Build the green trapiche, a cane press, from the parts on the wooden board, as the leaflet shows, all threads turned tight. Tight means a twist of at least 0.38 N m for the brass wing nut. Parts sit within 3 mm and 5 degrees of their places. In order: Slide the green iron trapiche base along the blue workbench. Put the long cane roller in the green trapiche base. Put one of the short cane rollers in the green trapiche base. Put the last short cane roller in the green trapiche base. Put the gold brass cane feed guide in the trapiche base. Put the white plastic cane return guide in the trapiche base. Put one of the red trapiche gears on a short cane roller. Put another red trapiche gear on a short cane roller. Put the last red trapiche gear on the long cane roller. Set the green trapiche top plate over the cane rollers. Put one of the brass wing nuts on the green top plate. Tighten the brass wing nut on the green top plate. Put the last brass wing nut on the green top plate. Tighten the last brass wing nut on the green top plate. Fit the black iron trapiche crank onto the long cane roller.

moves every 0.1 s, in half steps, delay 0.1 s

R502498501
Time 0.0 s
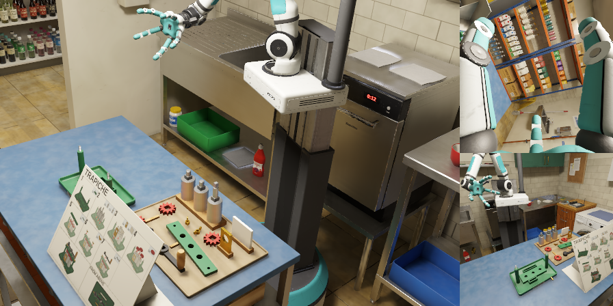C532 R439656696444507417419474552158t500410647i585472647m553573647r447573647l415472647e538578721

Ri502499499l498499499
Ri510497495l490497495
Ri519494489l481494489
Ri518494489l482494489
Ri516495489l484495489
Ri512496491l488496491
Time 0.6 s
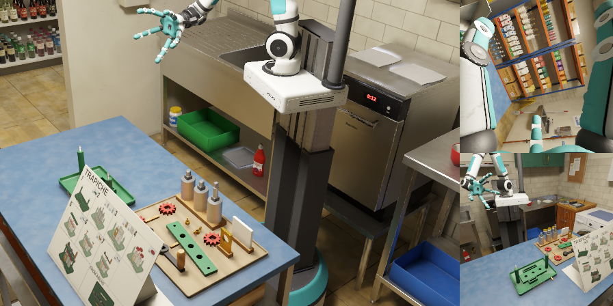C532 R439656696444507417419474552158t500410647i605466636m553573647r447573647l395466636e539578721

Ri507498494l493498494
Ri504499496l496499496
hold
B503504500
B512514500
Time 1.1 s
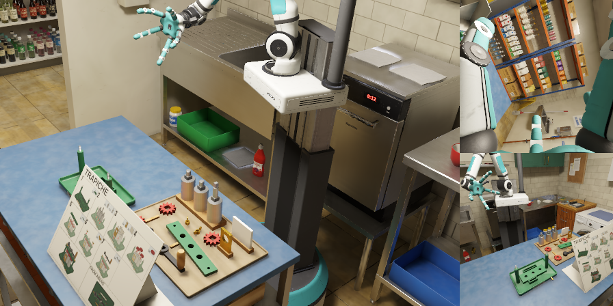C532 R439656696444507417419474552158t500410647i612464629m553573647r447573647l388464629e538578721

B521525500
B526530500
B524528500
B515518500
hold
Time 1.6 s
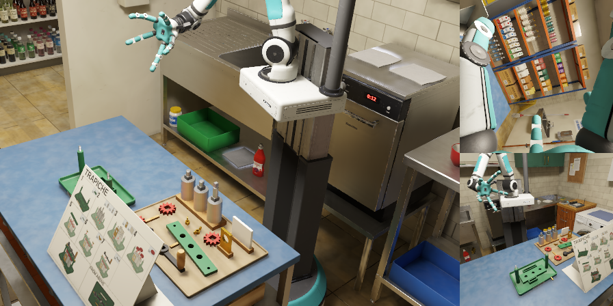C532 R433656677444508417419473552158t500410647i612464629m553573647r447573647l388464629e534578705

hold
hold
hold
hold
hold
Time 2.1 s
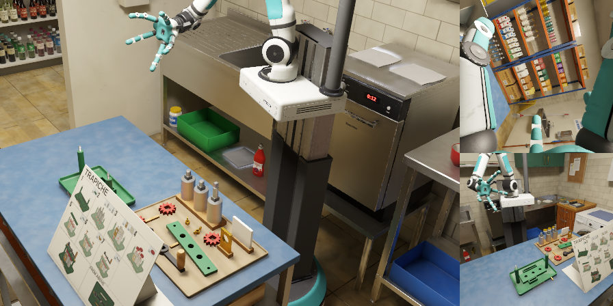C532 R434656679444507417419474552158t500410647i612464629m553573647r447573647l388464629e534578705

hold
hold
hold
R502508501e500510500
R502524501e500526500
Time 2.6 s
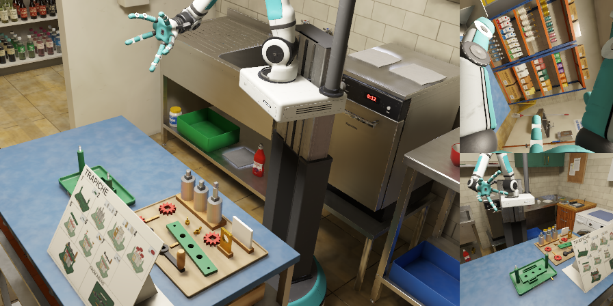C532 R434657679444507417419473552158t500410647i612464629m553573647r447573647l388464629e534578705

R500540500e497540501
R500550500e493544503
R502550501e493544503
R502544501e497542501
R502540501e500542500
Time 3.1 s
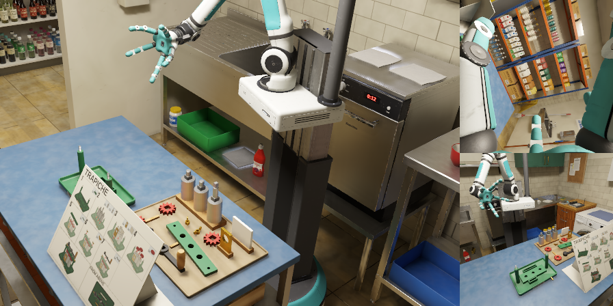C532 R434670679444507417419473552158t500410647i612464629m553573647r447573647l388464629e532589705

R502536501e504540498
R502524501e512538496
R502510501
hold
hold
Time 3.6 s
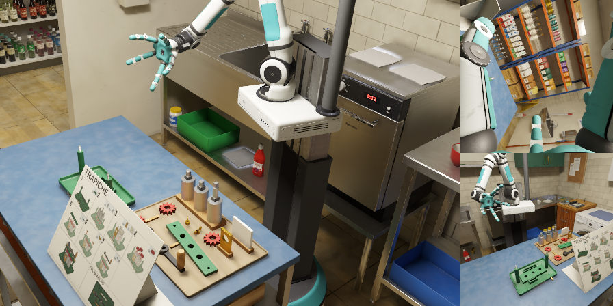C532 R434675679444507417419473552158t500410647i612464629m553573647r447573647l388464629e534596705

hold
hold
R503504480501492498500t500501500
R504510455503484495500t500504501i500500501m498497501r502497501l500500501
R509522428508474491500t500501500m499499500r501499500
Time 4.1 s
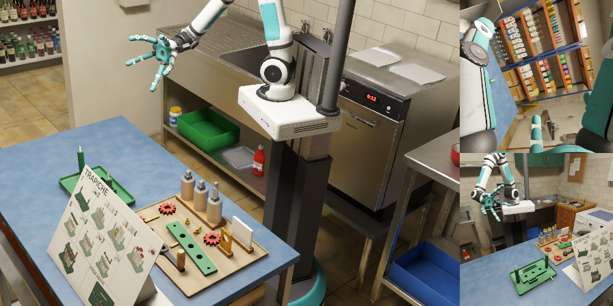C532 R435676673451510413414475545158t500412647i613463629m552572647r448572647l387463629e532597704

R518534410513466487500t500503501m498497501r502497501
R526548401518460483500t500499499m500500499r500500499
R534560401523456479500
R540572409531452477500
R543584420540450478500m501501500r499501500
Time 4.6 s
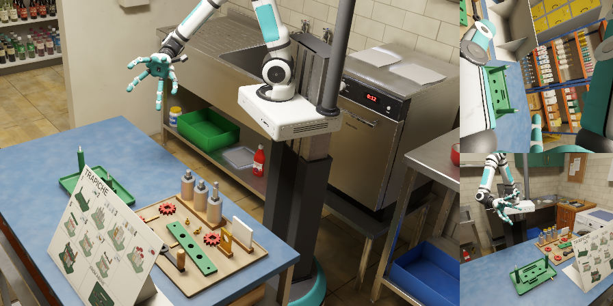C532 R443691649487531406402485509158t500412646i612464630m551571646r449571646l388464630e523599700

R540598440549450479500i500500499l500500499
R534608457557450481500
R517612477564454488500
R494612494568456497500
R465608504568460507500i500500501l500500501
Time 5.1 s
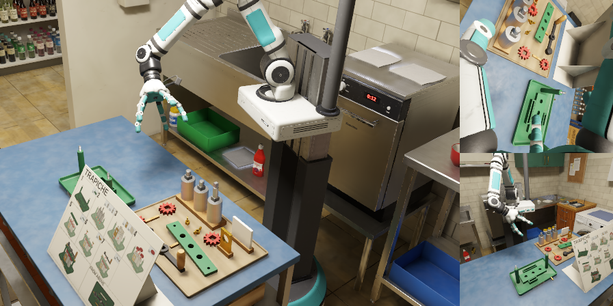C532 R449721640530573439407507463158t500412646i612464629m552572647r448572647l388464629e507608690

R440600505568466516500
R420588500560470525500i500500501l500500501
R408578490550474529500
R400568475539478532500
R398558463532480532500i501500499l499500499
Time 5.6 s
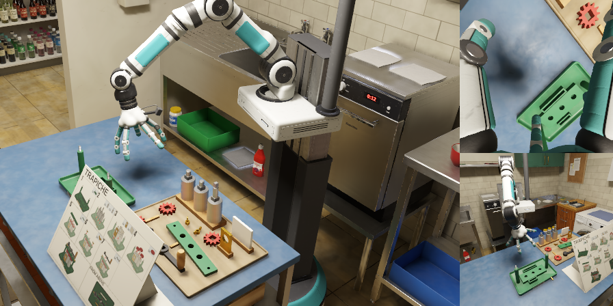C532 R427745639521597491418513445158t500412646i612464630m552572647r448572647l388464630e491624674

R409550453523482528500
R426546449513486525500
R453540459507492516500i502499498l498499498
R479530473502496508500
R495516490
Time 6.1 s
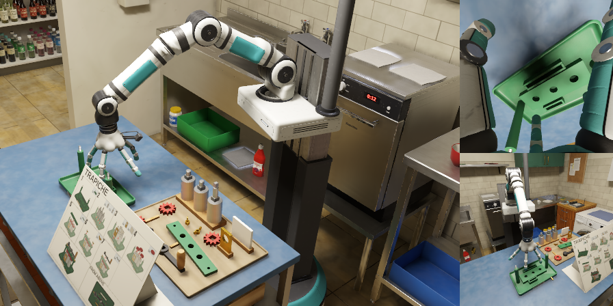C532 R410758628505600505422507437158t500412646i612464630m552572647r448572647l388464630e484639663

Ri500500499l500500499
hold
R501498503
R501500503
R501512510i500500501l500500501
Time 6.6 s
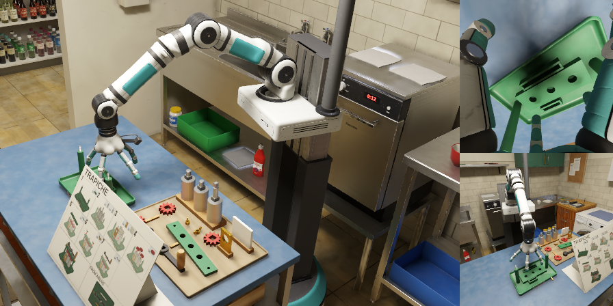C532 R410758627504600504422506437158t500412646i612464629m552572647r448572647l388464629e484640662

R501524517498500499500
R501538517i500500501l500500501
R500546512498498499500
R501548506
R502542504i501500499l499500499
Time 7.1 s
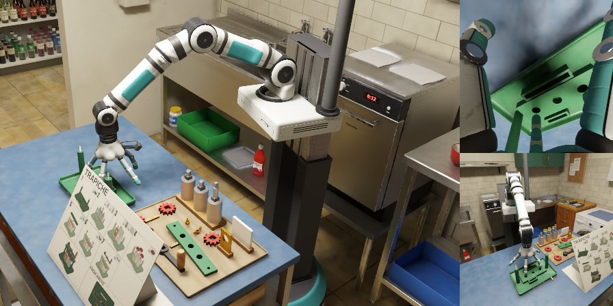C532 R410769630506600503423506436158t500412646i612464630m552572647r448572647l388464630e481645663

R502530501
R501518503
R501508503i502499498l498499498
hold
hold
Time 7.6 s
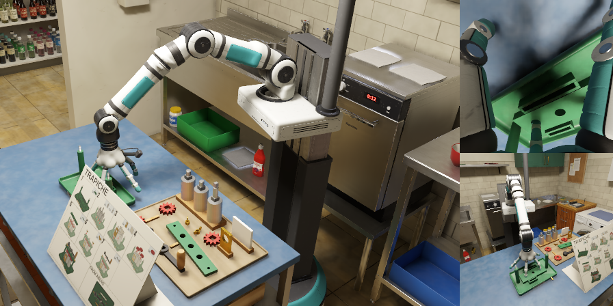C532 R410774630505600503423505436158t500412646i612464630m552571647r448571647l388464630e480648662

R502502504i500500499l500500499
hold
R504502505m499500500
hold
R506502506i500500501l500500501
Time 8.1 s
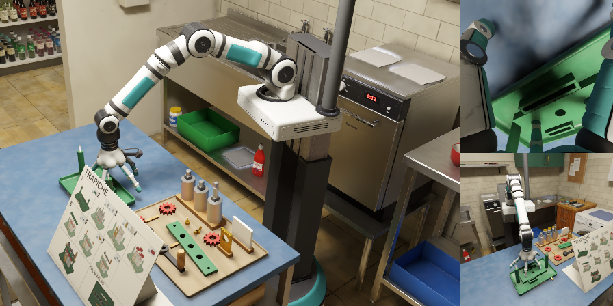C532 R410774630504600503423505436158t500412646i612464629m552572646r448572647l388464629e480647662

hold
R506502506i500500501l500500501
R506502506r501499500
R506502506m499498500r501498500
R506502506i501500499l499500499
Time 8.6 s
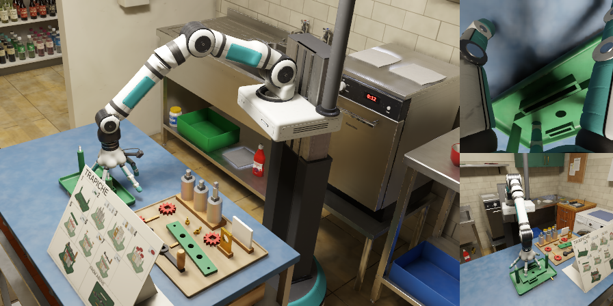C532 R410774630504600503423505436158t500411646i612464630m552573646r448574646l388464630e480647662

R507502507r501497501
Rm499497501r501496501
R507500507r501495502l498499498
Ri502499498m500495502r502495502
R507502507r502494503
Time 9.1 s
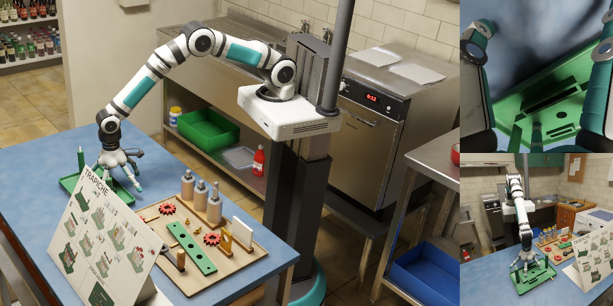C532 R411774631504600503423505437158t500411646i611464631m552574645r447574645l388464630e480646662

Rm500494503l500500499
R509502508m499493503r502493503
R508502510m499492503r502492503
R510502511m499491503r502491503
Rl500500501
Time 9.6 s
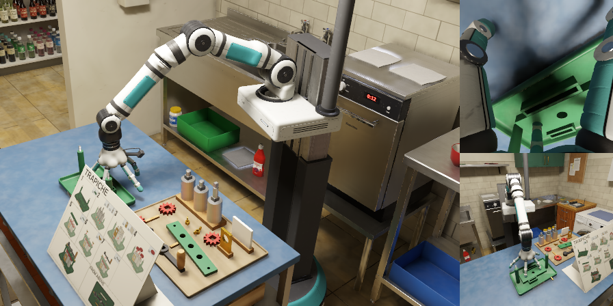C532 R411774631504600503423505436158t500411646i613463629m552575646r448575645l388464629e480646663

R513504510m499490503r502490503
Rm499489503r502489503l500500501
R514504511m498488504r502488504
R517502515m498487503
R522502518m498486504r503487505l499500499
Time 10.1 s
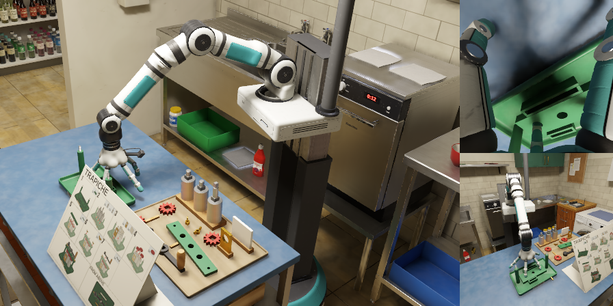C532 R411774631504600502423504436158t500411646i613463629m552576645r447576645l388464630e480645663

R525502520r503485505
R527502524m498482505r503483505
R532502527m498480506r504480506
R536502529m496477507r505477507l498499498
R539502532m495475508r506475508
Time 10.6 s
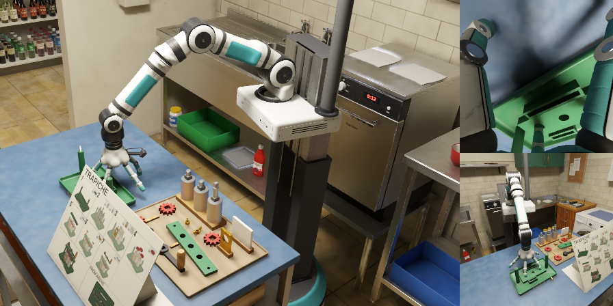C532 R413774633504600503423505437158t500411646i613463629m552582643r447582643l388464630e481643664

R542502535m495473508r507473508
R543502536m497469508r507471508
R543502534m496466509r505467509
R541502533m494466509r505465509
R536502529m495466508r507467508
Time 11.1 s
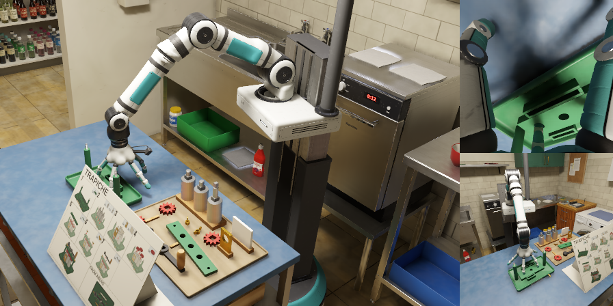C532 R418774637504600503423505436158t500411646i613463629m553578644r448578644l387463629e483639665

R536504529m495465507r506466507
R534504528m495465507r506465507
R534504526m494465506r505465506
R528502522m494465506r505465506
R524502518r505465506
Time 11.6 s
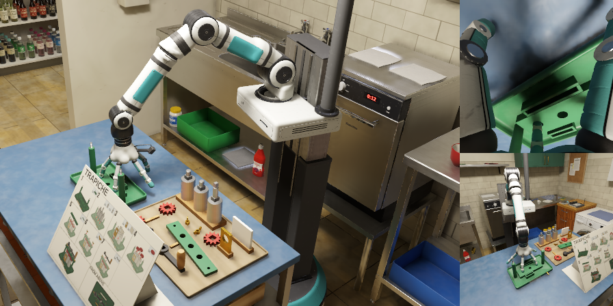C532 R420774638504600503423504436158t500412646i613463629m553572646r448573646l387463629e484637666

R519500514m494467505
R516500512r505468505
R514502511m494471504
R514502511m494473504
R516498512m494475503r505474503
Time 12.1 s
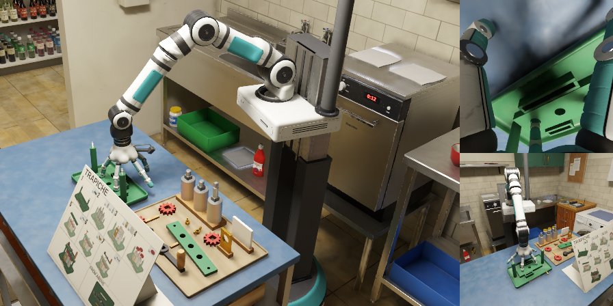C532 R419773638503600503423504436154t500412646i613463629m552565648r448566648l387463629e484638666

R518492513m494477503r505476503
R518482516m495479503r505477503
R520474517m495480503r505478503
R520478517m495481503r505480503
Rm495482503r504480503
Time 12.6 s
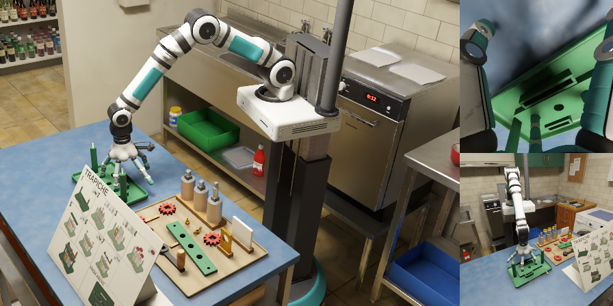C532 R420769638504600503423505436150t500412646i613463629m551561649r449562649l387463629e485635666

Rm497487502r503484502
Rm501497501r502497501
R502504501m502502500r501501500
R503490502m503506499r500505499
R503478502m503510498r499509499
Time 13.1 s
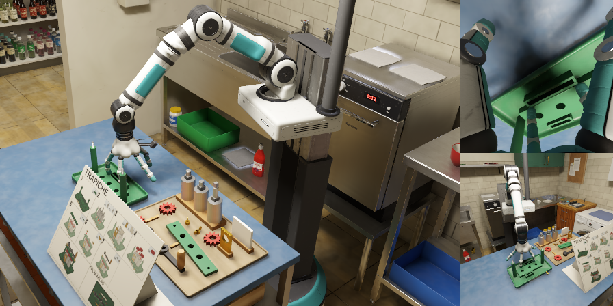C532 R421768639504600503423505437140t500412646i613463629m551553651r451554650l387463629e486634667

R501476503m501515497r498513498
Rm500515497r498514497
Rr498511497
hold
hold
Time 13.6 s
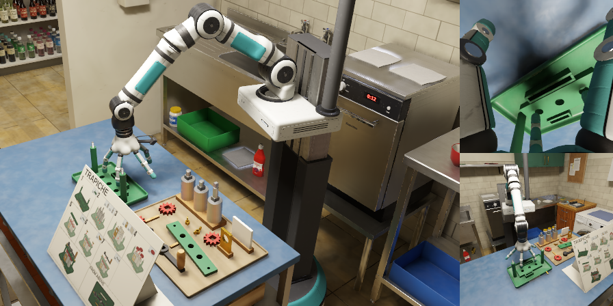C532 R421765639505600503423506436158t500411646i613463629m551570647r448570647l387463629e486633667

hold
R503498502r500501500
R502496504
R502496504
hold
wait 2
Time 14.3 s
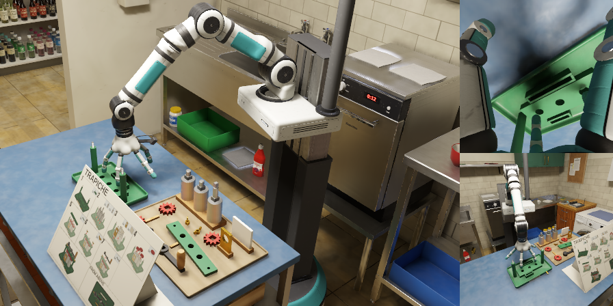C532 R422765640505600503423506436158t500411646i613463629m551571647r448571647l387463629e487632667

R502476501t500505501m499498500r502497500
R507448500499498502500t500508501m497496500r504495500
R520418491495496511500t500511500m495493499r506492499
R535402482489492521500t500510500m494492500r506492500
R553406472484488533500t500508500m494492500r506492500
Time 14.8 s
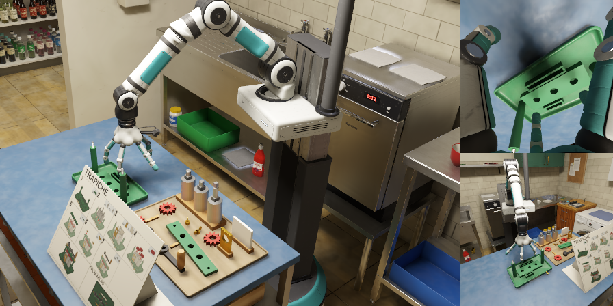C532 R425750637497600499425497434140t500423647i613463629m546563647r454563647l387463629e497620670

R567422464480486539500t500505500m494492500r506492500
R581436454476482542500t500505500m494492500r507491500
R594448443476476539500t500505500m494492500r507491500
R604462435481472531500t500507500m494492500r507491500
R609476431489470514500t500507500m494491500r507490500
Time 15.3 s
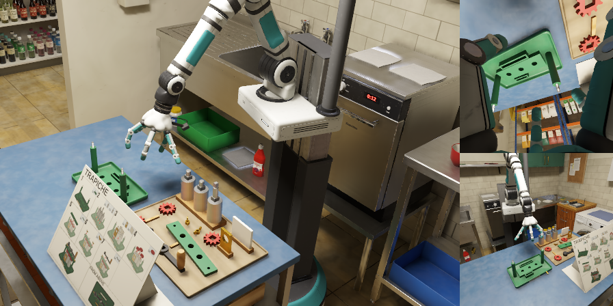C532 R446734622465591477446460426114t500432647i613463629m538552647r463551647l387463629e524601676

R609488427496468502500t500508500m494491500r507490500
R610496425501468498500t500508500m493491500r507490500
R611500423510466492500t500508500m493491500r507490500
R611504423522466480500t500508500m493491500r507490500
R610512422534466472500t500508500m493490500r503496500
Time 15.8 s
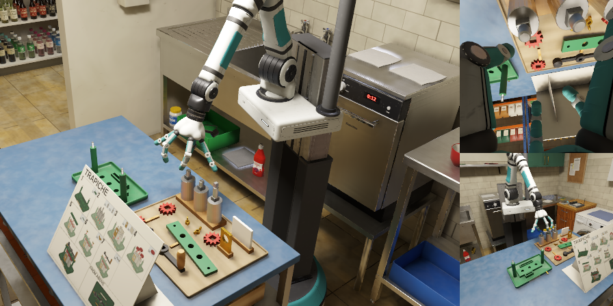C532 R476733602477594474469467411083t500444647i613463629m528539647r474536647l387463629e534599673

R605520422542466467500t500509500m497495500r503496500
R597534428539468472500t500510500m497495500r502497500
R585550440529474480500t500511500
R560556460518482490500t500504499i499500501m496495499r503496499l501500501
R531552481508490495500t500513496i497501503m492490496r507490496l503501503
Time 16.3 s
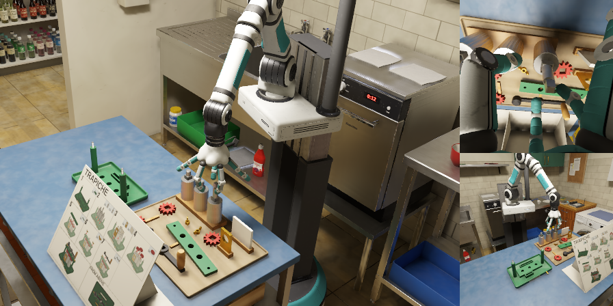C532 R500744585498600500490500401064t500458647i613463629m523531647r477531647l387463629e532609652

R509536496t500503500i499500500m500500499r500501500l501500500
R502516504t500506499i499500500m498498499r502498499l501500500
Rt500497502i502500498m504505502r496505502l498500498
Ri504499496l496499496
R502498501i504499496l496499496
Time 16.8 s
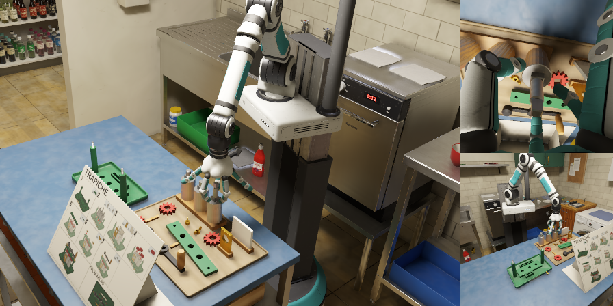C532 R501749585499600500491500400059t500462646i610464632m522530646r478530646l391464632e531611648

R502508501m501502500
R500526500498502499500i504499496l496499496
R500536500i504499496l496499496
R499534502
R501522503
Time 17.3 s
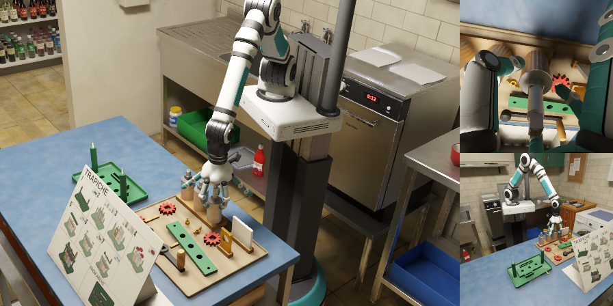C532 R501755584500600500490500400062t500461647i610465632m523531646r477531647l390465632e529615645

R502510504
hold
hold
Rt500504500i503499497m498497500r502497500l497499497
Rt500505500m497496500r503496500
Rt500505500
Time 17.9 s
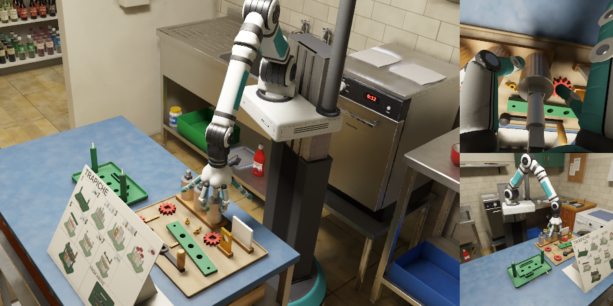C532 R501757584500600500490500400059t500463647i610465632m522530646r478530647l390465632e529615644

Rt500505500m497496500r503496500
Rt500505500m497496500r503496500
Rt500505500m497496500r503496500
Rt500501500m497496500r501500500
Rt500502499m500499500r501499499
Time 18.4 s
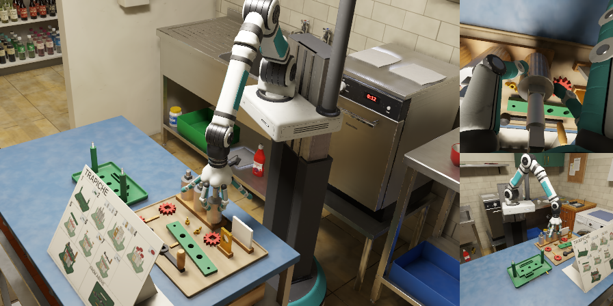C532 R501757584500600500490500400045t500470647i610464632m518524647r481525646l391465632e529615644

Rt500514494i501499499m494491496r507490495l498499498
Rt500526486i499500501m487482489r514480489l501500501
Rt500534479i496501504m482476483r518474483l504501503
Rt500532480i493502505r518475484l506502505
Ri493502506l506502505
Ri494502505l506502505
Ri494502504
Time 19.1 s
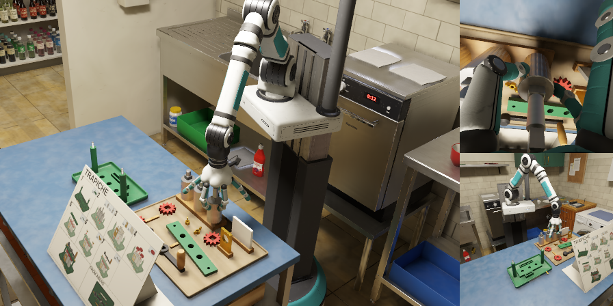C532 R501757585500600500490500400043t500471646i603466638m517524646r482525646l397467638e529615644

hold
Ri499501501
hold
hold
R500494500
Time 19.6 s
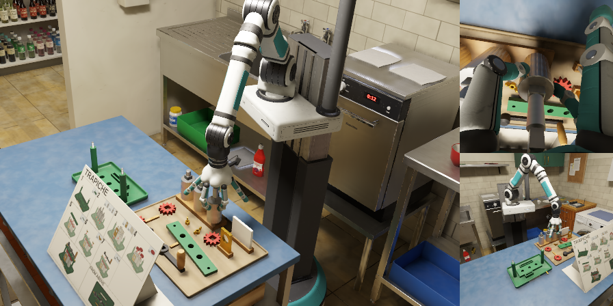C532 R501757585500600500490500400043t500471646i599468641m517524646r482525646l400467640e529615644

hold
hold
hold
R501484503
R501470503
R501446503
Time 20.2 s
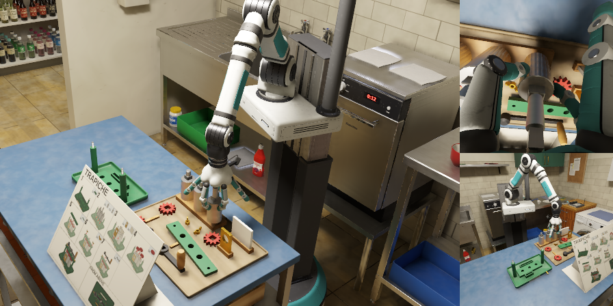C532 R501754584500600500490500400043t500471646i600468640m517524646r482525646l400467640e529615645

R498424503
R490394508500498500500
R480380513
R461378521500498500500
R439390530
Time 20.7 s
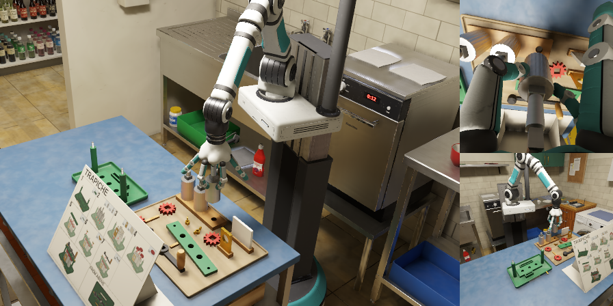C532 R495728587500600500492500400043t500471646i600468640m517524646r482525646l400467640e534605659

R415414539500502500500
R395442548500504500500
R385468553500506500500
R382484554500506500500
R383492555
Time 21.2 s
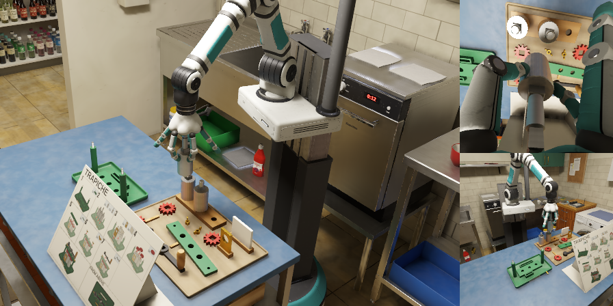C532 R469719598501600499488499401043t500471646i600468640m517524646r482525646l400467640e526604666

R383492555501502503500
R382494556
R382498556
R383504555
R385510553
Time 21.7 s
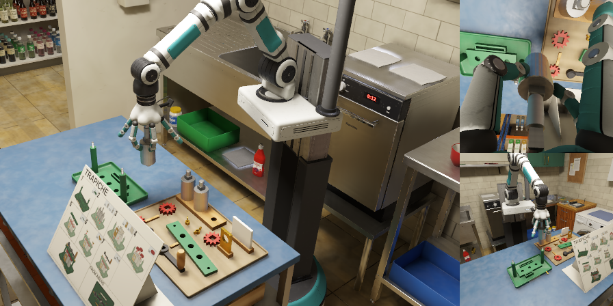C532 R434721614501600499487500401043t500471646i600468640m517524646r482525646l400467640e511611666

R389524553499498502500
R393538551
R406556545501498503500
R423570537501498503500
R449574525499496502500
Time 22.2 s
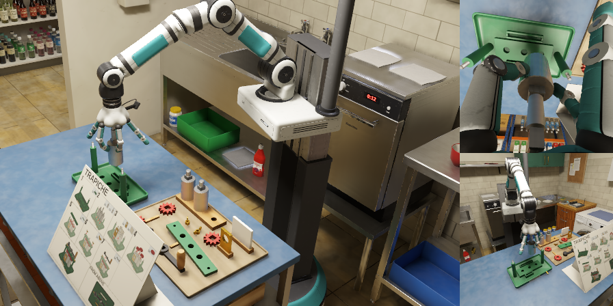C532 R410735625501600500489500401043t500471646i600468640m517524646r482525646l400467640e492626666

R470568514499496502500
R489552507
R498536503
R502512501
hold
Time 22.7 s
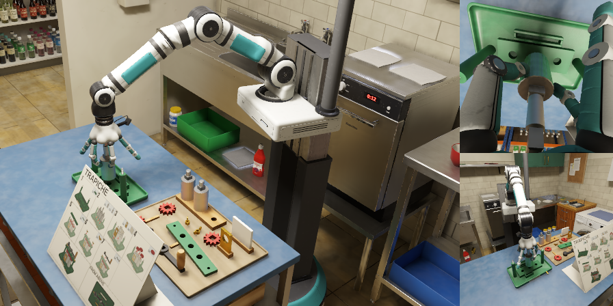C532 R406749627501600499491499400043t500471646i600468640m517524646r482525646l400467640e486635665

R502490501
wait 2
R501490503
R502492504499498502500
R501494506500498504500
R502498504500498504500
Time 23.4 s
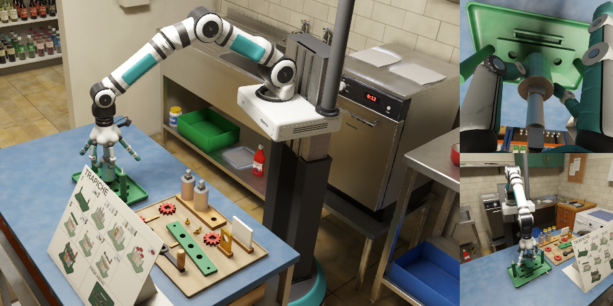C532 R406750627499600499492499400043t500471646i600468640m517524646r482525646l400467640e486634665

R501500503
R502502504499500502500
R502502504
R503502502
R502502501
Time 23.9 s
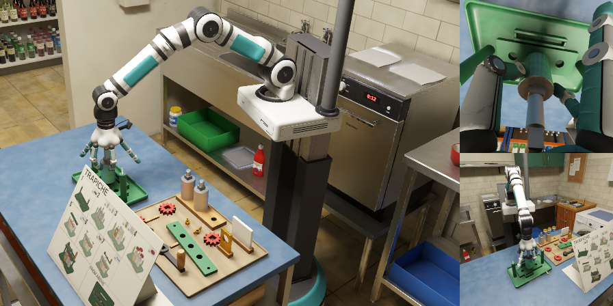C532 R406753627498600499492499400043t500471646i600468640m517524646r482525646l400467640e486635665

R501502503t500531482r518475483
R501500503
R501500503
R501500503
R501502503
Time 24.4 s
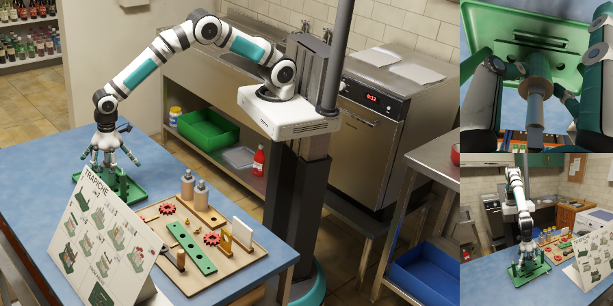C532 R406756627498600499492499400043t500471646i600468640m517524646r482525646l400467640e485637664

R501502503
hold
hold
R501492503
hold
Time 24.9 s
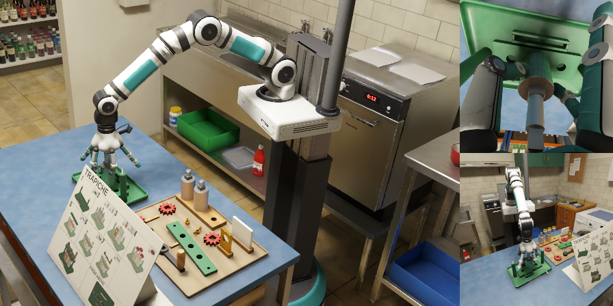C532 R406756627498600499492499400043t500472646i600468640m517524646r482525646l400467640e485637664

hold
hold
R502490504
hold
hold
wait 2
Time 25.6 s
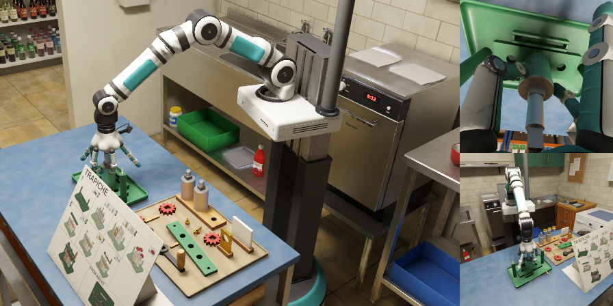C532 R406756627498600499492499400043t500472646i600468640m517524646r482525646l400467640e485637664

R501500503t500518491m489486492r510485492
R502506501t500502499m499499499r501498499
R502508501t500499500m500501500r500501500
Rr500501500
Rt500500499m500501500r500501500
Rt500500499r499501500
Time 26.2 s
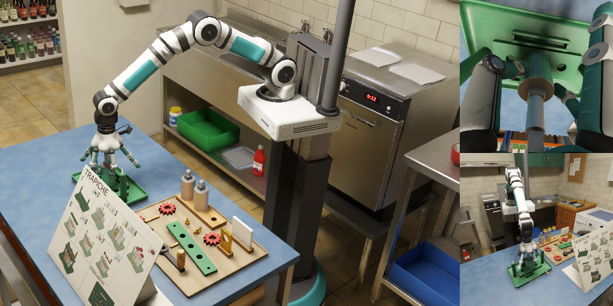C532 R406757627498600499492499400048t500469646i600468640m518526646r481527647l400467640e484638664

Rt500497500m503503500r497503500
Rt500494500i506498495m504505500r497504500l494498495
R502498504t500494500i509497493m503504500r498503500l491497493
Rt500497500i507497495m502502500r499501500l490497492
Rl492497493
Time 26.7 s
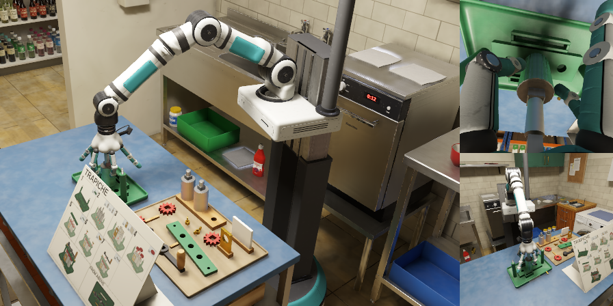C532 R406757627498600499492499400058t500463646i606466635m522530646r479530647l391465633e484638664

Ri505498496
Ri506498494l497499497
R501496503i506498495
hold
Rl498499498
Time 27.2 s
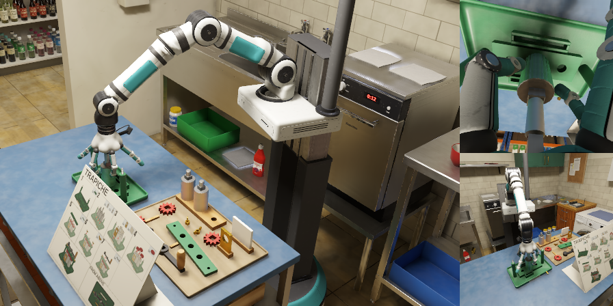C532 R406757627498600499492499400058t500463646i613463629m522530646r478530647l389464631e484638664

Rl497499497
hold
Rl499500499
Rl499500499
hold
Rl498499498
R503498502
hold
Rl499500499
R501498503
R501496503
R502478504
R506454501t500498500m501502500r499502500
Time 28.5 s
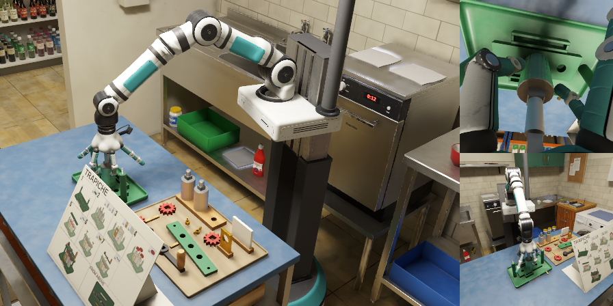C532 R406754627498600499492499400058t500463646i613463629m522530646r478530647l389464631e485636664

R528430494495510508500l498499498
R552418485488520519500
R570430482480526528500
R575454481473528532500l499500499
R578470480468530532500
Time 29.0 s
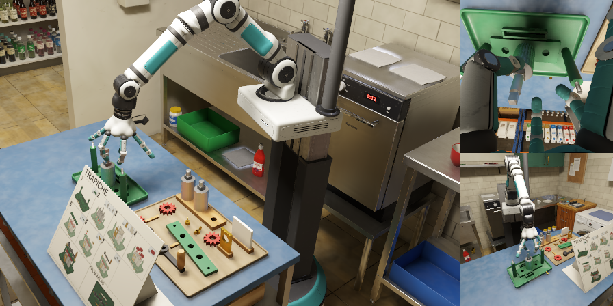C532 R421738622474595485475479406062t500461646i613463629m523532646r477532647l387463629e503615669

R590476476464536524500
R605480471459542517500
R609486469463544503500
R606492467471542486500l498499498
R601498466478542475500
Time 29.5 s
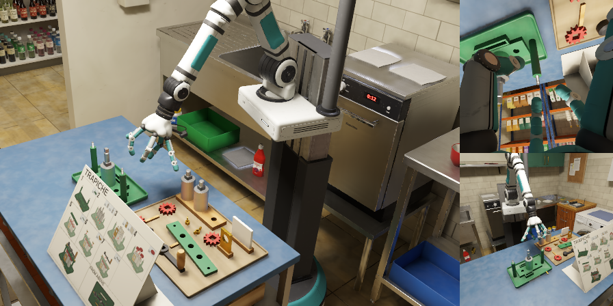C532 R445735614460587471447452429062t500461646i613463629m523532646r477532647l389464631e523603673

R601502466485542467500
R604504466491540461500l499500499
R611508461508540453500
R617516460528540444500
R609530462535532451500
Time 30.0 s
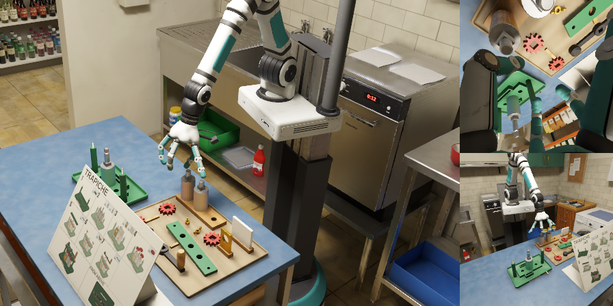C532 R474737604485598484412479457062t500461646i613463629m523532646r477532647l388464630e529602668

R594544467529524464500
R565548479517514480500
R536544492508506491500
R513528501
R505510503l498499498
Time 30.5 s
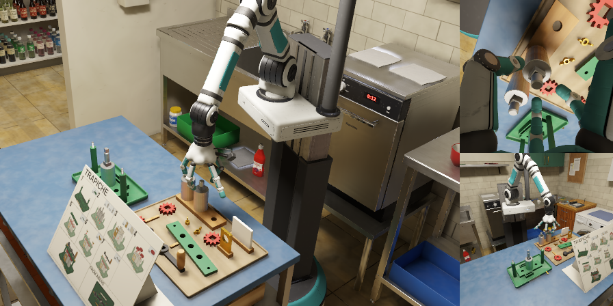C532 R489748599500600501406500467062t500461646i613463629m523532646r477532647l389464631e526609656

hold
hold
R500516500
R501534498499498502500
R501540498
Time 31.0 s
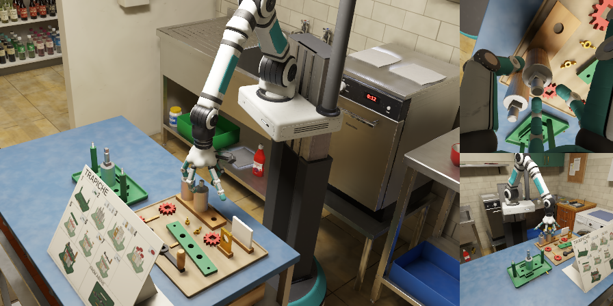C532 R489753599500600500406500466062t500461646i613463629m523532646r477532647l387463629e525611653

R502532501
R501516503
hold
R501498503
Rt500501500m500499500r501498500
Rt500504500m498496500r503496500
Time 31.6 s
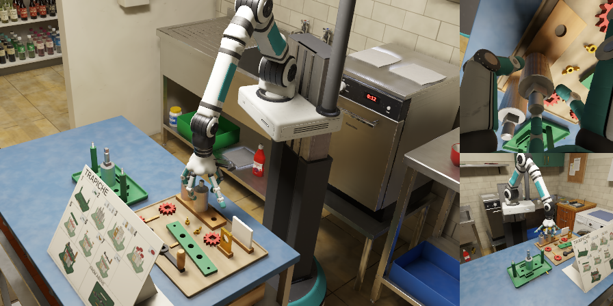C532 R489757599500600500406500466062t500461646i613463629m523532646r478532647l387463629e523613651

Rr503496500
Rt500504500m497497500r503496500
Rt500504500m497497500r503496500
Rm497497500r503496500
Rt500504501m498497501r503495500
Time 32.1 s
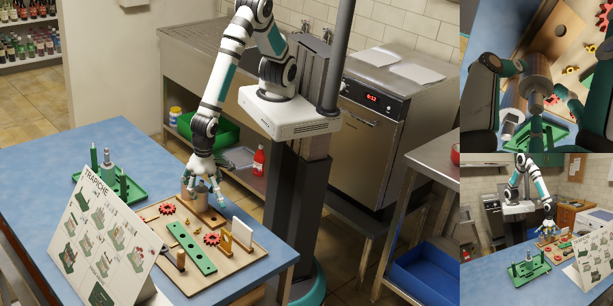C532 R489757599500600500406500466049t500468646i613463629m519526646r481526647l387463629e523613651

Rt500504500m498496500r500500499
Rt500499500m497496500
Rt500501499m499499499r501498499
Rt500513494i498501502m493491495r508488495l502501502
Rt500526487i495502504m487482489r515479489l504502504
Rt500533480i494502505m482475483r519474483l507502506
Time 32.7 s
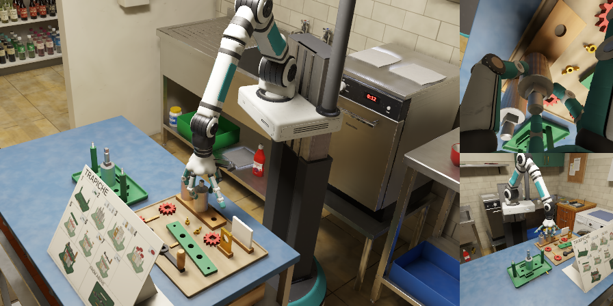C532 R489757599500600500406500466044t500470646i611464631m517524646r482525646l388464630e523613651

Rt500532481i494502505l507502506
Ri494502505m483476484l507502505
Ri494502505r518474483l506502505
Ri494502504l506502505
Ri494502504l506502504
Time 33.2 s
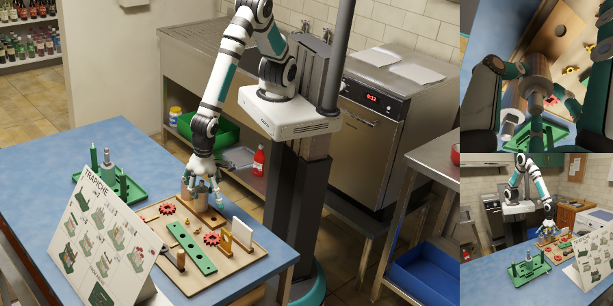C532 R489757599500600500406500466043t500471646i601467639m517524646r483525646l399467639e523613651

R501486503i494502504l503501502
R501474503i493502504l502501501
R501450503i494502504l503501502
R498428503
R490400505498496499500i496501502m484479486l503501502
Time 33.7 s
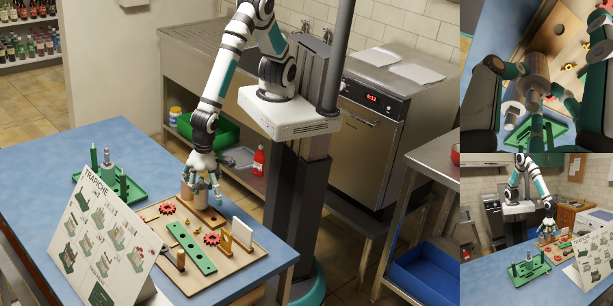C532 R489747599500600500406500466041t500471646i593470644m516519645r483527647l404469642e526609655

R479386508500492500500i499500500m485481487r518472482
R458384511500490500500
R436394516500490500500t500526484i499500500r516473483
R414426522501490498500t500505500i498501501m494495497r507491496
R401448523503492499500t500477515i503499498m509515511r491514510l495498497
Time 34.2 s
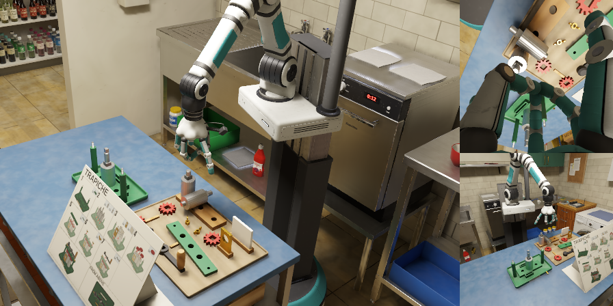C532 R475722602500600499409500458000t500496633i591470644m506506636r494506637l405469643e529602667

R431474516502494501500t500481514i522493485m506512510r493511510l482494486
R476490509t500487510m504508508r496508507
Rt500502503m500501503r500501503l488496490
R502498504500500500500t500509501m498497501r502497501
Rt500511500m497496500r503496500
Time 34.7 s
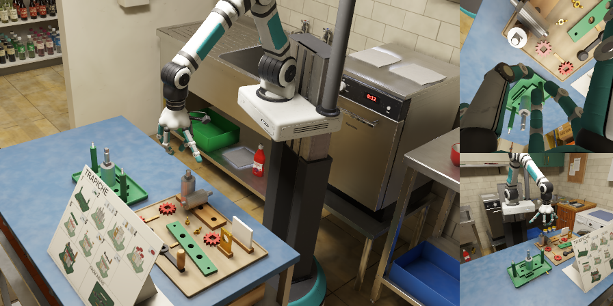C532 R467719604500600500410500456020t500483648i612463630m511515647r489515647l388464630e526603668

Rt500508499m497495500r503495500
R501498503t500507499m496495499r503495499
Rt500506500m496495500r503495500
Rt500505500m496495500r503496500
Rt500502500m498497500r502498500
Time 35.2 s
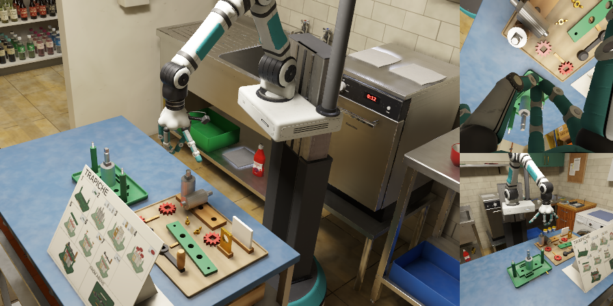C532 R466719604500600500410500456003t500494647i613463629m507509647r492509647l387463629e526603668

R510498511t500492499m501502499r500502499
R524498522t500488500m503505499r497505499
R537508535500504500500t500486499m505508499r495508499
R546524543500506500500t500488500m506510500r494509500
R542554538500510500500t500488500m507510500r493510500
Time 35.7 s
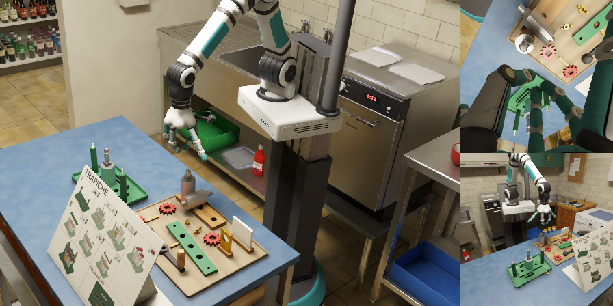C532 R473722610500600500409500458021t500481646i613463629m511514646r489515646l387463629e530601672

R528586527500512500500t500489500m507510500r493510500
R514598516500512500500t500488500m508510500r493510500
R508592510500508500500t500489500m508510500r493510500
R506570506500504500500t500491500m506509500r494509500
R502550504499502502500
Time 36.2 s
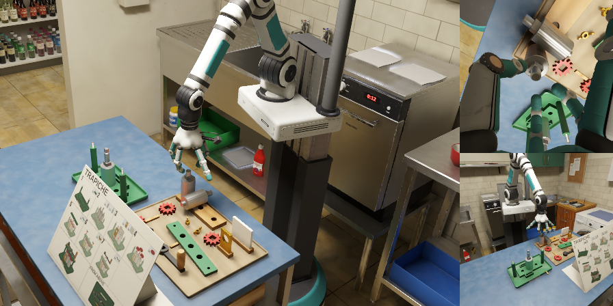C532 R477745613501600500406501466056t500464646i613463629m521529646r479529646l387463629e523606664

R501526503499502502500
hold
R501498503
hold
hold
R502510501
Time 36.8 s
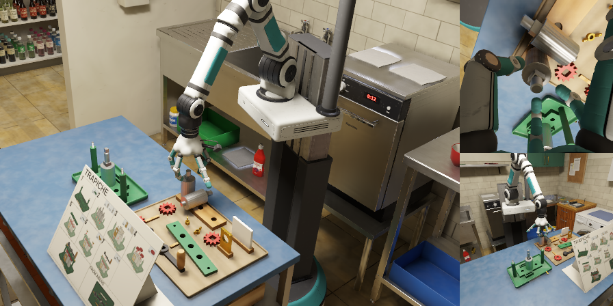C532 R477748614500600500406500467062t500461646i613463629m523532646r477532646l387463629e522607662

R502528501
R501538503
R501536503
R502524504
R502510504
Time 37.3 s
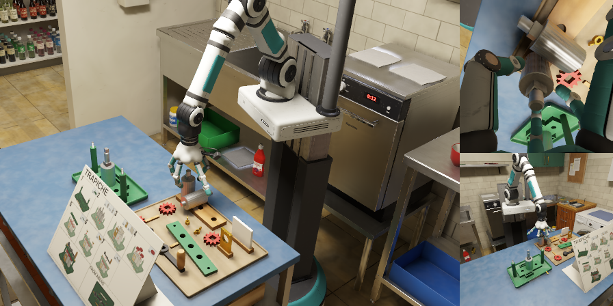C532 R477757613500600500406500467062t500461646i613463629m523532646r477532646l387463629e518611658

hold
Rm501500500
Rt500503500m499497500r501498500
Rt500505500m498496500r502497500
hold
Rt500504500m497497500r502497500
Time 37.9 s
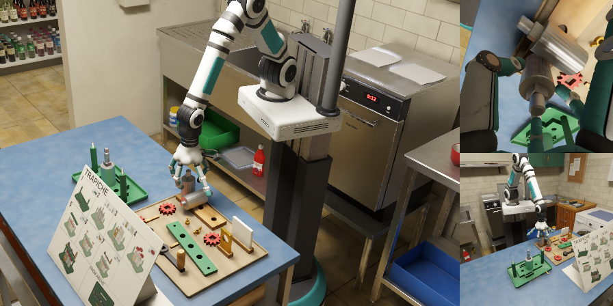C532 R477757614500600500406500467057t500465646i613463629m522529646r478530646l387463629e518611658

Rt500504500m497497500r502497500
Rt500504500m497497500
Rt500504500m498497500r502497500
Rt500502500m501500500
Rt500499500r502497501
Rt500508497m496494498r503496499l501500500
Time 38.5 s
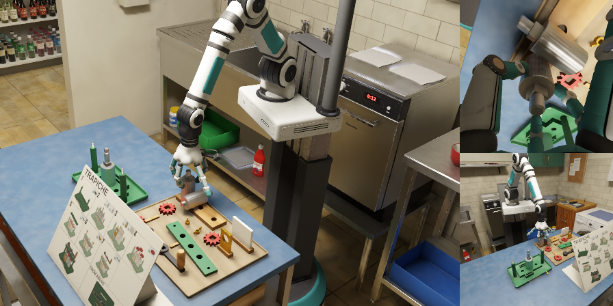C532 R477757614500600500406500467048t500469647i613463629m520526646r481526647l388463630e518611658

Rt500521490i497501503m489485492r510487493l503501503
Rt500531482i494502505m483477486r516479486l506502505
Rt500532480i494502506m482476484r517477484l506502505
Ri494502505r517477485l506502505
Ri494502505m483476485l506502505
Ri494502505l506502505
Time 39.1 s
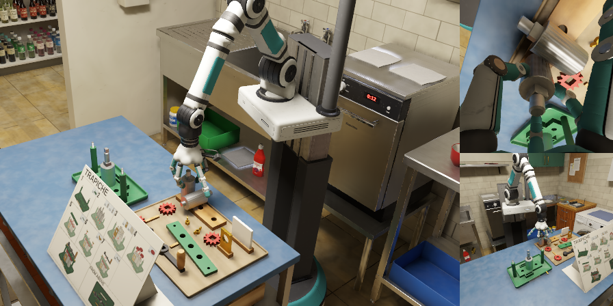C532 R478757614500600500406500467044t500472646i605466636m518525646r482525646l395466636e518611658

Ri494502504l506502504
Rl505502504
hold
R499496502i496502502r517477485l504501502
Ri494502503l500500499
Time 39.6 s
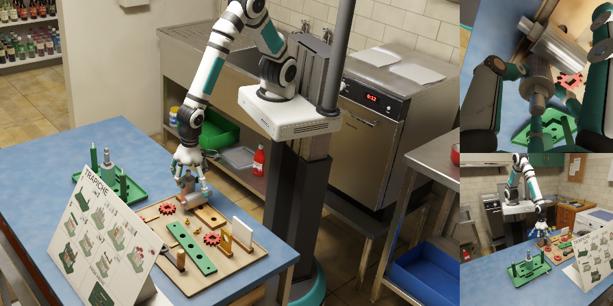C532 R477757614500600500406500467044t500472646i597469641m518525646r482525646l403469642e518611658

hold
Ri494502503
hold
R499492502
R499484502
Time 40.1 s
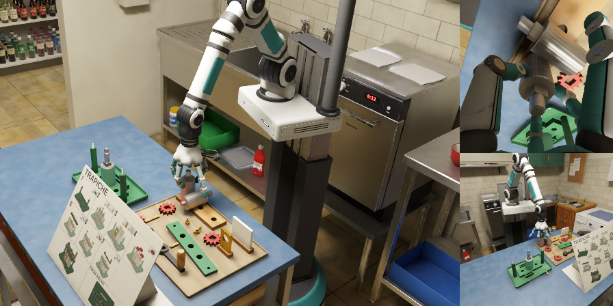C532 R477757614500600500406500467044t500472646i591471644m518525646r482525646l405469643e518611658

R499470502
R501448503
R502428504
R502400504
R502384501
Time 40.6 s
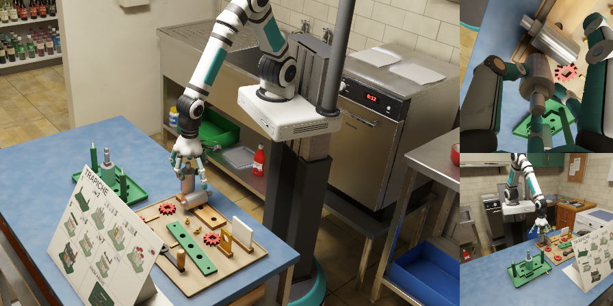C532 R477744614500600500406500467044t500472646i590471645m518525646r482525646l405469643e524605665

R500374500
R496372502
R479372503
R456382503
R423404502500498500500
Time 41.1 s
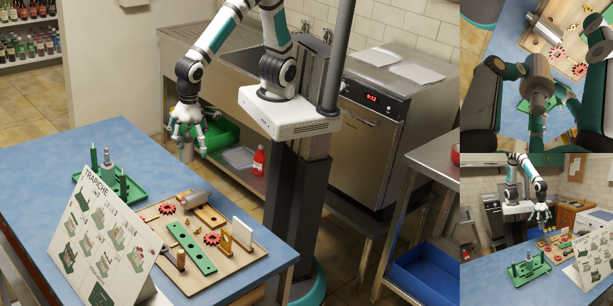C532 R473712614500600500406500467044t500472646i590471645m519525646r482525646l405469643e535598677

R399430503
R385456504500498500500
R381474506500494500500
R379492509502492501500
R380508510501490503500t500530482i499500501r516476484
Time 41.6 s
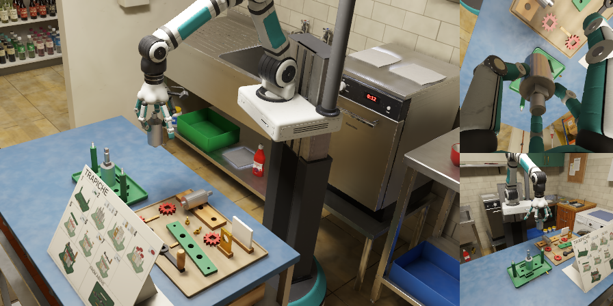C532 R443704614501600500407501463044t500472646i590471645m519525646r482525646l405469643e519605671

R390534509499488502500
R405558509499486502500
R424582509499486502500
R442596506499484502500
R462602504499484502500
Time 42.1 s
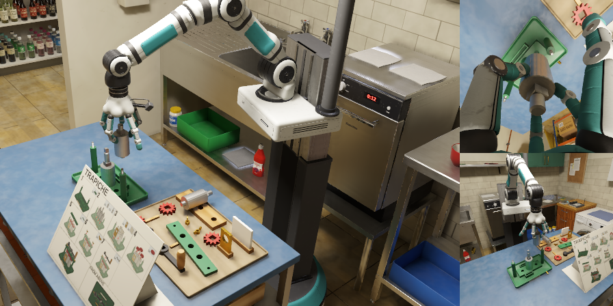C532 R419723616502600500413502451044t500472646i589471645m518525646r482525646l405469643e499620664

R476600504499486502500
R488586504499488502500
R495570504499492502500
R499548502
R502530501501498503500
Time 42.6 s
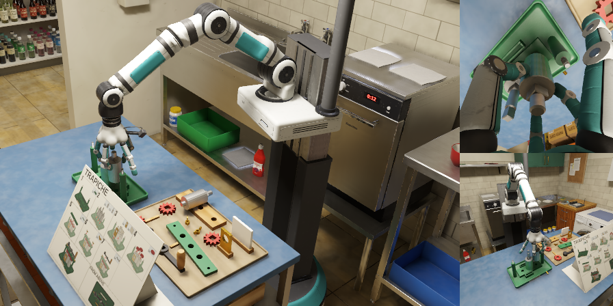C532 R415746616501600500418501443044t500472646i589471645m518525646r482525646l405469643e491631660

R502508501
hold
R502490504
hold
hold
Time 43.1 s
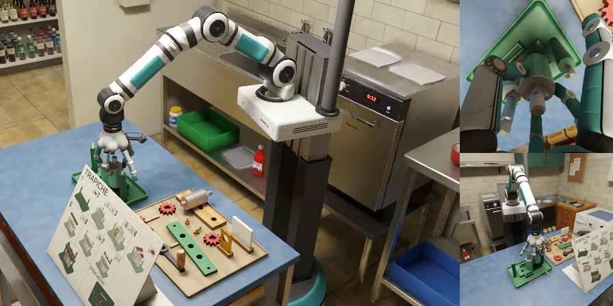C532 R415749616500600501418501443044t500472646i589471645m518525646r482525646l405469643e490632660

hold
R500492504497500501500
R499496506496500500500
R499500506
R501502506
R502502504499500502500
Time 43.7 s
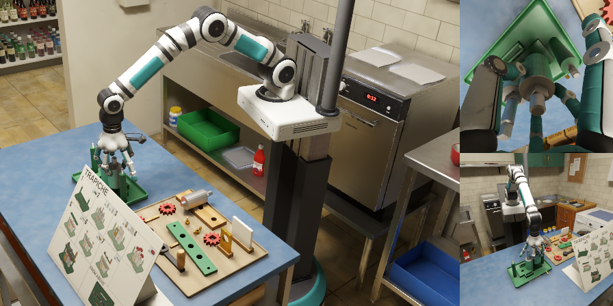C532 R414750617501600499418500443044t500472646i589471645m518525646r482525646l405469643e490633660

R502502504
R501502503
R501502503
R501500503m482476484r517476483
R501500503
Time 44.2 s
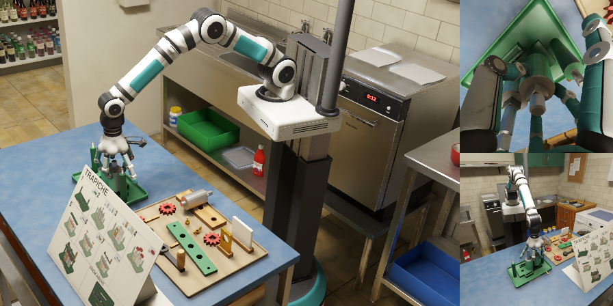C532 R414754617500600499418499443044t500472646i589471645m518525646r482525646l405469643e489634660

R501502503
R501502503
R503502502
R503502502
R501500503
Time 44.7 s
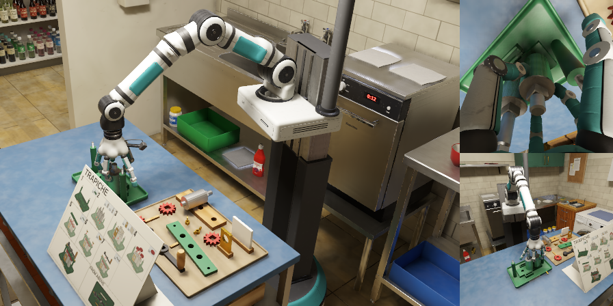C532 R414756617500600499418499443044t500472646i589471645m518525646r482525646l405469643e488636660

R501500503
hold
hold
R501492503
hold
hold
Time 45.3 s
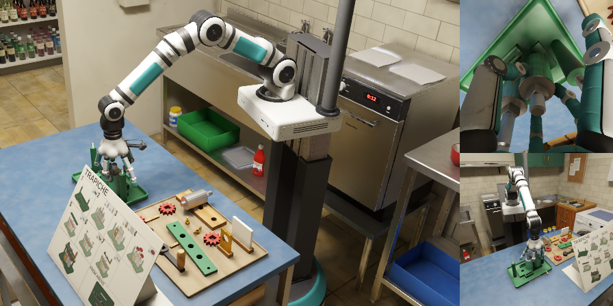C532 R414756617501600499418500443044t500472646i589471645m518525646r482525646l405469643e488636659

hold
R502490504
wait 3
R501498503t500526486m485479487r515479486l496499497
R501502503t500511495m493491496r507491495l498499499
R502504501t500499500m500500501r500500501l499500500
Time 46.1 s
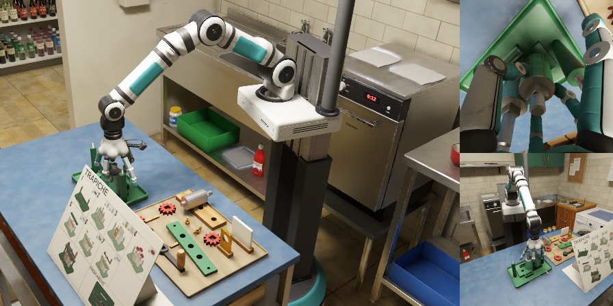C532 R414756617500600499418499443044t500472646i589471645m518525646r482525646l406469644e488636660

R502506501m500501500r500501500
Rm500501500r500501500
Rt500500499m500501499r500501499
Rt500497500i504499498m502502500r499502500l497499498
Rt500495500m503504500r497503500
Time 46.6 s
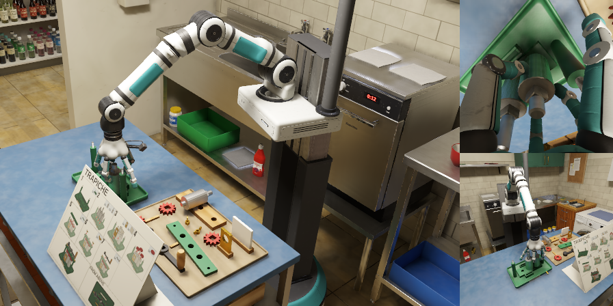C532 R414757617500600499418499443049t500469646i589471645m519527646r480527646l405469643e488636659

Rt500495500m502503500r498503500
Rt500497500i508497495m501501500l494498496
Ri512496492l490497493
Ri513496491m501500500l489496491
R501496503t500499501i512496491r500500501l492497493
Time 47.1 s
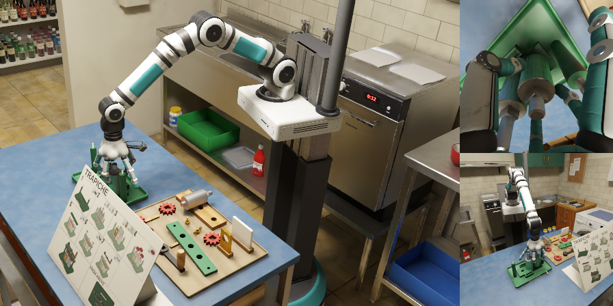C532 R414757617500600499418499443057t500464646i600467639m521529646r478530646l396467637e488636659

Ri510497492l493498494
R501496503l493498494
Rl493498494
Rl497499497
hold
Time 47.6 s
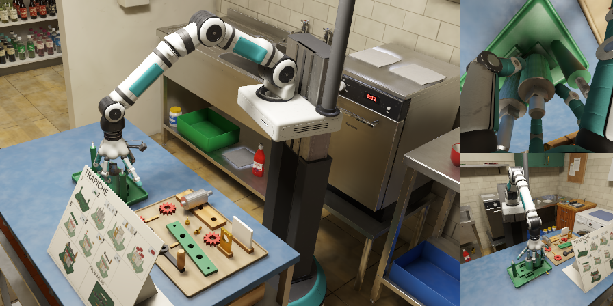C532 R414757617500600499418499443058t500463647i612464630m522529646r478530647l389464631e488636659

Ri501500499l499499499
Rl497499497
Rl497499497
R502498504
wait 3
R502476504
R505450503499502502500t500499500m501502501r499501500
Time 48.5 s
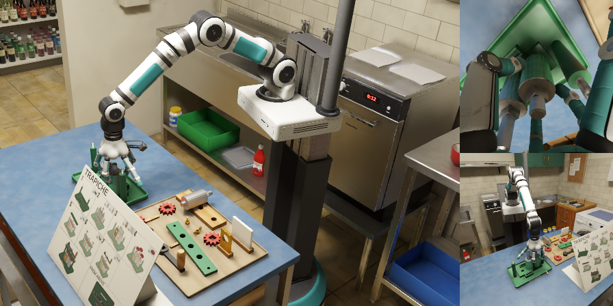C532 R414757617500600499418499443058t500463647i613464629m522529646r478530647l389464630e488635660

R516422501493504512500t500498500r499502500
R532410501485506524500m501502500
R548424502478506536500
R560452502473504540500
R566468501471504539500
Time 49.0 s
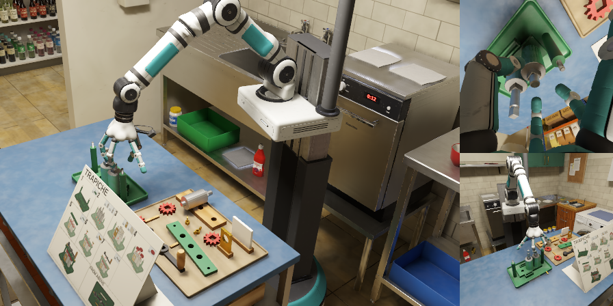C532 R423737616476596484419471449062t500461647i613464629m523531647r477532647l389464630e506613668

R585480499475506529500
R613490497478506517500
R628496495487506501500
R630498496497506486500
R624502495513504468500
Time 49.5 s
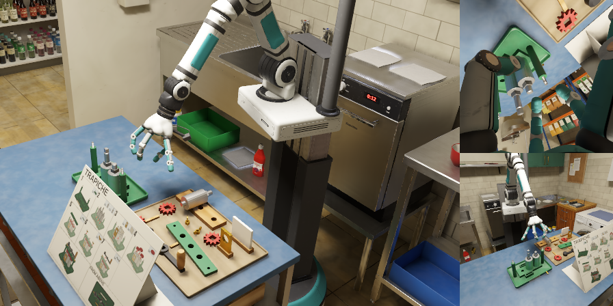C532 R448734614463588471421454459062t500461647i613464629m523532646r477532647l389464630e526601674

R616506495532502452500
R599526496539500449500
R579552498536500457500
R552560500524500473500
R525552501510500487500
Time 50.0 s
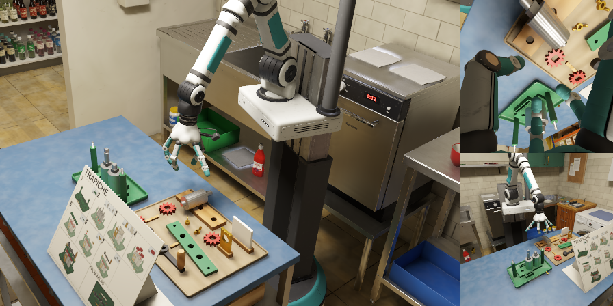C532 R476743614497600497411496454062t500461647i613464629m523532646r477532647l388464630e524605665

R510532504
R502512504501500498500
hold
hold
R509498489500530500500
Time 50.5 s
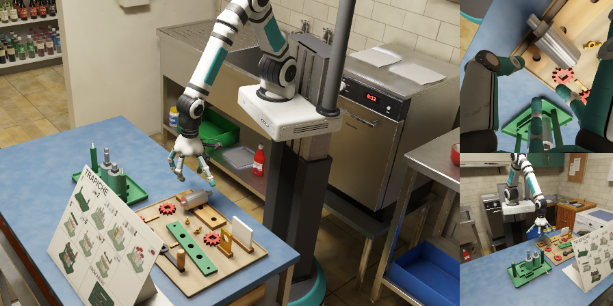C532 R477748614500600500411500454062t500461647i613464629m523532646r477532647l388464630e522607662

R515498476500562500500t500496500m502503500r498503500
R518498471500580500500t500493500m504506500r496506500
R518500476498586499500t500493500m504506500r495506500
R515504479497588501500
R513508482499588502500
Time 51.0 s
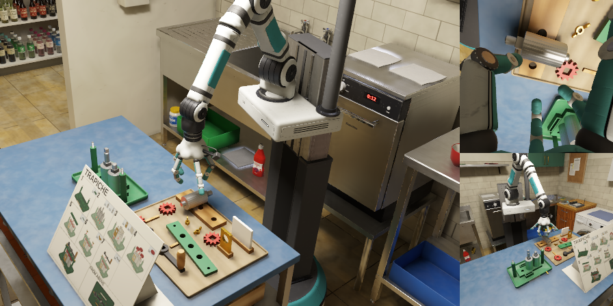C532 R481749607500600500403500522076t500454647i613464629m527537647r473537647l388464630e523608659

R511516486500588500500
R509524489498584499500
R507532493498562499500
R505534496498536499500
R502524501500516500500
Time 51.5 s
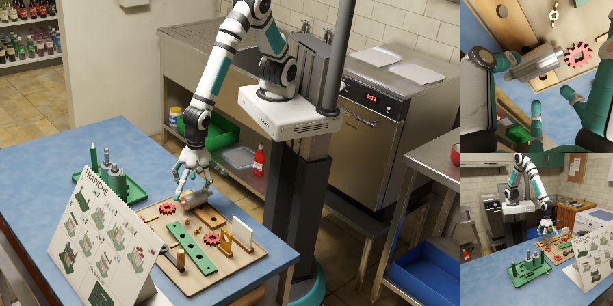C532 R483755603500600500433500574078t500453647i613464629m527538647r472538647l388464630e521612653

hold
hold
hold
R502510501499502502500
R500524500
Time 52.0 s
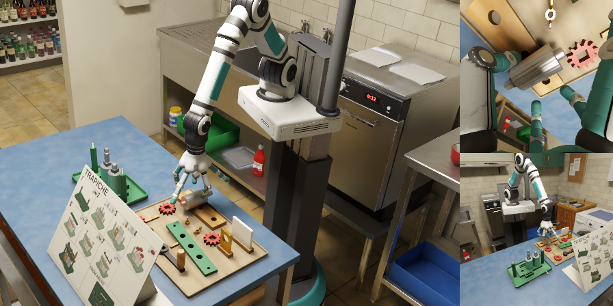C532 R483758603500600500436500577078t500453647i613464629m527538647r472538647l388464630e520614652

R500532500500502500500
R500534500
R501530503
R502522504
hold
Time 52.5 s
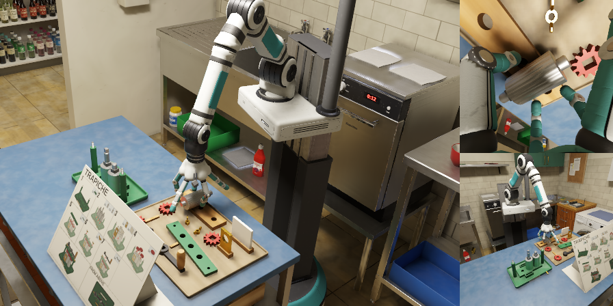C532 R483767603500600500437500578078t500453647i613464629m527538647r472538647l388464630e517618648

hold
R501498503
Rt500504500m498497500r503497500l499500499
Rt500506500m497496500r504496500
Rr503495500
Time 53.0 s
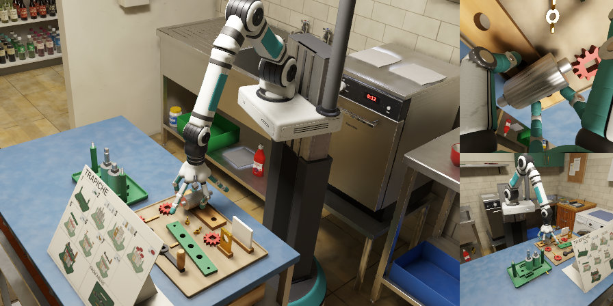C532 R483767603500600500437500578072t500456647i613464629m526536647r474536647l389464631e517619647

Rt500506500m497496500r503495500l498499498
Rt500506500m497496500r503495500
Rt500506500m497496500r504495500
Rt500506500m497496500r504495500
Rt500506500m497496500r504495500
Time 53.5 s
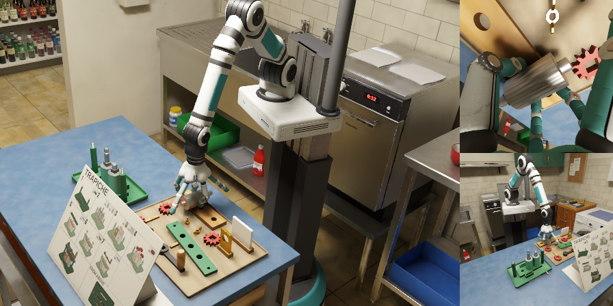C532 R483767603500600500437500578056t500465647i613464629m522530647r479529647l388464630e517619647

Rt500503500m497496500r504495500
Rt500502499m500499500r501498499
Rt500514494i497500502m494491496r507489495l501500501
Rt500527486i494502505m487482490r513480489l503501503
Rt500535479i494502505m483475485r518474484l506502505
Ri494502505r516474484l508503506
Ri494502505m488476487r514474485l507502505
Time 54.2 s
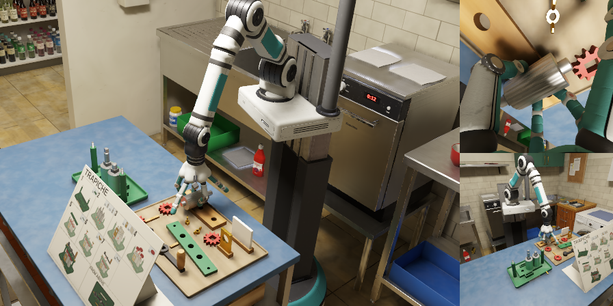C532 R483768603500600500437500578047t500469646i608465633m516528645r484527646l392465634e517619647

Ri494502505r512474485l506502505
Ri494502504m490476487l506502504
Ri494502504m490475487r511473485l506502504
Ri493502504
Ri493502504m491475488r510473486l505502503
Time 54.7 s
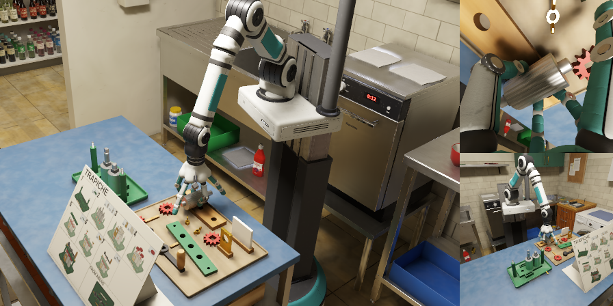C532 R483768603500600500437500578047t500468646i598468640m516527645r484527646l403468641e517619647

Rt500533481i493502504l505502503
R501494503i493502503r510472485l505502503
Rm492474487r509472485
hold
hold
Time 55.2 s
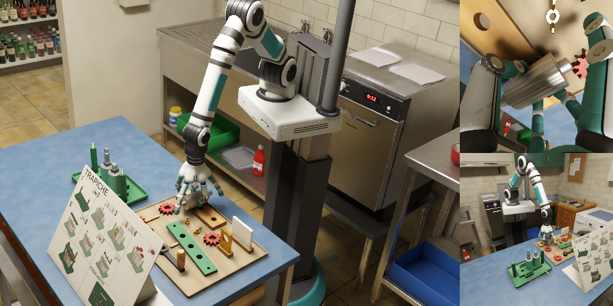C532 R483767603500600500437500578047t500468646i589471645m517527645r484527646l408470644e517619647

R501486503
R500474504m493474488r508472486l501500500
R494460513500504500500
R486452527500506500500
R472448549498508499500t500534480m494474488r507472486l502501501
R461458566498512499500
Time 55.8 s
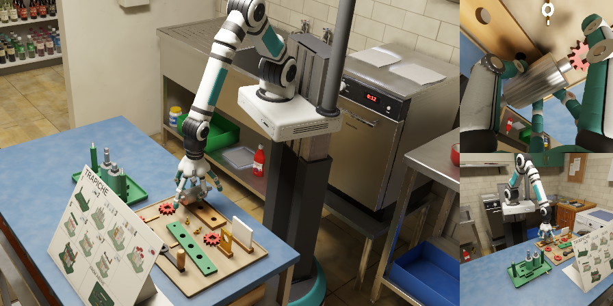C532 R481761606500600500439500580047t500468647i589471645m517526645r484526646l409470644e518613654

R456472578500514500500
R455484580502512501500m495474488r506472486
R456490581500512500500
R461498582500512500500m496474488r505472486
R463508583500512500500
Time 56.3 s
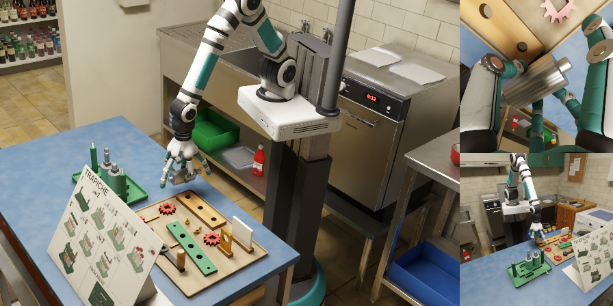C532 R469757627500600499449501586047t500468647i589471645m517526645r484526646l411471645e513610665

R465516579502512501500
R473530566502512501500t500534479r504471486
R482538548500508500500m497474489r503471487
R490536527500504500500
R495526511
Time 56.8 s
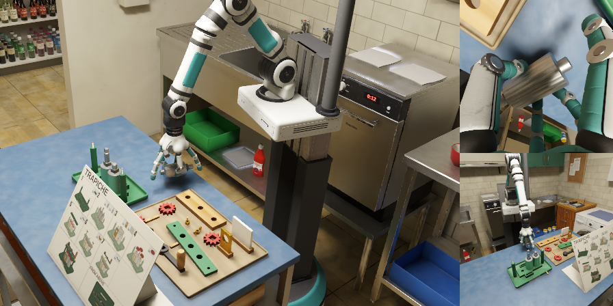C532 R462766644500600499458501591047t500467647i589471645m517526645r483526646l411471645e504615668

R500512504
hold
Rm499474489r502471487
R503490502
hold
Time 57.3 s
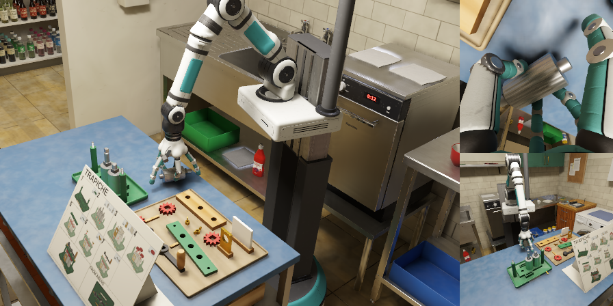C532 R461770644500600500458500591047t500467647i589471645m517526645r483526646l411471645e502616667

hold
hold
R501492503t500535479m500474489r501471487
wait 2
R502492501m501474489r500471487
hold
R501494503
R501498503m502474489
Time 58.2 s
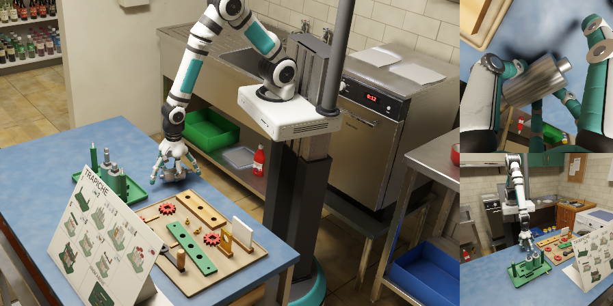C532 R461770644500600500458500591047t500467647i589471645m517526645r483525646l411471645e502617667

R501502503
R501502503
R501502503m503474490r499471488
R502504504
R503504502
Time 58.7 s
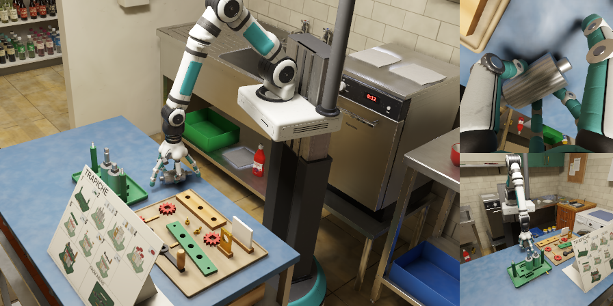C532 R461773644500600500458500591047t500467647i589471645m518526645r483525646l411471645e500619666

R502502501
R501492503m504474490r498471488
hold
hold
Rm505474490r497471488
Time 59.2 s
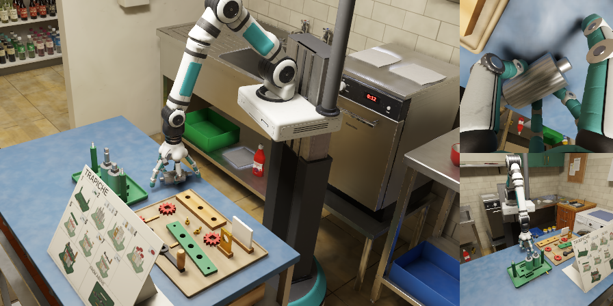C532 R461773644500600500458500591047t500467647i589471645m518526645r482525646l411471645e500619666

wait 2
R502498501t500519492m498488496r502486495
Rt500501500m499500500r501500500
Rt500499500m501500500r499500500
Rt500499500m501500500r499500500
Rm502499500r498499500
Rt500499500i502499499m502500500r498500500l498499499
Rt500495500i504499498m505503500r495504500l496499498
Rt500491499i514496493m508507500r492507499l487496492
Rt500490499i514495492m511511500r490510499l483494489
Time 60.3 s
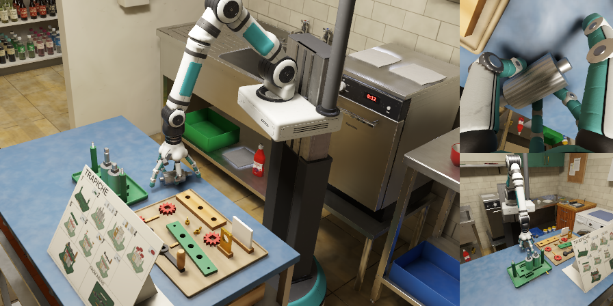C532 R461773644500600500458500591061t500460647i594470643m522531646r478531647l406470643e500619666

Rt500492500i516495489m507508501r494508500
Rt500496500i512496491m503504500r497504500l489496492
Ri509497493l493498494
hold
Rl498499498
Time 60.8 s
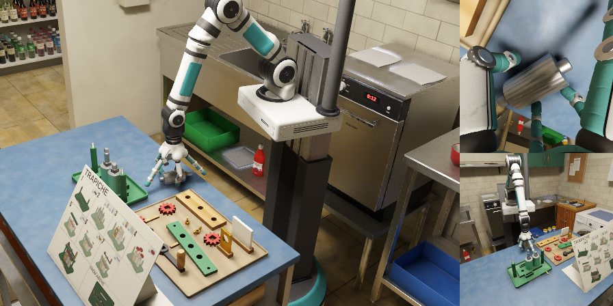C532 R461773644500600500458500591078t500453647i612464630m528538646r472538646l389464631e500619666

R501496503i501500499l497499497
hold
R501492503
R501486503
R501472503i502499498
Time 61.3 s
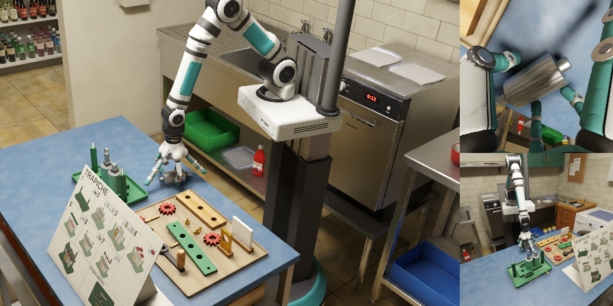C532 R461772644500600500458500591078t500453647i611464631m528538646r472538646l389464631e501618667

R502454504
R502454504
R502474501i501500499
hold
hold
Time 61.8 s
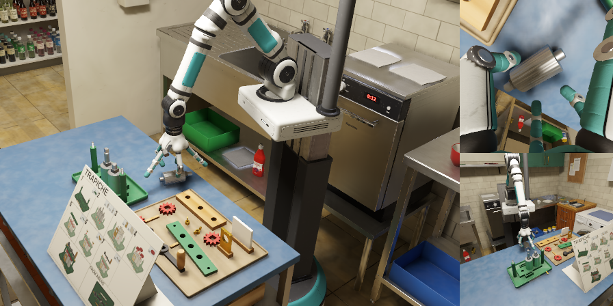C532 R462764644500600500458500591078t500453647i612464630m528538646r472538646l389464631e506613669

hold
hold
R506480506499496502500t500498500m501502500r499502500
R512464507499486502500t500494500m503505500r497505500
R521462511500462504500t500491500m505507500r495507500
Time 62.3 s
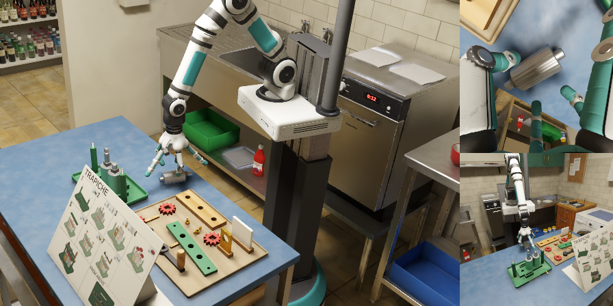C532 R463761644499600499454500589082t500451647i611464631m529540646r472539646l389464631e509610671

R528472512500438504500t500489500m506509500r493509500
R529484514500426504500t500491500i502499498m506508500r494508500
R529492514501422506500m504505500
R529496514502422508500
R529498514502422508500i500500499
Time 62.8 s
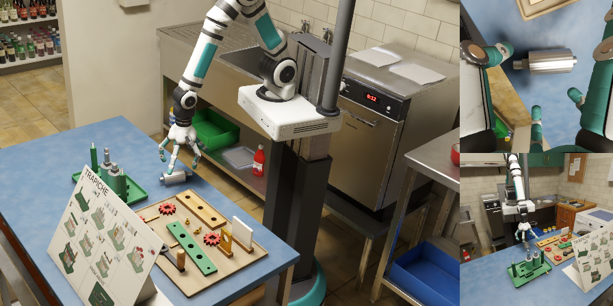C532 R470757647494600498407495535105t500439647i613463629m536549646r464549646l389464631e516605674

R529500514503422507500
R528506515503424507500
R528512515505424508500i503499497
R527520514505428508500i504499496
R520528510504446505500i504499496
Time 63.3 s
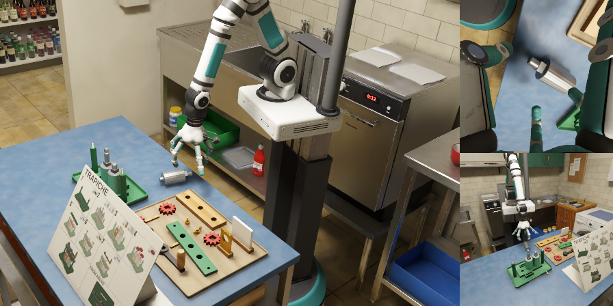C532 R477760650490599496404489473106t500439647i610464632m536549646r464549646l389464631e518604675

R512532507502468504500i504499496
R507522504501486503500
R502506504500496500500i504499496
hold
hold
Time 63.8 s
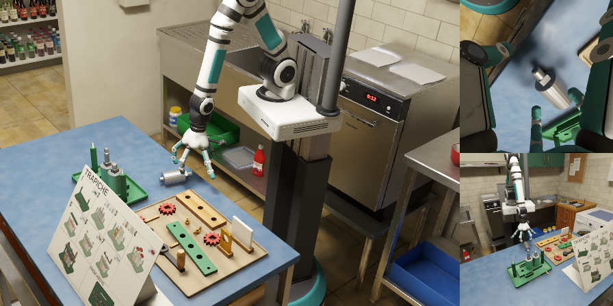C532 R478764651489599495410488458106t500439647i610464631m536549646r464549646l389464631e515606673

R502512504
R503528502
R502538501499502497500
R502540501
R501534503
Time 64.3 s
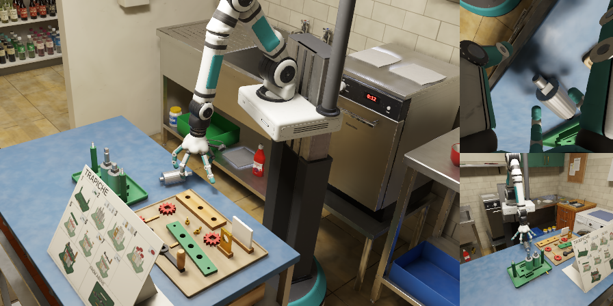C532 R479772651491599495409490459106t500439647i611464631m536549646r464549646l389464631e509611669

R501524503t500502500i502499498m499498500r501498500
R499512502t500505500m497496500r503496500
R496502500499500502500t500508500i501499499m496494500r504494500l499500499
R492498497498500503500t500501500i502499497m499499500r501499500l498499498
R491498499t500502500m498498500r501498500
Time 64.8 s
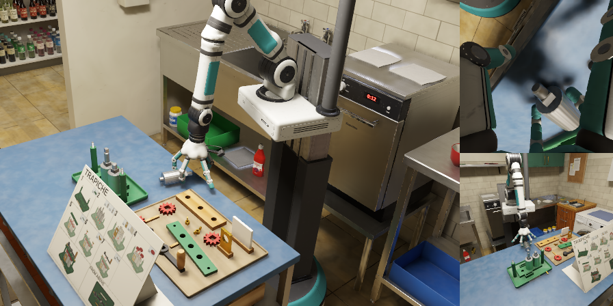C532 R478775650490599495409488459095t500445647i611464631m533545646r467545646l390464631e505614667

R493498500500500504500t500504500m497496500r503496500
R496498500t500507500m496495500r505494500
R497498501t500509500m496495500r506492500l499500499
R497498501501500503500t500510500m500501500r500501500
Rt500511500
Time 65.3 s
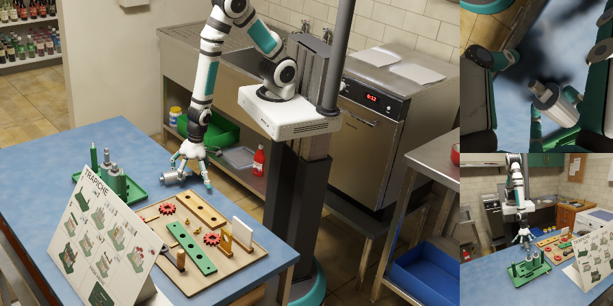C532 R476775650488599494410487459084t500454647i608465633m531541647r469541647l388464630e505614667

R500500500t500506500m498499500r502499500
Rt500508497i503499498m492491498r508491498l501500500
R501498503499500502500t500517492i501500500m485481495r515481495l502501502
R502498504t500528486i497501502m480474490r522474490l505502504
Rt500522489i493502505r521476490l505502504
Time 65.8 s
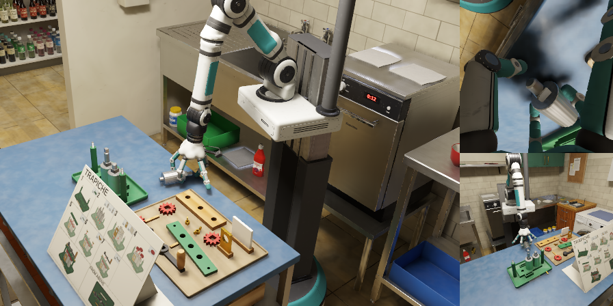C532 R476775649488599493410486459056t500476640i607465635m530529645r470530645l393466635e505614667

Rt500518492i493502506m477479489r524478489l506502505
R500496500i496501503m477483490r524482489l506502505
R500494500t500514493m477486491r524486491l506502504
R497492501t500511495m478490493r523490493l503501502
R497488501t500507496i499500501m480493494r521493494l502500501
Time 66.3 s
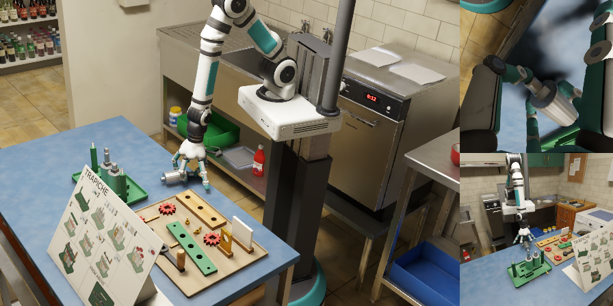C532 R476775649488599494410486459051t500478640i600467640m529526645r470526645l401468640e505614667

R497484501t500504498i499501501m481496496r520495495l503501502
R497482501t500502499m482498496r518497496
R494480501t500499501m483499497r518499497l503501502
R491478499t500498501m484500497r517500497
R491480499t500496502m484501497r517501497
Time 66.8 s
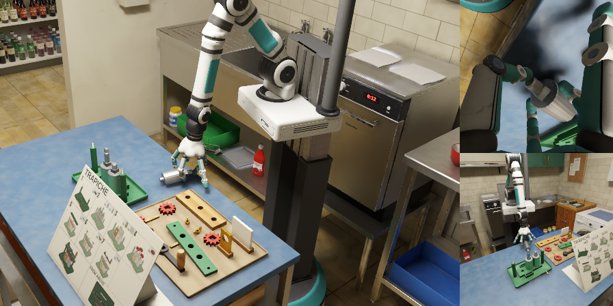C532 R474772649488599494410486459053t500476641i600468640m530527646r470527646l404469642e507612668

R497482501t500496502m489499498r512498498
R499492502r511499498
Rt500499500m488497497r512497497
Rt500501499
hold
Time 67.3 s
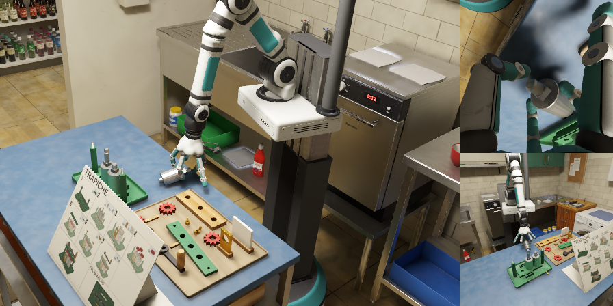C532 R474771648488599494410487459056t500474642i600468640m530527646r470527646l404469643e508612669

Rt500502499m487497497r513497497
R501498503500500500500
Rt500501500
Rr513497497
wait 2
R496486500m488498498
R489478498496500502500t500499501r512498498
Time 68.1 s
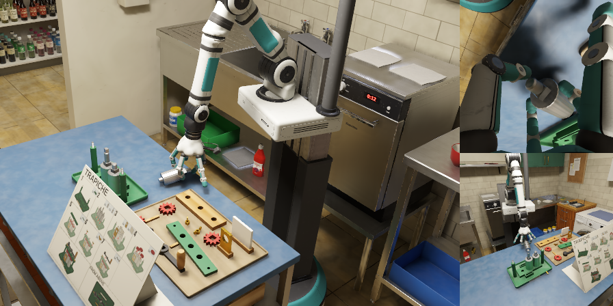C532 R474771648489599494410487459054t500475642i600468640m530527645r470526646l404469643e508612669

R487474499
R487478499499500502500t500498501m488499498r512499498
R486482496m489499498r511499498
R485482493500500500500t500498500m489500498r511500498
R483484494501500498500
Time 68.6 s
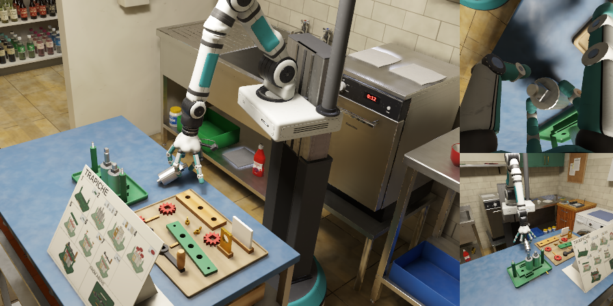C532 R470766647488599493410486459055t500473643i600468640m530527646r470526646l404469643e510609671

R480484495502500497500t500499500
R478484493503500495500t500502499m488498498r512498498
R479482492503500495500t500505498m486496497r514496497
R479482492504500493500t500506498m485495497
R476482492503500492500
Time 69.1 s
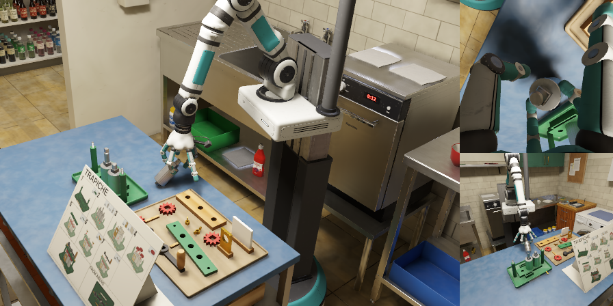C532 R464762644493600497409493459053t500476641i600468640m530526645r470525645l404469643e510610671

R476482492503500492500t500501500m486497497
R476484492503500495500t500487505i513495489m495501501r505502501l483494487
R476488492502500497500t500486506m494501502r506502502
R478490491502500497500m492502502r508503502
R479496492m490502501r509503501
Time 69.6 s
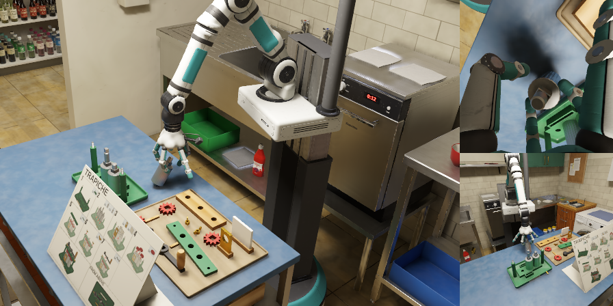C532 R459759642499600499409499459059t500466646i609464633m530526647r470525647l391464633e507611670

R484500495t500499500m488504499r512504499
R488500497m496502499r504502499
R493502500t500503499m500501500r501501500
Rt500504499m503500500r497500500
Rr498500500
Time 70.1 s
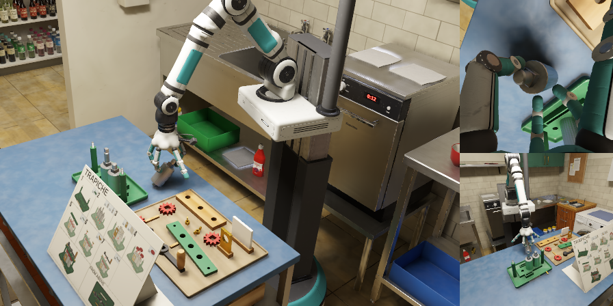C532 R455760640500600500409499459057t500462647i612463630m520529647r480529647l388463630e506613669

Rt500505499
hold
Rt500503499m499498500r501498500
Rt500501499m497496500r503496500
Rm497496500
Rt500501500m497496500r503496500
Rt500501500m497496500r503496500
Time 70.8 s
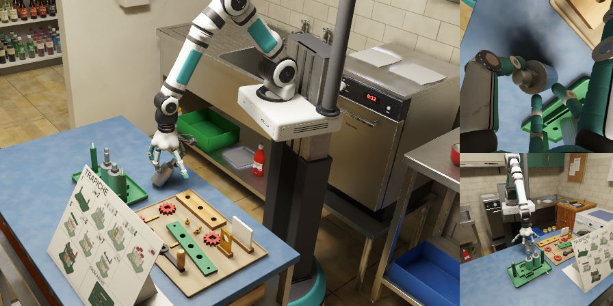C532 R455760640499600500409499459051t500461647i612463630m518525647r482525647l388463630e506613669

Rt500501500m497496500r503496500
Rm497496500r503496500
Rm497496500r503496500
Rt500502499m499499499r500499499
Rt500507498m498497498r502497498l501501501
Rt500512496i497501502m496494496r504494496l504502504
Rt500513496i494502505m494492496r506492496l506502505
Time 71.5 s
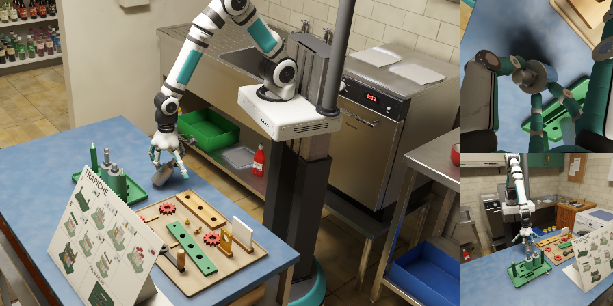C532 R455760640499600500409499459045t500462647i611464631m516522646r484522646l389464631e506613669

Ri492503507l506502505
Ri494502504m494492496l506502505
Ri497501502l506502505
Ri498501501l506502505
Ri495502503l506502504
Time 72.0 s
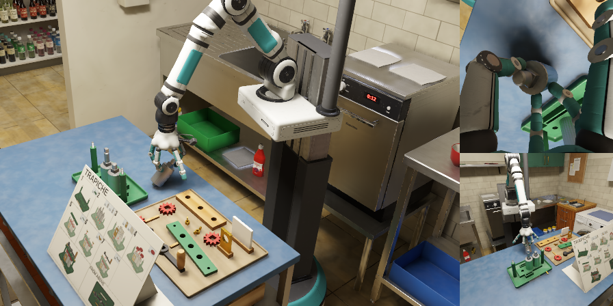C532 R455760640499600499409499459044t500464646i601467639m516522646r485522646l397467638e506613669

Ri494502504l503501502
R499498502500500496500i494502504
R497496501501500494500i495502503l502501501
R494496499503500492500i498501501r506492496
R492494497505500492500
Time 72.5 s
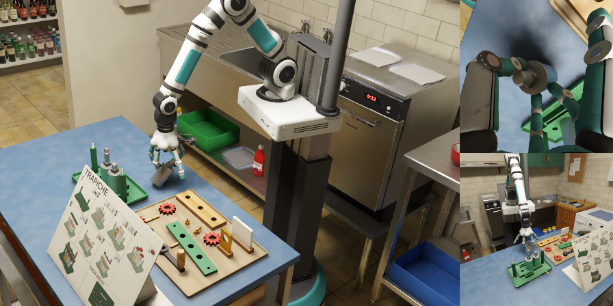C532 R454759640502600500409502459043t500464646i593470644m515521646r485521646l403469642e505614669

R489494495506500487500i499500500m494492496l504501502
R486494496507500485500
R484494495509500482500i498501501m494493496r506493496l504501502
R483494494509500482500i497501501l503501502
R479494492508500479500
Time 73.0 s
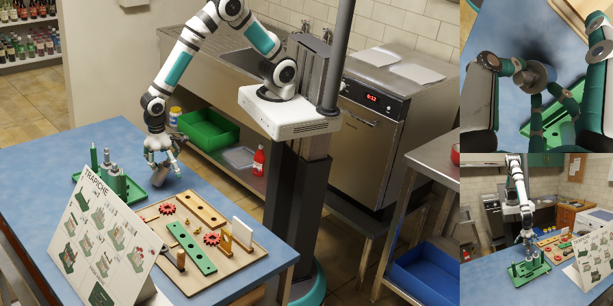C532 R451758638514599507410516459042t500464646i591470644m515520646r485520646l407470644e500618666

R479496492508500479500
R479496492508500479500
R479498492510500480500
R481498493510500480500r505495497l499500499
R483500494509500482500
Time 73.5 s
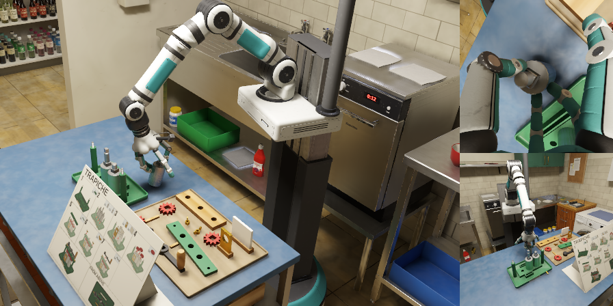C532 R446757636532593515415536462039t500466646i589471645m514520645r487520645l408470645e492629662

R484500495508500484500
R486500496507500485500t500507498l502500500
R489500498505500489500
R491500499504500490500l503501501
R494500499503500492500
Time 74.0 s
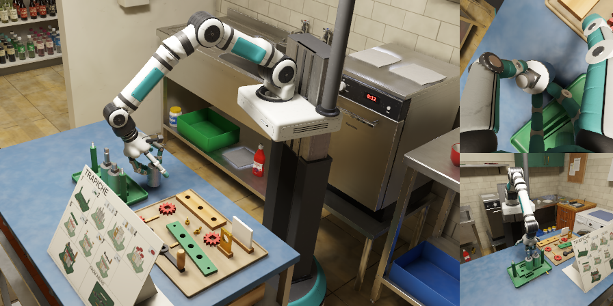C532 R442757634544588520420548464038t500467646i589471645m514520645r488520645l410471644e486639660

R496500500501500494500t500507497m494491496r504494498
R499500502502500497500
hold
R501498503501500498500
hold
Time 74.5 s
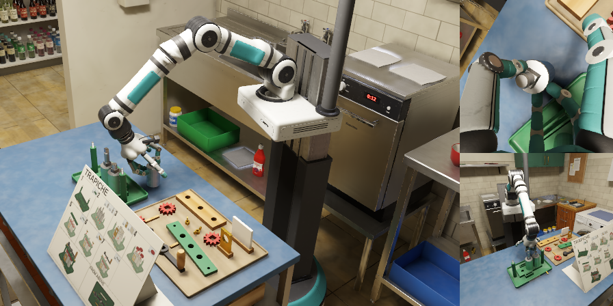C532 R441757634546586521421550464037t500467646i589471645m513520645r488519645l411471645e484641659

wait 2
R503498502t500504499m498496498r502497499
Rt500501500m500499500r500499500
Rt500499500m500501500r500501500
Rm501501500r500501500
Rt500499500r499501500
Rm501501500r499501500
Rt500495500i502499499m504504500r496505500l498499499
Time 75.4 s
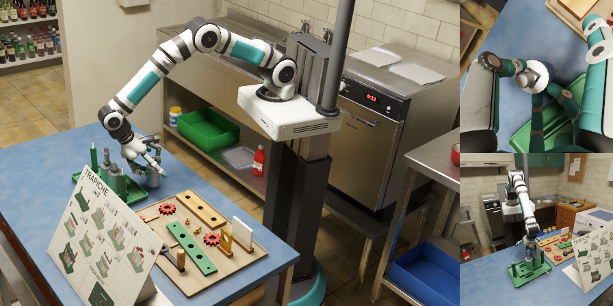C532 R441757634546586521422551464040t500465646i589471645m514521646r487520645l411471645e484642659

Rt500489500i511496494m510512500r490512500l489496494
Rt500489500i516495491m510513500r487516500l484495491
Rt500494500i515495490m507509501r491511501
Rt500499500i512496491r496505501l488496491
Rt500502501i509497493r500500501l491497492
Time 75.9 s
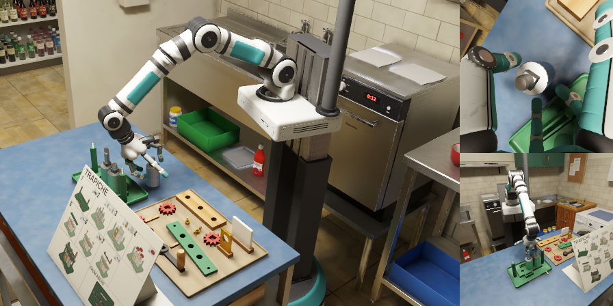C532 R441757634546586522422551464070t500454646i605466636m524533646r475535646l396466637e484642659

Rt500503500
Rt500503500i503499497l496498496
R502498504499500502500l498499498
R502496504497498505500i502499498
R504492505494494510500
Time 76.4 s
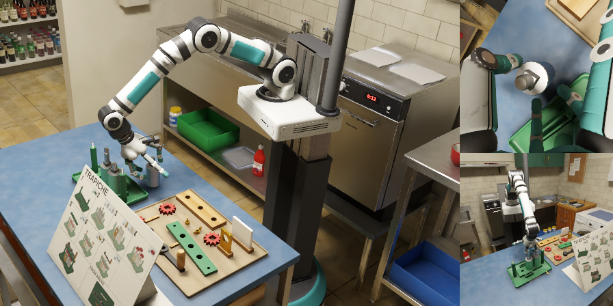C532 R441757634545587521421549464068t500458646i610464632m524534647r476534647l388463629e485640659

R507488504490490515500
R508486505487488518500l499500500
R510484506483484523500i501500499
R510484506484484525500t500503500m499498500r501497500
R510484506484484525500r501497499l501500501
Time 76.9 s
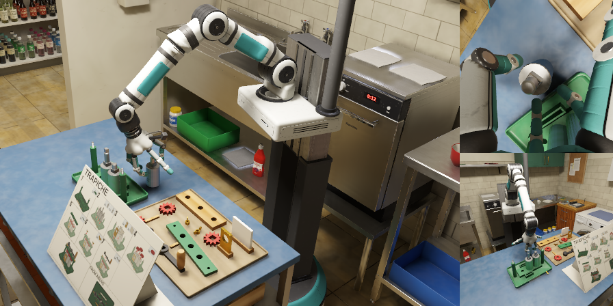C532 R443755634526596514419530449067t500458646i612464630m524533647r476534647l387463629e493627663

R510484506482484524500t500506499i499500501m496495499r503495499l503501502
R510484506482484524500t500501500i502500498m499499500r501499500l501500500
R507486507486486522500t500503499i501500499m498498499r502498499l500501500
R507488507488488519500t500499501i502499498m501501501r500501501l498499498
R506492506492492514500i503499497
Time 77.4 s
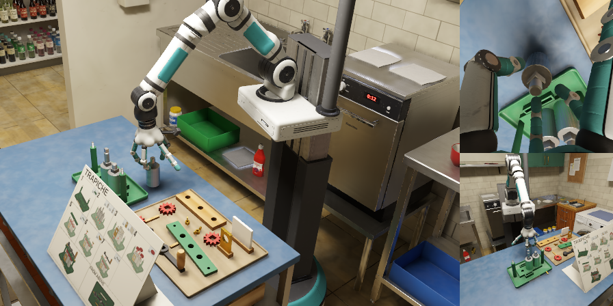C532 R444752635506600504423507437059t500463646i610464631m522530646r478530646l388464630e503615668

R504494505495494508500i503499497r499501501
hold
hold
hold
R502516501497500501500
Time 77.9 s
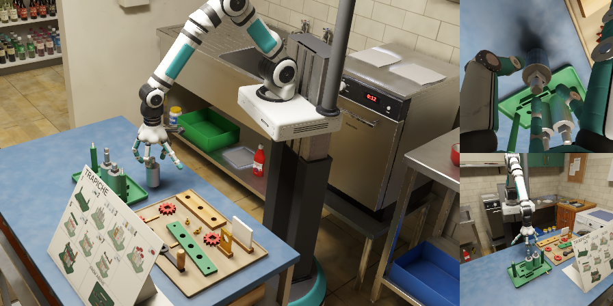C532 R444751635500600501425501434062t500461647i612464630m523532647r477531647l388463629e505614669

R502532501497502501500
R501538503
R499532502
R501518503
R501504503
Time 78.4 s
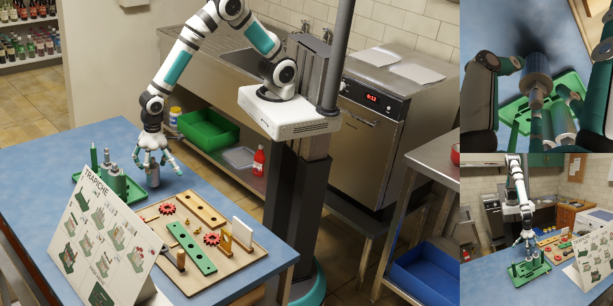C532 R444759635500600500425500434062t500461647i612464630m523532647r477531647l388463629e501618667

hold
Rt500502500m498497500r501498500
Rt500506500m496495500r503496500
Rr503496500
Rt500506500m496495500r503496500
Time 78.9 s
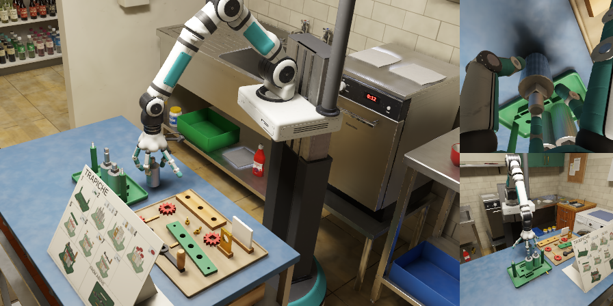C532 R444759635500600500425500434053t500466647i612464630m520528647r479528647l388463629e501618667

Rt500506500m496495500r503496500
Rt500506500m496495500r503496500
Rt500501499m499498499r501499499
Rt500513494i499500500m492489494r507490495l502501502
Rt500525486i497501502m486480488r514481489l504502504
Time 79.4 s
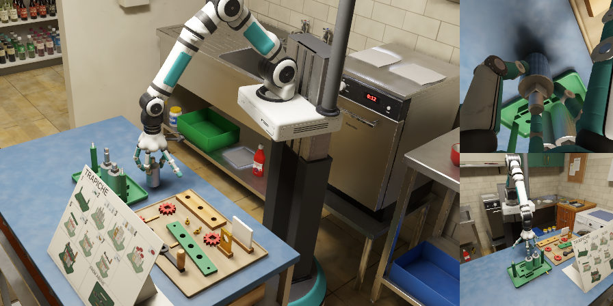C532 R444759635500600500425500434046t500470647i611464631m518525647r481526647l388463629e501618667

Rt500533479i495502505m481474482r518475483l506502505
Rt500532480i495502504r518476484l506502505
Ri496501503l506502505
Ri496501503l506502505
Ri494502504l506502504
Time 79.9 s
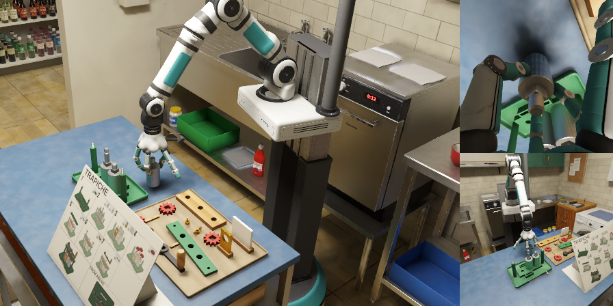C532 R444759635500600499425500434043t500472646i602467638m517524647r482525646l397466637e501618667

Rl506502504
Ri497501502l506502504
Ri497501502l507502504
Ri497501502l507502504
R501494503l506502503
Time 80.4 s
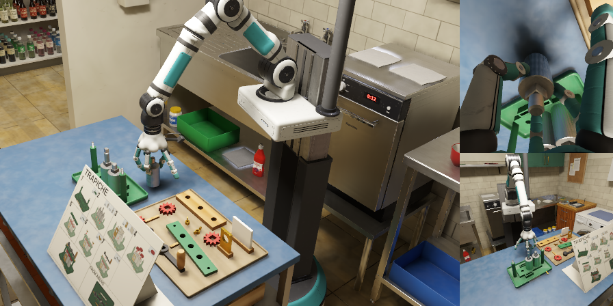C532 R444759635500600499425500434043t500472646i596469642m517524647r482525646l406469643e501618667

Rl505502503
hold
hold
R501486503
R501472503
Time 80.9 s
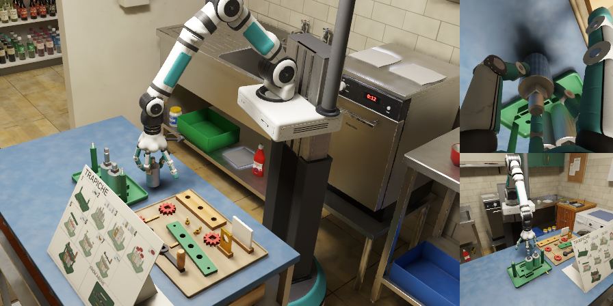C532 R444759635500600500425500434043t500472646i595469643m517524647r482525646l410471645e501617667

R501450503
R501430503
R498402503499498502500
R491386504
R481378504500496500500
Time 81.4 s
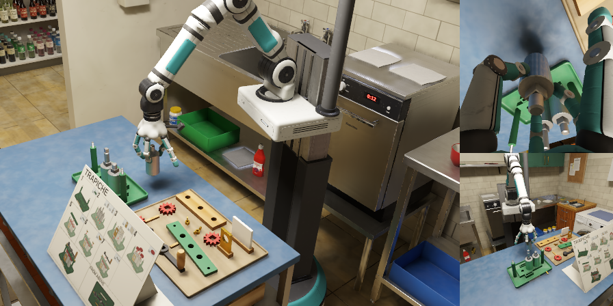C532 R443740635500600499425499434043t500472646i595469643m517524647r482525646l410471645e510609673

R469378504
R447382505500496500500
R428396507
R404426506
R387454507
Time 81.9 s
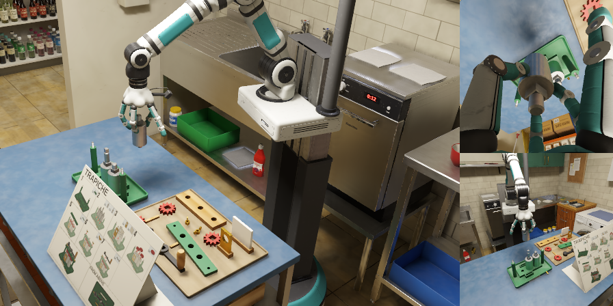C532 R425714636500600499427500432043t500472646i595469643m517524647r482525646l410471645e511608676

R380478508
R383498510
R404536506
R429572505499498502500
R458596502499496502500
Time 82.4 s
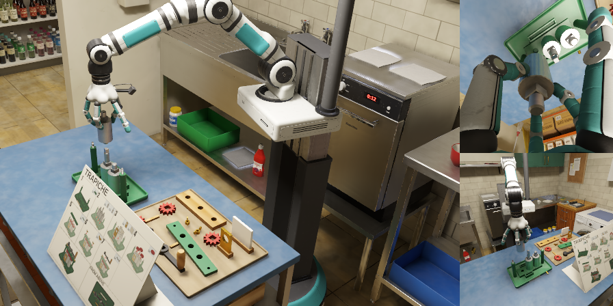C532 R399725637501600499428501431043t500472646i595469643m517524647r482525646l410471645e490626672

R479600503499494502500
R493588503
R499572502
R502550501
R502532501
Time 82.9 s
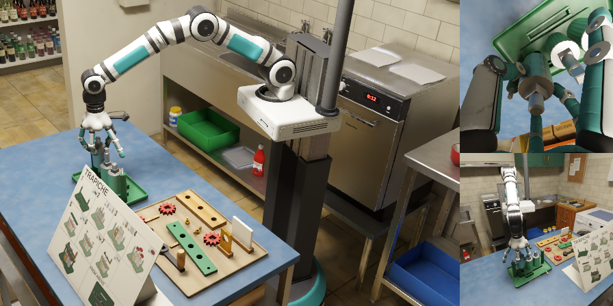C532 R397746638501600499429501429043t500472646i595469643m517524647r482525646l410471645e482637670

R500510500
hold
hold
hold
R503490502
R506494501501500503500
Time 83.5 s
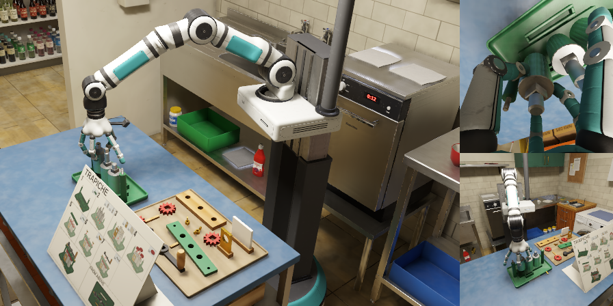C532 R397749637501600499429500429043t500472646i595469643m517524647r482525646l410471645e482638670

R508496498
R506498499
R504502500
R502504504
R502502504
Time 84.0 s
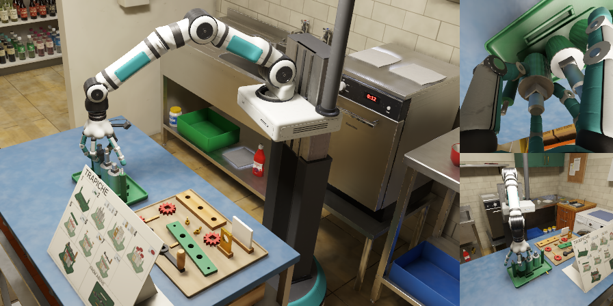C532 R398751637500600500429500429043t500472646i595469643m517524647r482525646l410471645e482638669

R501500503
R502500501
R502502501
R503502502
R502502504
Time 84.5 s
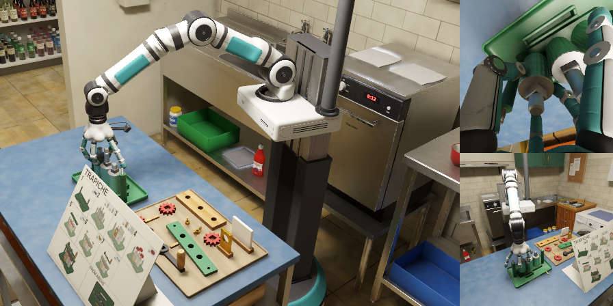C532 R398754637500600500429500429043t500472646i595469643m517524647r482525646l410471645e481640669

R502502504
R501502503
R502502501
R502500501t500530482m482474482r518476484
hold
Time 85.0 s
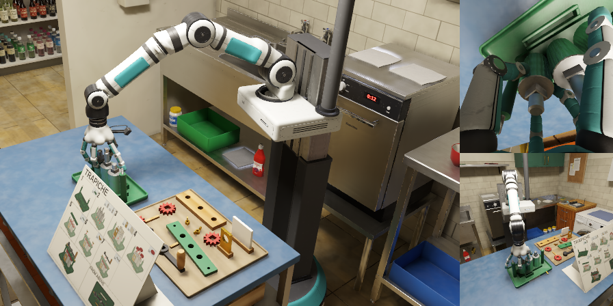C532 R398756637500600500429499429043t500472646i595469643m517524647r482525646l410471645e480641669

R502500501500498500500
hold
hold
R501492503
hold
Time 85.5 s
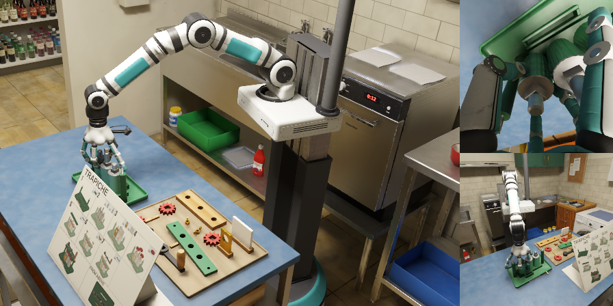C532 R398756637500600500430500429043t500471646i595469643m517524646r482525646l410471645e480641668

hold
R502492501
R503490502
hold
hold
R501490503
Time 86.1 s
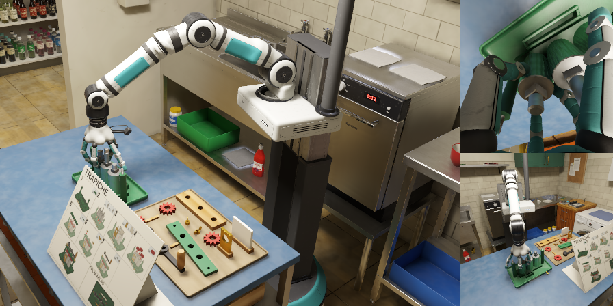C532 R398756637500600500430500429043t500471646i595469643m517524646r482525646l410471645e481641669

R503490502
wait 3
R501498503t500528484m483477484r517478486
R501500503t500513494m492489494r508490495
R501504503t500499500m500500501r500500501
R501506503m500501500r499500500
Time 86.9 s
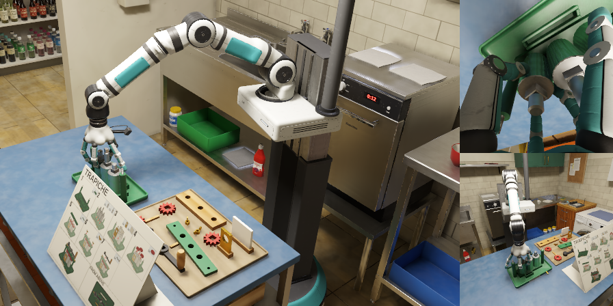C532 R398756637500600500430499429044t500471646i595469643m517524647r482525646l410471645e480641668

Rm500501500r499501500
Rt500500499
Rt500499499m501501499r499501499
Rt500495500i503499498m504505500r497504500l496499498
Rt500494500i509497493m504505499l487496492
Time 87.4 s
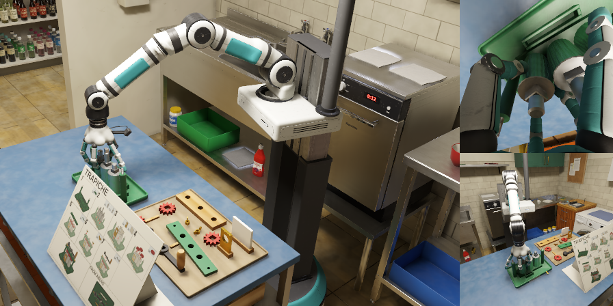C532 R398757637500600500430499429049t500468646i595469643m519526647r480527646l410471645e480642668

Rt500495501i510497493m503504500l482494489
Rt500498501i511496492m501501500r500501500l483494488
Ri510497492l488496491
Ri507498494
R501496503i504499496l496499497
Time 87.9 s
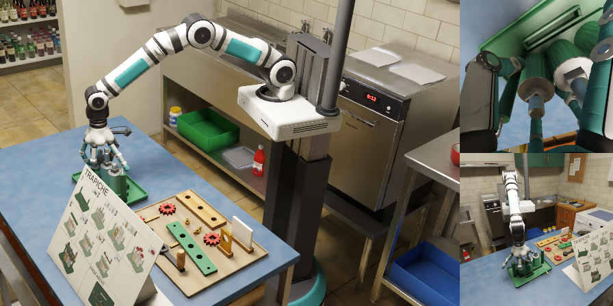C532 R398757637500600500430499429058t500463647i609465632m522530647r478530646l390464632e480642668

Ri504499496
hold
R502496501i502499498l498499498
hold
Ri504498496l498499498
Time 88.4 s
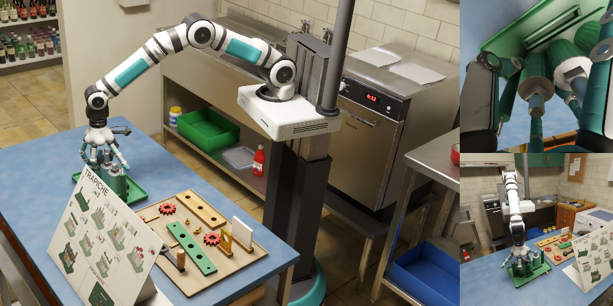C532 R398757637500600500430499429058t500463647i610464632m522530647r478530646l387463629e480641668

Ri504499496
Ri503499497
hold
R503500502i502499498
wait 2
R501476503i500500499
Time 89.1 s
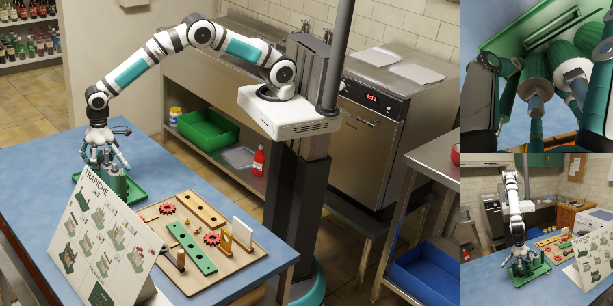C532 R398757637500600500430499429058t500463647i613463629m522530647r478530646l387463629e480641668

R501450503t500502500m499499500r501499500
R502420504t500506500m497496500r503496500
R506404501t500509500m495493500r505493500
R522394488499504502500t500511500m494491500r506491500
R543400468499508506500t500506500m497496500r503496500
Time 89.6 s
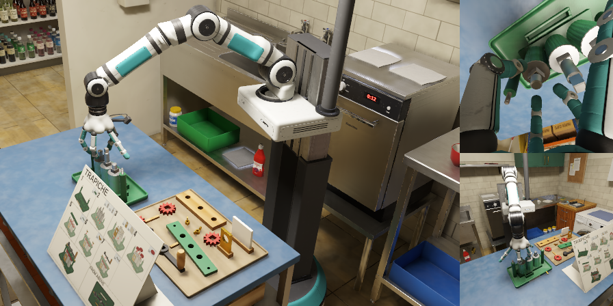C532 R399737636499600499429499430043t500471647i609465633m518524647r482524647l387463629e487630670

R568426451492514516500t500505500m497496500r503496500
R585454440487520525500t500503499m498498499r502498499
R595474434478526531500t500501500m499499500r500499500
R599484432471530536500t500501500m500499500r500499500
R589492440469530530500t500506497i503499497m497496498r503496498l501501501
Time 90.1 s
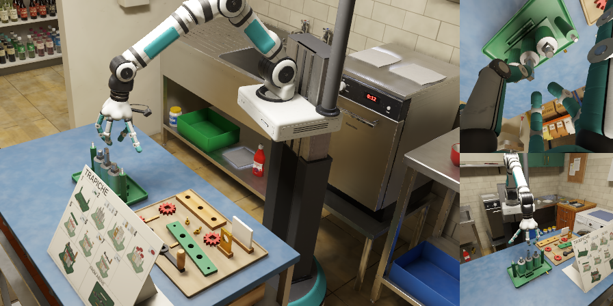C532 R420725619473595487420471447035t500476647i608465633m515521647r485521646l387463629e511609671

R574496449471524520500t500500499i504499496m499498500r501499500l501500500
R560500457474522515500t500499500i502499498l500500499
R557500462474520512500i505499496l499500499
R555500464478518505500
R551498468481518500500i504499496
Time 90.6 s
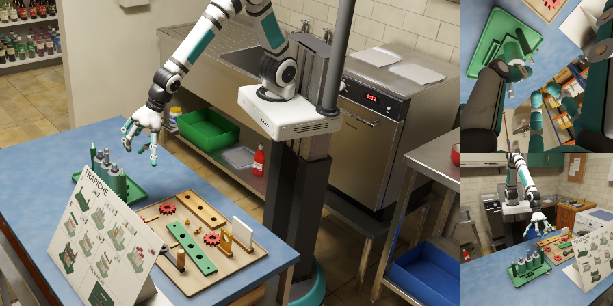C532 R437724606456586473417450474032t500477646i610464632m514519647r486520646l387464629e523603672

R546498468480518497500i503499497
R546498468480516497500i503499497
R559500459481522493500
R574498445479530485500
R588498435476534478500
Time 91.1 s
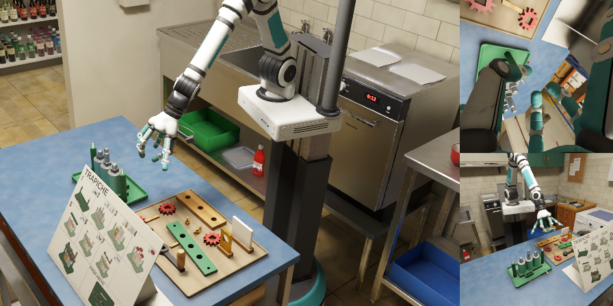C532 R452724594455583468412453500032t500476646i611464631m514519647r486520646l387464629e529601670

R597500428473538476500
R600504426476540474500
R601506424480540471500
R600508423490542468500
R597512424503542464500
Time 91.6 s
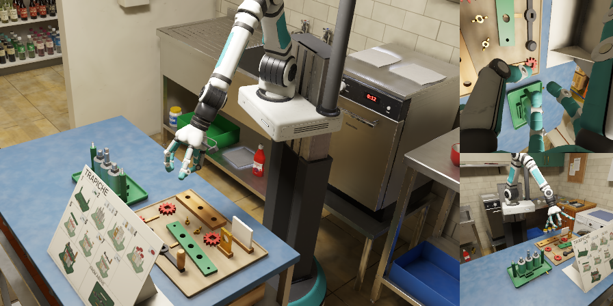C532 R478725573463587468411478540032t500476646i612464630m514519647r486520646l387464629e536603662

R596518421518540464500
R596524421528540466500
R594534424534538472500
R589546428534536479500
R579558438530532486500
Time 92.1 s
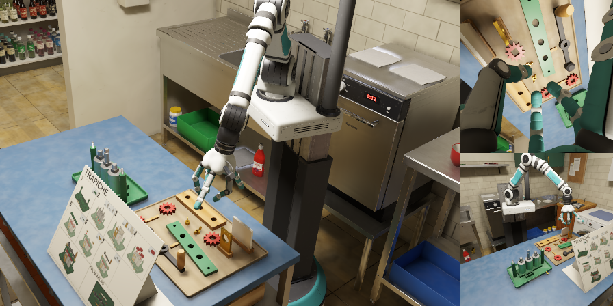C532 R503734553482598502427486567032t500476646i612464630m514519647r486520646l387464629e537619637

R560572453523526493500
R541574469513520499500
R523560486504512500500
R508538498
R501516503
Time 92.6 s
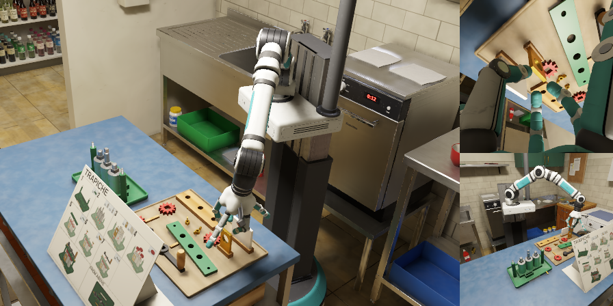C532 R513751546486598516438479576032t500476646i612464630m514519647r486520646l387464629e539637622

R501502503
R501498503
hold
R501504503
R500516504
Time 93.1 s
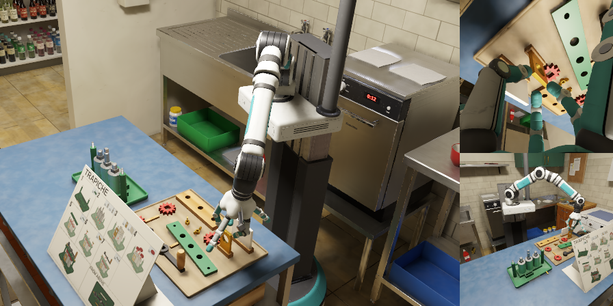C532 R513752545487598516438479576032t500476646i612464630m514519647r486520646l387464629e539637622

R500526504
R498526503
R499520502
hold
R502500504
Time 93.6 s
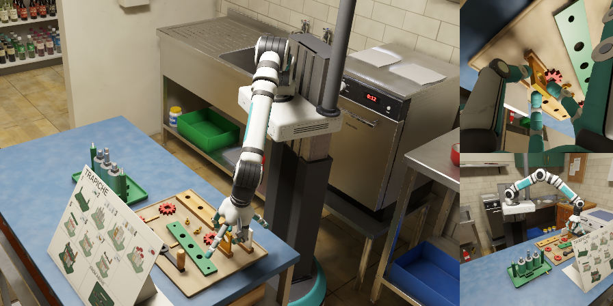C532 R513758546487598516438479575032t500476646i612464630m514519647r486520646l387464629e538640620

Ri501499499m499499500
Rt500504500m497497500r502497500
Rm497496500
Rt500504500i501500499m497496500r503496500
Rt500504500m497496500r503496500
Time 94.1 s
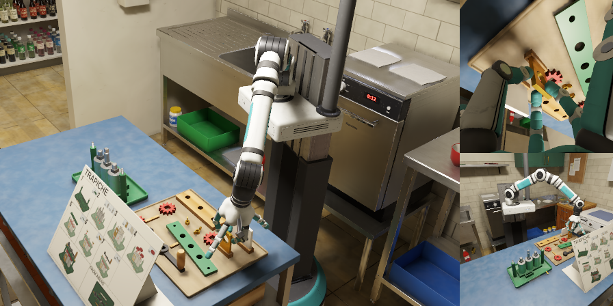C532 R513758546487598516438479575024t500480646i612463629m512516647r488517646l387464629e538640620

Rt500504500m497496500
Rt500504500m498497500r503496500
Rt500504501m500500499r500501500
Rt500504500
Rt500501499m497497498r502498498
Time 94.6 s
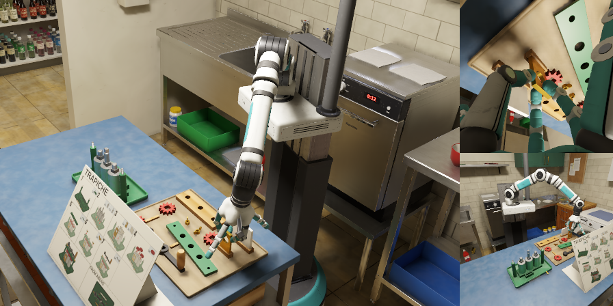C532 R513758546487598516438479575018t500486647i611464631m511514647r488516647l387464629e538640620

Rt500505496i500500499m494493496r506493496l503500503
Rt500509494i497501503m492490495r508489494l506501505
Rt500511493i494502505m492491494r509490494
Ri494502505m492493495l506502505
Rt500507496i494502505m491495496r508495496l506502505
Ri494502504r508496496l506502505
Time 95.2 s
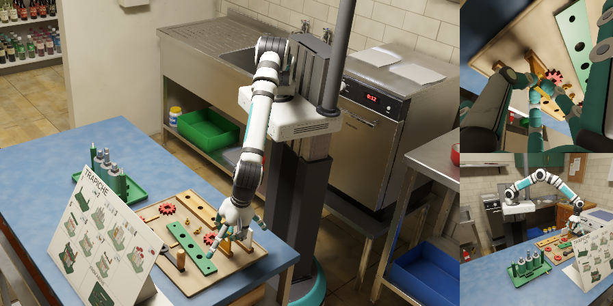C532 R513758546487598516438479575008t500490643i605466636m510509645r490509645l394465635e538640620

Ri496501503r509496496l506502504
Rm490496495l506502504
R501484503l505502504
R501466503r510496495l506502504
R500436504t500505497m490496495l504502502
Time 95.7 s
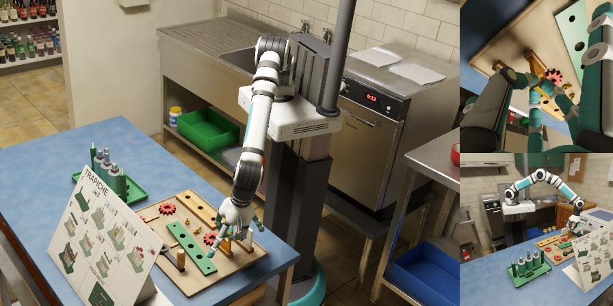C532 R513756546486598516438479575008t500491643i600468640m509509646r490510646l402468641e538639621

R496410507m489496494r511496494l500500499
R484392514503498499500l500501500
R469388523503496499500l503501502
R447394535m488497494r512496494l505502503
R431406547502498501500l503501501
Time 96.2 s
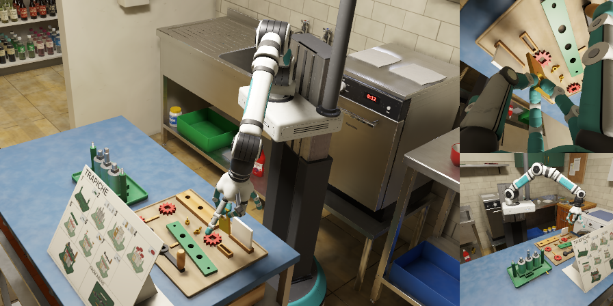C532 R508732549487598516436479574008t500491643i600467640m509509646r490510645l406470643e537625631

R417424557503500502500t500504498l501500500
R410438562503502502500t500503498m487496494l501500500
R403452565503502502500r513496494l503501501
R400462565
R398474569502500504500
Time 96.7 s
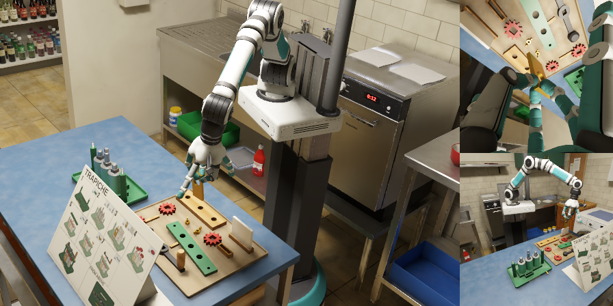C532 R481714566486597518437477574008t500491643i600467640m509509646r490510645l411471645e529617642

R398480569502500504500m486496493
R397486570503500502500r514496493
R397488570503500502500t500502499m485496493
R396492569502500504500
R396496569502500504500
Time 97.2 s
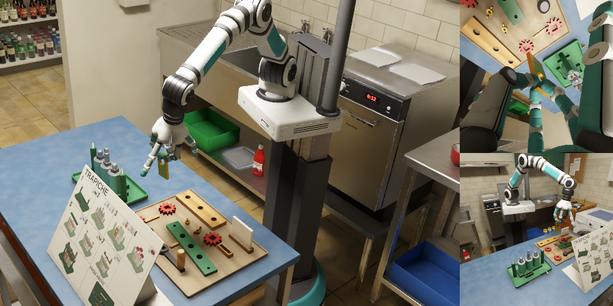C532 R453711584484597520437475574008t500491643i600467640m509509646r490511645l411471645e520615650

R397500570r515495493
R397504570503498502500m484496492r515495492
R397506570t500502499
R397510568502500504500
R398516569502500504500r516495492
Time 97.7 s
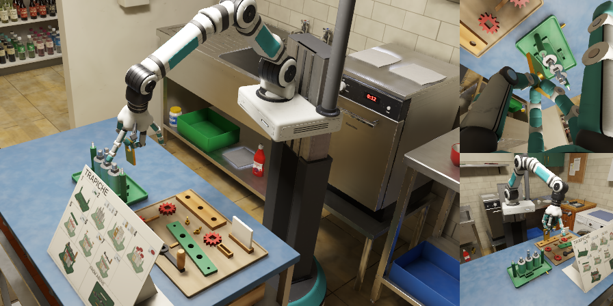C532 R428713600483596521437473573008t500491643i600467640m509509646r491510645l411471645e507620654

R399522567502500504500
R402532566502502504500t500501499r516496492
R407546562
R426570551
R450592535501500503500
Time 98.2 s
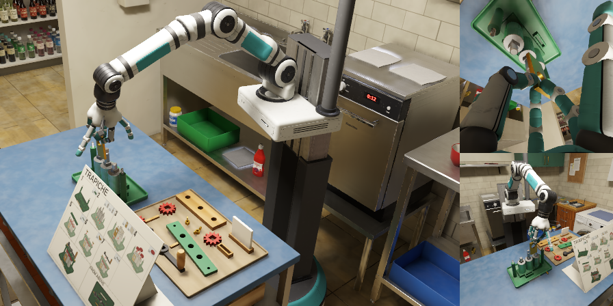C532 R400725618482596523438471573008t500490643i600467640m509509645r491510645l411471645e492632656

R476602520m484497493
R493598507
R503578502
R504554500t500501500
R503526502
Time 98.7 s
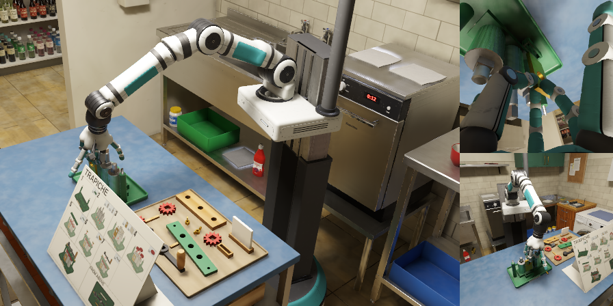C532 R397748620481595524439470573008t500490643i600467640m509509646r491510645l411471645e486643654

hold
Rm484496492
R501496503
hold
R503500499507502507500
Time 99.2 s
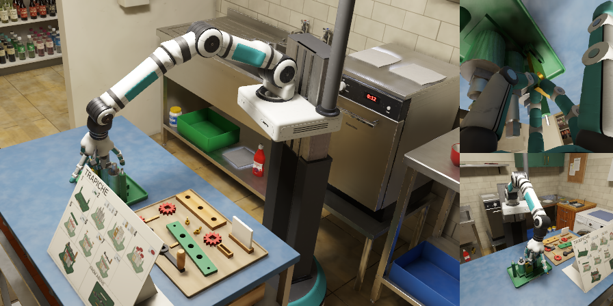C532 R397750620481595524439470573008t500490644i600467640m509509645r491510645l411471645e486644654

R508504495514504516500
R509504494512504515500
R504502498
R501504503
R500508504
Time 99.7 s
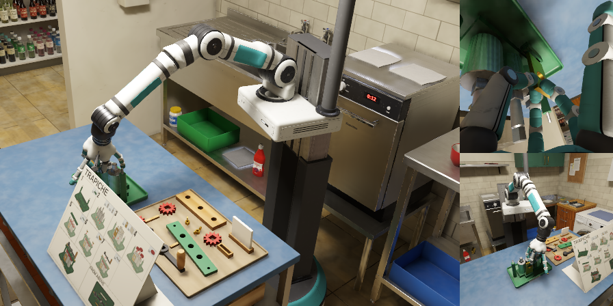C532 R397751619474592531443460572008t500490644i600467640m509509645r491510645l411471645e487645651

R503506502
R507500497
R506498499497500498500
R499498506492500495500
R493500512488500493500r515497493
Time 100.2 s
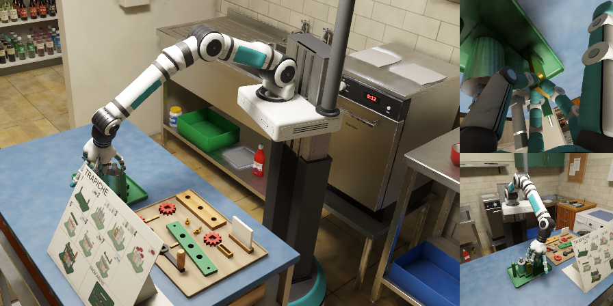C532 R398753619475592529443462572008t500490644i600467640m509509645r491510645l411471645e487645651

R494502510492498490500r515496492
R497504508499494490500
R500508504503490492500r516496492
R500508504505488492500
R502508504505488492500r515496493
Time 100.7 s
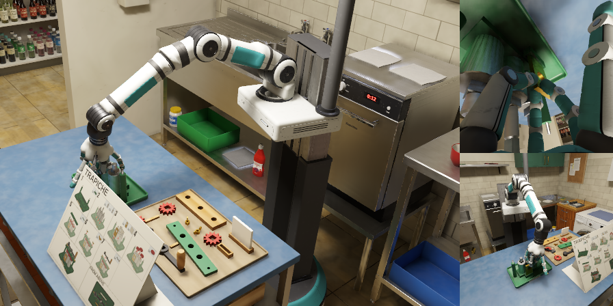C532 R396755620482595526436469570008t500490644i600467640m509509645r491510645l411471645e484649653

R502508504r515497493
R502508504501498498500
R502506504
Rt500501500
Rm485497493
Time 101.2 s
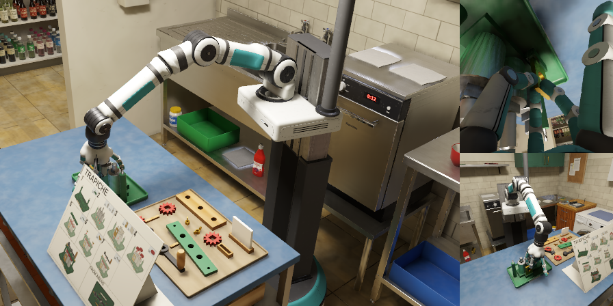C532 R396757620484595527432469567008t500490644i600467640m509509645r490510645l411471645e484651652

hold
hold
R501496503
hold
hold
hold
Rr516497493
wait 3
Rm490496495r510496495
R501500503t500500499m497499499r503499499
Rt500499500m500501500r500501500
Rm500501500r500501500
Rt500499501m500501500r500501500
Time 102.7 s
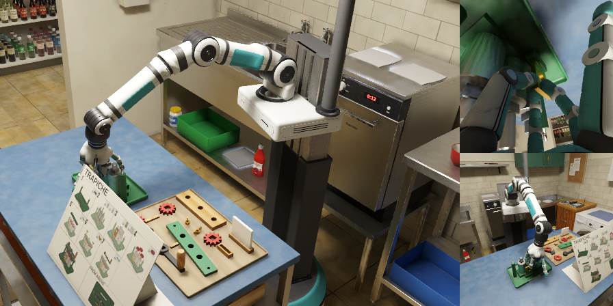C532 R396758620484595527432469567012t500489644i600467640m510511646r488511646l411471645e484651652

Rt500498501m500501500r500502500
Rt500496500m502503500r499504500
Rt500496500m502505500r499505500
Rr499505500
Rm501502500r499502500
hold
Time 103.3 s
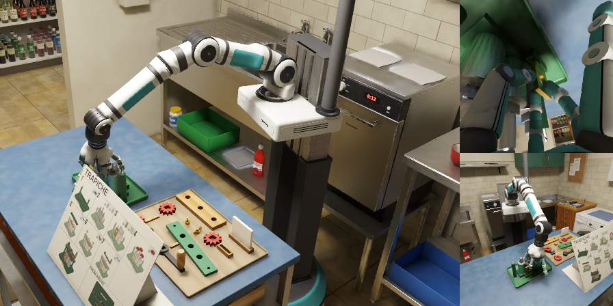C532 R396758620484595527432469567021t500485645i600467640m512515646r487516645l411471645e483651652

Rr500499500
hold
hold
R502474501t500496500i504499497m501502500r499502500l493498497
R503448502t500492501i506498496m502504500r498505500l485495491
R507418500498492499500t500492502m502505501r498505501l484495491
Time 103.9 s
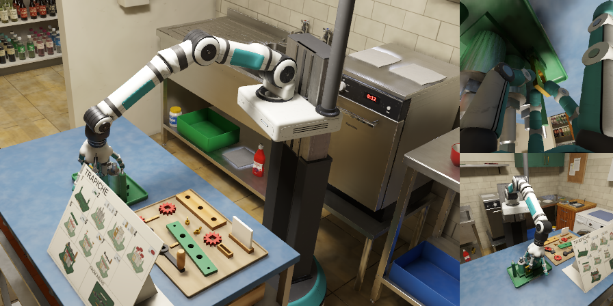C532 R397751620484595527432470567027t500480645i603466638m513517646r486518645l402469641e485648653

R517402496497482498500i509497493l485495490
R535396489493472503500t500497501r500501501l489496492
R553402483491462506500i507498494l493498494
R571418476489452510500
R586438471487444513500l497499497
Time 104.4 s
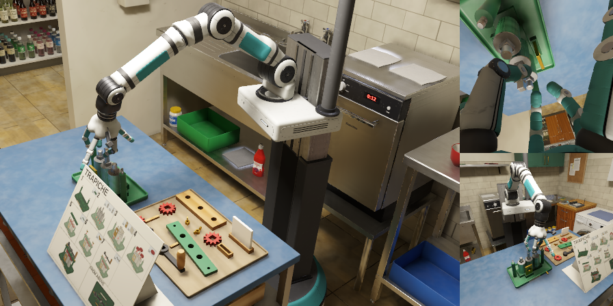C532 R409727615471595512415469542033t500475646i612464630m514520647r485520647l388464631e499623659

R600458464488436516500
R611474458489428517500
R617488455493422515500l498499498
R619496456498420511500
R615500456502420504500
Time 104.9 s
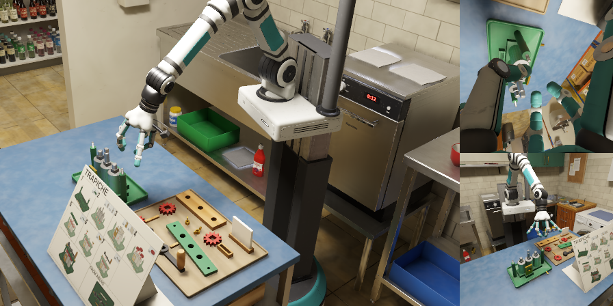C532 R436722603461591484410459488033t500475646i613464630m514520647r485520647l388464630e522605668

R606500458506422501500l499500499
R599500458506426501500
R598500460505428503500
R597500462504428505500
R594502462503428507500l498499498
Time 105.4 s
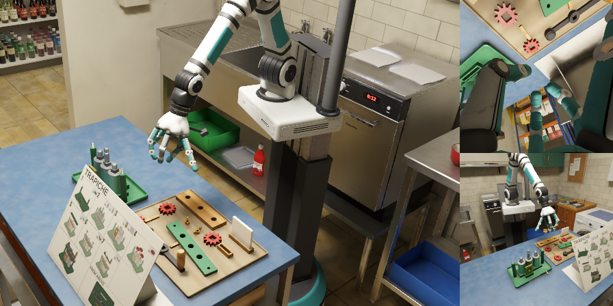C532 R466722590476591465446458427033t500475646i613464630m514520647r485520647l389464631e531600671

R594506459503428507500
R597510457505424503500
R604514454509420501500l499500499
R608522452513420499500
R612530449517420496500
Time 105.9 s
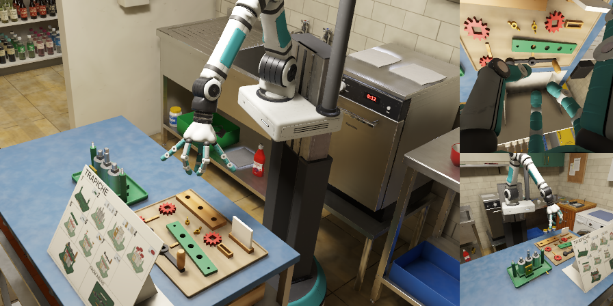C532 R494727577500593464508464407033t500475646i613464630m514520647r485520647l388464630e534601667

R609544450515422495500
R602560453512426496500
R584574463508438498500l498499498
R561584474500452500500
R536578487497470501500
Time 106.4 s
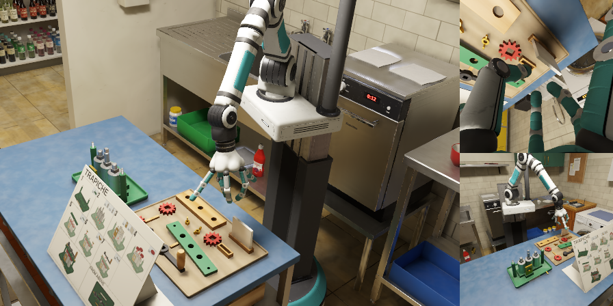C532 R515743568517596477556471422033t500475646i613464630m514520647r485520647l388464630e533611649

R517560496497486501500l500500499
R507536500498494499500
hold
Rl497499497
Rl496499496
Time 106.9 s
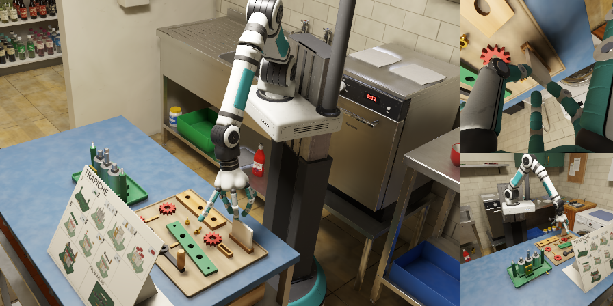C532 R517752567519595477561470427033t500475646i613464630m514520647r485520647l390465632e531615643

Rl496499496
R499506502l496499496
R499518502498502499500
R499526502l496498496
R501526503
R501516503
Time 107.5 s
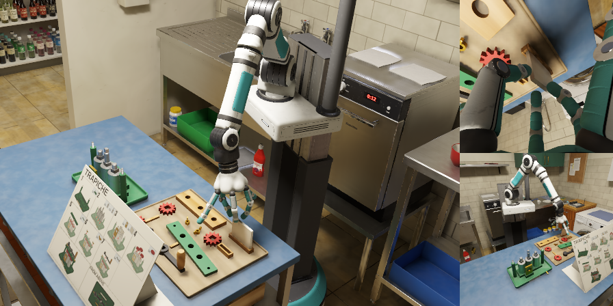C532 R517757566519595476560470426033t500475646i613464630m514520647r485520647l389464631e530618641

hold
Rl499500499
hold
Rt500504500m498497500r503497500
Rt500505500m497496500r503496500
Rt500505500m497496500r503496500
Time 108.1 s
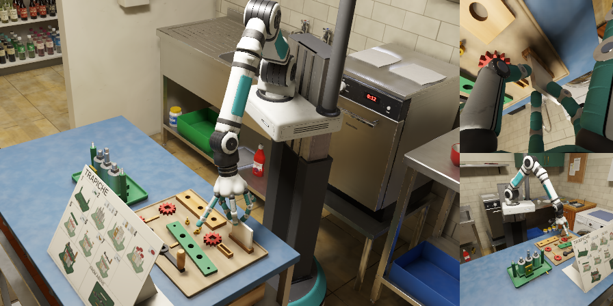C532 R517758567519595476560470426028t500478647i613464630m513518647r487518647l389464631e530618640

Rt500505500m497496500r503496500
Rt500505500m497496500r503496500
Rt500505500m497496500r503496500
Rt500505500m500500499r501500499
Rt500502499m498497498r503497498
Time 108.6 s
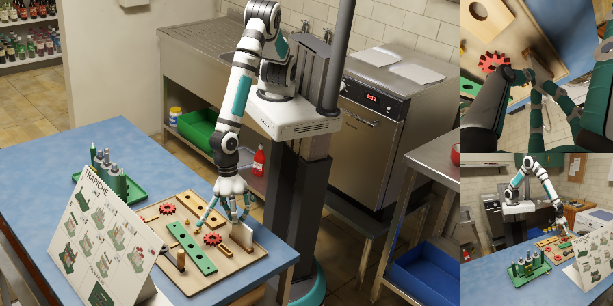C532 R517758567519595476560469426018t500484647i613464630m511514648r489514648l389464631e530618640

Rt500506496i498500502m495494496r505494496l501500500
Rt500510493i495502504m492490494r508490494l504501503
Rt500511493i493502506m491491494r508490494l506502505
Ri494502505r508492494l505502504
Rt500507496i494502505r509494495l503501502
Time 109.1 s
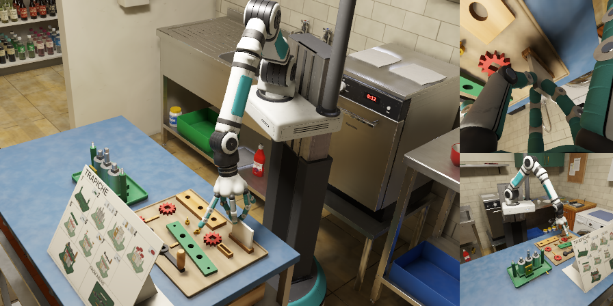C532 R517758567519595476560470426010t500489644i607465634m510510645r490510645l397466637e530618640

Ri494502505m491495495r509495495l502501501
Ri494502504
R501486503i495502503r509496495
R501468503i497501502r510496495l497499498
R500440504i495501503m490495495
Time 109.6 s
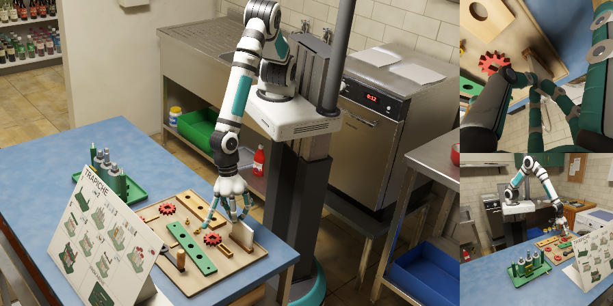C532 R517757566519595476560470426010t500489644i599468640m510510645r490510645l404469643e530617642

R497414505i495502503
R481398516i497501502r510496495
R458396533t500506497i498501501m489495495
R432414549499500497500i498500501m489495494r511496494
R411438563499502497500i499500501
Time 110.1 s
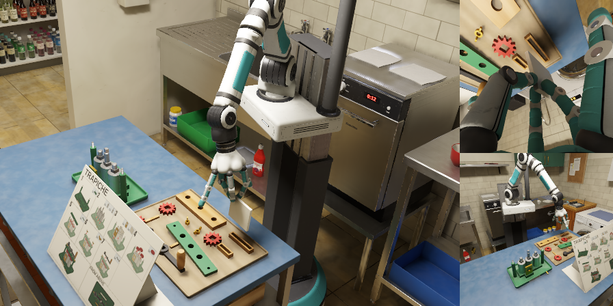C532 R511733571519595476560469426010t500490644i594469643m510511646r491510646l402468642e533606657

R399464571501504498500i498500501m488495494
R397482575501504498500t500505497i499500500r512496494
R396492576499502497500i502500499
R394496575i501500499
R394498575i499501500
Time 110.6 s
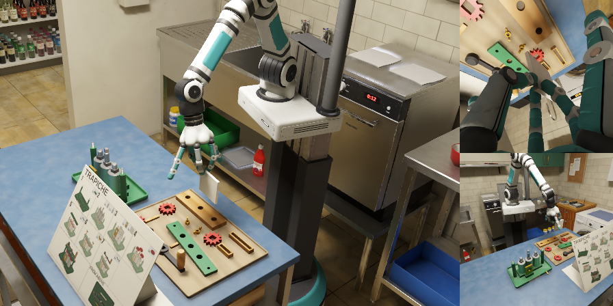C532 R484726590521594475557467425010t500490644i594469643m509511646r491511645l402468642e524605666

R394500575500498500500i499500500m487495493r513496494
R394500575498498499500i498501501
R394500575498498499500i497501501
R396498576497498501500t500504498
R396498576497498501500m486495493
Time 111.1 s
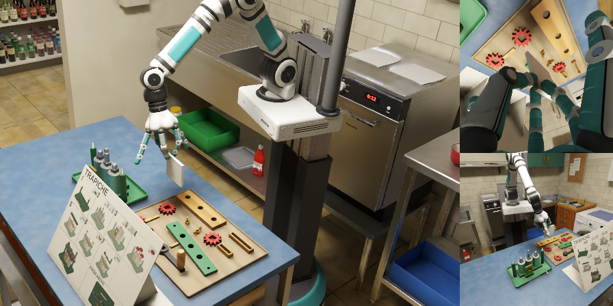C532 R455727609523594474558465426010t500490644i591471645m509511646r491511646l402468642e510609671

R396498576500496500500r514496493
R394500575500496500500
R394504575
R396510576497500501500r515496493
R400524574m485495492
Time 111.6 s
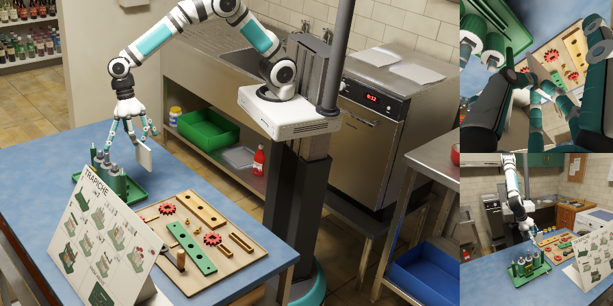C532 R424728631524593473560464429010t500489644i589471645m509511646r491511645l402468642e494620677

R404542570
R428564552500502500500
R460586530t500503498
R486584510r516496493
R499562502m484495492r516496492
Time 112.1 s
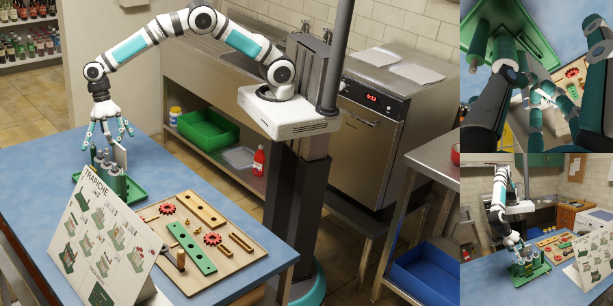C532 R407744643525593472559463428010t500489644i589471645m509511646r491511645l402468642e479637680

R503534499
hold
R502500501m485496492r515497493
R502498501
hold
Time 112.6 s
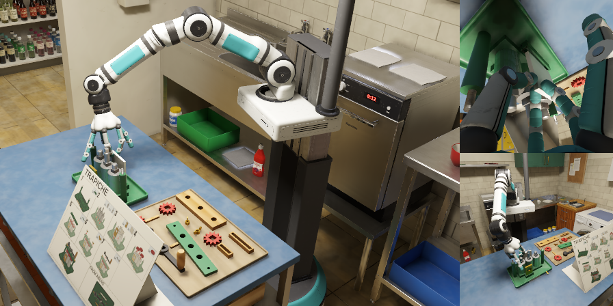C532 R407751642524593472559463428010t500489644i589471645m509511645r491511645l402468642e478639679

Rm484495492r516496492
R502498501498498499500
R501500503494498494500
R498504503491498492500r515496493
R498506503
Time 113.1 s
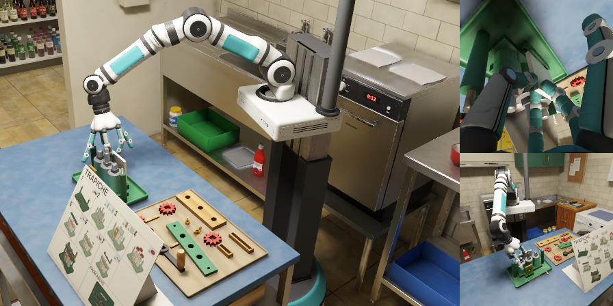C532 R407751642527592470559460430010t500489644i589471645m509511645r491511645l402468642e476642680

R501506503497500498500
R503508502r516496493
R502508504
R499504506
R497500505502500501500
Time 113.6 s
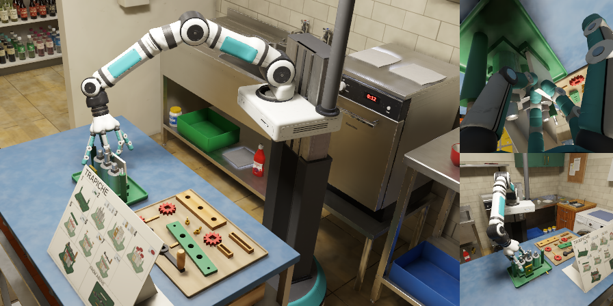C532 R407753643528590468558457431010t500489644i589471645m509511645r491511646l402468642e475644681

R502500501505500503500t500502499
R508502495507500507500
R508504495506498509500
R504506498500494507500
R503510499496492507500
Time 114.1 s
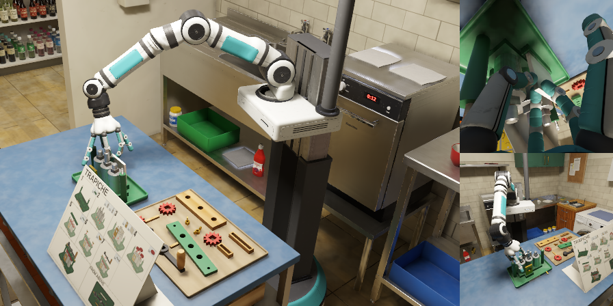C532 R407755642524593472561463430010t500489644i589471645m509511645r491511646l402468642e477642679

R502510501495492508500r515496493
R502510501496492507500r515497493
R503510502
R502510501497498501500
R502506501
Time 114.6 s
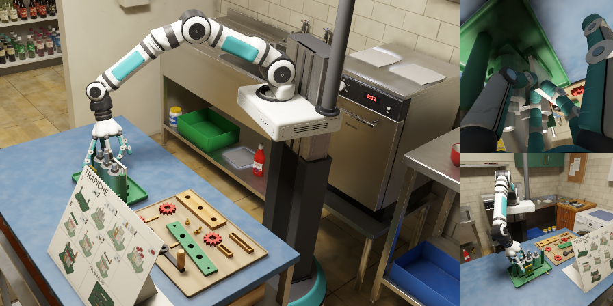C532 R407758642522593470567464435010t500489644i589471645m509511645r491510646l402468642e476642679

Rm485495493
hold
hold
R502498501
hold
Rm485494492
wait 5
Rt500501499m488494493r513496494
Rt500501500m494498498r505498498l499500500
R503500502t500499500m500501500r500501500
Rr500501500
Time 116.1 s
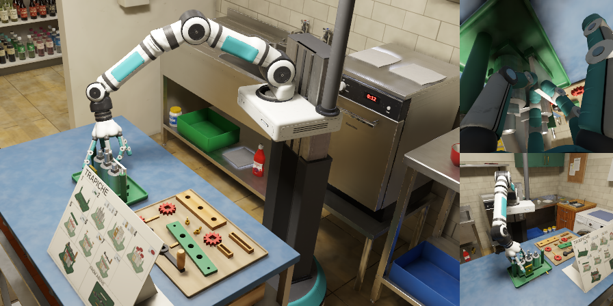C532 R407758642522593470567463435012t500489644i589471645m509512646r489511646l402469641e476642679

Rt500499500m501501500
Rt500499500m500501500r501502500l501500501
R502500501t500497500m501502500r500503500
Rt500496500m502504500r498505500
Rm502505500r498505500l500499500
Rr498505500l499500500
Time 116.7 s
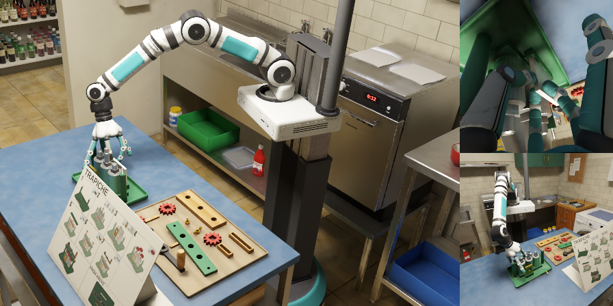C532 R407758642522593470567463435018t500485644i589471645m512515646r489512645l403469642e476642679

Rm500502500r497505501
Rm500499500
Rr496505502
R503496499l501500501
Rm499499500r496504503
Rr495504503l501500501
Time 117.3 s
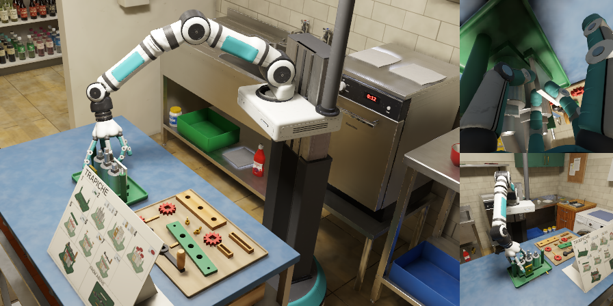C532 R408758642522593469567463435021t500484644i589471645m512516646r488516645l402468642e476642680

Rl499500500
Rr495503502
R501482498r495502502
R501458498t500498500i503499499m500501500r495503502l497499498
R502426501t500493501i512496493m503504500r496505501l492497494
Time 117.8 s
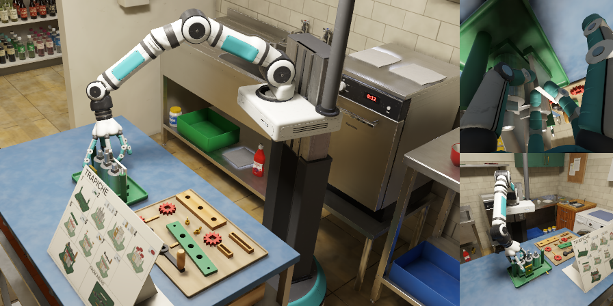C532 R408754642522593469567463435024t500484644i590471645m512516646r484518647l402468641e478640680

R503400499502502501500t500488502i513496492m505508501r498506500l490497493
R515392483503512502500t500486502i513496492m507510501r497507499l492497494
R527398460503528502500t500486501i511496492m508510500r496508499l493498494
R539424442499548509500t500487501i509497493m508510500r494509500
R546454434492566516500i508497494l495498495
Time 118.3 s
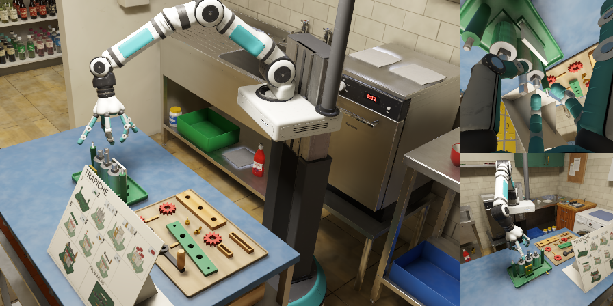C532 R413729632508594466549467419057t500463647i608465633m522529646r478529647l390465632e491622679

R548476434484574518500
R544484438476576516500r499502500
R540490443470574510500m500501500
R539494444467574500500
R538498446465572488500
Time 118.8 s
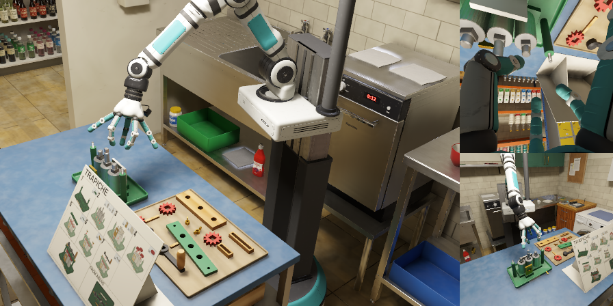C532 R422726616474584453497451413063t500460647i612463630m523532647r477532647l387463629e510607677

R536500447467570477500
R534502448470568469500
R533504447471568463500
R532510449474566463500
R531514451475564461500
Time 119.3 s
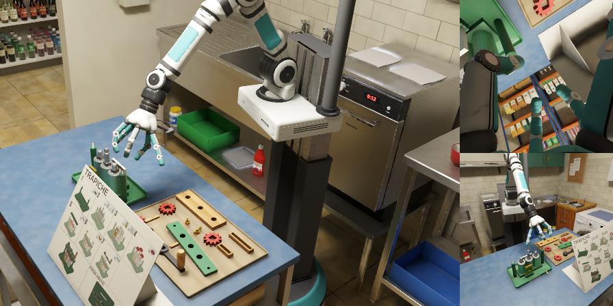C532 R431728602466581452434443451063t500460647i612463630m523532647r477532647l387463629e515607672

R530518455477562462500
R525522459478560463500
R521524466482554468500
R516520475488542474500
R513516482493534477500
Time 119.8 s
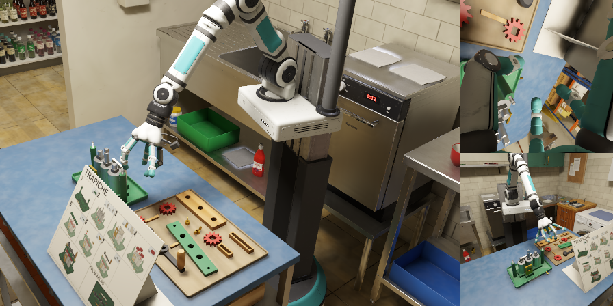C532 R437734591467583455407464501063t500460647i612463630m523532647r477532647l387463629e514610665

R511516486496532476500
R510516485496530476500
R510520485500530477500
R508520486503532476500
R509522489503534476500
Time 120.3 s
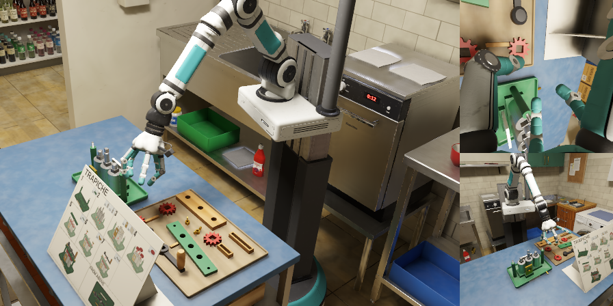C532 R440740586475590465406486531063t500460647i612463630m523532647r477532647l387463629e512614659

R507522488505534477500
R506530487508540472500
R504538486512548470500
R499544483516556467500
R490550478520564468500
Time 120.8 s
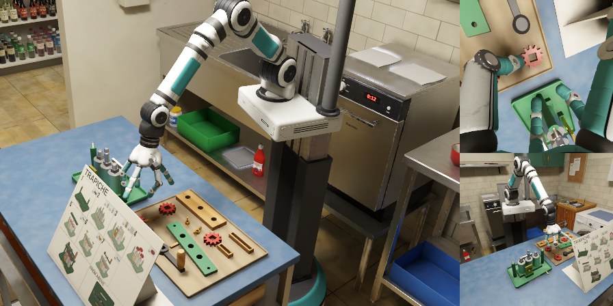C532 R440751582489598483427503568063t500460647i612463630m523532647r477532647l387463629e506624650

R483560478522568472500
R481572481521570478500
R487570487516558486500
R496558495509534494500
R501536498503514499500
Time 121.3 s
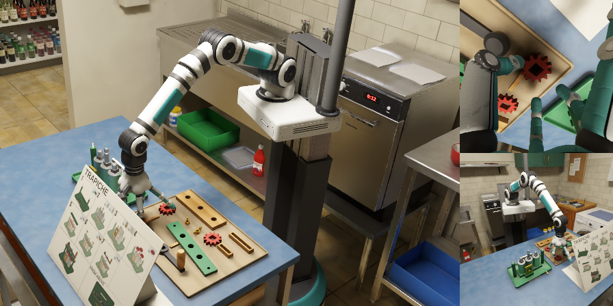C532 R437767578500600501466499594063t500460647i612463630m523532647r477532647l387463629e497647639

R503516502
hold
hold
R499496502
R499502502
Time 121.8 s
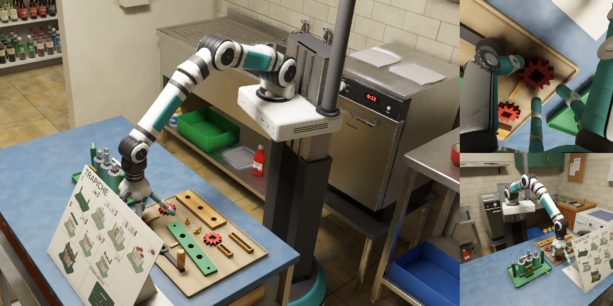C532 R437769578500600501468499595063t500460647i612463630m523532647r477532647l387463629e496648638

R498514503497502501500
R500522504
R500522504
R501516503
R501508503
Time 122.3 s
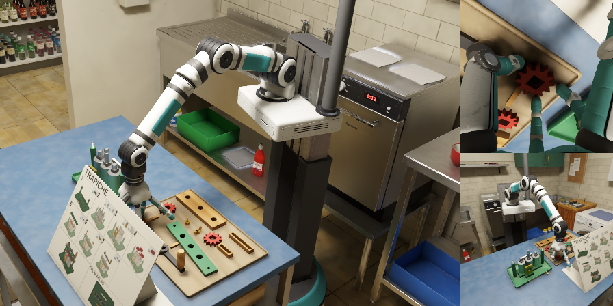C532 R437774579500600500468500595063t500460647i612463630m523532647r477532647l387463629e495651638

hold
hold
Rt500504500m498498500r502497500
Rt500506500m497496500r503496500
Rt500506500r503496500
Rt500506500m497496500r503496500
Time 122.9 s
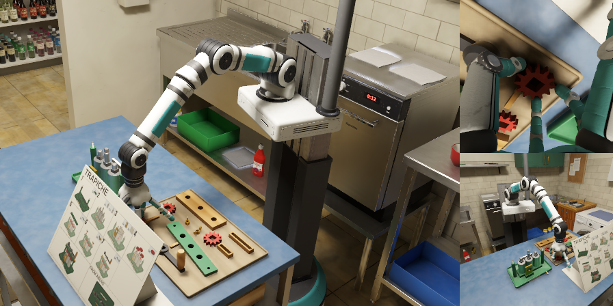C532 R437775579500600500468500595055t500465647i612463630m521529647r479529647l387463629e495651638

Rt500501500m497496500r503495500
Rm497496500r504495500
Rt500503499m499498499r501499499
Rt500510497i498501502m498496498r502497498l502501502
Rt500515494i494502505m495493496r505494496l506502505
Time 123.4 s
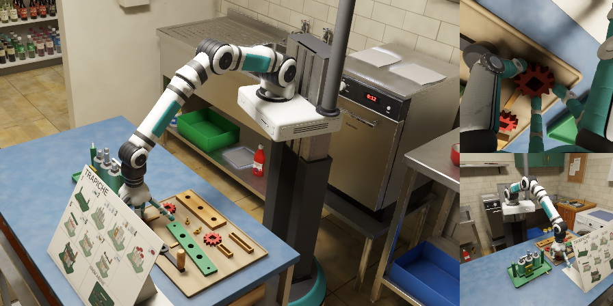C532 R437775579500600500468500595049t500467647i612463630m519527647r481526647l388463629e495651638

Rt500516494m494490496r506491496
Rt500514494i494502505m494489495l506502505
Ri494502505m494488495l506502505
Ri494502505l506502505
Ri494502504l506502504
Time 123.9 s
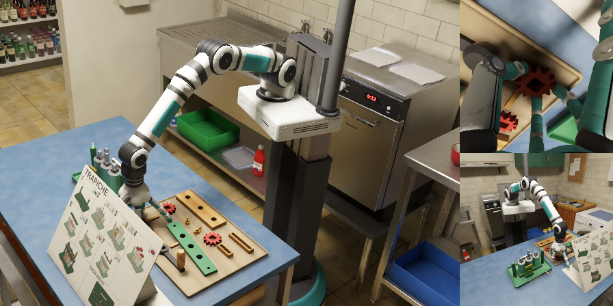C532 R437775579500600500468500595046t500470646i603466637m519527646r483525646l396466637e495651638

Ri494502504l506502504
Ri494502504l506502504
Ri493502504m495488496l507502504
Rl507502504
hold
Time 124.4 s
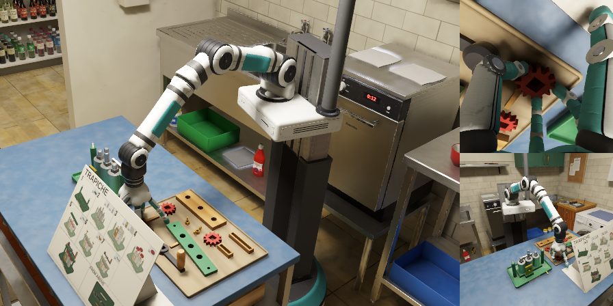C532 R437775579500600500468500595046t500470646i594469643m519527646r483525646l406469643e495651638

Ri497501502m495488495l505502502
Ri497501502
hold
R501494503i499500500
R502480504
R502462504
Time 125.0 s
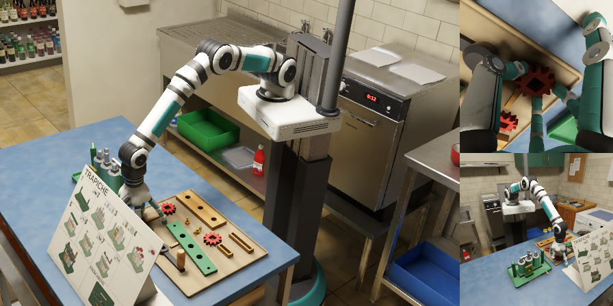C532 R437774579500600500468500595046t500470646i590470645m519527646r483525646l411471645e495650638

R501436513500490500500i499501500r504491497
R500416526500478500500
R496400540500458500500
R493396550500442500500
R488398546500434500500
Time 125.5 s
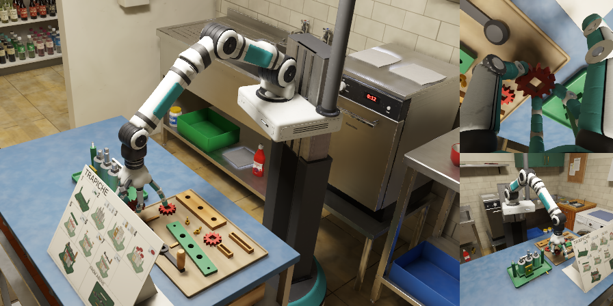C532 R436755584499600499448500585046t500470646i589471645m519527646r483525646l411471645e499634646

R480406539500430500500
R469416542503428499500
R462426549503428499500
R456438560500428500500
R453450567500428500500
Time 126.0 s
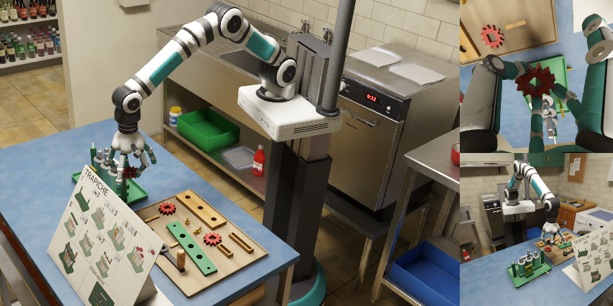C532 R429733596500600499407500536046t500470646i589471645m519527646r483525646l411471645e501624655

R446468575502428501500m496487495r503491496
R441482579502428501500
R436492583500430500500
R433496588500430500500
R431502596502434501500
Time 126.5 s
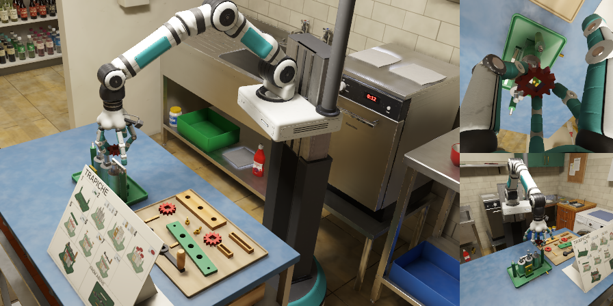C532 R411727619501600499406500465046t500470646i589471645m520526646r483525646l411471645e494625664

R428506597502440501500
R440528581500454500500
R457550558500470500500
R478556531
R495544511501496503500
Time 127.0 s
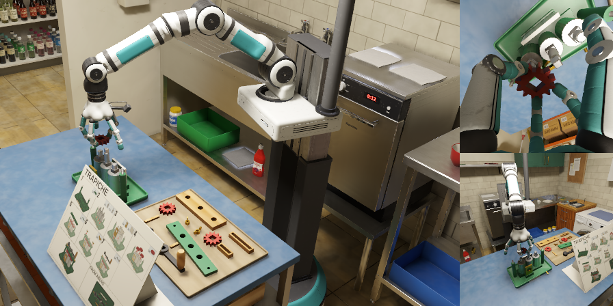C532 R397736637501600499425501434046t500470646i589471645m520526646r483525646l411471645e485633670

R503524502
hold
hold
R501498503
R502500501
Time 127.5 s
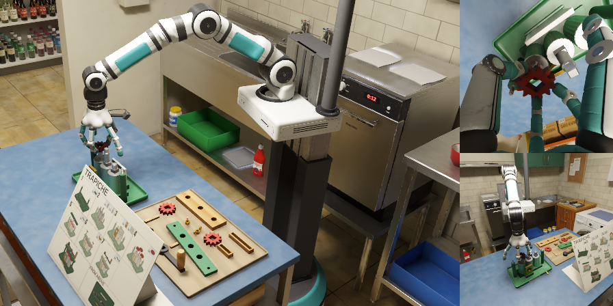C532 R397740637500600500425500434046t500470646i589471645m520526646r483525646l411471645e484634670

R500504500499502497500
R500506500
R501510503t501513495m494488495r502492497
R502510504
R503508502
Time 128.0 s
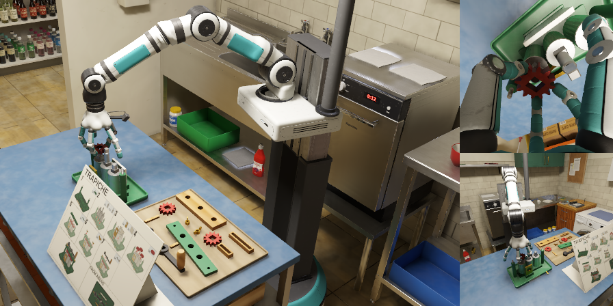C532 R397742636501600500425501434046t500469647i589471645m519526646r483524646l411471645e483636670

R502508501
R502510501
R501508503
R502508504
R502508504
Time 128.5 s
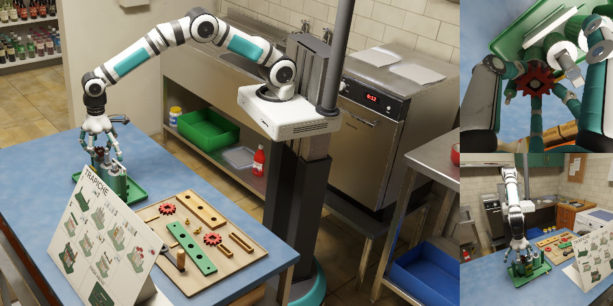C532 R397745636501600500425501434046t500469647i589471645m519526646r483524646l411471645e482637669

R501510503
R501510503
R502510501t501513494r501493498
R502508501
R501508503
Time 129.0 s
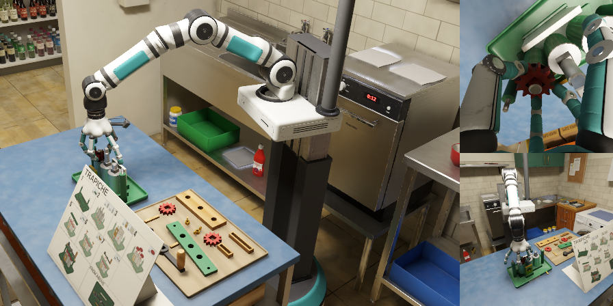C532 R397749636501600500425501434046t500469646i589471645m519526646r482524646l411471645e482639669

R502508504
R502508504
R501508503
hold
hold
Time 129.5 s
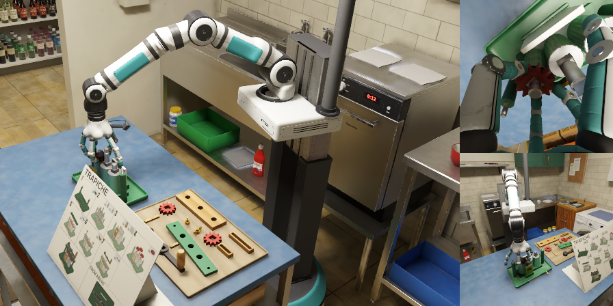C532 R397750636501600500425500434046t500469646i589471645m519526646r482524646l411471645e481640669

R501498503
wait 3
R501496503
Rt501513495m495487495
hold
hold
R502498504t501512495m496489495r501494498
R502502504t500506498m498495498r500497499
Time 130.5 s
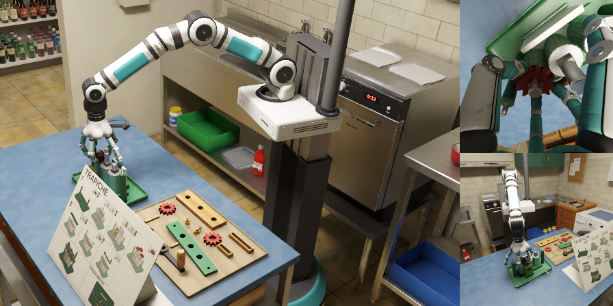C532 R397750636501600500425501434046t500469646i589471645m519526646r482524646l411471645e481639669

R502506504t500499500m500500501r500501500
Rm500501500
Rt500499500r499501500
Rt500499500m501500499
Rt500498500i502499499m502501500r498502500l498499499
Rt500494500i506498497m504504500r495505500l494498497
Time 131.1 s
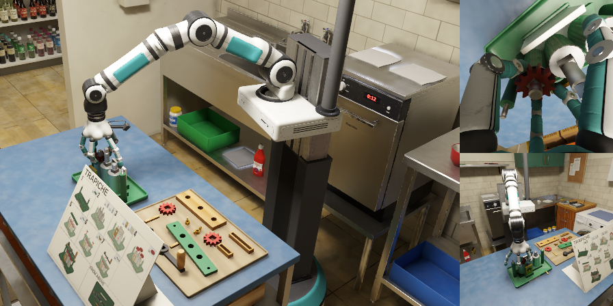C532 R397751636501600500425501434051t500466647i589471645m520528646r482526646l411471645e481640669

Rt500493500i512496493m505506500r494507500l486495492
Rt500495500i513496492m503504500r496505500l484495490
R502498501i513496491m501501501
Rt500501500i510497493r500500501l491497493
Rt500501500i508497494m499499500l493498495
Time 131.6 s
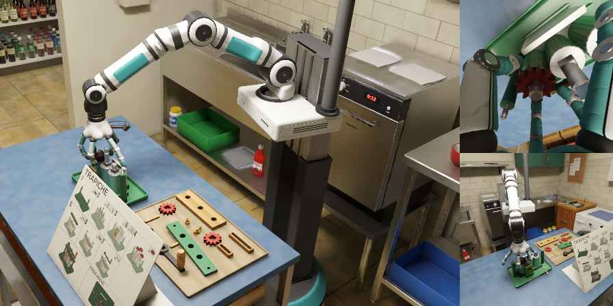C532 R397751636501600500425501434065t500460647i604466636m524533647r476532646l395466635e481640669

Ri506498496l495498496
R501496503i505498496l496499497
hold
Rl497499497
Rl499499498
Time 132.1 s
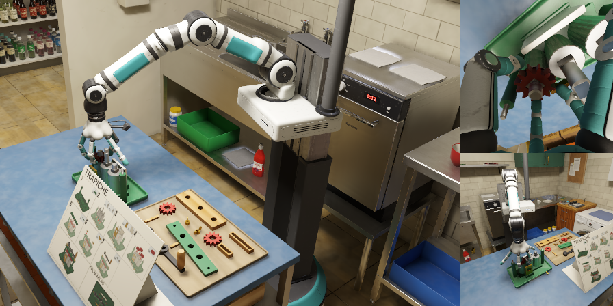C532 R397751636501600500425501434063t500461647i613463629m523532646r477532647l388464630e481640669

hold
Rl498499498
R502500501
hold
Rl499500499
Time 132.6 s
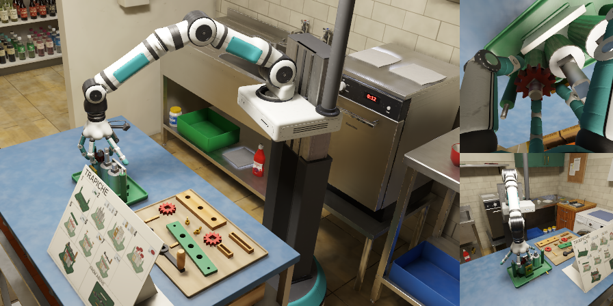C532 R397751636501600500425501434063t500461647i613463629m523532646r477532647l388463629e481640669

hold
hold
R502478504t500498500m501502500r499502500
R503452502t500497500m502502500
R507422500500498500500
R513406494499492502500m501501500
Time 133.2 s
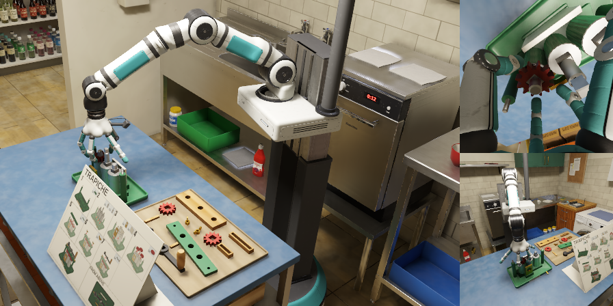C532 R398745636501600500425501434066t500459647i613463629m524533646r476533647l388463629e484635670

R532414482496476514500
R556434471492458528500
R571456466488450538500
R571476466490448543500
R571492466492446547500
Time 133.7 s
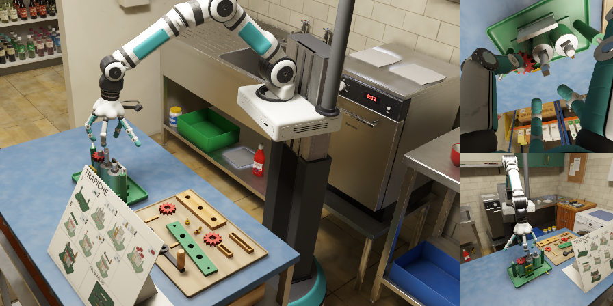C532 R409727629480598490451482415068t500458647i613463629m525534646r476534647l387463629e504613673

R573498463494440548500
R575500462500436545500
R576498460509434539500
R575500459519432531500
R573504458526430523500
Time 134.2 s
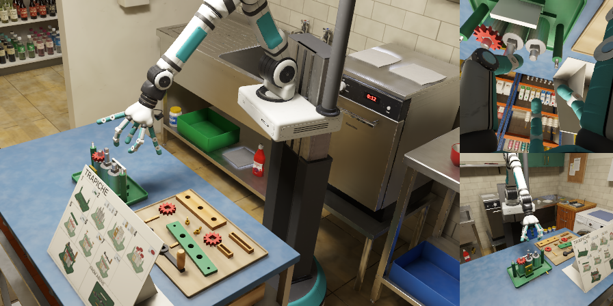C532 R428727618455585472515476404068t500458647i613463629m525534646r476534647l387463629e520603675

R574512457530428516500
R573518458531428515500
R569528461533428511500
R564538462535430505500
R556548467538432496500
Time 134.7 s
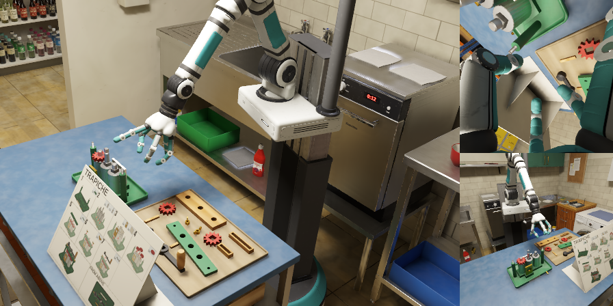C532 R449734605465589470578509438068t500458647i613463629m525534646r476534647l387463629e523604670

R547558470541434488500
R537570474543436480500
R532580480542438474500
R523588486536442476500
R515594491526450481500
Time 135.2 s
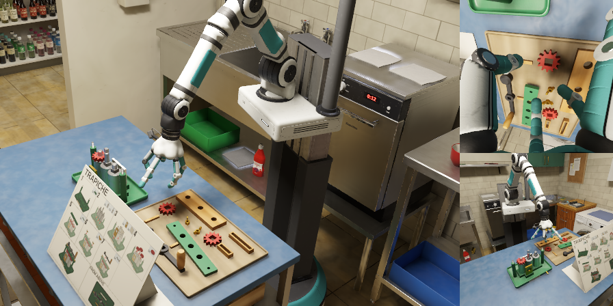C532 R459754599494600494600506496068t500458647i613463629m525534646r476534647l387463629e512617653

R510584495515464488500
R507562500505480496500
R505534503
R502512504
hold
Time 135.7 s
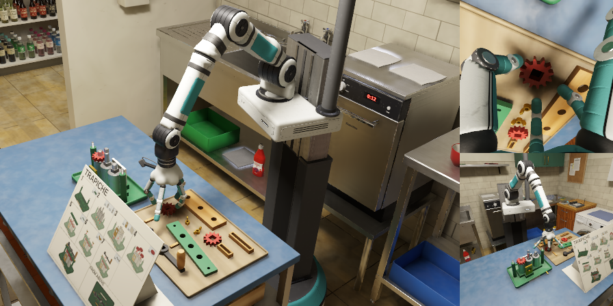C532 R461769598500600500599500514068t500458647i613463629m525534646r476534647l387463629e506627646

hold
R497512501
R496526500
R496530502
R499522502
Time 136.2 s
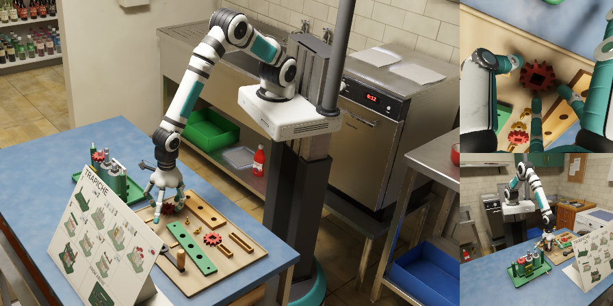C532 R460773598500600500599500514068t500458647i613463629m525534646r476534647l387463629e504631644

R501512503
hold
Rr499500500
Rt500502500m499499500r501498500
Rt500505500m497496500r503495500
Rt500505500
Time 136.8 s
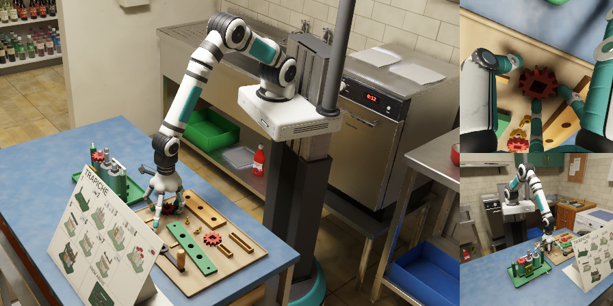C532 R460775598500600500599500513067t500459647i613463629m525533646r476533647l387463629e503632644

Rt500505500m497496500r503495500
Rt500505500m497496500r501499500
Rt500505500m500501500
Rt500505500
Rt500505500
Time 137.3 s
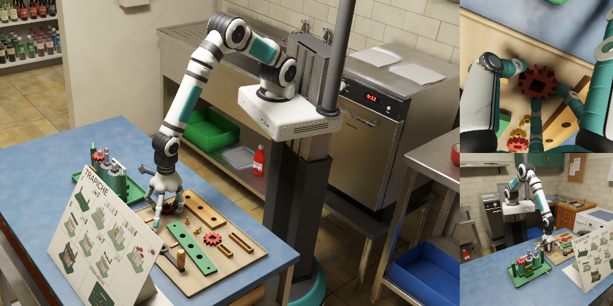C532 R460775598500600500599500513057t500467647i613463629m523530647r477531647l387463629e503632644

Rt500504498i499500501m496495498r504495498l501500501
Rt500507497i496501503m492490497r507491497l505501504
Rt500511495i493502506m490487495r509488495l506502505
Rt500510495m492491496r508491496l506502505
Rt500512495i494502505m492492497r508491496l506502505
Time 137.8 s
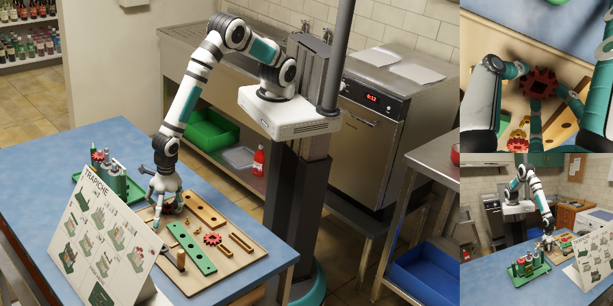C532 R460775598500600500599500513049t500470646i607465634m521527646r479527646l393465634e503632644

Ri494502505l506502505
Ri494502505l506502504
R501496503i494502504l506502504
R501482503l506502504
R501462503500504500500l507502504
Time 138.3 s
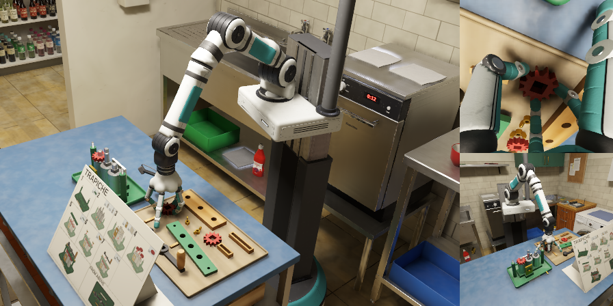C532 R460775598500600500599500513049t500471645i600467640m521527646r479527646l401467640e504631644

R500434504500518500500t500510496i496502502m492491496l506502504
R497416505500534500500i495502503
R492412505500550500500i495502503l503501502
R489420507501564498500i495501503l501501500
R488430509499570497500
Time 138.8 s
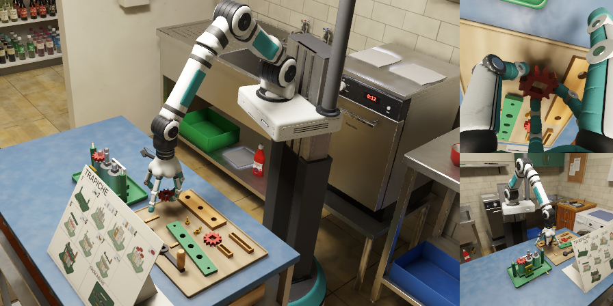C532 R458756598500600500599500484049t500471646i594470643m521527646r479527646l407470644e509620651

R485436509500570500500
R481442512500570500500r509492496l502501501
R475448513501570498500
R472454515501572498500
R469458516500572500500
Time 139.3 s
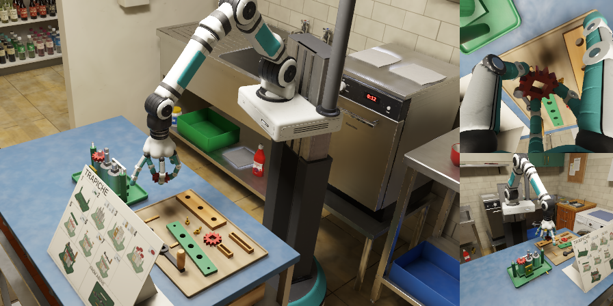C532 R452740601501600500563500422049t500471646i591470645m521527646r479527646l410471645e511615657

R466464517500570500500
R464470520500570500500
R460478520500572500500
R457482523500572500500
R455488524500570500500
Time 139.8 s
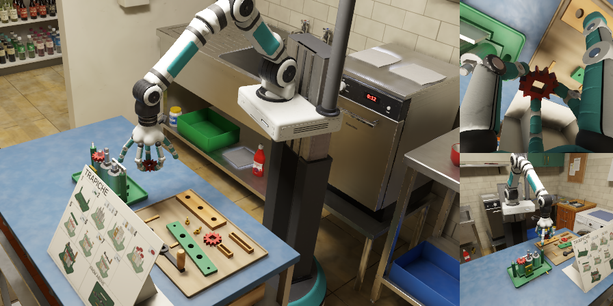C532 R442733606501600500502500400049t500471646i591470645m521527646r479527646l410471645e508615660

R455494524500570500500
R453498523500570500500
R449498525500570500500
R448500527502570501500
R444504529502572501500m491492496r508492497l501500500
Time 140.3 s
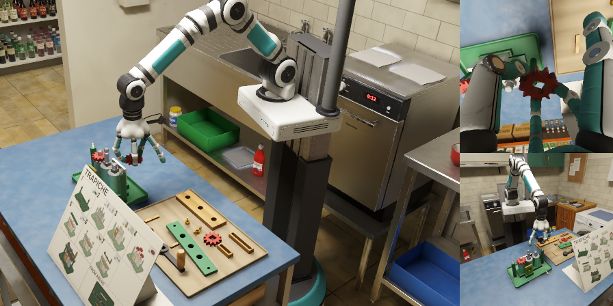C532 R430733611501600500446501416049t500471646i591470645m521527646r479527646l410471645e502620661

R442512530500570500500
R442520530500564500500
R456528522500544500500
R474528515499524502500
R490516508t500511496m490491496r509491496
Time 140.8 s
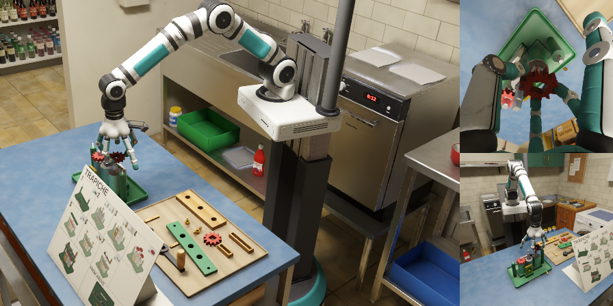C532 R415739617501600500410501457049t500471646i591470645m521527646r479527647l411471645e493628662

hold
R501498503500500500500
R501498503
hold
hold
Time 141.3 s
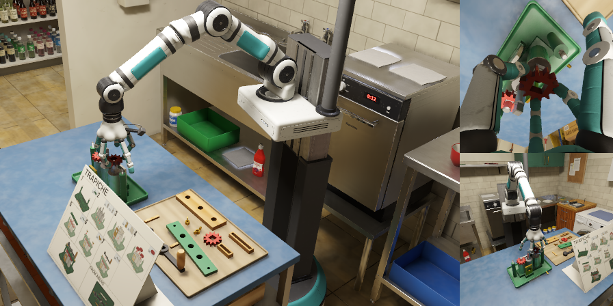C532 R415740617501600500409501458049t500471646i591470645m521527647r479527647l411471645e492629662

R503498502499500502500
R506500501498498503500
R506504501498498503500
R502506504
R501508503
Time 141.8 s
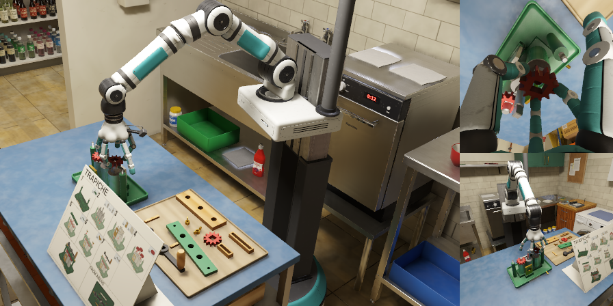C532 R415742617499600499410499457049t500471646i591470645m521527647r479527647l411471645e493628662

R501510503
R501510503
R502508504
R502508504
R501508503
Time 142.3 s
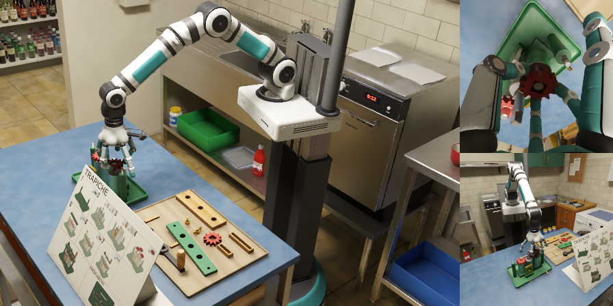C532 R415745617499600500410499457049t500471646i591470645m521527647r479527647l411471645e492629661

R501508503
R501508503
R502510504
R501508503
R501508503
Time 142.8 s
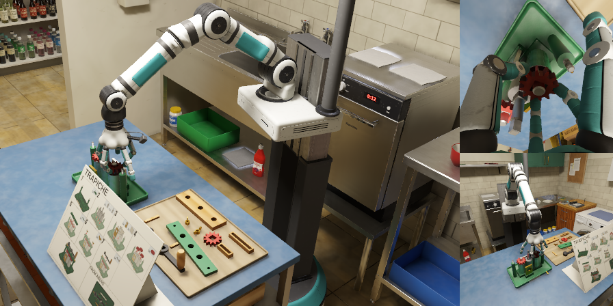C532 R415748617499600500410499457049t500471646i591470645m521527647r479527647l411471645e491631661

R501508503
R502508504
R501508503
R501508503
hold
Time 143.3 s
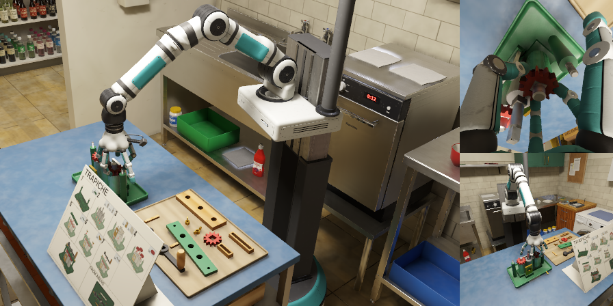C532 R415750617499600499410499457049t500471646i591470645m521527647r479527647l411471645e490632660

hold
R501498503
hold
Rm491490495
hold
hold
R501496503
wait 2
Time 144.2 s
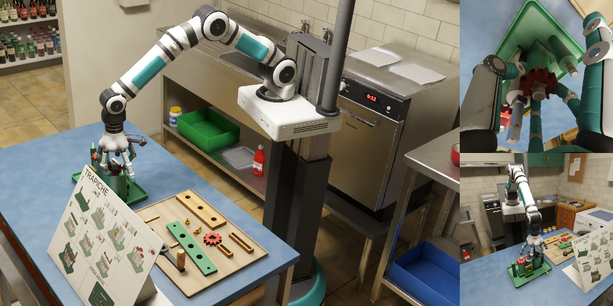C532 R415750617499600500410499457049t500471646i591470645m521527647r479527647l411471645e490632660

hold
R501500503t500507497m494494497r506495497
R502504504t500502499m498498499r502499499
R503506502t500499500m500501500r500501500
Rm500501500r500501500
Rt500499500m500501500r500501500
Rt500499500m501501500r500501500
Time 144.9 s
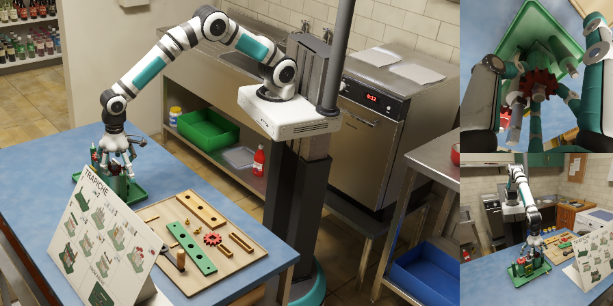C532 R415751617499600499410499457053t500469646i591470645m522528647r477528647l411471645e490632660

Rt500496500m502503500r498503500
Rt500492500i509497495m503505500r497506500l490497495
Ri512496492m503506500r497506500l484495491
Ri512496492m501503500r498506500l484495490
Ri510497493m499500500r500502500l488496491
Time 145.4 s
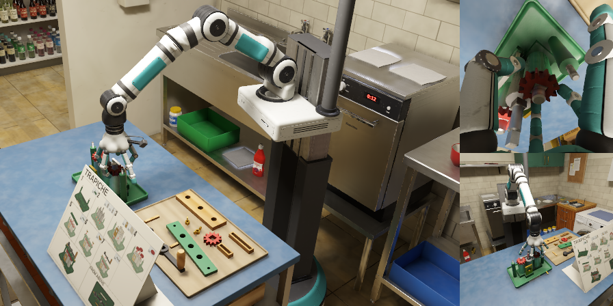C532 R415751617499600499410499457067t500461646i602466638m525534647r475535646l396467637e490632660

Ri511497491m498498500r501499500l491497492
R501496503i509498493r502497500l493497494
Ri504499496l495498496
Ri504499496
hold
Ri502499498
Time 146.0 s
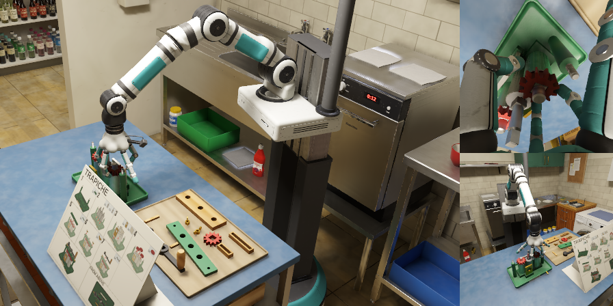C532 R415751617499600499410499457063t500461646i609465633m523532647r477532646l387463629e490632660

R501492503t500497500m501502500r499502500
R502472504
R508450498i504499496
R530434486498496503500
R554436470495492508500
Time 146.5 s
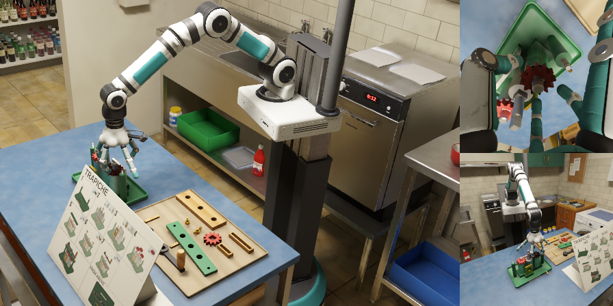C532 R418742616498600499410498456068t500458646i609465633m524534647r476534646l387463629e494626661

R579456457486490519500i502499498
R593478449478488531500
R603490444470486538500
R609494438466484540500i504499496
R612498438468484532500
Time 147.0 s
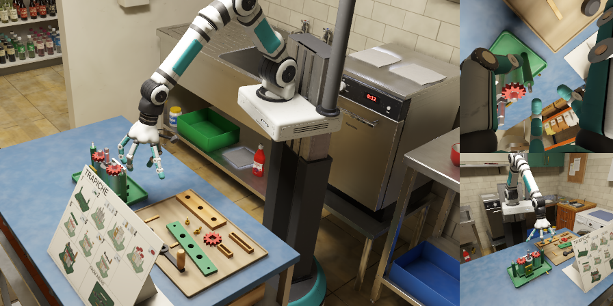C532 R445736599469591473423460450068t500458646i608465633m525534647r476534646l387463629e516609665

R610500437475484517500
R608500436485484505500i502499498
R608502433494484499500
R609508431500484493500
R608516433505482489500
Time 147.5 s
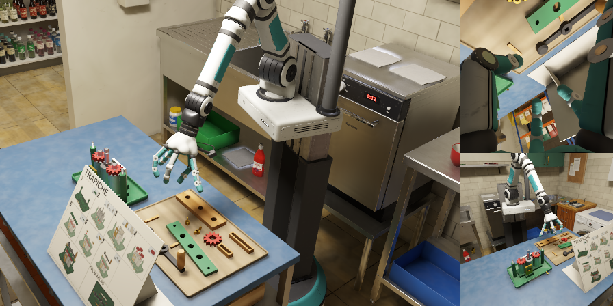C532 R470737582471588462432453444068t500458646i608465634m525534647r476534646l387463629e528605661

R605528434518482483500i504499496
R601540433532484475500
R591560437543486473500
R579578445547488473500i506498494
R557590462539492479500
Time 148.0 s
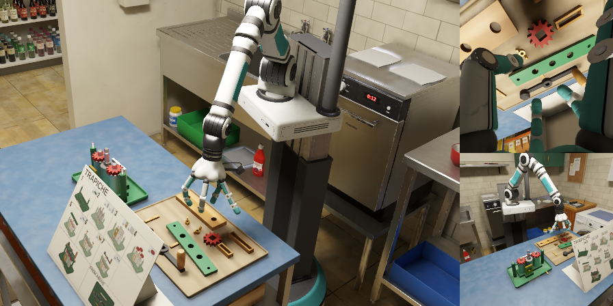C532 R496751566494599488434487426068t500458646i608465633m525534647r476534646l387463629e529618641

R535592477525496487500
R520576491511500493500i504499496
R508552498504500498500i504499496
R503526502
hold
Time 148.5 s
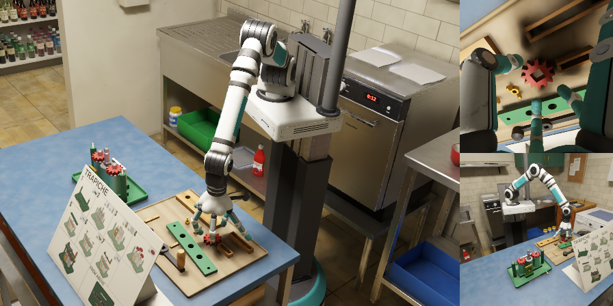C532 R501769562500600501435500424068t500458646i610464632m525534647r476534646l387463629e527632629

hold
hold
hold
R499512502
R497526501
R499530502
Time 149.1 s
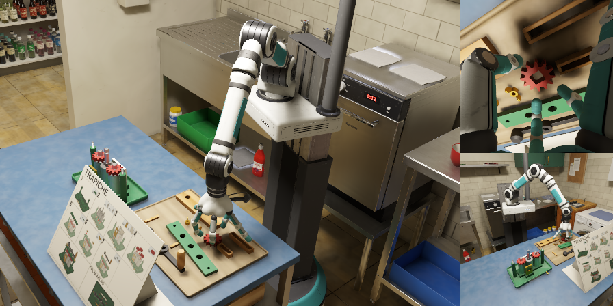C532 R501771562500600500435500424068t500458646i611464631m525534647r476534646l387463629e527634627

R501522503
R501512503
R501502503
hold
Rt500501500i502499498m499499500r501499500
Rt500504500m497496500r502496500
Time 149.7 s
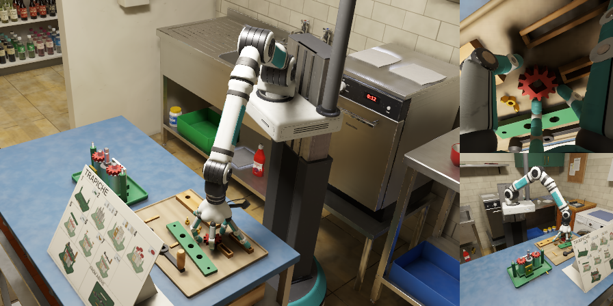C532 R501775562500600500435500424067t500458646i610464632m524533647r476534646l387463629e526636626

hold
Rt500504500m497496500r502496500
Rt500504500m497496500r503496500
Rt500504500m500500499r503496500
Rt500504500m500501500r500501500
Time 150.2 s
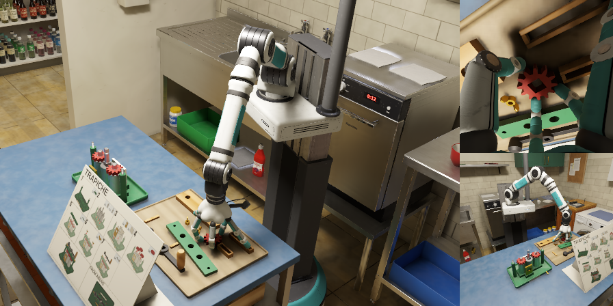C532 R501775562500600500435500424057t500465647i611464631m522530647r478530647l387463629e526636626

Rt500504501
Rt500502499m497496499r503497499
Rt500506497i499500500m494492497r506492497l503501502
Rt500511495i496501503m492488496r509488496l506502505
Ri494502505r508490496l506502505
Rt500512496i494502505m491490496l506502505
Ri494502505m490493496r510493496l506502505
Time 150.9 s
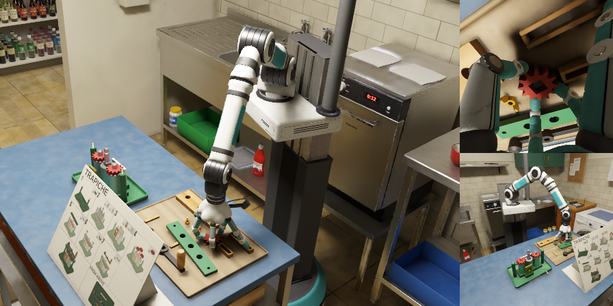C532 R501775562500600500435500424049t500469645i607465635m521526646r479526646l393465634e526636626

Rl506502505
Rt500510496i494502504l506502504
Rm490493496l506502504
R501496503
R501480503i494502505m489493496r511493496l505502503
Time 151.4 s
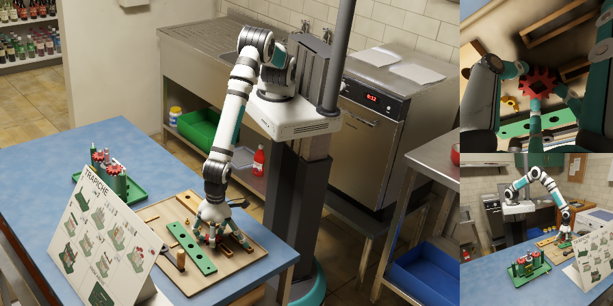C532 R501775562501600500435500424049t500469645i605466636m521526646r479526646l402468641e526636626

R501460503
R497430505499498502500i494502504l504501502
R492404509i497501502r512493496l503501502
R479386518500498500500
R463382529i498501501m488493496l503501501
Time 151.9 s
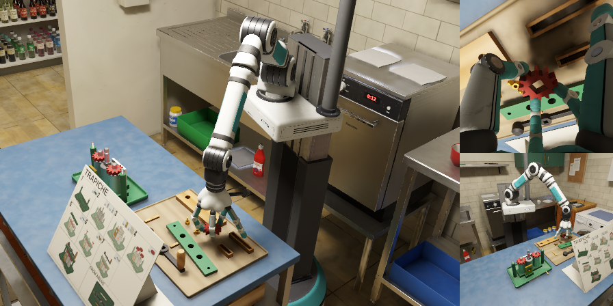C532 R499758563500600499436499424049t500470645i598468641m521526646r479527646l407470644e528624635

R443392542r512493495l501500500
R428406554
R414424562500502500500i498501501m487493495r513493495l502501501
R405440566500506500500
R401458572503506499500i497501501m486493495
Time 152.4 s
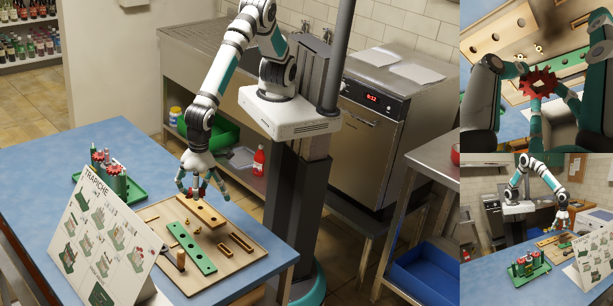C532 R481734576500600499435499424049t500470645i595470643m521526646r480527646l409470645e524613650

R398470573502506501500
R395482574i497501501
R394488575500504500500i497501501r514493495
R396494576500506500500
R396496576502506501500
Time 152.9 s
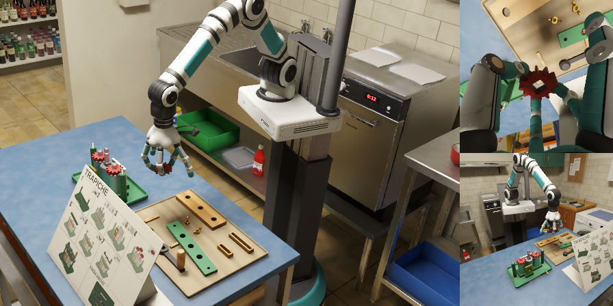C532 R453728595501600499431500427049t500470645i590471644m521527646r480527646l411471645e513613658

R394496575502506501500
R394498575502506501500t500508497m485493495
R393500577500506500500
R396500576499506502500
R403502572501508503500m484493494r515493494
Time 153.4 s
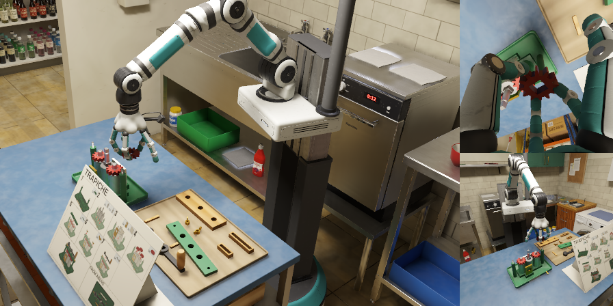C532 R424729615502600499428501431049t500470645i589471645m521527647r480527647l411471645e499620664

R414504562501508503500
R436510545
R459512531500504500500
R482506517
hold
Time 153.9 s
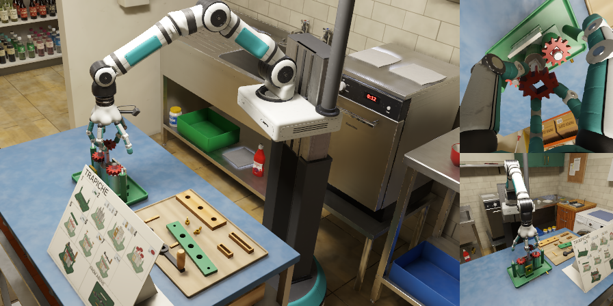C532 R407731627502600500424501435049t500470645i589471645m521527647r480527647l411471645e491627667

hold
R502498501m484494494r516494494
R502498501499500502500
R503500502497500505500
R505502503496502507500
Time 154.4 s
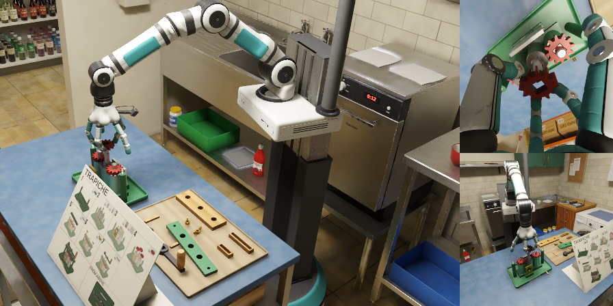C532 R406732627501600499424500435049t500470645i589471645m521527647r480527647l411471645e491626668

R502510504497502505500t500507498m484495495
R502522504
R501532503
R501536503
R501536503m483494494r517493494
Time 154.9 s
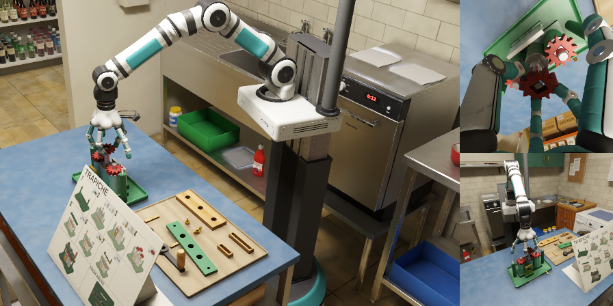C532 R407738627498600498423497436049t500470646i589471645m521527647r480527647l411471645e490628667

R502534504
R502526504
R501518503
hold
hold
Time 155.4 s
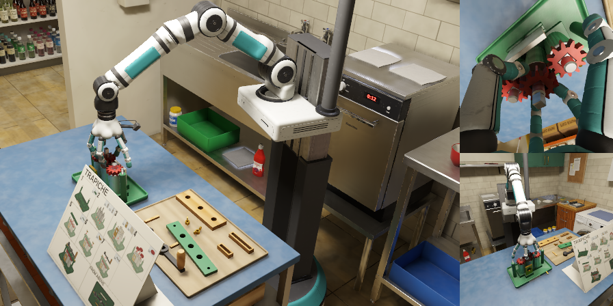C532 R407745628498600498423497436049t500471646i589471645m521527647r480527647l411471645e488631666

R503496502
hold
R501498503
R501502503
R501508503
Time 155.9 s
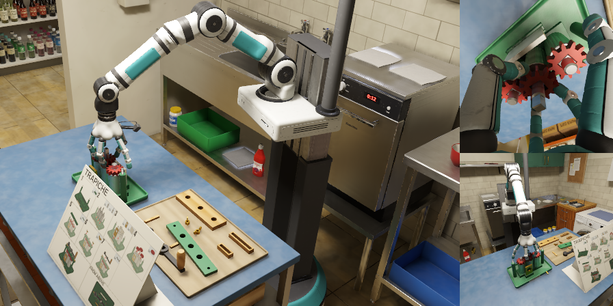C532 R407746627498600498423497436049t500471646i589471645m521527647r480527647l411471645e488631666

R501508503
R501508503
R502508501
R502510501
R501510503
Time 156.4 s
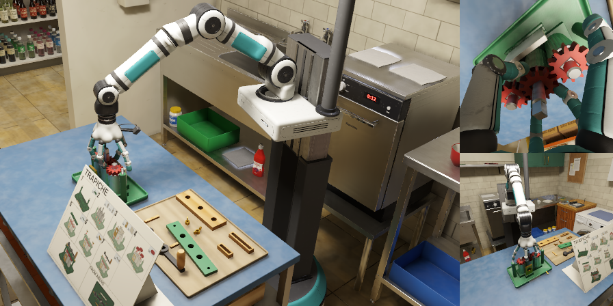C532 R407749628498600498423497436049t500470646i589471645m521527647r480527647l411471645e487632666

R501510503
R501508503
R502506501
hold
hold
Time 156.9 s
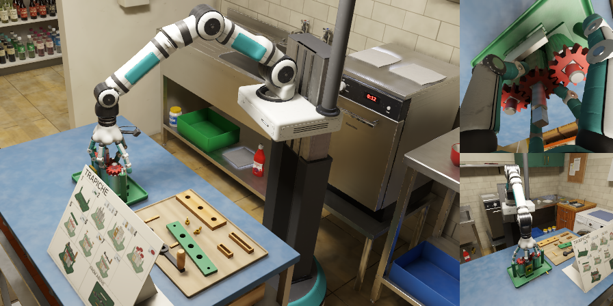C532 R407750627498600498423497436049t500470646i589471645m520527646r480527646l411471645e487633665

R501498503
hold
hold
hold
R501496503
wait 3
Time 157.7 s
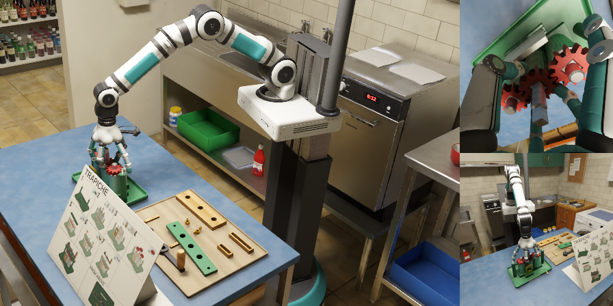C532 R407750627498600498423497436049t500470646i589471645m521527647r479527647l411471645e487633666

R501498503t500506498m488493496r511493496
R502502501t500502499m495498499r505498499
R502506501t500499500m500501500r500501500
Rm500501500r500501500
Rm500501500
Rt500499500m500501500r500501500
Rt500498500m501503500r500503500
R502500504t500493500i507498497m502506500r498506500l493498496
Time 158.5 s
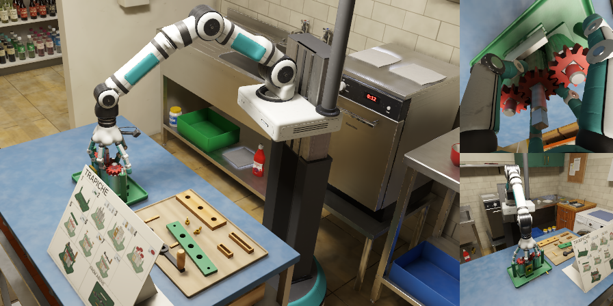C532 R407751627498600498423497436054t500468646i589471645m523528647r477528647l411471645e487633665

Rt500493500i512496493l487496492
Ri513495492r499506499l485495491
Ri513496491m500501500r500501500l485495490
Ri510496492m499499500r501499500l488496491
Ri508497494l492497493
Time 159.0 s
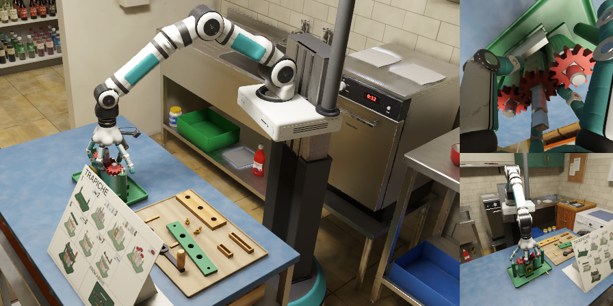C532 R407751628498600498423497436065t500461646i607465634m524533647r476533647l391465633e487633665

R502496501i506498495r501498500
Ri504499497
Ri503499498r500499500
Rl499500499
R501496503t500498501m501501500r499501500
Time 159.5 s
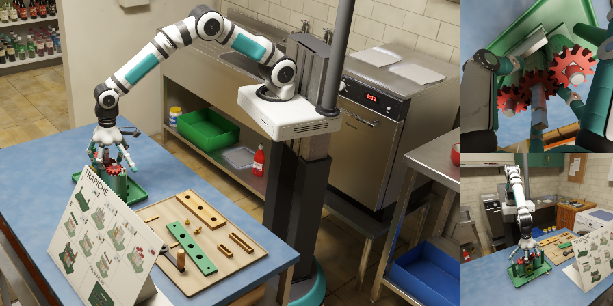C532 R407751627498600498423497436063t500461646i613463629m523532647r476532647l388464630e487633665

R501480503
R503456502499498502500t500499500
R518434490498488503500
R535422470497476508500
R558432449495458520500
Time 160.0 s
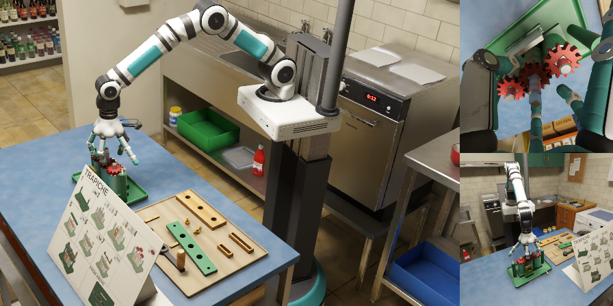C532 R410739624495600496430494429066t500459646i611464630m524533647r476533647l387464629e493625666

R575454433492444532500
R581476430489436540500
R578488435489434545500
R574496438490434546500
R572498437496434545500
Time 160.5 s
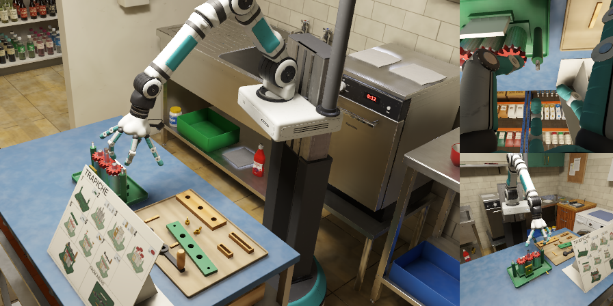C532 R429732605467591477486471405066t500459646i611464631m524533647r476533647l387464629e513609667

R572500437503432540500
R573498435511430535500
R575498433519428531500
R574498431524428526500
R573502432526428523500
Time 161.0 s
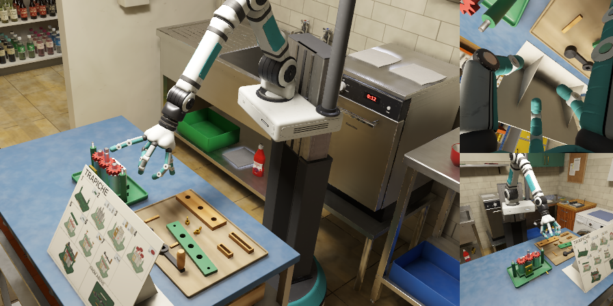C532 R448732587460583462555489417066t500459646i611464631m524533647r476533647l387464629e522607663

R573506432526428523500
R573510432526428523500
R572514434528428522500
R567518438532434513500
R559520443535440505500
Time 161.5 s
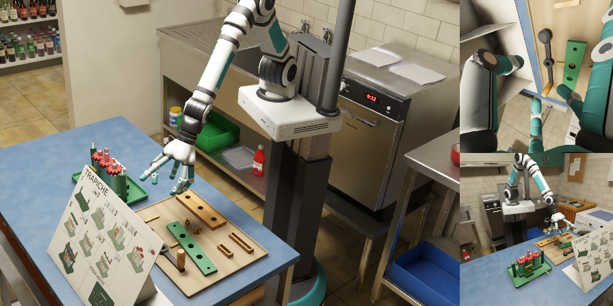C532 R468736567472589463595520475066t500459646i611464631m524533647r476533647l387464629e526610654

R555528445539442498500
R557538443545440495500
R555552442547438492500
R552566447546440486500
R543580458540444485500
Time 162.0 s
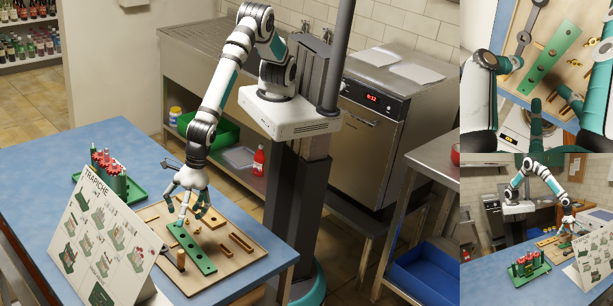C532 R483751552492599493593510536066t500459646i611464631m524533647r476533647l387464629e524626635

R531590470531452489500
R519584484519466493500
R510564495507482497500
R504538500500494500500
R501514503
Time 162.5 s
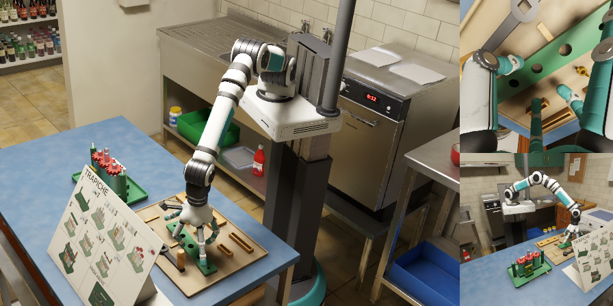C532 R487768549497600504583500556066t500459646i611464631m524533647r476533647l387464629e522645623

hold
hold
hold
R497512501
R494524499499498502500
R496528500
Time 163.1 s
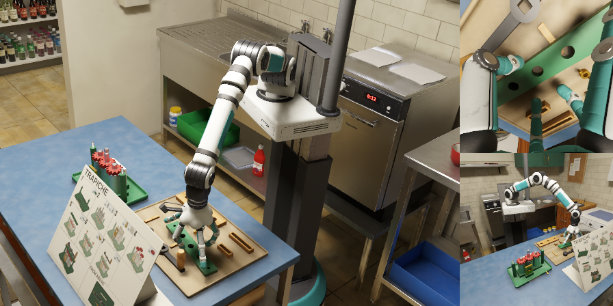C532 R486770549497600504583501555066t500459646i611464631m524533647r476533647l387464629e521647622

R499522502
R501512503
hold
hold
Rt500501500m499498500r501498500
Rt500504500m497495500r503496500
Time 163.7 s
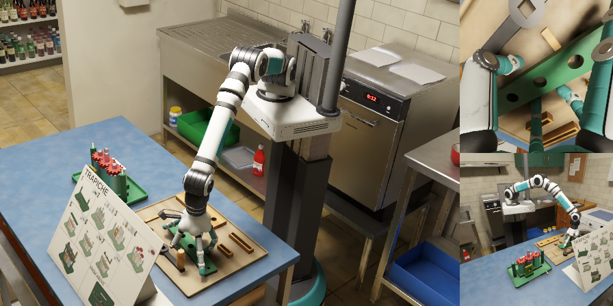C532 R485774548496600504583501556065t500460646i611464631m524533647r476533647l387464629e521650621

hold
Rt500504500m497496500r503496500
Rt500504500m496496500r503496500
Rt500504500m496496500r503496500
Rt500504500m497495500r503496500
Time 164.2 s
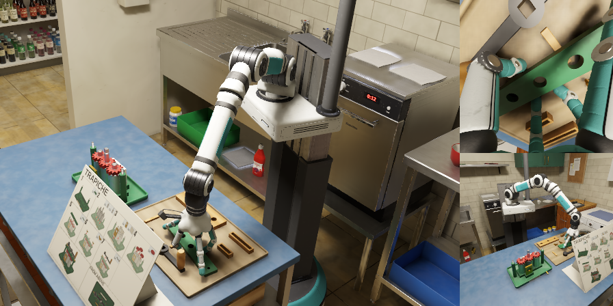C532 R485774548496600504583501556051t500466646i611464631m519527647r480527647l387464629e521650621

Rt500504500m500499500r503496500
Rt500504500r503496499
Rt500501500m498497499r501499499
Rt500512495i499500500m491487494r507490495l503501503
Rt500524487i497501503m485478488r513481489l506501505
Rt500532480i494502505m482474482r518475483l506502505
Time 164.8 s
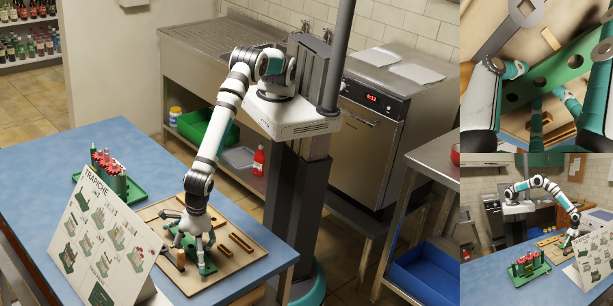C532 R485775548496600504583501556043t500470646i609464633m516525646r484524646l389464631e521650621

Rt500531481i494502505m485475484r515476485l506502505
Rt500531481i494502504m487474485r512476486l506502505
Ri494502504m489474485r510475486l506502505
Ri495502503l506502504
Ri494502504m490473485r509475486l506502504
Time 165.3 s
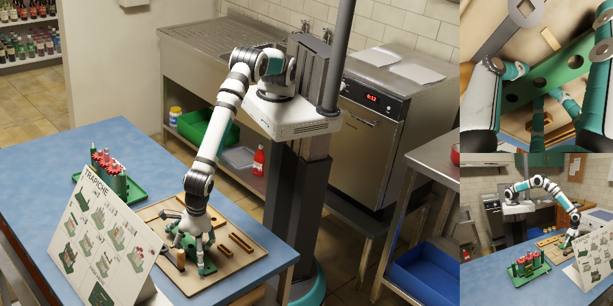C532 R485775548496600504583501556040t500471645i600467639m513524645r487524645l398467638e521650621

Ri493502504l506502504
Ri494502504r509474486l507502504
R499494502
Ri496502502m491472485r508474486l505503503
Rt500531481i498502501m492472485l505503503
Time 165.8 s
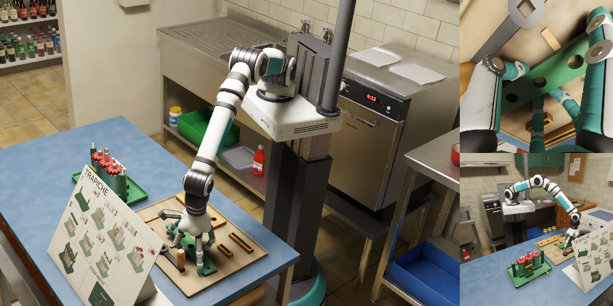C532 R485775548496600504583501556040t500471645i593468643m513524646r486524645l405468642e521650621

Rr507473487l505503503
Rt500531480i497502501
R501484503
R501466503t500532480i496502502m493472485r506473486
R500438504500506500500
R496408507498516499500
R488382516497530501500m494471485r505473486
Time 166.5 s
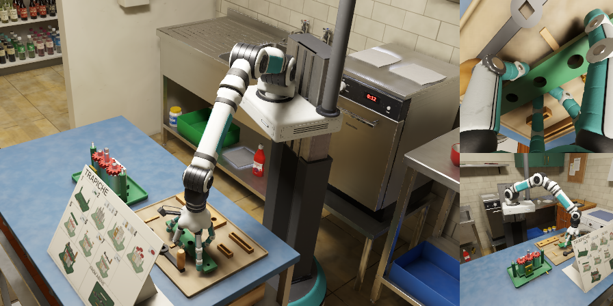C532 R485764549497600503586501551040t500471645i591468644m514524646r486524646l407468643e521643624

R477372526499544502500
R465378537499558502500
R453392549497568501500m495471485r504472486
R442408558497572501500
R438424562499574502500t500531481i498503501m496471486r503472487
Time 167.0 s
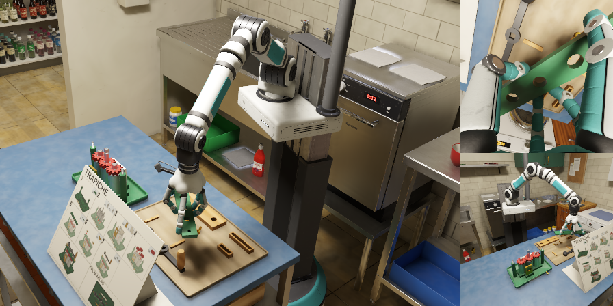C532 R476738557497600502600503507040t500471645i591468644m514524646r486524646l407468643e520625637

R436440564500574500500
R435454566498574499500
R435464566497574501500t500532480m496471486r502472487
R437472567499574502500
R435478566499574502500
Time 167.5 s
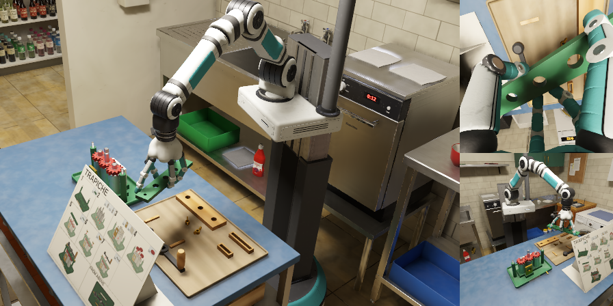C532 R457725576498600501577502436040t500470646i591468644m514524646r486524646l407468643e515619648

R434484567500574500500t500531481m497471486r501472487
R433488569500574500500
R433490569500574500500
R433492569497574501500m498471486r500472487
R431494570497572501500
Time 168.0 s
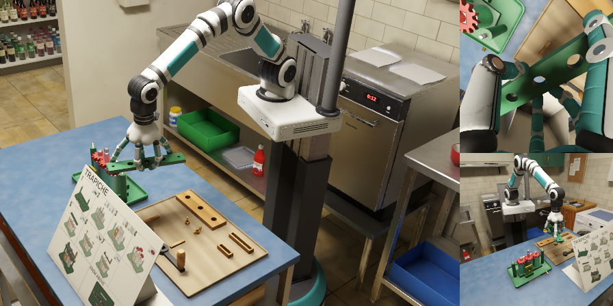C532 R439724593499600501518501402040t500470646i591468644m514524646r486523646l407467643e508618655

R429496572500572500500
R427496575500574500500m499471486r499472487
R424498577500574500500
R418502583500574500500
R418506583500568500500m500471486r498472487
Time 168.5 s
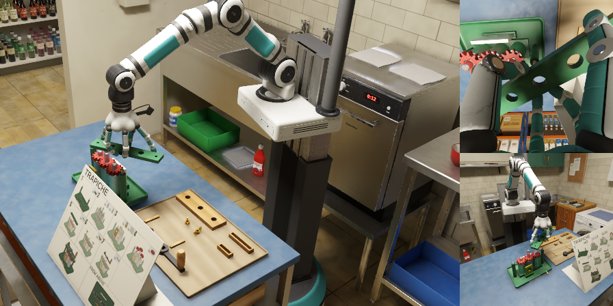C532 R418726613500600501451501413041t500470646i591468644m515523646r485523646l407467643e498622662

R422510579500558500500
R439516563500544500500
R461520544500526500500
R481516523499512502500t500532480m501470486r497472487
hold
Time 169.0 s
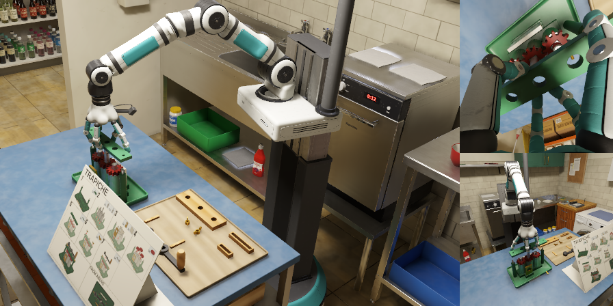C532 R403732627501600501424501435041t500470646i591468644m515523646r485523646l407467643e489629667

hold
Rm502470487r496472488
hold
hold
R501494503
R502494504
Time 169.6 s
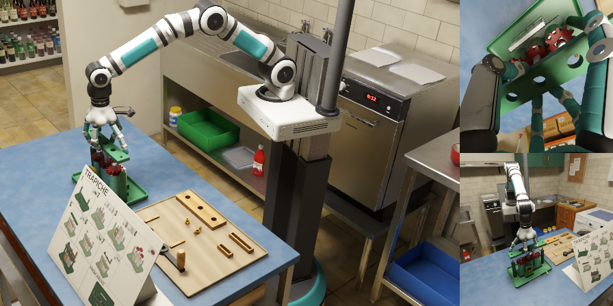C532 R403732627500600501424500435041t500470646i591468644m515523646r485523646l407467643e489629667

R502494504m503470486r495471488
hold
hold
R502494504
R503498507498502499500m504470487r494471488
R503500507
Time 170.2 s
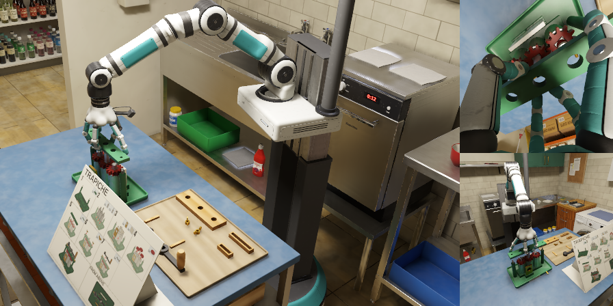C532 R404732628500600500424500435041t500470646i591468644m515523646r485523646l407467643e489629667

R504502505497500501500
R503504502
R502504504
R501504503
R501504503
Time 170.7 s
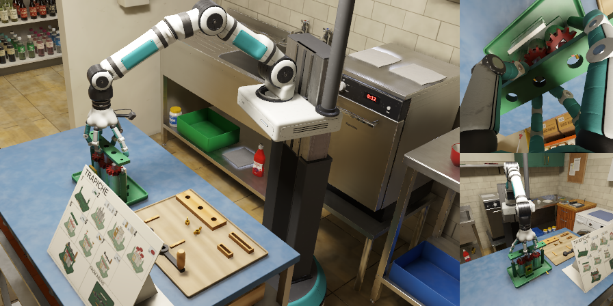C532 R404735628500600499424499435041t500470646i591468644m515523646r485523646l407467643e489630667

R501504503
R502506504
R502506504
R502504504
R501504503
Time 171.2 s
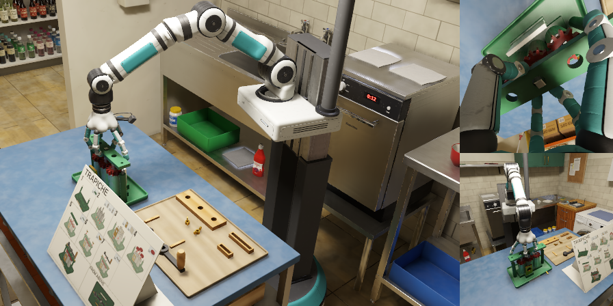C532 R404739628500600499424499435041t500470646i591468644m515523646r485523646l407467643e488631667

R502504501
R503504502
R502502504
R502504504
R501504503
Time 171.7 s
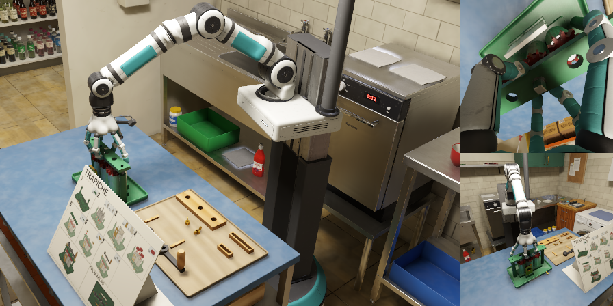C532 R404742628500600499424499435041t500470646i591468644m515523646r485523646l407467643e487632666

R502506504
R502504504
R502504504
R502506504
R501506503
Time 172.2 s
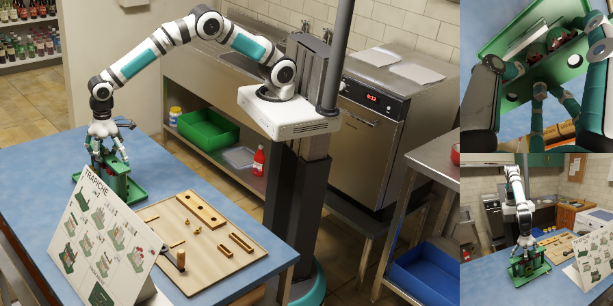C532 R404745628500600499424499435041t500470646i591468644m515523646r485523646l407467643e486633666

R502504504
R502504504
R502504504
hold
hold
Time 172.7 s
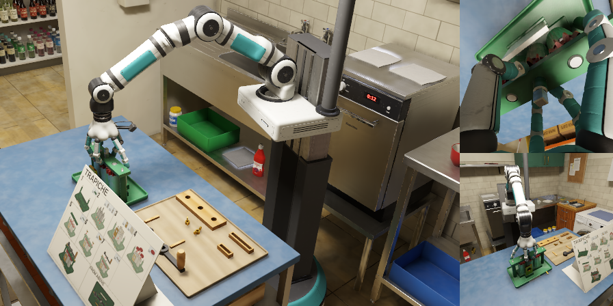C532 R404746628500600499424499435041t500470646i591468644m515523646r485523646l407467643e486634666

R501494503
hold
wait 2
R502492504
hold
hold
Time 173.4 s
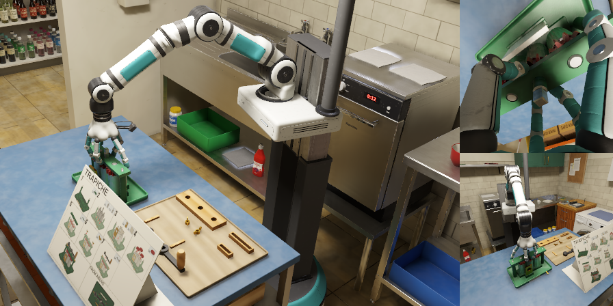C532 R404746628500600499424499435041t500470646i591468644m515523646r485523646l408467643e486634666

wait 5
R502498504t500528484m499474488r499476490
R502502504t500512495i499501501m499489497r500490497l501501501
R502506504t500499500i499500500m501500500r499500500l501500500
Ri499500500m501500500r499500500l501500500
Rt500499500i500501500m502500500r498500500l500501500
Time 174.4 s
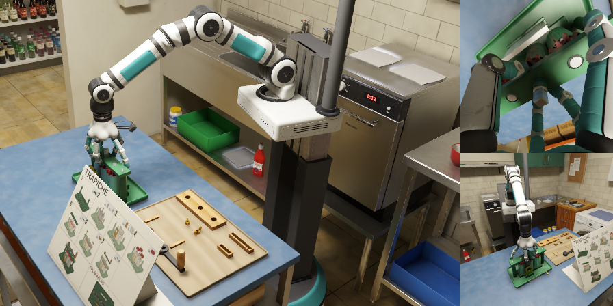C532 R404746628499600499424499435044t500468646i590468644m515525647r485525646l408467643e486634666

Ri500501500m502500500r498500500
R502504501t500498500m502501500r498501500
Rt500494500i506499498m505505500r494505500l496500498
Rt500491500i510499495m508507499r492507499l487499492
R501498503t500494501i515498492r494505500l486499492
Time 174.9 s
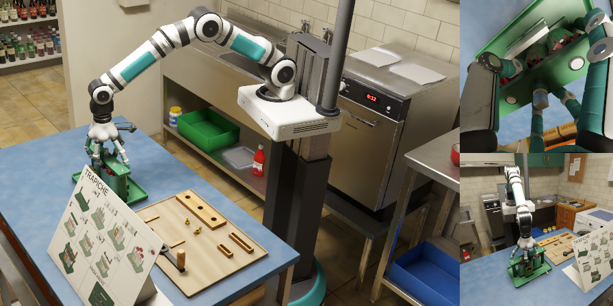C532 R404747628500600499424499436060t500461646i597467641m521531647r478530646l400466639e486635665

Rt500498500i515497490m503503499r497503500l488500492
Rt500501500i512497491m501500500l489498491
Rt500501500l494498494
Ri504499496
hold
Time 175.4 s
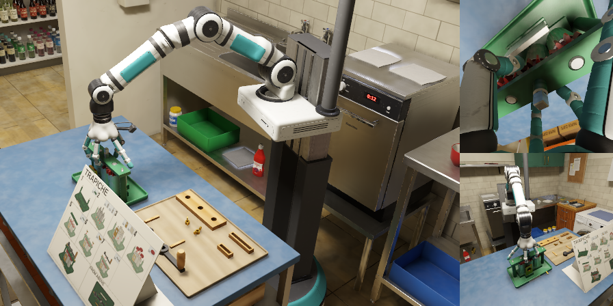C532 R404747628500600499424499435063t500461646i611464631m523532646r477532646l388464630e486635666

R501496503l499499499
Ri503499497
Ri503499498
hold
hold
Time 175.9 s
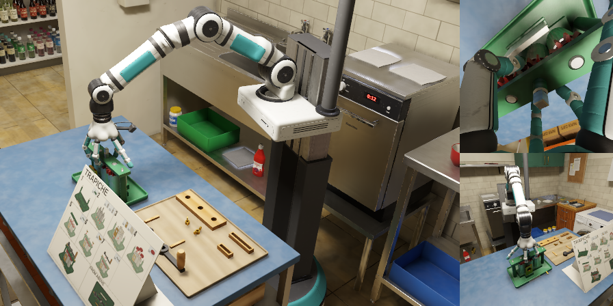C532 R404747628500600499424499435063t500461646i611464630m523532646r477532646l387463629e486635666

R503474502
R510450499499496502500t500501500i501500499m499499500r501499500
R533430485496480510500t500505500m497497500r503496500
R558428470493462519500t500508500m495494500r505494500
R576444460490450531500t500510500m494492500r506492500
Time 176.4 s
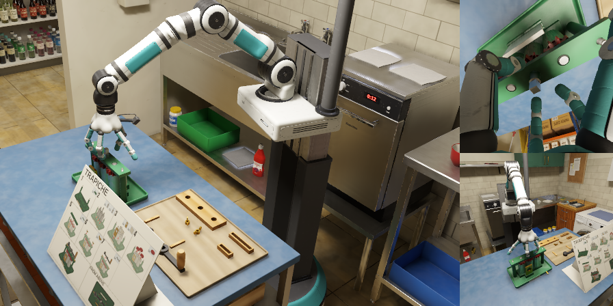C532 R412733623490599494438489422052t500467646i613464629m520528646r480528646l387463629e495623667

R582470459487444539500t500511500m493491500r507491500
R582488459489438545500m495493500r505493500
R583496458491434549500t500510496i498501502m495493497r505493497l502501502
R586498457498430546500t500501500i501500500m500499500r500499500l500500501
R587498455505428541500t500501501m499498501r501498501
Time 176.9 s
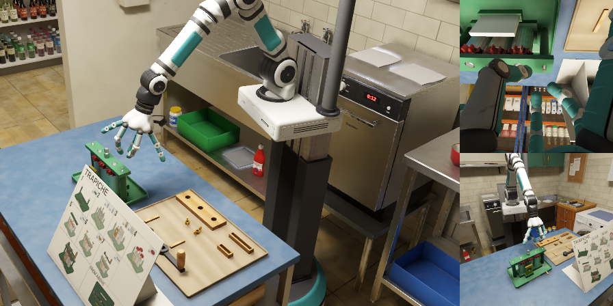C532 R431730611462589475495471405029t500479644i612464630m514519645r486519645l388463630e517606671

R586500452513424532500t500504499i499500501m497496499r503496499l501500501
R585500451522422525500t500499501i499500500m500501501r500501501l499500500
R585504451527422521500t500500501i500499500m499499500r501499500
R585510451529422521500t500506497i499500501m496495497r504495497l502501502
R582518452530422516500t500499500i501500500m501500500r499500500l501500501
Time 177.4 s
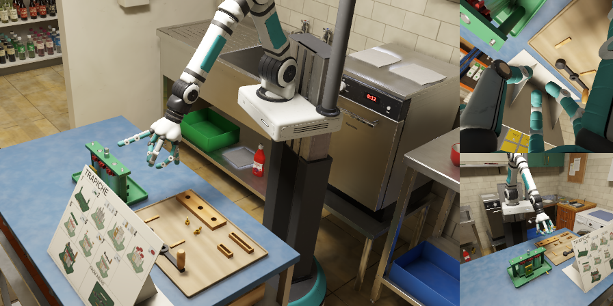C532 R453732598464586464564496424026t500479646i613463629m512517646r488517646l388464630e526603669

R581526454533422511500t500498501m501500501r499500501l499500499
R574538457538424503500t500496502
R566548459544428494500
R557562462546430486500i501499498l498499498
R552578466545432481500i502499498
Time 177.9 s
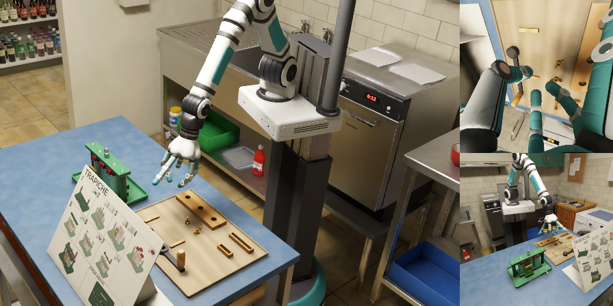C532 R474746585488598483599511492028t500478646i611464631m513518647r487518647l388464630e524609656

R539592475538438481500
R528600485528444485500i503499497l499500499
R516588493517462492500i501500499
R508564498507482497500
R503534502500494500500i501500499
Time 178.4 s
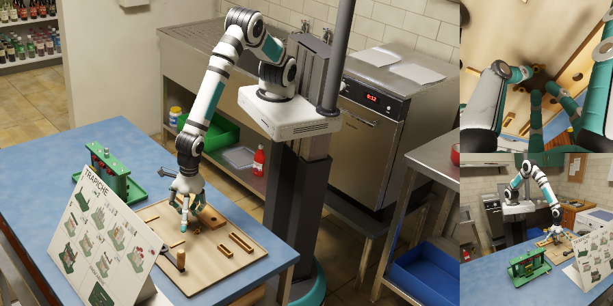C532 R479767582500600501596500528028t500478646i611464631m513518647r487518647l388464630e516627638

hold
Ri503499497l498499498
R501498503
hold
R499508502
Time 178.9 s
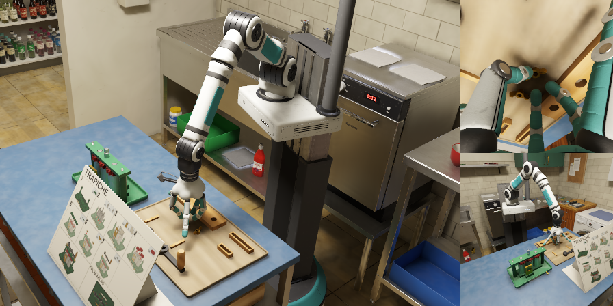C532 R480769582500600500596500528028t500478646i612464630m513518647r487518647l387463629e516628638

R497522501498498499500
R497530501
R499528502
R501518503
hold
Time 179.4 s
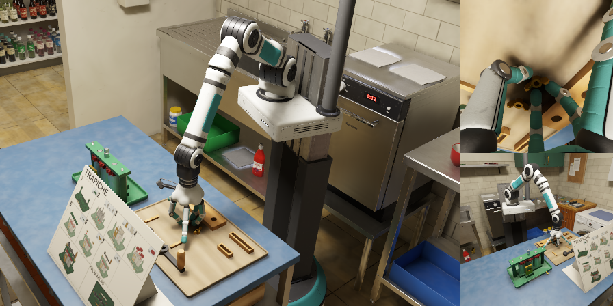C532 R479775582501600500596499529027t500478646i612464630m513517646r487517646l387463629e514632635

Ri501500499m499500500r501500500
Rt500503500m497497500r503497500
Rt500504500
Rr503496500
Rt500504500m497497500r503496500
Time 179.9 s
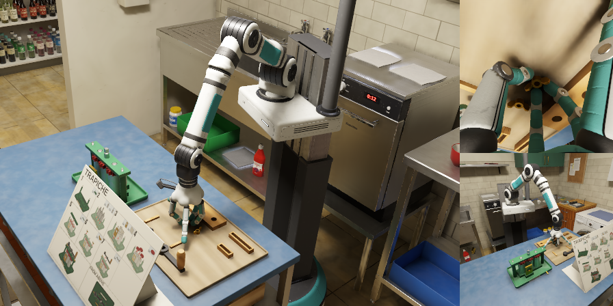C532 R479775582501600500596500529020t500482646i611464631m511514646r490514646l387463629e513632635

Rt500504500m497497500r503496500
Rt500504500m497497500r503496500
Rt500504500m497497500r503496500
Rt500499500m500501500r501498500
Rt500503498i501499498m498498498r501498498l501500501
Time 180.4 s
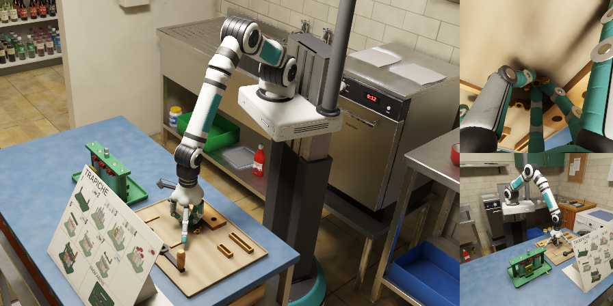C532 R479775582500600499596500529013t500485647i611464631m509512647r492511647l387463629e514632635

Rt500507496i499500501m496495496r503495496l504501503
Rt500511494i496501504m495492495r505493495l507502506
Ri494502505m495493496
Rt500509495i493502505l506502505
Ri494502505l506502505
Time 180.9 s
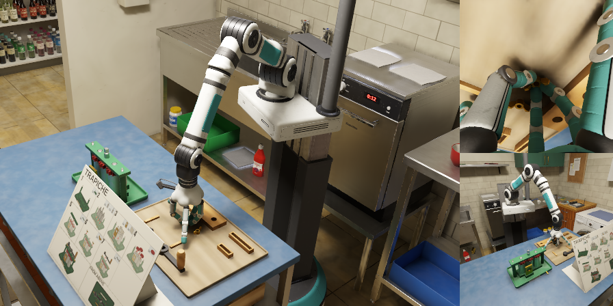C532 R479775582500600499596500529010t500487645i604466637m508511645r492510646l394465635e513632635

Ri494502504l506502505
Ri494502504l506502504
Ri496501502l505502504
R502490504i496501502l503501502
R502470504i496501502l503501502
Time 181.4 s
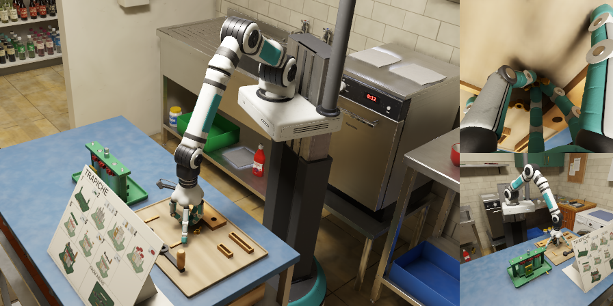C532 R479775582500600500596500529010t500487645i597468641m508511646r492510646l401468640e514632636

R500438504500506500500i495502503l500500499
R496410507500514500500
R484390511500530500500
R469382516500550500500
R453392523500564500500
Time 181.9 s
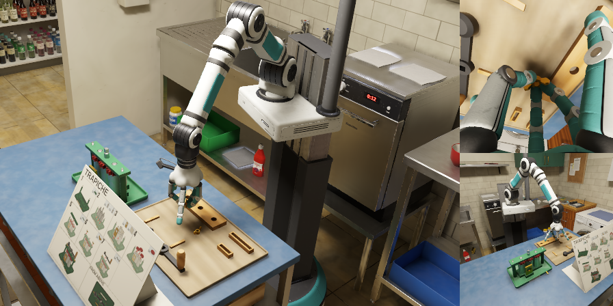C532 R474748584500600499600500501010t500487645i592470644m508511646r492510646l405469643e518619646

R439412530501570498500
R427436534501574498500
R418458536500574500500
R415474539500574500500
R414486540500574500500
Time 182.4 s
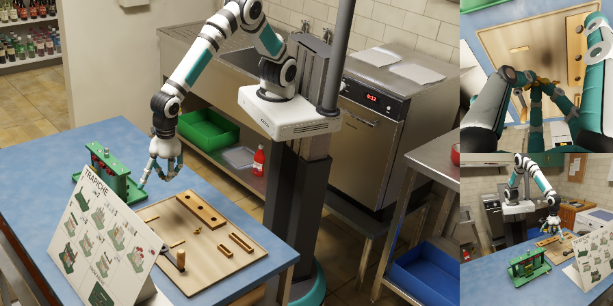C532 R453736593500600499578499437010t500487645i592470644m508511646r492510646l405469643e514616654

R410494543500574500500i499500500r506495496
R406500545502574501500
R404502544500570500500
R405506542500562500500i498501501m495493495r505494496
R423510537500546500500
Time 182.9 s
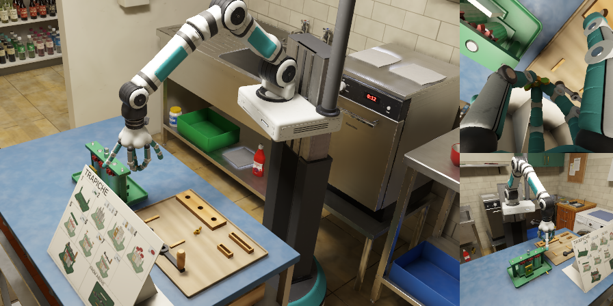C532 R428737604500600500526500404010t500487645i590471645m508511646r493511646l405469643e501623657

R447512528499528502500
R473508516501514503500
R491502506
hold
hold
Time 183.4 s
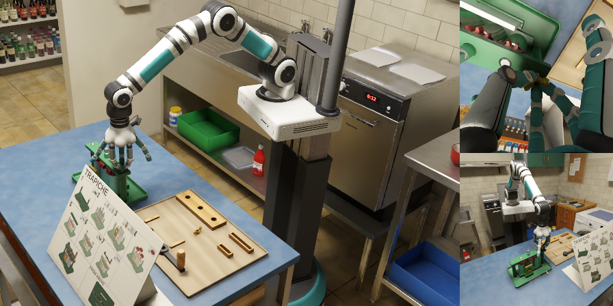C532 R422739606500600500517500401010t500487645i589471645m508511646r493510646l405469643e497627657

hold
R501498503
R501500503501500498500
R501504503
R501508503
R501508503
R501508503
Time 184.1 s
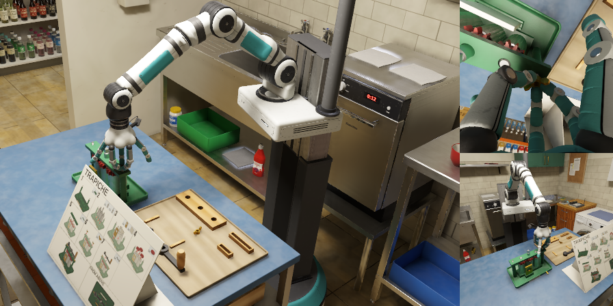C532 R422740606500600501517501401010t500487645i589471645m508511646r493510646l405469643e496628657

R501508503
R501506503
hold
R501498503
hold
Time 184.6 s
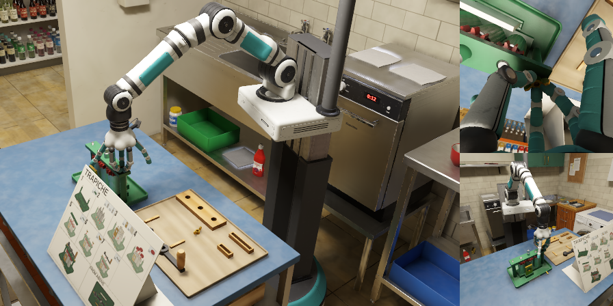C532 R422741606500600501517501401011t500486645i589471645m508511645r493510645l405469643e496628657

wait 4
Rt500505497m497495497r503496497l497499498
R502498504t500501499m499499499r501499499l499500500
Rt500499500m500501500r500501500
Rm500501500r500501500
Rt500499500m501501500r500501500
Rt500499500r499501500l501500500
R501498503t500496500i504499498m503503500r497504500l497499498
Rt500492500i512496493m505506500r494508500l491497494
Rt500489501i513496492m507509501r493510501l488496492
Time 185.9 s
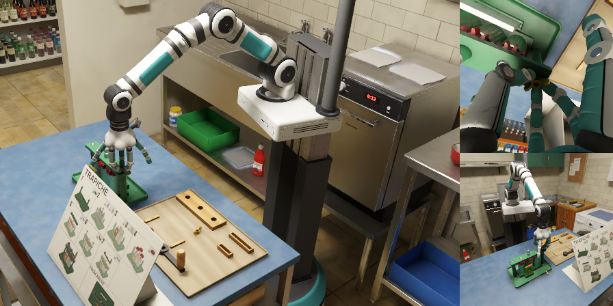C532 R422741607500600501517501401024t500479646i595469642m512516646r489516646l400467640e496628657

Rt500489501i513496492m506509501r493509501l488496490
Ri512496491l491497493
Ri510496492l493498494
Ri508497493m501502500l493498494
Rm501501500r499501500
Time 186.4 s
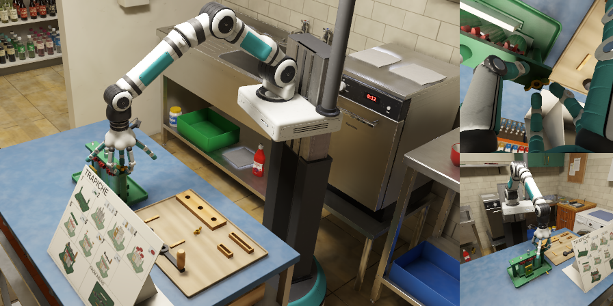C532 R422741607500600501517501401042t500470647i610464631m517524646r483524647l389464631e496628657

hold
hold
R501496503
hold
R502490504
R502478504
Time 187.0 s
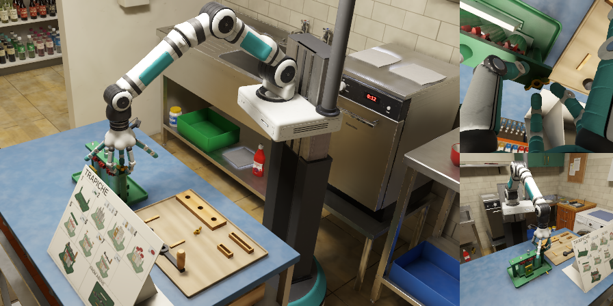C532 R422740607500600501517501401044t500470647i612463629m518524647r482524647l388464630e496628657

R501470503500508500500
R498472503500530500500
R497480505500554500500
R496490507500574500500
R496496507499588502500
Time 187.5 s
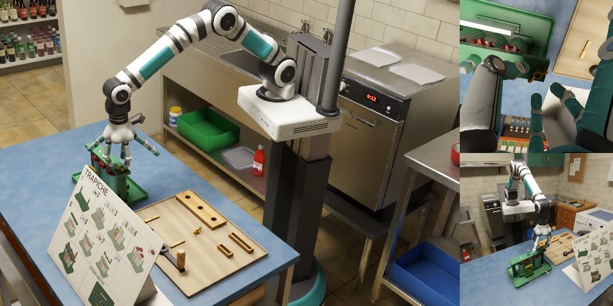C532 R421735607500600501473501404044t500470647i612463629m518524647r482524647l388464630e497626658

R496498510499594502500
R496496510498594499500
R495496508498594499500
R495500508500592500500
R496504507500582500500
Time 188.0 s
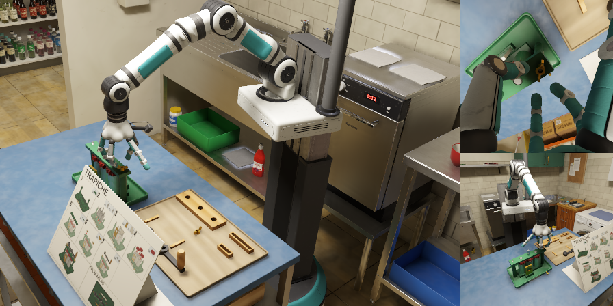C532 R420735608500600500413500451044t500470647i612463629m518524647r482524647l388464630e496626659

R497512505500564500500
R499522506500534500500
R501526498
R505516477
R501506461499500502500
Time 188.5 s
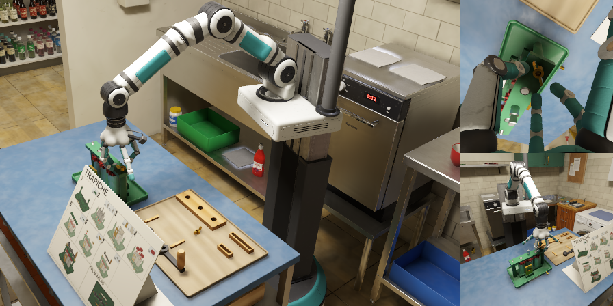C532 R420740606500600501402501478044t500470647i612463629m518524647r482524647l388464630e495629657

R484498462
R469498474
R457498494
R459498512
R474498515t500505498
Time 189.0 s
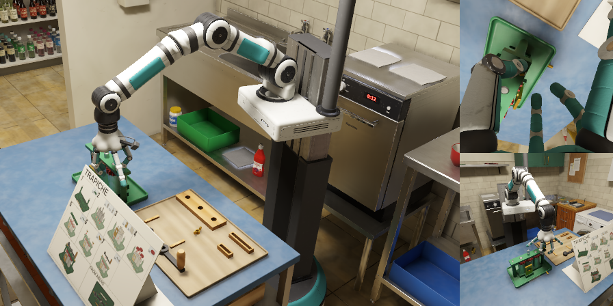C532 R412740601500600500402500479046t500467648i612463629m518524647r482524647l388464630e490637654

Rt500505498
Rt500505498
hold
hold
R497496527
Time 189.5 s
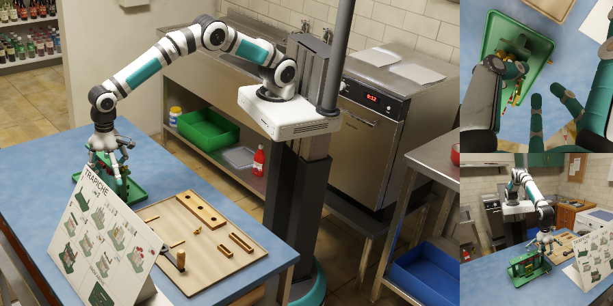C532 R411741602500600500402500479044t500471646i612463629m518524647r482524647l388464630e490638654

R502496546
R519498549
R537498535t500499501
R546500510t500496502
R544500485t500494503
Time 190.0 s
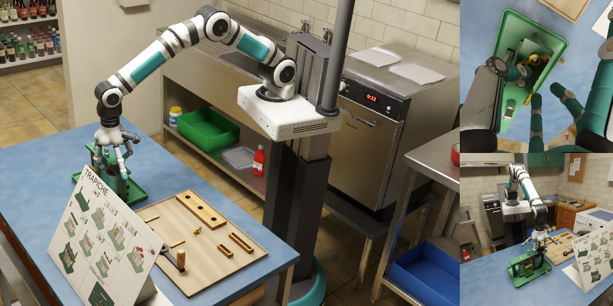C532 R416740610500600500402500479040t500476644i612463629m518524647r482524647l388464630e493630658

R527500465t500493503
R504498455t500494502
R481498462t500495502
R464498478
R456498503t500501500
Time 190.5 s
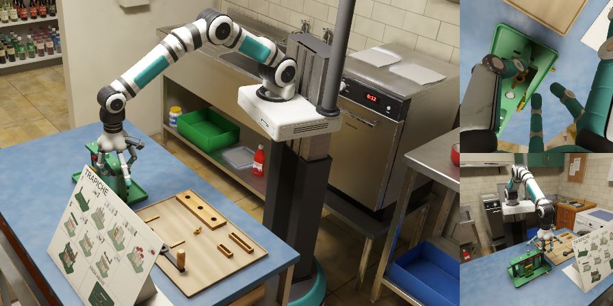C532 R416741601500600501402500478047t500465649i612463629m518524647r482524647l388464630e492635654

R460498527t500504499
R480498544t500506498
R502500558t500506498
R526498549t500502499
R543500529
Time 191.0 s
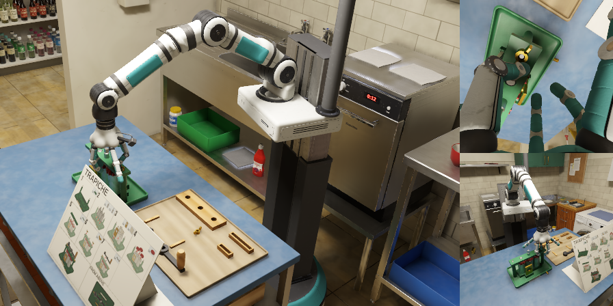C532 R413741609500600500402500479041t500474646i612463629m518524647r482524647l388464630e491633658

R547500496
R540500473t500496501
R516500458t500495501
R493498458t500495501
R471498470t500497501
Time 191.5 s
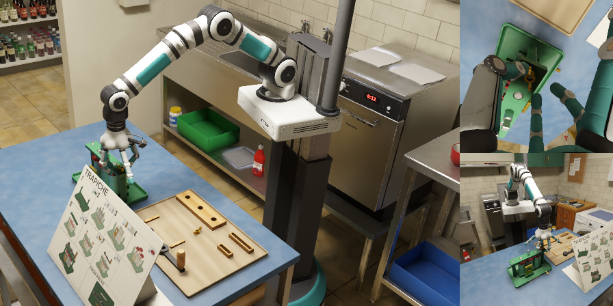C532 R419741603500600501402500478045t500468647i612463629m518524647r482524647l388464630e494632655

R458498488
R457498516
R468500536t500505499
R490500550t500506498
R512500560t500504499
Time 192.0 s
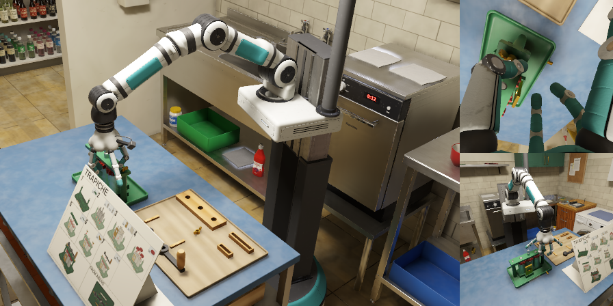C532 R411741605500600500402500479044t500470646i612463629m518524647r482524647l388464630e490636656

R535498538500498500500
R548500514
R544500485t500496502
R531500465t500495502
R506500457t500495502
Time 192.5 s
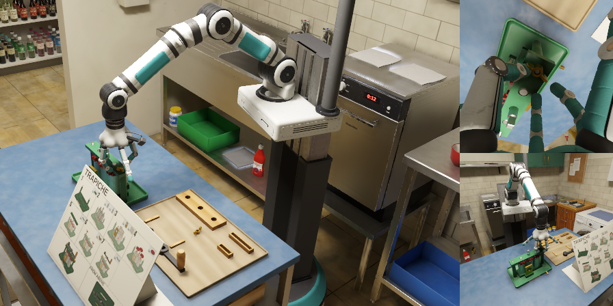C532 R420741606500600500402500479042t500473646i612463629m518524647r482524647l388464630e494630657

R482498461t500495501
R463498479
R454498502
R461498528t500504499
R477498545t500506498
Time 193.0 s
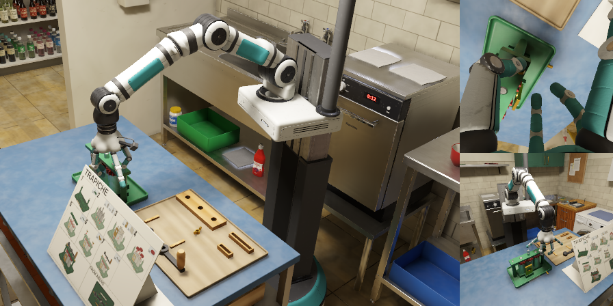C532 R412741601500600500402500479047t500465648i612463629m518524647r482524647l388464630e490638654

R501498555t500506499
R525498551t500502499
R541498528
R548500502t500497501
R536500476t500495502
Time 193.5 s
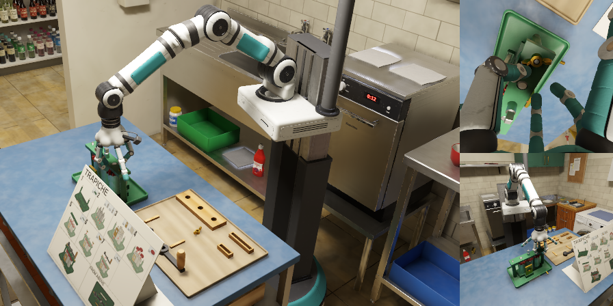C532 R417741610500600500402500479041t500475645i612463629m518524647r482524647l388464630e493630658

R522502464500496500500t500497502m499499500r501498500
R520500479500482500500t500502501m497496500r503496500
R522500502500466500500t500504501m495493500r505493500
R517498511500456500500t500499500m494491500r506492500
R509496508500456500500t500503499i499500501m498497499r502497499l500499500
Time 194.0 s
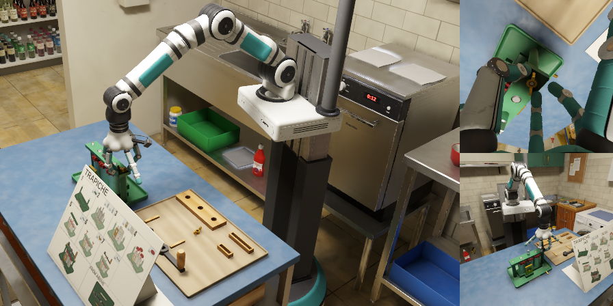C532 R423742606500600500411500454031t500473647i612463629m513517647r487518647l388464630e496628656

R502496504500464500500t500509497i495502504m497496497r504495497l502501502
R501498503500474500500t500514495i494502505m496495495r505493495l506502505
Ri494502505l507502506
R502498504498496499500t500496502i504499497m502503502r498502502l498499497
R502498504t500495504m502502504r496505503l495498495
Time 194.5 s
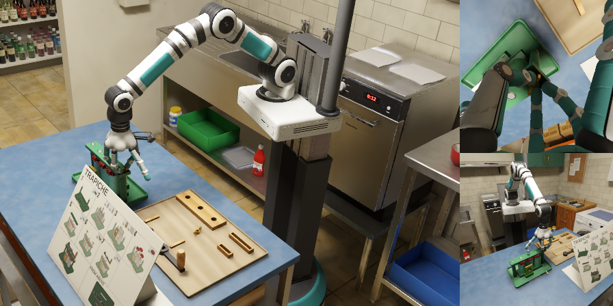C532 R423742606500600500420500441015t500485643i608465634m510513643r491513644l393465634e496628656

Rt500493504
Rm501502501r499502501
Rt500504498i499500500m498498498r503496499l501500501
Rt500502500i500500499m499499500r500500501l499500500
Rt500500501i501500499m500501500r499501500
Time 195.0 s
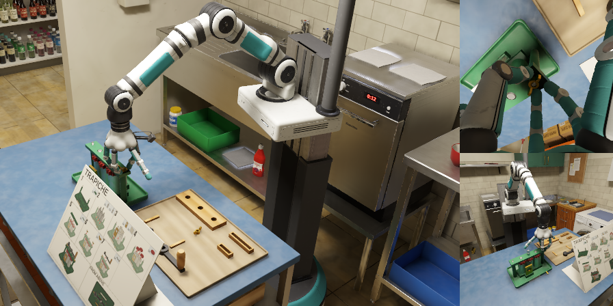C532 R423742606500600500420500441021t500482645i611464630m511515645r489515646l388463630e496628657

Rt500502499i500500501m498498499r501499499l501501501
Rt500500501i501500500m500500501r500499500l500500499
R499498502499514502500t500502499m500499500r500499500l500499500
R499496502501530503500t500504498i498500502m499498499r502497499l502500502
R499496502500538500500t500500501i500500499m500500501r500501500l499500500
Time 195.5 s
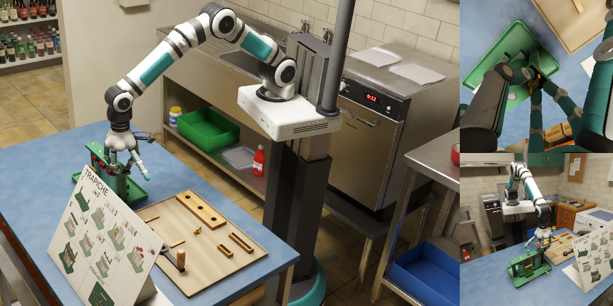C532 R423742606499600500414500449020t500483645i612464630m511514646r489515646l387463629e496628656

R500496500500538500500t500499500i500500499m500500501r500501500
R499498502500538500500t500503499i499500500m498498499r501498499l500501500
R501498503500540500500t500508496i496501504m496494496r503494497l505501504
R500498504500540500500t500508496i495501504l507502506
R498498503499540502500i494502505l507502505
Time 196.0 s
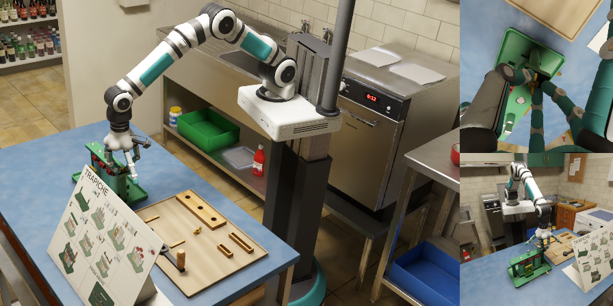C532 R423742605500600501401500483014t500485645i609464632m507510644r492515645l394465635e496629656

R498496503497540501500i494502505l504502503
R498496503498538499500t500505498i494502504l503501502
R498496503500538500500i494502504m500501501r500496499
R499496502500540500500t500505498i494502504
R499498502499534502500t500504498i494502504
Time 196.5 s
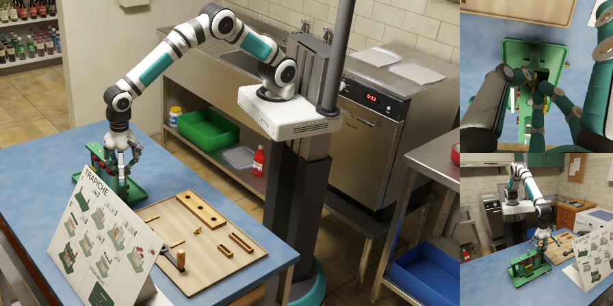C532 R422742606500600500402500520014t500484646i600467639m507510644r493515645l403468642e496629656

R498498503499526502500t500503498i494502504m501502501r498497499
R499496502500522500500t500502499i494502503r497498500l496499497
R499498502500522500500t500502499i499501501m502503501l494498496
R499498502500522500500i503499499m501502501l493498495
R499498502499522502500i505499498l493498495
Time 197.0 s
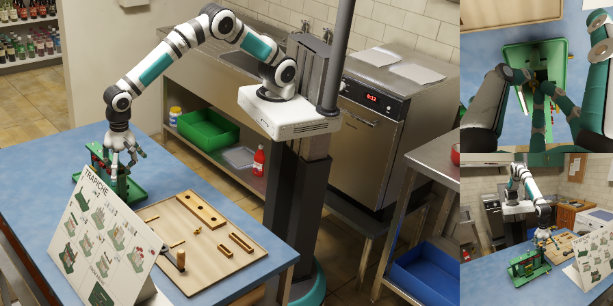C532 R422742606500600500409500542017t500482646i597469642m509512645r494516645l399467640e495629656

R499498502499522502500t500504498m499500500r497497500
R499498502500522500500m499499500
R498498503500522500500l498499499
R498498503499522502500
R499498502499522502500
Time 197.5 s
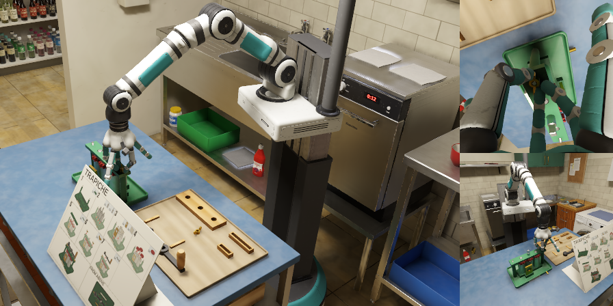C532 R422742606500600500419499559017t500482646i599468641m509512645r496516645l397467638e495629657

R497498501500522500500t500504498i500499499r495497500
R496498502500524500500i501499499m500501500l501500500
R496498502499524502500
R499498502499522502500l501501501
R499498502499522502500t500505498i499501501m499499499r495496500l504501502
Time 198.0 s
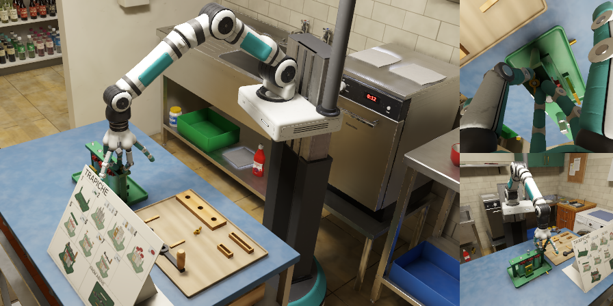C532 R422742606500600500431500573018t500481646i600467640m510512645r497516644l398467638e495629657

R496498502499524502500t500506497i497501501m498499499r495495500l505502503
R496498502499524502500i497501502m498498499
R496498502500518500500t500507497i496501502l506502503
R496498502500512500500i494502503l506502503
R496498502499510502500i496501502l506502503
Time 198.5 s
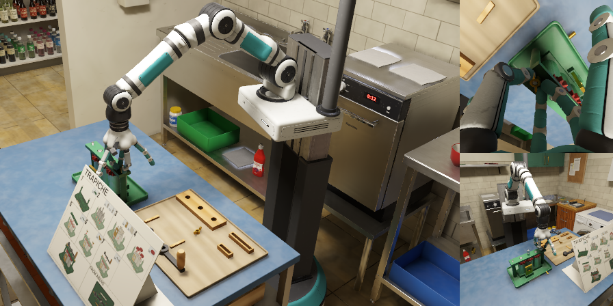C532 R422742607500600500444500583017t500481646i595469642m510510645r498517644l406469642e495629657

R496498502499510502500t500506497i497501502m498500499l503501502
R494498501499510502500i499500500r493495500l500500501
R494498501499510502500t500505498i501500500m498501500l498499499
R496498502499510502500i502499499l497499499
R494498501499510502500t500506497
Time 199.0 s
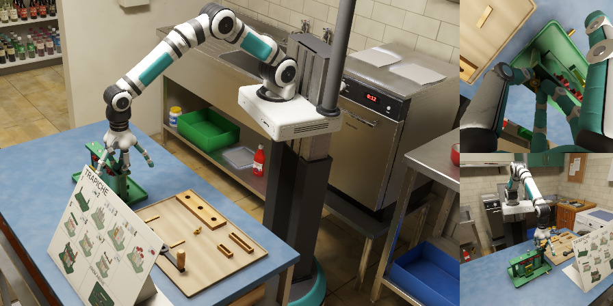C532 R422742607500600500449500586018t500481647i594470643m510511645r499517644l407470643e495629657

R494498501499510502500
R494498501501510503500
R494496501501510503500
R494496501499510502500m497500499r493494500l499500499
R493498503499510502500t500507497i499501500l500500499
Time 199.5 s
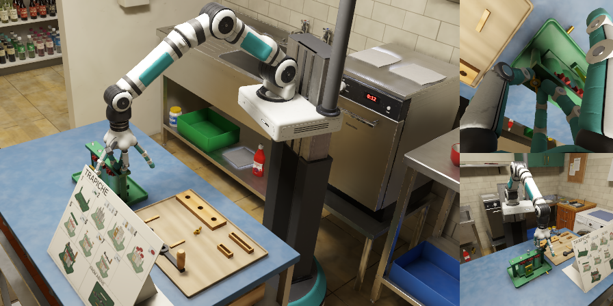C532 R422742607500600500455500589018t500481646i594469643m510511645r499517644l405469643e495629657

R493498503499510502500i498501501l501500500
R494496501499510502500l503501501
R493496503499510502500
R493498503499510502500
R493498503501512503500
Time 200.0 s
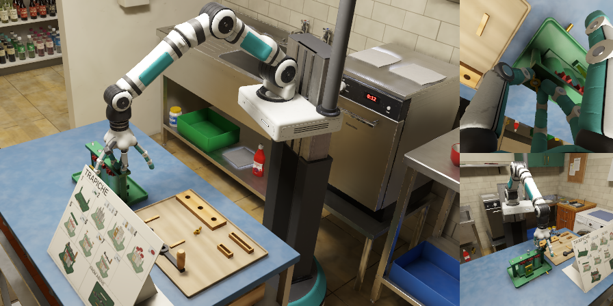C532 R422742607500600500462500592018t500481646i592470644m510510645r500517644l408470643e495629657

R493498503501516503500
R493498503499520502500
R493498503499520502500
R501498503500496500500t500506498i501500499r491494501l499500500
hold
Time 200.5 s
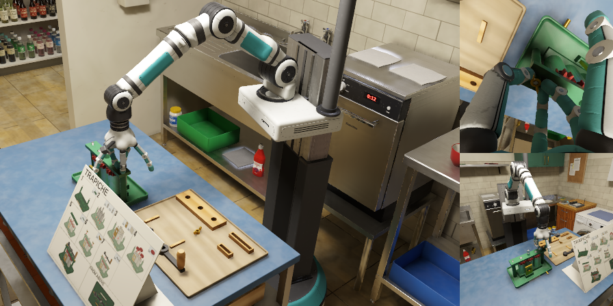C532 R422742607500600500468500595018t500482646i592470644m510510645r500518644l408470643e495628657

hold
hold
hold
R494500501501486503500i502499499m498501500r496497500l499499499
R490500501501472503500t500503498i507498496m499503501r495498501l494498496
R493498500501464503500t500499499i512496493m502506501r494501501l487496492
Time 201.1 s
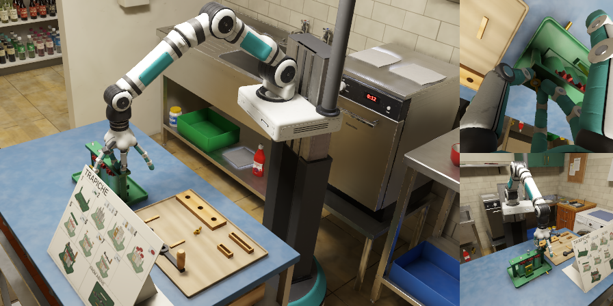C532 R422742606500600500459500591017t500482647i594470643m510510645r498518645l406470643e495629657

R494498501500464500500t500496500i516495489m503507502r494503502l487496491
R496498500500462500500t500496500i514495489r493503501l488496491
R498496499500462500500r493500501l491497492
R502492501500466500500t500498500
R503486502500472500500
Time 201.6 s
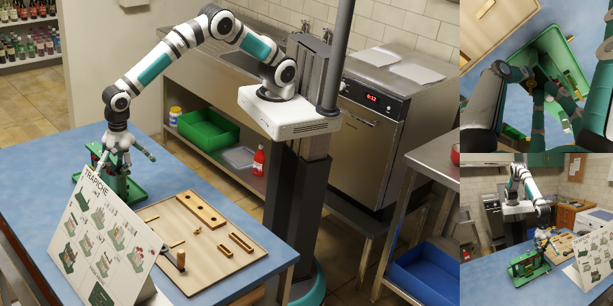C532 R421741606500600500431500572027t500478646i612464630m512517647r489519646l390464631e495629657

R505480503499478502500t500500501
R503478502499486502500t500501500
R502486504500494500500
R501494503
hold
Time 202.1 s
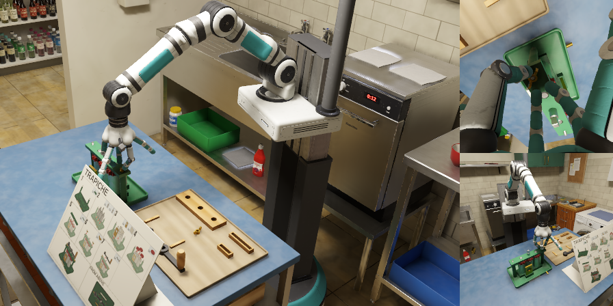C532 R421738606499600500421499562027t500478647i613463629m512517647r487518646l387463629e496627657

hold
R514482497500498500500
R531468489498498503500
R558464475489498514500
R583472465479498527500
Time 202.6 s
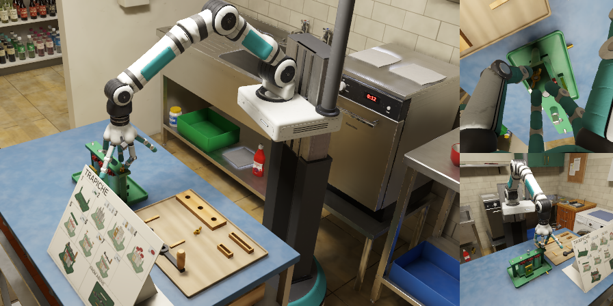C532 R425734603497600499421499561027t500478646i613463629m512517647r487518646l387463629e502621658

R595482460469498535500
R594490462460498538500
R595494460457500535500
R604496454463502522500
R611504447472502506500
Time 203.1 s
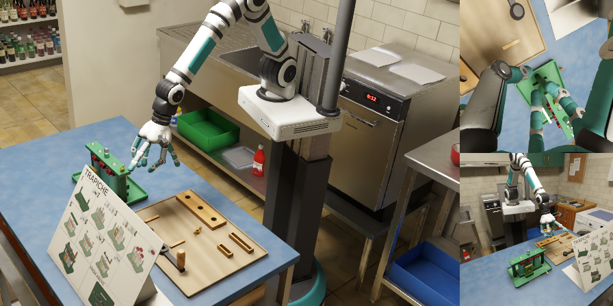C532 R449730591468589468422494562027t500478646i613463629m512517647r487518646l387463629e524605665

R612514445483500494500
R609530446496502483500
R601548448511504474500
R589570452527506468500
R568586460542508463500
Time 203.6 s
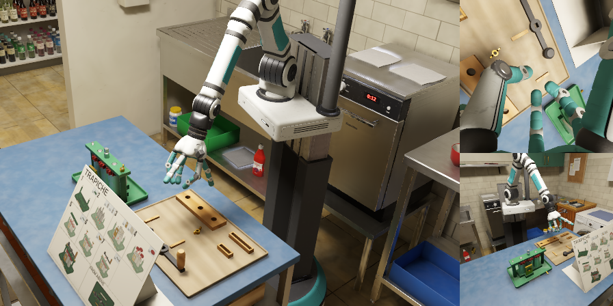C532 R478739576477591466424505565027t500478646i613463629m512517647r487518646l387463629e529608655

R549596471547510463500
R531600481539510472500
R520596491528508482500
R510574499514506492500
R503548502
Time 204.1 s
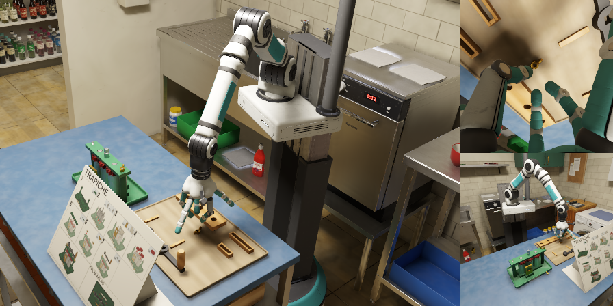C532 R488766571500600501431499573027t500478646i613463629m512517647r487518646l387463629e521629633

R501520503
R501504503498500499500
hold
hold
R497512501
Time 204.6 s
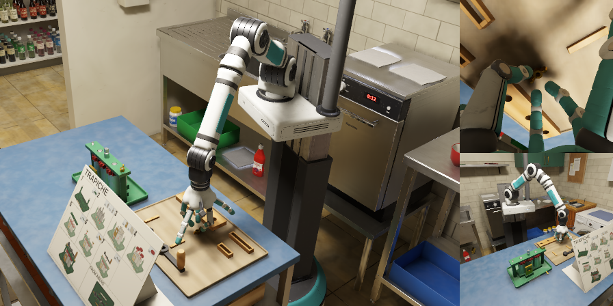C532 R489769571500600500431500573027t500478646i613463629m512517647r487518646l387463629e520631632

R496526500499500502500
R497530501
R501522503
R501512503
hold
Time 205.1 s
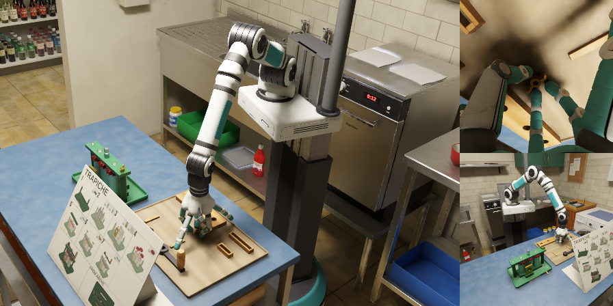C532 R488775570499600500431500573027t500478646i613463629m512517646r487518646l387463629e519635630

Rm501501500
Rt500503500m498497500r502498500
Rt500504500m498496500r503497500
hold
Rt500504500m498496500r503497500
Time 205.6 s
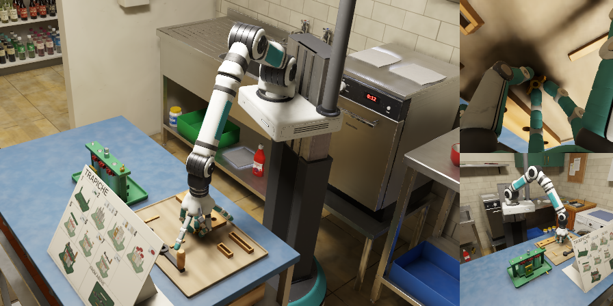C532 R488775570499600500431500573021t500482646i613463629m510515646r489515646l387463629e519635630

Rt500504500m498496500r502497500
Rm498496500r502497500
Rt500504500m497496500r502497500
Rt500504500r502497500
R502504504t500499500m499500500r499500500
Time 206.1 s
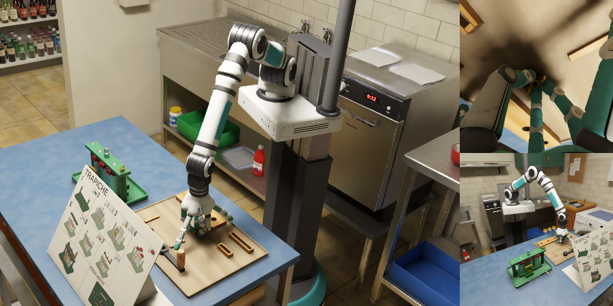C532 R488775570499600500431500573012t500486647i613463629m508510647r491513647l387463629e519635630

Rt500503498i499501502m498497498r502497498l501500501
Rt500507496i495502504m496494496r504494496l503501503
Rt500510494i494502505m495493495r506492495l506502505
Ri494502505l506502505
Ri494502505l506502505
Ri494502505l506502505
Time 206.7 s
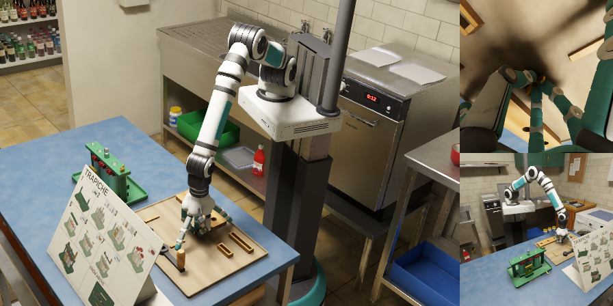C532 R488775570499600500431500573010t500487645i607465634m507509646r492511646l393465634e519635630

Ri494502504l506502504
Ri494502504l506502504
R502492504i493502504l506503504
R502474504i493502504r504493496l506503504
R500444504500496500500i493502504l506503504
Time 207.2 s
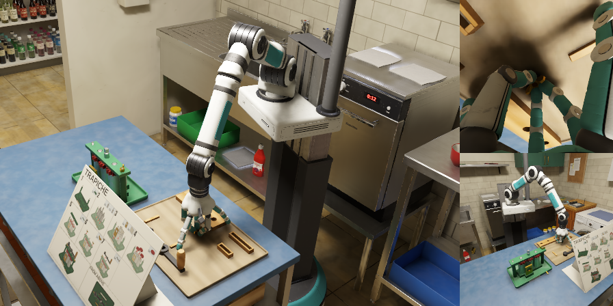C532 R488774570500600500432500573010t500487645i598468640m507509646r492512646l400466638e520634631

R495416508500492500500t500507497i494502503m496495497r504494497l506502504
R485396517500484500500t500506497i494502503m497496497r503495497l506502503
R472384525500474500500i496501502l506502503
R455388538500468500500t500508496m497495497r504494496l505502503
R438400551500464500500t500509495m496494497r504493496
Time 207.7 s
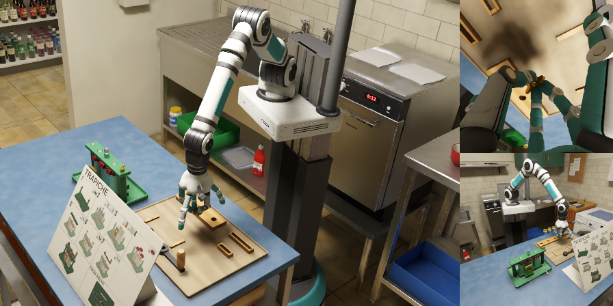C532 R482747575499600499420500559010t500486646i589471645m507509645r492512646l409470644e522619644

R423418563501462498500m496494496r505493495
R412432570501462498500t500509495
R405448573502460501500
R402462578502456501500r504493496
R401474580502454501500
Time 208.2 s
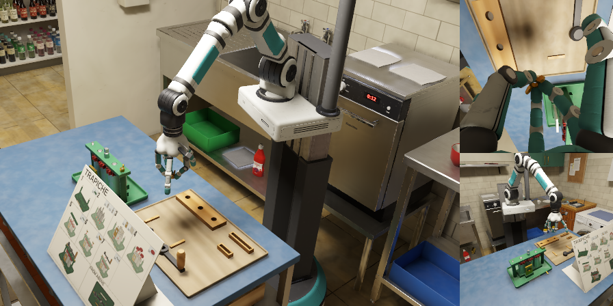C532 R461731591500600499405500530010t500486646i589471645m507509645r492511645l411471645e517612657

R398482580502452501500
R398490580502452501500
R398494580499452502500
R400496581499452502500
R399498583501452503500
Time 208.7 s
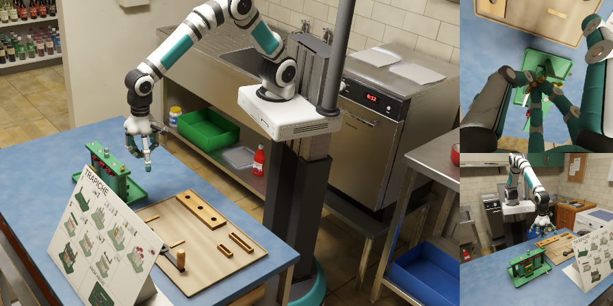C532 R431728614500600499402500482010t500486646i589471645m507509645r492511646l411471645e505616664

R397498582502456501500
R397498582502458501500
R398502580501462503500
R398506580499468502500
R405514577500474500500
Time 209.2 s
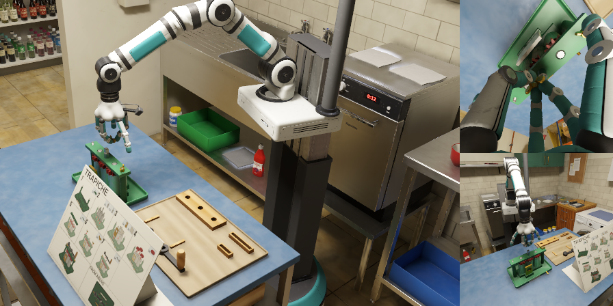C532 R406729633500600499413500450010t500486646i589471645m507509645r492511646l411471645e490626671

R414524569502480501500
R439534549501486503500
R470540526
R492532509
R501514503t500507496m499497498r503495497
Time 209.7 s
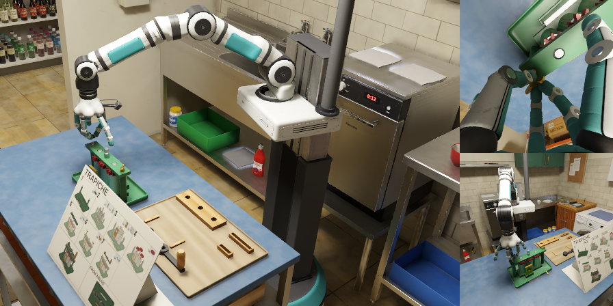C532 R389738646500600499421500439010t500486646i589471645m507509645r492511646l411471645e480638674

hold
hold
Rm498496498
hold
hold
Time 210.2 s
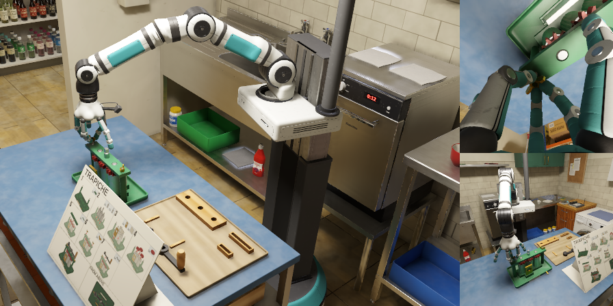C532 R389738646500600499421500439011t500487646i589471645m507510646r492512646l411471645e480638674

R503498499
hold
hold
hold
R502500504501500498500
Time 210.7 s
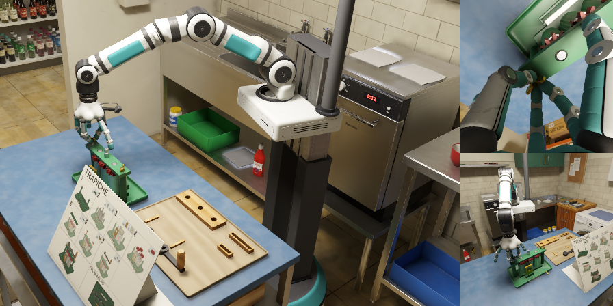C532 R389738646500600499421500439011t500487646i589471645m507510646r492512646l411471645e480638674

R503504507502502497500
R501506506
R501508503
R503508502
R503510502
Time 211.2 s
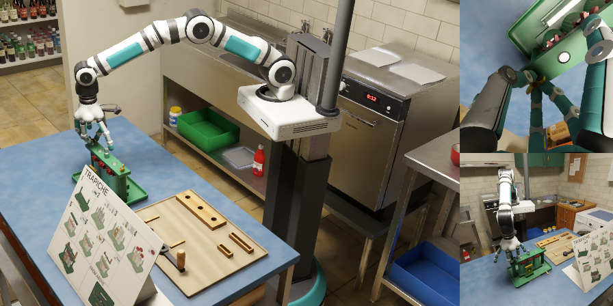C532 R389740647501600500420501440011t500487646i589471645m507510646r492512646l411471645e479640674

R501510503
hold
R501498503m496495498r503493497
Rt500508496m496495497
Rr503492496
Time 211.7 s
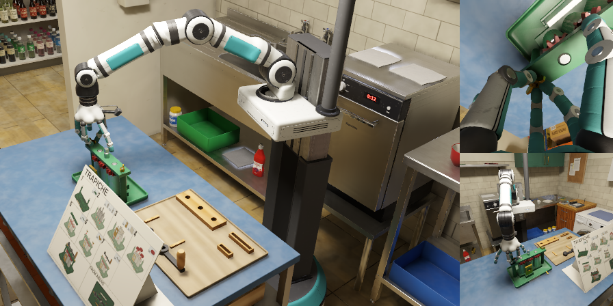C532 R389741646501600500420501440010t500486646i589471645m507509646r492511646l411471645e479640674

Rr503493496
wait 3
Rt500504498m498498499r501497499
R502498504t500499500m500499500r500500501
Rm500501500r500501500
Rt500499500m500501500r500500499
Rt500499500m501501499r499500499
Rt500498500r498501500
Rt500495500i503499499m504505500r496504500l497499499
Rt500491500i512496493m507510500r494508500l487496493
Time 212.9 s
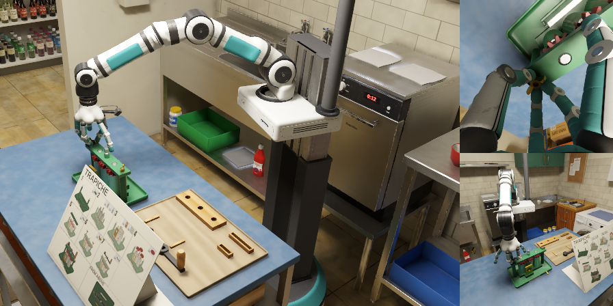C532 R389741647501600500420501440015t500484646i589471645m509511646r490513646l411471645e479640674

Rt500489500i516495491m508512500r493510500l486495491
Rt500490501i515495490m507510501r494509501l488496492
Ri512496491m504506501r496505501l490497492
R502498501t500497500i505498495l490497492
Ri508498493
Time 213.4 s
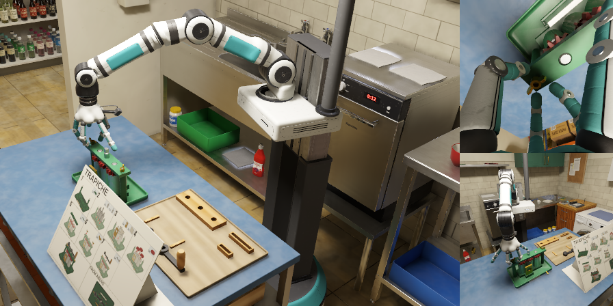C532 R389741647501600500420501440043t500471647i606465635m517524647r483524646l394466635e479640674

Rl495498496
hold
Ri503499497
R502496501
R502494501l499500499
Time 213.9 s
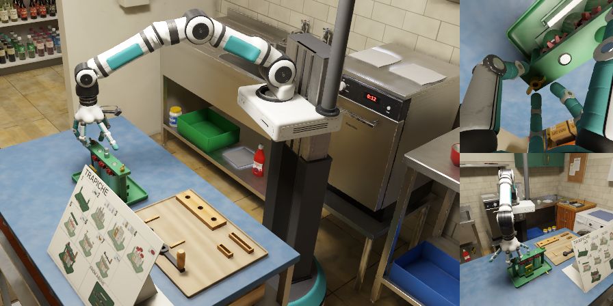C532 R389741647501600500420501440044t500470646i613464630m518524647r482524647l388463630e479640674

R502486501
R502472504
R502470504500484500500
R503478502500456500500
R504488500500428500500
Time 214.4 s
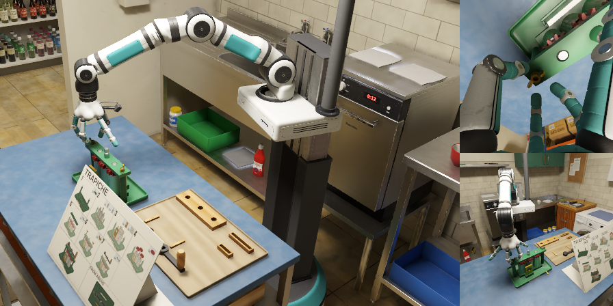C532 R389736647501600501430501429044t500470646i611464631m518524647r482524647l389464631e480638674

R504492500500410500500
R505496503500398500500
R505496503498394499500
R505498503497394501500
R505498503499394502500
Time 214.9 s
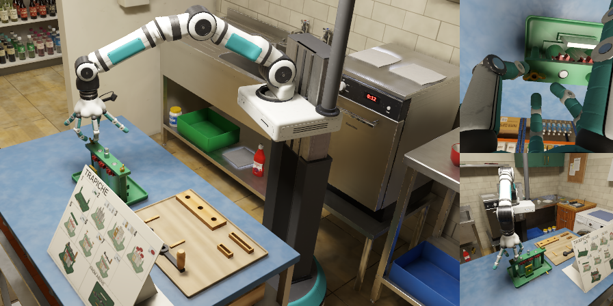C532 R390735647501600501505501400044t500470646i611464631m518524647r482524647l389464631e481636674

R505498503500392500500
R504496500500392500500
R506498501499394502500
R505498503499394502500
R505502503500402500500
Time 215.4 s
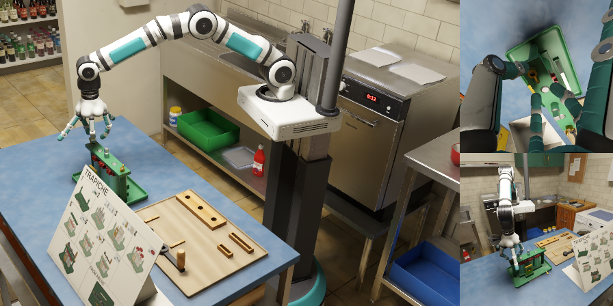C532 R391735647500600500591500458044t500470646i611464631m518524647r482524647l389464631e482635675

R505506503500414500500
R503514502500442500500
R503526502500474500500
R508526514
R518512532
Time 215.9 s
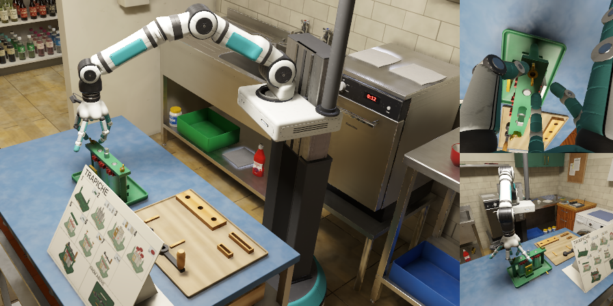C532 R392740648500600501600500501044t500470646i611464631m518524647r482524647l389464631e481636675

R533500535
R547498520
R545498495t500503500
R537498471t500504499
R523500470t500505499
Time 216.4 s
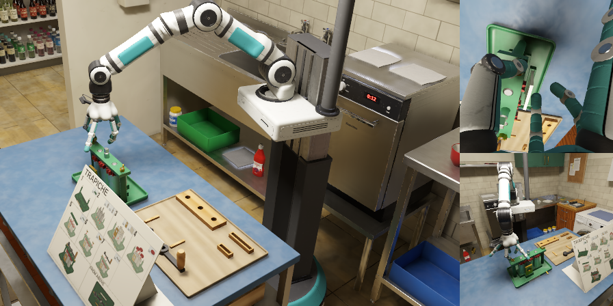C532 R400740650500600500600500501046t500467648i611464631m518524647r482524647l389464631e487628676

R512500484t500505498
Rt500504499
Rt500502499
hold
R493498489t500499500
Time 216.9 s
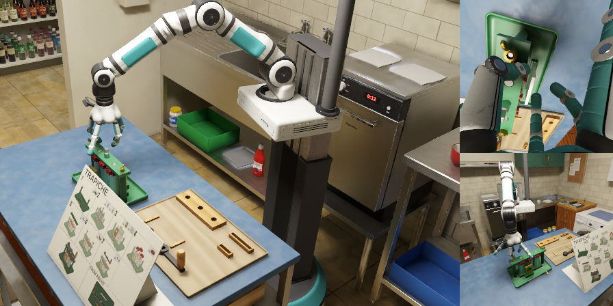C532 R402741647500600500600500500041t500473645i611464631m518524647r482524647l389464631e487628675

R482498472
R468498473t500497501
R457500490t500496502
R458500514t500495502
R470500538t500494502
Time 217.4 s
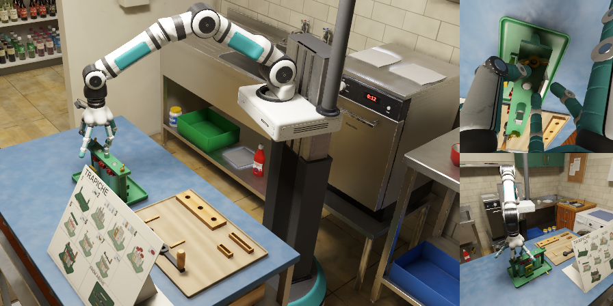C532 R394741643500600501600500501041t500474645i611464631m518524647r482524647l389464631e482635673

R491498549t500494502
R517498548t500495502
R535498534t500497501
R549498512
R543498487t500503499
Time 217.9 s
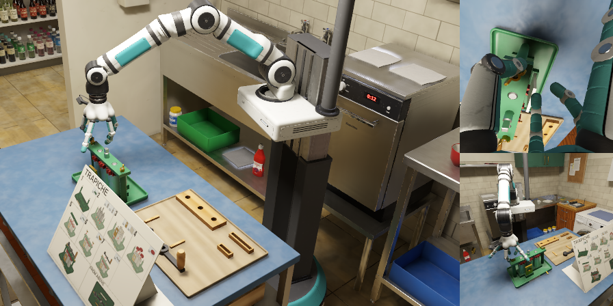C532 R398741651500600500600500501048t500464649i611464631m518524647r482524647l389464631e485630677

R528498466t500505498
R506500457t500507498
R481500455t500506498
R465500473t500504499
R453500499
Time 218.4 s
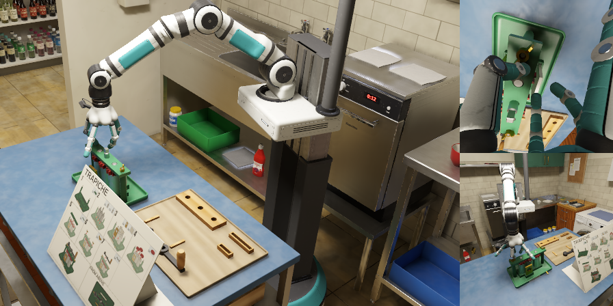C532 R397741642500600501600500501041t500475645i611464631m518524647r482524647l389464631e484633672

R461500525t500497501
R477498545t500495502
R503498552t500494502
R527498547
R543498525t500499501
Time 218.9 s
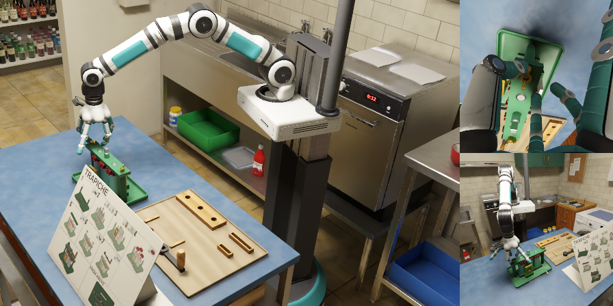C532 R396741651500600500600500501046t500466648i611464631m518524647r482524647l389464631e483633676

R546498498
R535498475t500504499
R518500459t500506498
R494500456t500506498
R471498463t500505498
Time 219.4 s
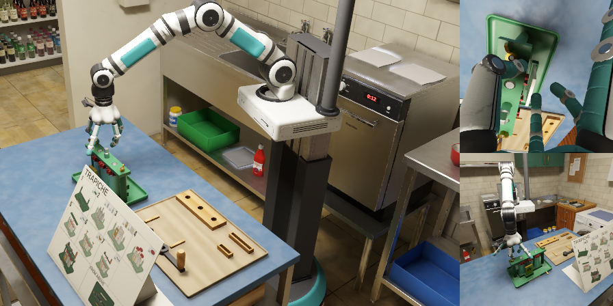C532 R400741644500600501600500500042t500473646i611464631m518524647r482524647l389464631e486630674

R457498485
R454500514t500498501
R468500536t500496502l498499498
R488500549t500494502
R514500549t500494502
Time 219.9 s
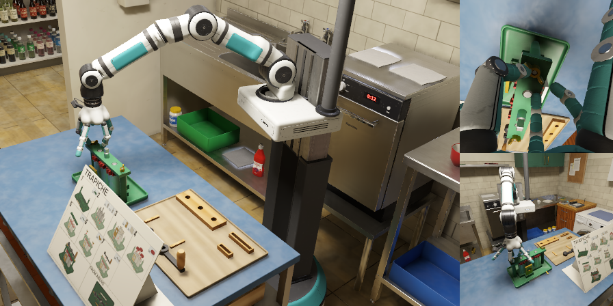C532 R393741647500600500600500501043t500471646i611464631m518524647r482524647l388463630e482636674

R537498539t500497501
R546498512
R543498487
R528500466t500504499
R507500455t500506498
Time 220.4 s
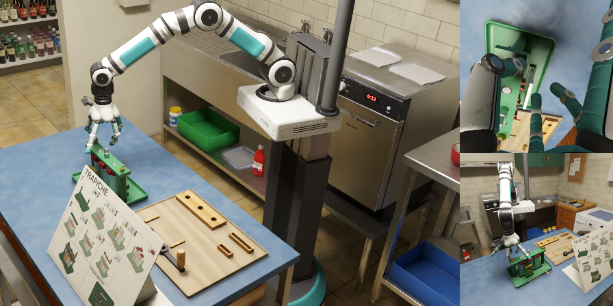C532 R401741649500600500600500500047t500465648i611464631m518524647r482524647l387463629e486629675

R482500461t500506498
R463498472t500504499
R454498498
R459500524t500497501
R478500543t500494502
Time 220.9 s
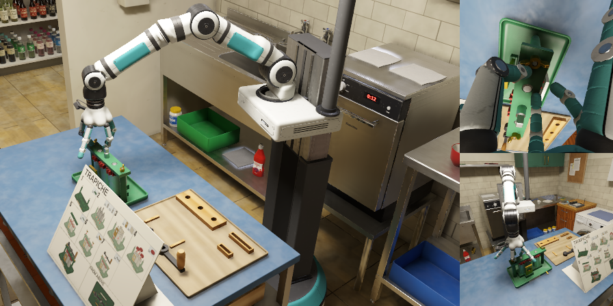C532 R393741645500600500600500501040t500475645i611464631m518524647r482524647l387463629e482636673

R502500550t500495502r501500500
R503500537t500497501m498497500r503497500
R483500508m495494500r505494500
R478500491m494492500r506492500
R486500492t500504499i501499499m499499499r501499499l501500500
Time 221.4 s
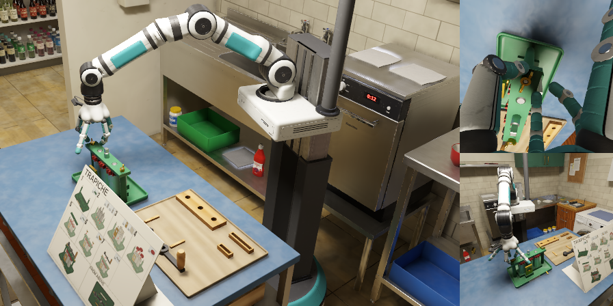C532 R390742649500600500600500501036t500470646i611464631m514520647r486519647l387463629e480638675

Rt500508498i499500500m498497498r502497498l502501502
Rt500513496i496501503m497495496r503495496l505502505
Rt500511496i494502505m495494497r504494497l506502505
Rt500497502i503499497m501501502r499501502l497499497
Rt500496504m500501503r499501503
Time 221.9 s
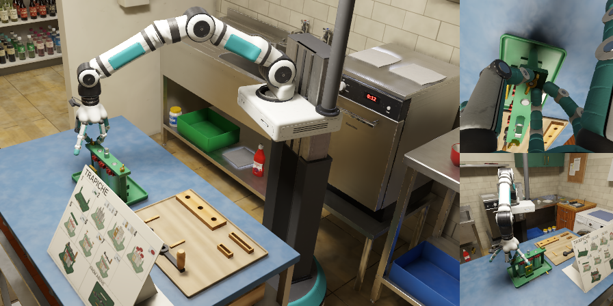C532 R390742648500600500600500501020t500482643i608465634m510514644r490514644l393465635e480638675

Rt500498504m500500503r500500503
Rt500503501
Rt500502499m499499499r501499499
R501496503500510500500t500506497i498501502m497495497r503496497l502501501
R499496502499526502500t500502500i501500500m500499500r500500499l499500500
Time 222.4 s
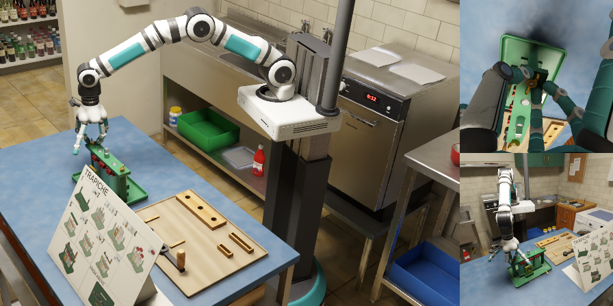C532 R390742648500600500600500498020t500481646i612463629m510514646r490514646l388464630e480638675

R502496501499536502500m500500501r499501501
R503498499498540499500m501502501
R503498499498540499500r499501501
R503498502500538500500
R503498502500538500500
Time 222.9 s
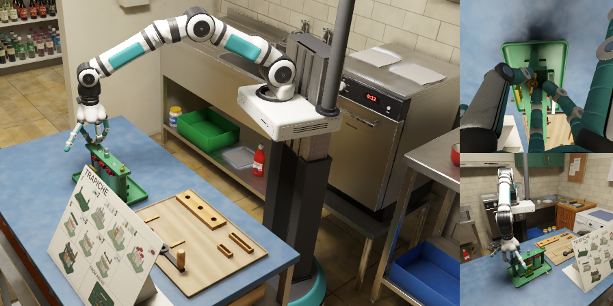C532 R390741648500600500593500464021t500481647i613463629m510514646r490515647l387464629e480638675

R504498500500540500500r499499500
R503498502500540500500
R503498502500540500500t500502499r498498500
R503498502500540500500
R504498500500538500500
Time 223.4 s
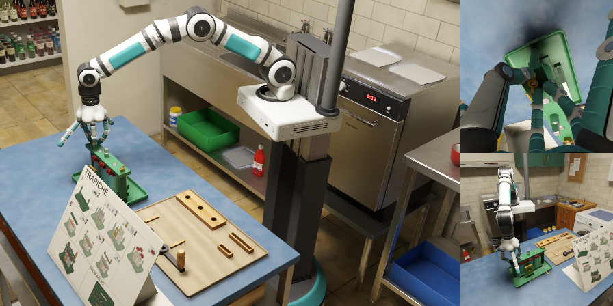C532 R390741648500600500574500432021t500481647i613463629m510514646r491516647l387464629e480638675

R504498500500534500500r497497500
R503498502500528500500t500503499
R503498502500524500500
R503500502500522500500r496496500
R503500502498522499500t500504498r495496500
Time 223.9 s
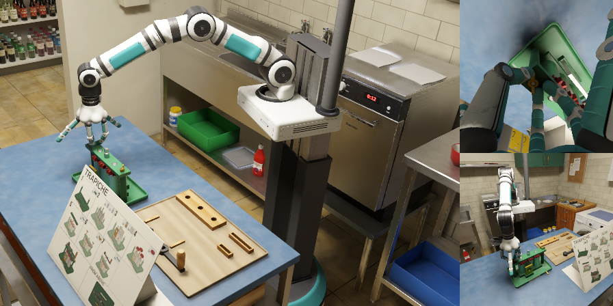C532 R390741647499600500554501416021t500480647i613463629m510514646r492516647l387464629e480637674

R503500502498522499500t500505498
R503500502500522500500r494495500
R503498502500522500500t500505498
R503498502500524500500r493494500
R503500502501524498500t500506497r492494499
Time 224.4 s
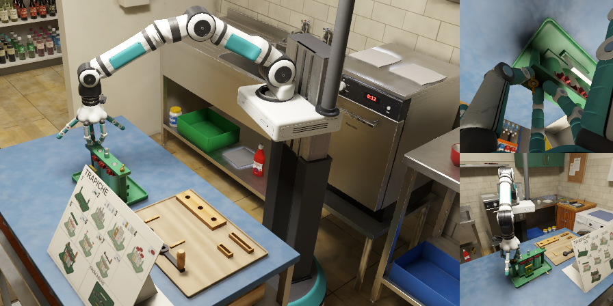C532 R390741647499600500536500407021t500480647i613463629m510514646r492517647l387464629e480637674

R503500502501522498500
R503500502498522499500r491493499
R503498502498524499500t500507497
R503498502500524500500r490493500
R504500500500524500500r489492500
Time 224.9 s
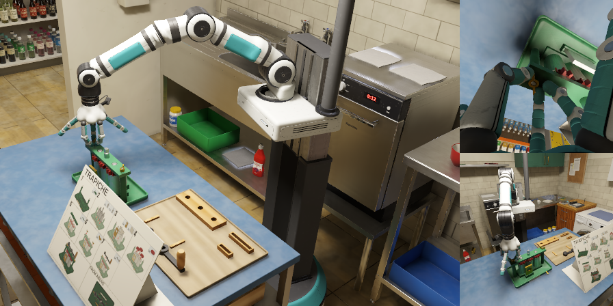C532 R390741647500600500516500401021t500481647i613463629m510514646r493517646l387464629e480638674

R504498500500524500500
R504498500498524499500t500508496
R504500500498524499500r488491499
R506500501500520500500t500509496r487491499
R506500501501514498500r486491499
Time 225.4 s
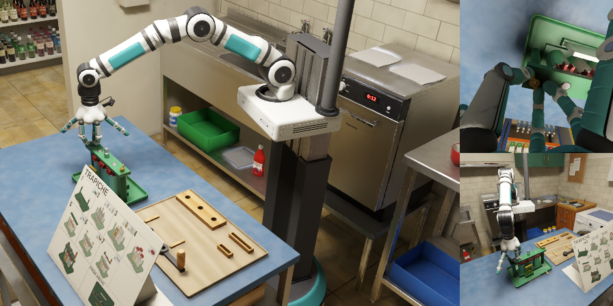C532 R390741647499600500499500400021t500480647i613463629m510515646r493516646l387464629e480638674

R504500500501512498500
R504500500498510499500t500510495r485490499
R506500501498510499500
R506500501500510500500r484490499
R504500500500510500500r484489499
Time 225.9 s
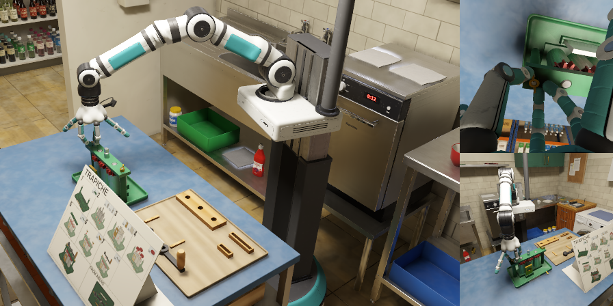C532 R390741647499600500492500400021t500481647i613463629m510515646r492516646l387464629e480638674

R504498500498512499500t500510494r483489499
R504498500498512499500t500511494r482488499
R504498500500510500500
R504498500500510500500
R504498500498512499500t500512494r481487498
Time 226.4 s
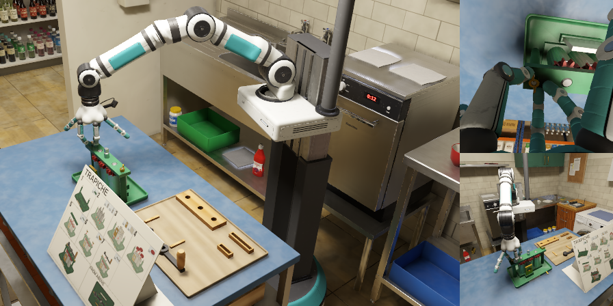C532 R390741647499600500485500401021t500480647i613463629m510515646r491516646l387464629e480638674

R504498500499516497500r480487498
R504498500501520498500t500513494
R504498500500524500500r480487498
R504498500500526500500r479486499
R504498500498526499500t500514493
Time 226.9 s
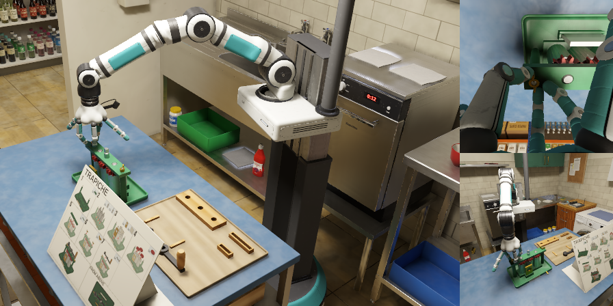C532 R390741646499600500470500405021t500480647i613463629m510515646r492516647l387464629e480638674

R504500500498526499500r478485498
R504500500498524499500t500515493r477485498
R504500500500518500500
R504500500500514500500t500516492
R504500500499514497500
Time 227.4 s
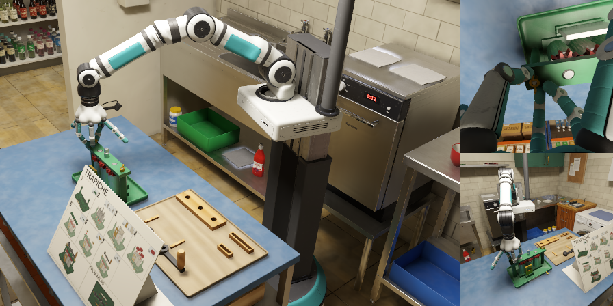C532 R389741646499600500458500409022t500480648i613463629m510515646r495518647l387464629e480638674

R504500500499514497500r475484497
R506500499498514499500t500516491r473483497
R506500499500512500500t500516491r472483497
R506500499500512500500t500517491r471482497
R503498499500498500500r470481497
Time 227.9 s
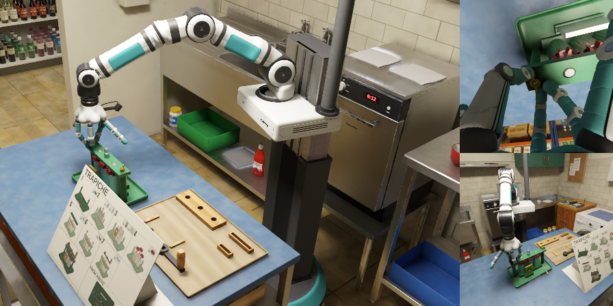C532 R389741647499600501453500412022t500481647i613463629m511515646r496519646l387464629e480638674

hold
Rt500516491
hold
hold
R506498499498490499500t500513491m502502500r469484497
R507498497497474498500t500511491m502503500r468486497
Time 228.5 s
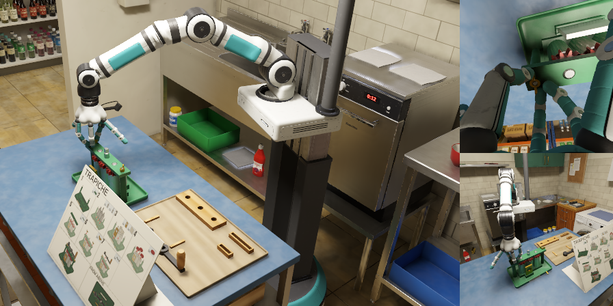C532 R390741647499600500460500408021t500482647i613463629m511515646r494518646l387464629e480638674

R507498497498468499500
R504496500498466499500t500510492r471487496
R503494502500466500500r473489497
R502492504499466502500t500510494
R500488504499470502500t500504497r487497500
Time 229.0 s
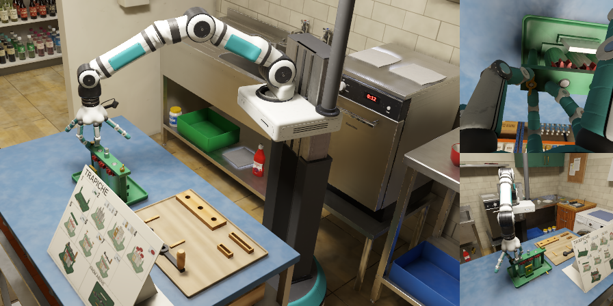C532 R391742646500600499496499400026t500481644i613463629m513517646r481513645l387464629e480638674

R500482504500474500500t500502499i498501502m498497498r502501500l502500502
R498474503502482501500t500505498i495502505m496494497r509500498l505501505
R498474503501490503500t500506497i494502505m495492496r512496496l506502505
R501486503499496502500i494502505m496494497l506502505
Rt500502500i494502505m498497499r505498499l506502505
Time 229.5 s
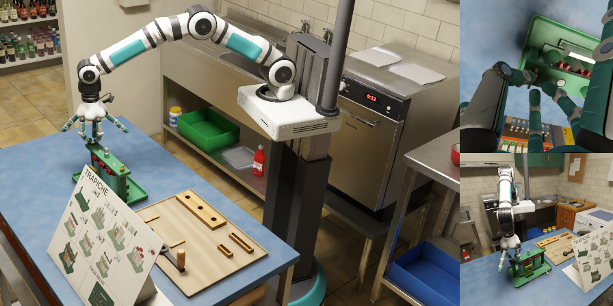C532 R391738646500600499508499400012t500486641i607466634m508510643r490512642l394465635e481636675

Rt500492505i505498495m505507504r497506504l494498495
hold
R502494501t500491503m505508503r496506503
R507476497500498500500t500492501m505507501r496506501
R513458487500494500500t500492500m505507500r496506500
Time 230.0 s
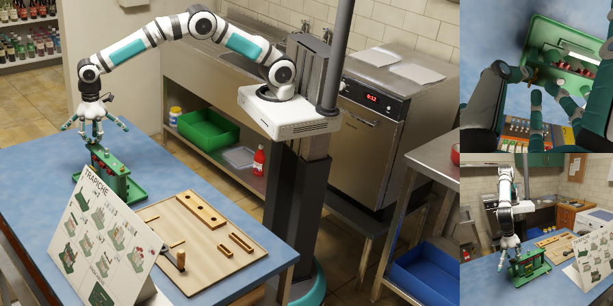C532 R391736646500600499509499400030t500476646i612464630m513518646r487518646l388463630e482635675

R535454458497482508500
R558462430496470518500
R570474414491460530500
R573484413487456539500
R574492412486450548500
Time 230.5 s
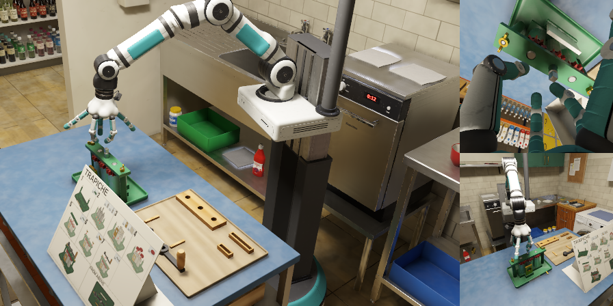C532 R404728628481598491537498407042t500471646i612463629m517524646r483523646l387463629e498618671

R579498408485444554500
R583500401489440552500
R582500398496438545500
R581500397505438534500
R579500396513438525500
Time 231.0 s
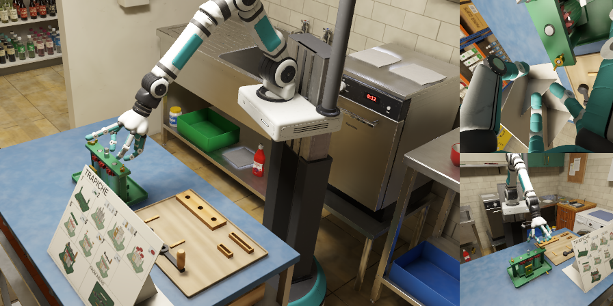C532 R425728600454582466578518440042t500471646i612463629m517524646r483523646l387463629e515608667

R578502393518436521500
R580508394521436520500
R580516394525436513500
R579526396529438506500
R574536400536440494500
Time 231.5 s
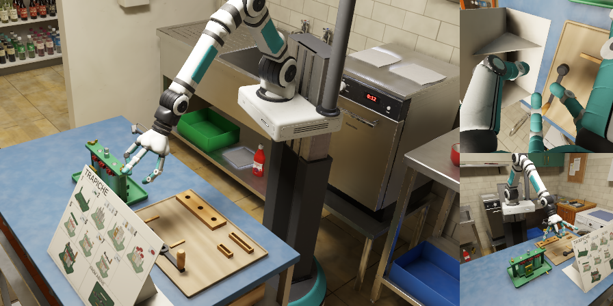C532 R445731571465585460593538499042t500471646i612463629m517524646r483523646l387463629e518612656

R567546407545444485500
R555556419548450480500
R545566436543458480500
R537572448539464479500
R530582460532468482500
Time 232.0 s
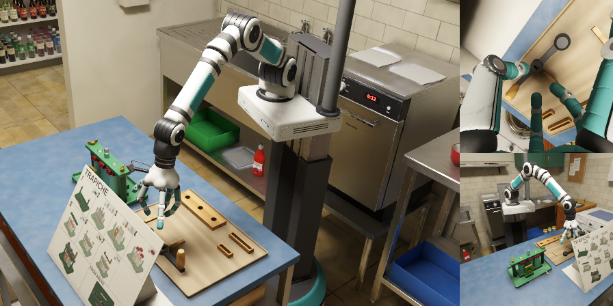C532 R460748551493599489586512550042t500471646i612463629m517524646r483523646l387463629e513635633

R522594472523472486500
R514586485512480491500
R507564497504490498500
R502532501
R501510503
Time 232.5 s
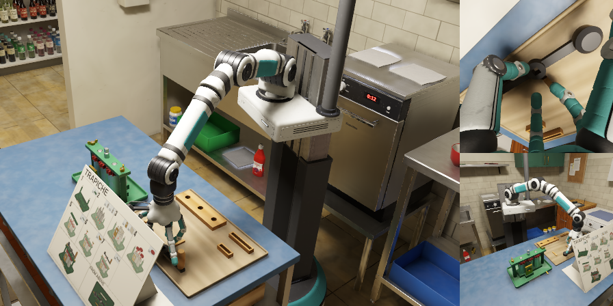C532 R464768547500600500578500563042t500471646i612463629m517524646r483523646l387463629e510656624

hold
R501498503500500500500
hold
hold
R499506502
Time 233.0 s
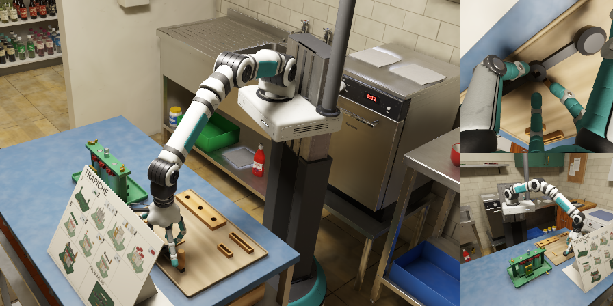C532 R464768547500600500577499563042t500471646i612463629m517524646r483523646l387463629e510656624

R496522502
R495530504
R498530503
R501518503
hold
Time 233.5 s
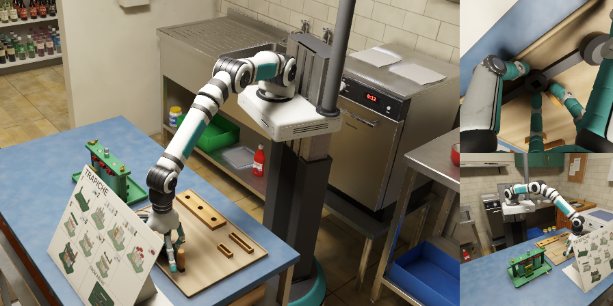C532 R463775547501600500578499563042t500471646i612463629m517524646r483523646l387463629e509661623

hold
R501496503t500502500m499498500r501499500
Rt500504500m497496500r502497500
hold
Rt500504500m497496500r502497500
Rt500504500m497496500r502496500
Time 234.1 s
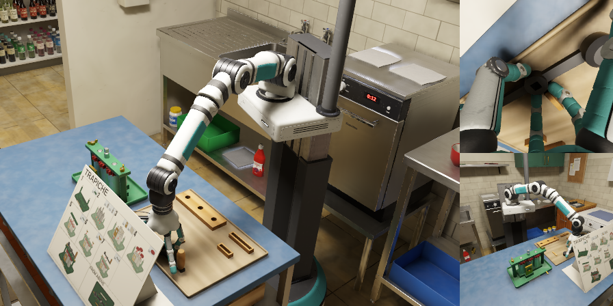C532 R463775547500600500578499563034t500475646i612463629m515520647r485520646l387463629e509661623

Rt500504500m497496500r502497500
Rt500499500m499500500r501499500
Rt500508496i499500501m495493496r505494496l501500501
Rt500520488i497501503m489484489r511485490l503501503
Rt500530480i495502504m483477482r517477483l506502506
Rt500530480i494502505m483477482r516478483l507503506
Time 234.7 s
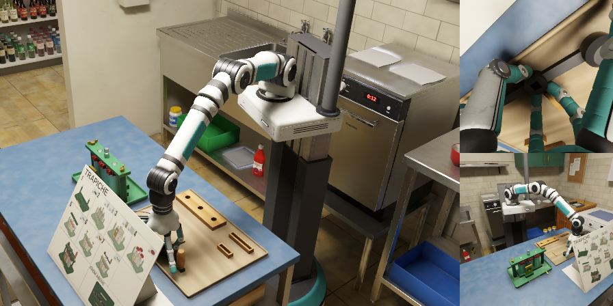C532 R463775547500600500578499563028t500478645i611464630m513517646r487518646l389464631e509661623

Rt500529480i494502505r516478483l507502506
Ri494502505l506502505
Ri494502504l506502505
Ri494502504
Ri494502504
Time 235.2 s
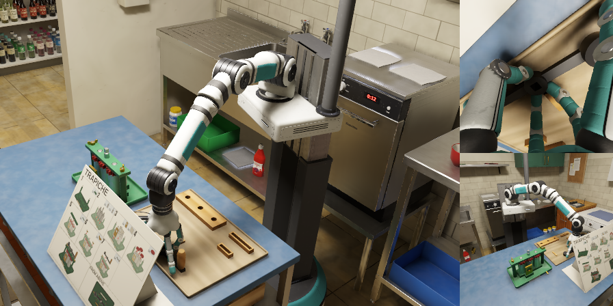C532 R463775547500600500578499563027t500479645i602467638m512517646r487518646l398467639e509661623

Ri494502504
R500494504i494502504
R500492504t500528481i493502504
Ri493502503
hold
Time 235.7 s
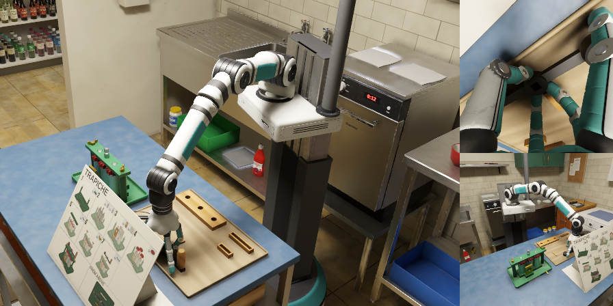C532 R462775547500600500578499563027t500479645i593470643m512517646r487518646l400468640e509661623

hold
R501478503
R501456503499504502500
R499432506499520502500
R499416509500540500500
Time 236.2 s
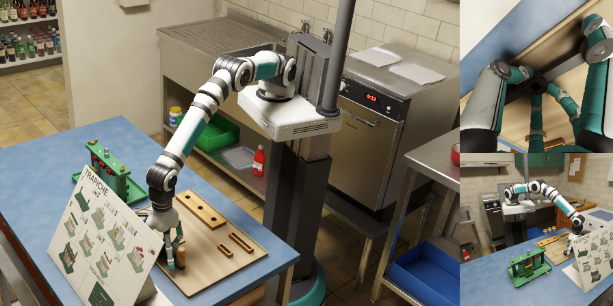C532 R462769547500600500579500561027t500479645i589471645m512517646r487518646l400468640e510655624

R495412511501556498500
R494420513500566500500
R492430516500572500500
R491436518500572500500
R489442521501572498500
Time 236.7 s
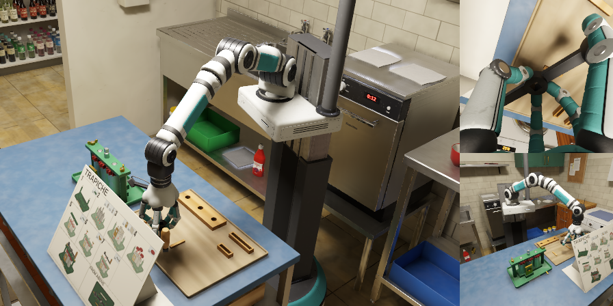C532 R460749550500600500600500508027t500479645i589471644m512517646r487518646l400468640e511643629

R486446522501574498500
R484450525500574500500
R484454525500572500500
R485458528500572500500
R482460529500574500500
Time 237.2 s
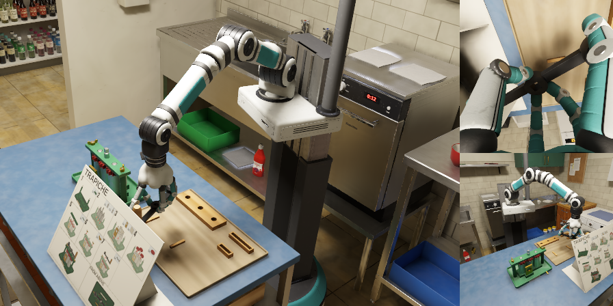C532 R456737556500600501583500444027t500479645i589471644m512517646r487518646l400468640e510636635

R481464531500574500500
R481468531500572500500
R481470531500572500500
R480472532500574500500
R481476535500574500500
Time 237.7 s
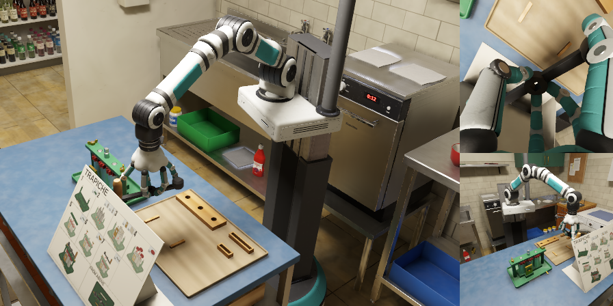C532 R450729564501600501522500402027t500479645i589471644m512517646r487518646l400468640e509631640

R481478535500572500500
R478480536500572500500
R479482534500574500500i500500501r516477482
R479484534502574501500
R478486536502574501500
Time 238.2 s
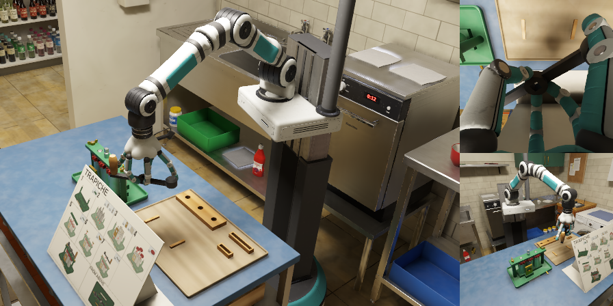C532 R445725572501600500462500408027t500479645i590471645m512517646r487518646l400468640e508627645

R478486536500572500500
R478488536500572500500
R478490536500574500500
R478490536502574501500
R478492536502574501500
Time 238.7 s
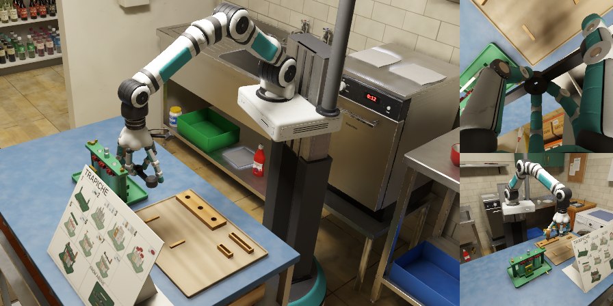C532 R439723580501600500412501453027t500479645i589471645m512517646r487518646l400468640e506625649

R479492537500574500500
R477494537499574502500
R477494537499574502500
R478496536500574500500
R478496536500572500500
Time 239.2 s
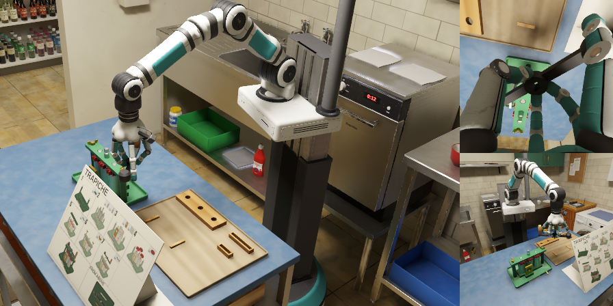C532 R432723590501600500404501527027t500479645i589471645m512517646r487518646l400468640e504623653

R477496537502572501500
R476496539502574501500
R476496539500574500500
R476496539500572500500
R476496539500572500500
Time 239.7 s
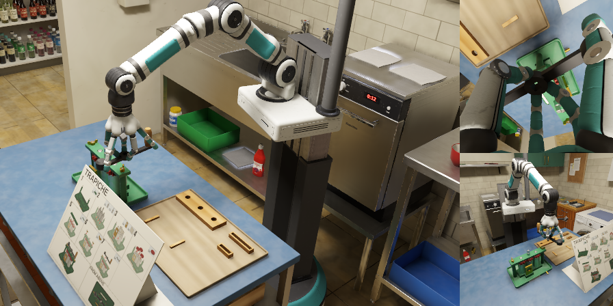C532 R426723599501600500436500577027t500479645i589471645m512517646r487518646l400468640e501623657

R475496541500574500500
R474496542500574500500
R472498544500572500500
R472500544500572500500
R471500546502572501500
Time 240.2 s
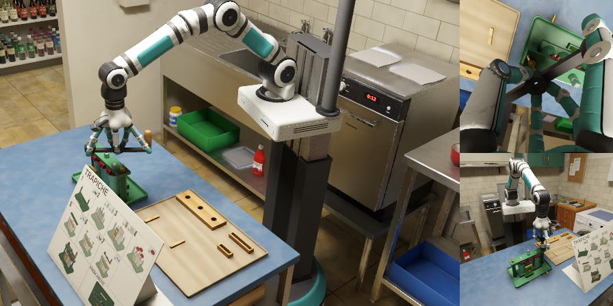C532 R418724609501600500499500600027t500479645i589471645m512517646r487518646l400468640e498623661

R469500546502572501500
R467504550500572500500
R466508554500572500500
R466510554500568500500
R478506536500542500500
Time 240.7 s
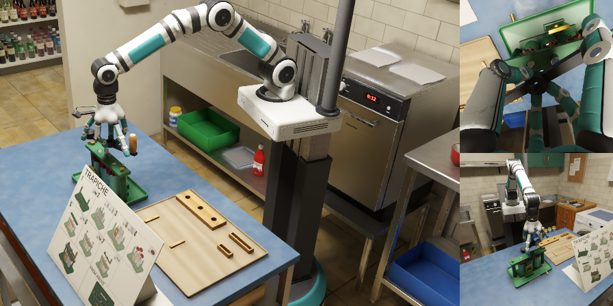C532 R409726622501600501562499579027t500479645i589471645m512517646r487518646l400468640e493626666

R494500513500514500500
hold
hold
R501496503500500500500
hold
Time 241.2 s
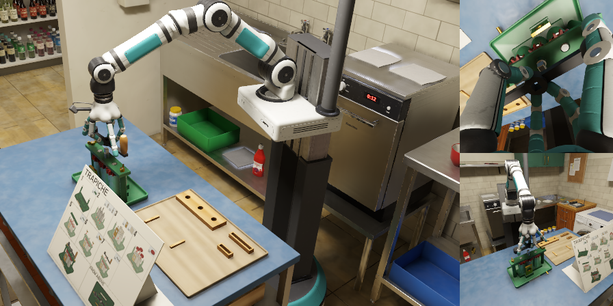C532 R407727624501600501571499571027t500479645i589471645m512517646r487518646l400468640e492626666

R496502510500504500500
R491514518500512500500
R490518520500514500500
R494508513498508499500
hold
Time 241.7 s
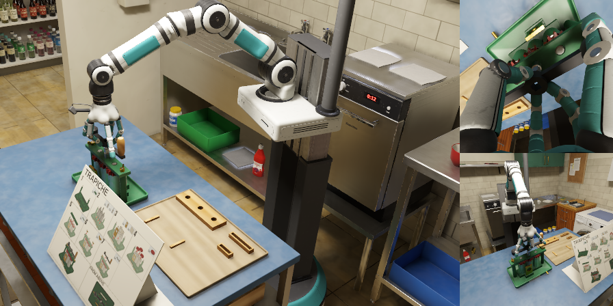C532 R405730627501600501576499565027t500479645i589471645m512517646r487518646l400468640e490628667

hold
hold
hold
hold
R502498504
hold
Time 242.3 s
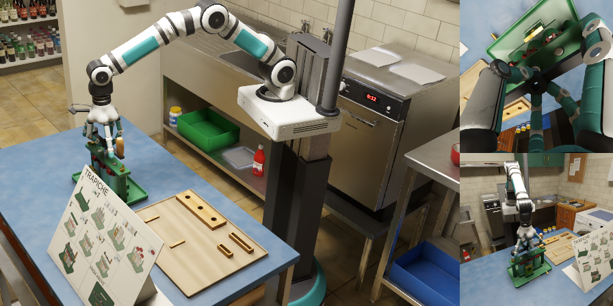C532 R405730627501600500576499565027t500479645i589471645m512517646r487518646l400468640e490628667

hold
hold
R502498501500502500500
R500502500t500527482r516476481
R498504499
R500506500
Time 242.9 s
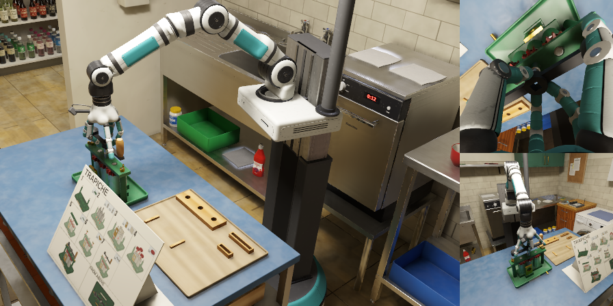C532 R405731627501600501577499564027t500479645i589471645m512517646r487518646l400468640e490629667

R501506503
R502506504
R501506503
R501510503
R502514504
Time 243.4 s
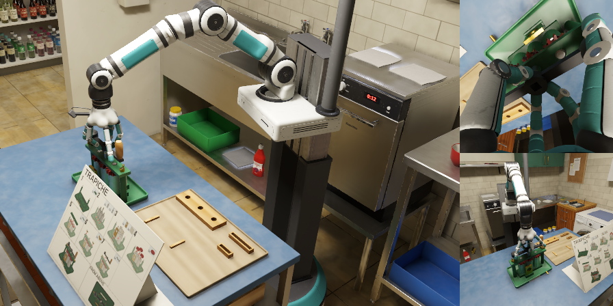C532 R405733627501600500577499564027t500478645i589471645m512517645r487518645l400468640e489630666

R501496503
Rr515477483
hold
hold
hold
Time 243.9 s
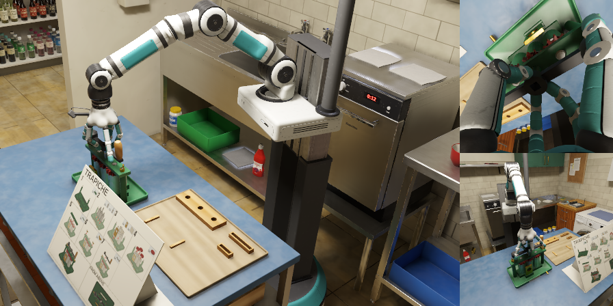C532 R405733627501600501577499564027t500478645i589471645m512516645r487517645l400468640e489630666

hold
R502496504
R502492504
R502490504
R505490503498500503500
R507494504497500505500
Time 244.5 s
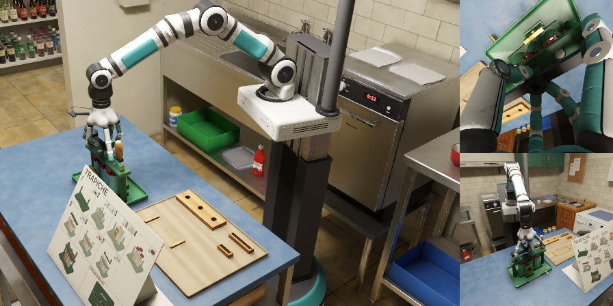C532 R405733627501600500577500564027t500478645i589471645m512516645r487517645l400468640e490628667

R505500503
R502506504
R501508503
R501508503
R501506503
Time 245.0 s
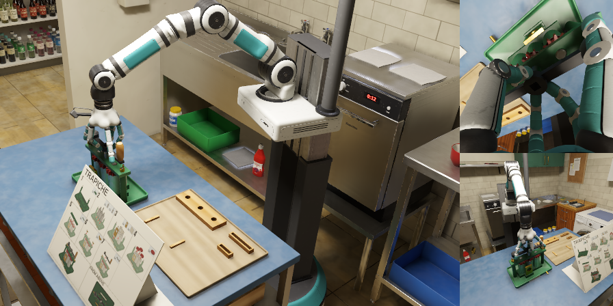C532 R405735627499600499577501564027t500478645i589471645m512516645r487517645l400468640e490628667

R502506504
R502506504
R501508503
R501508503
hold
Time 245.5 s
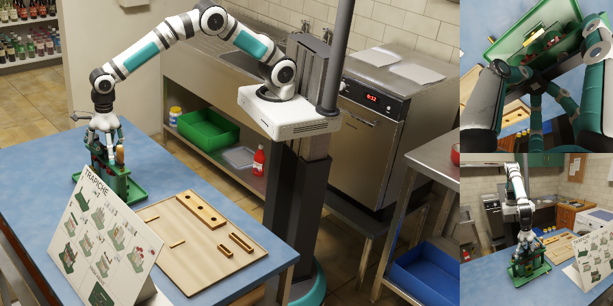C532 R405737627499600499577501564027t500478645i589471645m512517645r487517645l400468640e489629667

hold
R501496503
hold
hold
hold
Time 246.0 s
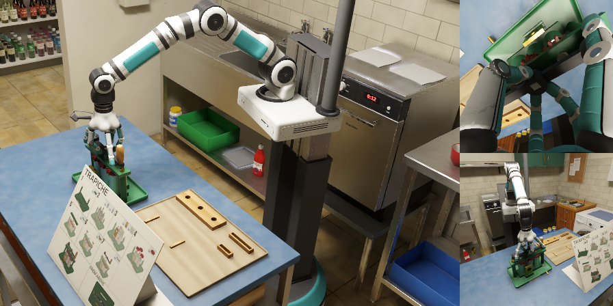C532 R405737627499600499577501564027t500478645i589471645m512517645r487517645l400468640e489629667

Rt499528481m485479484r516478483
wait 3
R502498504t500524486m487482488r513481487
R502502504t500509495m495493496r505492496
R502504504t500499500m500501500r500500501
Rr500501500
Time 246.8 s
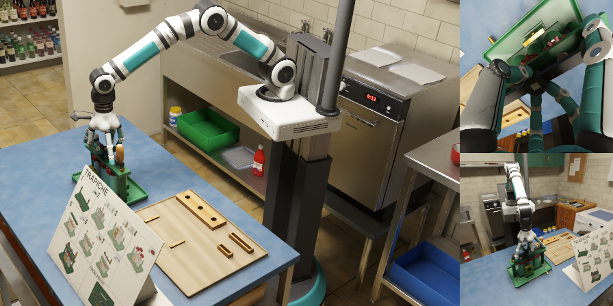C532 R405737627499600499577501564030t500476646i589471645m513517646r486518646l400468640e489629667

Rm500501500r500501500
R502504501t500500499r500501499
Rt500498499m502502499r499502499
Rt500494500i507498496m505506500r496504500l496499497
Rt500493501i513496492m506507501r496505501l493498495
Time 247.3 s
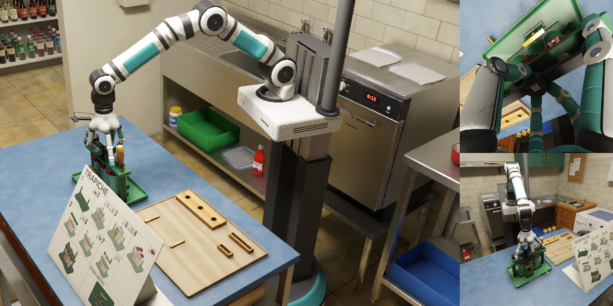C532 R406738627499600499577501564038t500472645i592470644m515521645r484521645l399467639e489630666

Rt500496501i516495490m504505501
Ri513496491l493498494
Ri511497492l494498495
R501496503i508497493l494498494
Ri506498495
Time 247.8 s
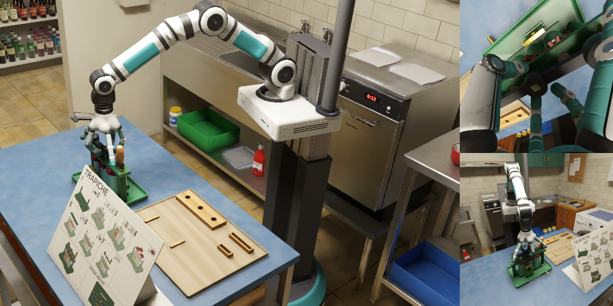C532 R405738627499600499577501564045t500469646i610464631m518525646r482524646l389464631e489630666

R501496503l498499498
Rl496498496
Rl496499496
Rl498499498
hold
R502494504l498499498
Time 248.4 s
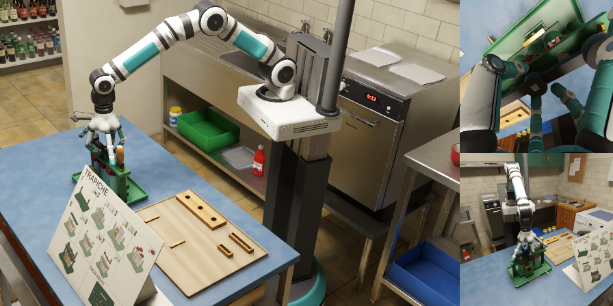C532 R405738627499600499577501564045t500469646i612463629m518525646r482524646l389464631e489630666

R502476504
R502452504
R501418503497500505500
R502396504494500513500
R510398506489500526500
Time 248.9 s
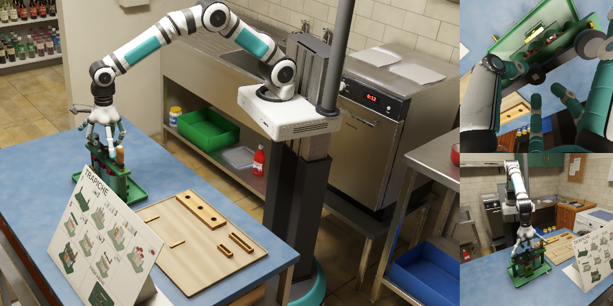C532 R405725627496600498577504564045t500469646i612463629m518525646r482524646l387463629e495622669

R518416509481500538500
R523426512479500546500
R535438519477500549500
R548452525477500549500
R558462532478500547500
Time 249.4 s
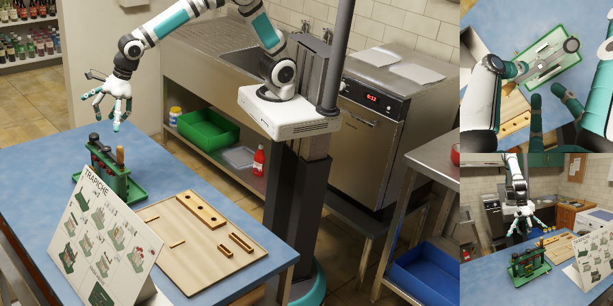C532 R411705629460589481567543560045t500469646i612463629m518525646r482524646l387463629e522601682

R556474530483500539500
R550488526489500526500
R528498515494500513500
R510500506
R501500503
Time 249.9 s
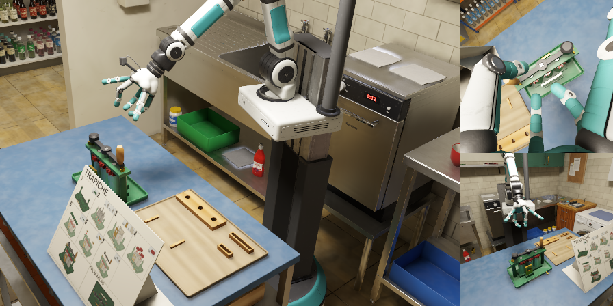C532 R421700635438573471553566554045t500469646i612463629m518525646r482524646l387463629e536596688

hold
hold
hold
hold
hold
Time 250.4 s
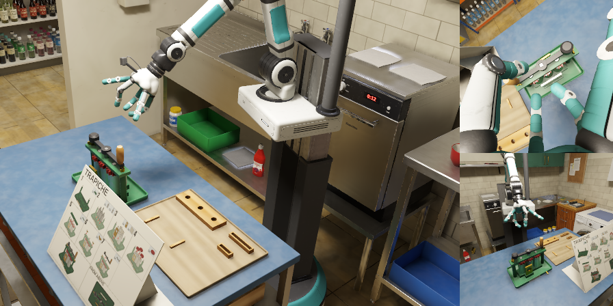C532 R421700635439574471553565554045t500469646i612463629m518525646r482524646l387463629e536596688

hold
hold
hold
hold
hold
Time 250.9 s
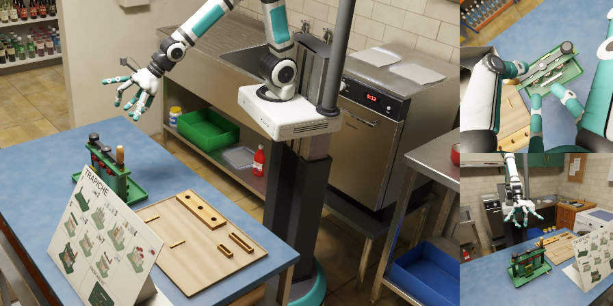C532 R421700635439574471553565554045t500469646i612463629m518525646r482524646l387463629e536596688

done
